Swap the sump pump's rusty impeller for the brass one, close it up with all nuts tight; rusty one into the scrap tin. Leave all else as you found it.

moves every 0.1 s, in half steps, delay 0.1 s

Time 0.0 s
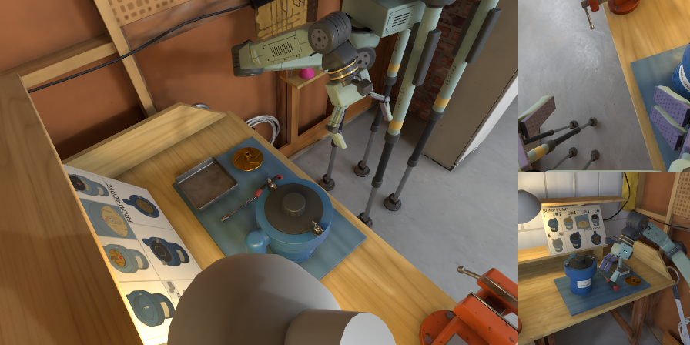C551 R559631387539583460411522461120e485628469

hold
B499503501
B497511502
B495521504
B493528505
B493529505
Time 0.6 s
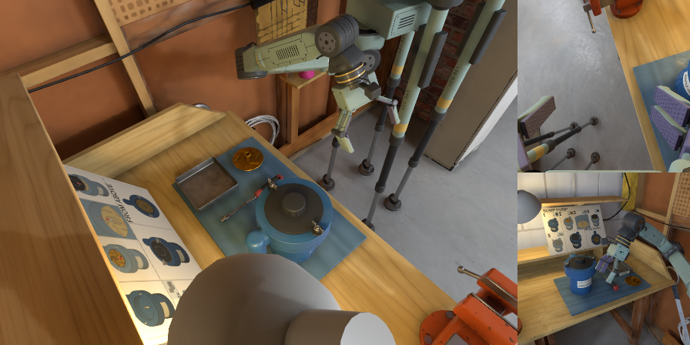C551 R564631382539583461411523460120e488628465

B494525505
B496518504
hold
hold
hold
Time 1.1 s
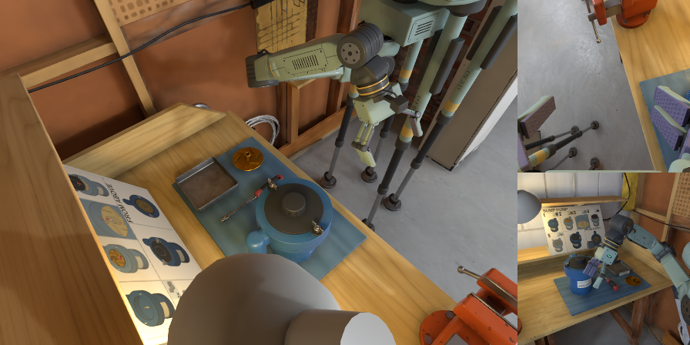C551 R572631373539583461412522459120e497628454

hold
hold
hold
hold
R481498482517528492486
R463496463535558484471
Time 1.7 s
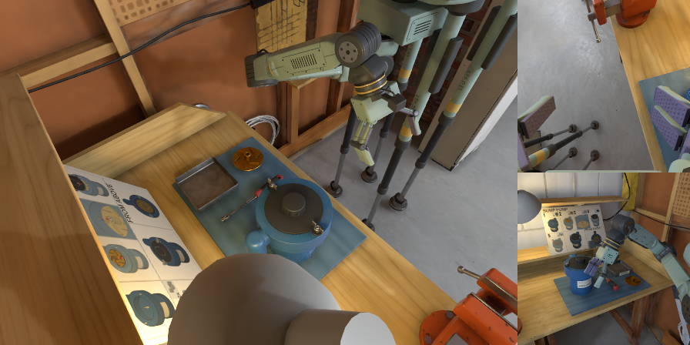C551 R572631374539583461412523459120e496628454

R453494456542570483500
R453494456540574484460
R452494454539578486500
R453494456537578487461e525442477
R453494456534578490500e528446474
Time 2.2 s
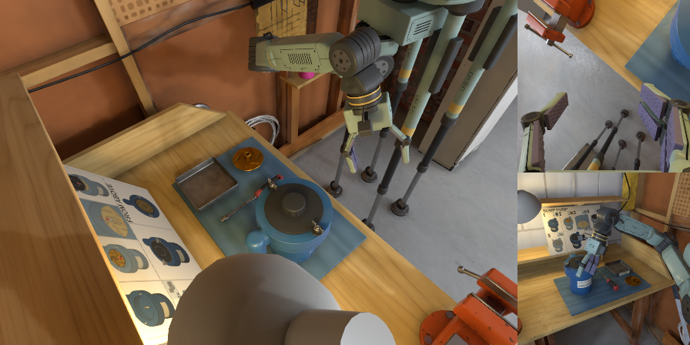C551 R560630363531591471412539528090e500612452

R452494454533580491464e531452469
R453494456530580494500e527474458
R453496456530582497468e530476453
R453498456528584498500e535468456
R455500457525582501480e537470457
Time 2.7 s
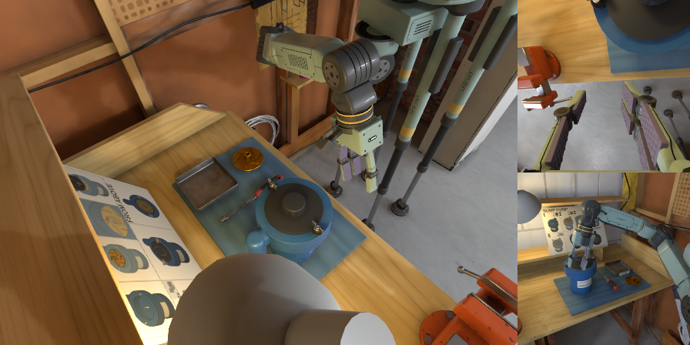C551 R548628351520596482461525589044e508602442

R453500456521584502500e533490447
R454504453520584504500e537494443
R454510453521586505500e544492445
R452508454518586508500
R455510457515582510500
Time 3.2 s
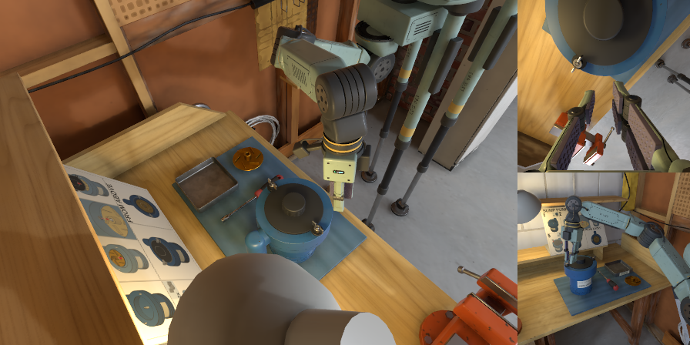C551 R535629339508599493537504593024e519598428

R458512460512576510500
R474508475507548507500
hold
hold
hold
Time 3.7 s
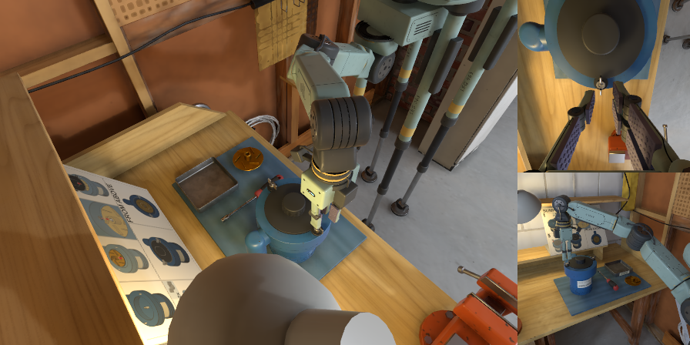C551 R527631331501600500578499562024e529598417

R496516498500500500485
R490530501500502500500
R490536501
R494532500
R500524500
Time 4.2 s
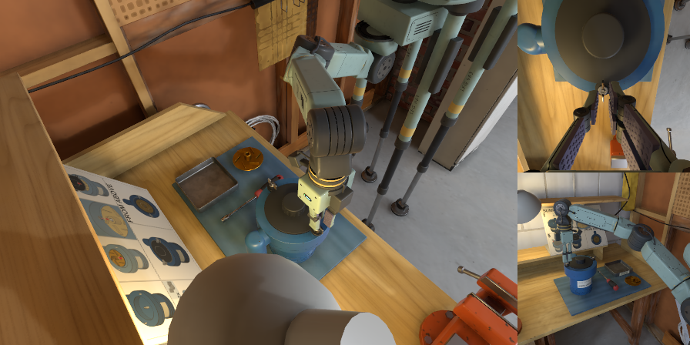C551 R525636331500600500579500562010e526600418

R500516500
R500510500
R500508500
hold
hold
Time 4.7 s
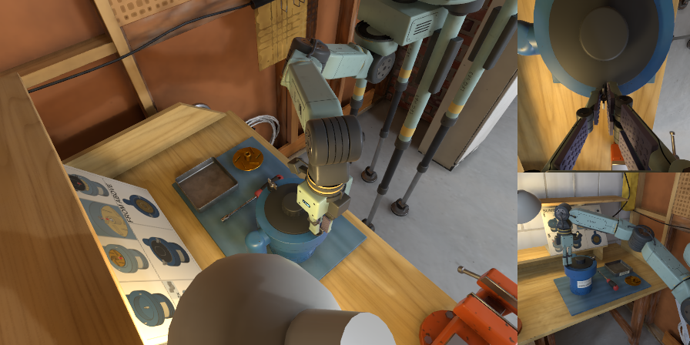C551 R525639331500600500579500562008e524601419

R500500500
R500498500501500501492
hold
R500498500500500500500
hold
hold
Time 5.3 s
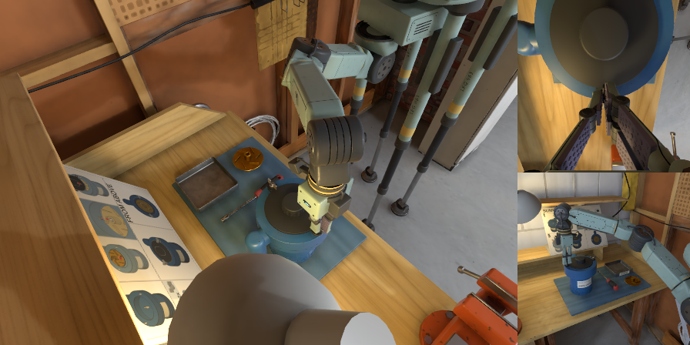C551 R525639331499600500579500562003e525601418

hold
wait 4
R499498501
hold
hold
R499496501500456500500
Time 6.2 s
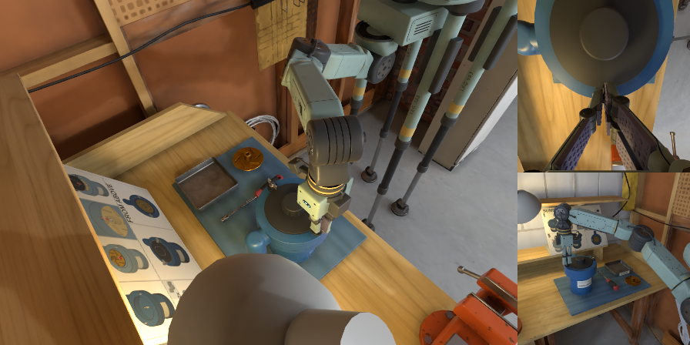C551 R525639331500600500579500562002e525601418

R500496500500412500500
R500496500500396500500
R499496501500392500500
R499496501500394500500
R499496501500394500500
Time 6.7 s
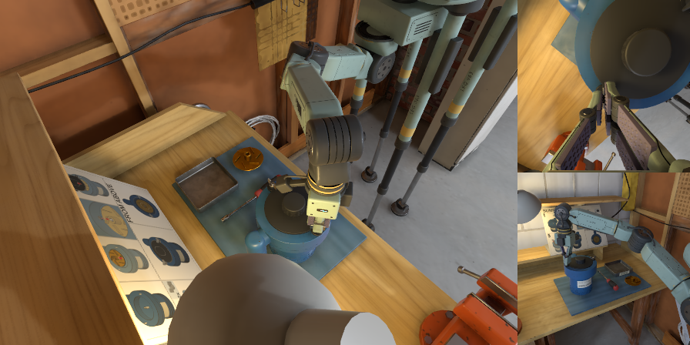C551 R525639331500600500510500600002e524603418

R500496500500392500500
R500496500500398500510
R500496500500438500506
R500498500
hold
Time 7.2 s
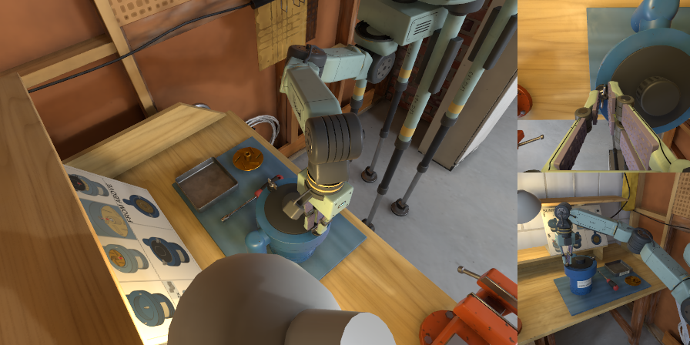C551 R525639331500600500438500578012e523604418

R500500500500500500500
R500488500
R504478496500500500488
R520482484
R533498474
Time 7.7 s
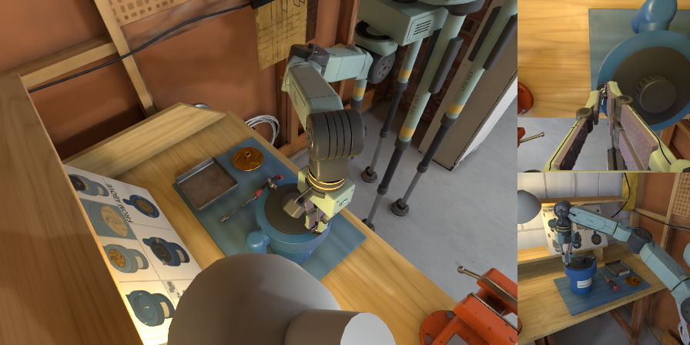C551 R526636330500600500438500578005e525603417

R539514491
R535522517
R520514530
R506504530
R490500531
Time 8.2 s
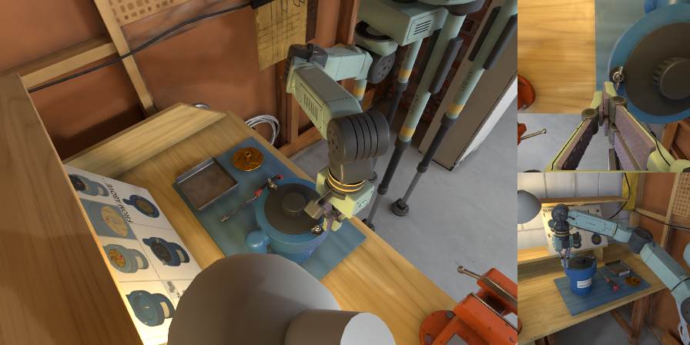C551 R534639332500600500438500578000e524604417

R475500532
R455500525
R439500511
R441500489
R453500473
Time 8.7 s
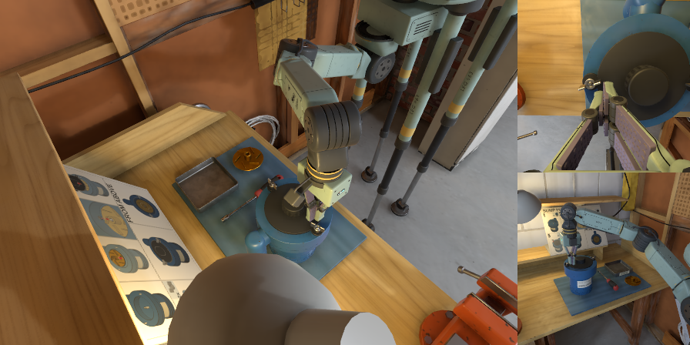C551 R524639337500600500438500578000e518604424

R470500454
R485500443
R506502445
R521502458
R529500476
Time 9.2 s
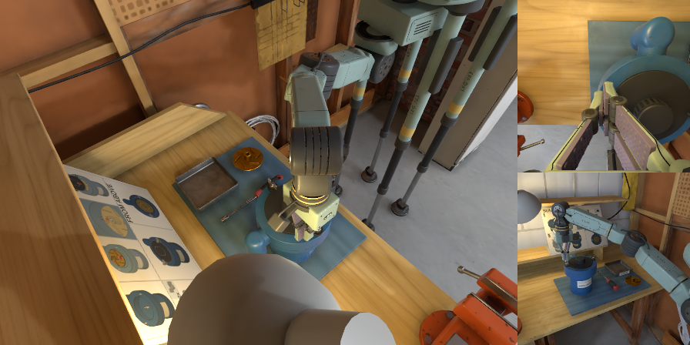C551 R519639325501600500438500578000e530606411

R533500488
R538500508
R546500526
R548498537
R543498537
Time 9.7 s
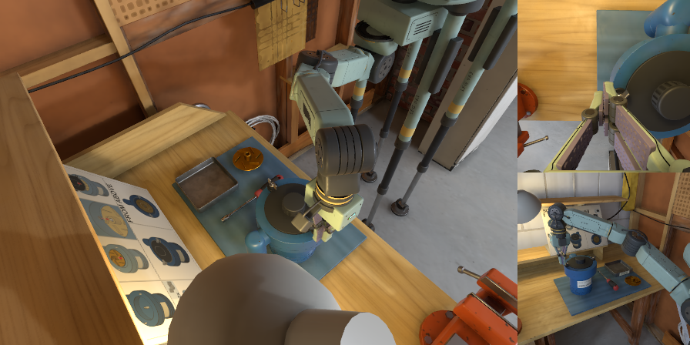C551 R530639326500600500437500578000e529605412

R524500535
R506500530
R488498531
R475498532
R455498522
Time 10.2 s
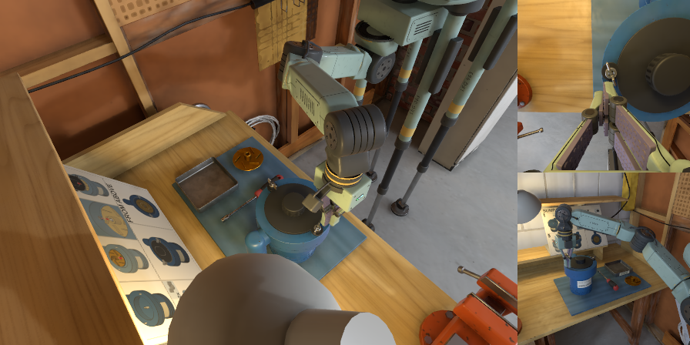C551 R532639335500600499437500578000e521603421

R439500511
R442502491
R456502473
R472498452
R485500440
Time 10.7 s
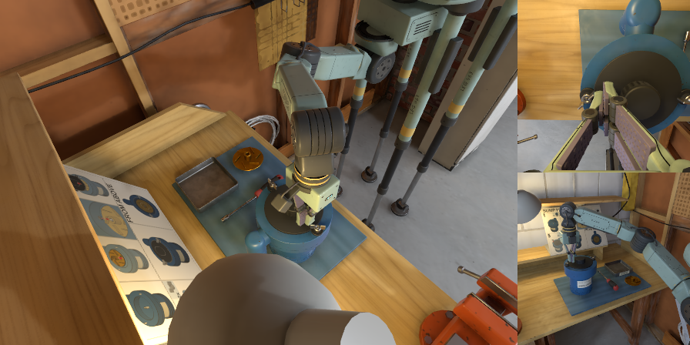C551 R519638333500600500438500578000e520604421

R506500445
R520502457
R528500474
R533500488
R538500508
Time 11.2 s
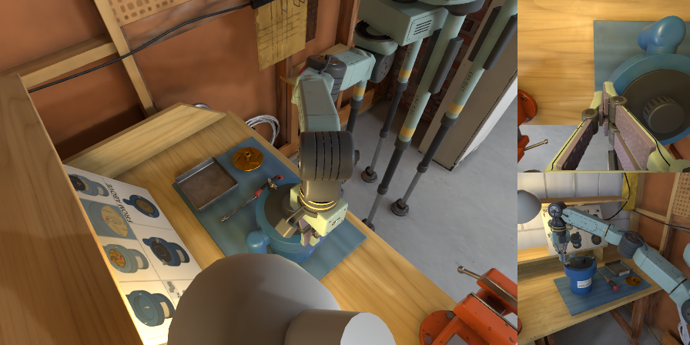C551 R522638323500600500438500578000e534606408

R546500526
R548498537
R543498537
R524500535
R507500531
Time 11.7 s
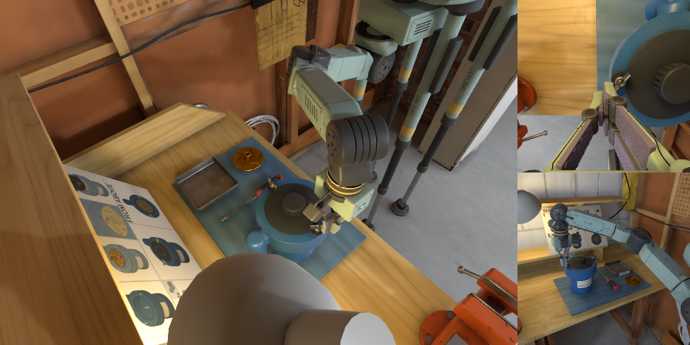C551 R534639330499600499437500578000e525604416

R488498531
R475498532
R455498522
R439500511
R441502489
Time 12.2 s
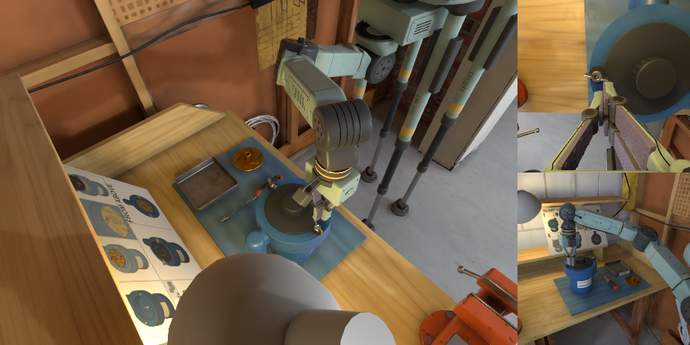C551 R527638337500600499437501578000e519603423

R454502477
R477500481
hold
hold
hold
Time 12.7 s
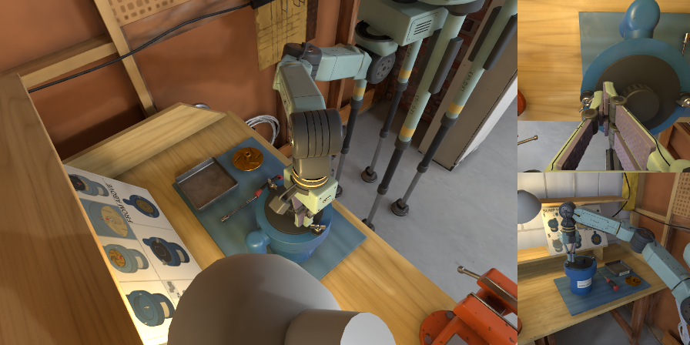C551 R519638334500600500438500578000e521604420

hold
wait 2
R500500497
hold
R501500499
hold
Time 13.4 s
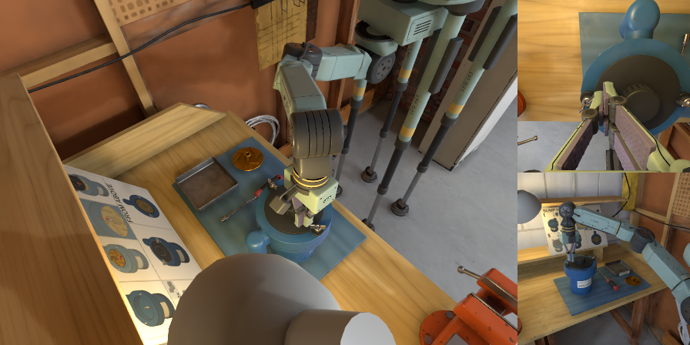C551 R519638334500600500438500578000e521604420

hold
R495500472
R493500446
R506500445
R518502458
R526500475
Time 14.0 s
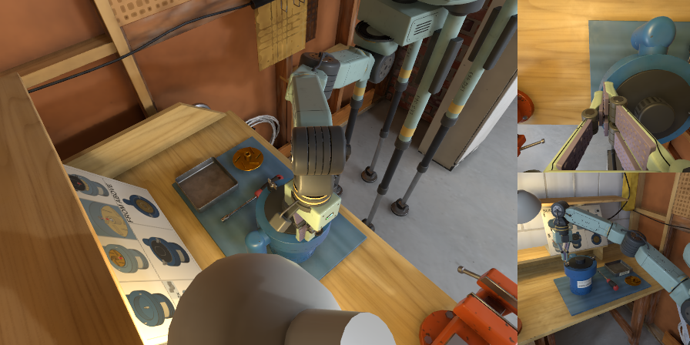C551 R520638325500600500437500578000e530606411

R530500488
R535500508
R543500526
R547500536
R544498538
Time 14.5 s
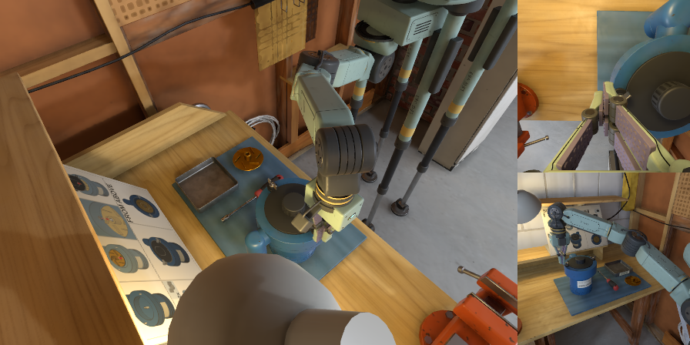C551 R529638326500600500437500578000e530605411

R524498535
R507498531e474504525
R489500532
R472500532
R453500522
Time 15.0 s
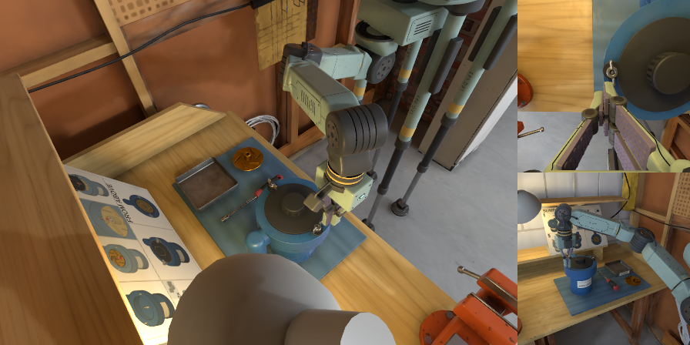C551 R533638335500600499437501578000e521604420

R440500509
R442502491
R453502473
R470500454
R484500441
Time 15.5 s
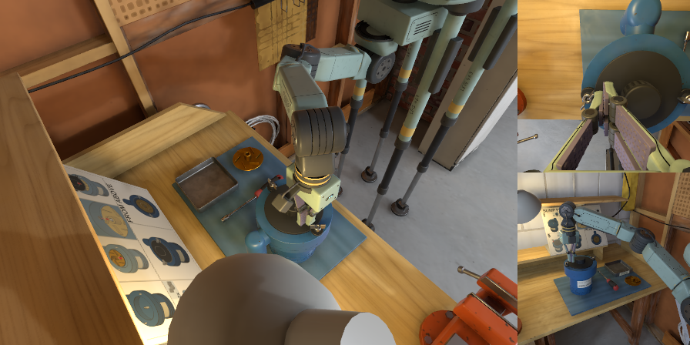C551 R519638333501600500438500578000e520605420

R506500445
R521500458
R528500474
R532500487
R538498508
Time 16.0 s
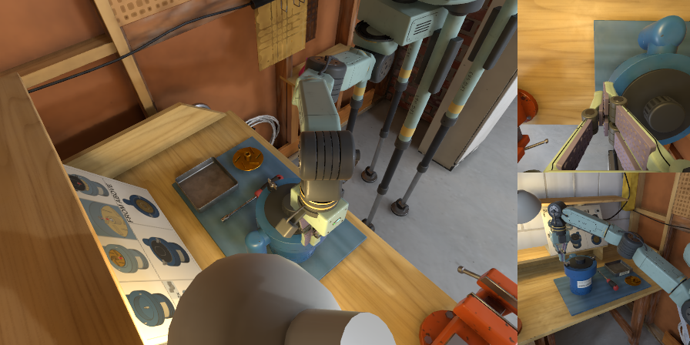C551 R522638323500600500438500578000e534606408

R546498526
R547498536
R541500538
R526500536
R509500530
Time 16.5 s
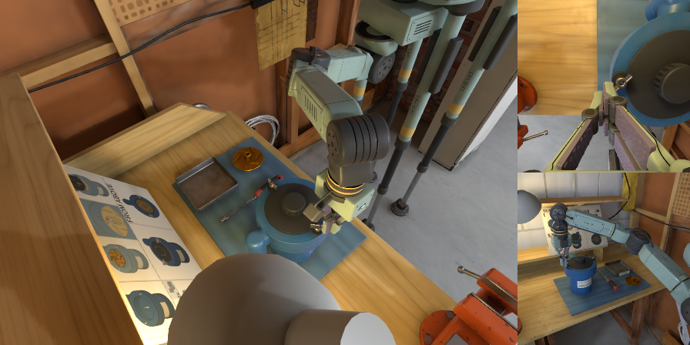C551 R534638330499600499437500578000e526605415

R501500516
R500498506
R501486499
R497474497500500500522
R468478489
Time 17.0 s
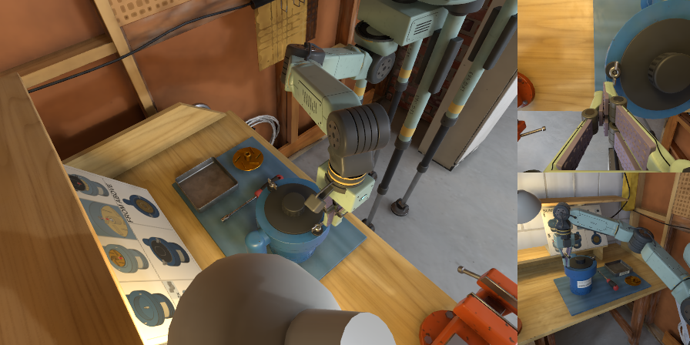C551 R534636333500600500438500578000e523604419

R441490484
R452500490
R483502497
hold
hold
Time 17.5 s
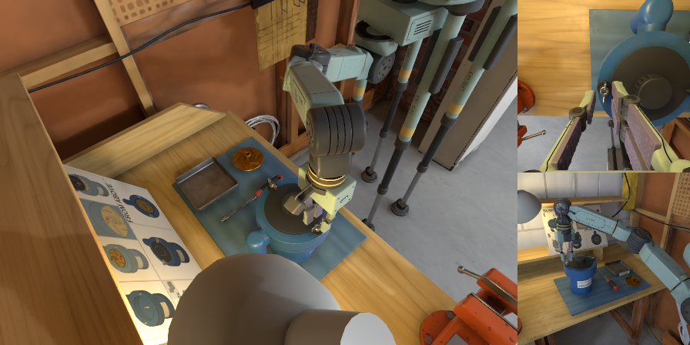C551 R525634331500600500438500578022e526603416

hold
hold
hold
R499514501500508500500
R499526501501516499478
R499520501501512499500
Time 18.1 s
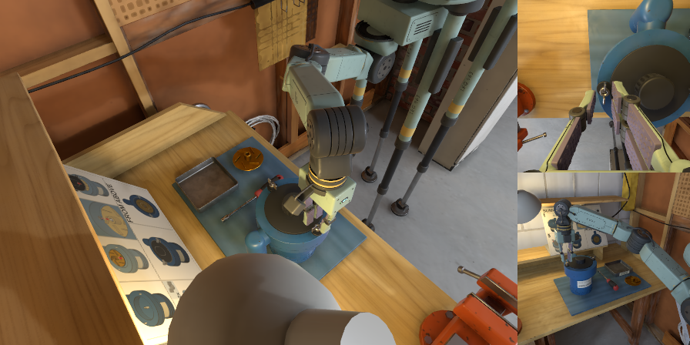C551 R525636331500600500441500581022e525604417

hold
R500500500
hold
hold
hold
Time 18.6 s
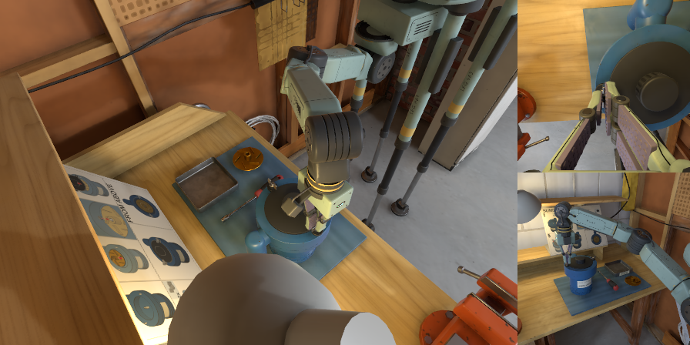C551 R525638331500600500444500583003e524605417

hold
hold
R500498500
R500496500
R500496500
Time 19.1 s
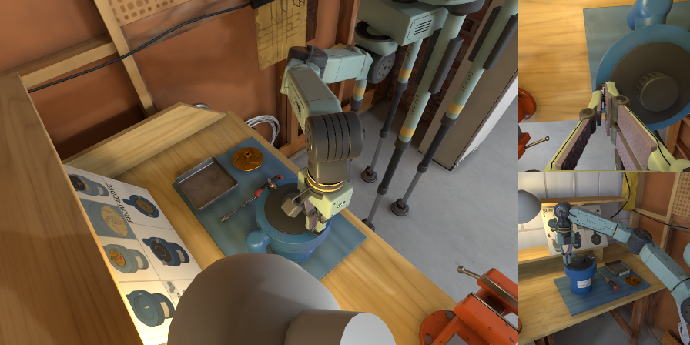C551 R525637331500600500444500583002e524605417

hold
hold
R504474502
R514452509500496500500
R544458533499476501500
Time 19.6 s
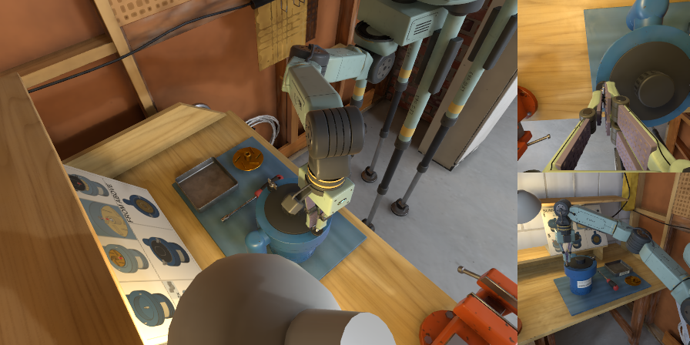C551 R526634331500600500443500582002e525604416

R573484555500452500500
R585510565501438501500
R583534562503434500500
R565570549503436497500
R543596534503438497500
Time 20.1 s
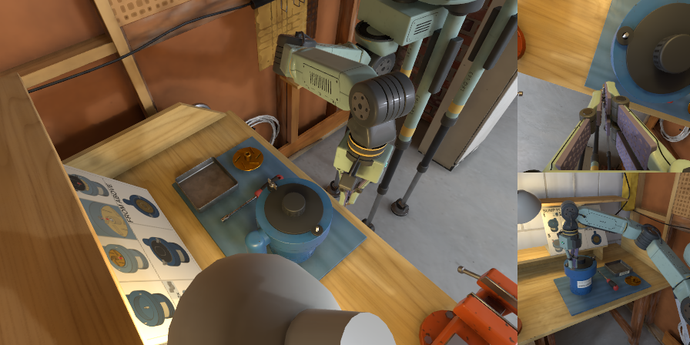C551 R545635345498600499412499547002e518601426

R530610524503440497500e464570506
R528614521501442499500
R525614518501444499500
R521612516500448500500
R515608510499468499500
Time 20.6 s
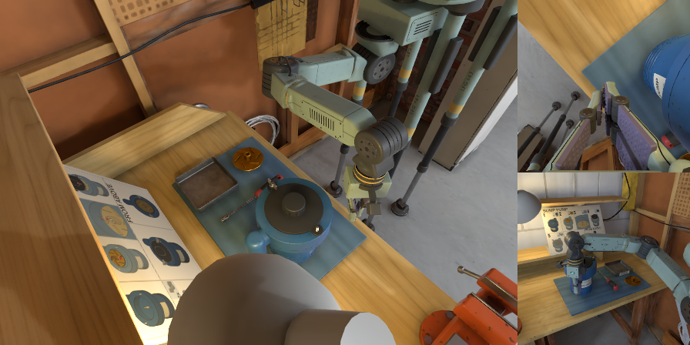C551 R552664351499600500400499495002e509618428

R508602506
R501572501
R499538501
R500516500
hold
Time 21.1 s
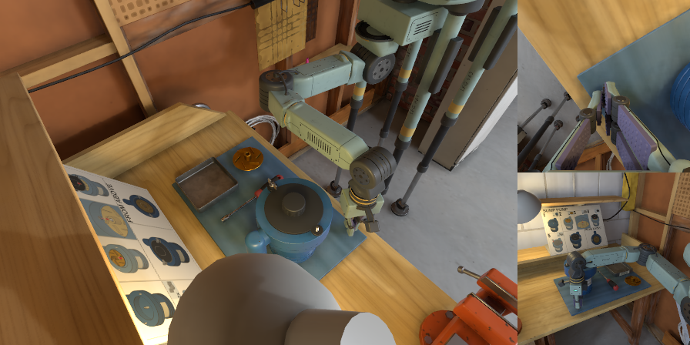C551 R554684353500600500401500486002e506629429

R500502500
hold
R500500500
hold
hold
hold
R500500500500500500516
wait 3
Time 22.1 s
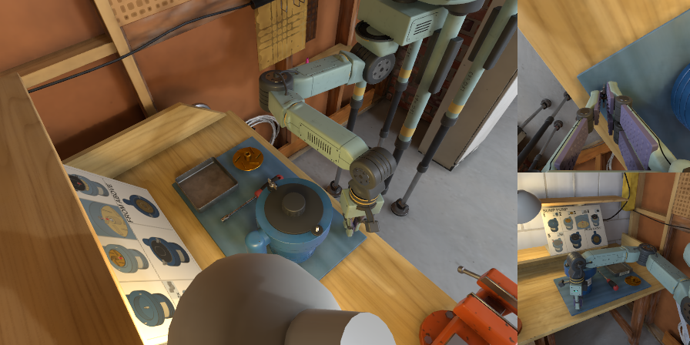C551 R554684353500600500401500486012e506629429

hold
hold
R500472500
R499442501500502500500
R496412501500510500500
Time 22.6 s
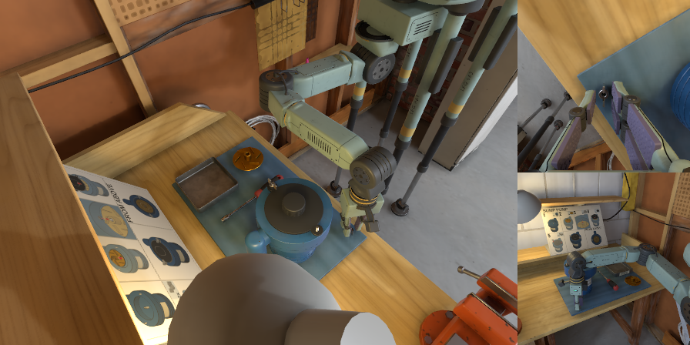C551 R554682353500600500401500486022e506628429

R490398501500526500500
R484394501500556500500
R479398503501584499500
R473398503501598499500
R470400503500600500500
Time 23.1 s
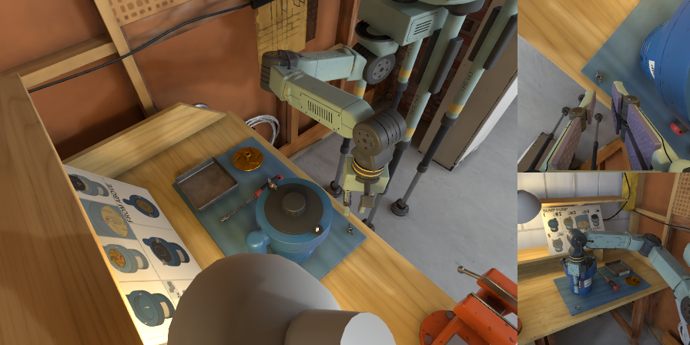C551 R550656353500600500403500525022e509613432

R466408504501598501500
R457416507500600500500e516446520
R439442511500600500500
R422468513500600500500
R406488514500600500500
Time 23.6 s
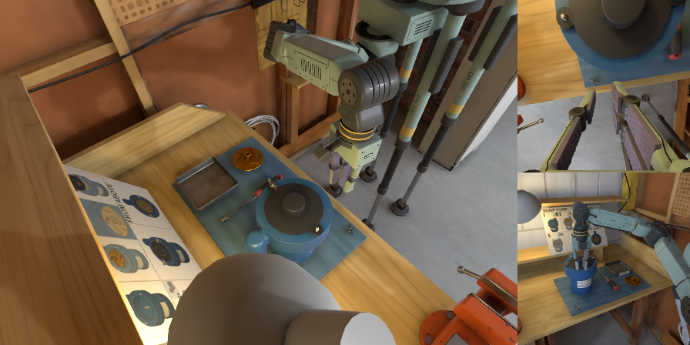C551 R539633355500600500462500592022e513597437

R398500516500598500500
R395504516500598500500e482512525
R398504516501596501500e482518516
R406506514501588501500e490508512
R422504513500574503500
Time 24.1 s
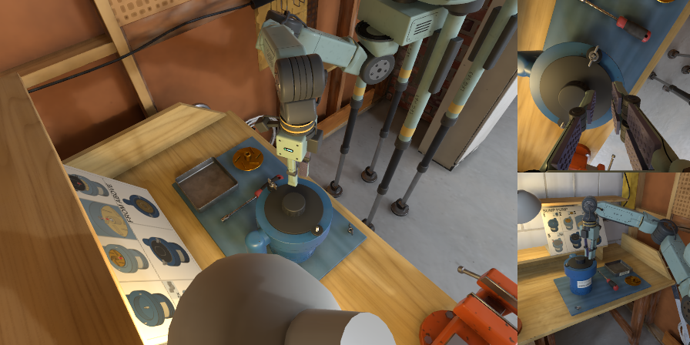C551 R512632359501600500551500586022e510596445

R454502507499544501500
hold
hold
hold
R501514501
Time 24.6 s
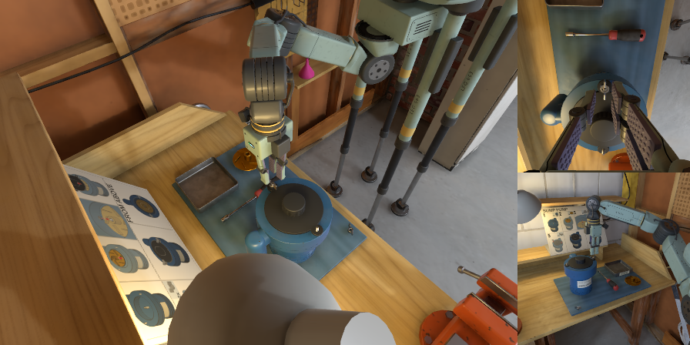C551 R502632360500600500578500563022e509596447

R503530503500500500500
R501532501
R501526501
R500516500
R500506500
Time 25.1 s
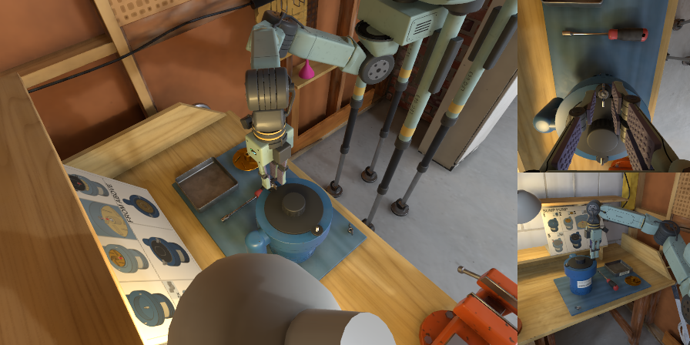C551 R502638361500600500578500563022e507598448

hold
R500498500500500500478
hold
hold
hold
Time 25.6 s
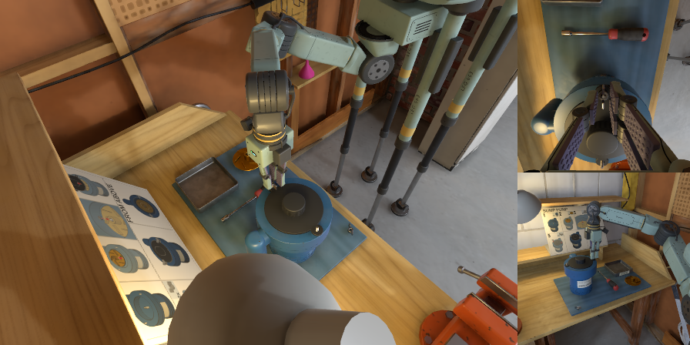C551 R502639361500600500578500563012e507598449

hold
hold
hold
hold
hold
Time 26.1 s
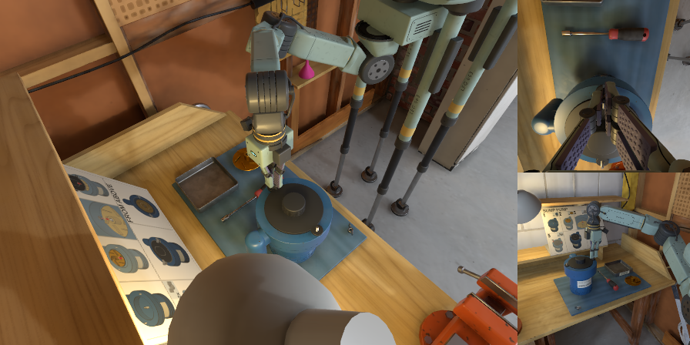C551 R502639361500600500578500563002e507598449

hold
R500500500500458500500
R500500500500414500500
R501500501501396501500
R501500501501396501500
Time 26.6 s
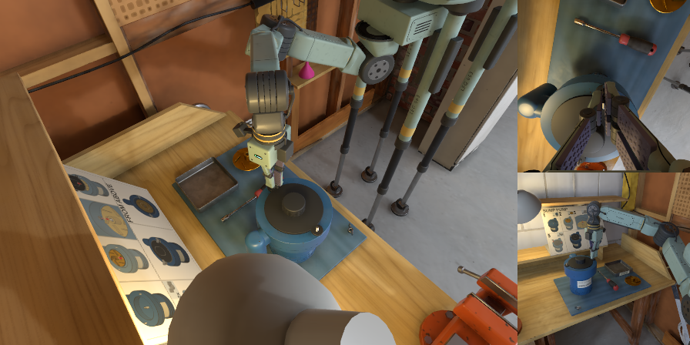C551 R502639360500600500547500588002e506600448

R501500501503392500500
R501500501503394500500
R501500501500394500500
R501500501500400500510
R501500501500436500506
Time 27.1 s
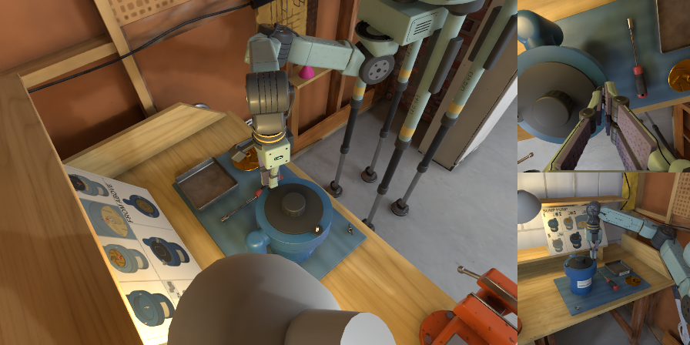C551 R502639360500600500454500589002e505604447

hold
hold
R500498500
R500488500
R504478496500500500488
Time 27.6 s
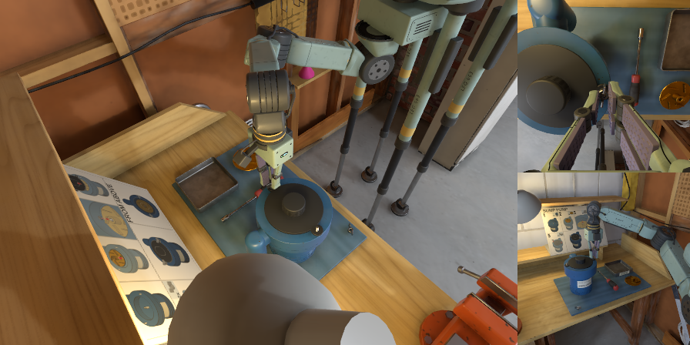C551 R502638361500600500438500578012e505606447

R518482484
R533496474
R541514492
R536522518e487514518
R520516530
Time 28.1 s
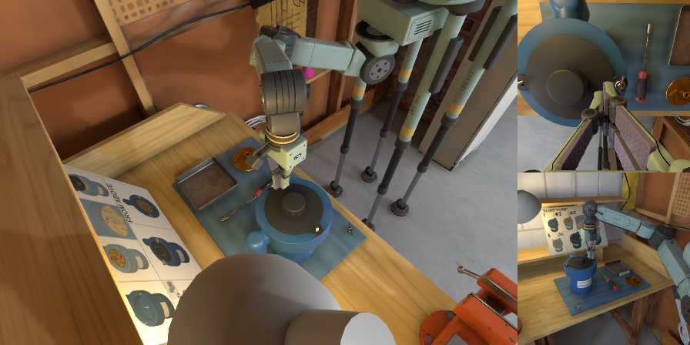C551 R509637358499600500438500578000e506604443

R503506530
R489500532
R475498532
R454498524
R440500509
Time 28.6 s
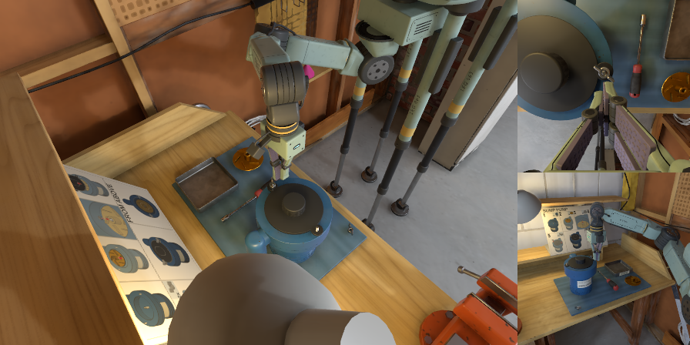C551 R507639366500600499437500578000e503606451

R444502490
R458500473
R470500454
R485500443
R503502445
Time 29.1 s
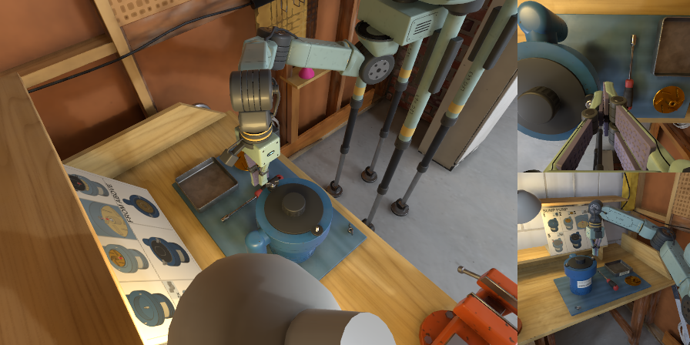C551 R495638360500600500438500578000e504607446

R518502458
R528500477
R533498488
R538498508
R546500526
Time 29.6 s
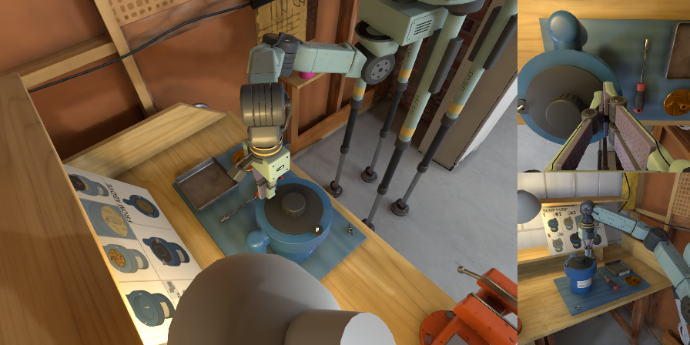C551 R501639352499600500438500578000e508606438

R548500537
R543498537
R527500535
R509500533
R487498534
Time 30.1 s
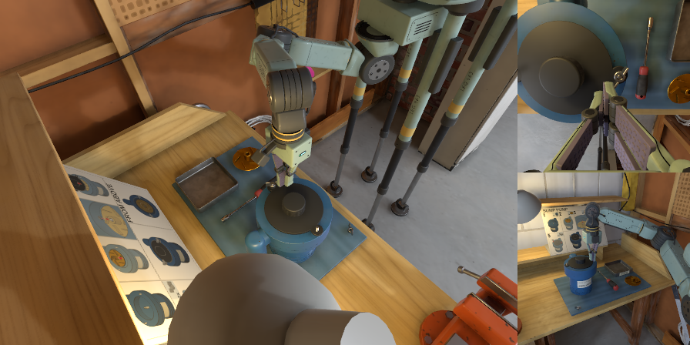C551 R511639361499600499438500578000e505605447

R473498533
R454498524
R440500509
R444502490
R456502473
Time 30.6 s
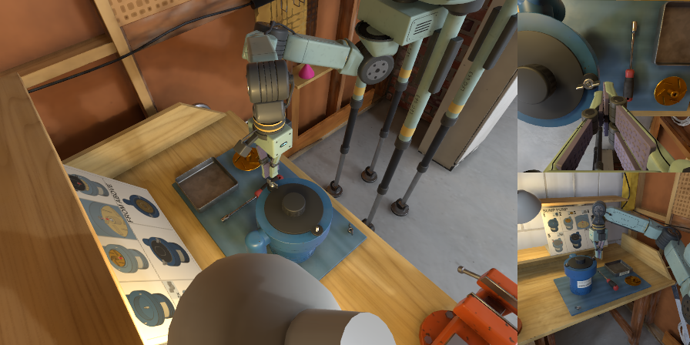C551 R500638367500600500438500578000e502606453

R470500454
R485500443
R506500445
R520498457
R526498475
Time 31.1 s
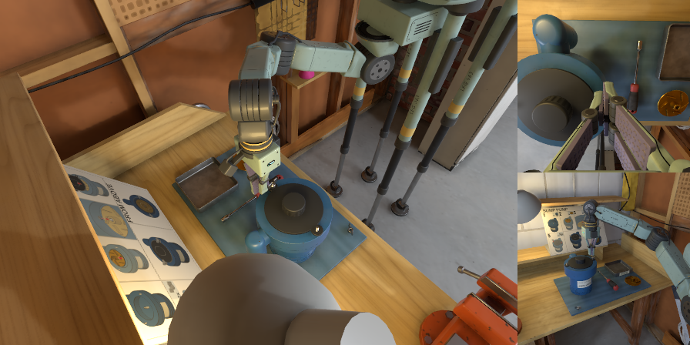C551 R496639355500600500438500578000e507606440

R533500488
R539500510
R546498526e485504528
R550498536
R543500537
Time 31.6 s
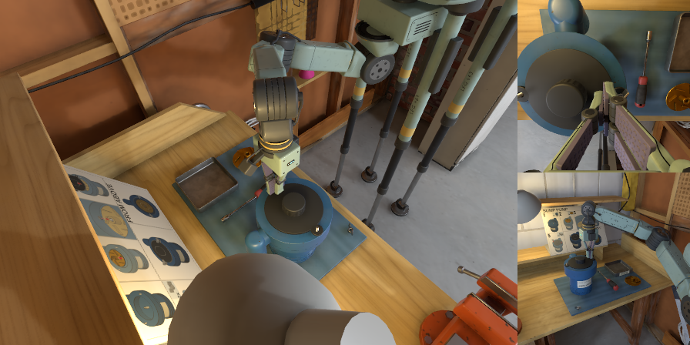C551 R506638356499600500437500578000e507606441

R526500536
R507500531
R489500532
R475500532
R454500524
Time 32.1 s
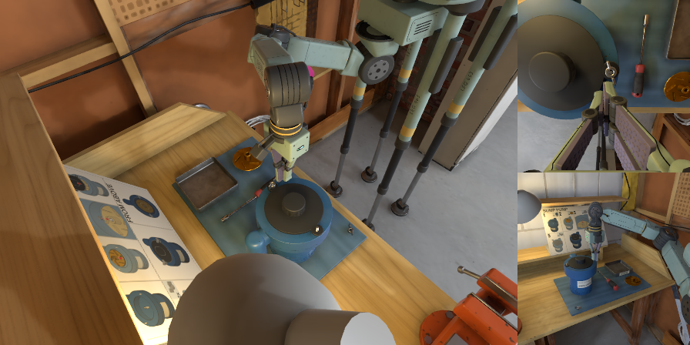C551 R509638365499600499437500578000e503606450

R440500509
R441502489
R457502477
R478500482
hold
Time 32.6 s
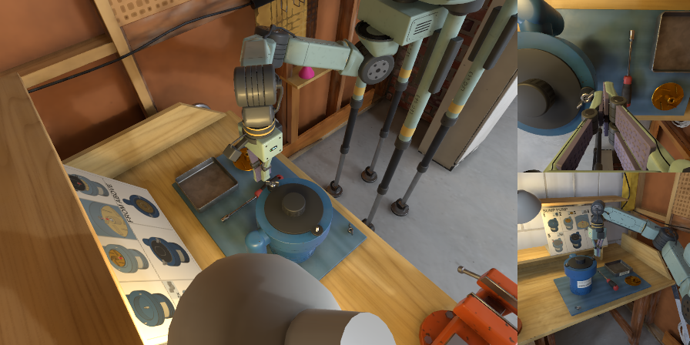C551 R496638364500600500438500578000e503607450

R499500499
hold
R499500496
R494498473
R493498449
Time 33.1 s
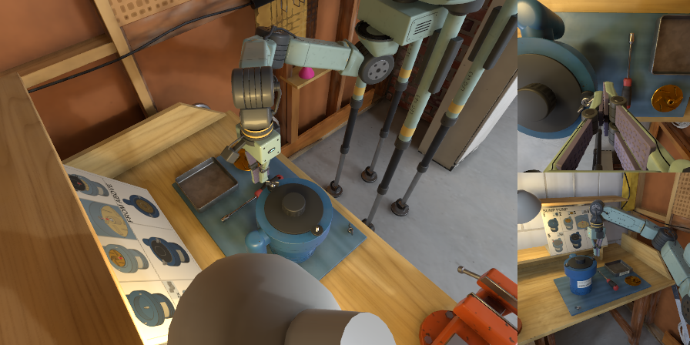C551 R496638363500600500438500578000e503607448

R508500444
R520502457
R526500475
R531500490
R539500507
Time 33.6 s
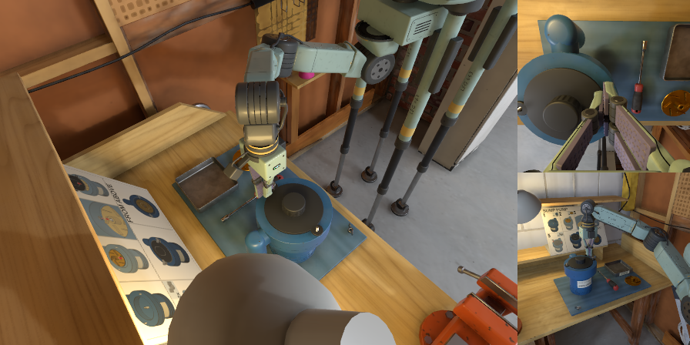C551 R499638353500600500438500578000e508607438

R546500526
R548498537
R542498540
R527500535
R507500531
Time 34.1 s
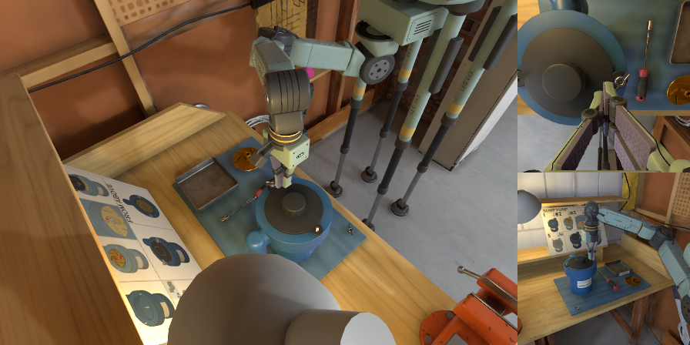C551 R510638360499600499437500578000e505606445

R488500531
R475500532
R454500524
R440500509
R442500491
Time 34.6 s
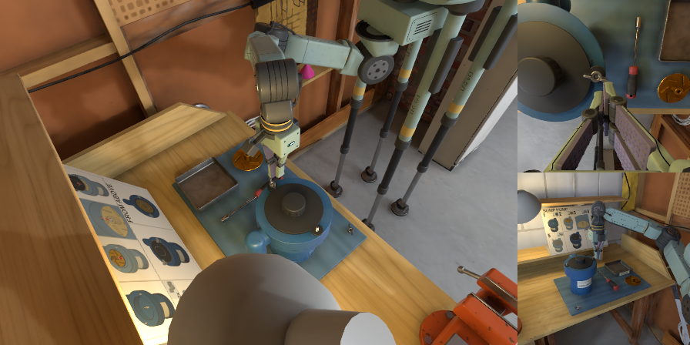C551 R504638367500600499438500578000e502606452

R456500473
R470500454
R484500441
R506500445
R521500458
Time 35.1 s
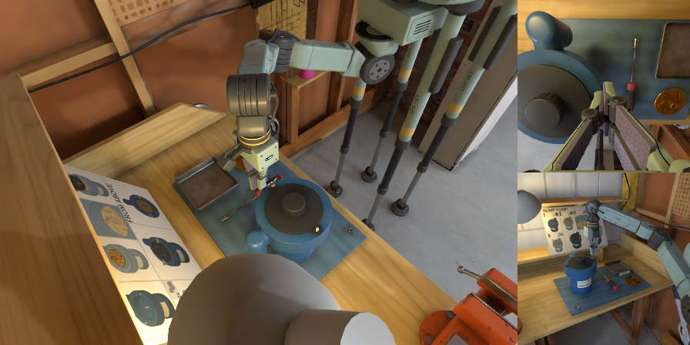C551 R495638357500600500438500578000e506606443

R528498474
R530500488
R538500508
R544500527e485504528
R547498536
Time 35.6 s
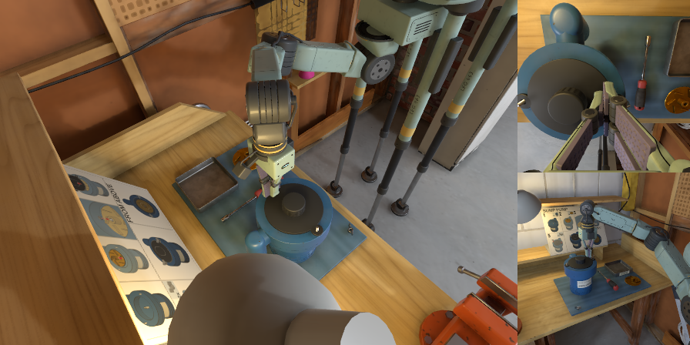C551 R503638354499600500438500578000e508606439

R544500538
R527500535
R509500530
R501500518
R500498506
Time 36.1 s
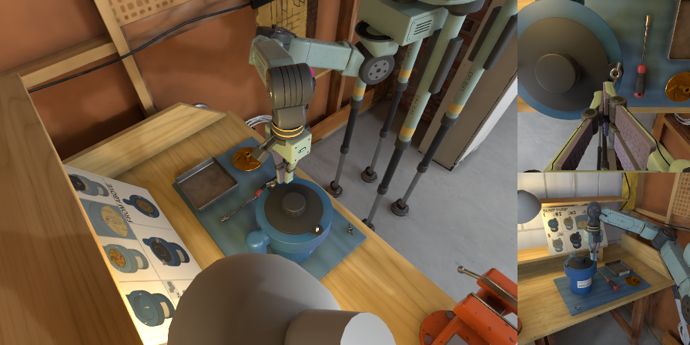C551 R511638363499600499438500578000e504606448

R501486499
R496476496501500499522
R468478489
R441490484
R452498490
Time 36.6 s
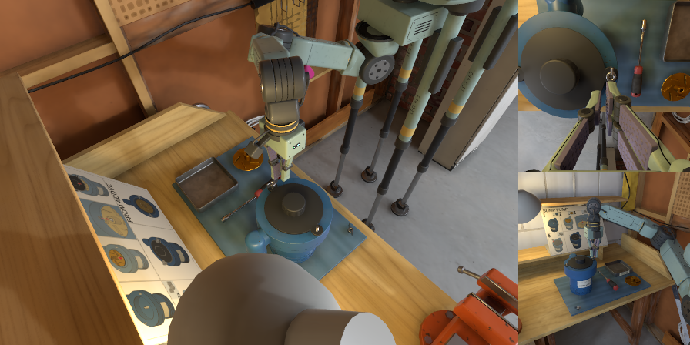C551 R506634361500600500438500578010e505605446

hold
hold
hold
R497518500
R497532500500500500478
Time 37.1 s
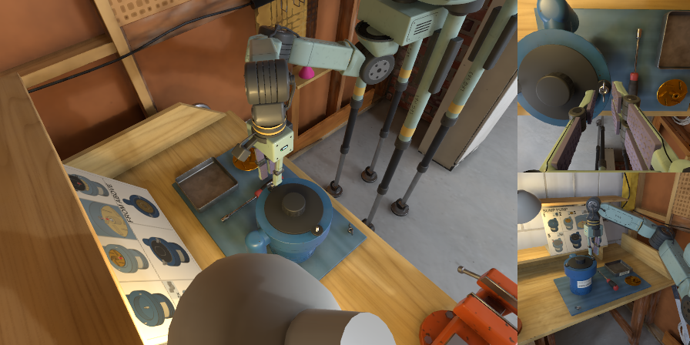C551 R502634360500600500438500578022e506605445

R499524499
R500508500
hold
hold
hold
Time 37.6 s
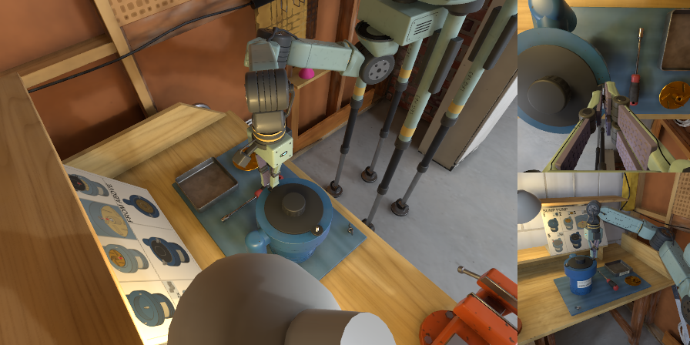C551 R502638360500600500438500578003e504607446

hold
hold
hold
R500496500
R500494500
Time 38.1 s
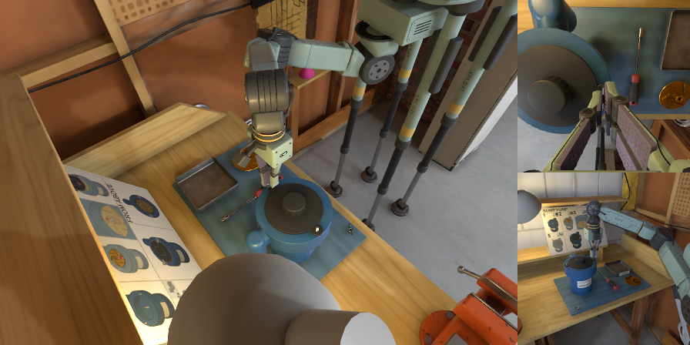C551 R502638360500600500438500578002e504607446

hold
hold
hold
R503474503
R512452510500504500500
R543458534499524501500
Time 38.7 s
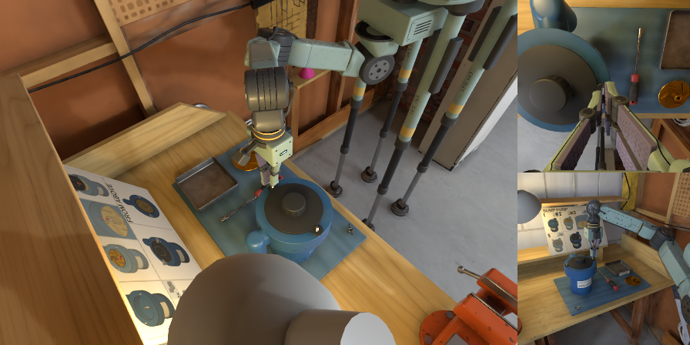C551 R502636361500600500438500578002e505605445

R573484558501544501500
R584510569500556500500
R580534565500560497500e485498563
R562568552502560496500e483514552
R541594535502558496500e483522538
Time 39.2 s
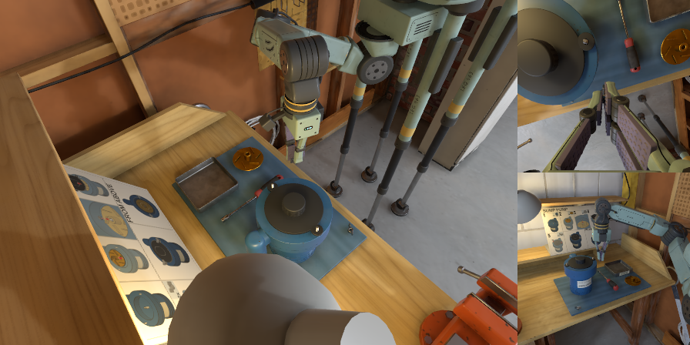C551 R519633375499600499472500596002e503600459

R530608524501554499500e485526531
R528614521500554500500
R523614519499552499500
R519610518499548499500
R511608512499530499500
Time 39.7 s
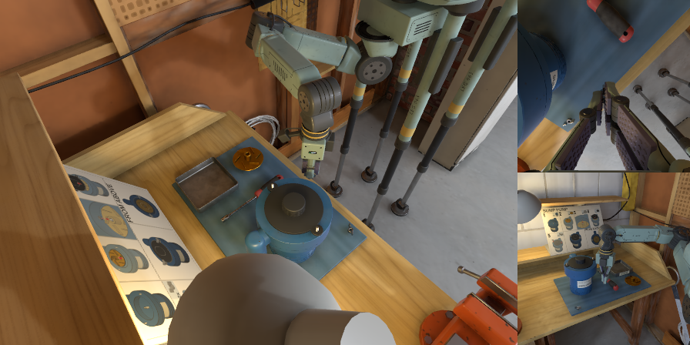C551 R528662382499600500522500597002e500606467

R507598504
R504574502
R500538500e493524496
R500516500
hold
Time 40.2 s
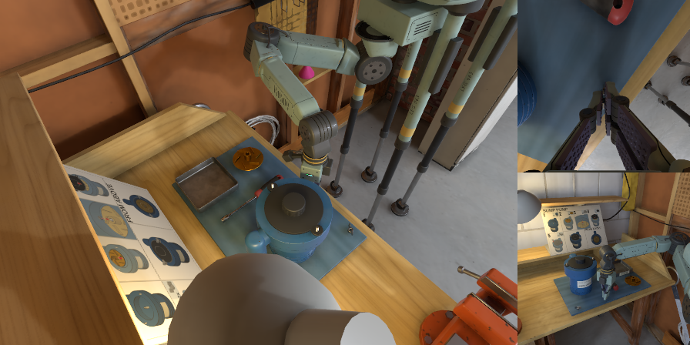C551 R530684383500600500535500594002e497614467

hold
R500500500500500500516
hold
hold
hold
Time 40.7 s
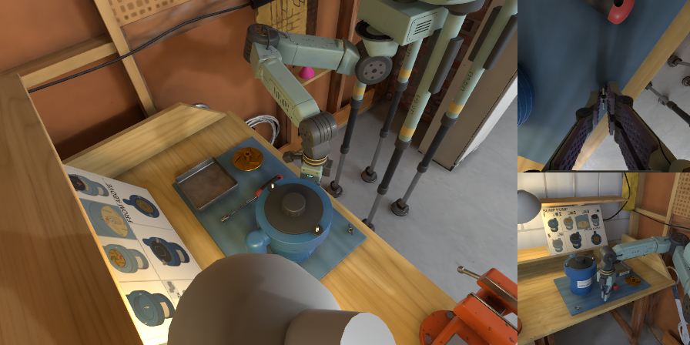C551 R530684383500600500535500594013e497615467

hold
hold
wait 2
R500474500
R500446500
R499416499500498503500
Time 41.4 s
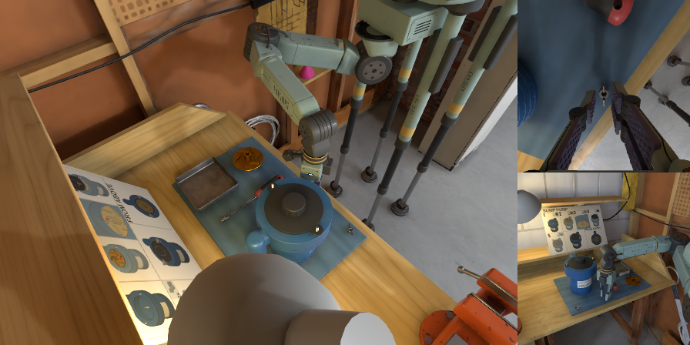C551 R530680383500600500535500594022e497614467

R499402496497490506500e514462503
R497396491491474517500e506484503
R496398490486458526500e504486504
R495398488485450533500e512466508
R493396484486448538500e519454509
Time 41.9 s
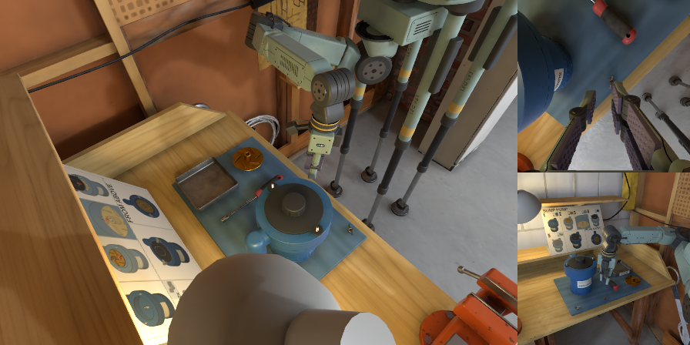C551 R529654381487599490513512599022e499607469

R492398480489448541500e521454505
R490410471492450541520e514472492
R485432451494452544500e509486472
R478458430497454547540e500510450
R475480411500456550540e502510441
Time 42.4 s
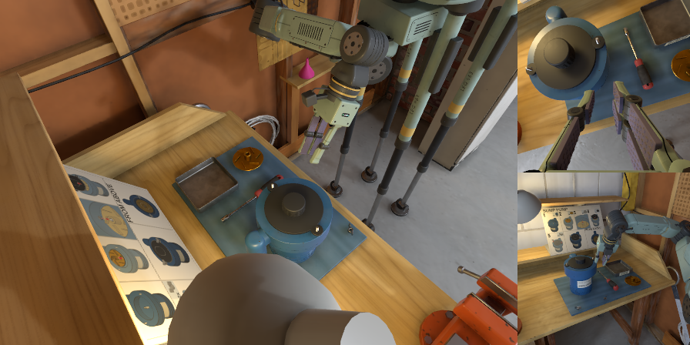C551 R526631373461587469462515591028e503598468

R472496406498458548536e503514442
R475506414499472534500e505512449
R480510429499486517500e506512454
R489508459
hold
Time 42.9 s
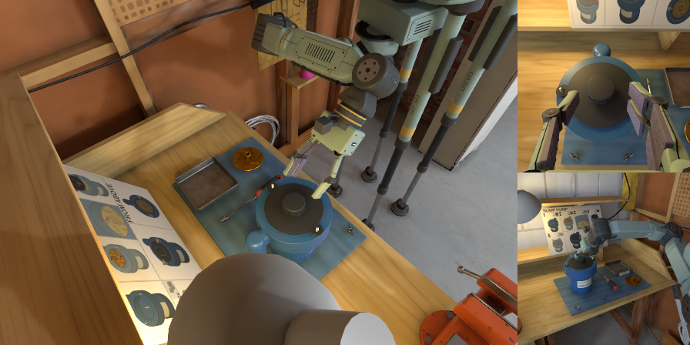C551 R520631351447573458438500578068e505601453

R499502499499500501500
hold
R497504497
R486518488500502500500
R475534479
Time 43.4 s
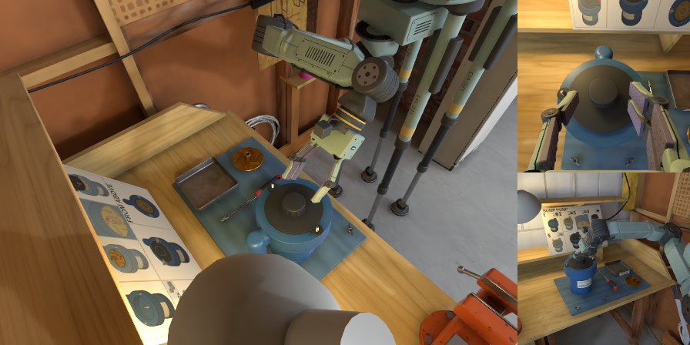C551 R519631350446573457438500578068e505601452

R473538476
R477530484
R488518492
hold
hold
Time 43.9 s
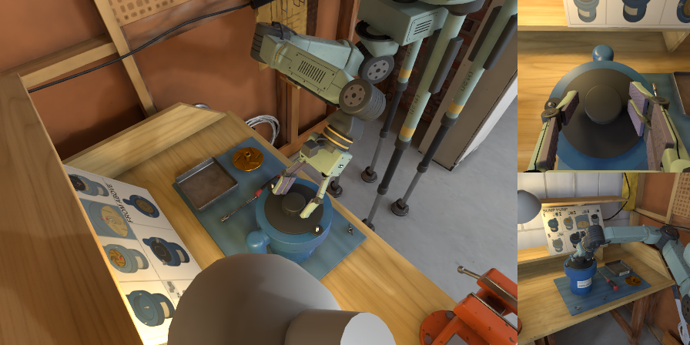C551 R514639346446573458438499579068e503605450

R501498499500500500460
R501498499500502500460
R500500500500500500460
R500500500500500500460
R500500500500500500460
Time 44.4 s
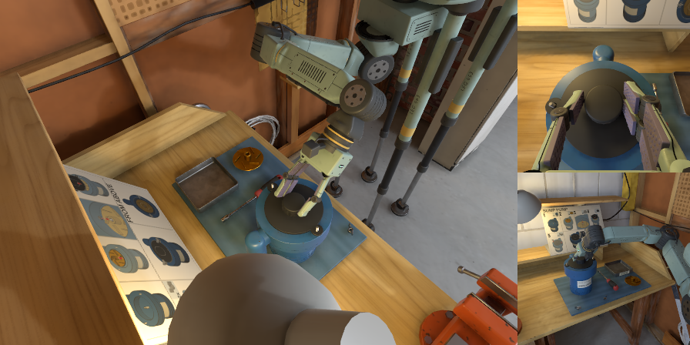C551 R514639346446573458438499579050e504605450

R500500500500500500490
R500500500500500500490
R500500500500500500490
hold
hold
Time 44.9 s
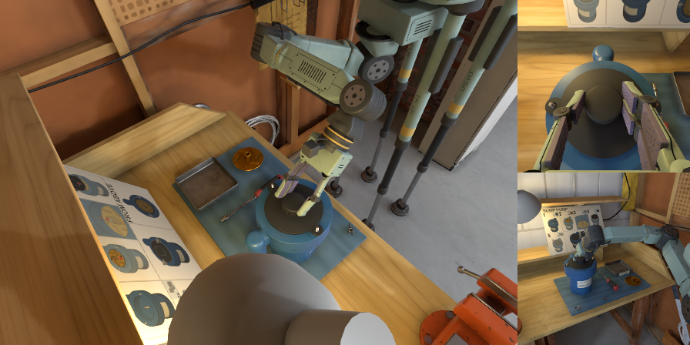C551 R514639346446573458439499579049e504605450

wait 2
R500478500
R503458494
R527458467e513506455
R550472437e527514415
R567490416e544504401
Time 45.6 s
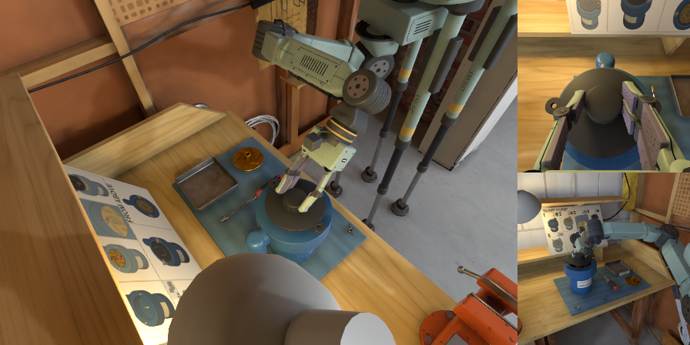C551 R516632344446573458438500579049e505604446

R571496412
R574498412
R572502411
R568520415
R562540423
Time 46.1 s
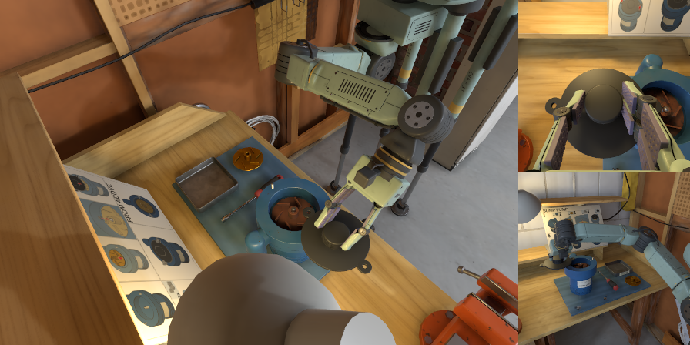C551 R535631320446573459439499579049e521604421

R544572442
R528596463
R519610474
R516612479
R516614482
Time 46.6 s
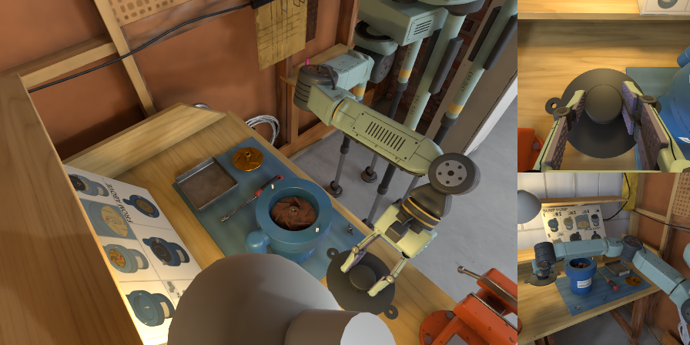C551 R546651306445573458439499579049e530614407

R513612485
R509610489
R503596494
R501570499
R501540501
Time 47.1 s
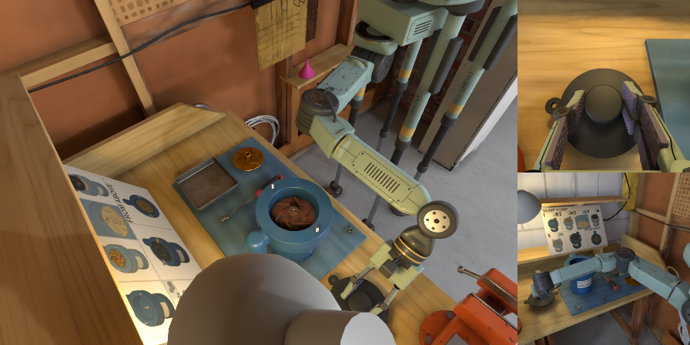C551 R549680303445573458439499579049e531628403

R501516501
hold
hold
R499500501500500500518
hold
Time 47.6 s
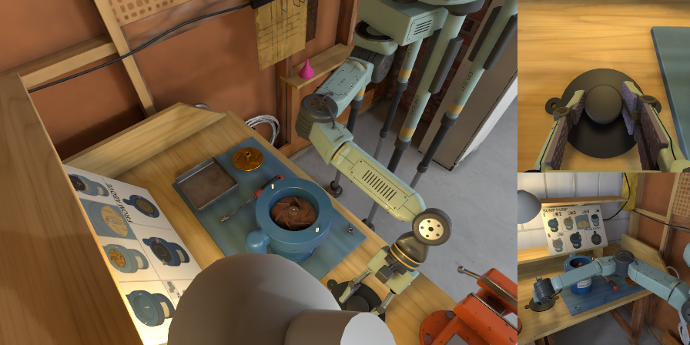C551 R549685303446573458438499579049e531631402

hold
hold
hold
hold
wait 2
R500470500
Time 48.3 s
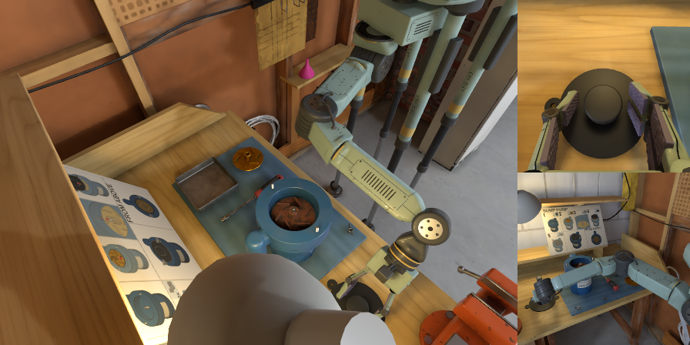C551 R549685303446573458438499579067e531631403

R500436500
R495406510507492504500
R489388521517480509500
R483388535532460514500
R477388546545444521500
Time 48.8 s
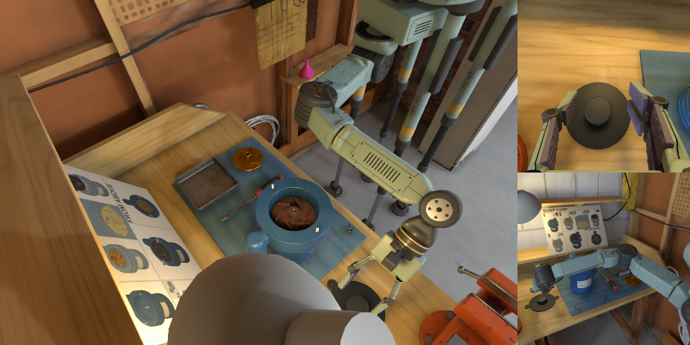C551 R548667305446573458433493574067e530621405

R473390553550438524500
R471392557550436524500
R467408567550434524500e467466553
R460426581550428524500e455482561
R450456596550428522500e445486579
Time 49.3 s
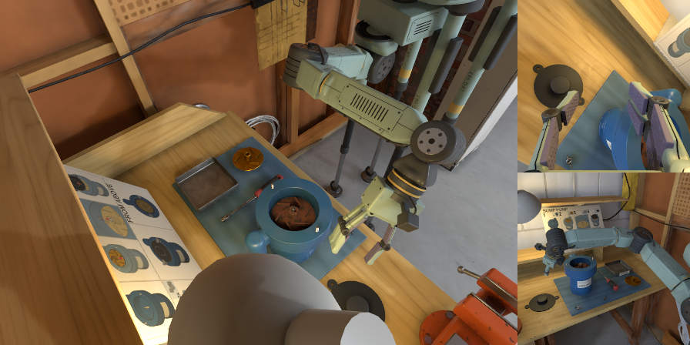C551 R541639320452579462412455517067e523603419

R445482606547430521500
R442498611545432521500
R442502611542432518500
R444502613543430517500
R442504614543428517500e459518606
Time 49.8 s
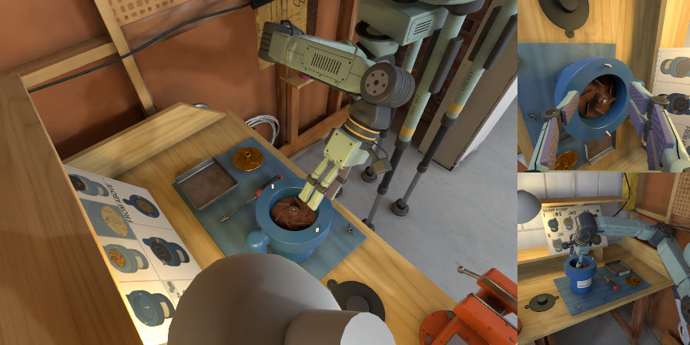C551 R526633347459585467437447443068e508600444

R442504614542428516500e464526608
R442508614541426514496e471530607
R445526608541422514500e475540602
R450552599541420514489
R459582576536422513500
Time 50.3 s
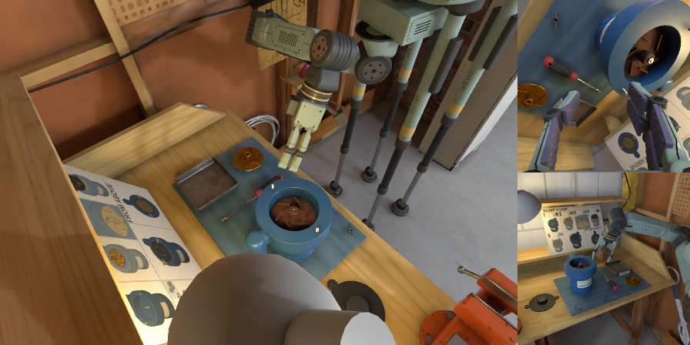C551 R511635377466590472500471404064e499607473

R467604561534424512492
R476616547528434509500
R485614533521452505500
R491606519513472502500e493564528
R497584508
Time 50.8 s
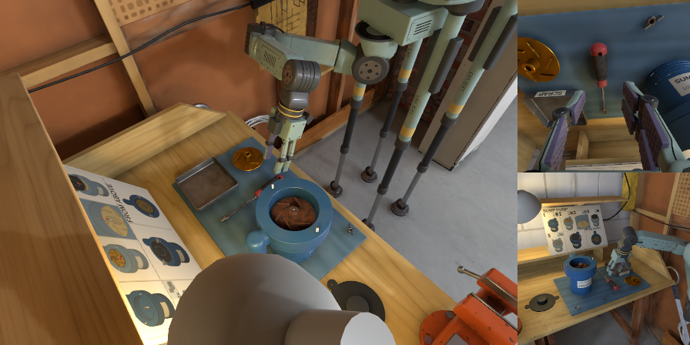C551 R503661392473594478559498419051e495625490

R500550503
hold
R500500500
hold
R500502500
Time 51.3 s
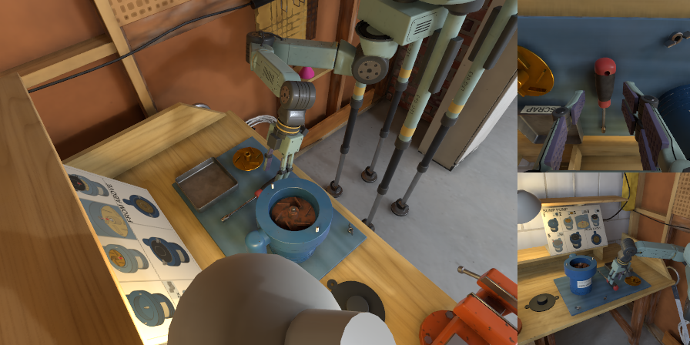C551 R503673393473594479562500422051e495632492

R500516497
R499530493
R495536491
R492534494
R492532494
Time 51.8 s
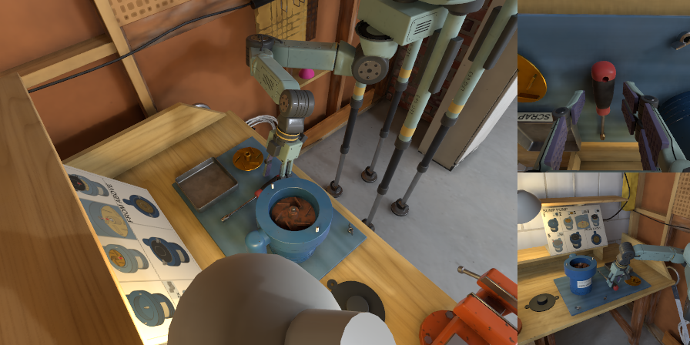C551 R502679392473594479562500422051e494634491

R492530494
R495518494
hold
hold
R500500500500502500460
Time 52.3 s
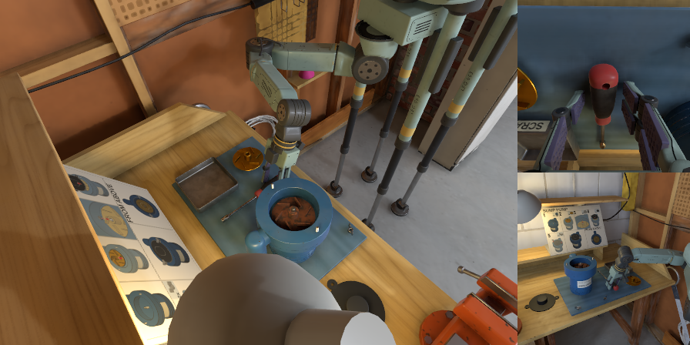C551 R501684391473594479562500422051e494637491

R500500500500502500460
R500500500500500500460
R500500500500500500460
R500500500500500500464
hold
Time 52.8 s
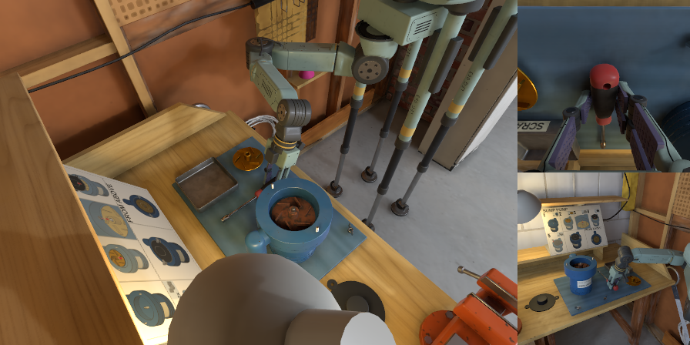C551 R501684391473594479562500421033e494637491

hold
hold
hold
hold
R503472500497502500500
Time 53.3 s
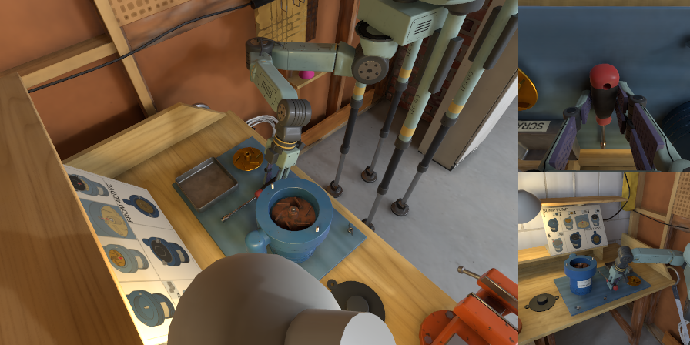C551 R501684391473594479562500421032e494637491

R504440499492508497500
R513412493475528488500e504490513
R523396487460546477500e504506519
R522388485454550472500
R515378484454550469500
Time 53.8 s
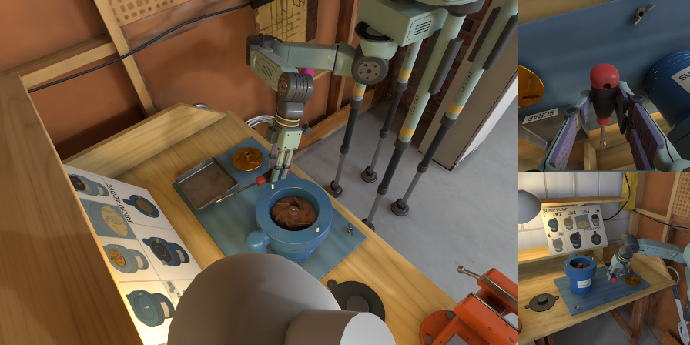C551 R504664389477591465540476411032e495635493

R506378486460544469500
R498378489463540469500
R498378486463540466500
R501380477463540463500e499482487
R510388458465540462500e495478469
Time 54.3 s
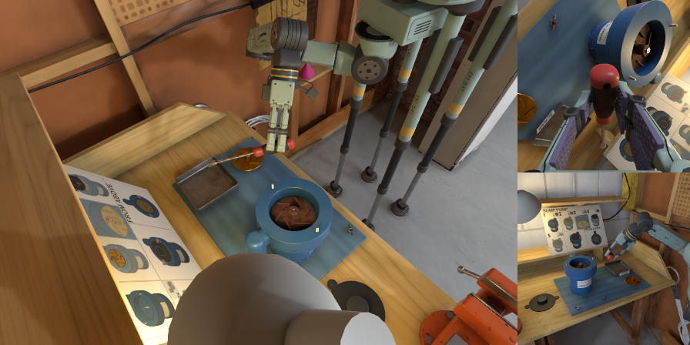C551 R505631386485580442490440420032e496631496

R518394440465542456500
R525408424468542454500
R531420413466540449500
R529426410465542442500
R521428414464542438500
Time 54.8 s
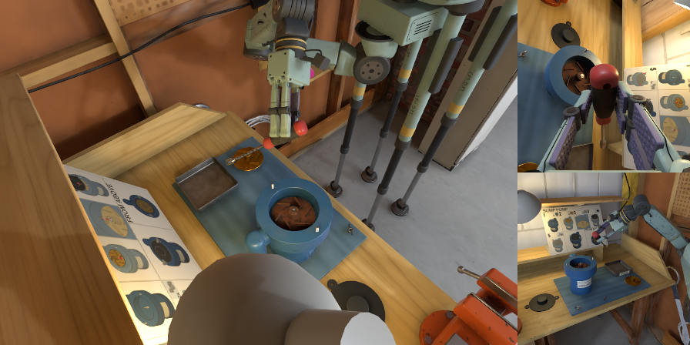C551 R512606367492565424436438454032e495622483

R511436424466540434500
R504448434466538431500e496522457
R495466445466534428500
R490480454469530428500
R491492476480518455500
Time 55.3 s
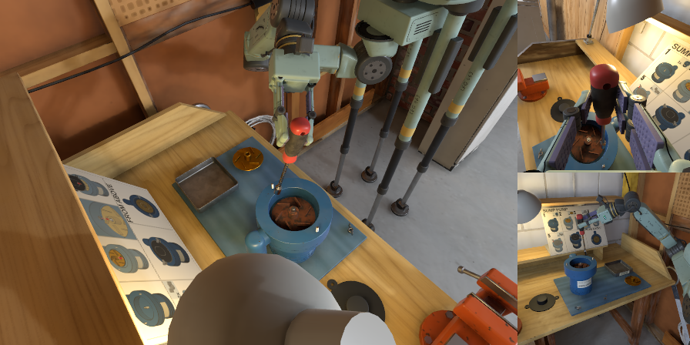C551 R513592349499543410401487495032e494624470

hold
hold
hold
hold
hold
R504522504
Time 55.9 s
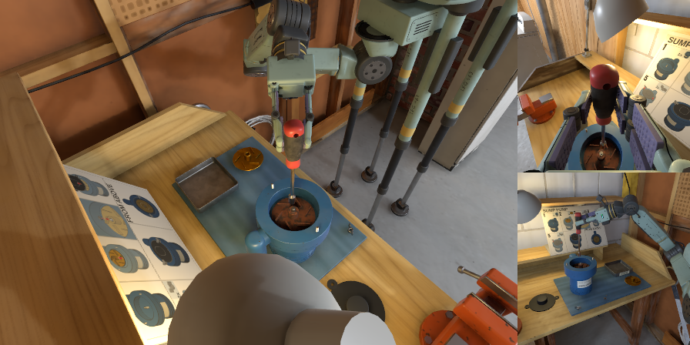C551 R512591347499538407400500501032e494628468

R508544509500502500500
R507546507
R503532503501500499500
R500524500
R500518500
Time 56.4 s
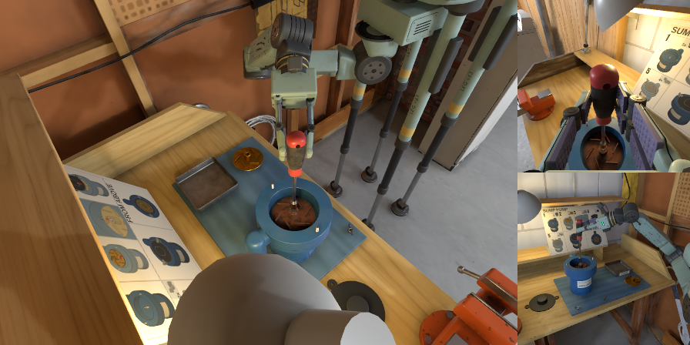C551 R514600348498538408400500502032e493633471

hold
hold
hold
R497504503
R494504505
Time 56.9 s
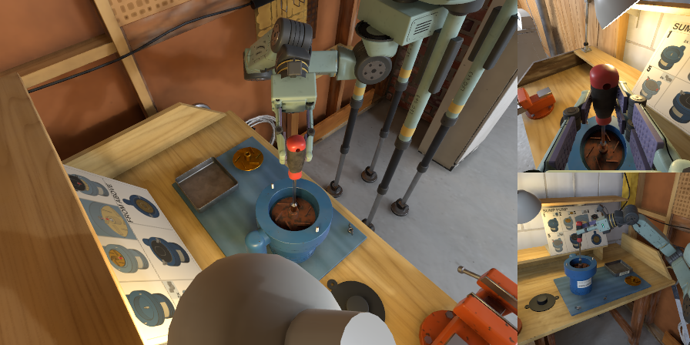C551 R514601348498538407400500502032e493635472

R497504503
hold
R501500499
R501502499
hold
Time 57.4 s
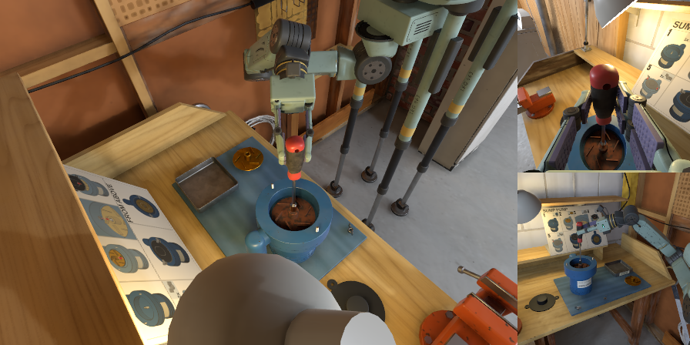C551 R513602348499538408400500502032e493635472

hold
hold
R499500501500484503500
R497500500500468503500
R494500500500460500500
R494500500500458500500
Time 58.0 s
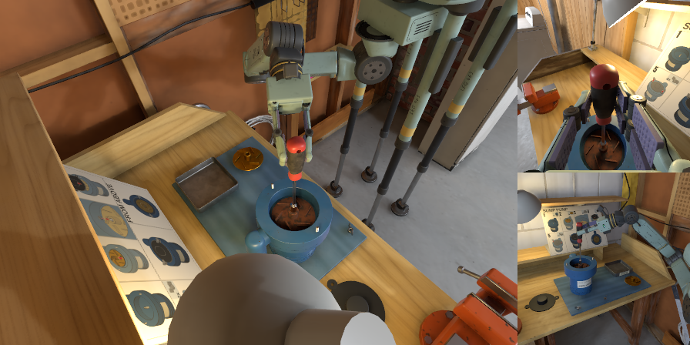C551 R513602348508538408400500491032e493638471

R496500498501456501500
R496500498500456503500
R496500498499458501500
R496500498499458501500
R497500497499458501500
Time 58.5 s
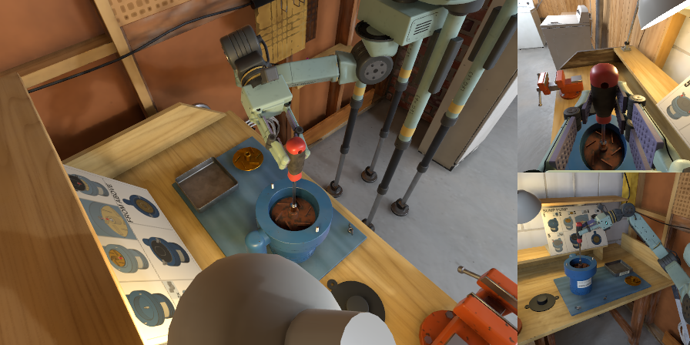C551 R512602348541539417410500456031e494643462

R497500497499462501500
R499500499499476501500
hold
hold
hold
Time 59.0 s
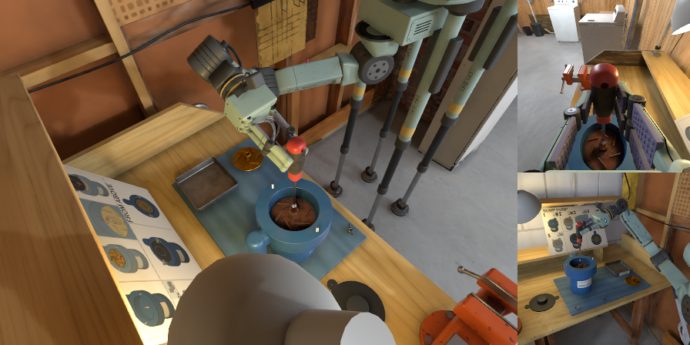C551 R512602348561539431425500434031e496640453

hold
hold
R500494500499502501500
R500486500499504501500
R500462500
R500442506498500504500
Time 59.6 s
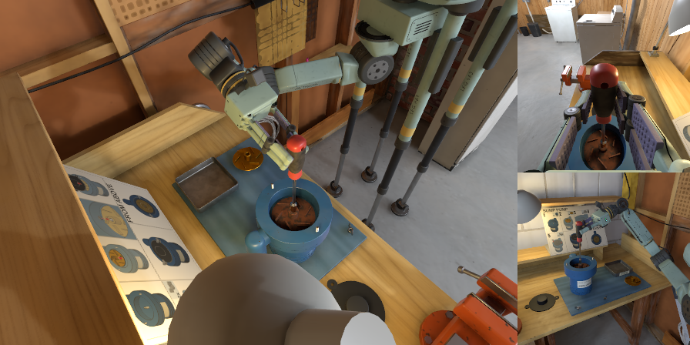C551 R512600348559539429423500436031e496640453

R503446527498494521500e503448497
R505468553494488544500e499456517
R503498571494482558500
R498520583495478565500
R490538589498474565500
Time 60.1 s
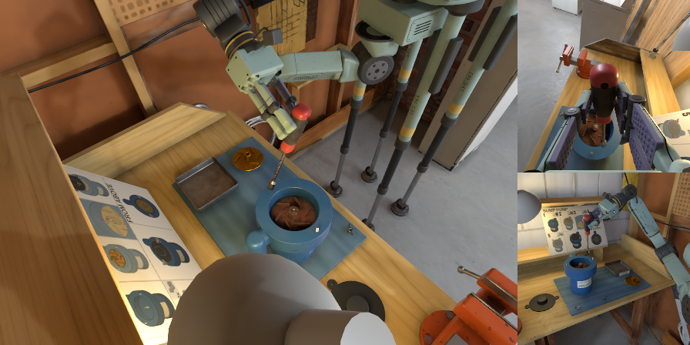C551 R512593360550555433435472429031e496628456

R484550591499470564500
R476562591503466562500e494496582
R472572587505466561500e498486598
R473588574508466558500e502492593
R481600556511468553500e506502579
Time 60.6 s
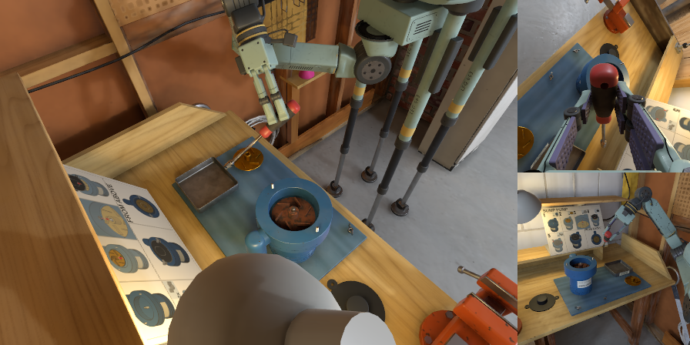C551 R506608383528578443482446418031e494627477

R489614535515470549500e505510555
R496616520515472546500e502524531
R500616508517474542500
R500618503517474539500
R499620501519474537500
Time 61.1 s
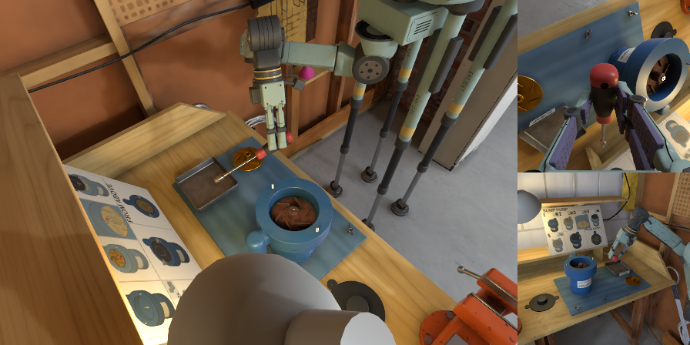C551 R504639390504591459527460413031e494632490

R494614503519476537500
R490614504523474539500
R486614505524472538500
R484608504522476532500e497520494
R487596504515484522500
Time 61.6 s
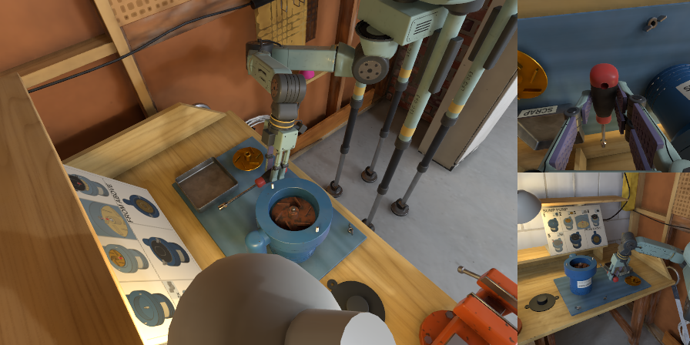C551 R502671391479595475557491418031e494638490

R494566503508492512500
R499538501
R500514500
R500504500
hold
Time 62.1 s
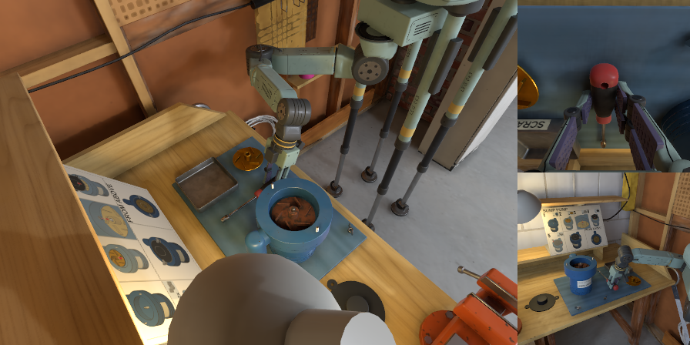C551 R500684391473594479562500421031e494642490

hold
R500500500500500500521
hold
hold
hold
hold
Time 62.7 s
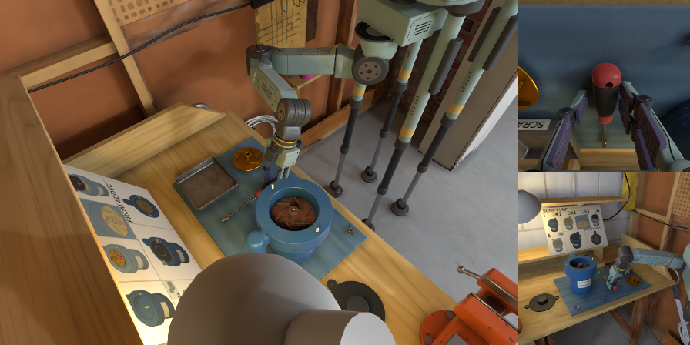C551 R501684391473594479562500421047e494642490

hold
hold
hold
R500470500
R500438500
R503416494499512496500e496464481
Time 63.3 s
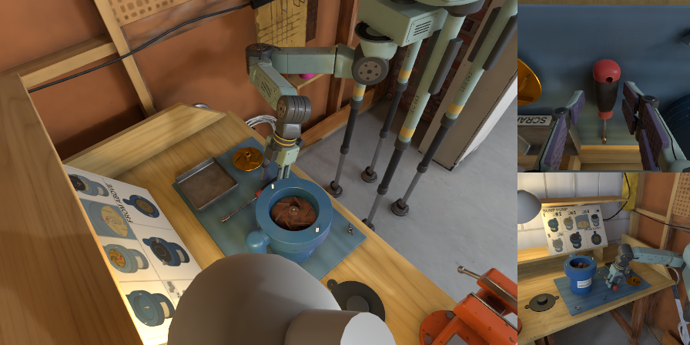C551 R500679391473594479562500421052e494641490

R503414489495528491500e499440479
R505430485488556484500e502430482
R505450485482582478500
R503460483480594475500e505452479
R505462482481596477500e509440481
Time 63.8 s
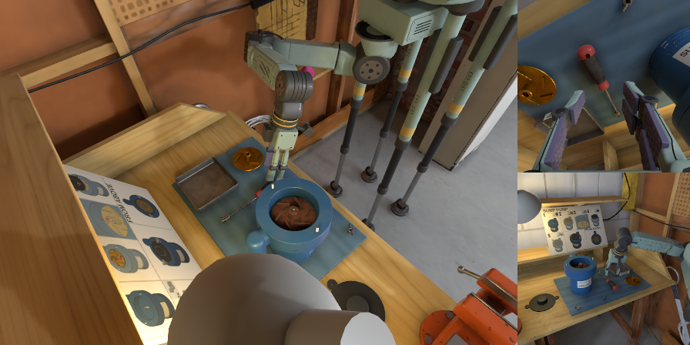C551 R502661388476595481517485403052e494627485

R505458482482598478500
R506458480482598478500
R506460480484596480500
R506460480484598480500
R505460479485598481500
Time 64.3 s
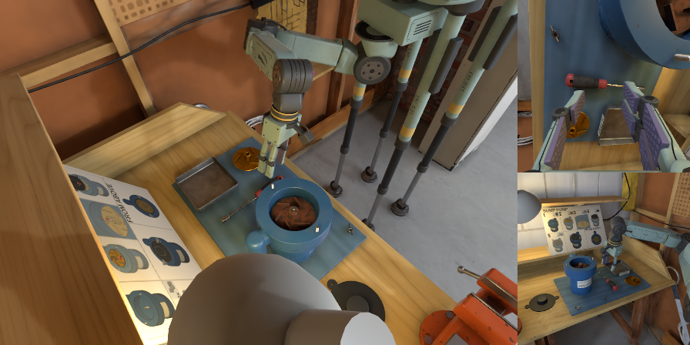C551 R503650383481597486432477431052e496614478

R505460479488598481500
R505460479488600481500
R506462478489600483500e512472469
R507468475491598484500e508484462
R508474471491598484493e511480462
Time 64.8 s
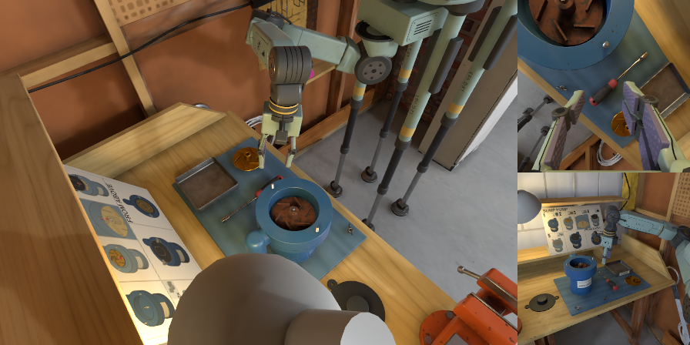C551 R505640377487599490402489516052e500605470

R508480468492600486500e515472464
R511484465493602487487e518472461
R511490462495600488500
R510494458496600490480
R511498457496600490500e519486453
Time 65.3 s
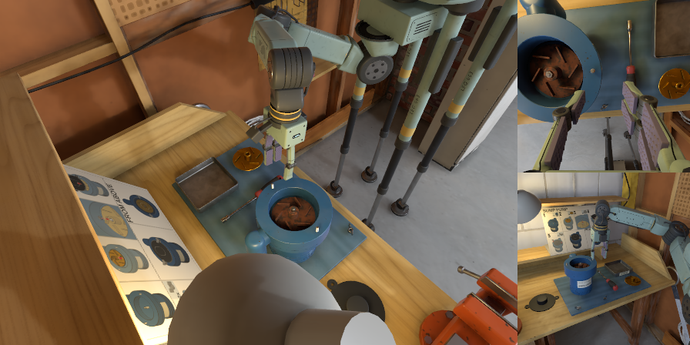C551 R507635368492600494454502589048e504599459

R511500457496600490482e512506448
R511502457499602490500e513508447
R511502457500602492492e520496448
R511502459502602493500
R511504462503596494496
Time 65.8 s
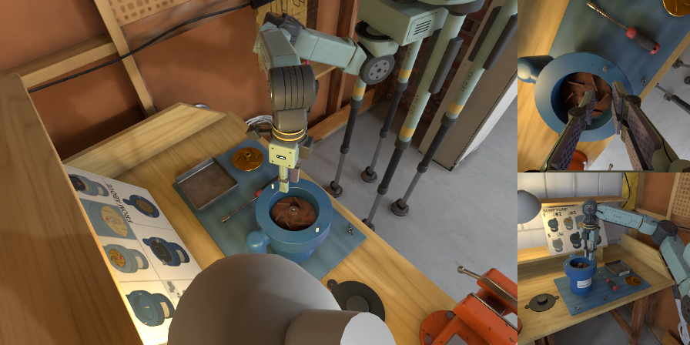C551 R511635356498600499545502590020e509597445

R513514452502568496500
R515520445499534499500
R510516464499512501500
hold
R500500500
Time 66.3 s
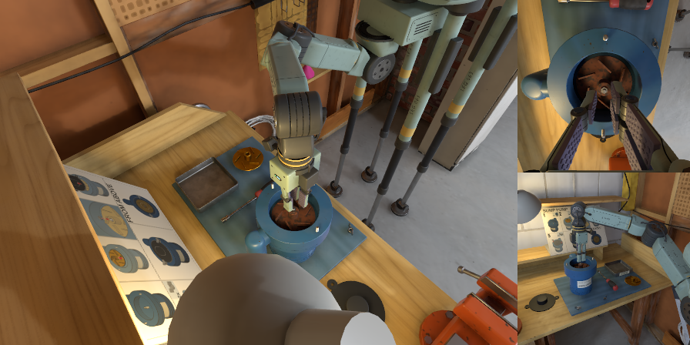C551 R514639345500600500578500563019e515598433

hold
R500502500
R499514501
R499526501
R499530501
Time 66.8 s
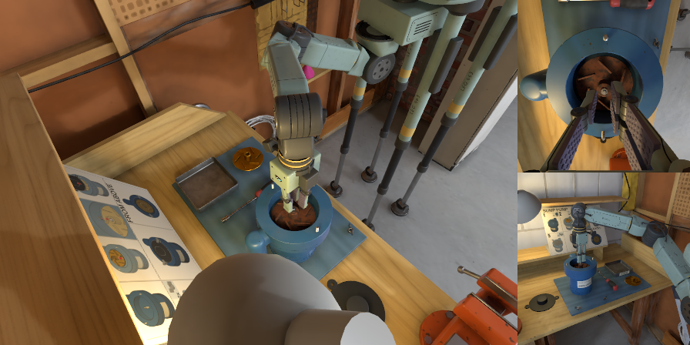C551 R513641346500600500578500563019e514598434

R500526500
R500514500
hold
hold
R500500500500500500481
hold
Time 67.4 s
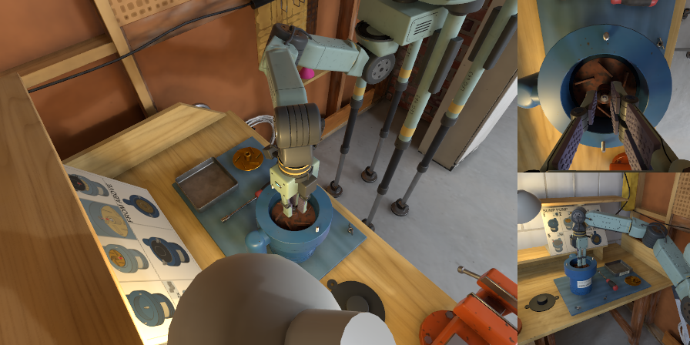C551 R513645346500600500578500563019e513600435

hold
hold
hold
hold
hold
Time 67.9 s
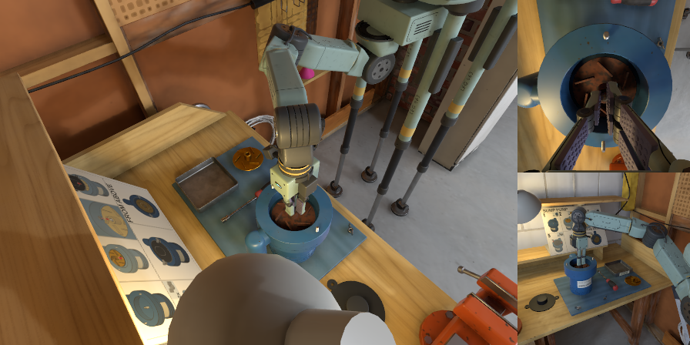C551 R513645345500600500578500563007e513600434

hold
hold
hold
R500500500500452500505
R500500500500404500500
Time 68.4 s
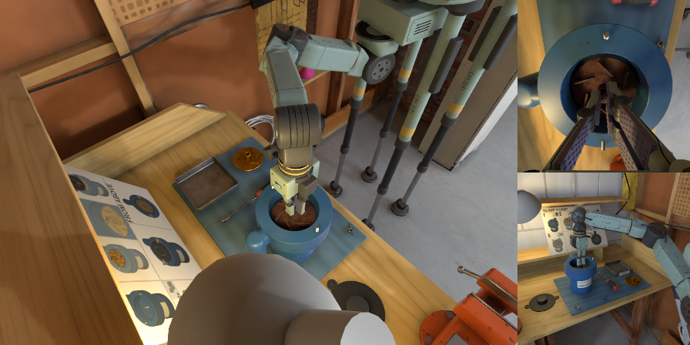C551 R513645345500600500575500566006e513600435

R500500500501384499500
R500500500500384500500
R500500500500384500500
R500500500500386500500
R501500501500386500500
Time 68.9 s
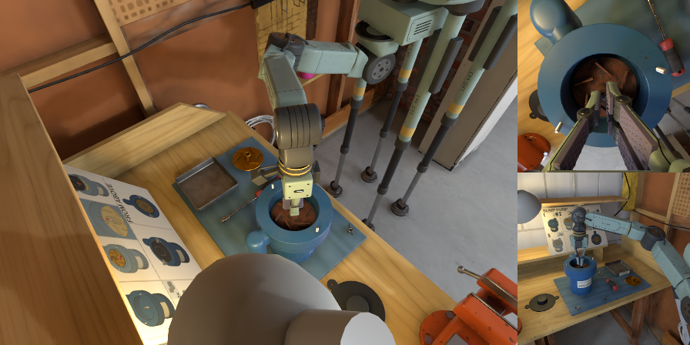C551 R514645345500600500479500598006e511604433

R500500503500384500500
R499500501500384500500
R499500501500384500500
R499500501500386500500
R499500501500384500500
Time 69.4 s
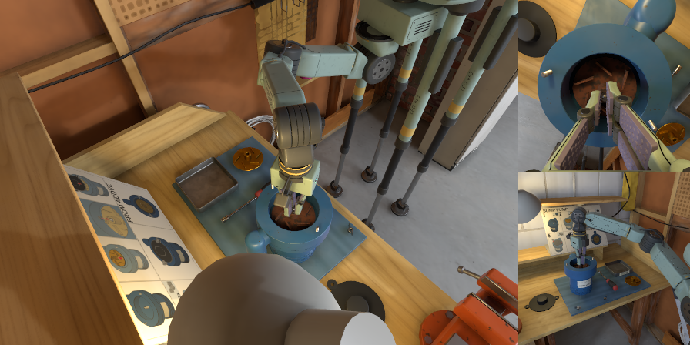C551 R514645346501600500404501529006e510608432

R499500501499382501500
R499500501499384501500
R499500501500386500500
R499500501501384501500e501494501
R499500501500384500500
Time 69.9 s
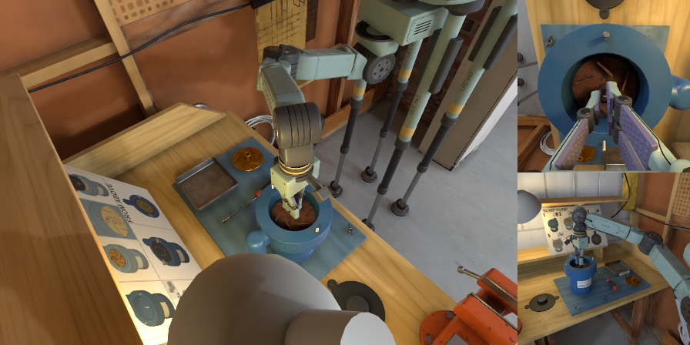C551 R514645346501600500429500430007e509611432

R497500500500384500500
R497500500500384500500
R497500500499384501500e500496503
R497500500499384501500e501488507
R497500500500384500500
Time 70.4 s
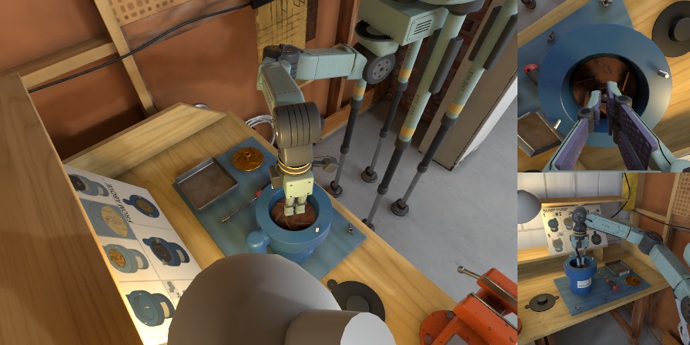C551 R513645346500600500528500404007e509611432

R497500500500384500500
R499500499500392500500
R500500500501426501500
R500500500500466500510
hold
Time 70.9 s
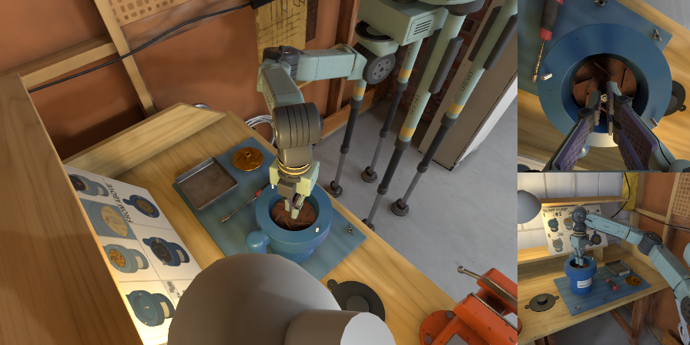C551 R513645346500600500591500458007e509612431

hold
hold
R500500500501508501500
R500500500501548501500
R500498500500592500500
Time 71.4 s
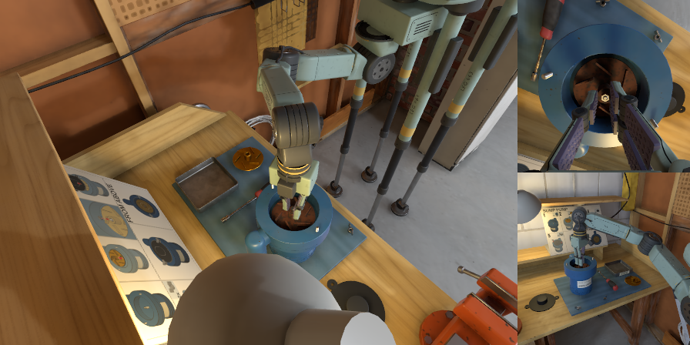C551 R513645346500600500589500454017e509612431

R501500501499612501500
R501500501500616500500
R503500500500618500500
R500500500500618500500
R500500500500616500500
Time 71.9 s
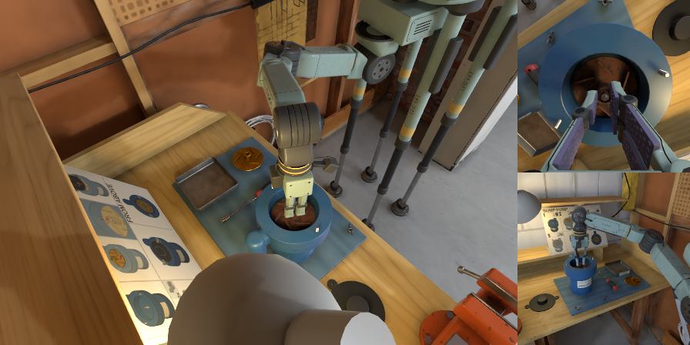C551 R514645346500600500506501400017e510609432

R501498499500616500500
R501500499500616500500
R501500499499616501500
R500500500499618501500
R500500500500616500500
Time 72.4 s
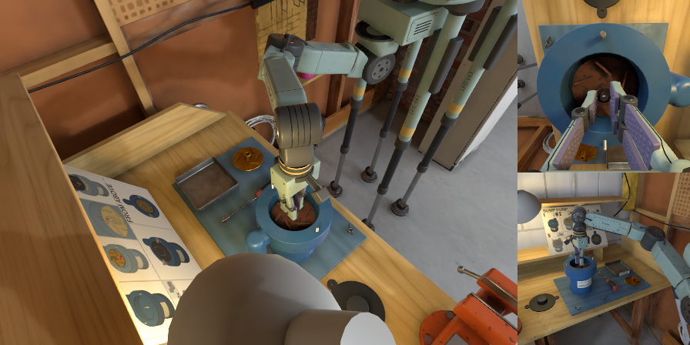C551 R514645346500600500414500449017e511605433

R500500500499616499500
R501500499499616499500
R500500500500614500500
R499498499500618500500e506490500
R499498499500618500500e501500499
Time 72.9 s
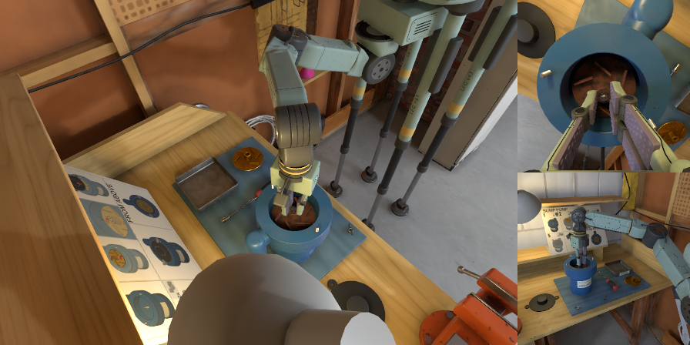C551 R514645346500600500414500550017e513601434

R499500499500618500500
R499502499500616500500e499500499
R500500500500614500500e497504500
R499500501500616500500
R499500501500616500500e500502500
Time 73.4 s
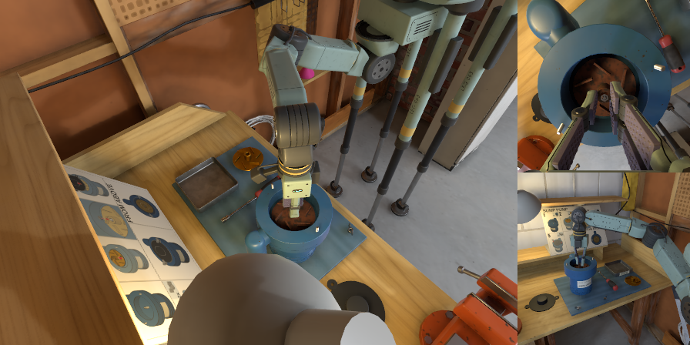C551 R514645345500600500505500600017e513600434

R499498501500616500500
R497500500500608500500
R499500499500572500500
R501500499500532500490
R500500500500510500500
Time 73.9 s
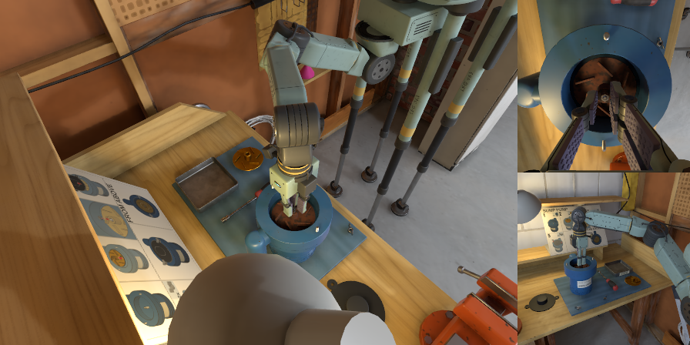C551 R513645345500600500579500561017e514598435

hold
hold
R499500501500500500497
hold
hold
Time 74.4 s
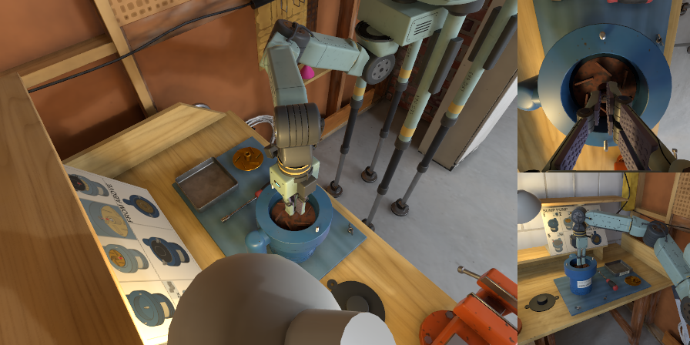C551 R513645345500600500581500559007e514598435

hold
R500500500500452500500
R500500500500402500500
R500500500501384501500
R500500500501384501500
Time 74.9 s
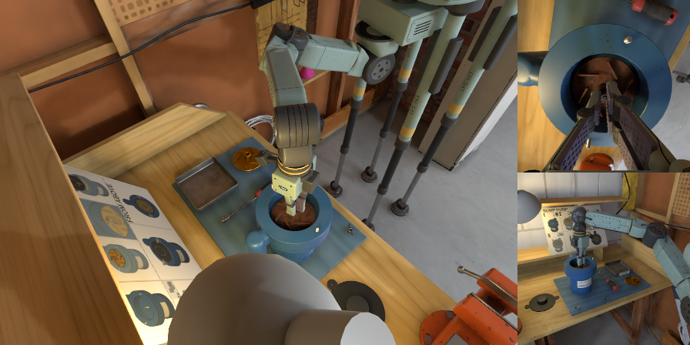C551 R513645345500600500546500589007e513600435

R500500500500386500500
R500500500500384500500
R501500501500384500500
R500500503500384500500
R500500503500384500500
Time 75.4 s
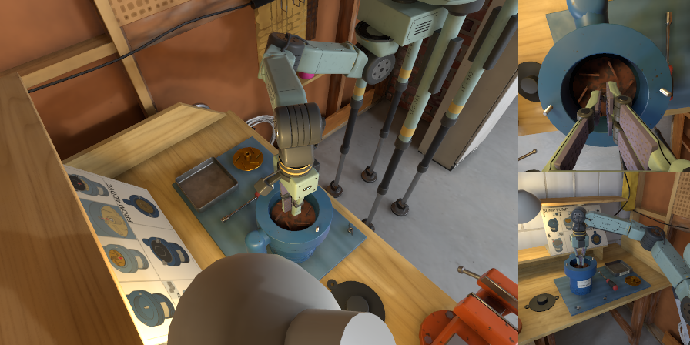C551 R514645345500600500443500582006e511605433

R499500501500386500500
R499500501500382500500
R499500501500384500500
R499500501500386500500
R499500501500382500500
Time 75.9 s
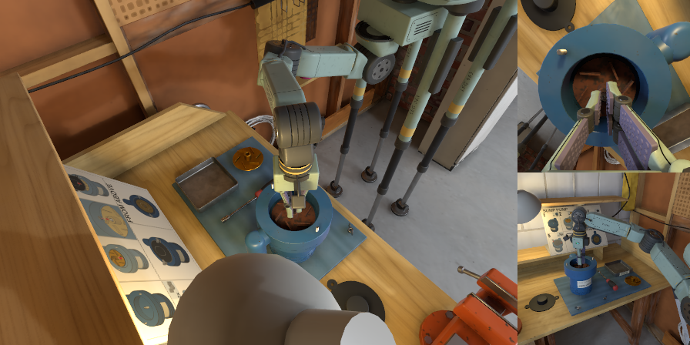C551 R514645346501600500401501488006e510608432

R499500501499384501500
R499500501499384501500
R499500501500384500500e500496503
R499500501501382501500
R497500500500384500500
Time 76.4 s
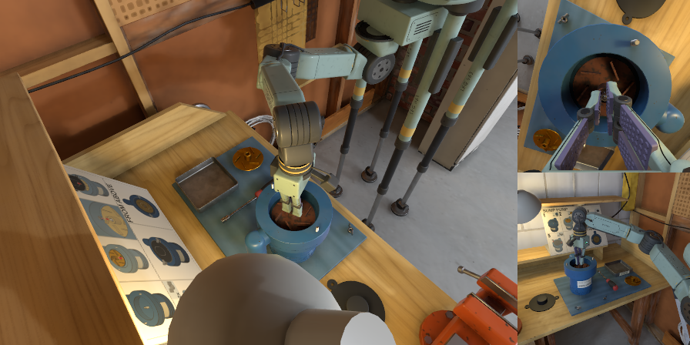C551 R514645346500600500463500407006e509610432

R497500500500382500500
R497500500500382500500
R497500500500384500500e503490503
R499502499500384500500
R499502499499388501500
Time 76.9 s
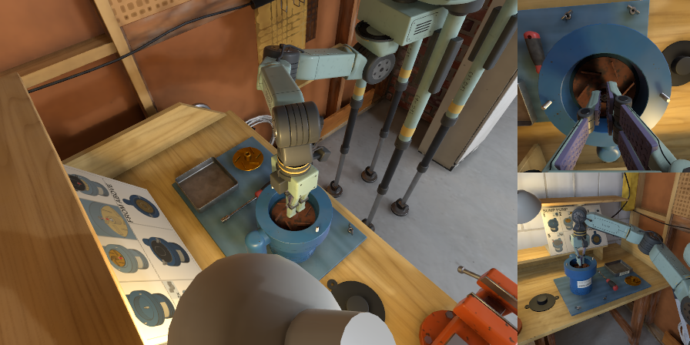C551 R513645346500600500565500424006e509611432

R500502500500426500500
R500502500500466500510
hold
hold
R500500500
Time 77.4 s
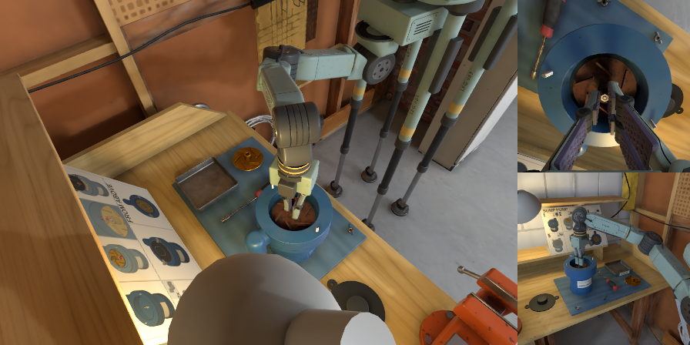C551 R513645346500600500592500460014e509612432

R500498500500508500500
R500498500500548500500
R500500500500592500500
R501500501500614500500
R501500501500616500500
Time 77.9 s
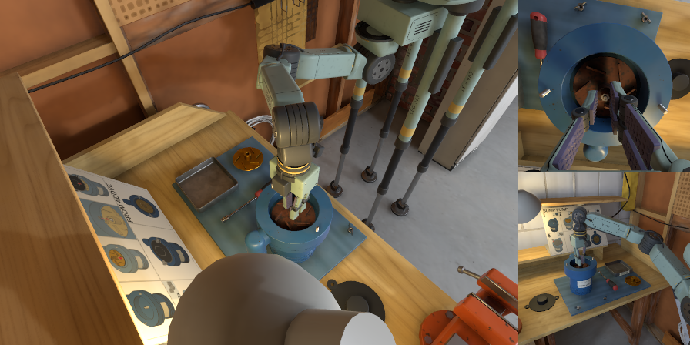C551 R513645346500600500565500424017e509611432

R501500501500618500500
R503500500500616500500
R501500499500618500500
R500500500500616500500
R501500499500616500500
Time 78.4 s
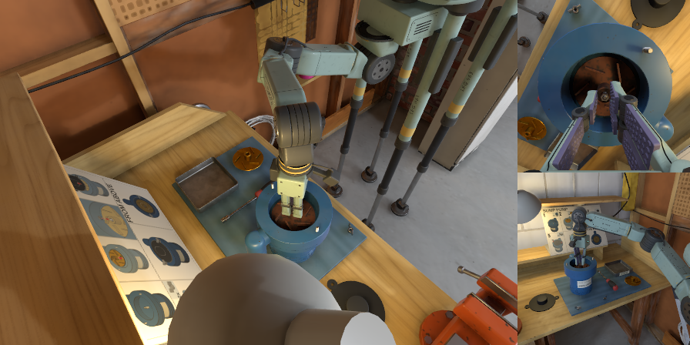C551 R514645346500600500464500407017e510607433

R501500499500618500500
R501500499499618499500
R500500500500618500500
R500498500500616500500
R500500500500618500500e510474505
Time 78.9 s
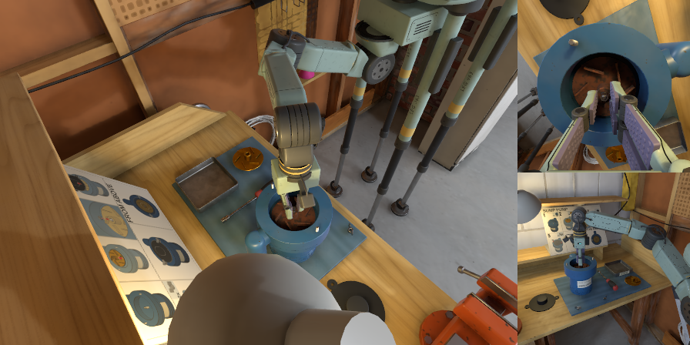C551 R514645346500600500401500489017e512603434

R499500499499618501500e503488503
R499500499500614500500
R499500499500616500500
R499500499500618500500e500504497
R500498500500618500500
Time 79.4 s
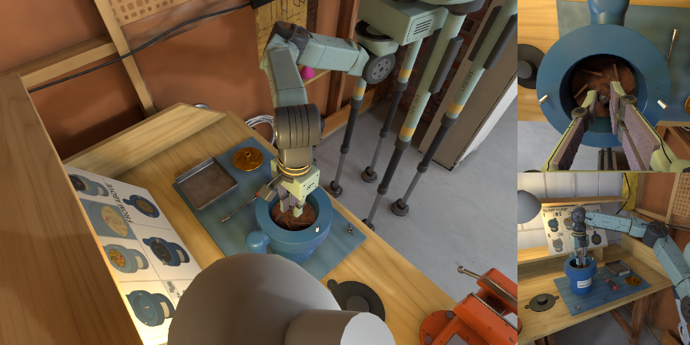C551 R514645345500600500444500583017e513599435

R499502499500616500500e500502500
R500498500500618500500e497506500
R500500500500616500500
R499500501500618500500
R499500501500608500500
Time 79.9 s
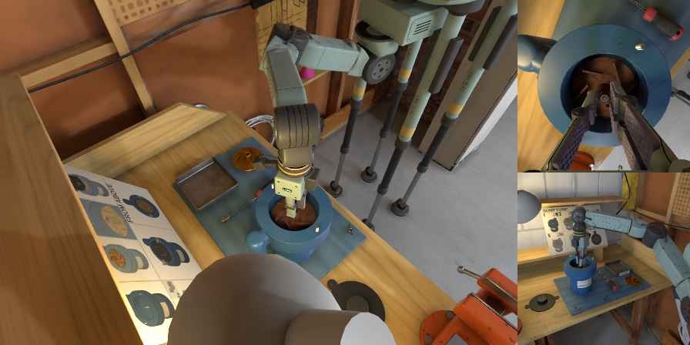C551 R513645345500600500547500588017e513600434

R499500501500572500500
R500500500500532500490
R500500500500510500500
hold
hold
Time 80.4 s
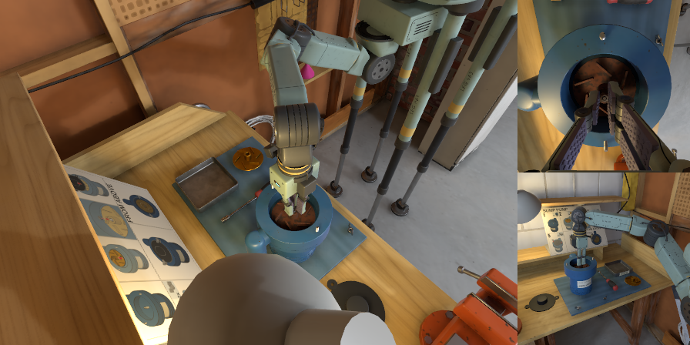C551 R513645346500600500581500559008e514597435

hold
hold
R500500500500500500497
hold
hold
hold
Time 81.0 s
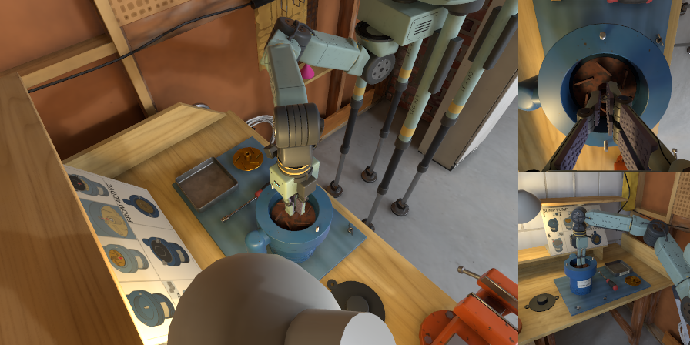C551 R513645345500600500581500559007e514597435

hold
R500500500500452500500
R500500500500402500500
R500500500500384500500
R500500500500382500500
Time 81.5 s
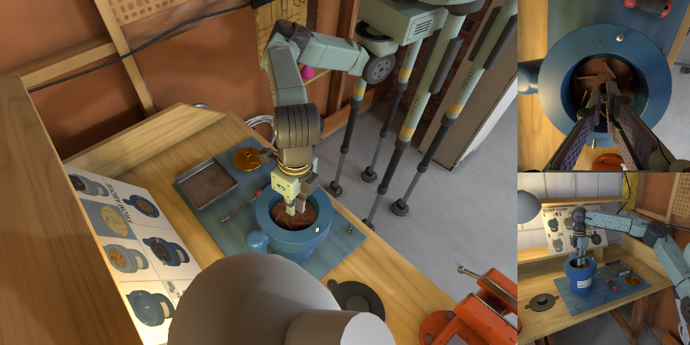C551 R513645345500600500556500583006e514599435

R501500501500386500500
R501498501500384500500
R501498501500384500500
R501498501500384500500
R500498503500384500500
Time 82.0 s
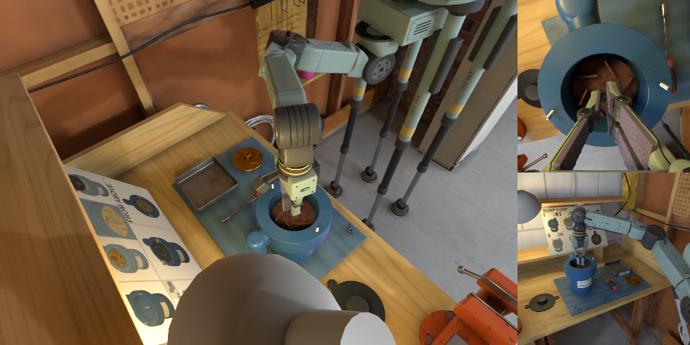C551 R514645345500600500453500588006e512604434

R500498503500384500500
R500498503500382500500
R499498501500382500500
R499498501500384500500
R499498501500382500500
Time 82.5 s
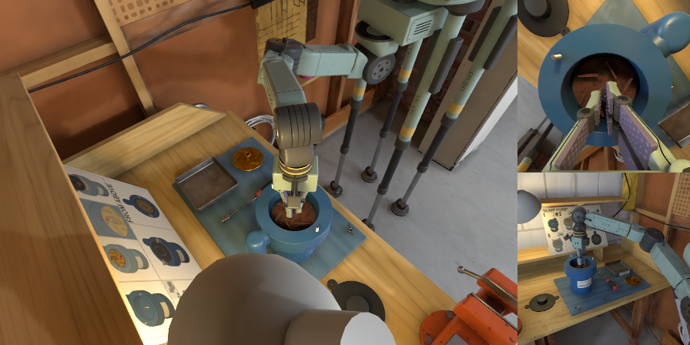C551 R514645346500600500400500500006e510608433

R499498501499384501500
R499498501499384501500
R499498501500384500500
R499498501500382500500e499502499
R499498501500384500500e501494501
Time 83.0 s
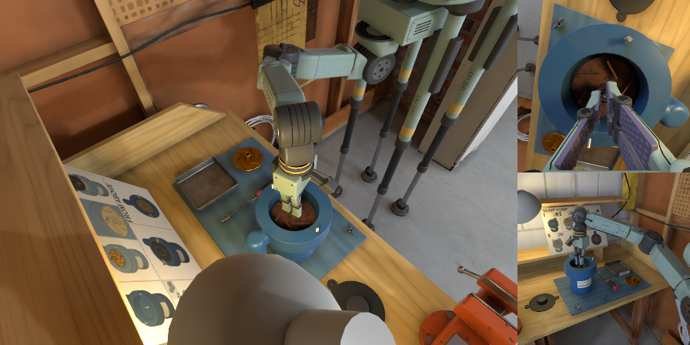C551 R514645346500600500454500411006e509611432

R497498500500382500500
R497498500500384500500
R499498499500386500500
R499498499500384500500e503492500
R499498499499390501500
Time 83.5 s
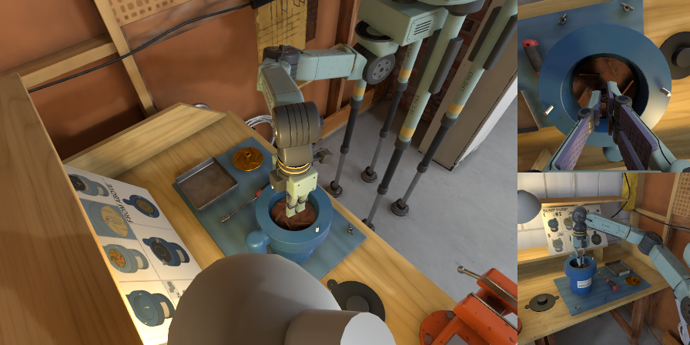C551 R513645346500600500557500418006e509612432

R500498500499428501500e500494503
R500498500500468500510
hold
hold
R500500500
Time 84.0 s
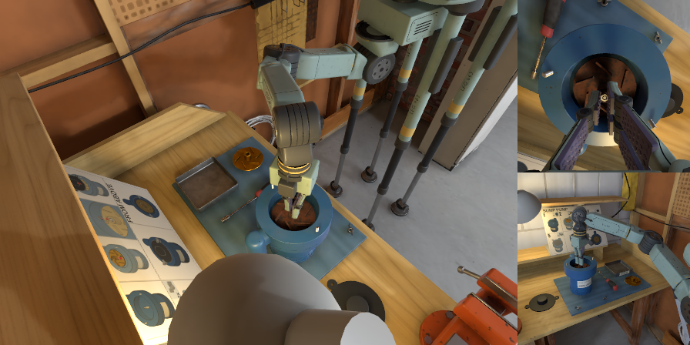C551 R513644346500600500592500460011e510611432

R500502500500508500500
R500500500500548500500
R501500501500592500500
R501500501500612500500
R501500501500616500500
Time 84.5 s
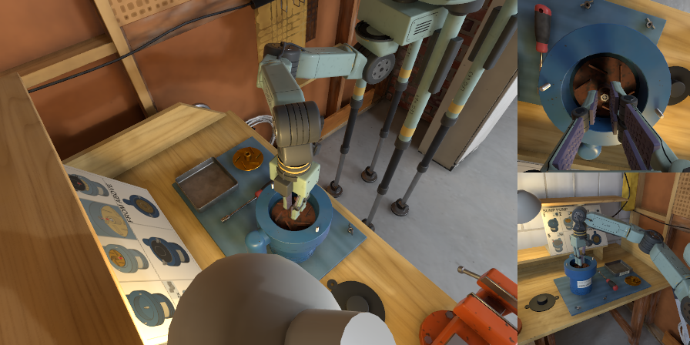C551 R513644346500600500573500431016e510609432

R500500500500616500500
R500500500500618500500
R501500501500616500500
R501500499500618500500
R501500499500616500500
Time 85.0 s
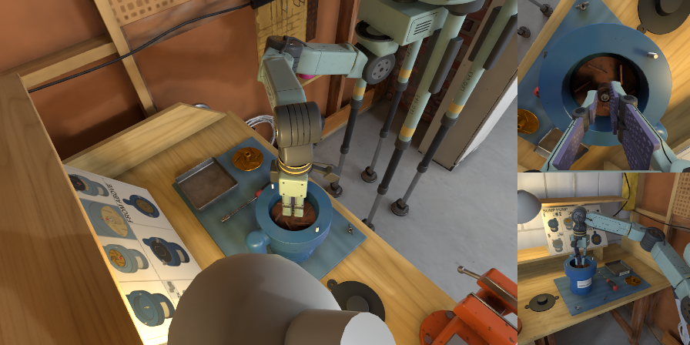C551 R514644346500600500473500404016e511606433

R501500499500618500500
R500500500500616500500e508478506
R500498500499618501500
R500498500499618501500
R501500499499614499500e500500500
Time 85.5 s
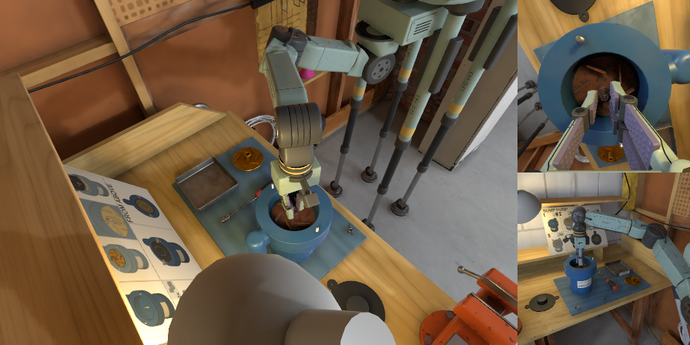C551 R514644346500600500402500479016e513600434

R499500499499616499500
R499502499500618500500e501498499
R499498499500616500500e499504499
R499500499500616500500
R497500500500618500500e499504499
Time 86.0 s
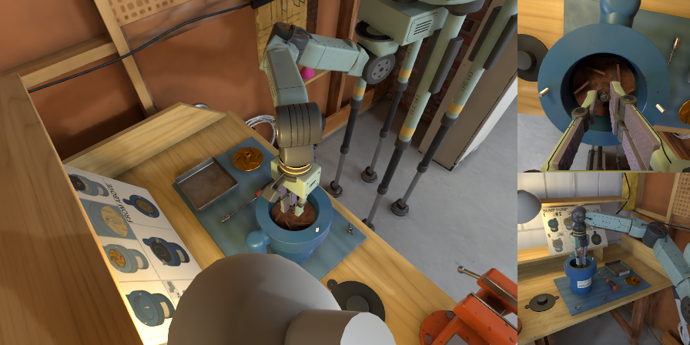C551 R514644346500600500435500576016e513600434

R500500500500618500500
R500500500500618500500e501496501
R499500501500616500500e497504497
R500500500500616500500
R499502501500608500500
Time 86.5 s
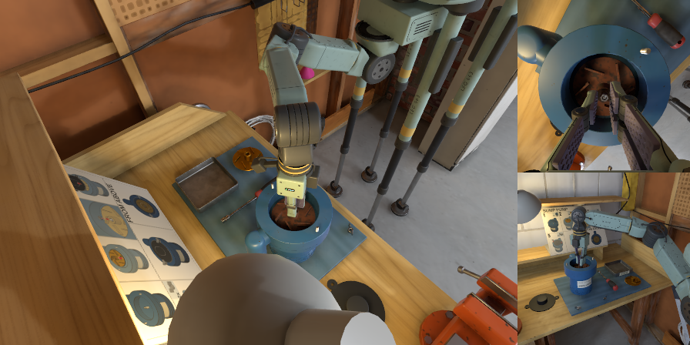C551 R513644346500600500538500593016e513600434

R500498500500572500500
R500498500500532500490
R500500500500508500500
hold
R500500500
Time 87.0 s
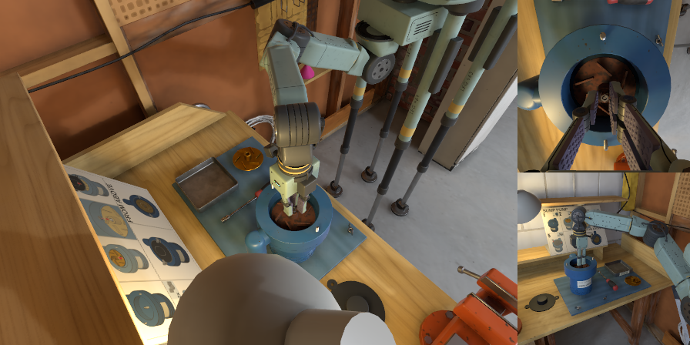C551 R513644346500600500580500559013e514598435

hold
hold
R500500500500500500497
hold
hold
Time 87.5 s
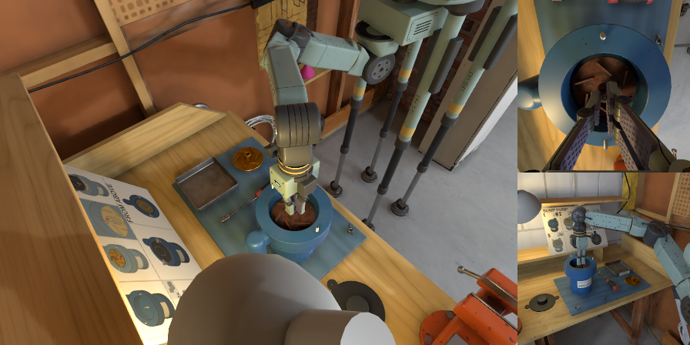C551 R513644345500600500580500560007e514598435

hold
hold
R500500500500452500500
R500500500500404500500
R500500500500384500500
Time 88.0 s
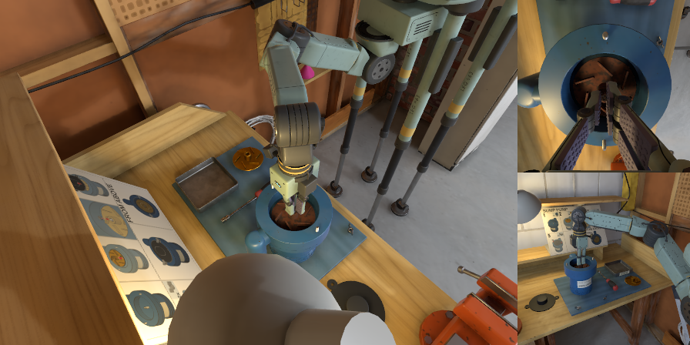C551 R513644345500600500572500569006e514598435

R500500500500384500500
R501500501500382500500
R501500501500384500500
R501500501501386501500
R501500501501384501500
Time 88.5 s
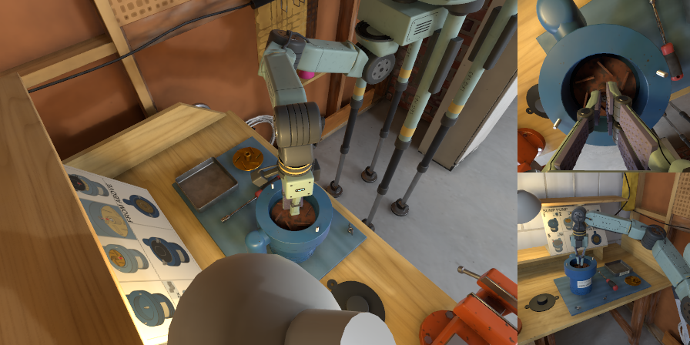C551 R514644345500600500473501596006e512603434

R501500501500382500500
R500500503500382500500
R500500503500384500500
R499500501500382500500
R499500501500382500500e495520494
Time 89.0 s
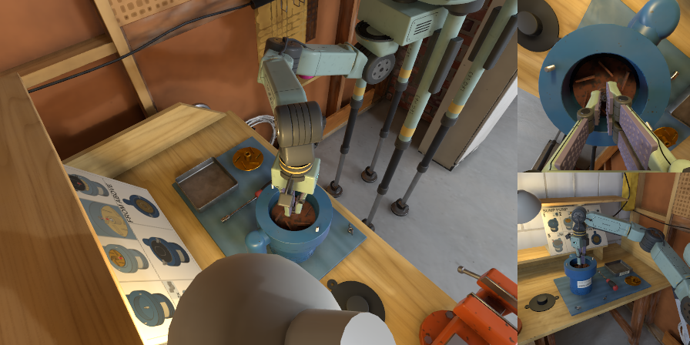C551 R514644346500600500402500521006e510607433

R499500501501382501500
R499500501501382501500
R499500501500386500500
R499500501500382500500e500494503
R499500501500382500500
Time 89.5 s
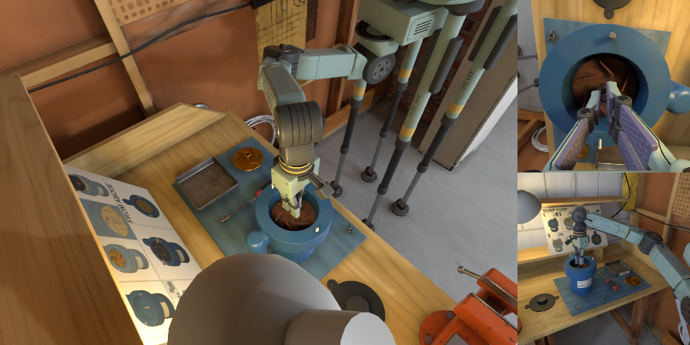C551 R514644346500600500435500424006e509611432

R499500501500382500500
R497498500500384500500
R499498499500384500500
R499498499500382500500e504488502
R499498499500382500500
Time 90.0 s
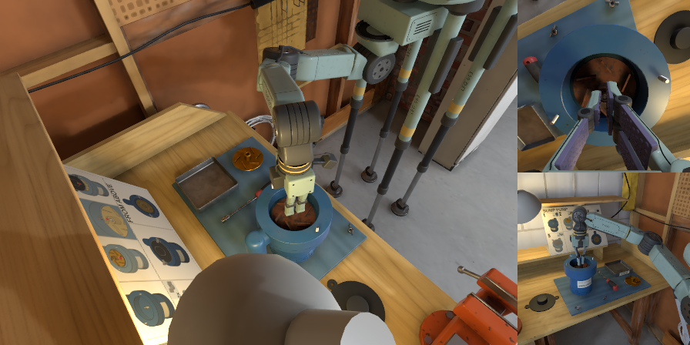C551 R513644346500600500537500407006e509612431

R500498500500392500500
R500498500500426500500
R500498500500468500510
hold
hold
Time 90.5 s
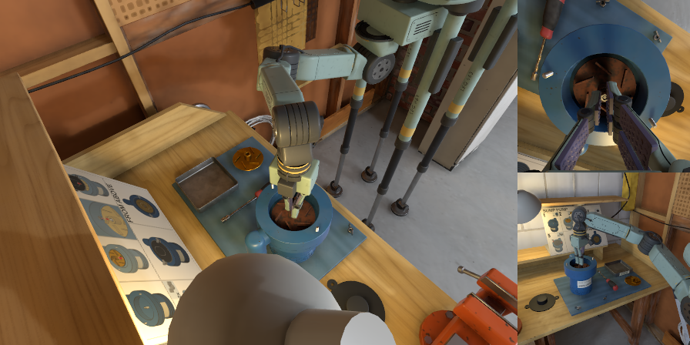C551 R513644346500600500591500460007e509611431

hold
R500502500500508500500
R500502500500546500500
R501500501500588500500
R501500501500608500500
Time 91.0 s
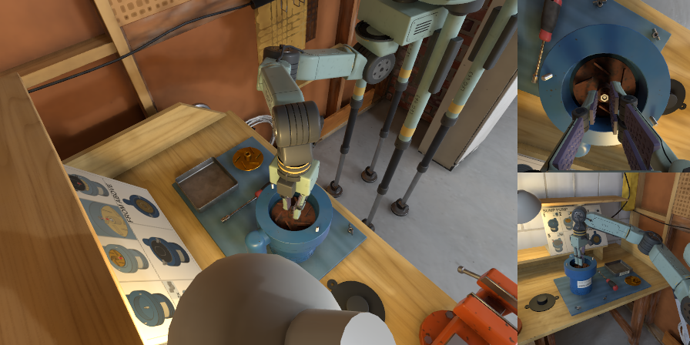C551 R513644346500600500585500448016e509611432

R501500501500612500500
R500500500500612500500
R500500500500614500500
R501500499500612500500
R501500499500610500500
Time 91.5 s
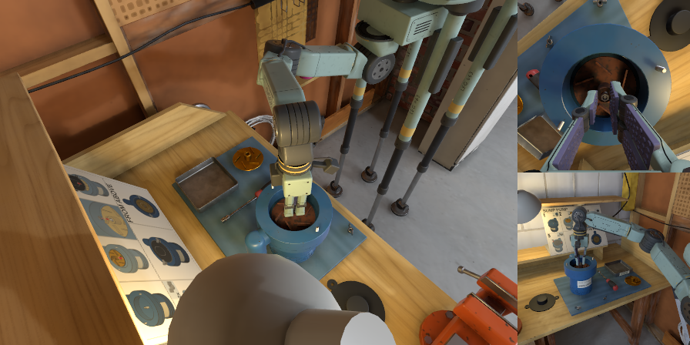C551 R513644346500600500499500400016e510608433

R501500501500610500500
R500498500500610500500
R501498499500610500500
R501500499500610500500e508478506
R500500500500612500500
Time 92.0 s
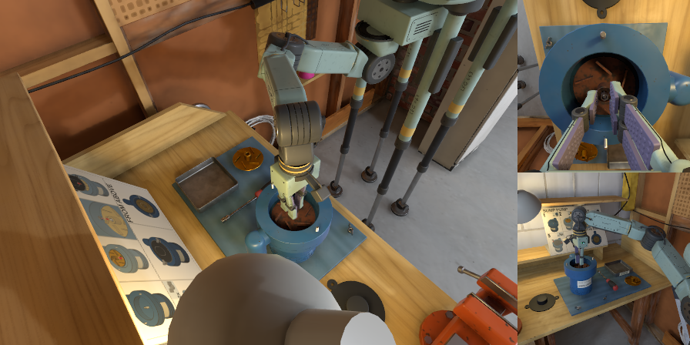C551 R514644346500600500414500449016e511604434

R500500500500612500500
R499500499499614501500
R500500497499610501500e500502500
R499500499500612500500
R499500499499612499500
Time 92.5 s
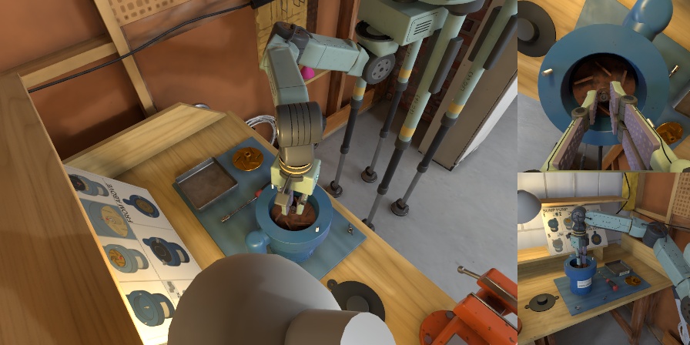C551 R514644346500600500412500548017e513600434

R500498500500612500500e499502499
R500498500500606500500
R499502499500570500500
R499500501500530500490
hold
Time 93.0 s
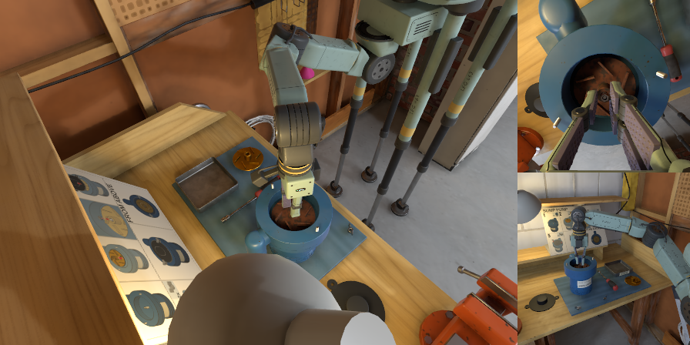C551 R513644345500600500485500599016e513599434

R500500500500502500500
hold
hold
hold
R500500500500500500497
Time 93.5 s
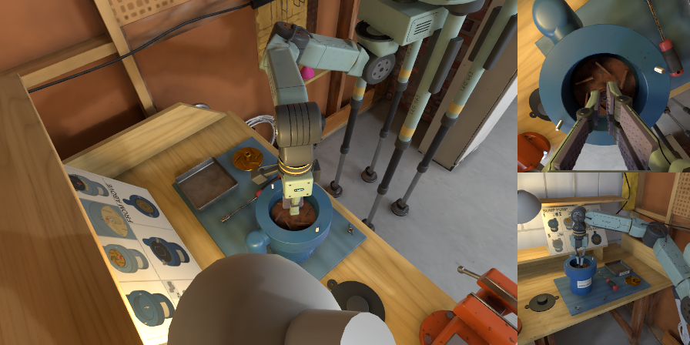C551 R514644345500600500489500599007e514599434

hold
hold
hold
hold
R500500500500452500500
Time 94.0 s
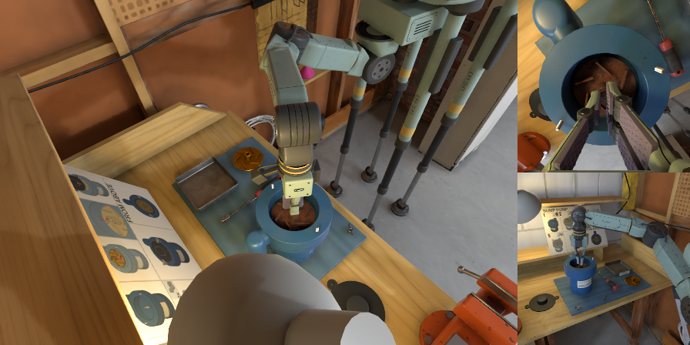C551 R514644345500600500489500599006e513599434

R501500501500406500500
R501500501500388500500
R501500501500388500500
R501500501500386500500
R500500503500388500500
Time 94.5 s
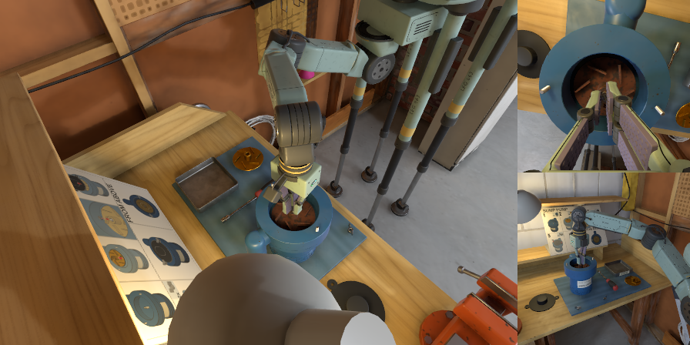C551 R514644346500600500418500557006e512603434

R500500503500388500500
R500500503500386500500
R499500501500388500500
R499500501500388500500
R499500501500386500500
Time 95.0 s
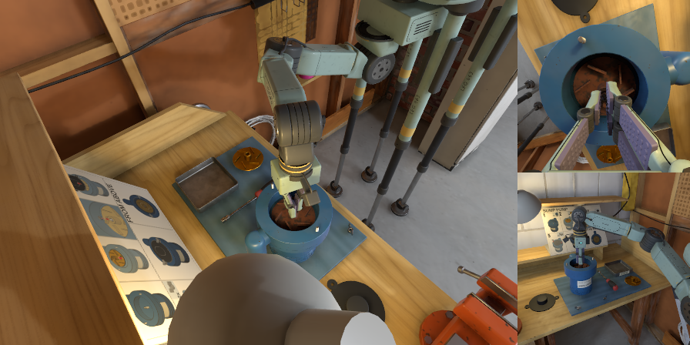C551 R514644346500600500410500456006e510607433

R499500501500390500500
R499500501500388500500
R499500501500386500500
R499500501500388500500
R500500500500388500500
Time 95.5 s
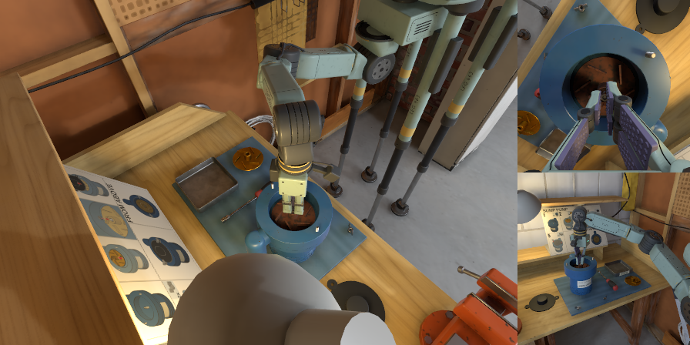C551 R514644346500600500492500400006e510610432

R500500500500386500500e503490500
R500500500500388500500
R500500500500386500500
R500498500500396500500
R499496499500432500500
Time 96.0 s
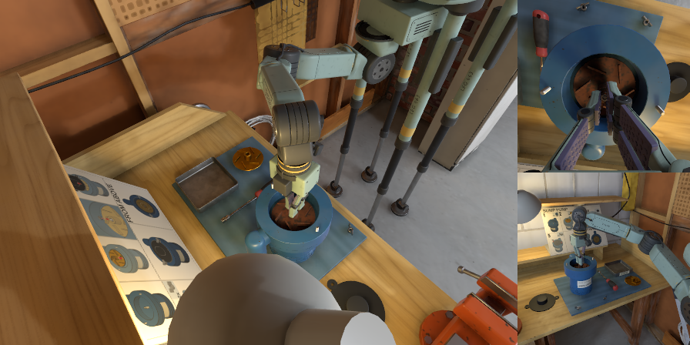C551 R513644346500600500582500443006e510611432

R500496500
R500498500500496500500
hold
hold
R501470507
R504444521
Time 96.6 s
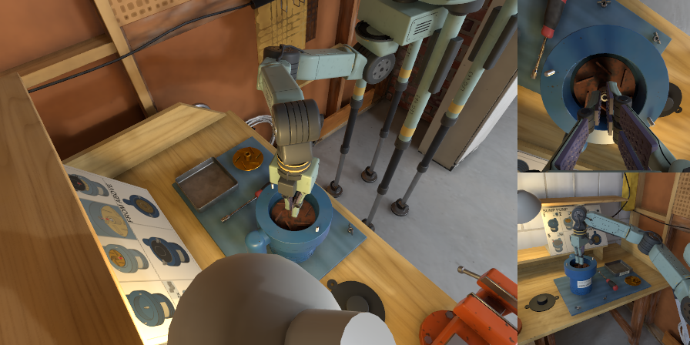C551 R513643346501600500592500460006e510611431

R511450561
R516480600
R516500619500500500500e456492615
R517514618e468484621
R518546604e472504608
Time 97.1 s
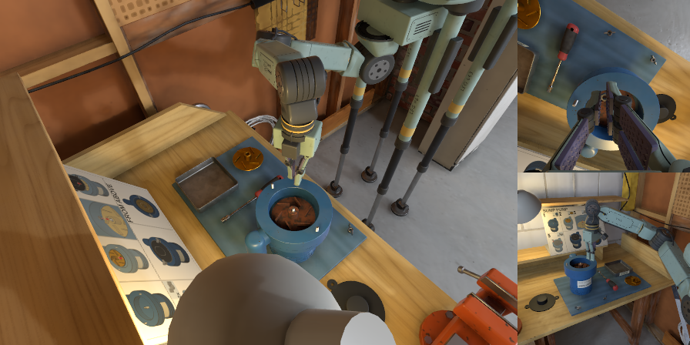C551 R516635365500600499592500460006e504607448

R514580585
R510604570
R509612557
R510616551
R508614544
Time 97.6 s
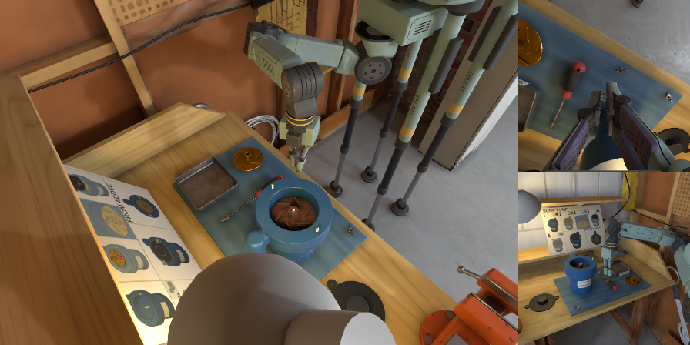C551 R519656387500600499592500460006e496615472

R505612531
R504608519
R501578507
R501548501
R500520500
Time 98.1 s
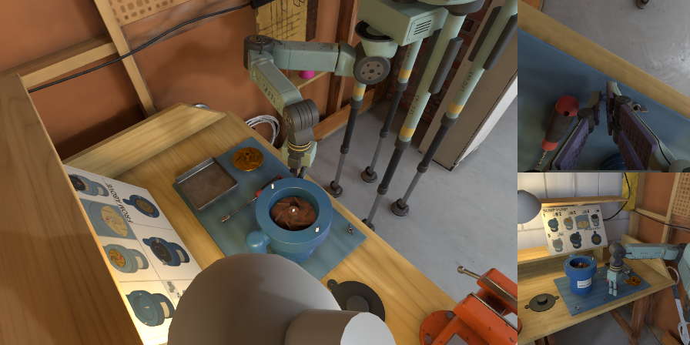C551 R520684394500600500592500460006e494629480

hold
hold
hold
R500498500500500500513
hold
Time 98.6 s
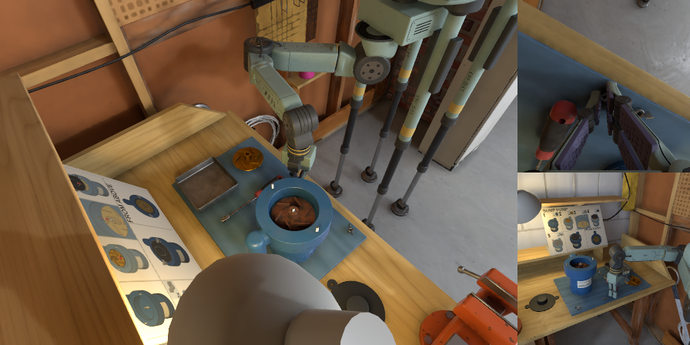C551 R520686394500600500592500460007e493631480

hold
hold
hold
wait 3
R500470500
R501438499500502500500
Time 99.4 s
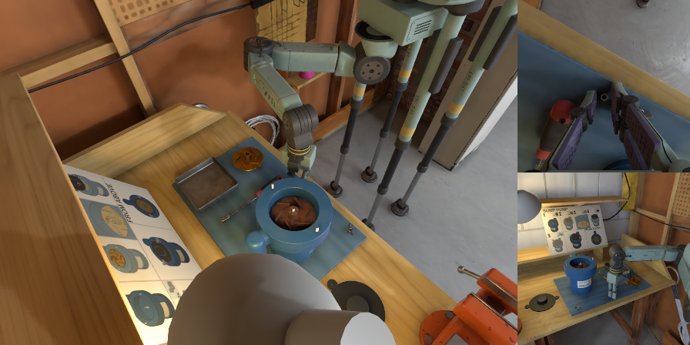C551 R520686394500600500592500460020e493631480

R499414493500514500500
R498406486500532500500
R498418480500562500500
R497432476500588500500
R494438473501600499500
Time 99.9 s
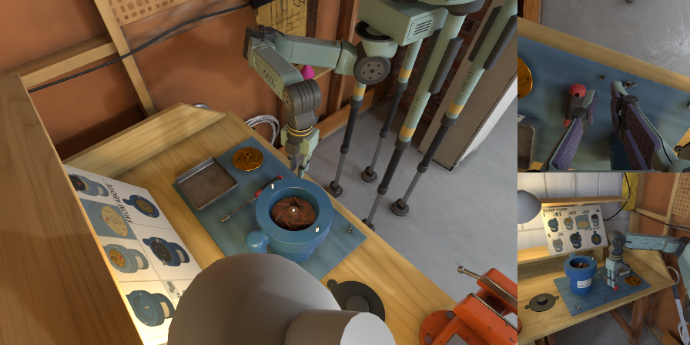C551 R520665391500600499579500438020e495618477

R495436469501604499500
R495436469500606500500
R495436469499604501500e522446474
R495438469500602500500e518462469
R494440464500606500500e518468464
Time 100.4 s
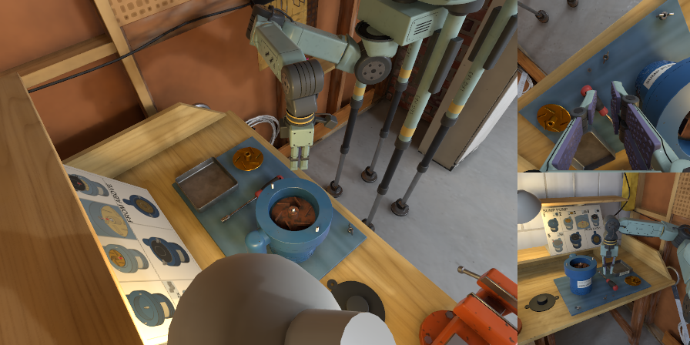C551 R519648383500600500496500400020e501602471

R494450462500604500500e511488457
R493458454500604500507e514486451
R491474446500604500500e515492445
R491484440500604503511e516494441
R489494436500602503500e519492441
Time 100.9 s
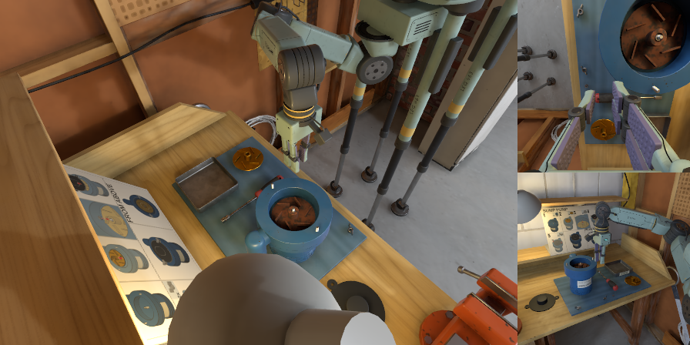C551 R517636372501600500415501447026e505597458

R491498432499604501506e519502436
R491502435499604501500e519508438
R490508436499596501500
R490514436499566501500
R491522437499538501500
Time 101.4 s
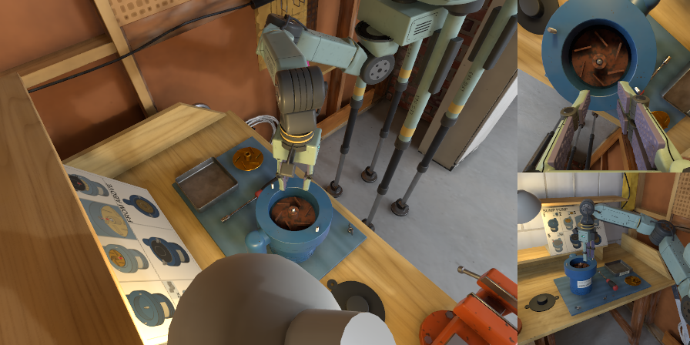C551 R515635354500600501407500537037e511597441

R494518459
hold
R500500500497500500500
R499500501
hold
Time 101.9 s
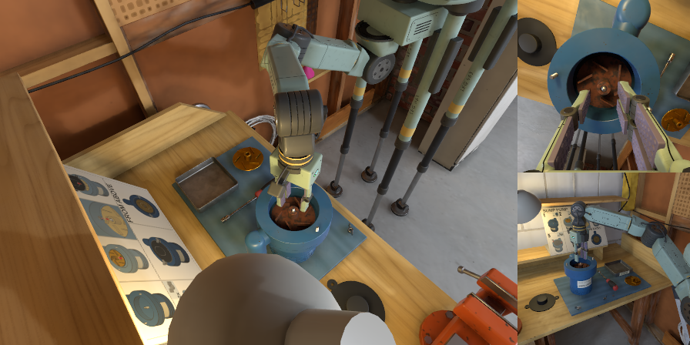C551 R514638346500600500415500553037e514599433

hold
hold
R500522500
R501542499
R500546500
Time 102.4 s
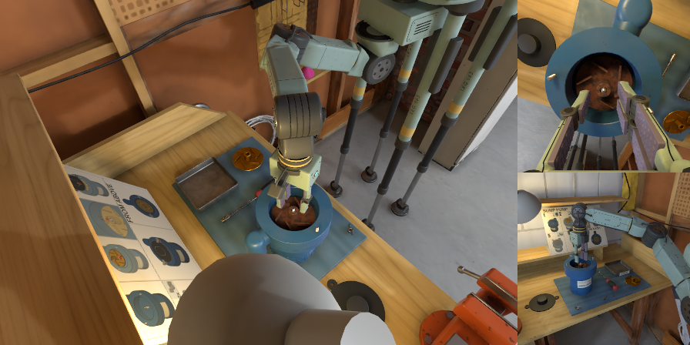C551 R514641346500600500415500553037e514600434

R500536500
R500520500
R500506500
hold
R499500501500500500463
hold
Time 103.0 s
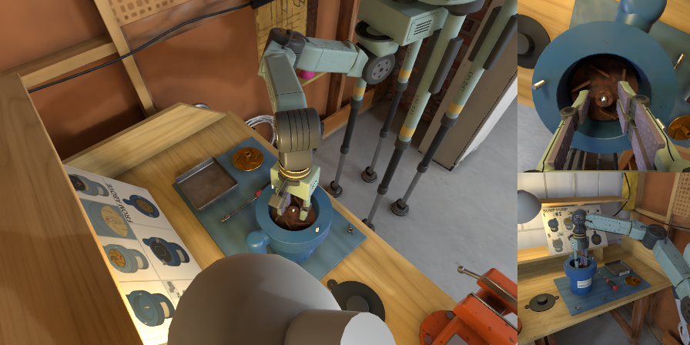C551 R514647346500600500415500553037e511603435

R500500500
hold
hold
hold
hold
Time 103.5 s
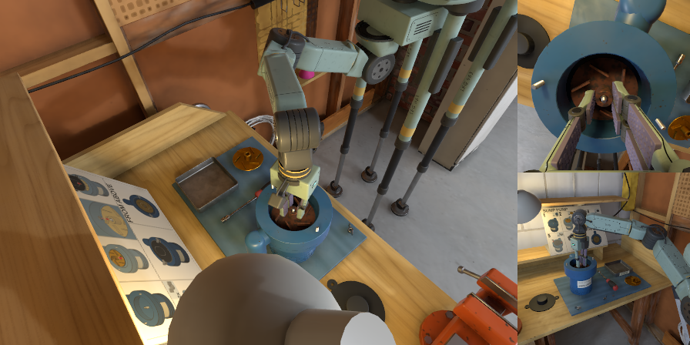C551 R514647346500600500415500553023e511603435

hold
hold
hold
R500480500
R500456500
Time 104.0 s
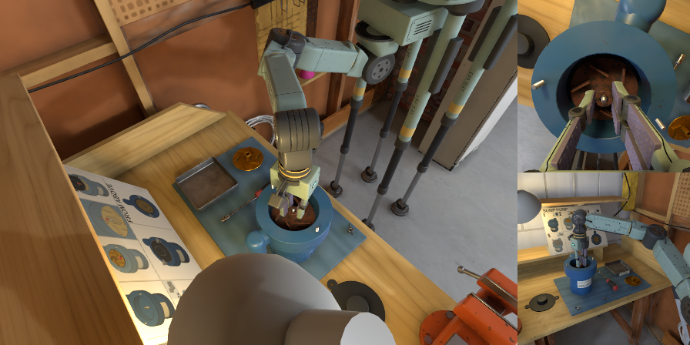C551 R514647346500600500415500553022e511603435

R500434500
R491426505
R462444530501504501500
R427464557501510501500
R405484572500514500500
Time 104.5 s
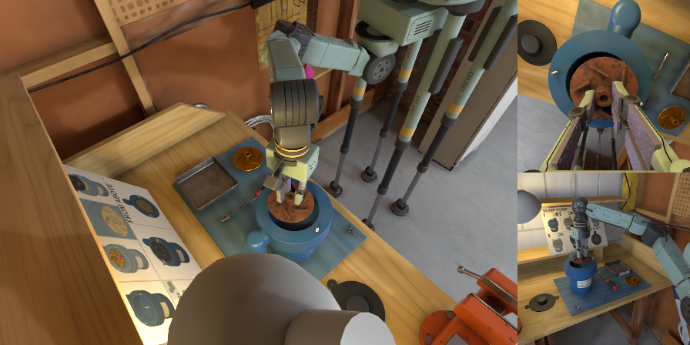C551 R510633348500600500415500553022e515597435

R401494576500516500500
R406504572500514500500
R406510572500514500500
R410526570500514500500
R413540568501514501500
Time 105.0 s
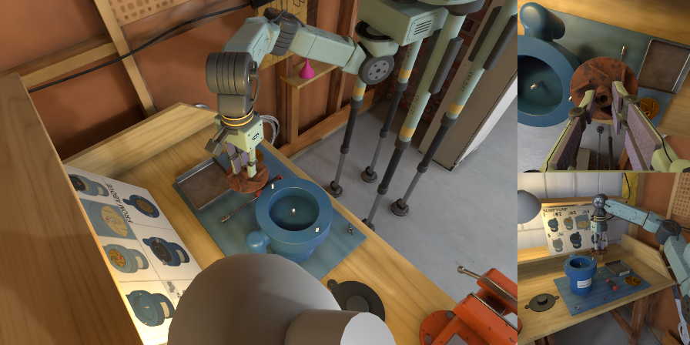C551 R485632367500600500423500564022e507597451

R414552566501514501500
R416554565500514500500
R418556565500514500500
R419558562500514500500
R429572556500512500500
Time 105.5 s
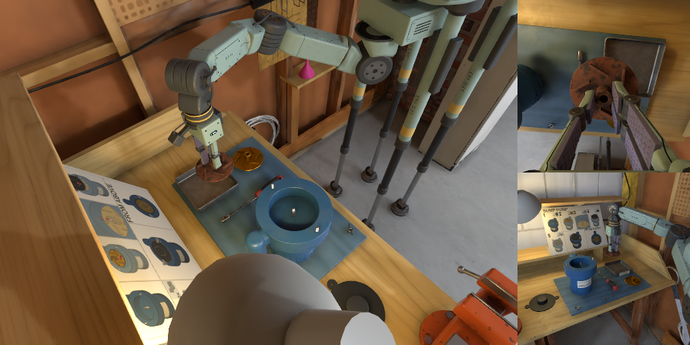C551 R461646385500600500432500574022e501604464

R446584542500508500500
R468586524501506501500
R488576508
R499546501
hold
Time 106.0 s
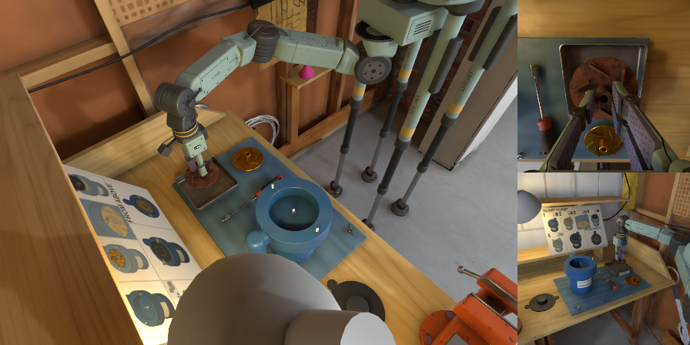C551 R449668394500600500438500579022e496615470

hold
hold
hold
hold
R508516506
R515534510
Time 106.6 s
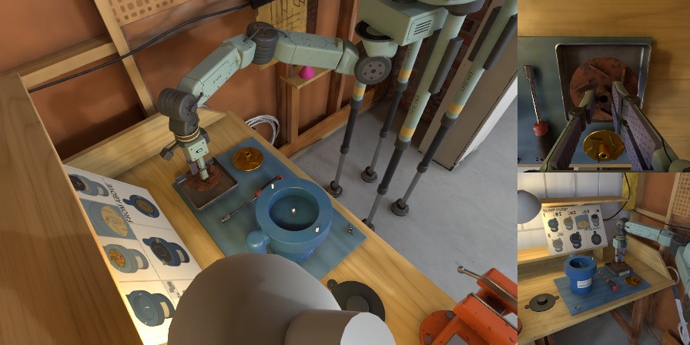C551 R449669394500600500438500579022e496616471

R511544509
R504544504
R501536501
R500524500
hold
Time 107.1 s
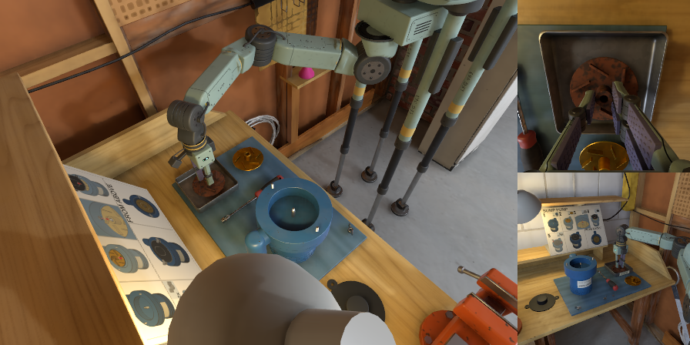C551 R451680396500600500438500579022e495620475

R500502500
hold
hold
R500500500500500500516
hold
hold
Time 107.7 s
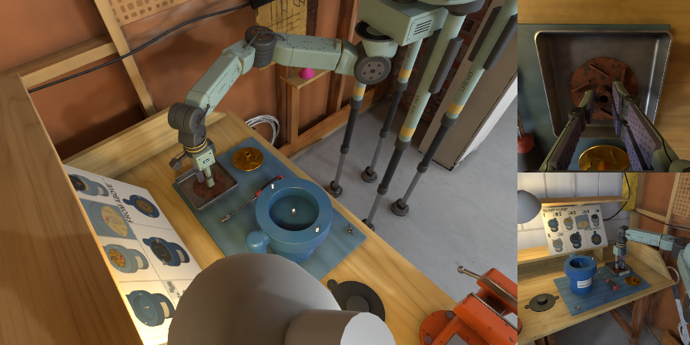C551 R451681396500600500438500579025e495621475

hold
hold
hold
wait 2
R500476500
R503450503
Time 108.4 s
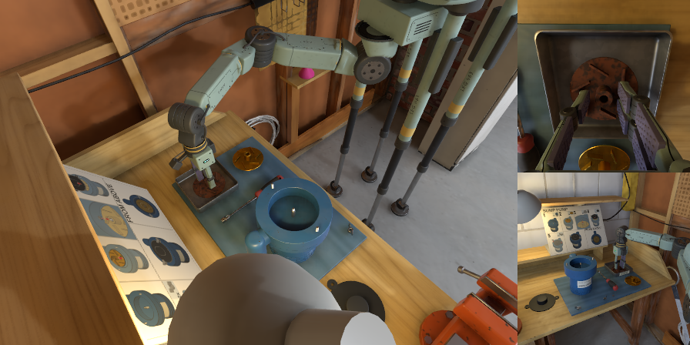C551 R451681396500600500438500579038e495621475

R521434516
R543436534
R565458555
R581486567
R587504572
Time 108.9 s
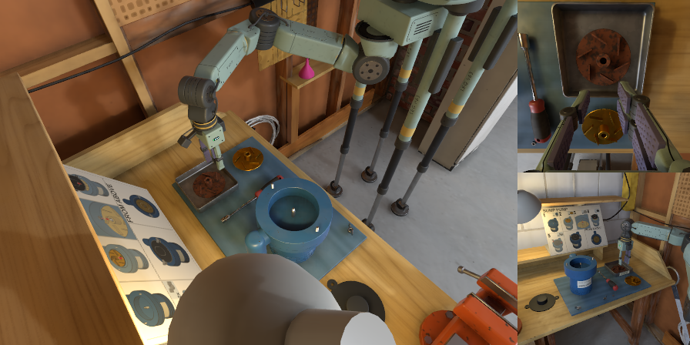C551 R461667405499600500438500579038e498612485

R588512571
R574522559
R555528544
R532522525
R511508509
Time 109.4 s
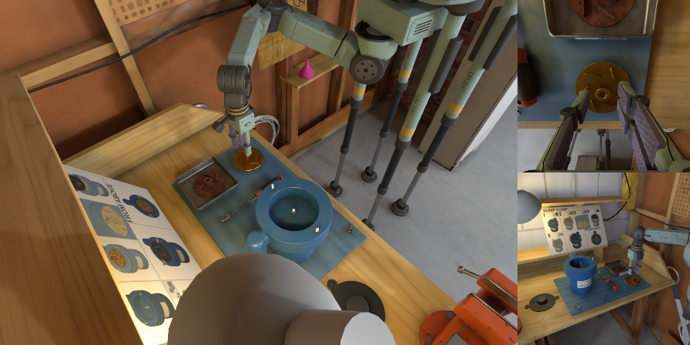C551 R480672420499600500438500579038e504609507

hold
hold
R503520500
R506538500
R503542500
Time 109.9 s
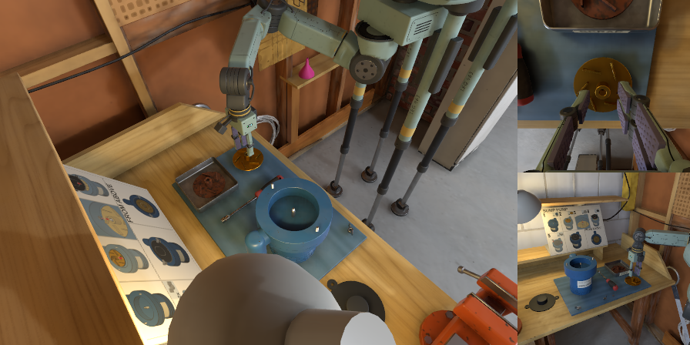C551 R481675421500600500438500579038e504610508

R500530500
R500518500
hold
hold
R500500500500500500462
hold
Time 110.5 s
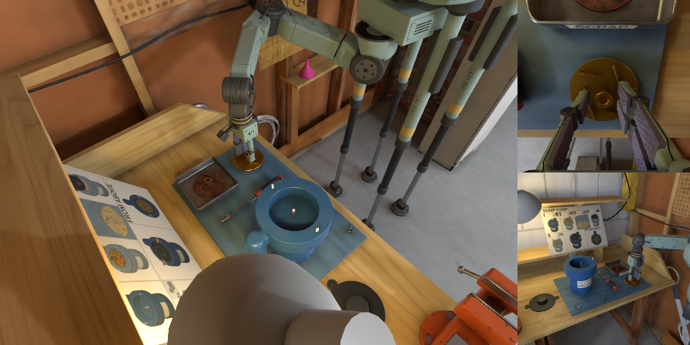C551 R481681420500600500438500579038e503613508

hold
hold
hold
hold
hold
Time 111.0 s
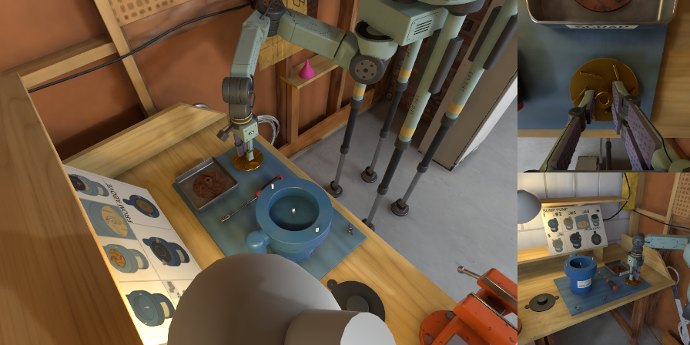C551 R481681420500600500438500579023e503613508

hold
hold
hold
R501472501
R501444499
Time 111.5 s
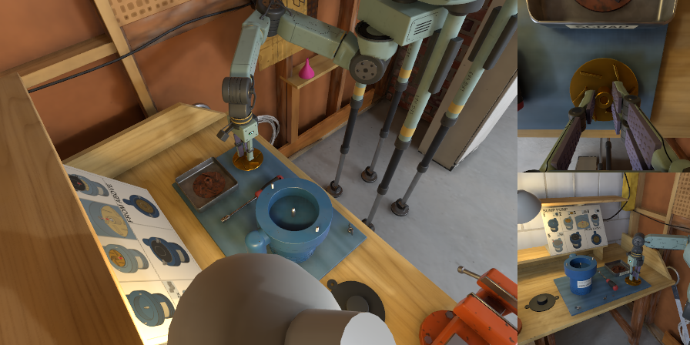C551 R481681420500600500438500578022e503613508

R505416487500498500500
R512400472500496500500e498478474
R523404448500492500500e486492453
R529420429500488500500e484484433
R533428418500488500500e490470422
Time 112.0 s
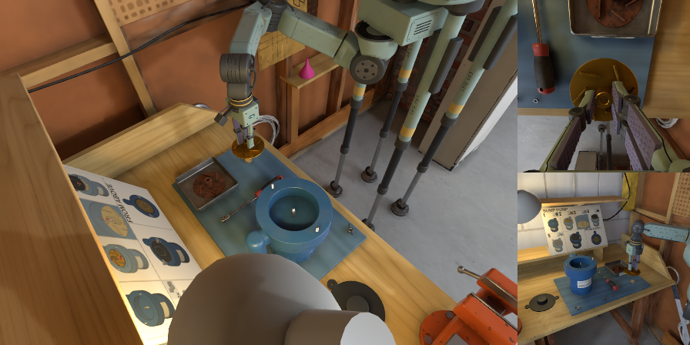C551 R484660415500600500436500577022e503608503

R534428416500488500500
R537428416500488500500
R537428414499488501500
R538434412499488501500
R539440409499486501500
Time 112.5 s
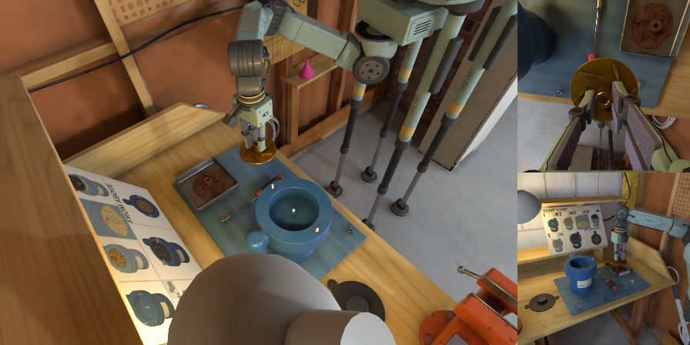C551 R493641392500600500427500569022e502599480

R540458405500486500500
R545474398500488500500
R545488395499488501500
R543496397499488501500
R545500395499486501500
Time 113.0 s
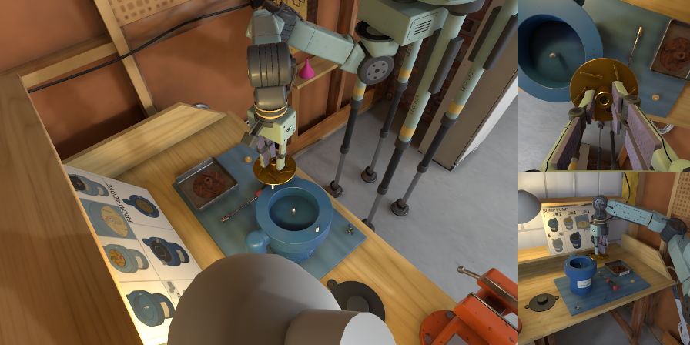C551 R505631366501600501420500559022e508595453

R540504402499488501500
R528518433499492501500
R514530468
R500522492
hold
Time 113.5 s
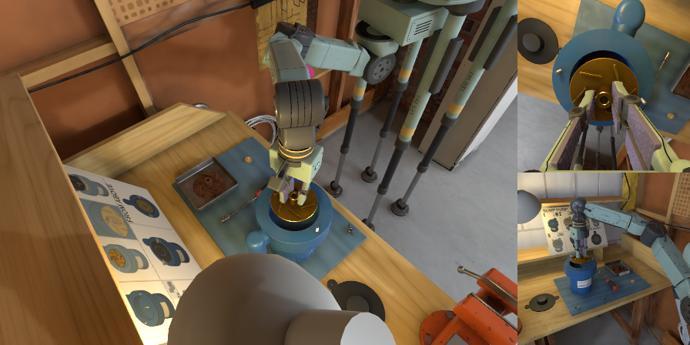C551 R514634346500600501415499552022e515598432

hold
hold
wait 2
R500500503
hold
hold
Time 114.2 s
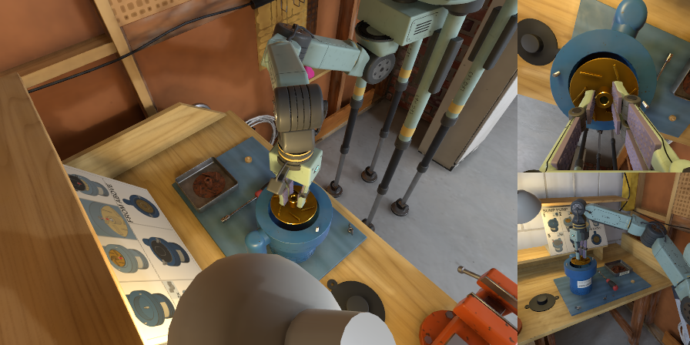C551 R514636346500600500415500552022e515599433

hold
R500504497
R499512496
R500516497
R501518499
R500520500
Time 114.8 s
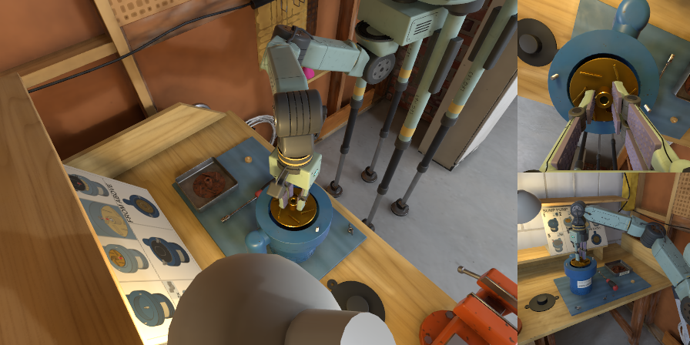C551 R513638345500600500415500552022e514600433

R499526501
R500528500
R500526500
R500518500
R500514500
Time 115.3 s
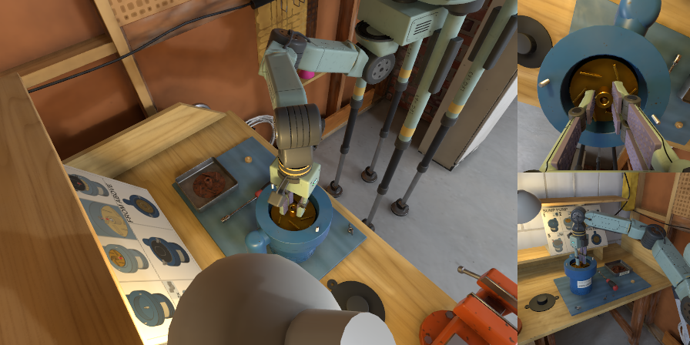C551 R513645345500600500415500552022e512603433

R500508500
hold
hold
hold
R500500500500500500515
hold
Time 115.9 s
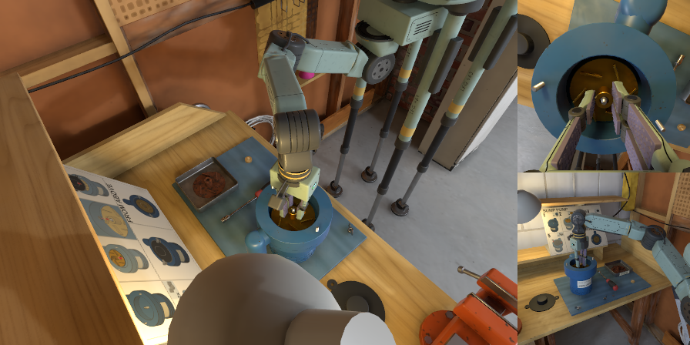C551 R513648345500600500415500552022e512604434

hold
hold
hold
hold
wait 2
R500474500
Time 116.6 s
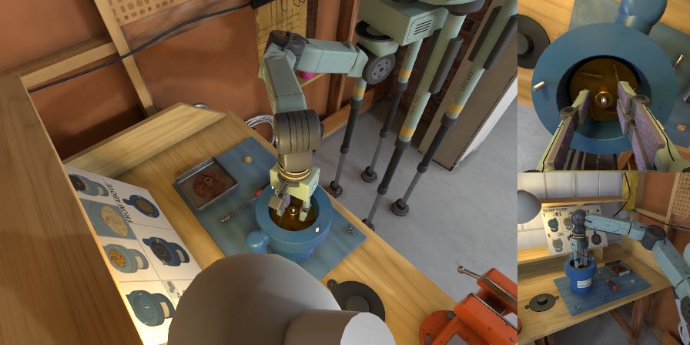C551 R513648345500600500415500552038e512604434

R501450504500496500500
R505440523499478499500
R508446547500456500500
R510468573500432500500
R514488588500412500500
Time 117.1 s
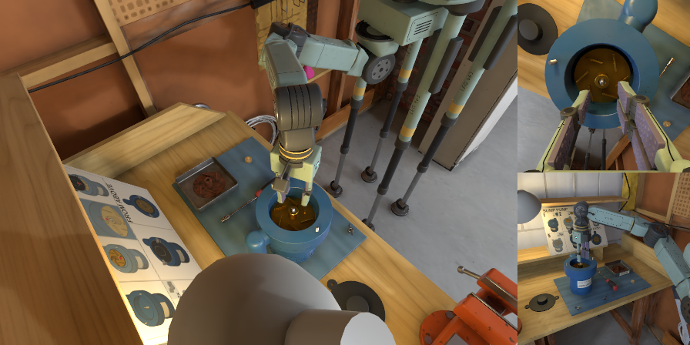C551 R514636350500600500407500538038e512599438

R514502597500402500500
R514510597501400499496
R512528590501400499500
R511546577503400500492
R509566563503402500500e474546557
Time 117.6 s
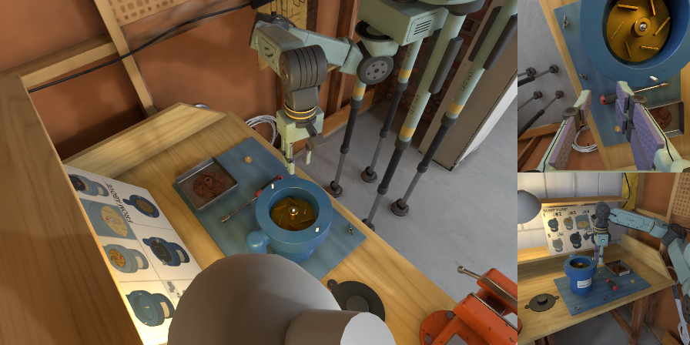C551 R518637375499600499412499453034e502603460

R509582554501400499492e480542554
R508588550503402497500e485534555
R505590547501406499494e486546549
R506596541501418499500
R506598530500440500500
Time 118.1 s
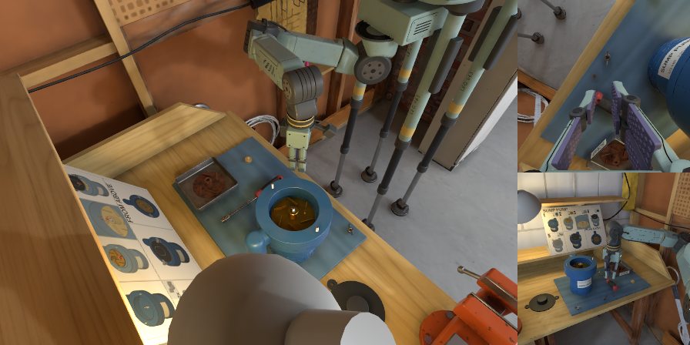C551 R520659389500600500483500401019e496615475

R504594516500468500500
R503580506
R501548501
R500514500
R500500500500500500500
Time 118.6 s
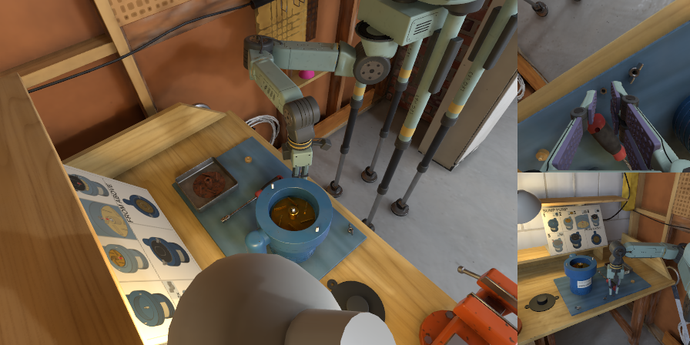C551 R521681394500600500511500401019e494629480

hold
R500502500
R499512501
R499524501
R500528503
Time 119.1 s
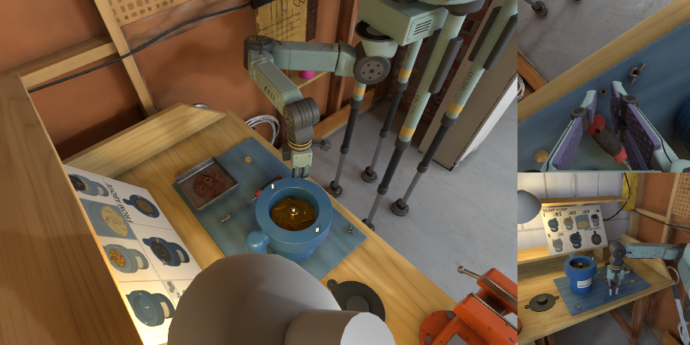C551 R521682394500600500511500401019e494629480

R501524501
R500514500
hold
R500502500501500501490
R500502500500500500487
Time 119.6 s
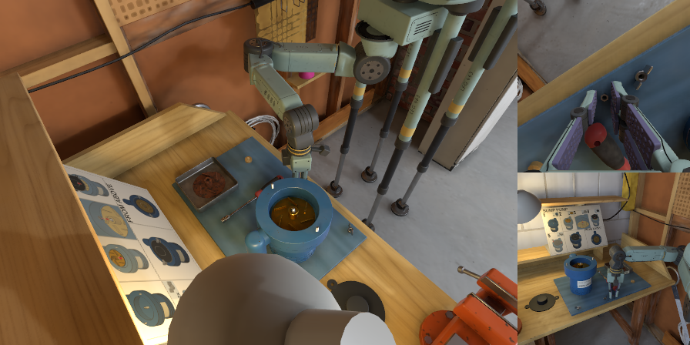C551 R521686394500600500511500401019e493632480

R500502500500500500500
hold
R500500500
hold
R500500500500500500497
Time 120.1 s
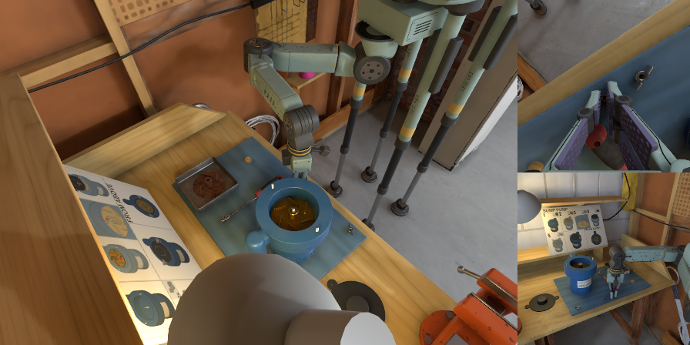C551 R521687394500600500511500401007e493631480

hold
hold
R500472500
R499442499
R499414493500496500500
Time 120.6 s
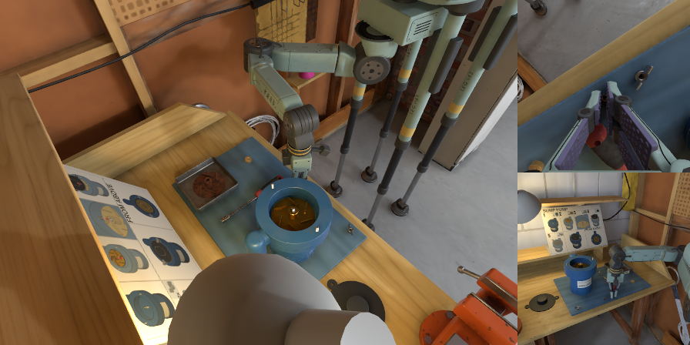C551 R521685394500600500511500401006e493630480

R499398484500492500500
R495392469500484500500e515422469
R492392456500476500500e518420458
R492394450500474500500
R492400447500474500500
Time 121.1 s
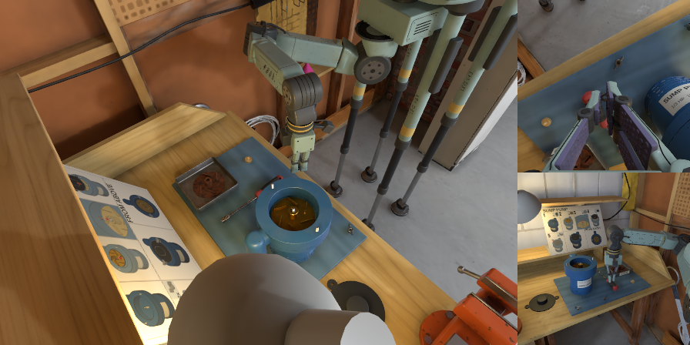C551 R520658388500600500523500403006e496614474

R488404434500470500500
R487420425500470500500
R485452407501470501500
R481480392500470503500
R480502388499472501500
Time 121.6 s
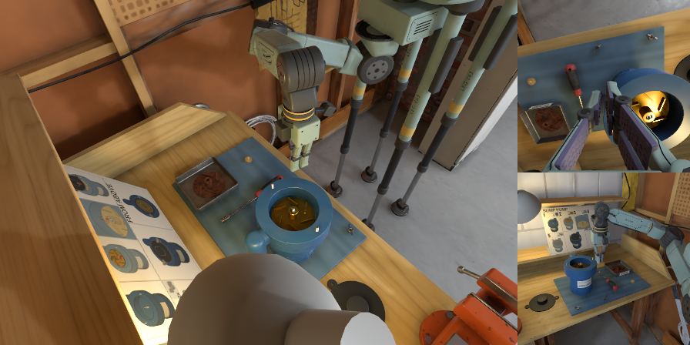C551 R517636369501600500548500412006e503605453

R480512390499474501500
R483528406499482501500
R488538429
R491528461498498504500
R495512486
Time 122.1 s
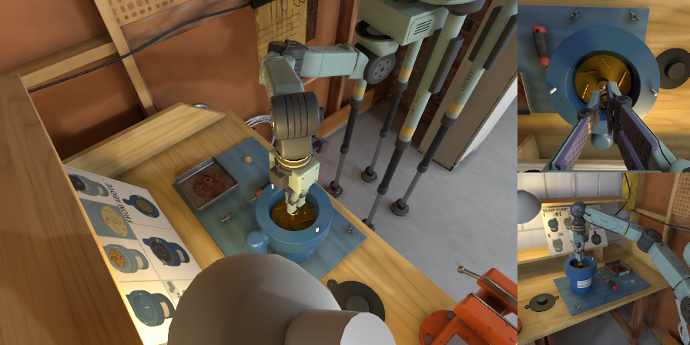C551 R513639343501600501563500423006e513608428

hold
hold
hold
R500502500
R500502500
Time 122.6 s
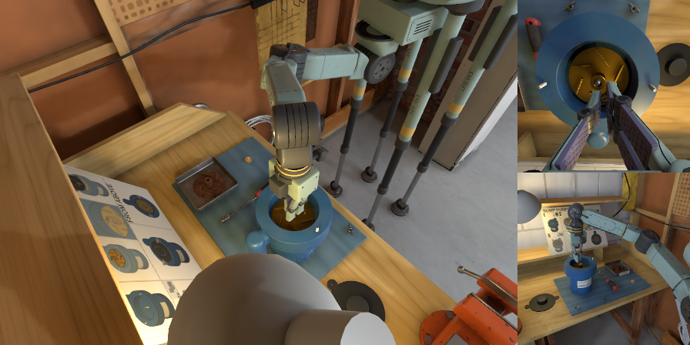C551 R512641342500600500564500423006e513608427

hold
R500502500
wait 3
R505504514
R509508530
R506508524499500499500
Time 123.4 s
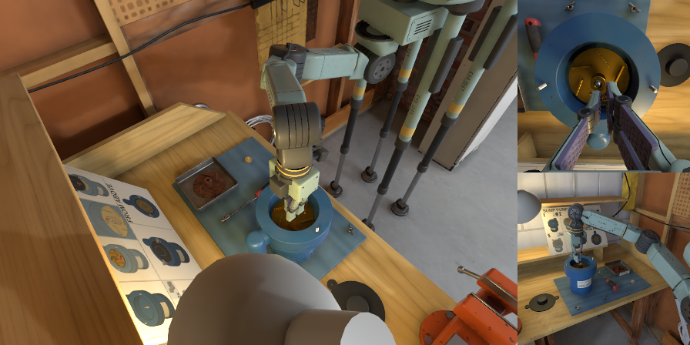C551 R513641343499600500564500423006e512608429

R501508507
R500508500
R500508500
R500506500
hold
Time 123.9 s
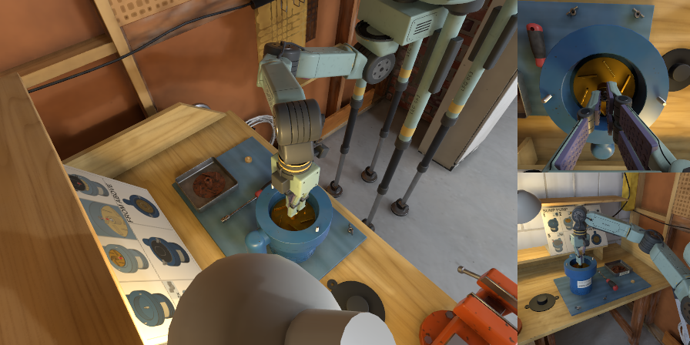C551 R513644346500600500564500423006e510610432

R501504499
hold
hold
R501502499501548499500
R501502499501598499500
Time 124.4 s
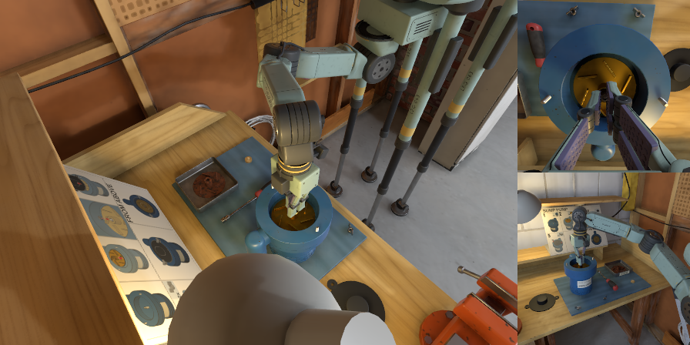C551 R513644346500600500560500420006e510610432

R501502499500616500500
R501502499500620500500
R501502499500618500500
R501502499500616500500
R501502499500618500500
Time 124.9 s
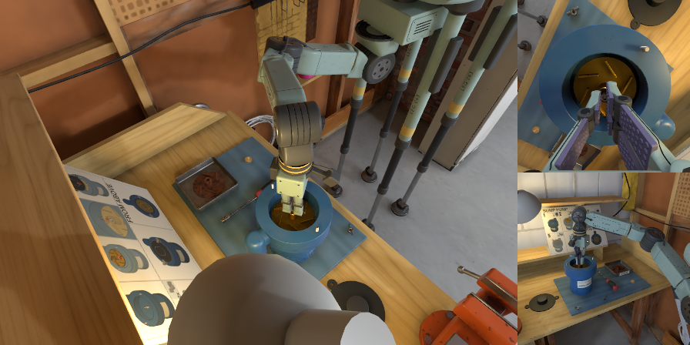C551 R514644346500600500459500409006e511606433

R501502499500618500500
R501502499500618500500
R501502499500618500500
R501502499500618500500
R501502499500616500500
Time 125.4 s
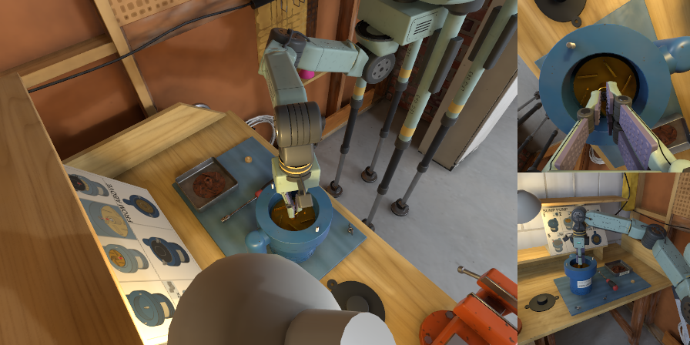C551 R514644346501600500400501494006e512602434

R501502499500618500500e504492502
R500500500500618500500e501498499
R500500500500618500500
R500500500500620500500e497504500
R500500500500618500500
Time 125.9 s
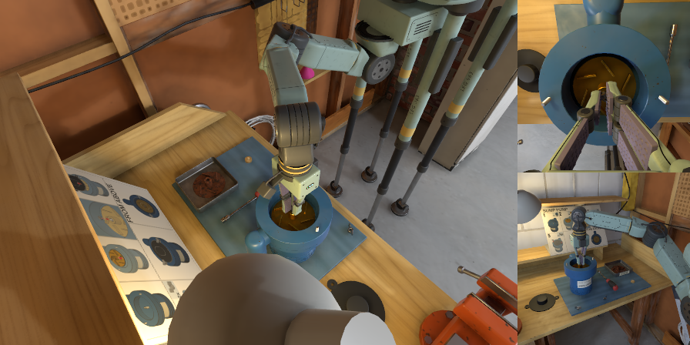C551 R514644345500600500449500586006e513599434

R500500500501616499500e501498499
R500500500501618499500e500504497
R500500500500618500500
R500500500500618500500
R500500500500612500500
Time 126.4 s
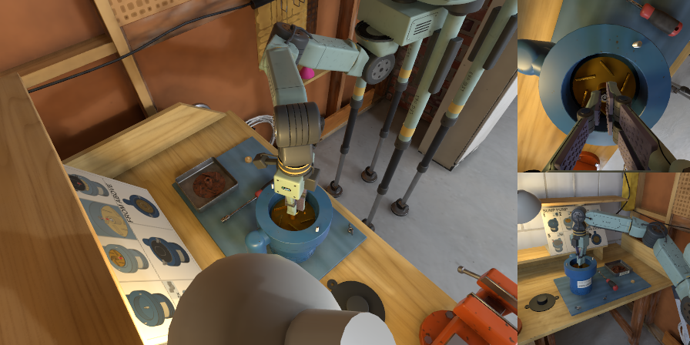C551 R513644345500600500552500585006e513599434

R500500500501574499500
R501500499500532500510
hold
hold
hold
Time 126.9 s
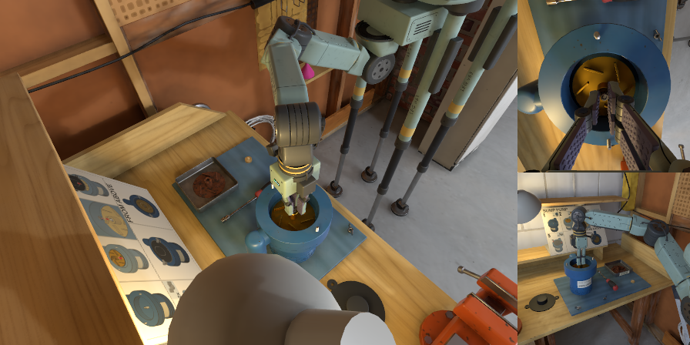C551 R514644345500600500584500554015e515596435

R499500501500492500500
R499500501500452500500
R500500500500408500500
R500502500500388500500
R500500500500384500500
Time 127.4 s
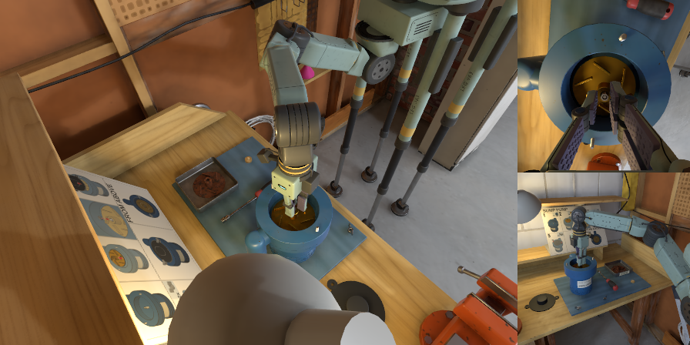C551 R514644345500600500552500585016e514598435

R501500499500384500500
R501500499501382501500
R503500500500382500500
R501500501500384500500
R500502503500382500500
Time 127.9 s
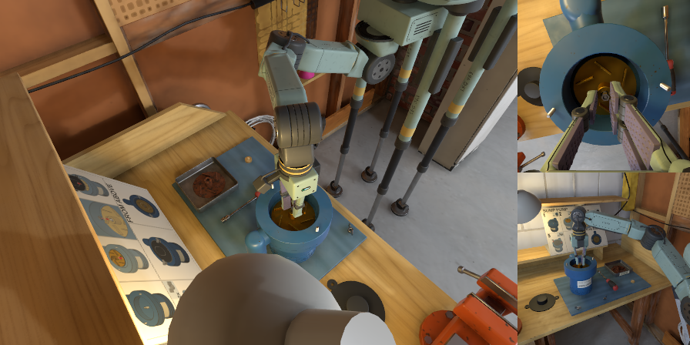C551 R514644345501600500450500587016e512603433

R501500501500382500500
R500500500500384500500
R500500500500382500500
R500500500500384500500
R501500501500384500500
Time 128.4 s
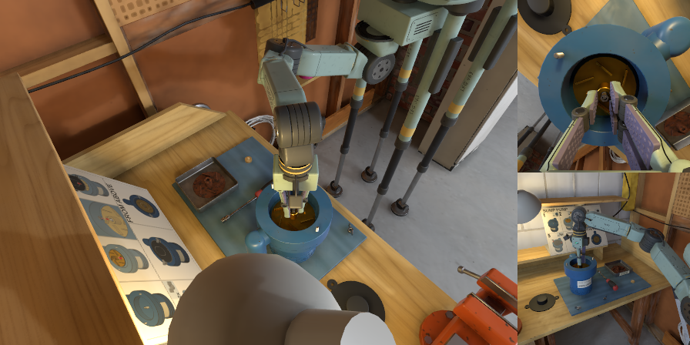C551 R514644346500600500400500495016e511607432

R500500500500386500500
R499500501500384500500
R499502501500382500500
R499500501500380500500
R500500500500386500500e501492501
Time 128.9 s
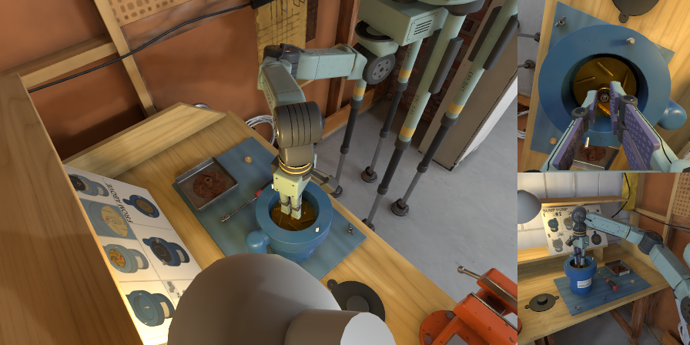C551 R514644346500600500458500409016e510611432

R500500500500386500500
R499500501500382500500
R497500500500382500500
R499500499500384500500e501496501
R500500500500390500500
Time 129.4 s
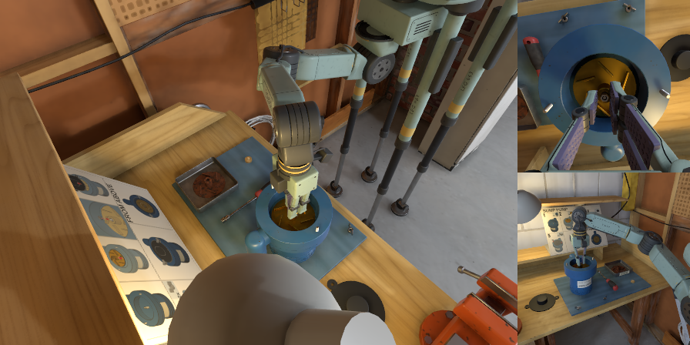C551 R513644346500600500559500420016e509611432

R500500500500426500500e501494501
R499500499500470500490
R499500499500492500500
hold
hold
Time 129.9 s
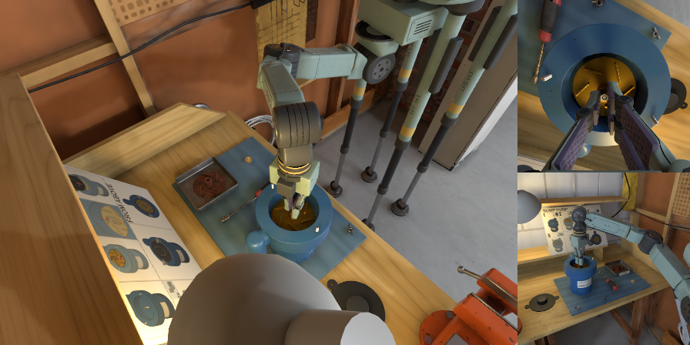C551 R513644346500600500589500454008e510610432

R500500500
hold
R500500500500500500497
hold
hold
hold
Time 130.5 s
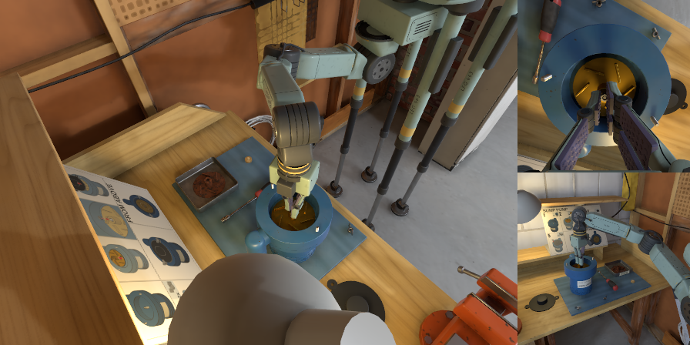C551 R513644346500600500589500454007e510610432

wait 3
R501498499
hold
hold
R503498500500548500500
R503498500500596500500
R503498500500618500500
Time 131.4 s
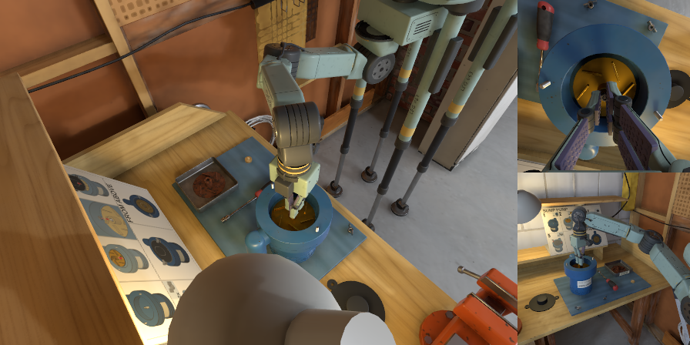C551 R513644346500600500576500435006e510610432

R503498500500618500500
R503498500500618500500
R503498500500616500500
R503498500500616500500
R501498499499618501500
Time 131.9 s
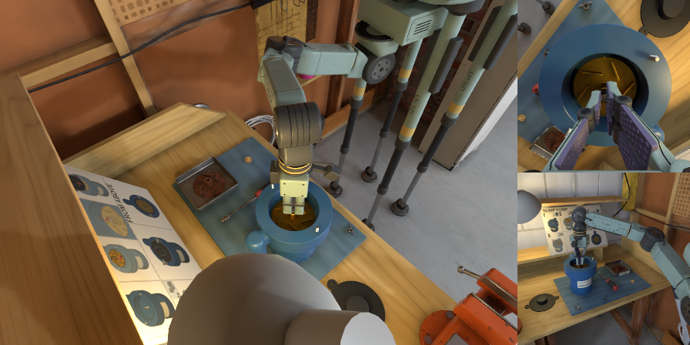C551 R514644346500600500478501403006e511606433

R501498499500618500500
R501498499500616500500
R501498499500616500500
R501498499499616501500
R501498499499618501500
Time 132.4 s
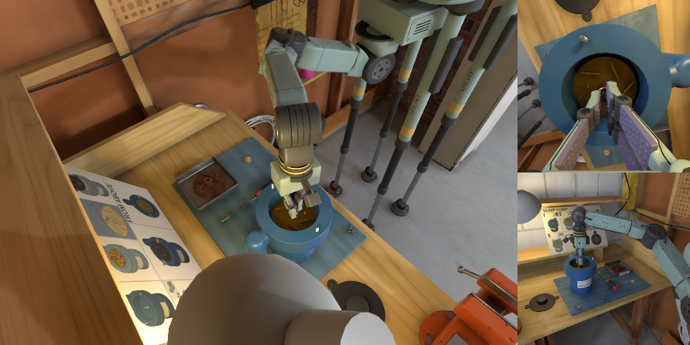C551 R514644346500600500403500474006e512602434

R501498499500618500500e503496500
R501498499500614500500
R500498500500614500500e500502500
R500498500500616500500e497506500
R500498500500620500500
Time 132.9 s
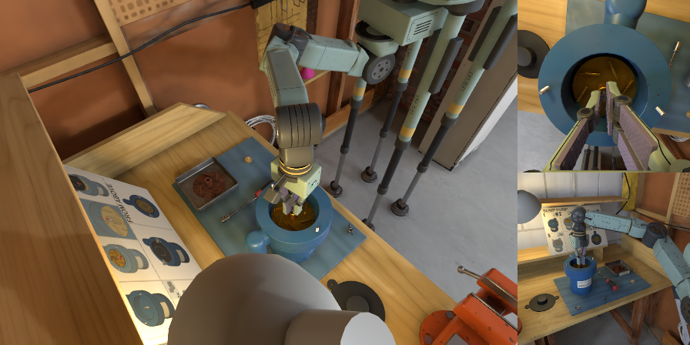C551 R514645345500600500432500574006e513600434

R500498500500616500500e500500500
R500498500500616500500
R500498500500616500500e503494500
R500498500500614500500e499504499
R500498500500616500500
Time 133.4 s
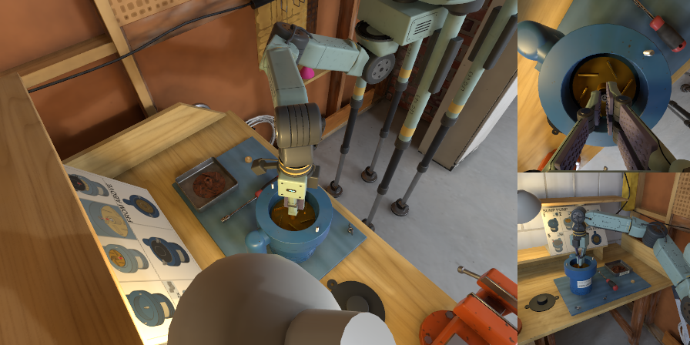C551 R513645345500600500533500594006e513599434

R501498501500610500500e503494500
R501498501500574500500
R501498501499534499510
hold
hold
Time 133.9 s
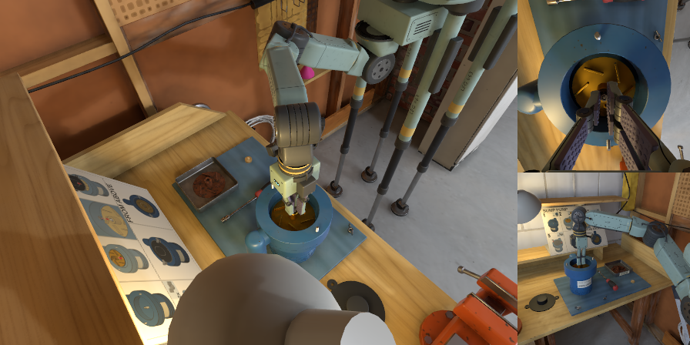C551 R514644346500600499584500554011e513599435

hold
R499502499500492500500
R499500499500452500500
R501500499500408500500
R501500499500386500500
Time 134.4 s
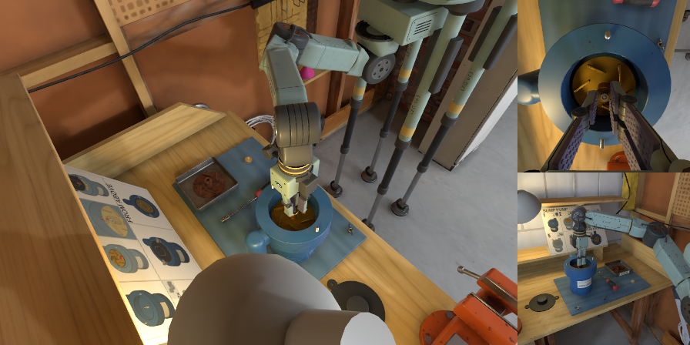C551 R514644345500600499570500572016e513599435

R500500500501382501500
R500500500501382501500
R503500500500384500500
R501502501500384500500
R501500501500384500500
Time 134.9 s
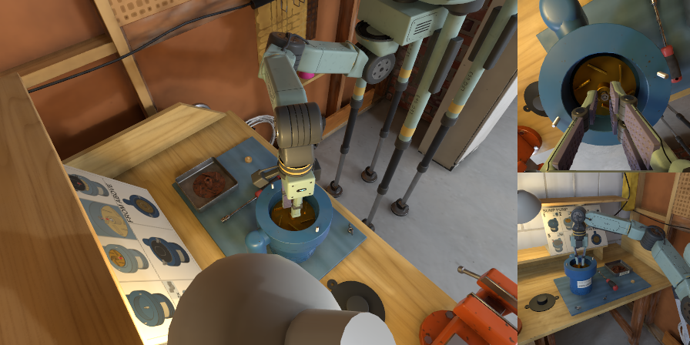C551 R514644345500600500470500595016e512604433

R500500500500382500500
R501500499500384500500
R500500500500384500500
R501500501500382500500
R500502503500384500500
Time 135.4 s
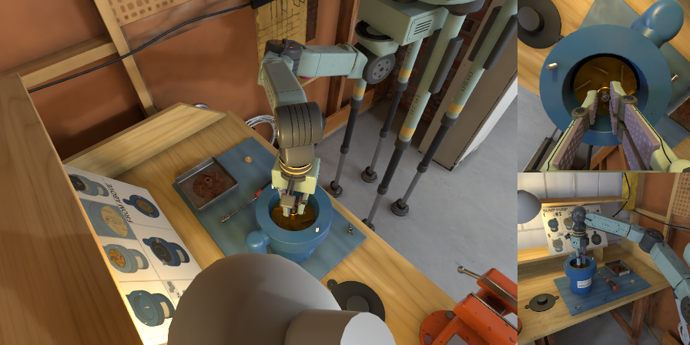C551 R514644346500600500401500517016e510608432

R499500501500384500500
R499500501500384500500
R500500500500384500500
R500500500500382500500e501496501
R500500500500382500500
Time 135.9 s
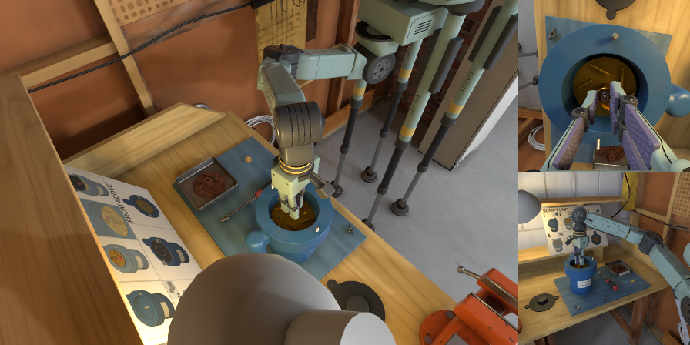C551 R514644346500600500439500421016e509611432

R499500501500384500500
R499500501500384500500
R500500500500382500500
R500500500500382500500e503488503
R499500499500384500500
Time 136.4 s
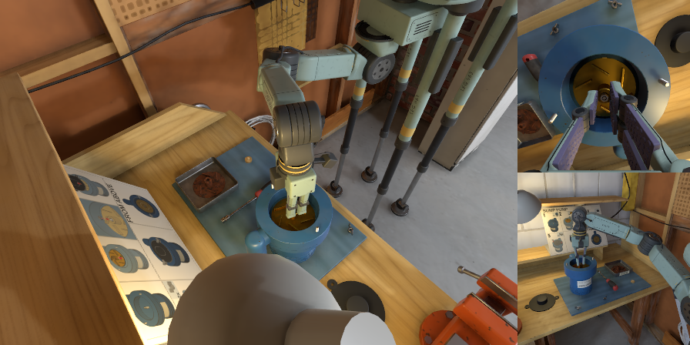C551 R514644346500600500541500409016e509612431

R497498500500390500500
R499500499500428500500
R500502500500466500490
hold
R500500500
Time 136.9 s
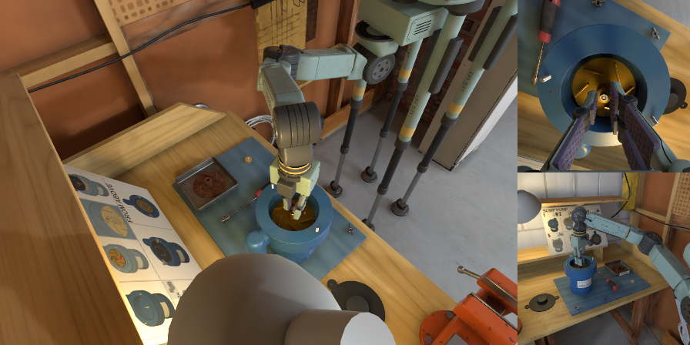C551 R514644346500600500589500454015e509611431

hold
R500500500500500500500
hold
R500500500500500500497
hold
hold
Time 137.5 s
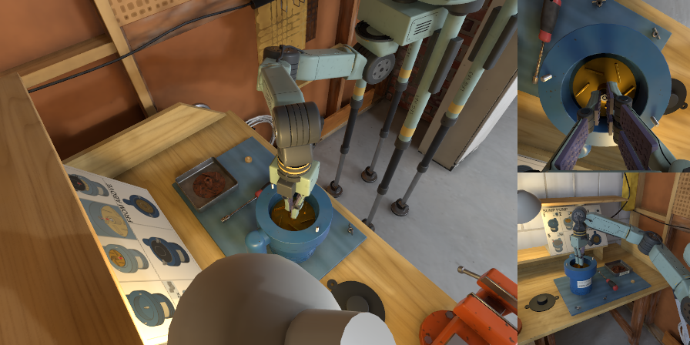C551 R513644346500600500589500454007e509611431

hold
hold
R503500500500548500500
R503500500500596500500
R503498500500614500500
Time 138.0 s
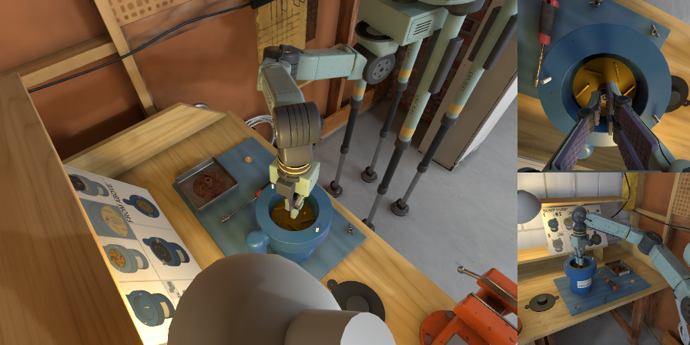C551 R513645346500600500582500442006e510611432

R503498500500614500500
R503498500500616500500
R503498500500618500500
R503498500499618499500
R501498499499618499500
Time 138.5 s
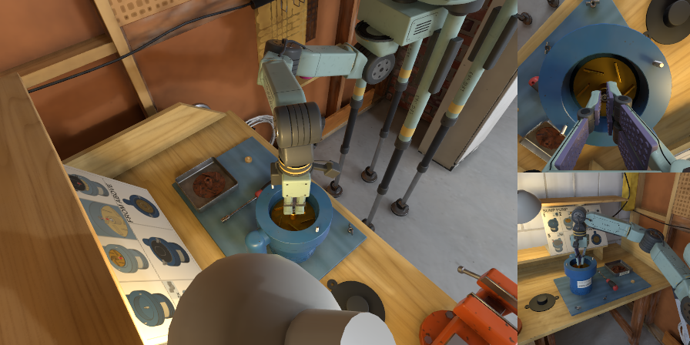C551 R514645346500600501489501401006e510608433

R501498499500618500500
R501498499500616500500
R501498499500618500500
R501498499500618500500
R501498499500618500500
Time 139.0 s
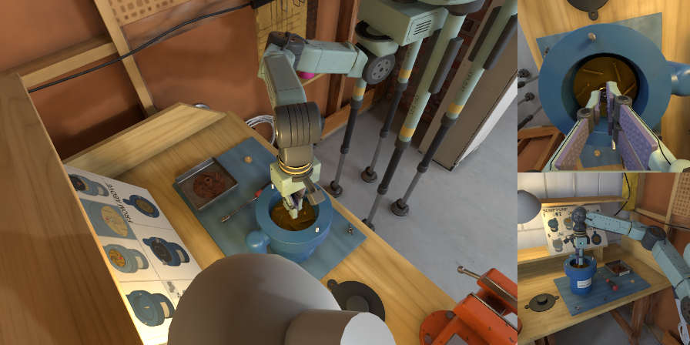C551 R514645346501600500407501463006e511604434

R501498499500616500500
R501498499501616501500e507488499
R501498499500618500500
R500498500500618500500e504492502
R500498500500618500500e499504499
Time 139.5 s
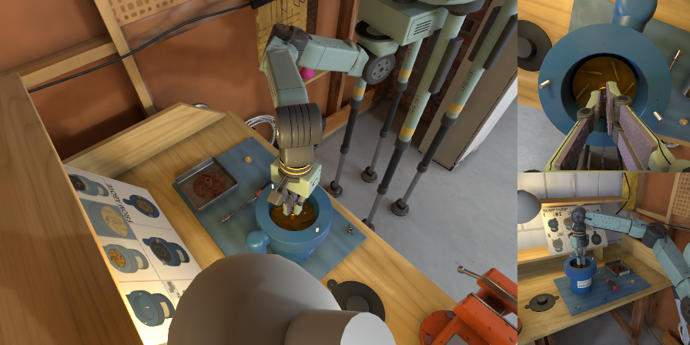C551 R514645345500600500424500565006e513600435

R500498500500618500500
R500498500500614500500e501498499
R500498500500618500500e497508497
R500498500501618499500
R500498500500616500500
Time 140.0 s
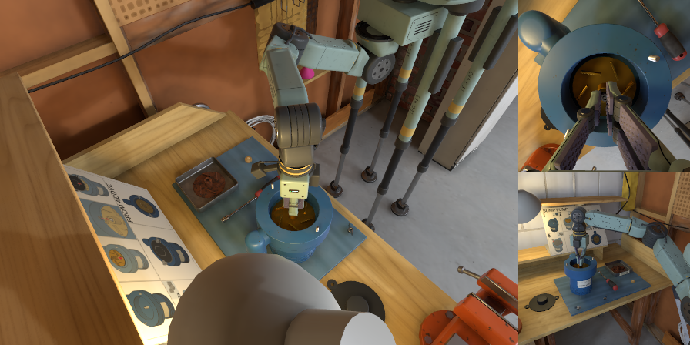C551 R514645345500600500523500597006e513600434

R501498501500610500500
R501498501499572499500
R501498501500532500510
hold
hold
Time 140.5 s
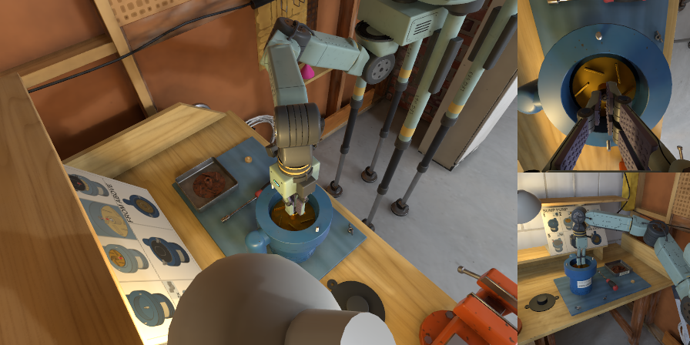C551 R513645346500600500584500554007e514597435

R499500499
R499500499501492499500
R500500500500452500500
R500500500500408500500
R500500500500388500500
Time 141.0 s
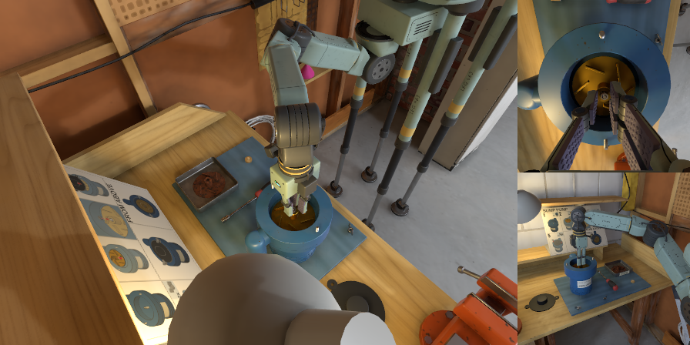C551 R514644345500600500576500565016e514598435

R501502499500384500500
R503500500500384500500
R501500501500384500500
R500500500500384500500
R500500500500384500500
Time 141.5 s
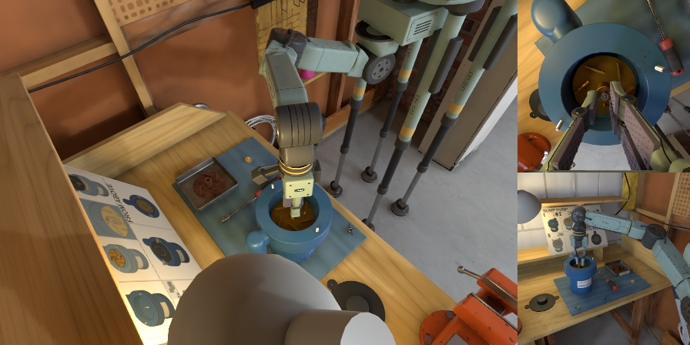C551 R514644345500600500479500598016e512603434

R500500500500384500500
R501500501500384500500
R501502501500384500500
R501502501500382500500
R500500500500384500500
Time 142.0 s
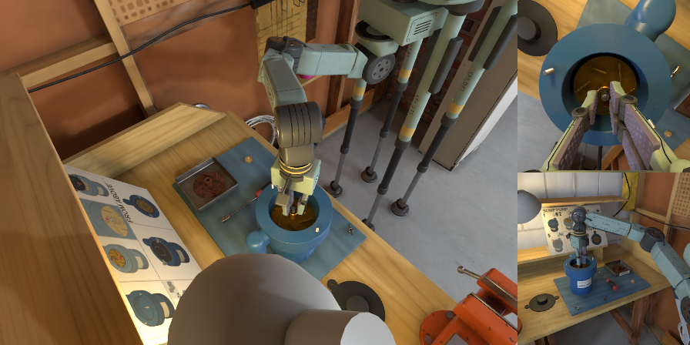C551 R514644346500600500404500528016e510607433

R500500500500382500500
R500500500500382500500
R501500501500382500500
R499500501500382500500
R499500501500382500500e500502500
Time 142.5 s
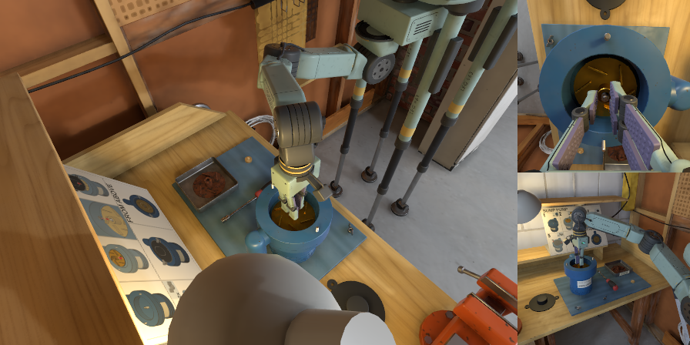C551 R514644346500600500430500428016e510610432

R499500501500382500500e501492501
R499500501499382501500
R499498499499384501500
R499500499500384500500
R499500499500384500500e501496499
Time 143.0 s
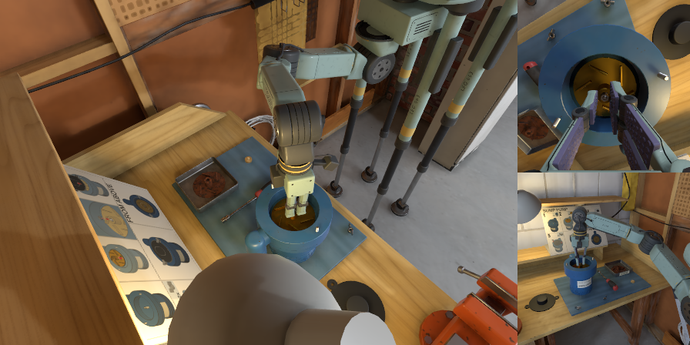C551 R514644346500600499531500405016e509611432

R499500499500392500500e503488503
R500500500500428500500
R500500500500468500490
R500500500500490500500
hold
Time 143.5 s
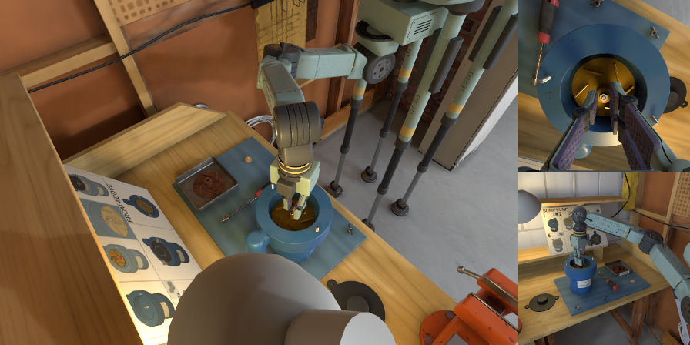C551 R514644346500600500588499453016e509610432

hold
hold
hold
R500500500500500500497
hold
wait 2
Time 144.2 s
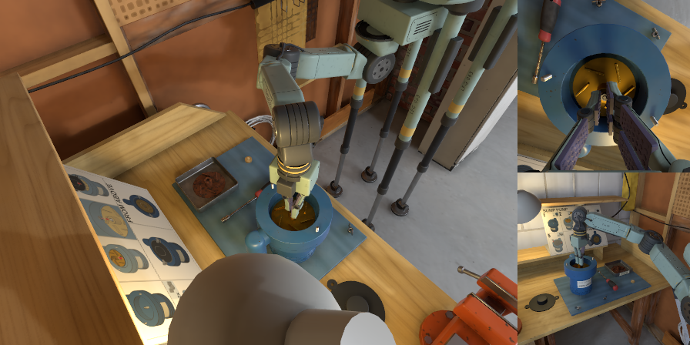C551 R513644346500600500589500454007e509610432

hold
hold
hold
hold
R503500500500548500500
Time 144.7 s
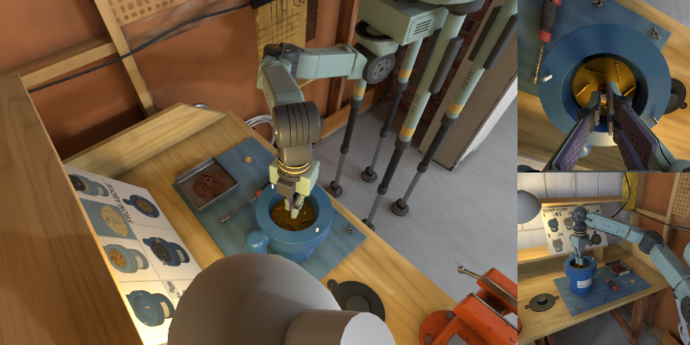C551 R513644346500600500589500454006e509610432

R503500500500596500500
R503500500500616500500
R503500500500618500500
R503500500500618500500
R503500500500618500500
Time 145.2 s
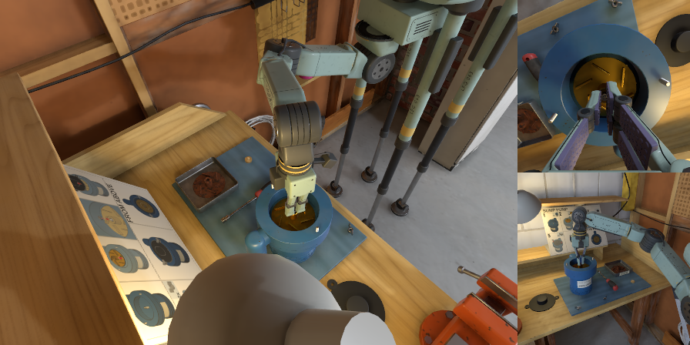C551 R514644346500600500521500402006e510608433

R503500500500618500500
R501500499500616500500
R501500499499616499500
R501500499499618499500
R501500499500618500500
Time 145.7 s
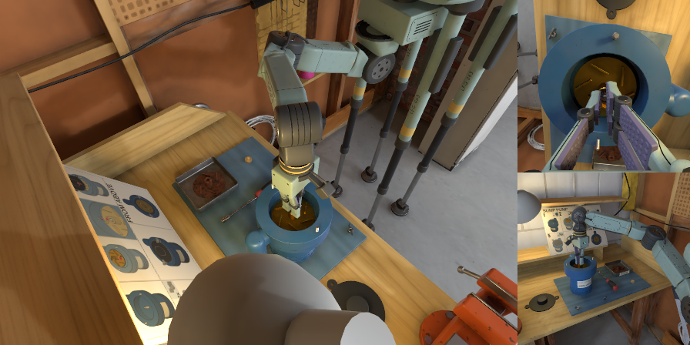C551 R514644346500600500424500435006e511604434

R501500499500620500500
R501500499500616500500
R501500499500616500500e503496500
R501500499500616500500
R500500500500616500500e503498500
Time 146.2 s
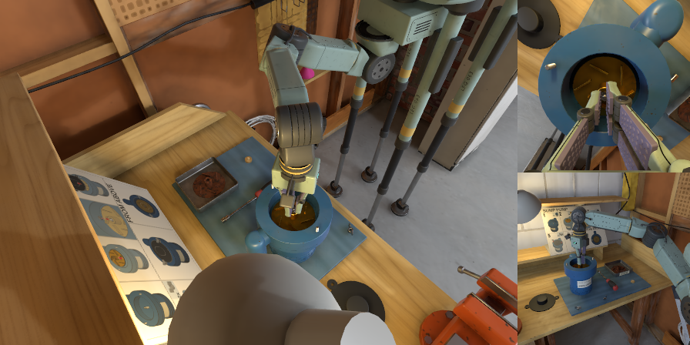C551 R514644346500600500407500538006e513600434

R500500500500618500500e499506499
R500500500500618500500
R500500500500616500500e499502501
R500500500500616500500e497506500
R500500500499616499500
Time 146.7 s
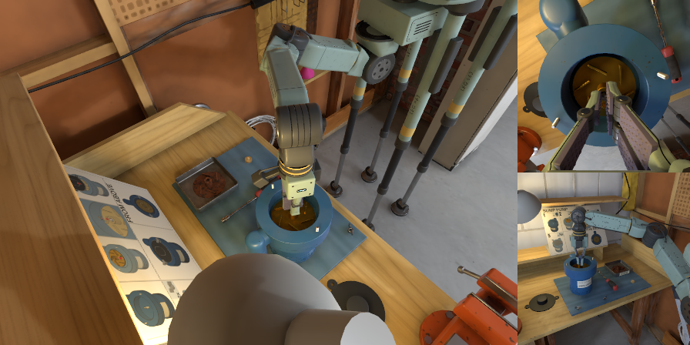C551 R514645345500600500490500600006e513600434

R500500500500618500500e499504501
R500502500500616500500
R501500501500610500500
R501500501500574500500
R501500501500532497510
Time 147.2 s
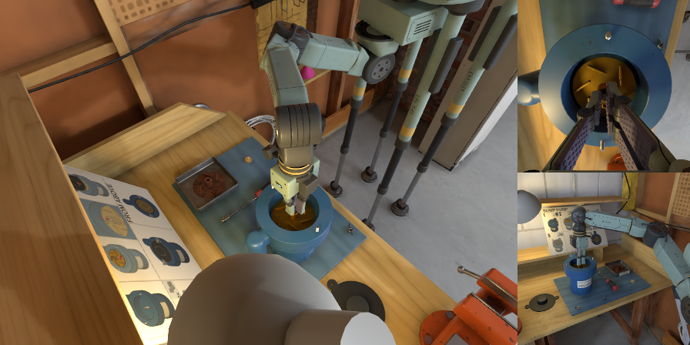C551 R513645345499600500580501560006e514599435

hold
hold
R499502499
R499502499500492500500
R500500500500452500500
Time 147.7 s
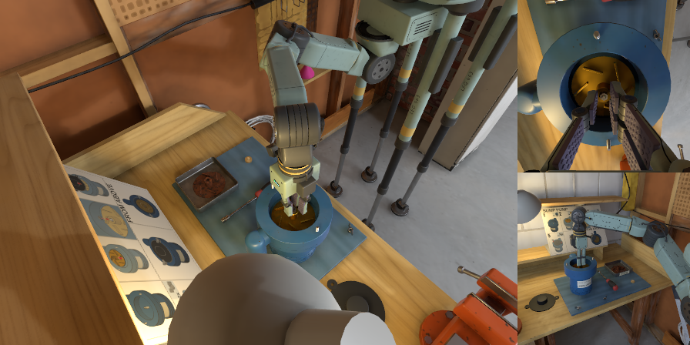C551 R514645345501600500584500554016e514598435

R500500500500408500500
R500500500499390501500
R501500499499384501500
R501500499500384500500
R501500499500382500500
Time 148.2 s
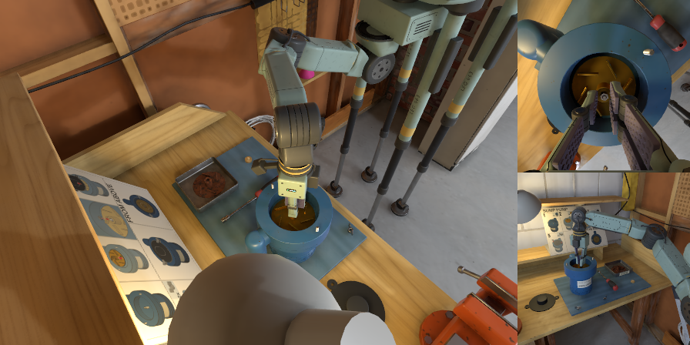C551 R514645345500600500512500599016e512602434

R501500501500384500500
R501500501500384500500
R501500501500382500500
R500500500499382501500
R500500500499382501500
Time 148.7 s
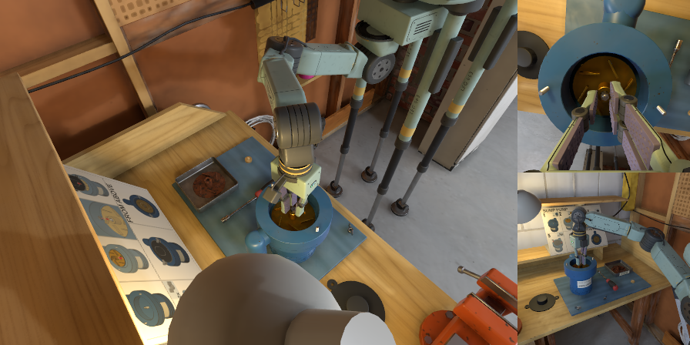C551 R514645346501600500418500557016e511606433

R501500501500382500500
R501502501500382500500
R500500500500384500500
R499500501500384500500
R500500500500382500500
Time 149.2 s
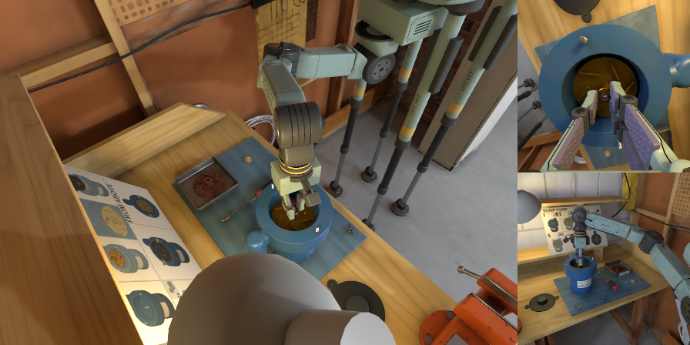C551 R514645346501600500411500455016e510610432

R499500501500382500500e500498500
R500500500500384500500
R499500501499382501500
R500500500499384501500
R497500500500384500500
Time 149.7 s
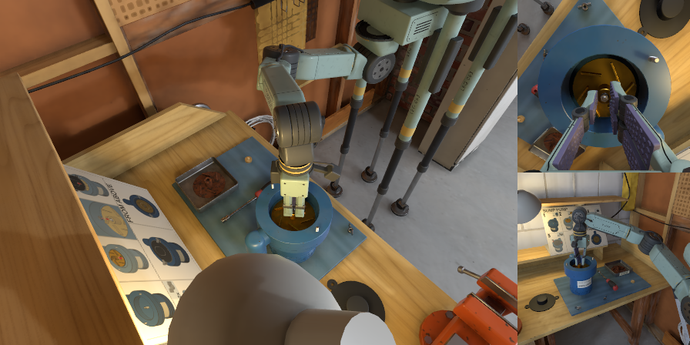C551 R514645346500600499499500400016e509611432

R499500499501384501500e504488502
R500500500501384501500
R500498500500392500500
R500500500500426500500
R499502499500468500490
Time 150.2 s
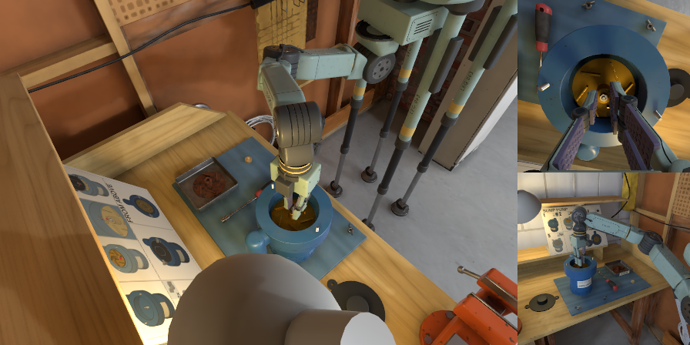C551 R514645346500600500585500447016e509611432

R500500500500492500500
R500500500
hold
hold
hold
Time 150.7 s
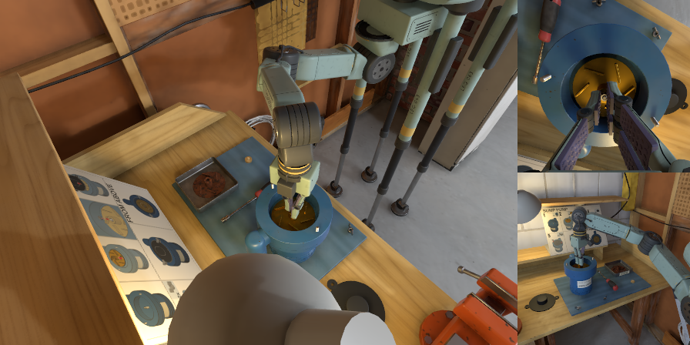C551 R513645346500600500589500454007e509612432

R501500499500500500497
hold
hold
hold
hold
R503500500499544499500
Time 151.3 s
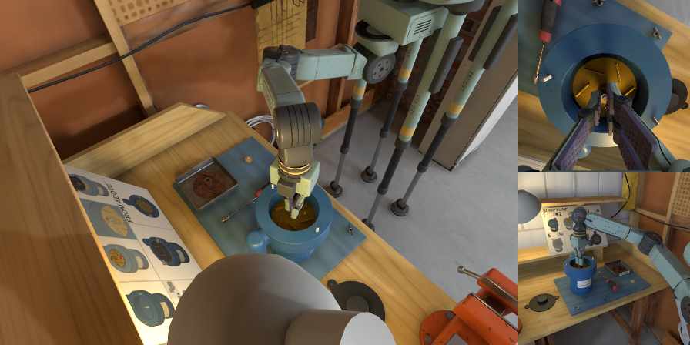C551 R513645346500600500589500454006e509612431

R503500500499588499500
R503500500500604500500
R503500500500606500500
R503500500500604500500
R503500500499606499500
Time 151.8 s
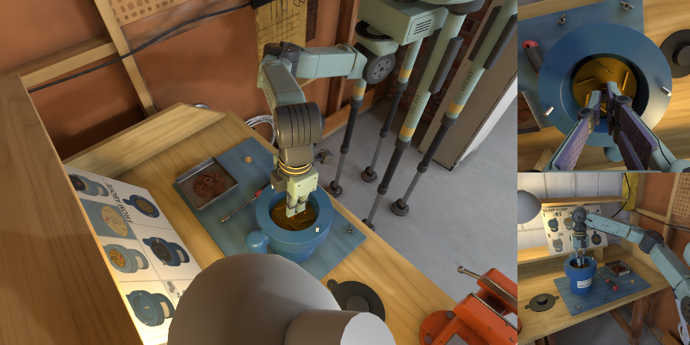C551 R514645346500600500537500407006e510609432

R503500500499608499500
R503500500500604500500
R501500499500606500500
R501500499500606500500
R501500499500606500500
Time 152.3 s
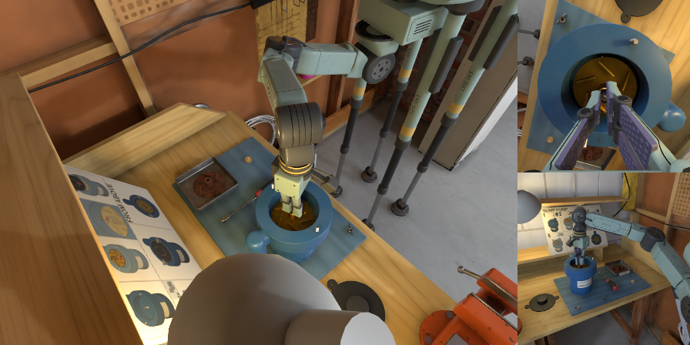C551 R514645346500600500443500418006e510606433

R501500499499606499500
R501500499499606499500
R501500499500608500500e511478503
R501500499500606500500
R501500499500606500500
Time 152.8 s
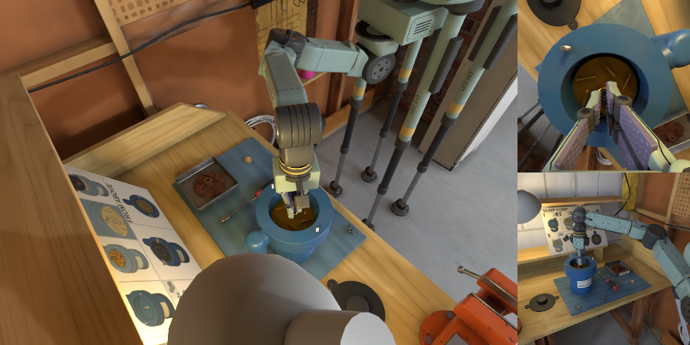C551 R514645346500600500400500501006e512602434

R501500499500606500500e499502499
R501500499500604500500
R501500499500584500500
R500500500500566500500
R500500500500558500500e497508497
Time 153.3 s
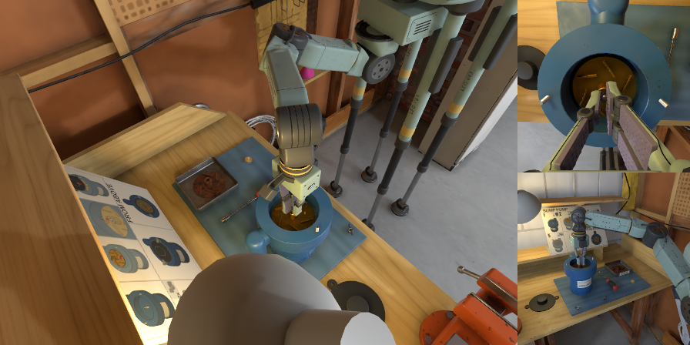C551 R514645345500600500441500581006e513599434

R501500499500556500500
R501500499499556499500
R501500499499556499500
R500500500500556500500
R500500500500556500500e500500500
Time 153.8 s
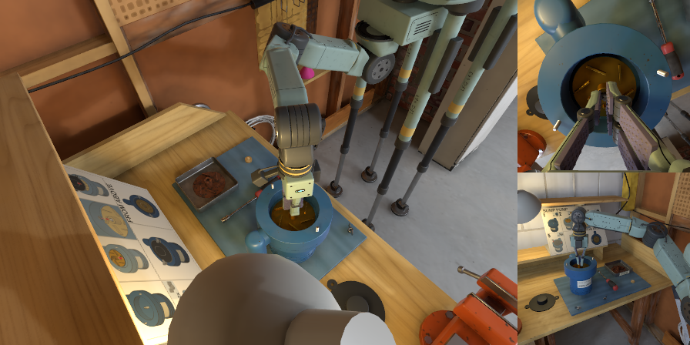C551 R514645345500600500490500599006e513599435

R503500500500556500500e494514497
R503500500501554499500
R500500500500480500500e503494500
hold
hold
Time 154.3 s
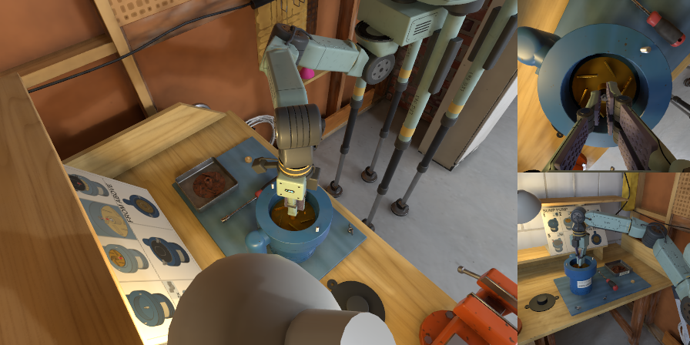C551 R514645345500600500521500598007e513599434

hold
hold
R500500500500502500512
hold
R500500500500500500500
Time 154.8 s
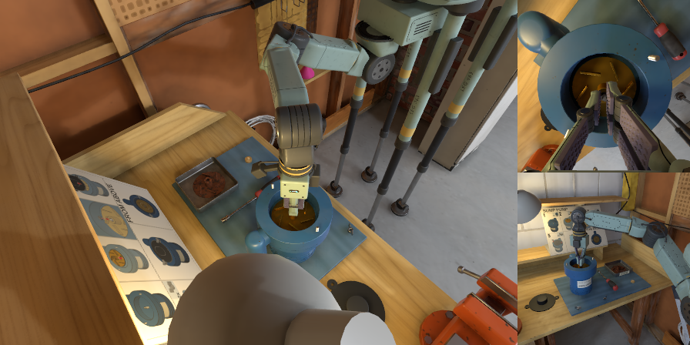C551 R514645345499600500513500599009e514599434

hold
hold
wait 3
R500472500
R500446503500496500500
R499444517499476501500
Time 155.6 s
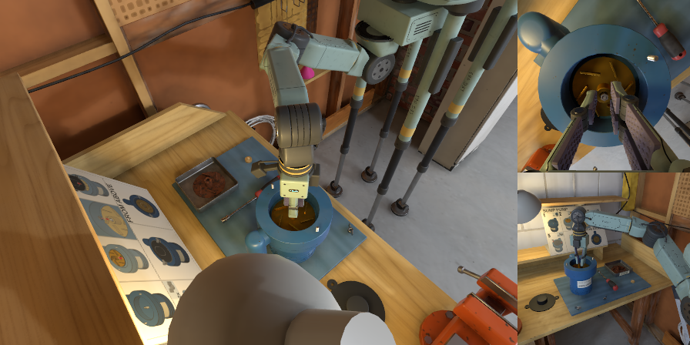C551 R513643345499600500513500599019e514598434

R493456534498452504500e483500529
R490476542498428507500e470514539
R490490545498414507500
R491498546500408508500
R490500551501406510500
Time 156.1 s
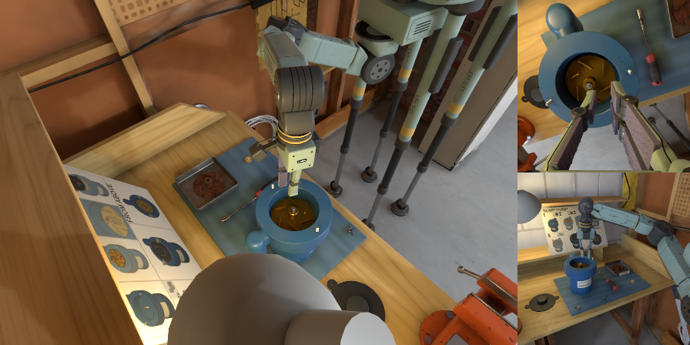C551 R512633354496600497464501593019e510598442

R490500553502404511500
R491500552504406510500
R491500552505406512500
R490502553507404513500e484510556
R491504552508406514500
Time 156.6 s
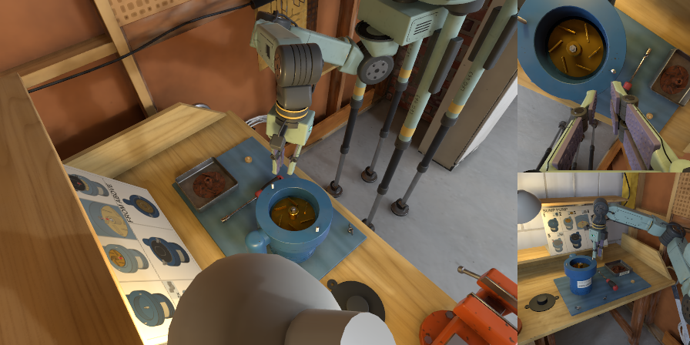C551 R509633368490599492405493531019e503601457

R493506548508408514503
R491514544509406516500
R491522541511408517509
R493528537511408517500
R493534534512406519510e489528541
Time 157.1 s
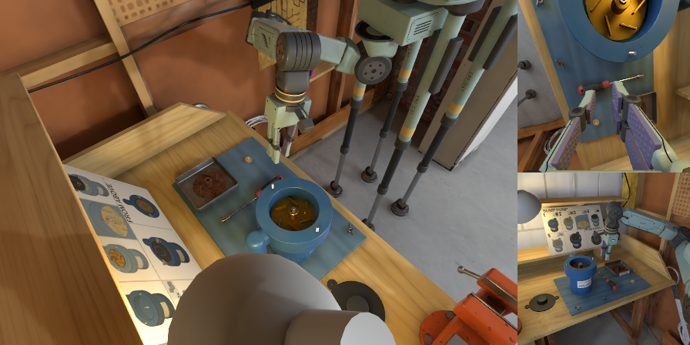C551 R507636380484598487417480448025e499607471

R493540528515408519500e492526538
R495546527516408520511e496518539
R495546524516410520500e496520539
R496546525516408523510
R496548523518410522500
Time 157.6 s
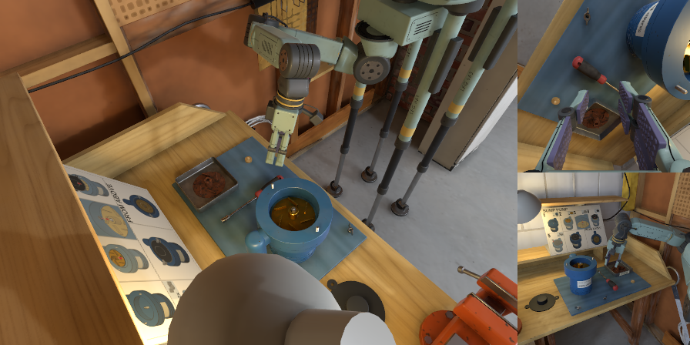C551 R505647388478596483491481402042e497614482

R496552520518412522506
R497562517515430519500
R497576517511450515500
R498582510507472507500
R501574504503490503500
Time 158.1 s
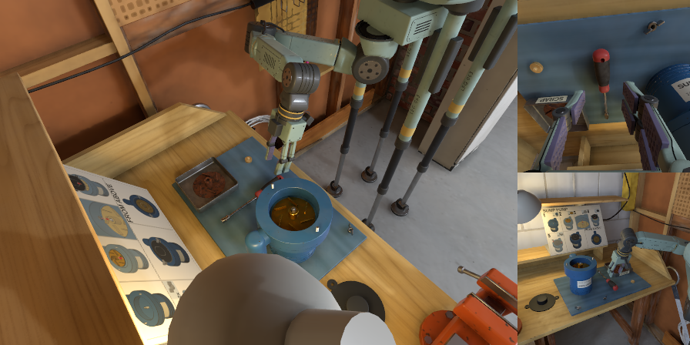C551 R504663393474594479558498419051e496624491

R501544501
hold
hold
hold
R495516494
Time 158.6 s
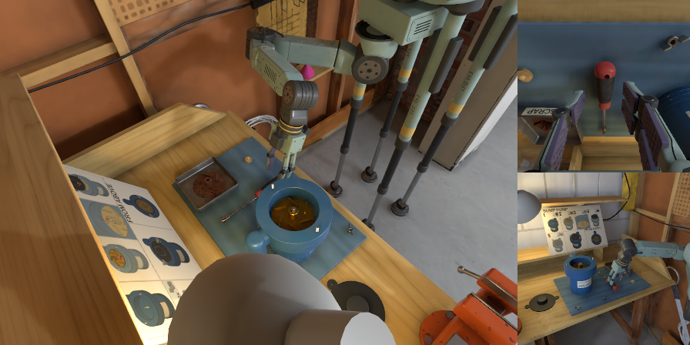C551 R504673394473594479562500421051e495628492

R489530488500502500500
R488536487e496526487
R489534491e497526491
R490534493e497522500
R490530493
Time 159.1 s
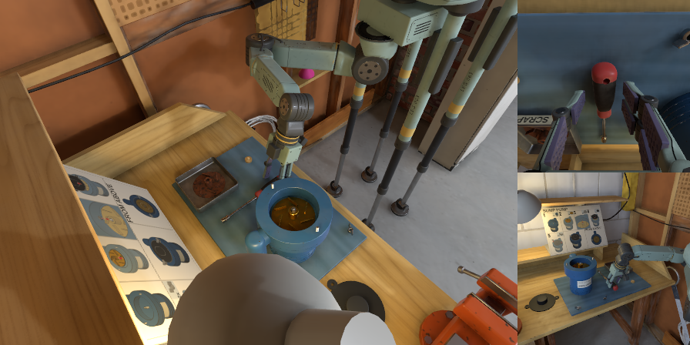C551 R502681391473594480561500421051e494633491

R496520496
R499508499
hold
R500500500500500500460
R500500500500500500460
R500500500500500500460
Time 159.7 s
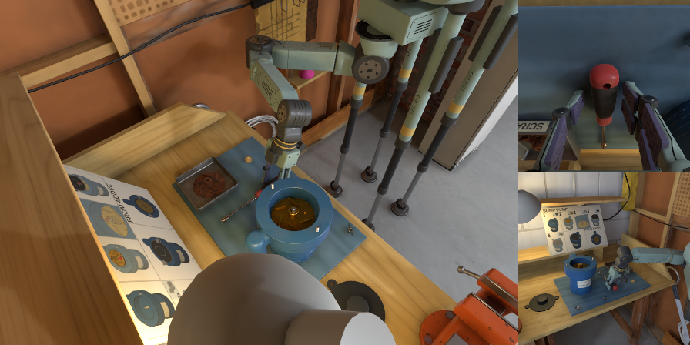C551 R501684391473594479561500421051e494635490

R500500500500500500460
R500500500500500500460
hold
hold
hold
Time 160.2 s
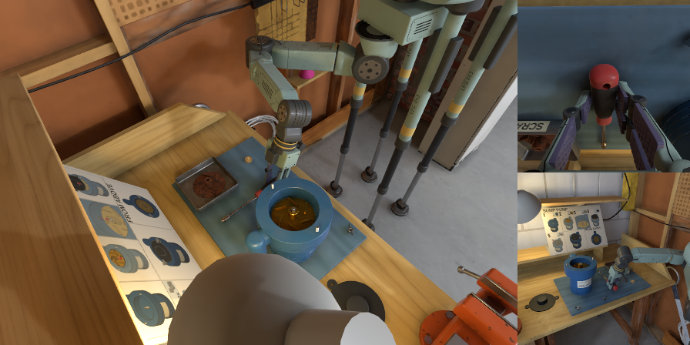C551 R501684391473594479561500421033e494635490

hold
hold
R501470501497502497500
R504438502492508494500
R513408496478522485500
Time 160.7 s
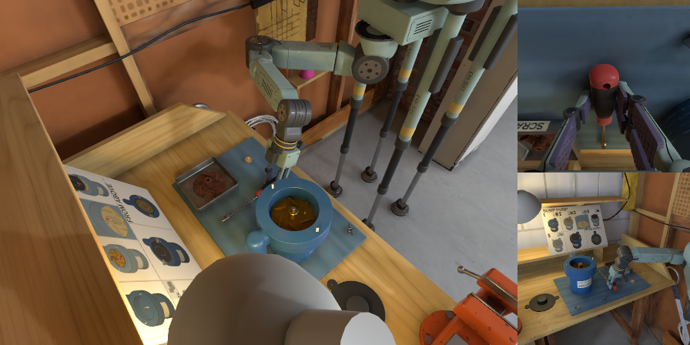C551 R501682391474594479561499420032e494634491

R520390492466536472500
R519380491462542465500
R512378492464540465500e504502519
R504374493467538465500
R500374494469534464500
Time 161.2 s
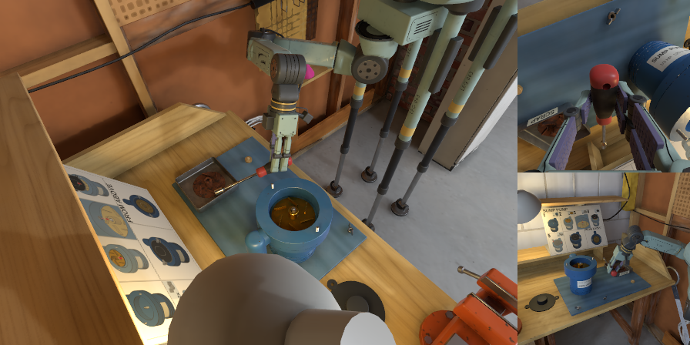C551 R505654389487591460530465411032e496631496

R500376492470534462500
R500380486472532461500
R507382469473534457500
R514388451473538451500
R525404430476538448500
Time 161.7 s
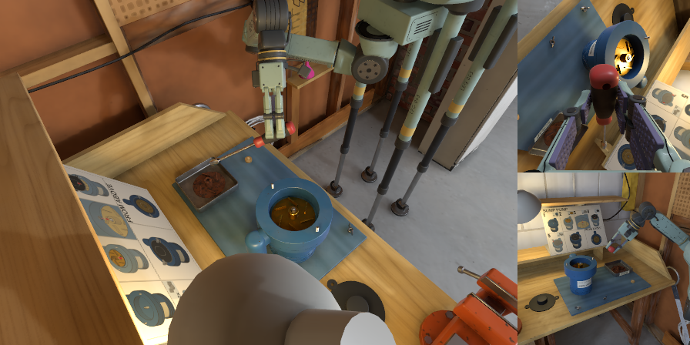C551 R506621385503579439484440421032e496626495

R530416415478538444500
R527428409479538440500
R520434407480538434500
R512442410481536430500
R502454417481534427500
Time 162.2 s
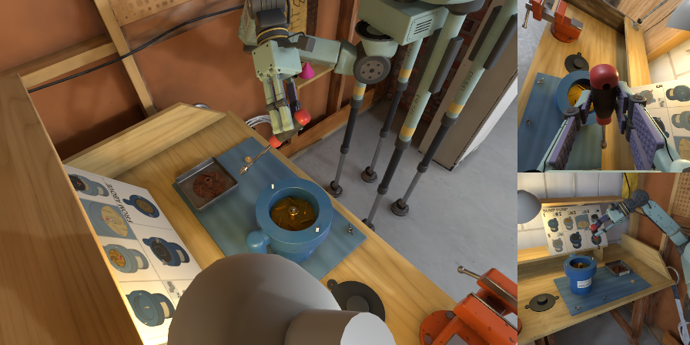C551 R512598364517561423429453447032e495618481

R494472429483530429500
R489486439487526433500
R490496463492516459500
hold
R499500501499500499500
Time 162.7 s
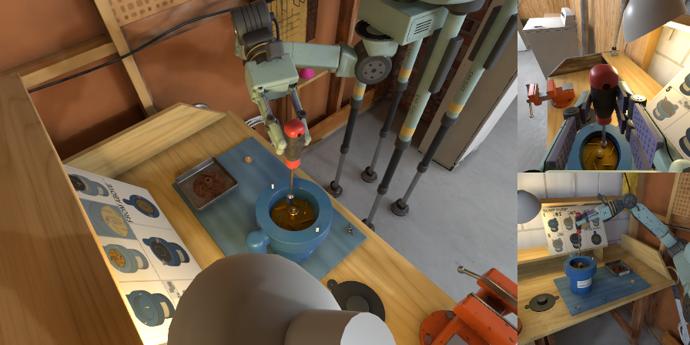C551 R512591346527538411404500471032e494623471

R501500501
hold
hold
hold
R504524507501502501500
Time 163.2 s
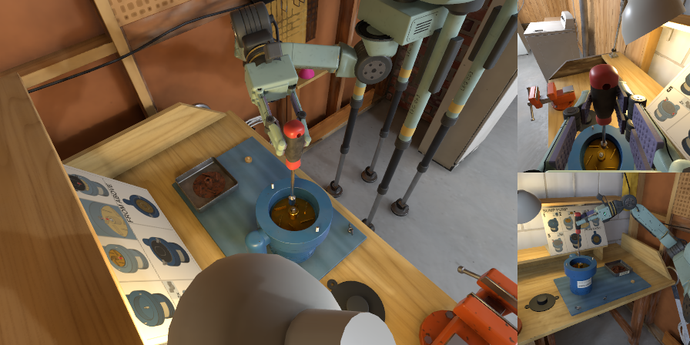C551 R512591346527537411404501471032e494624471

R508544512
R507546510500502500500
R503536506
R501524501
R499516501
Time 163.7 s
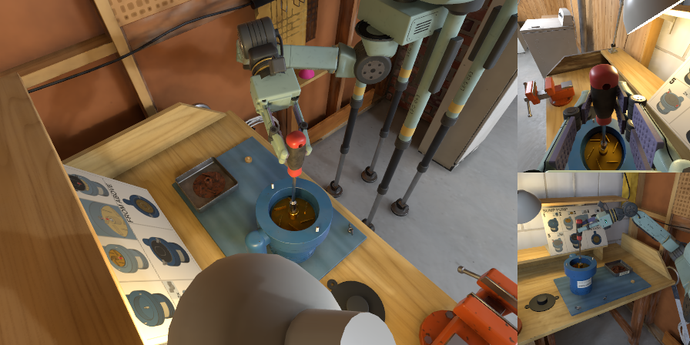C551 R513600348525538411404500473032e493629476

hold
R500504500
R500504500503500500500
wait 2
R503504503
R504504504
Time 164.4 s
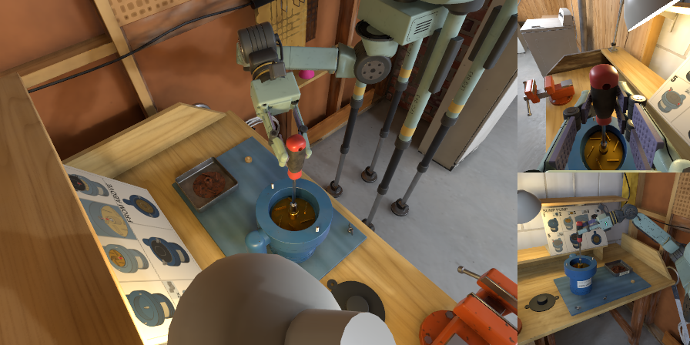C551 R513601348525537411404500473032e493630477

hold
R500500500
R499500499
R499502499
hold
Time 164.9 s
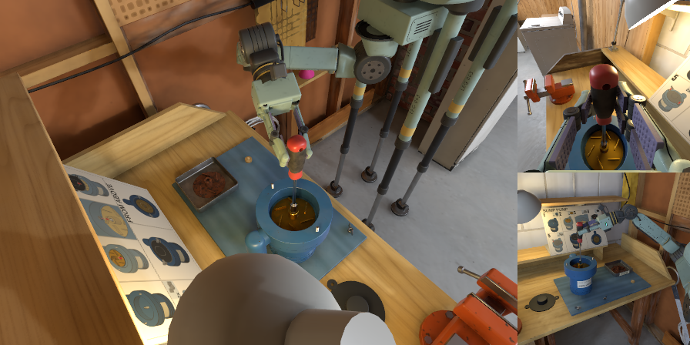C551 R513602348525538411404500473032e493630477

hold
hold
R500500500500516500500e502486514
R503500500500530500500
R504498502501536501500
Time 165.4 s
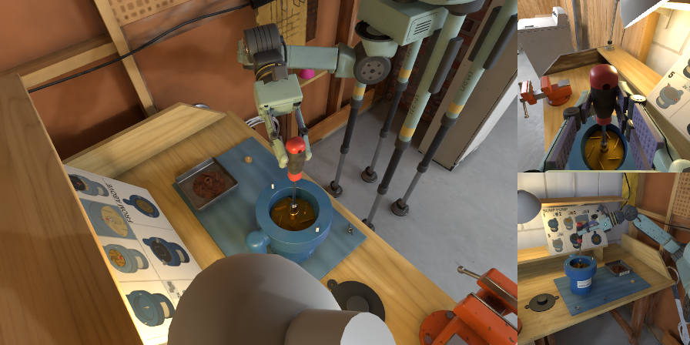C551 R513603348519538410402501480032e493629478

R504500502500536500500
R504500502500538500500
R504500502501538501500
R503500500503540500500
R503500500501538499500
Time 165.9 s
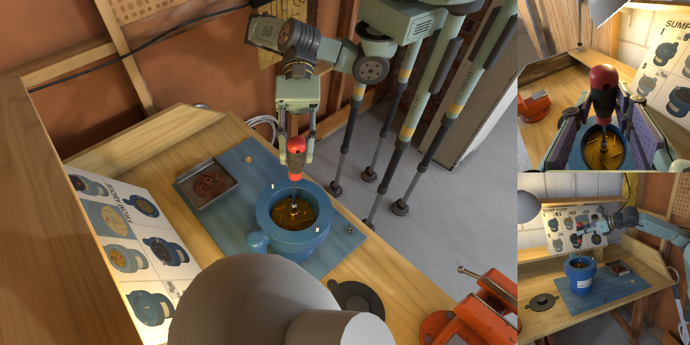C551 R514603348489538408401500512032e497614485

R503500500500526500500
hold
hold
hold
R499498501503496500500
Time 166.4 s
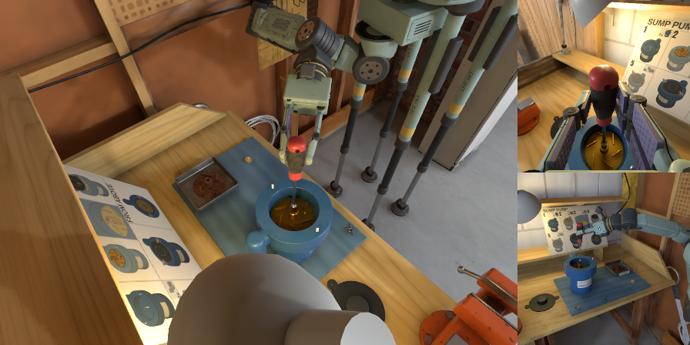C551 R514603348478538410403500524033e499607485

R499496501503490500500
R499490501500488500500
R498478504500490500500
R496452504501494501500
R496430507505496509500
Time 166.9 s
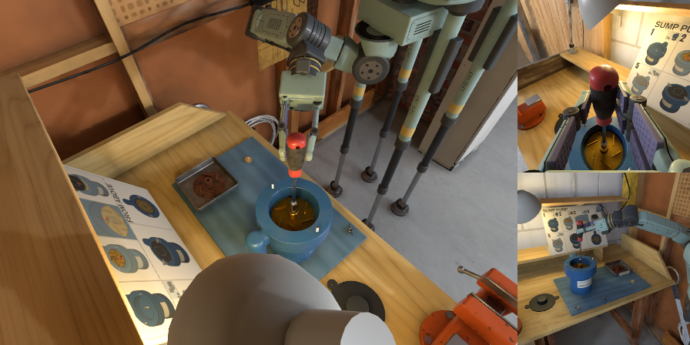C551 R514599349485538409401500516033e499609485

R502452511517488533500
R509492519531476556500e504486480
R503524530537468566500e496506487
R496546542540464566500
R488562558540462564500
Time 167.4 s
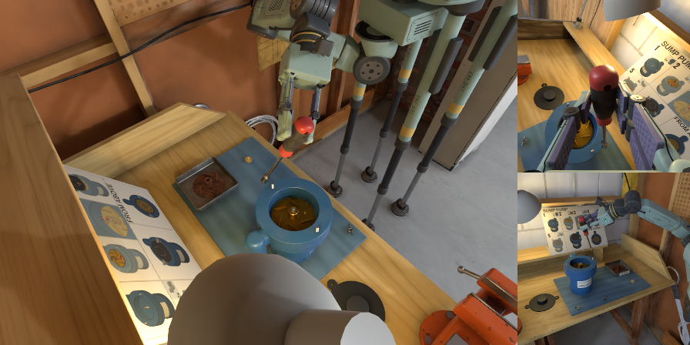C551 R514595354483552416409459493033e501603482

R481570570540458561500
R472576578541458555500
R467578585539458551500
R469582581538458547500
R475590570537458542500
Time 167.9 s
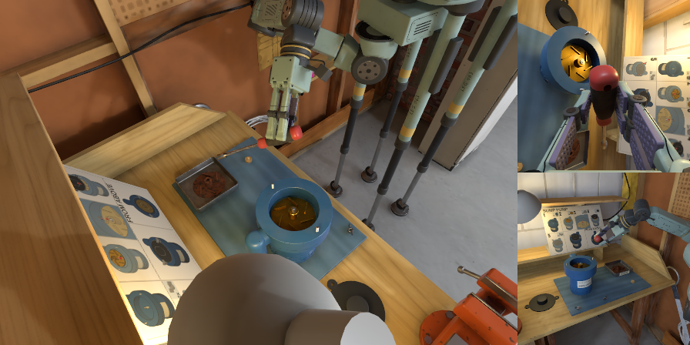C551 R508614374480569430452431446033e501608495

R484604556538458541500
R492612541541460538500
R500614527540460534500
R505614517539460530500
R504616516540456528500
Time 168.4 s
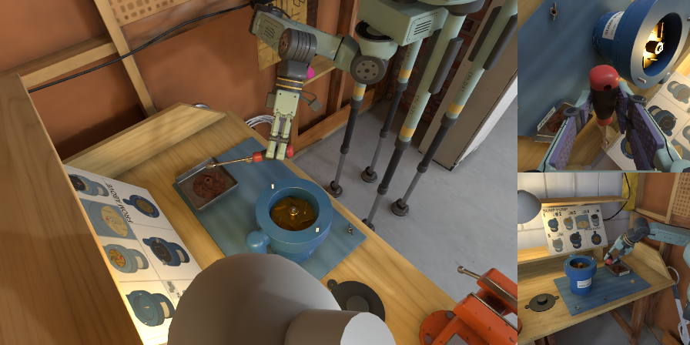C551 R505643386477582448502447415033e500615503

R498618515544452530500
R489610518547448527500
R481602521547448524500e490502463
R478590515539458518500e488510467
R483582511528468512500
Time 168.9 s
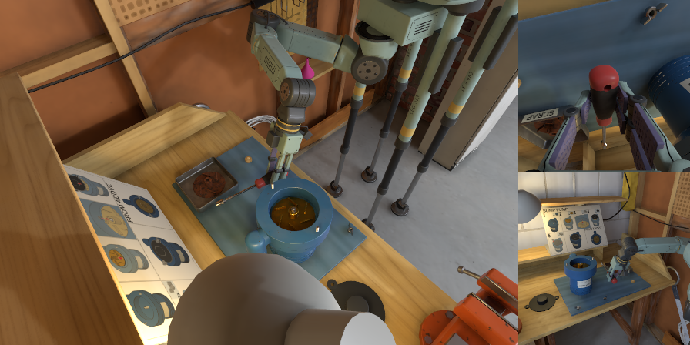C551 R502673390473593473552490415033e498617495

R490556504514484506500
R497534500
R500514500
hold
hold
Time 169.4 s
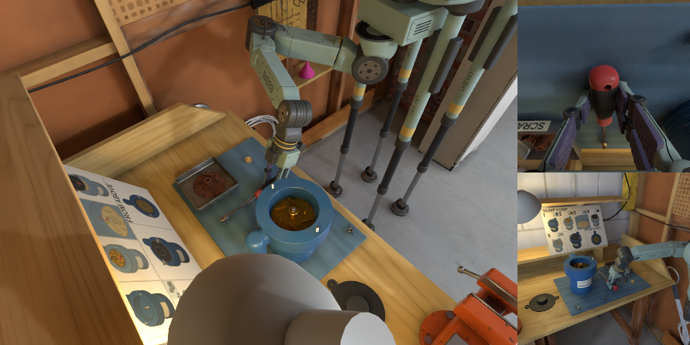C551 R500684391472594479560500420033e496620491

hold
R500500500500498500519
hold
hold
hold
hold
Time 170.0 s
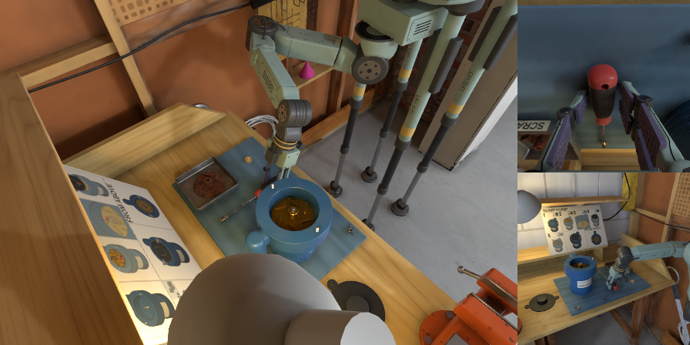C551 R500684391472594479561500421048e496620491

hold
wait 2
R500472500
R501442499500502500500
R504412496497508500500
R507396490493518498500
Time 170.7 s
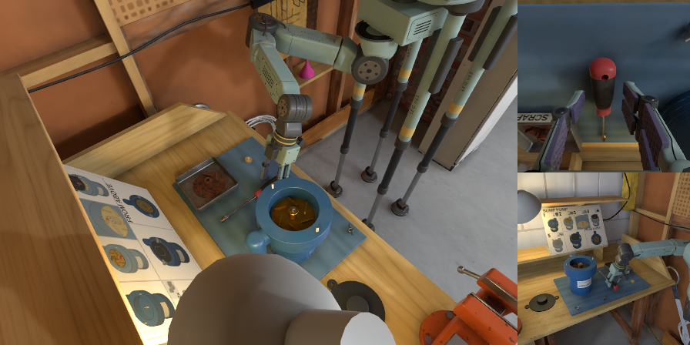C551 R501678391472594479560500420052e497617492

R512388481485540495500
R517386471476560492500e505468470
R520392468471568489500e500484462
R521392464468572489500e507468458
R530406450466576488500e506472437
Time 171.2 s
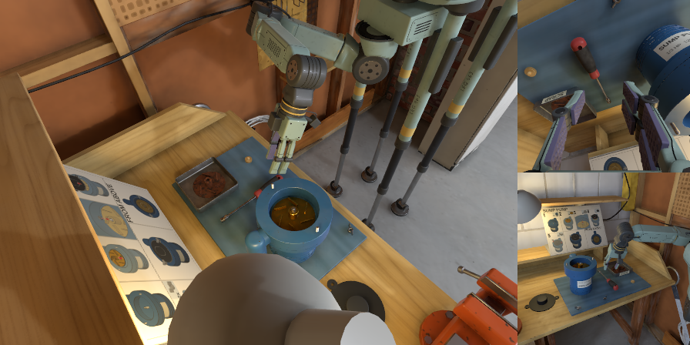C551 R504649385468592476524483405052e499607486

R543422432462578486500e507476414
R551458414462574486500e513474406
R559484404464570487500e514486394
R564498399462568486500e514504383
R564502399462564486500e522504389
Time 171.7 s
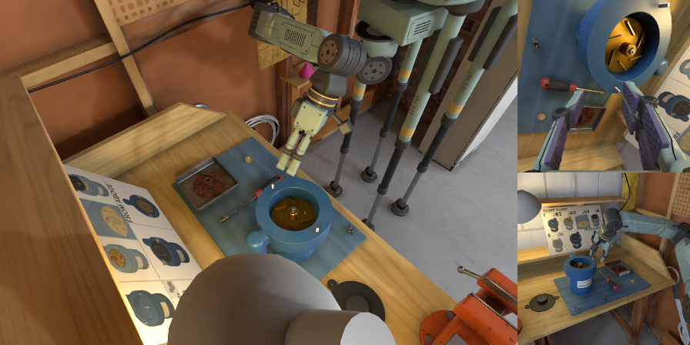C551 R516632367461587471457455422052e503600464

R560502403461562484500
R561500402460562483500
R563500400460562483500
R564504402460562483503
R561518405455562481500
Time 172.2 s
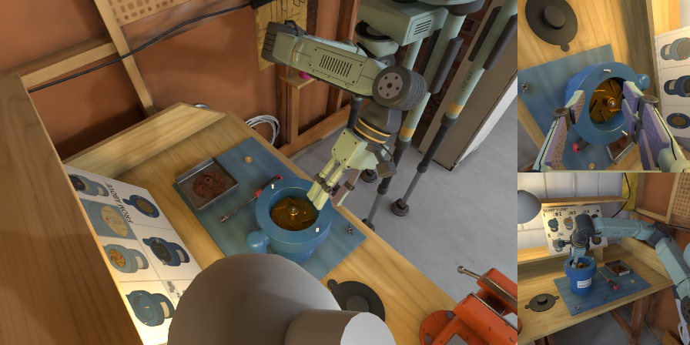C551 R533633340455583466418447479052e513599436

R557538409453564479507e548532414
R548566420453564479500e537550425
R541586432453562479507
R535594440453556479500
R532598446454554480505
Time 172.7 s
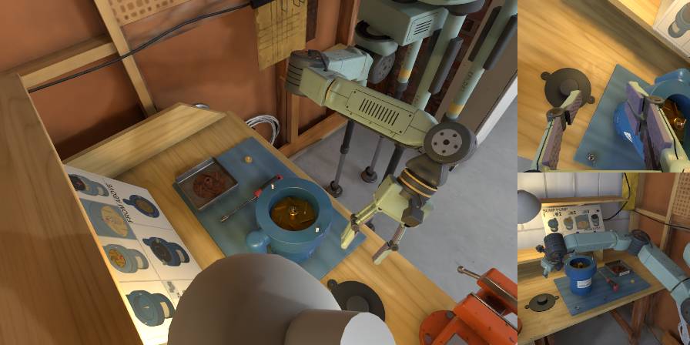C551 R548645318449577462418470548063e526608414

R528608454461544482500
R521610467471532486500
R511602482483518494500
R504582493
R500548500
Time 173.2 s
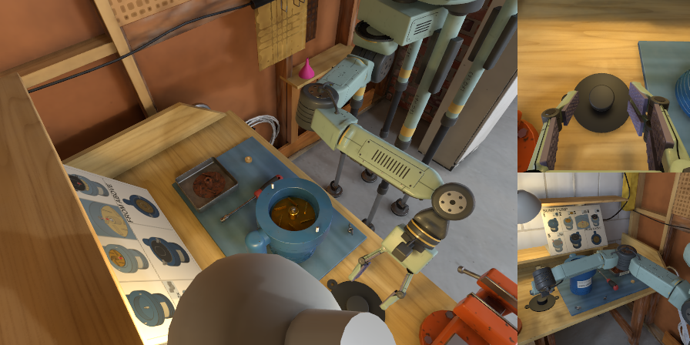C551 R554672307445573459439499579068e531624403

hold
hold
hold
R489518488
R478534479499498499500
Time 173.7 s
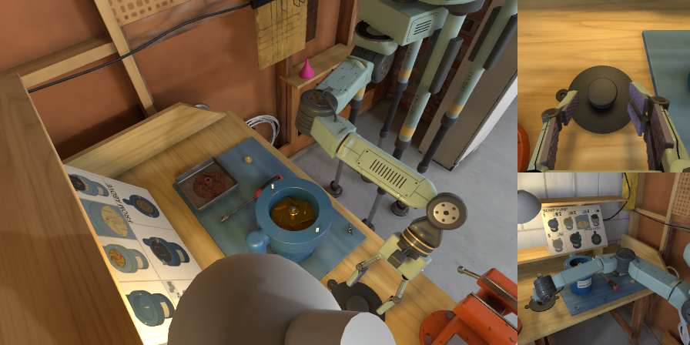C551 R554678307445572458439499579068e531627403

R475536479
R478528485
R488516490
hold
hold
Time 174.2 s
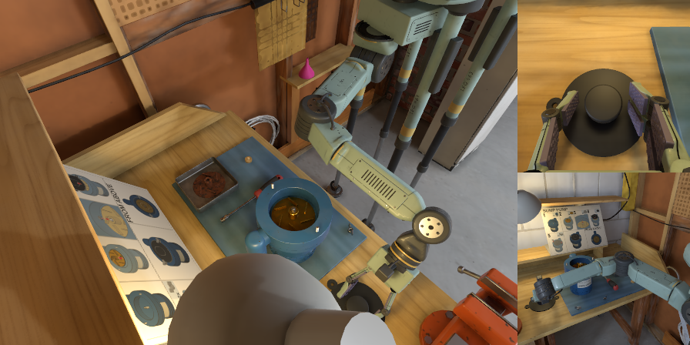C551 R549685303446573458439500579068e531632403

R500500500500500500460
R500500500500500500460
R500500500500500500460
R500500500500500500460
R500500500500500500460
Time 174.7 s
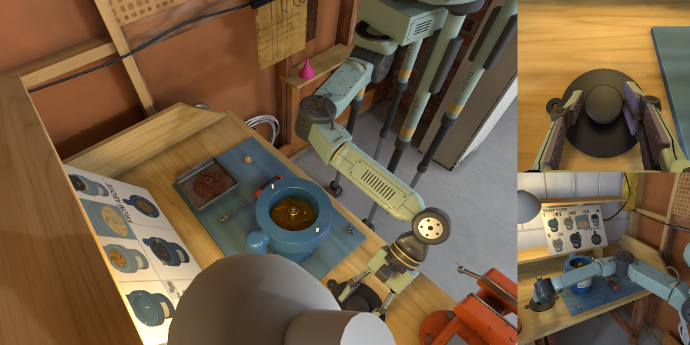C551 R549685303446573458439500579051e531632403

R500500500500500500490
R500500500500500500490
R500500500500500500490
hold
hold
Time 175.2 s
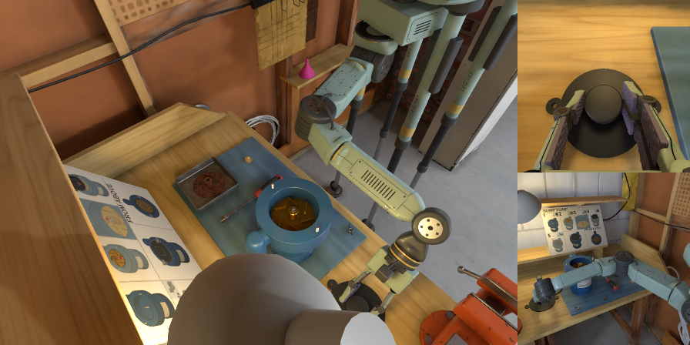C551 R549685303446573458438500579049e531632403

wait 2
R500468500
R499434501
R497400506
R495386510
R490376515
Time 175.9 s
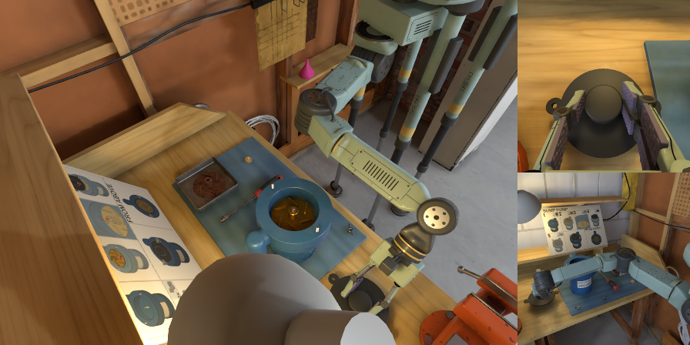C551 R549673303446573457438500579049e530626404

R484378521
R478376523
R476380527
R463404548
R444430572
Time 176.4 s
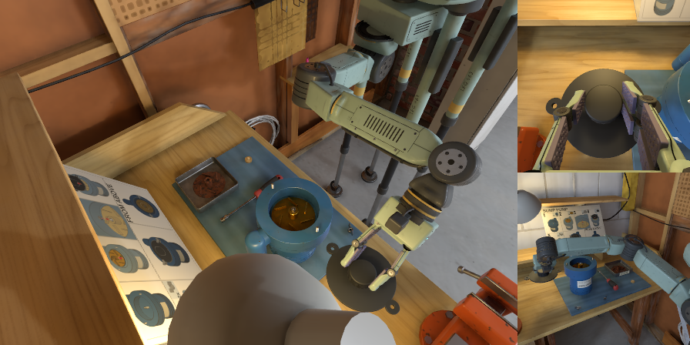C551 R544640309446573457438500579049e529610410

R429466585
R422488595
R422502598e430510595
R423504596
R430510587
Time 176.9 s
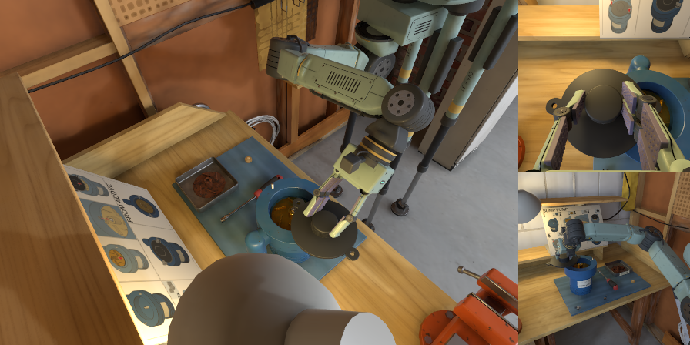C551 R526630332446572457438501579049e512605432

R442512570
R467510541
R488506514
R500502500
hold
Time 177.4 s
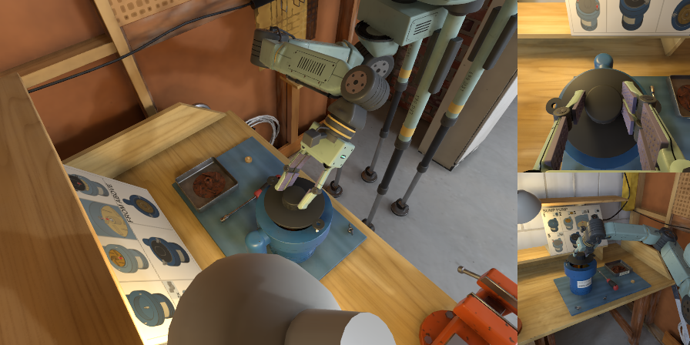C551 R514632346446572457438500579049e503608449

hold
R500504500
R499508499
R497510500
R499512501
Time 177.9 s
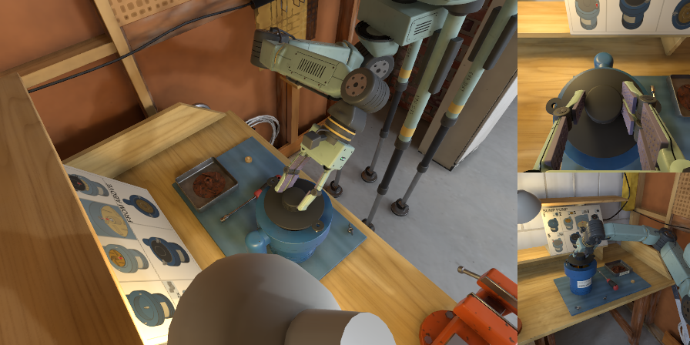C551 R514633346446573458439500579049e503608448

R500516500
R500518500
R500518500
R501516501
hold
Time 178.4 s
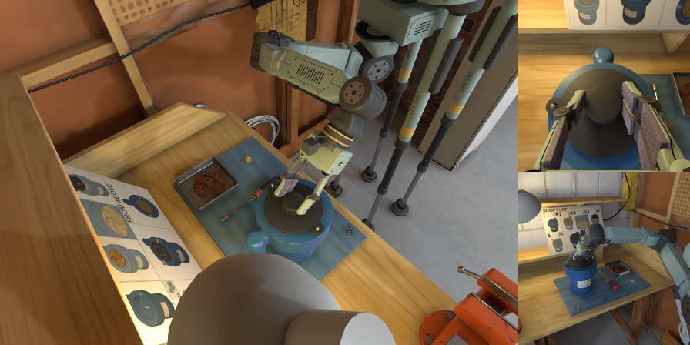C551 R514638346446573457438500579049e502610449

R500502500
hold
hold
R500502500500500500519
hold
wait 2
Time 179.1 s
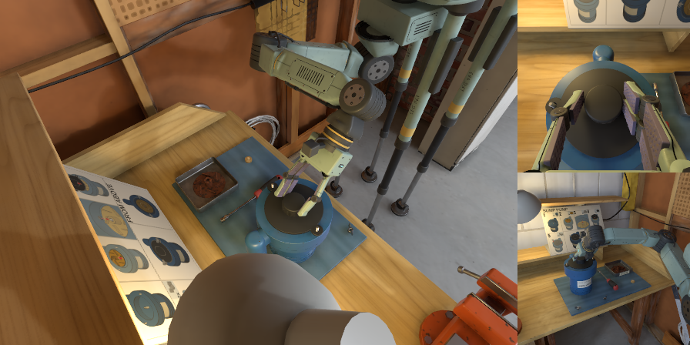C551 R514639346446572458439500579057e502611449

hold
hold
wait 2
R503476500
R513454502504498499500
R541462506519486496500
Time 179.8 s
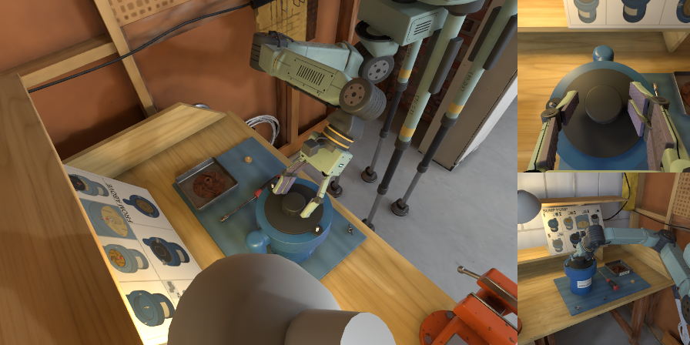C551 R514637346446572457439500579068e502610449

R570484508534472493500
R590496512543462490500
R600502513544458489494e526492449
R596518515544454486500
R582538511542452483478
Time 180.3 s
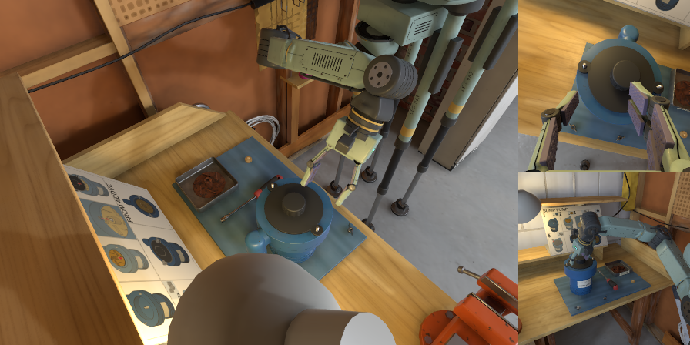C551 R533632349461587469420484558068e508604440

R563564509539450480500e505526468
R549586509536448477473e499530479
R539598507533448477500e494544481
R532602505529450476484e493542484
R525604504521460478500e490544490
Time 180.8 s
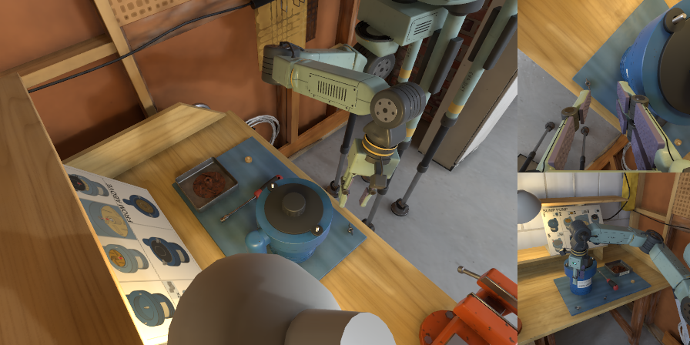C551 R550650352487599490401488509031e510611431

R517602503513474485500
R508594503507486490500
R503578500
R500542500
R501514501
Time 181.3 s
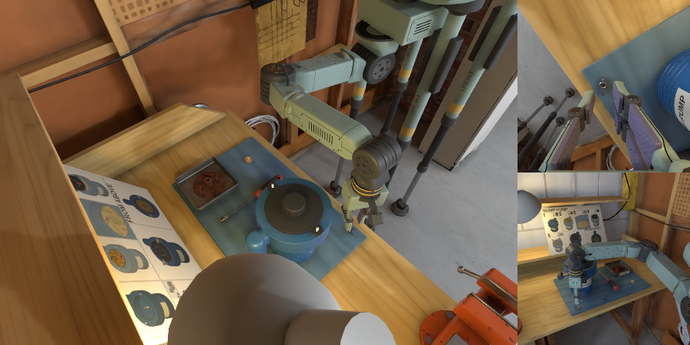C551 R554675352500600501401500486024e507624429

hold
hold
R499514499
R499528499
R499532499
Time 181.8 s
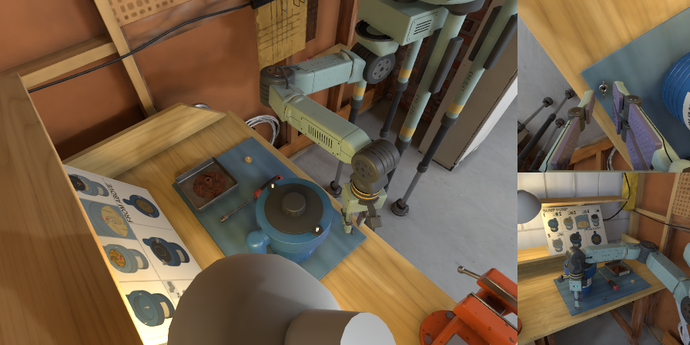C551 R554678352500600500401500486024e507625429

R500526500
R500516500
hold
hold
R500498500499500501476
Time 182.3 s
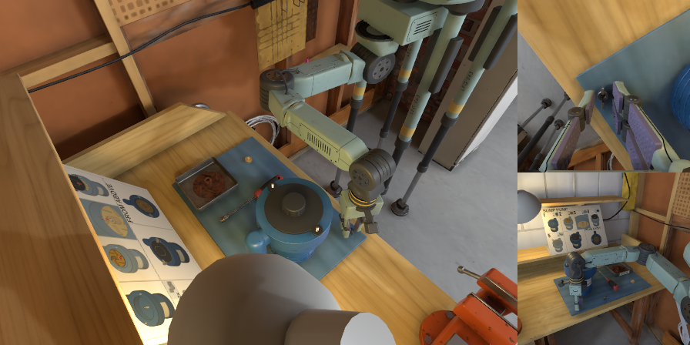C551 R554684352500600500401500486024e507628429

hold
hold
hold
hold
hold
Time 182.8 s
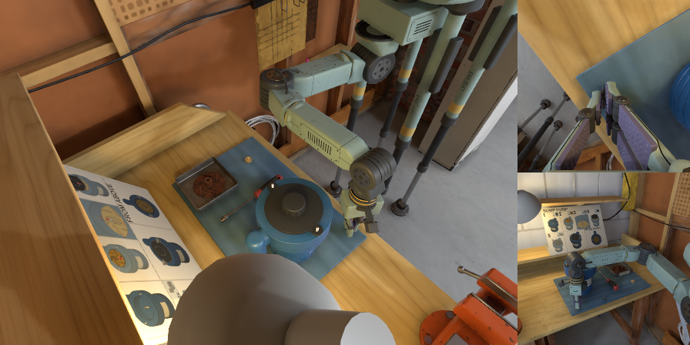C551 R554684352499600500401499486003e507627429

hold
hold
hold
hold
R500472500
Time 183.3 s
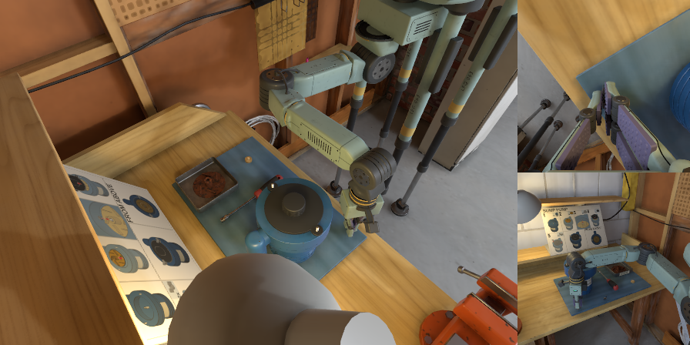C551 R554684352499600500401499486002e507628429

R500440500
R496408498500492500500
R490390493501478499500
R482384487501456499500
R478384482501434501500e526438492
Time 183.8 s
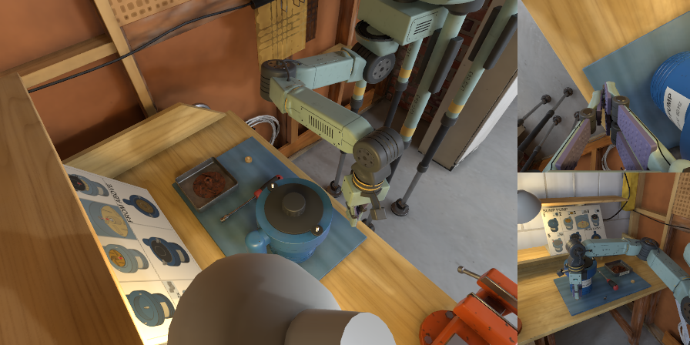C551 R553666352500600500402500479002e508619429

R475386479501426501500e532438487
R470386476500424500500e532450484
R457402466500420500500
R439420455499416501500
R421454439499414501500
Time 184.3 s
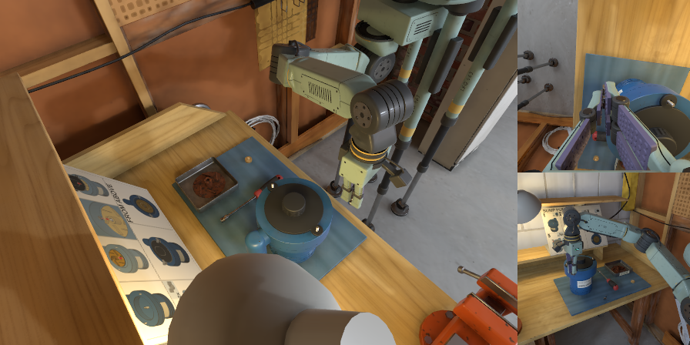C551 R545636345501600500436500423002e516606425

R410490433500422503500
R419518439500448503500
R437528452498474504500
R461522473
hold
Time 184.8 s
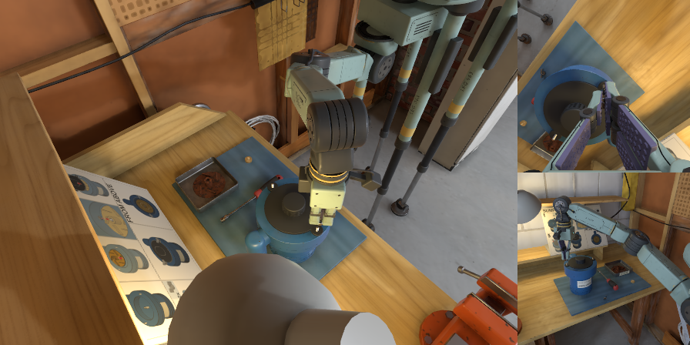C551 R525632330501600501488501401002e527606413

R497504497499500501500
hold
R501502501
R510506507
R518512513
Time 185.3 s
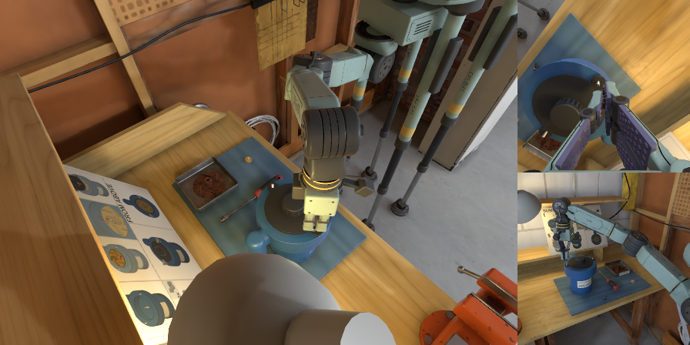C551 R523634329500600500489500401002e527606413

R514514509501500499500
R506512503
R500512500
R500510500
R499512499
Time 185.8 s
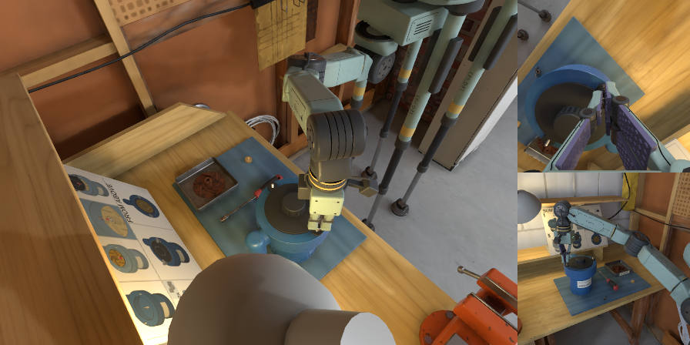C551 R526636331500600500489500401002e524608415

R499510499
hold
hold
R501506499500544500500
R500506497500588500500
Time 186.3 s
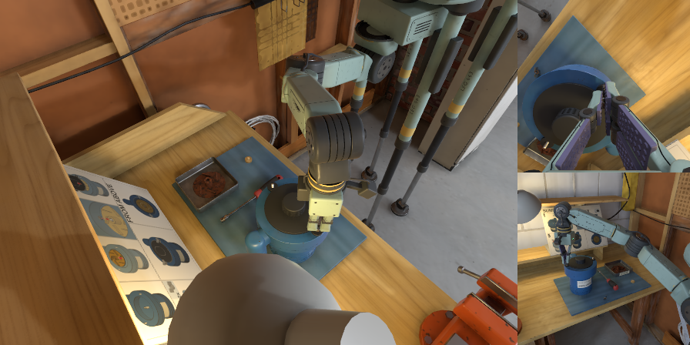C551 R525638331500600500489500401002e524609415

R500506497500604500500
R500506497500608500500
R501506499500608500500
R500506500500608500500
R500506500500608500500
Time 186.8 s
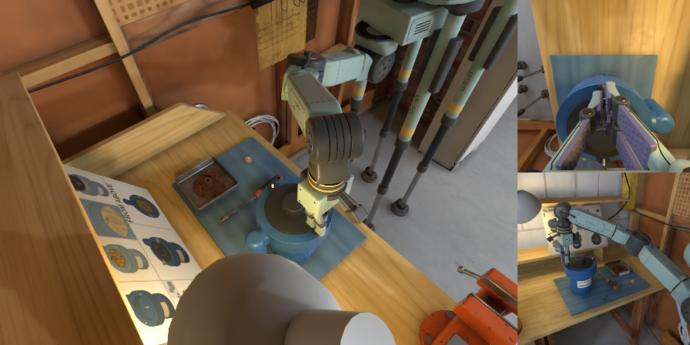C551 R525638331500600500415500447002e524607416

R501506499500608500500
R501506499500608500500
R501506499500608500500
R501506499500608500500
R501506499500600500510
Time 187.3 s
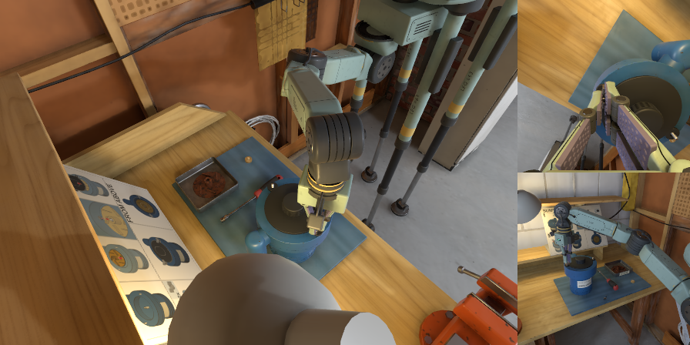C551 R525638331500600500409500541002e524606416

R501506499500564500506
R500502500500522500500
R500500500500504500500
R500498500
R501488499
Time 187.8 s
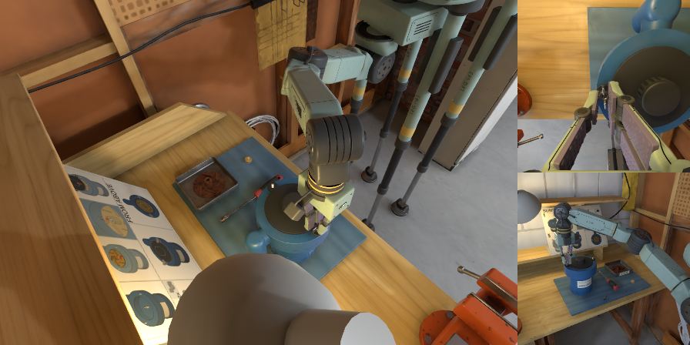C551 R525638331500600500438500579012e524605417

R504478496500500500488
R513482479
R517496462
R499514460
R474522469
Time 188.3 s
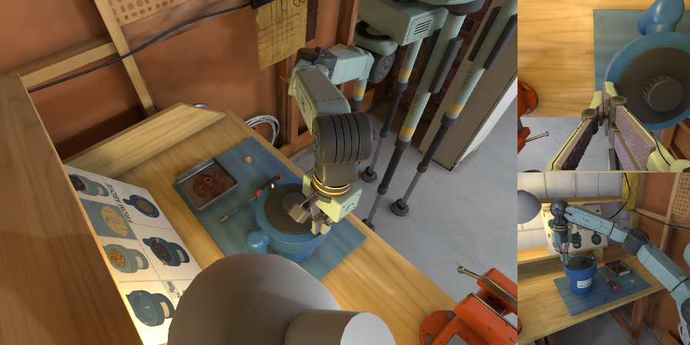C551 R528635327500600500438500579000e530604412

R462516486
R469506502
R473500517
R476500530
R486500549
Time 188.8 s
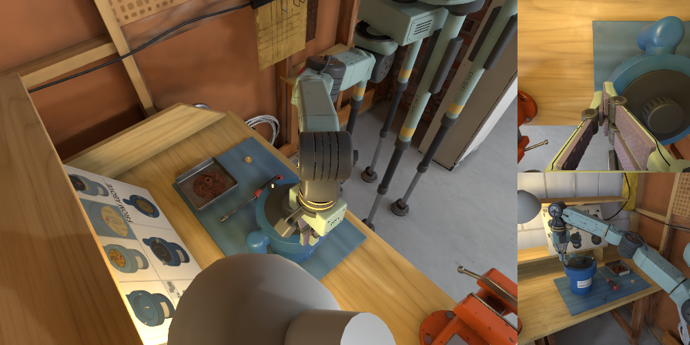C551 R521639324500600500438500578000e532606409

R502500561e433500566
R522498556
R538500538
R553500516
R561500501
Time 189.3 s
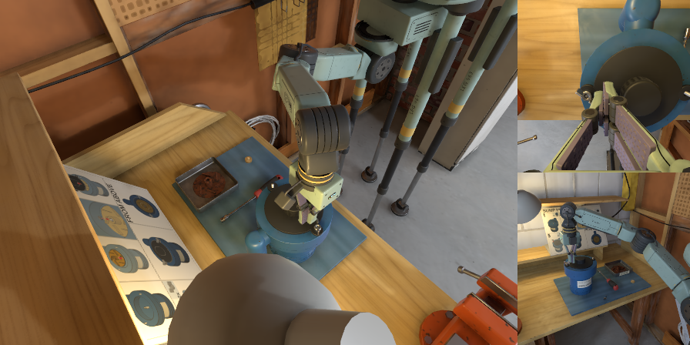C551 R523639336499600500438500579000e518605422

R553500483
R539500472
R518500467
R501500469
R480500467
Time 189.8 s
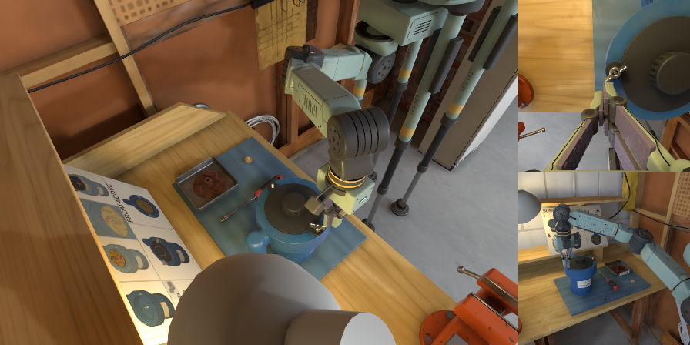C551 R534639332500600500438500579000e523605417

R462502462
R453502462
R453502467
R460500483
R467498500
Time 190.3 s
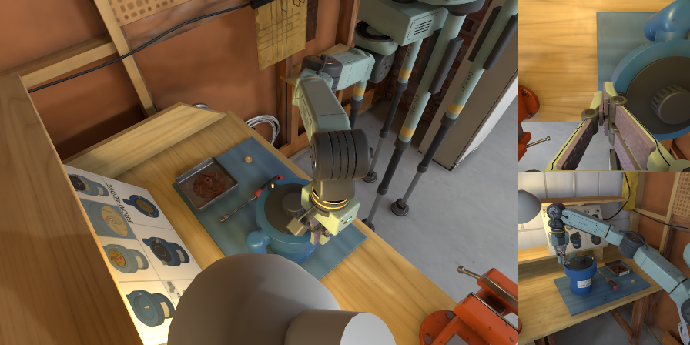C551 R525639323501600501438500579000e533607408

R470500517
R472500532
R486500549
R502500561
R524498555
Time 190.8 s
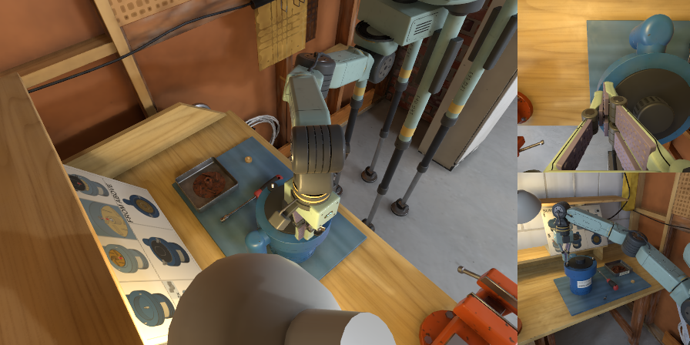C551 R519639328500600500438500579000e526606414

R540498540
R553500519
R561500501
R553500483
R538500470
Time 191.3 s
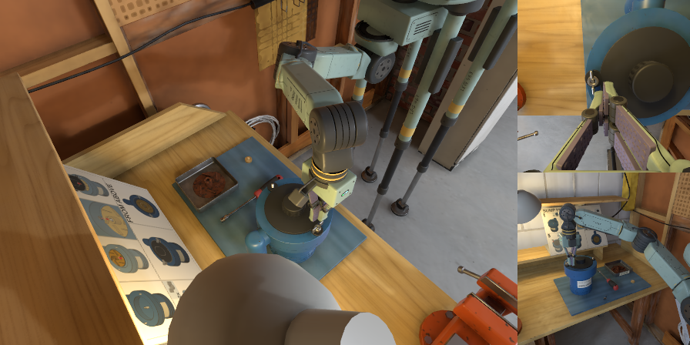C551 R529639337499600500438500579000e519605423

R517500468
R503500468
R480502467
R463502463
R455502463
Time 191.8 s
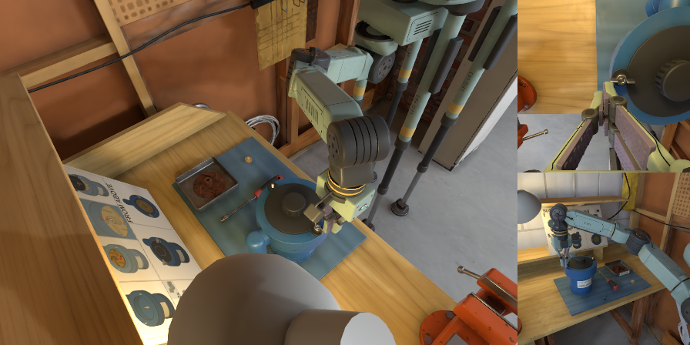C551 R533639329500600501438500579000e526605414

R453500467
R460500483
R467500500
R470500517
R472500529
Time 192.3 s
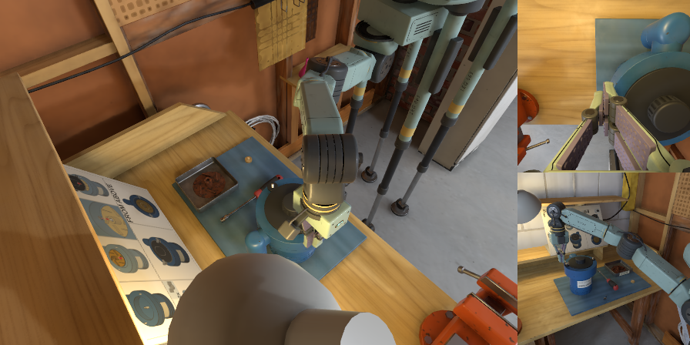C551 R522639323501600500438500578000e534607407

R482500522
R491498511
hold
hold
R506502527
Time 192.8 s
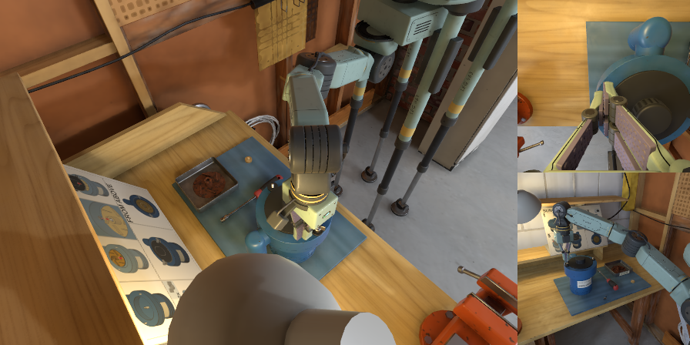C551 R518639327500600500438500579000e528606412

R512502551
R524500555
R538498538
R552500517
R561500501
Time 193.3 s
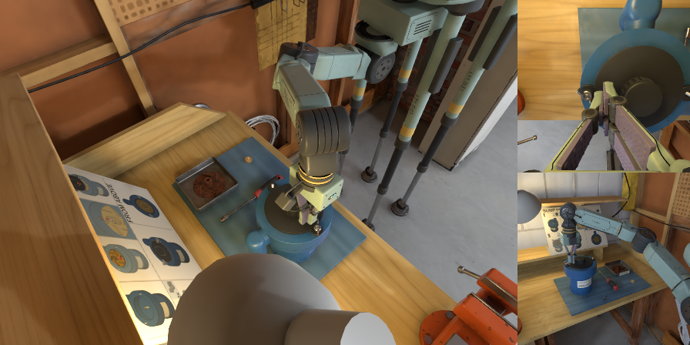C551 R523639336499600500438500579000e519605423

R553500483
R536500472
R518500467
R503500468
R480502467
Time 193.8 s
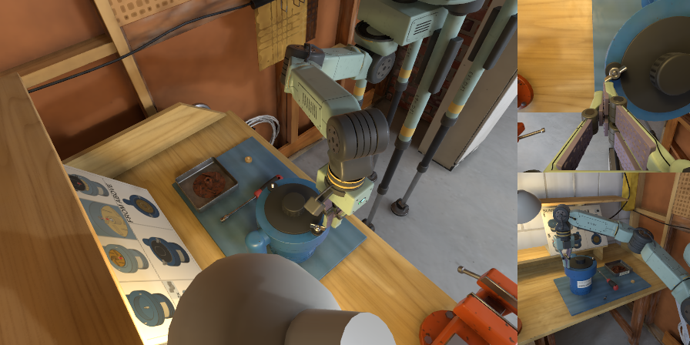C551 R534639332500600500438500579000e523604418

R463502463
R455502463
R453500467
R460500483
R469500502
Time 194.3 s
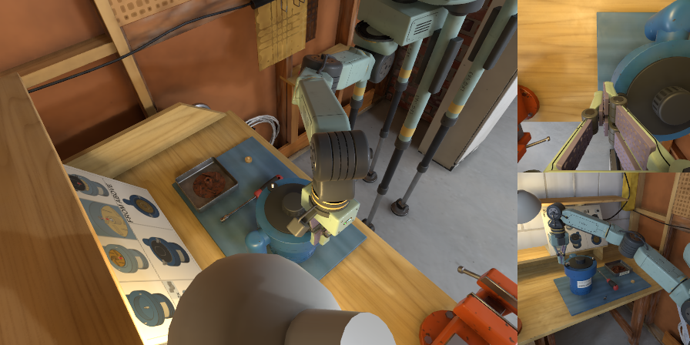C551 R525639323501600501438500579000e533606408

R468500519
R472500532
R486500549
R505500561
R524498555
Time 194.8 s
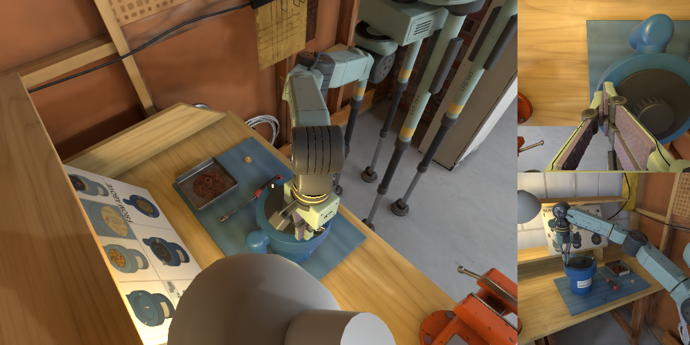C551 R519639329500600500438500579000e526606414

R535498538
R538500517
R532500503
R520500498
R507498499
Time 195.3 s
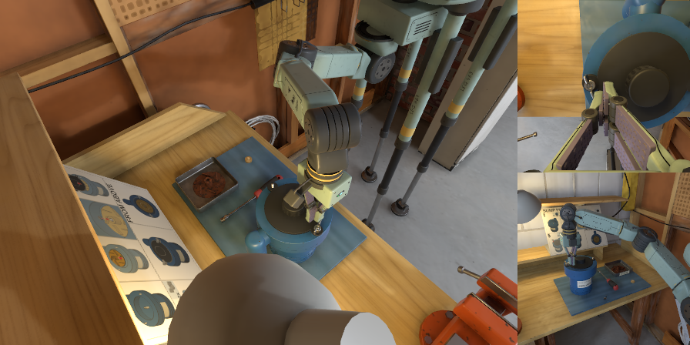C551 R526639337500600500438500579000e519604423

R500486500
R497476497500500500522
R495480477
R490490457
R493498466
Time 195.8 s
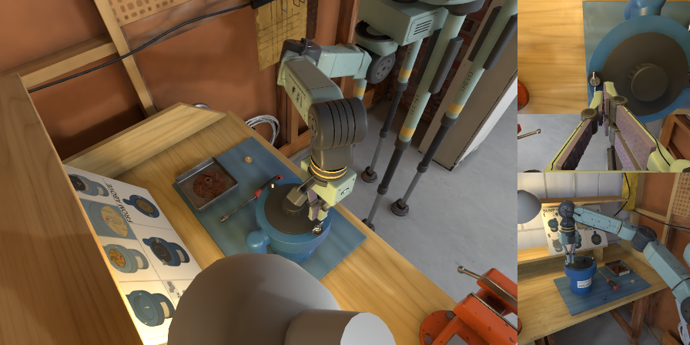C551 R526635335500600500438500579002e522603420

hold
hold
hold
hold
hold
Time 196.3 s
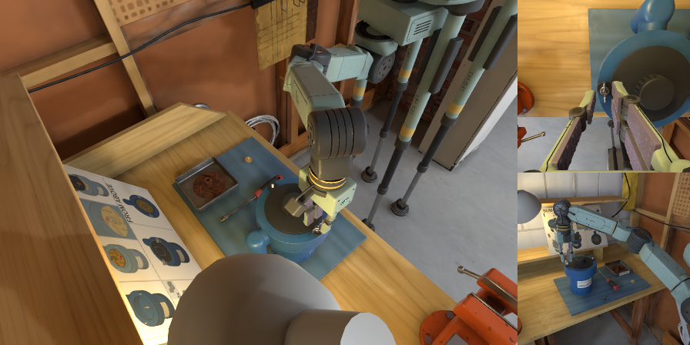C551 R526635331500600500438500579022e526603416

hold
R500514500500490500500
R499526501500484500478
R497520500500488500500
R500506500
hold
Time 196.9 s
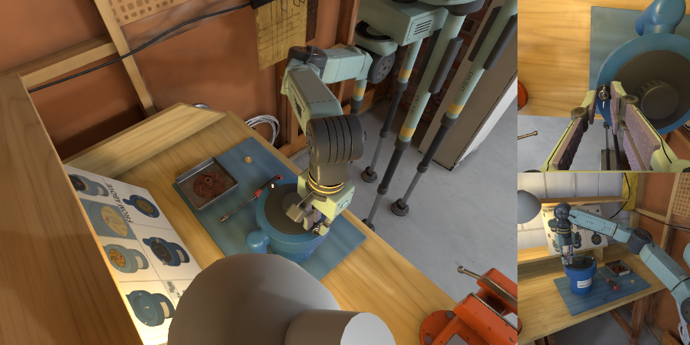C551 R525639331500600500432500574015e524605417

hold
hold
hold
hold
hold
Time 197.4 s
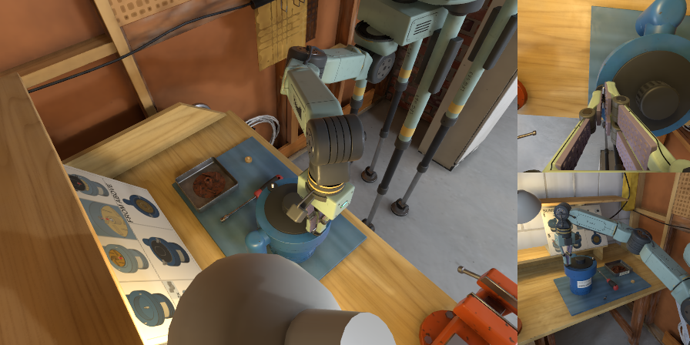C551 R525639331500600500432500573002e524605417

hold
R501500499499532499500
R501500499499564499500
R501500499500578500500
R501500499500578500500
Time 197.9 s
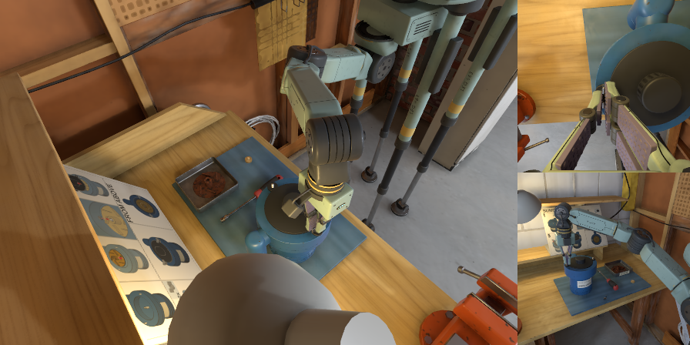C551 R525639331500600500450500587002e524604417

R501500499500578500500
R501500499500576500500
R501500499499570499500
R501500499499562499500
R501500499500560500500e500502500
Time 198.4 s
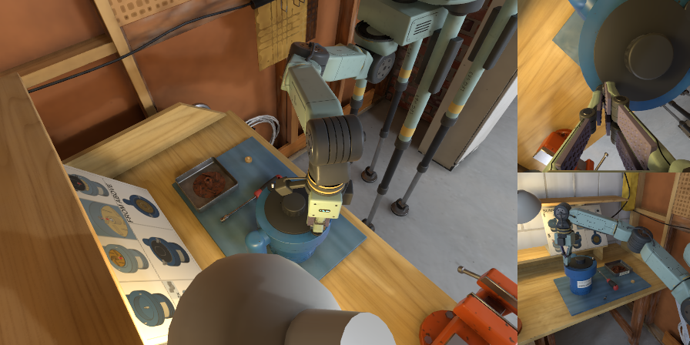C551 R525639331500600500517500598002e524603418

R501500499500560500500
R501500499500558500500
R501500499500556500500
R501500499500544500500
R501500499500530500500
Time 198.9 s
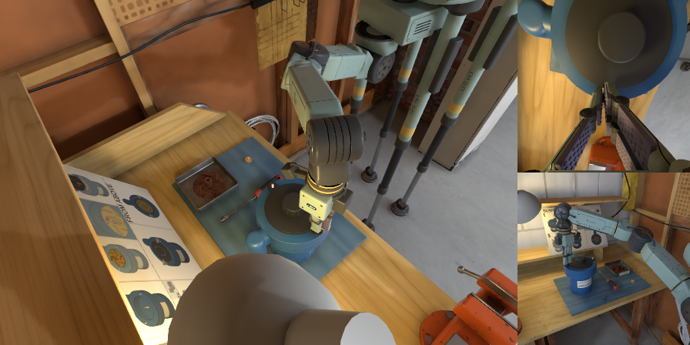C551 R525639331500600500565500576002e525602418

R501500499500522500500
R500500500500500500500
hold
R500500500500494500500
hold
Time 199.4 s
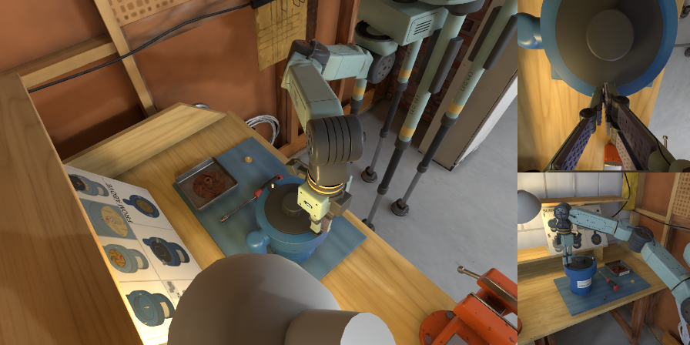C551 R525639331500600500573500568002e525602418

hold
R500500500500498500516
hold
hold
R500500500
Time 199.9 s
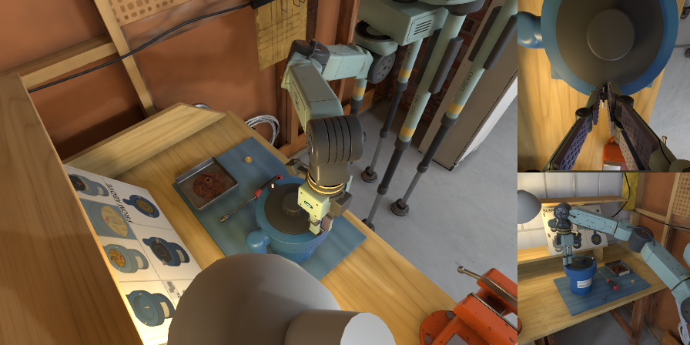C551 R525639331500600500572500569014e525602418

hold
hold
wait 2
R500476506
R502456520500498500500
R505462558500490500500
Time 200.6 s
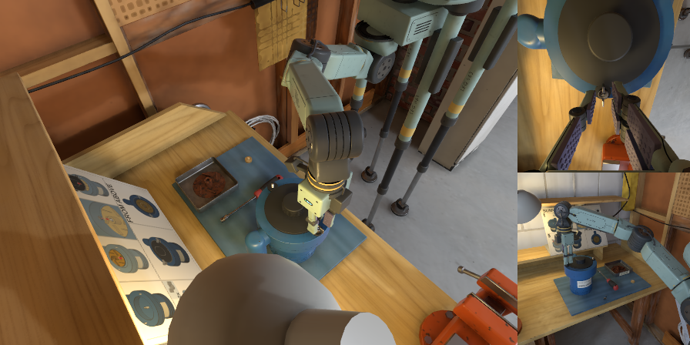C551 R525636332500600500572500569022e525601418

R508482597500482500500
R507496616500478500500
R510500619501478499500
R510506616501478499500
R509518612503478497500e457510600
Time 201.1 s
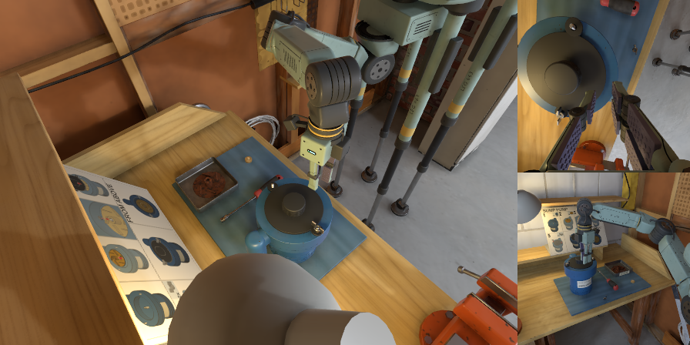C551 R527632358499600499559501581022e512595441

R508550597503478497500e459530585
R507582575503476497500e461544569
R504604554501476499500e466552551
R503610541501480499500e469558537
R503616533501484499500
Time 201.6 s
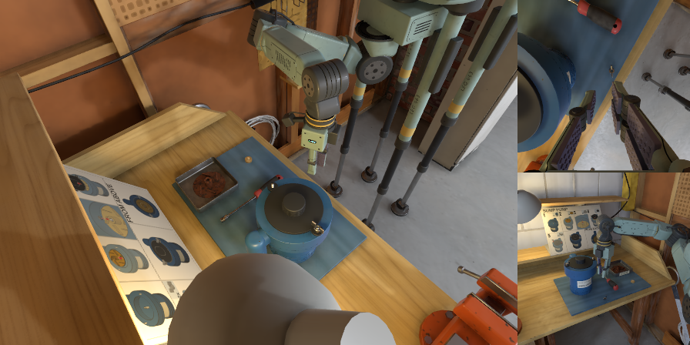C551 R529651379499600499541501591022e502602463

R502612523501488499500
R501600513
R501578504500498500500
R501546501
R500514500
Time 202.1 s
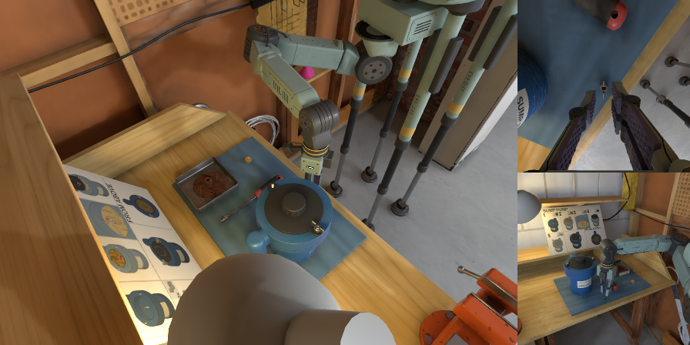C551 R529677383500600500534500594022e496615467

hold
hold
R501514499
R501530499
R503534500
R501526501
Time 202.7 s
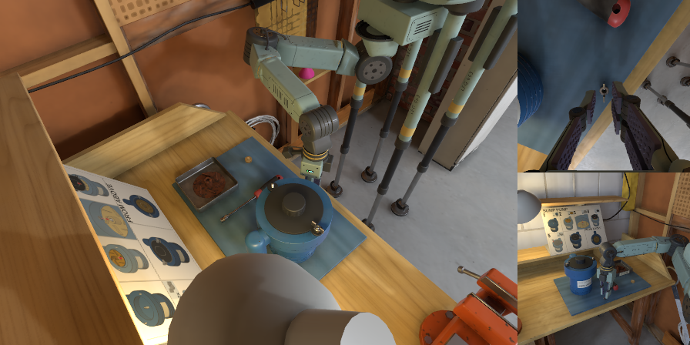C551 R529680383500600500535500594022e496617467

R500514500
hold
hold
R500500500500500500478
hold
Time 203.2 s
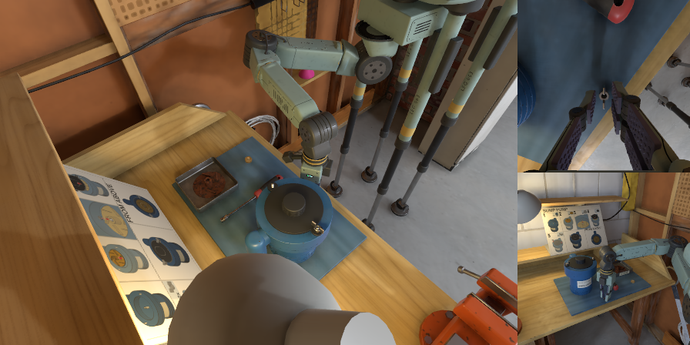C551 R529684383500600500534500594022e496619467

hold
hold
hold
hold
hold
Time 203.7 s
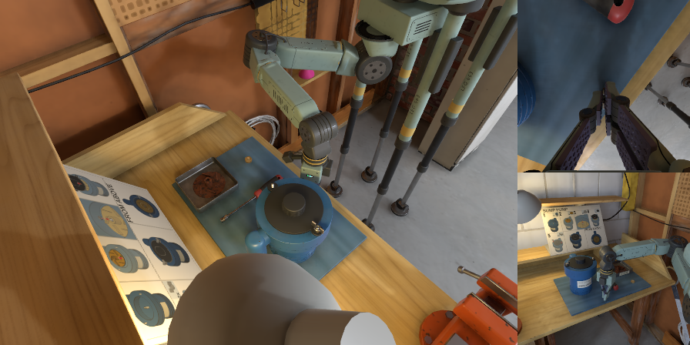C551 R529684383500600500534500594003e496619467

hold
hold
hold
R500472500e501494501
R500442500500498500500e504482504
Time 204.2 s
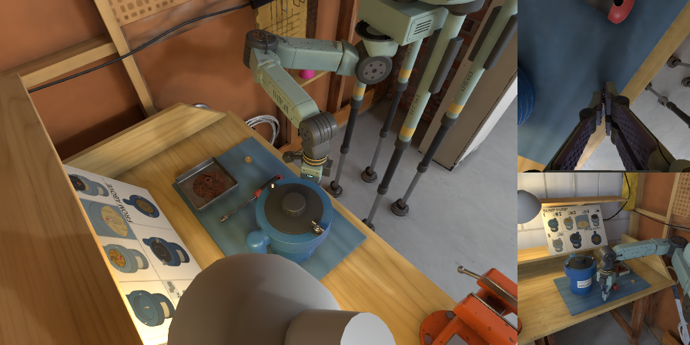C551 R529684383500600500534500594002e496619467

R499418499500492500500
R495408494501478499500
R490418493501448499500
R490434493500420500500
R489444491500406500500
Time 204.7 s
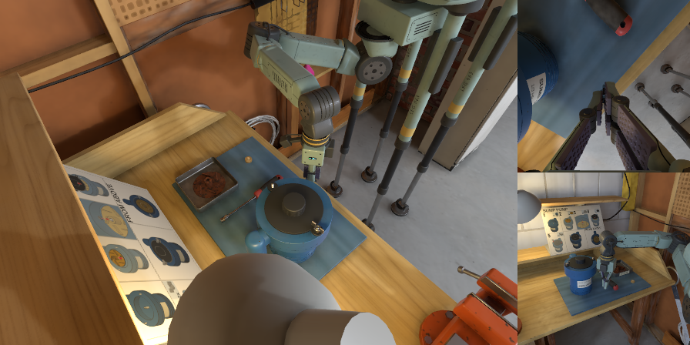C551 R528664382500600500515500599002e497612467

R488444490500404500500
R488442487500402500500e508480485
R486444488501406501500
R488442490501406501500e508484482
R486440488500402500500e512474486
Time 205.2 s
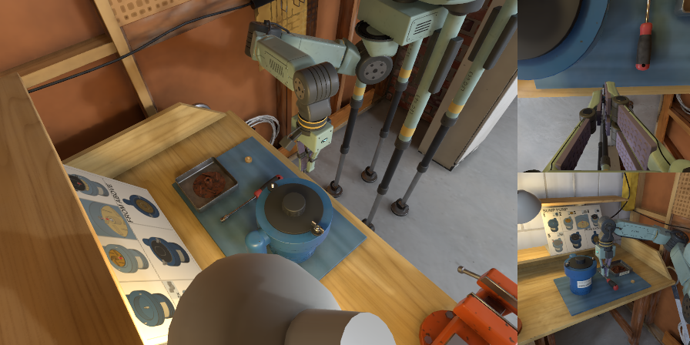C551 R525648380500600500434500575002e499610463

R485444487500402500500e512478483
R484448485500404500500e512478483
R479456481500402500500e512480481
R474464478499404501500e508492476
R467476473499404501500e509490478
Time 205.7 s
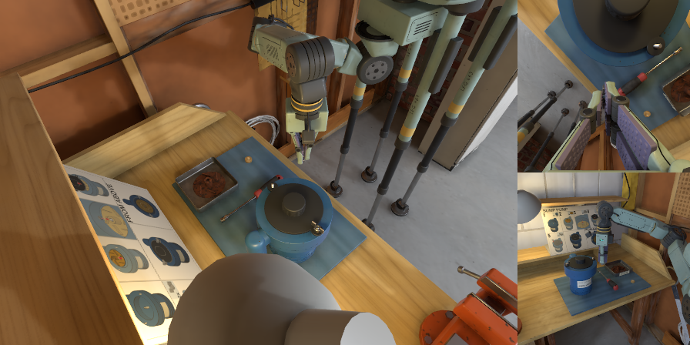C551 R521634376501600500400501494002e502604458

R460484469500402500500e511492473
R457490463500400500500
R456500462499404501500e510500469
R457504463499404501500e509496472
R459506465499408501500
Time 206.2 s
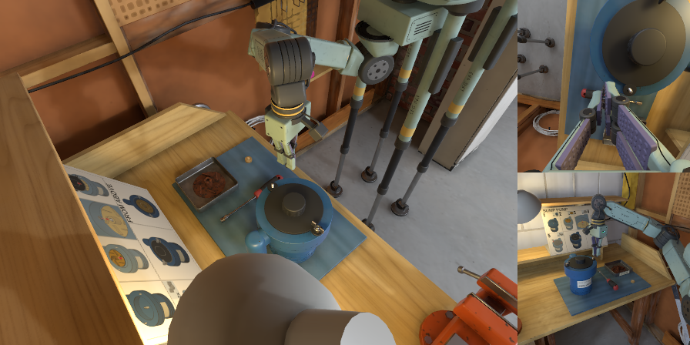C551 R510630367501600501442501418002e504604450

R456518464499438501500
R455528463499470501500
R473520476
R489508491
hold
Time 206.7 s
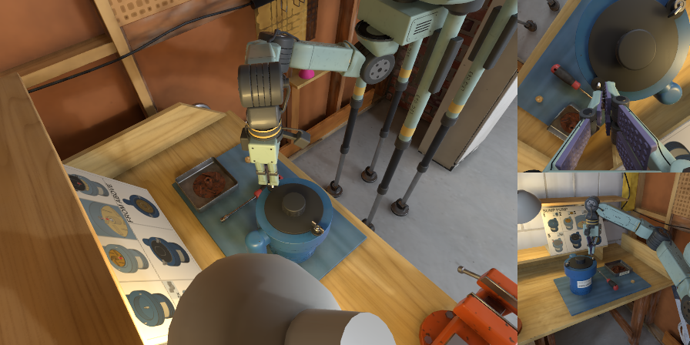C551 R500634358501600500486500401002e506607442

hold
R511504509
R518508516
R512510513
R504510504
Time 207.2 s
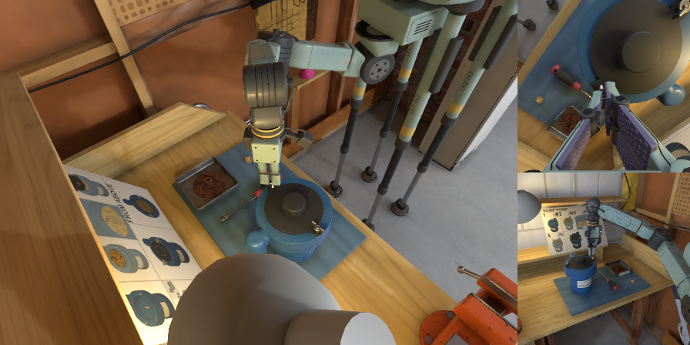C551 R502635360500600500486500401002e505607444

R501510499
R500510500
R500510500
R500510500
hold
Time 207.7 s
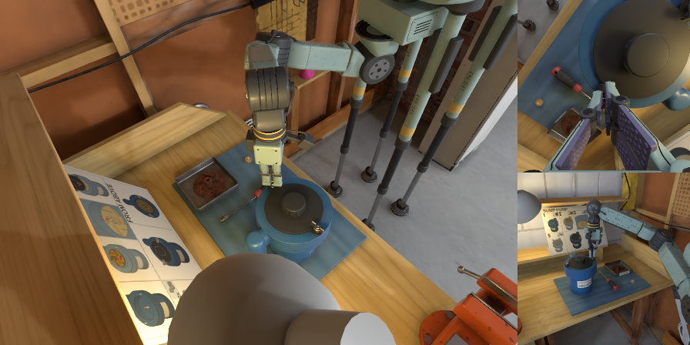C551 R502637360500600500485500401002e504608445

hold
R500502500500544500500
R500502500500586500500
R500502500500604500500
R500500500500606500500
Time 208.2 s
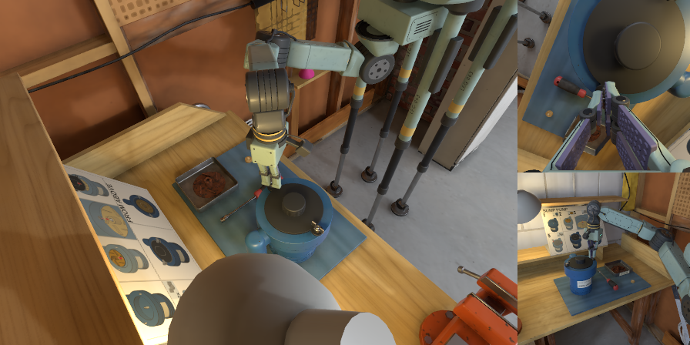C551 R502638360500600500456500410002e504608446

R501500501500606500500
R501500501500604500500
R501500501501604499500
R501500501501604499500
R501500501500606500500
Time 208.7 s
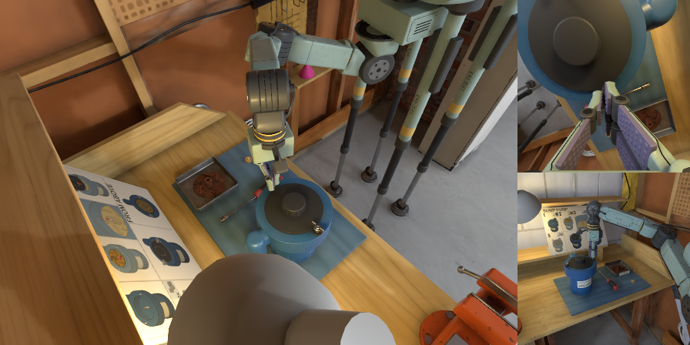C551 R502638360500600500401500485002e505603447

R501500501500604500500
R501500501500602500500
R501500501500596500510
R501500501500562500506
R503500500500522500500
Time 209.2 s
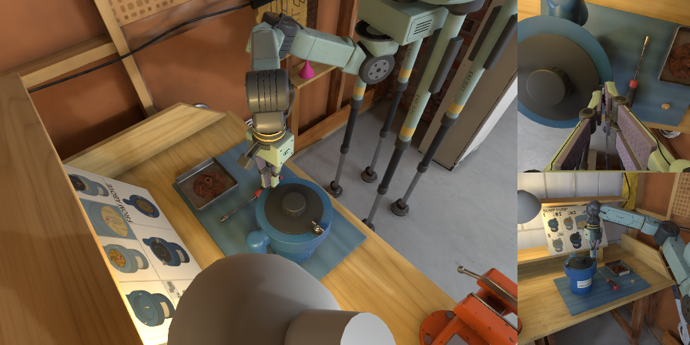C551 R502638360500600500430500572003e507598448

R500500500
R499498499
R499488499
R503478494500500500488
R513484479
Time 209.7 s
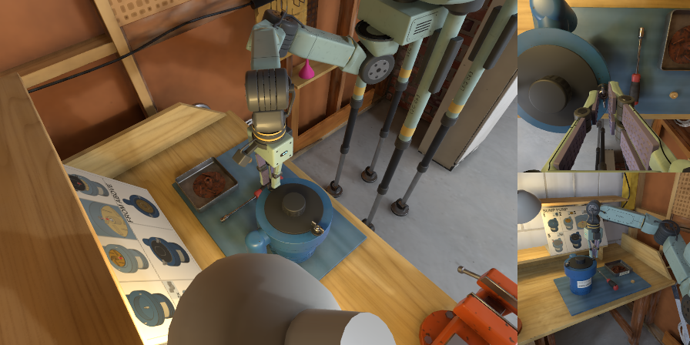C551 R502637360500600500438500578012e508597448

R517496462
R499514460
R474522469
R465518486
R469506502
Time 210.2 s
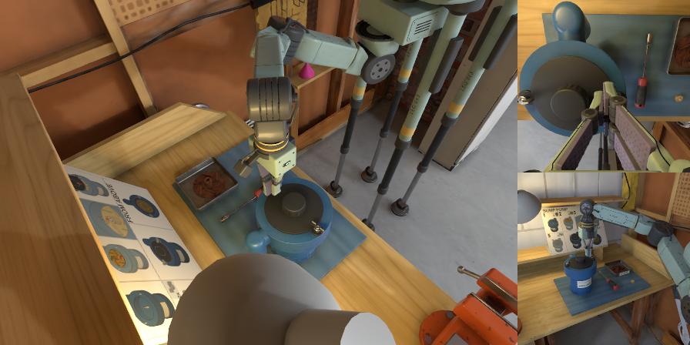C551 R502637353500600500438500578000e511599440

R474498519
R475498532
R487500550
R505500561
R522498553
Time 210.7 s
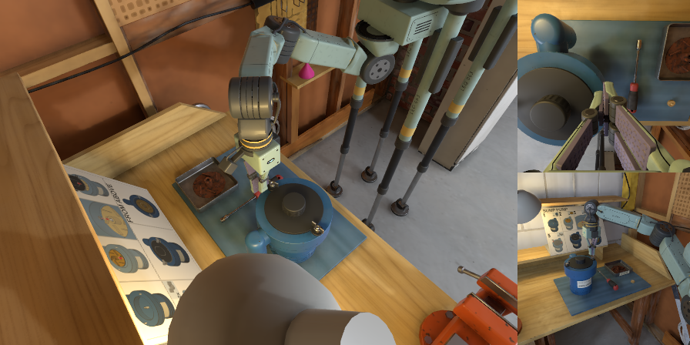C551 R496638358500600500438500578000e508599445

R537498537
R552500517
R561500501e499506499
R553500483e495522474
R536502472e500518465
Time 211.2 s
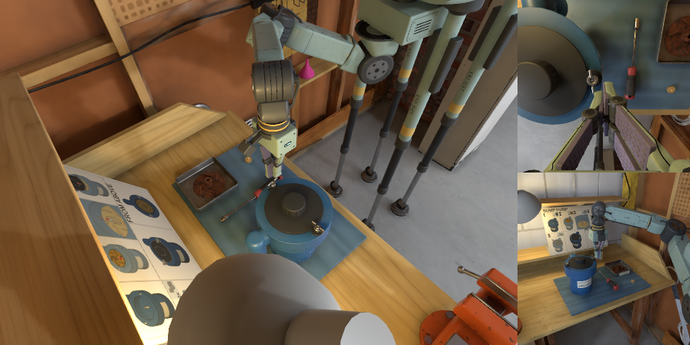C551 R506638367499600499438500578000e506597455

R518502467e507508463
R503500468
R480500467
R463500463
R453502462
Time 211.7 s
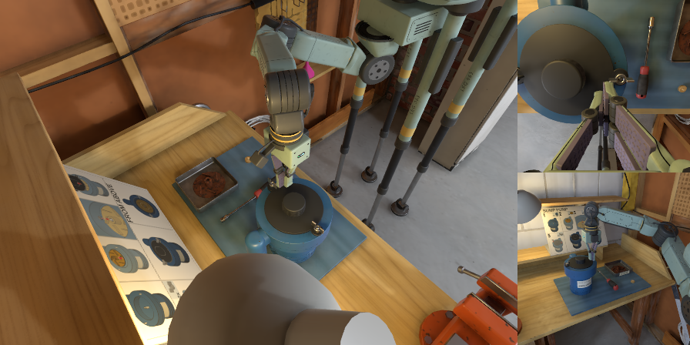C551 R509638359500600500438500578000e508600446

R453502467
R460500483
R467500500
R471500519
R473500533
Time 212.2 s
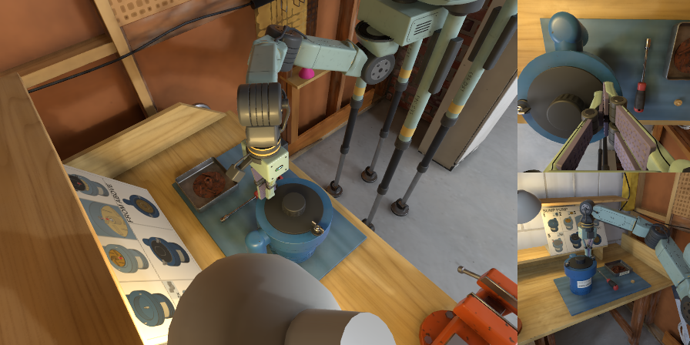C551 R499638352501600500438500578000e510602438

R487500550
R503500562
R524498552
R538500538
R553500516
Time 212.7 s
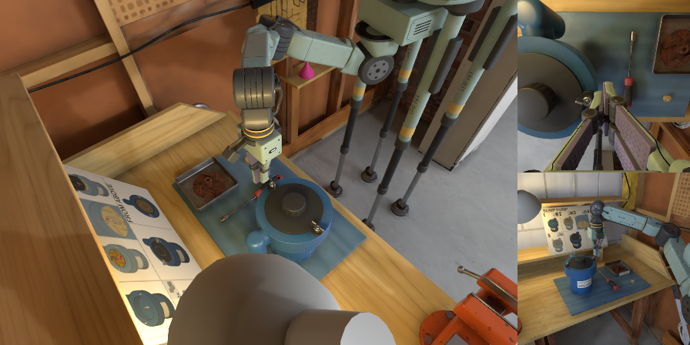C551 R497638364500600499438500578000e505601452

R559500502
R553500483
R536500472
R517500468
R504500466
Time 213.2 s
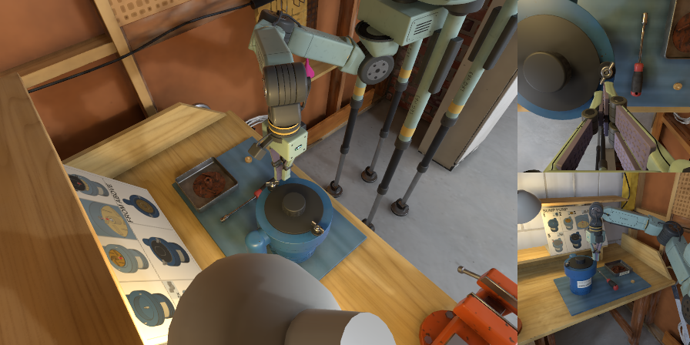C551 R510639364500600500438500578000e506599452

R481500465
R463500463
R455502463
R452502469
R460500483
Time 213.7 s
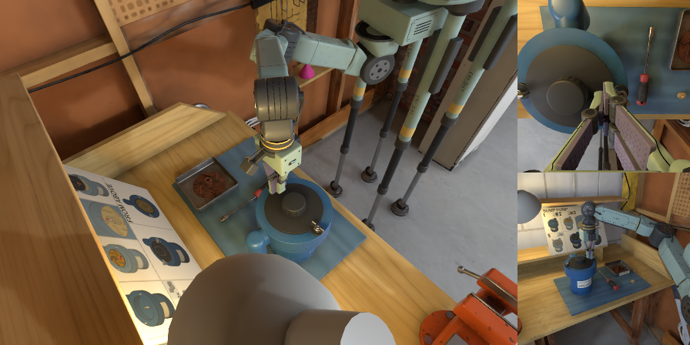C551 R505639354500600500438500578000e509601441

R467500500
R471500519
R472500529
R482500522
R493500510
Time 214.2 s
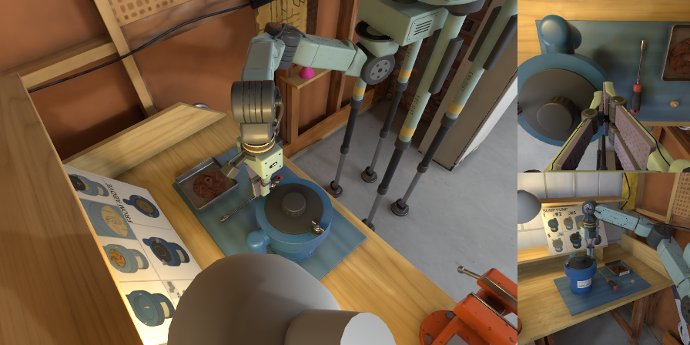C551 R496639355500600500438500578000e509602441

hold
hold
R506500527
R514500553
R524500555
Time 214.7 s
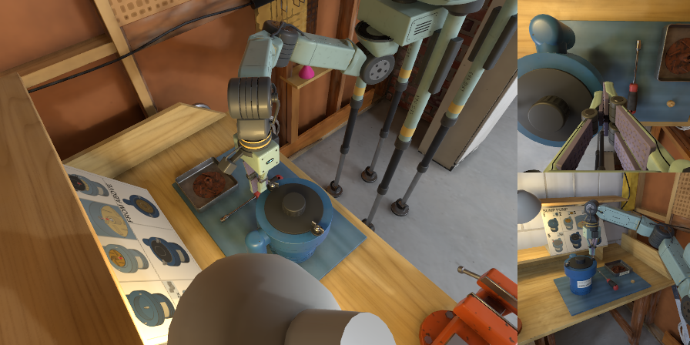C551 R495639358500600500438500578000e507601445

R537500537
R552500517
R561500501
R550500483
R534500471
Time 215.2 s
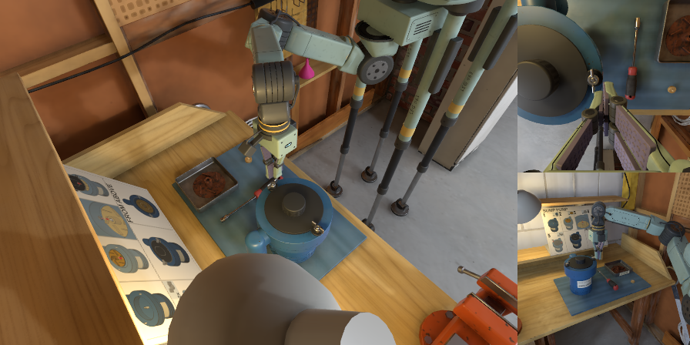C551 R506639367500600499438500578000e505599455

R518500467
R504500466
R481500465
R463500463
R452502463
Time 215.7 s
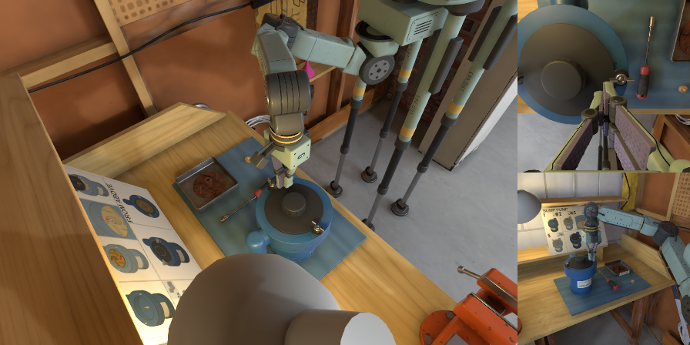C551 R510639359500600500438500578000e508599446

R453502470
R461500484
R467500500
R470500517
R473500533
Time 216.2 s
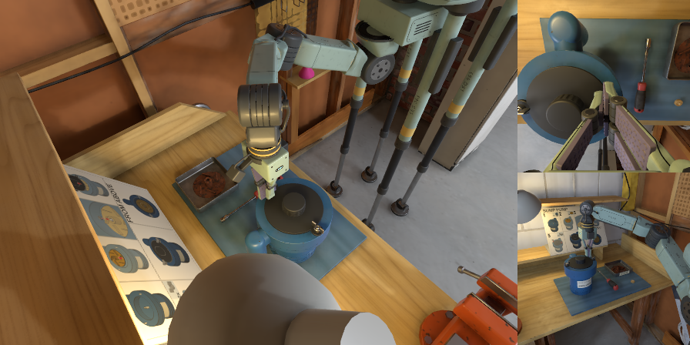C551 R499639352501600500438500578000e510601439

R487500550
R504500560
R524500555
R535500538
R536500518
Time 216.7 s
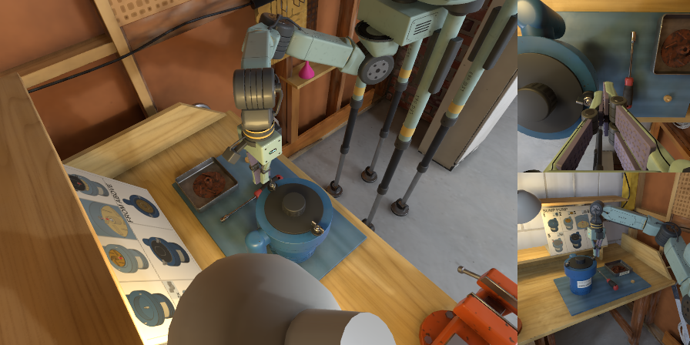C551 R498639364500600499438500578000e505600452

R532500503
R521500496
R509498497
R500486500
R496474498500500500522
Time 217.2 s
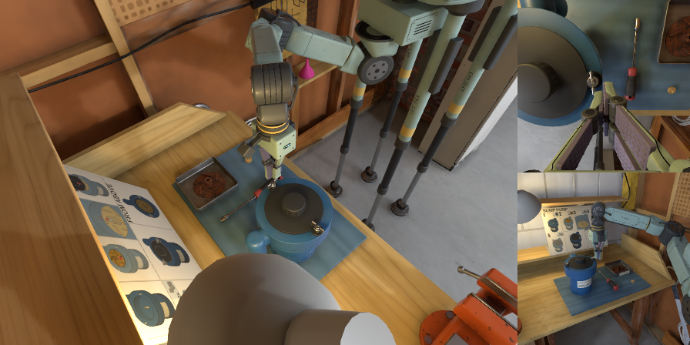C551 R504639367500600500438500578000e505599455

R492478477
R490490457
R494500464
hold
hold
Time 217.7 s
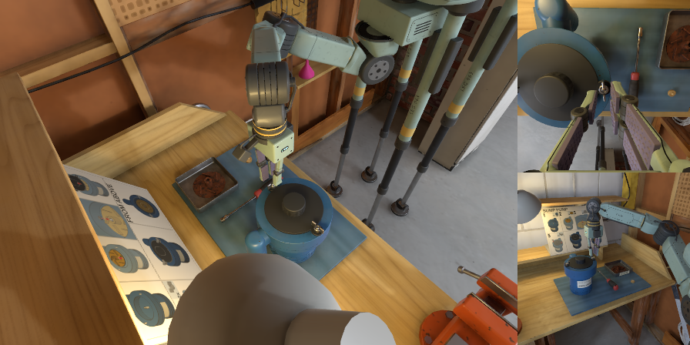C551 R502635360500600500438500578022e508598447

hold
R500516500500488500500
R499528501500480500500
R497522500500484500478
hold
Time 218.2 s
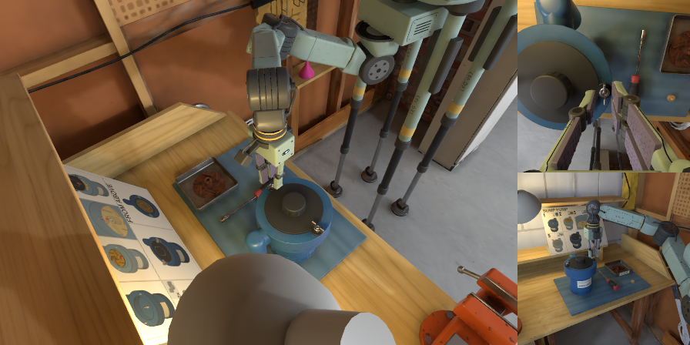C551 R502638360500600500432500573022e507600448

hold
hold
hold
hold
R500500500
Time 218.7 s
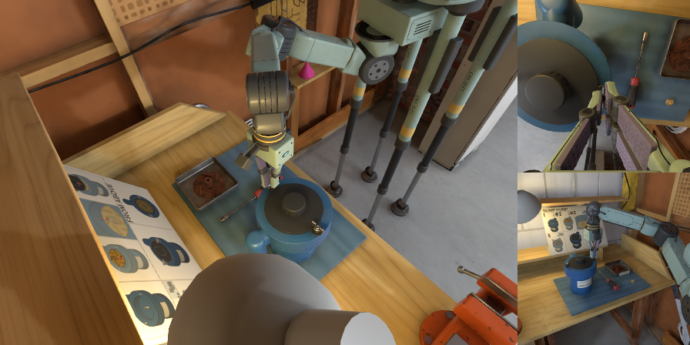C551 R502639360500600500430500571003e507600448

hold
hold
hold
hold
hold
R500500500500534500500
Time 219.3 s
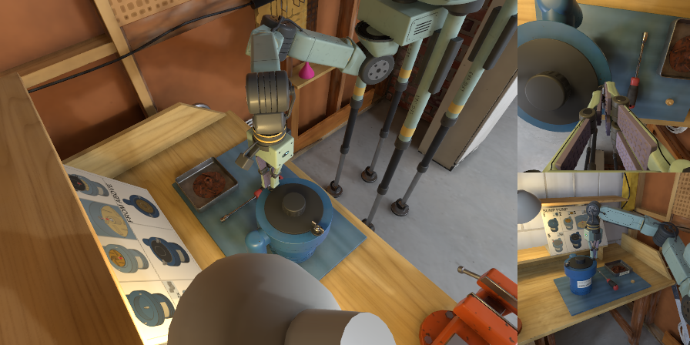C551 R502639360500600500430500571002e507600448

R500500500500568500500
R500500500500580500500
R500500500500580500500
R500500500500580500500e500498500
R500500500500580500500e493512498
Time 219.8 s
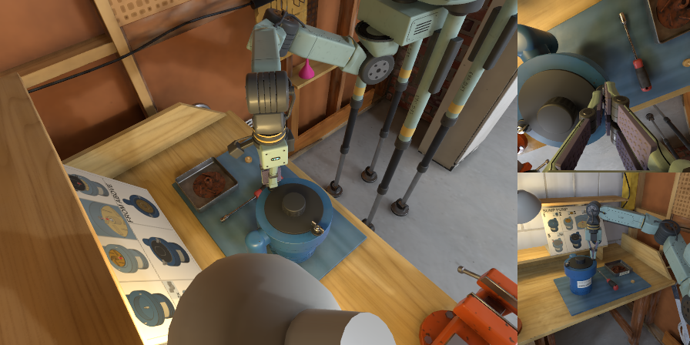C551 R502639360500600500484500599002e508597448

R500500500500574500500
R500500500500566500500
R500500500500562500500
R500500500500562500500e496510498
R500500500500562500500
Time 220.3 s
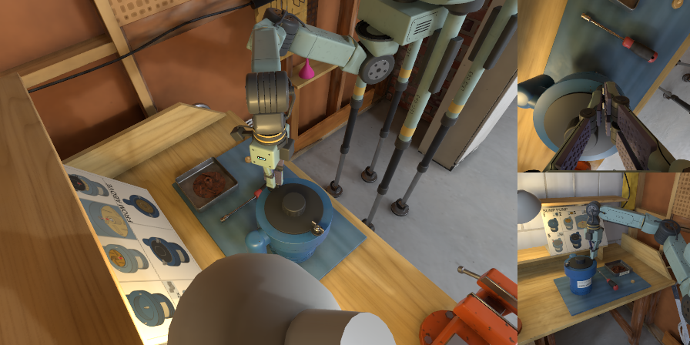C551 R502639360500600500546500589002e508597448

R500500500500560500500
R500500500500546500500
R500500500500530500500
R500500500500500500500
hold
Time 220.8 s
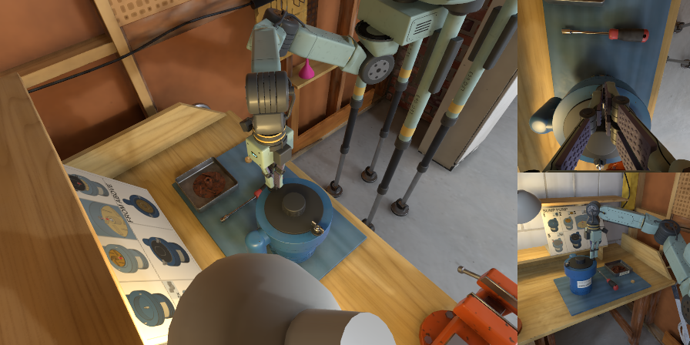C551 R502639360500600500576500565002e508597448

hold
hold
hold
R500500500500498500516
hold
hold
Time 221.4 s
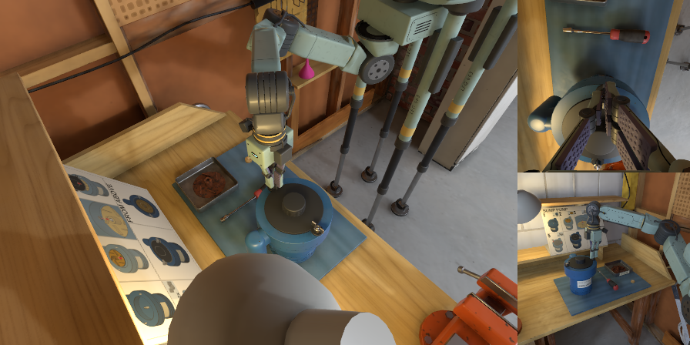C551 R502639360500600500574500568006e508597448

hold
hold
hold
R500476500
R500452503500498500503
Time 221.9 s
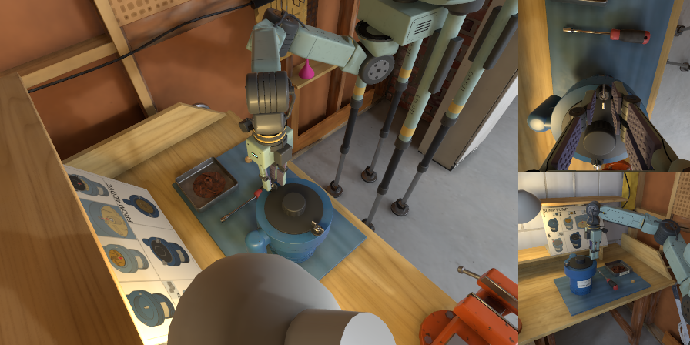C551 R502639360500600500573500568022e508597448

R505432514497494503500
R509428527494488508514e500484527
R514446544488474519500e485494560
R516474559483460529520e472512587
R519484570483452535500e472516605
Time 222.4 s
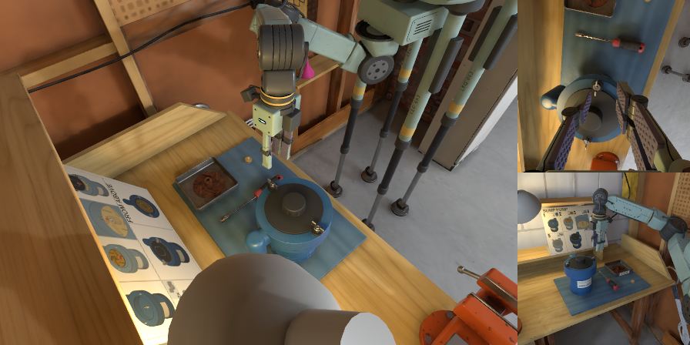C551 R504623368490599493562512578039e509593454

R522486573485452536517e482510607
R523488574489454538500e493504607
R523490574492454541519e499510602
R519490570496460539500e502514591
R516490561497466535500e503516577
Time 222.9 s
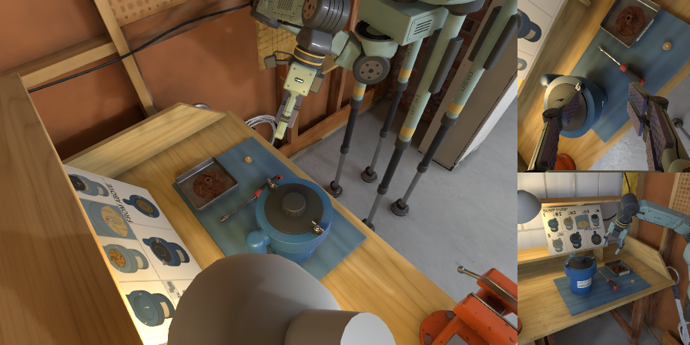C551 R510620387463588470514537592070e504596483

R511494536499480520500
R504500513501494507500
R500502500
R499500499501500499500
hold
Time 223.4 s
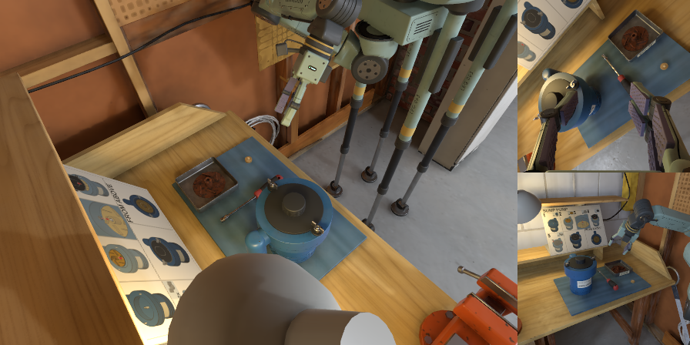C551 R512618394455582464498539592070e505598494

hold
hold
hold
hold
hold
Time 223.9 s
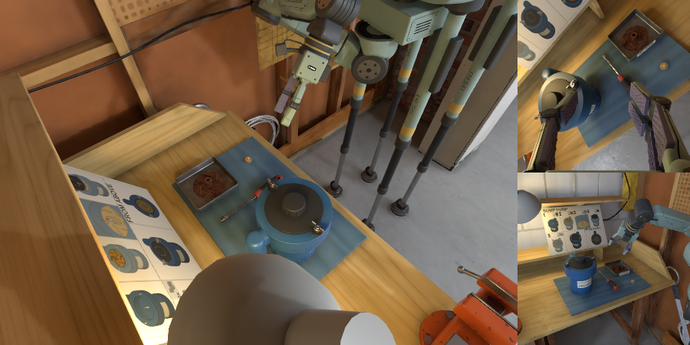C551 R512618394456582465498538592070e505598494

hold
hold
hold
hold
hold
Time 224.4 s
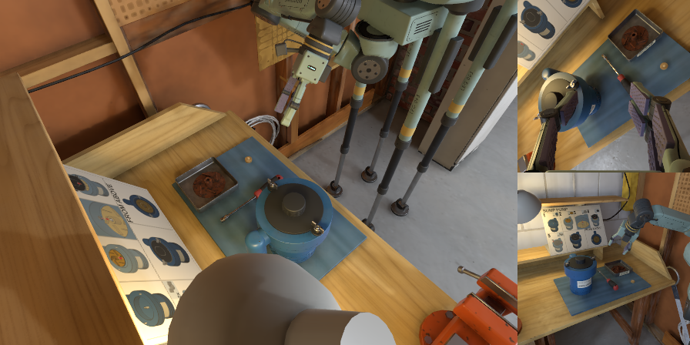C551 R512618394456582465498538592070e505598494

done
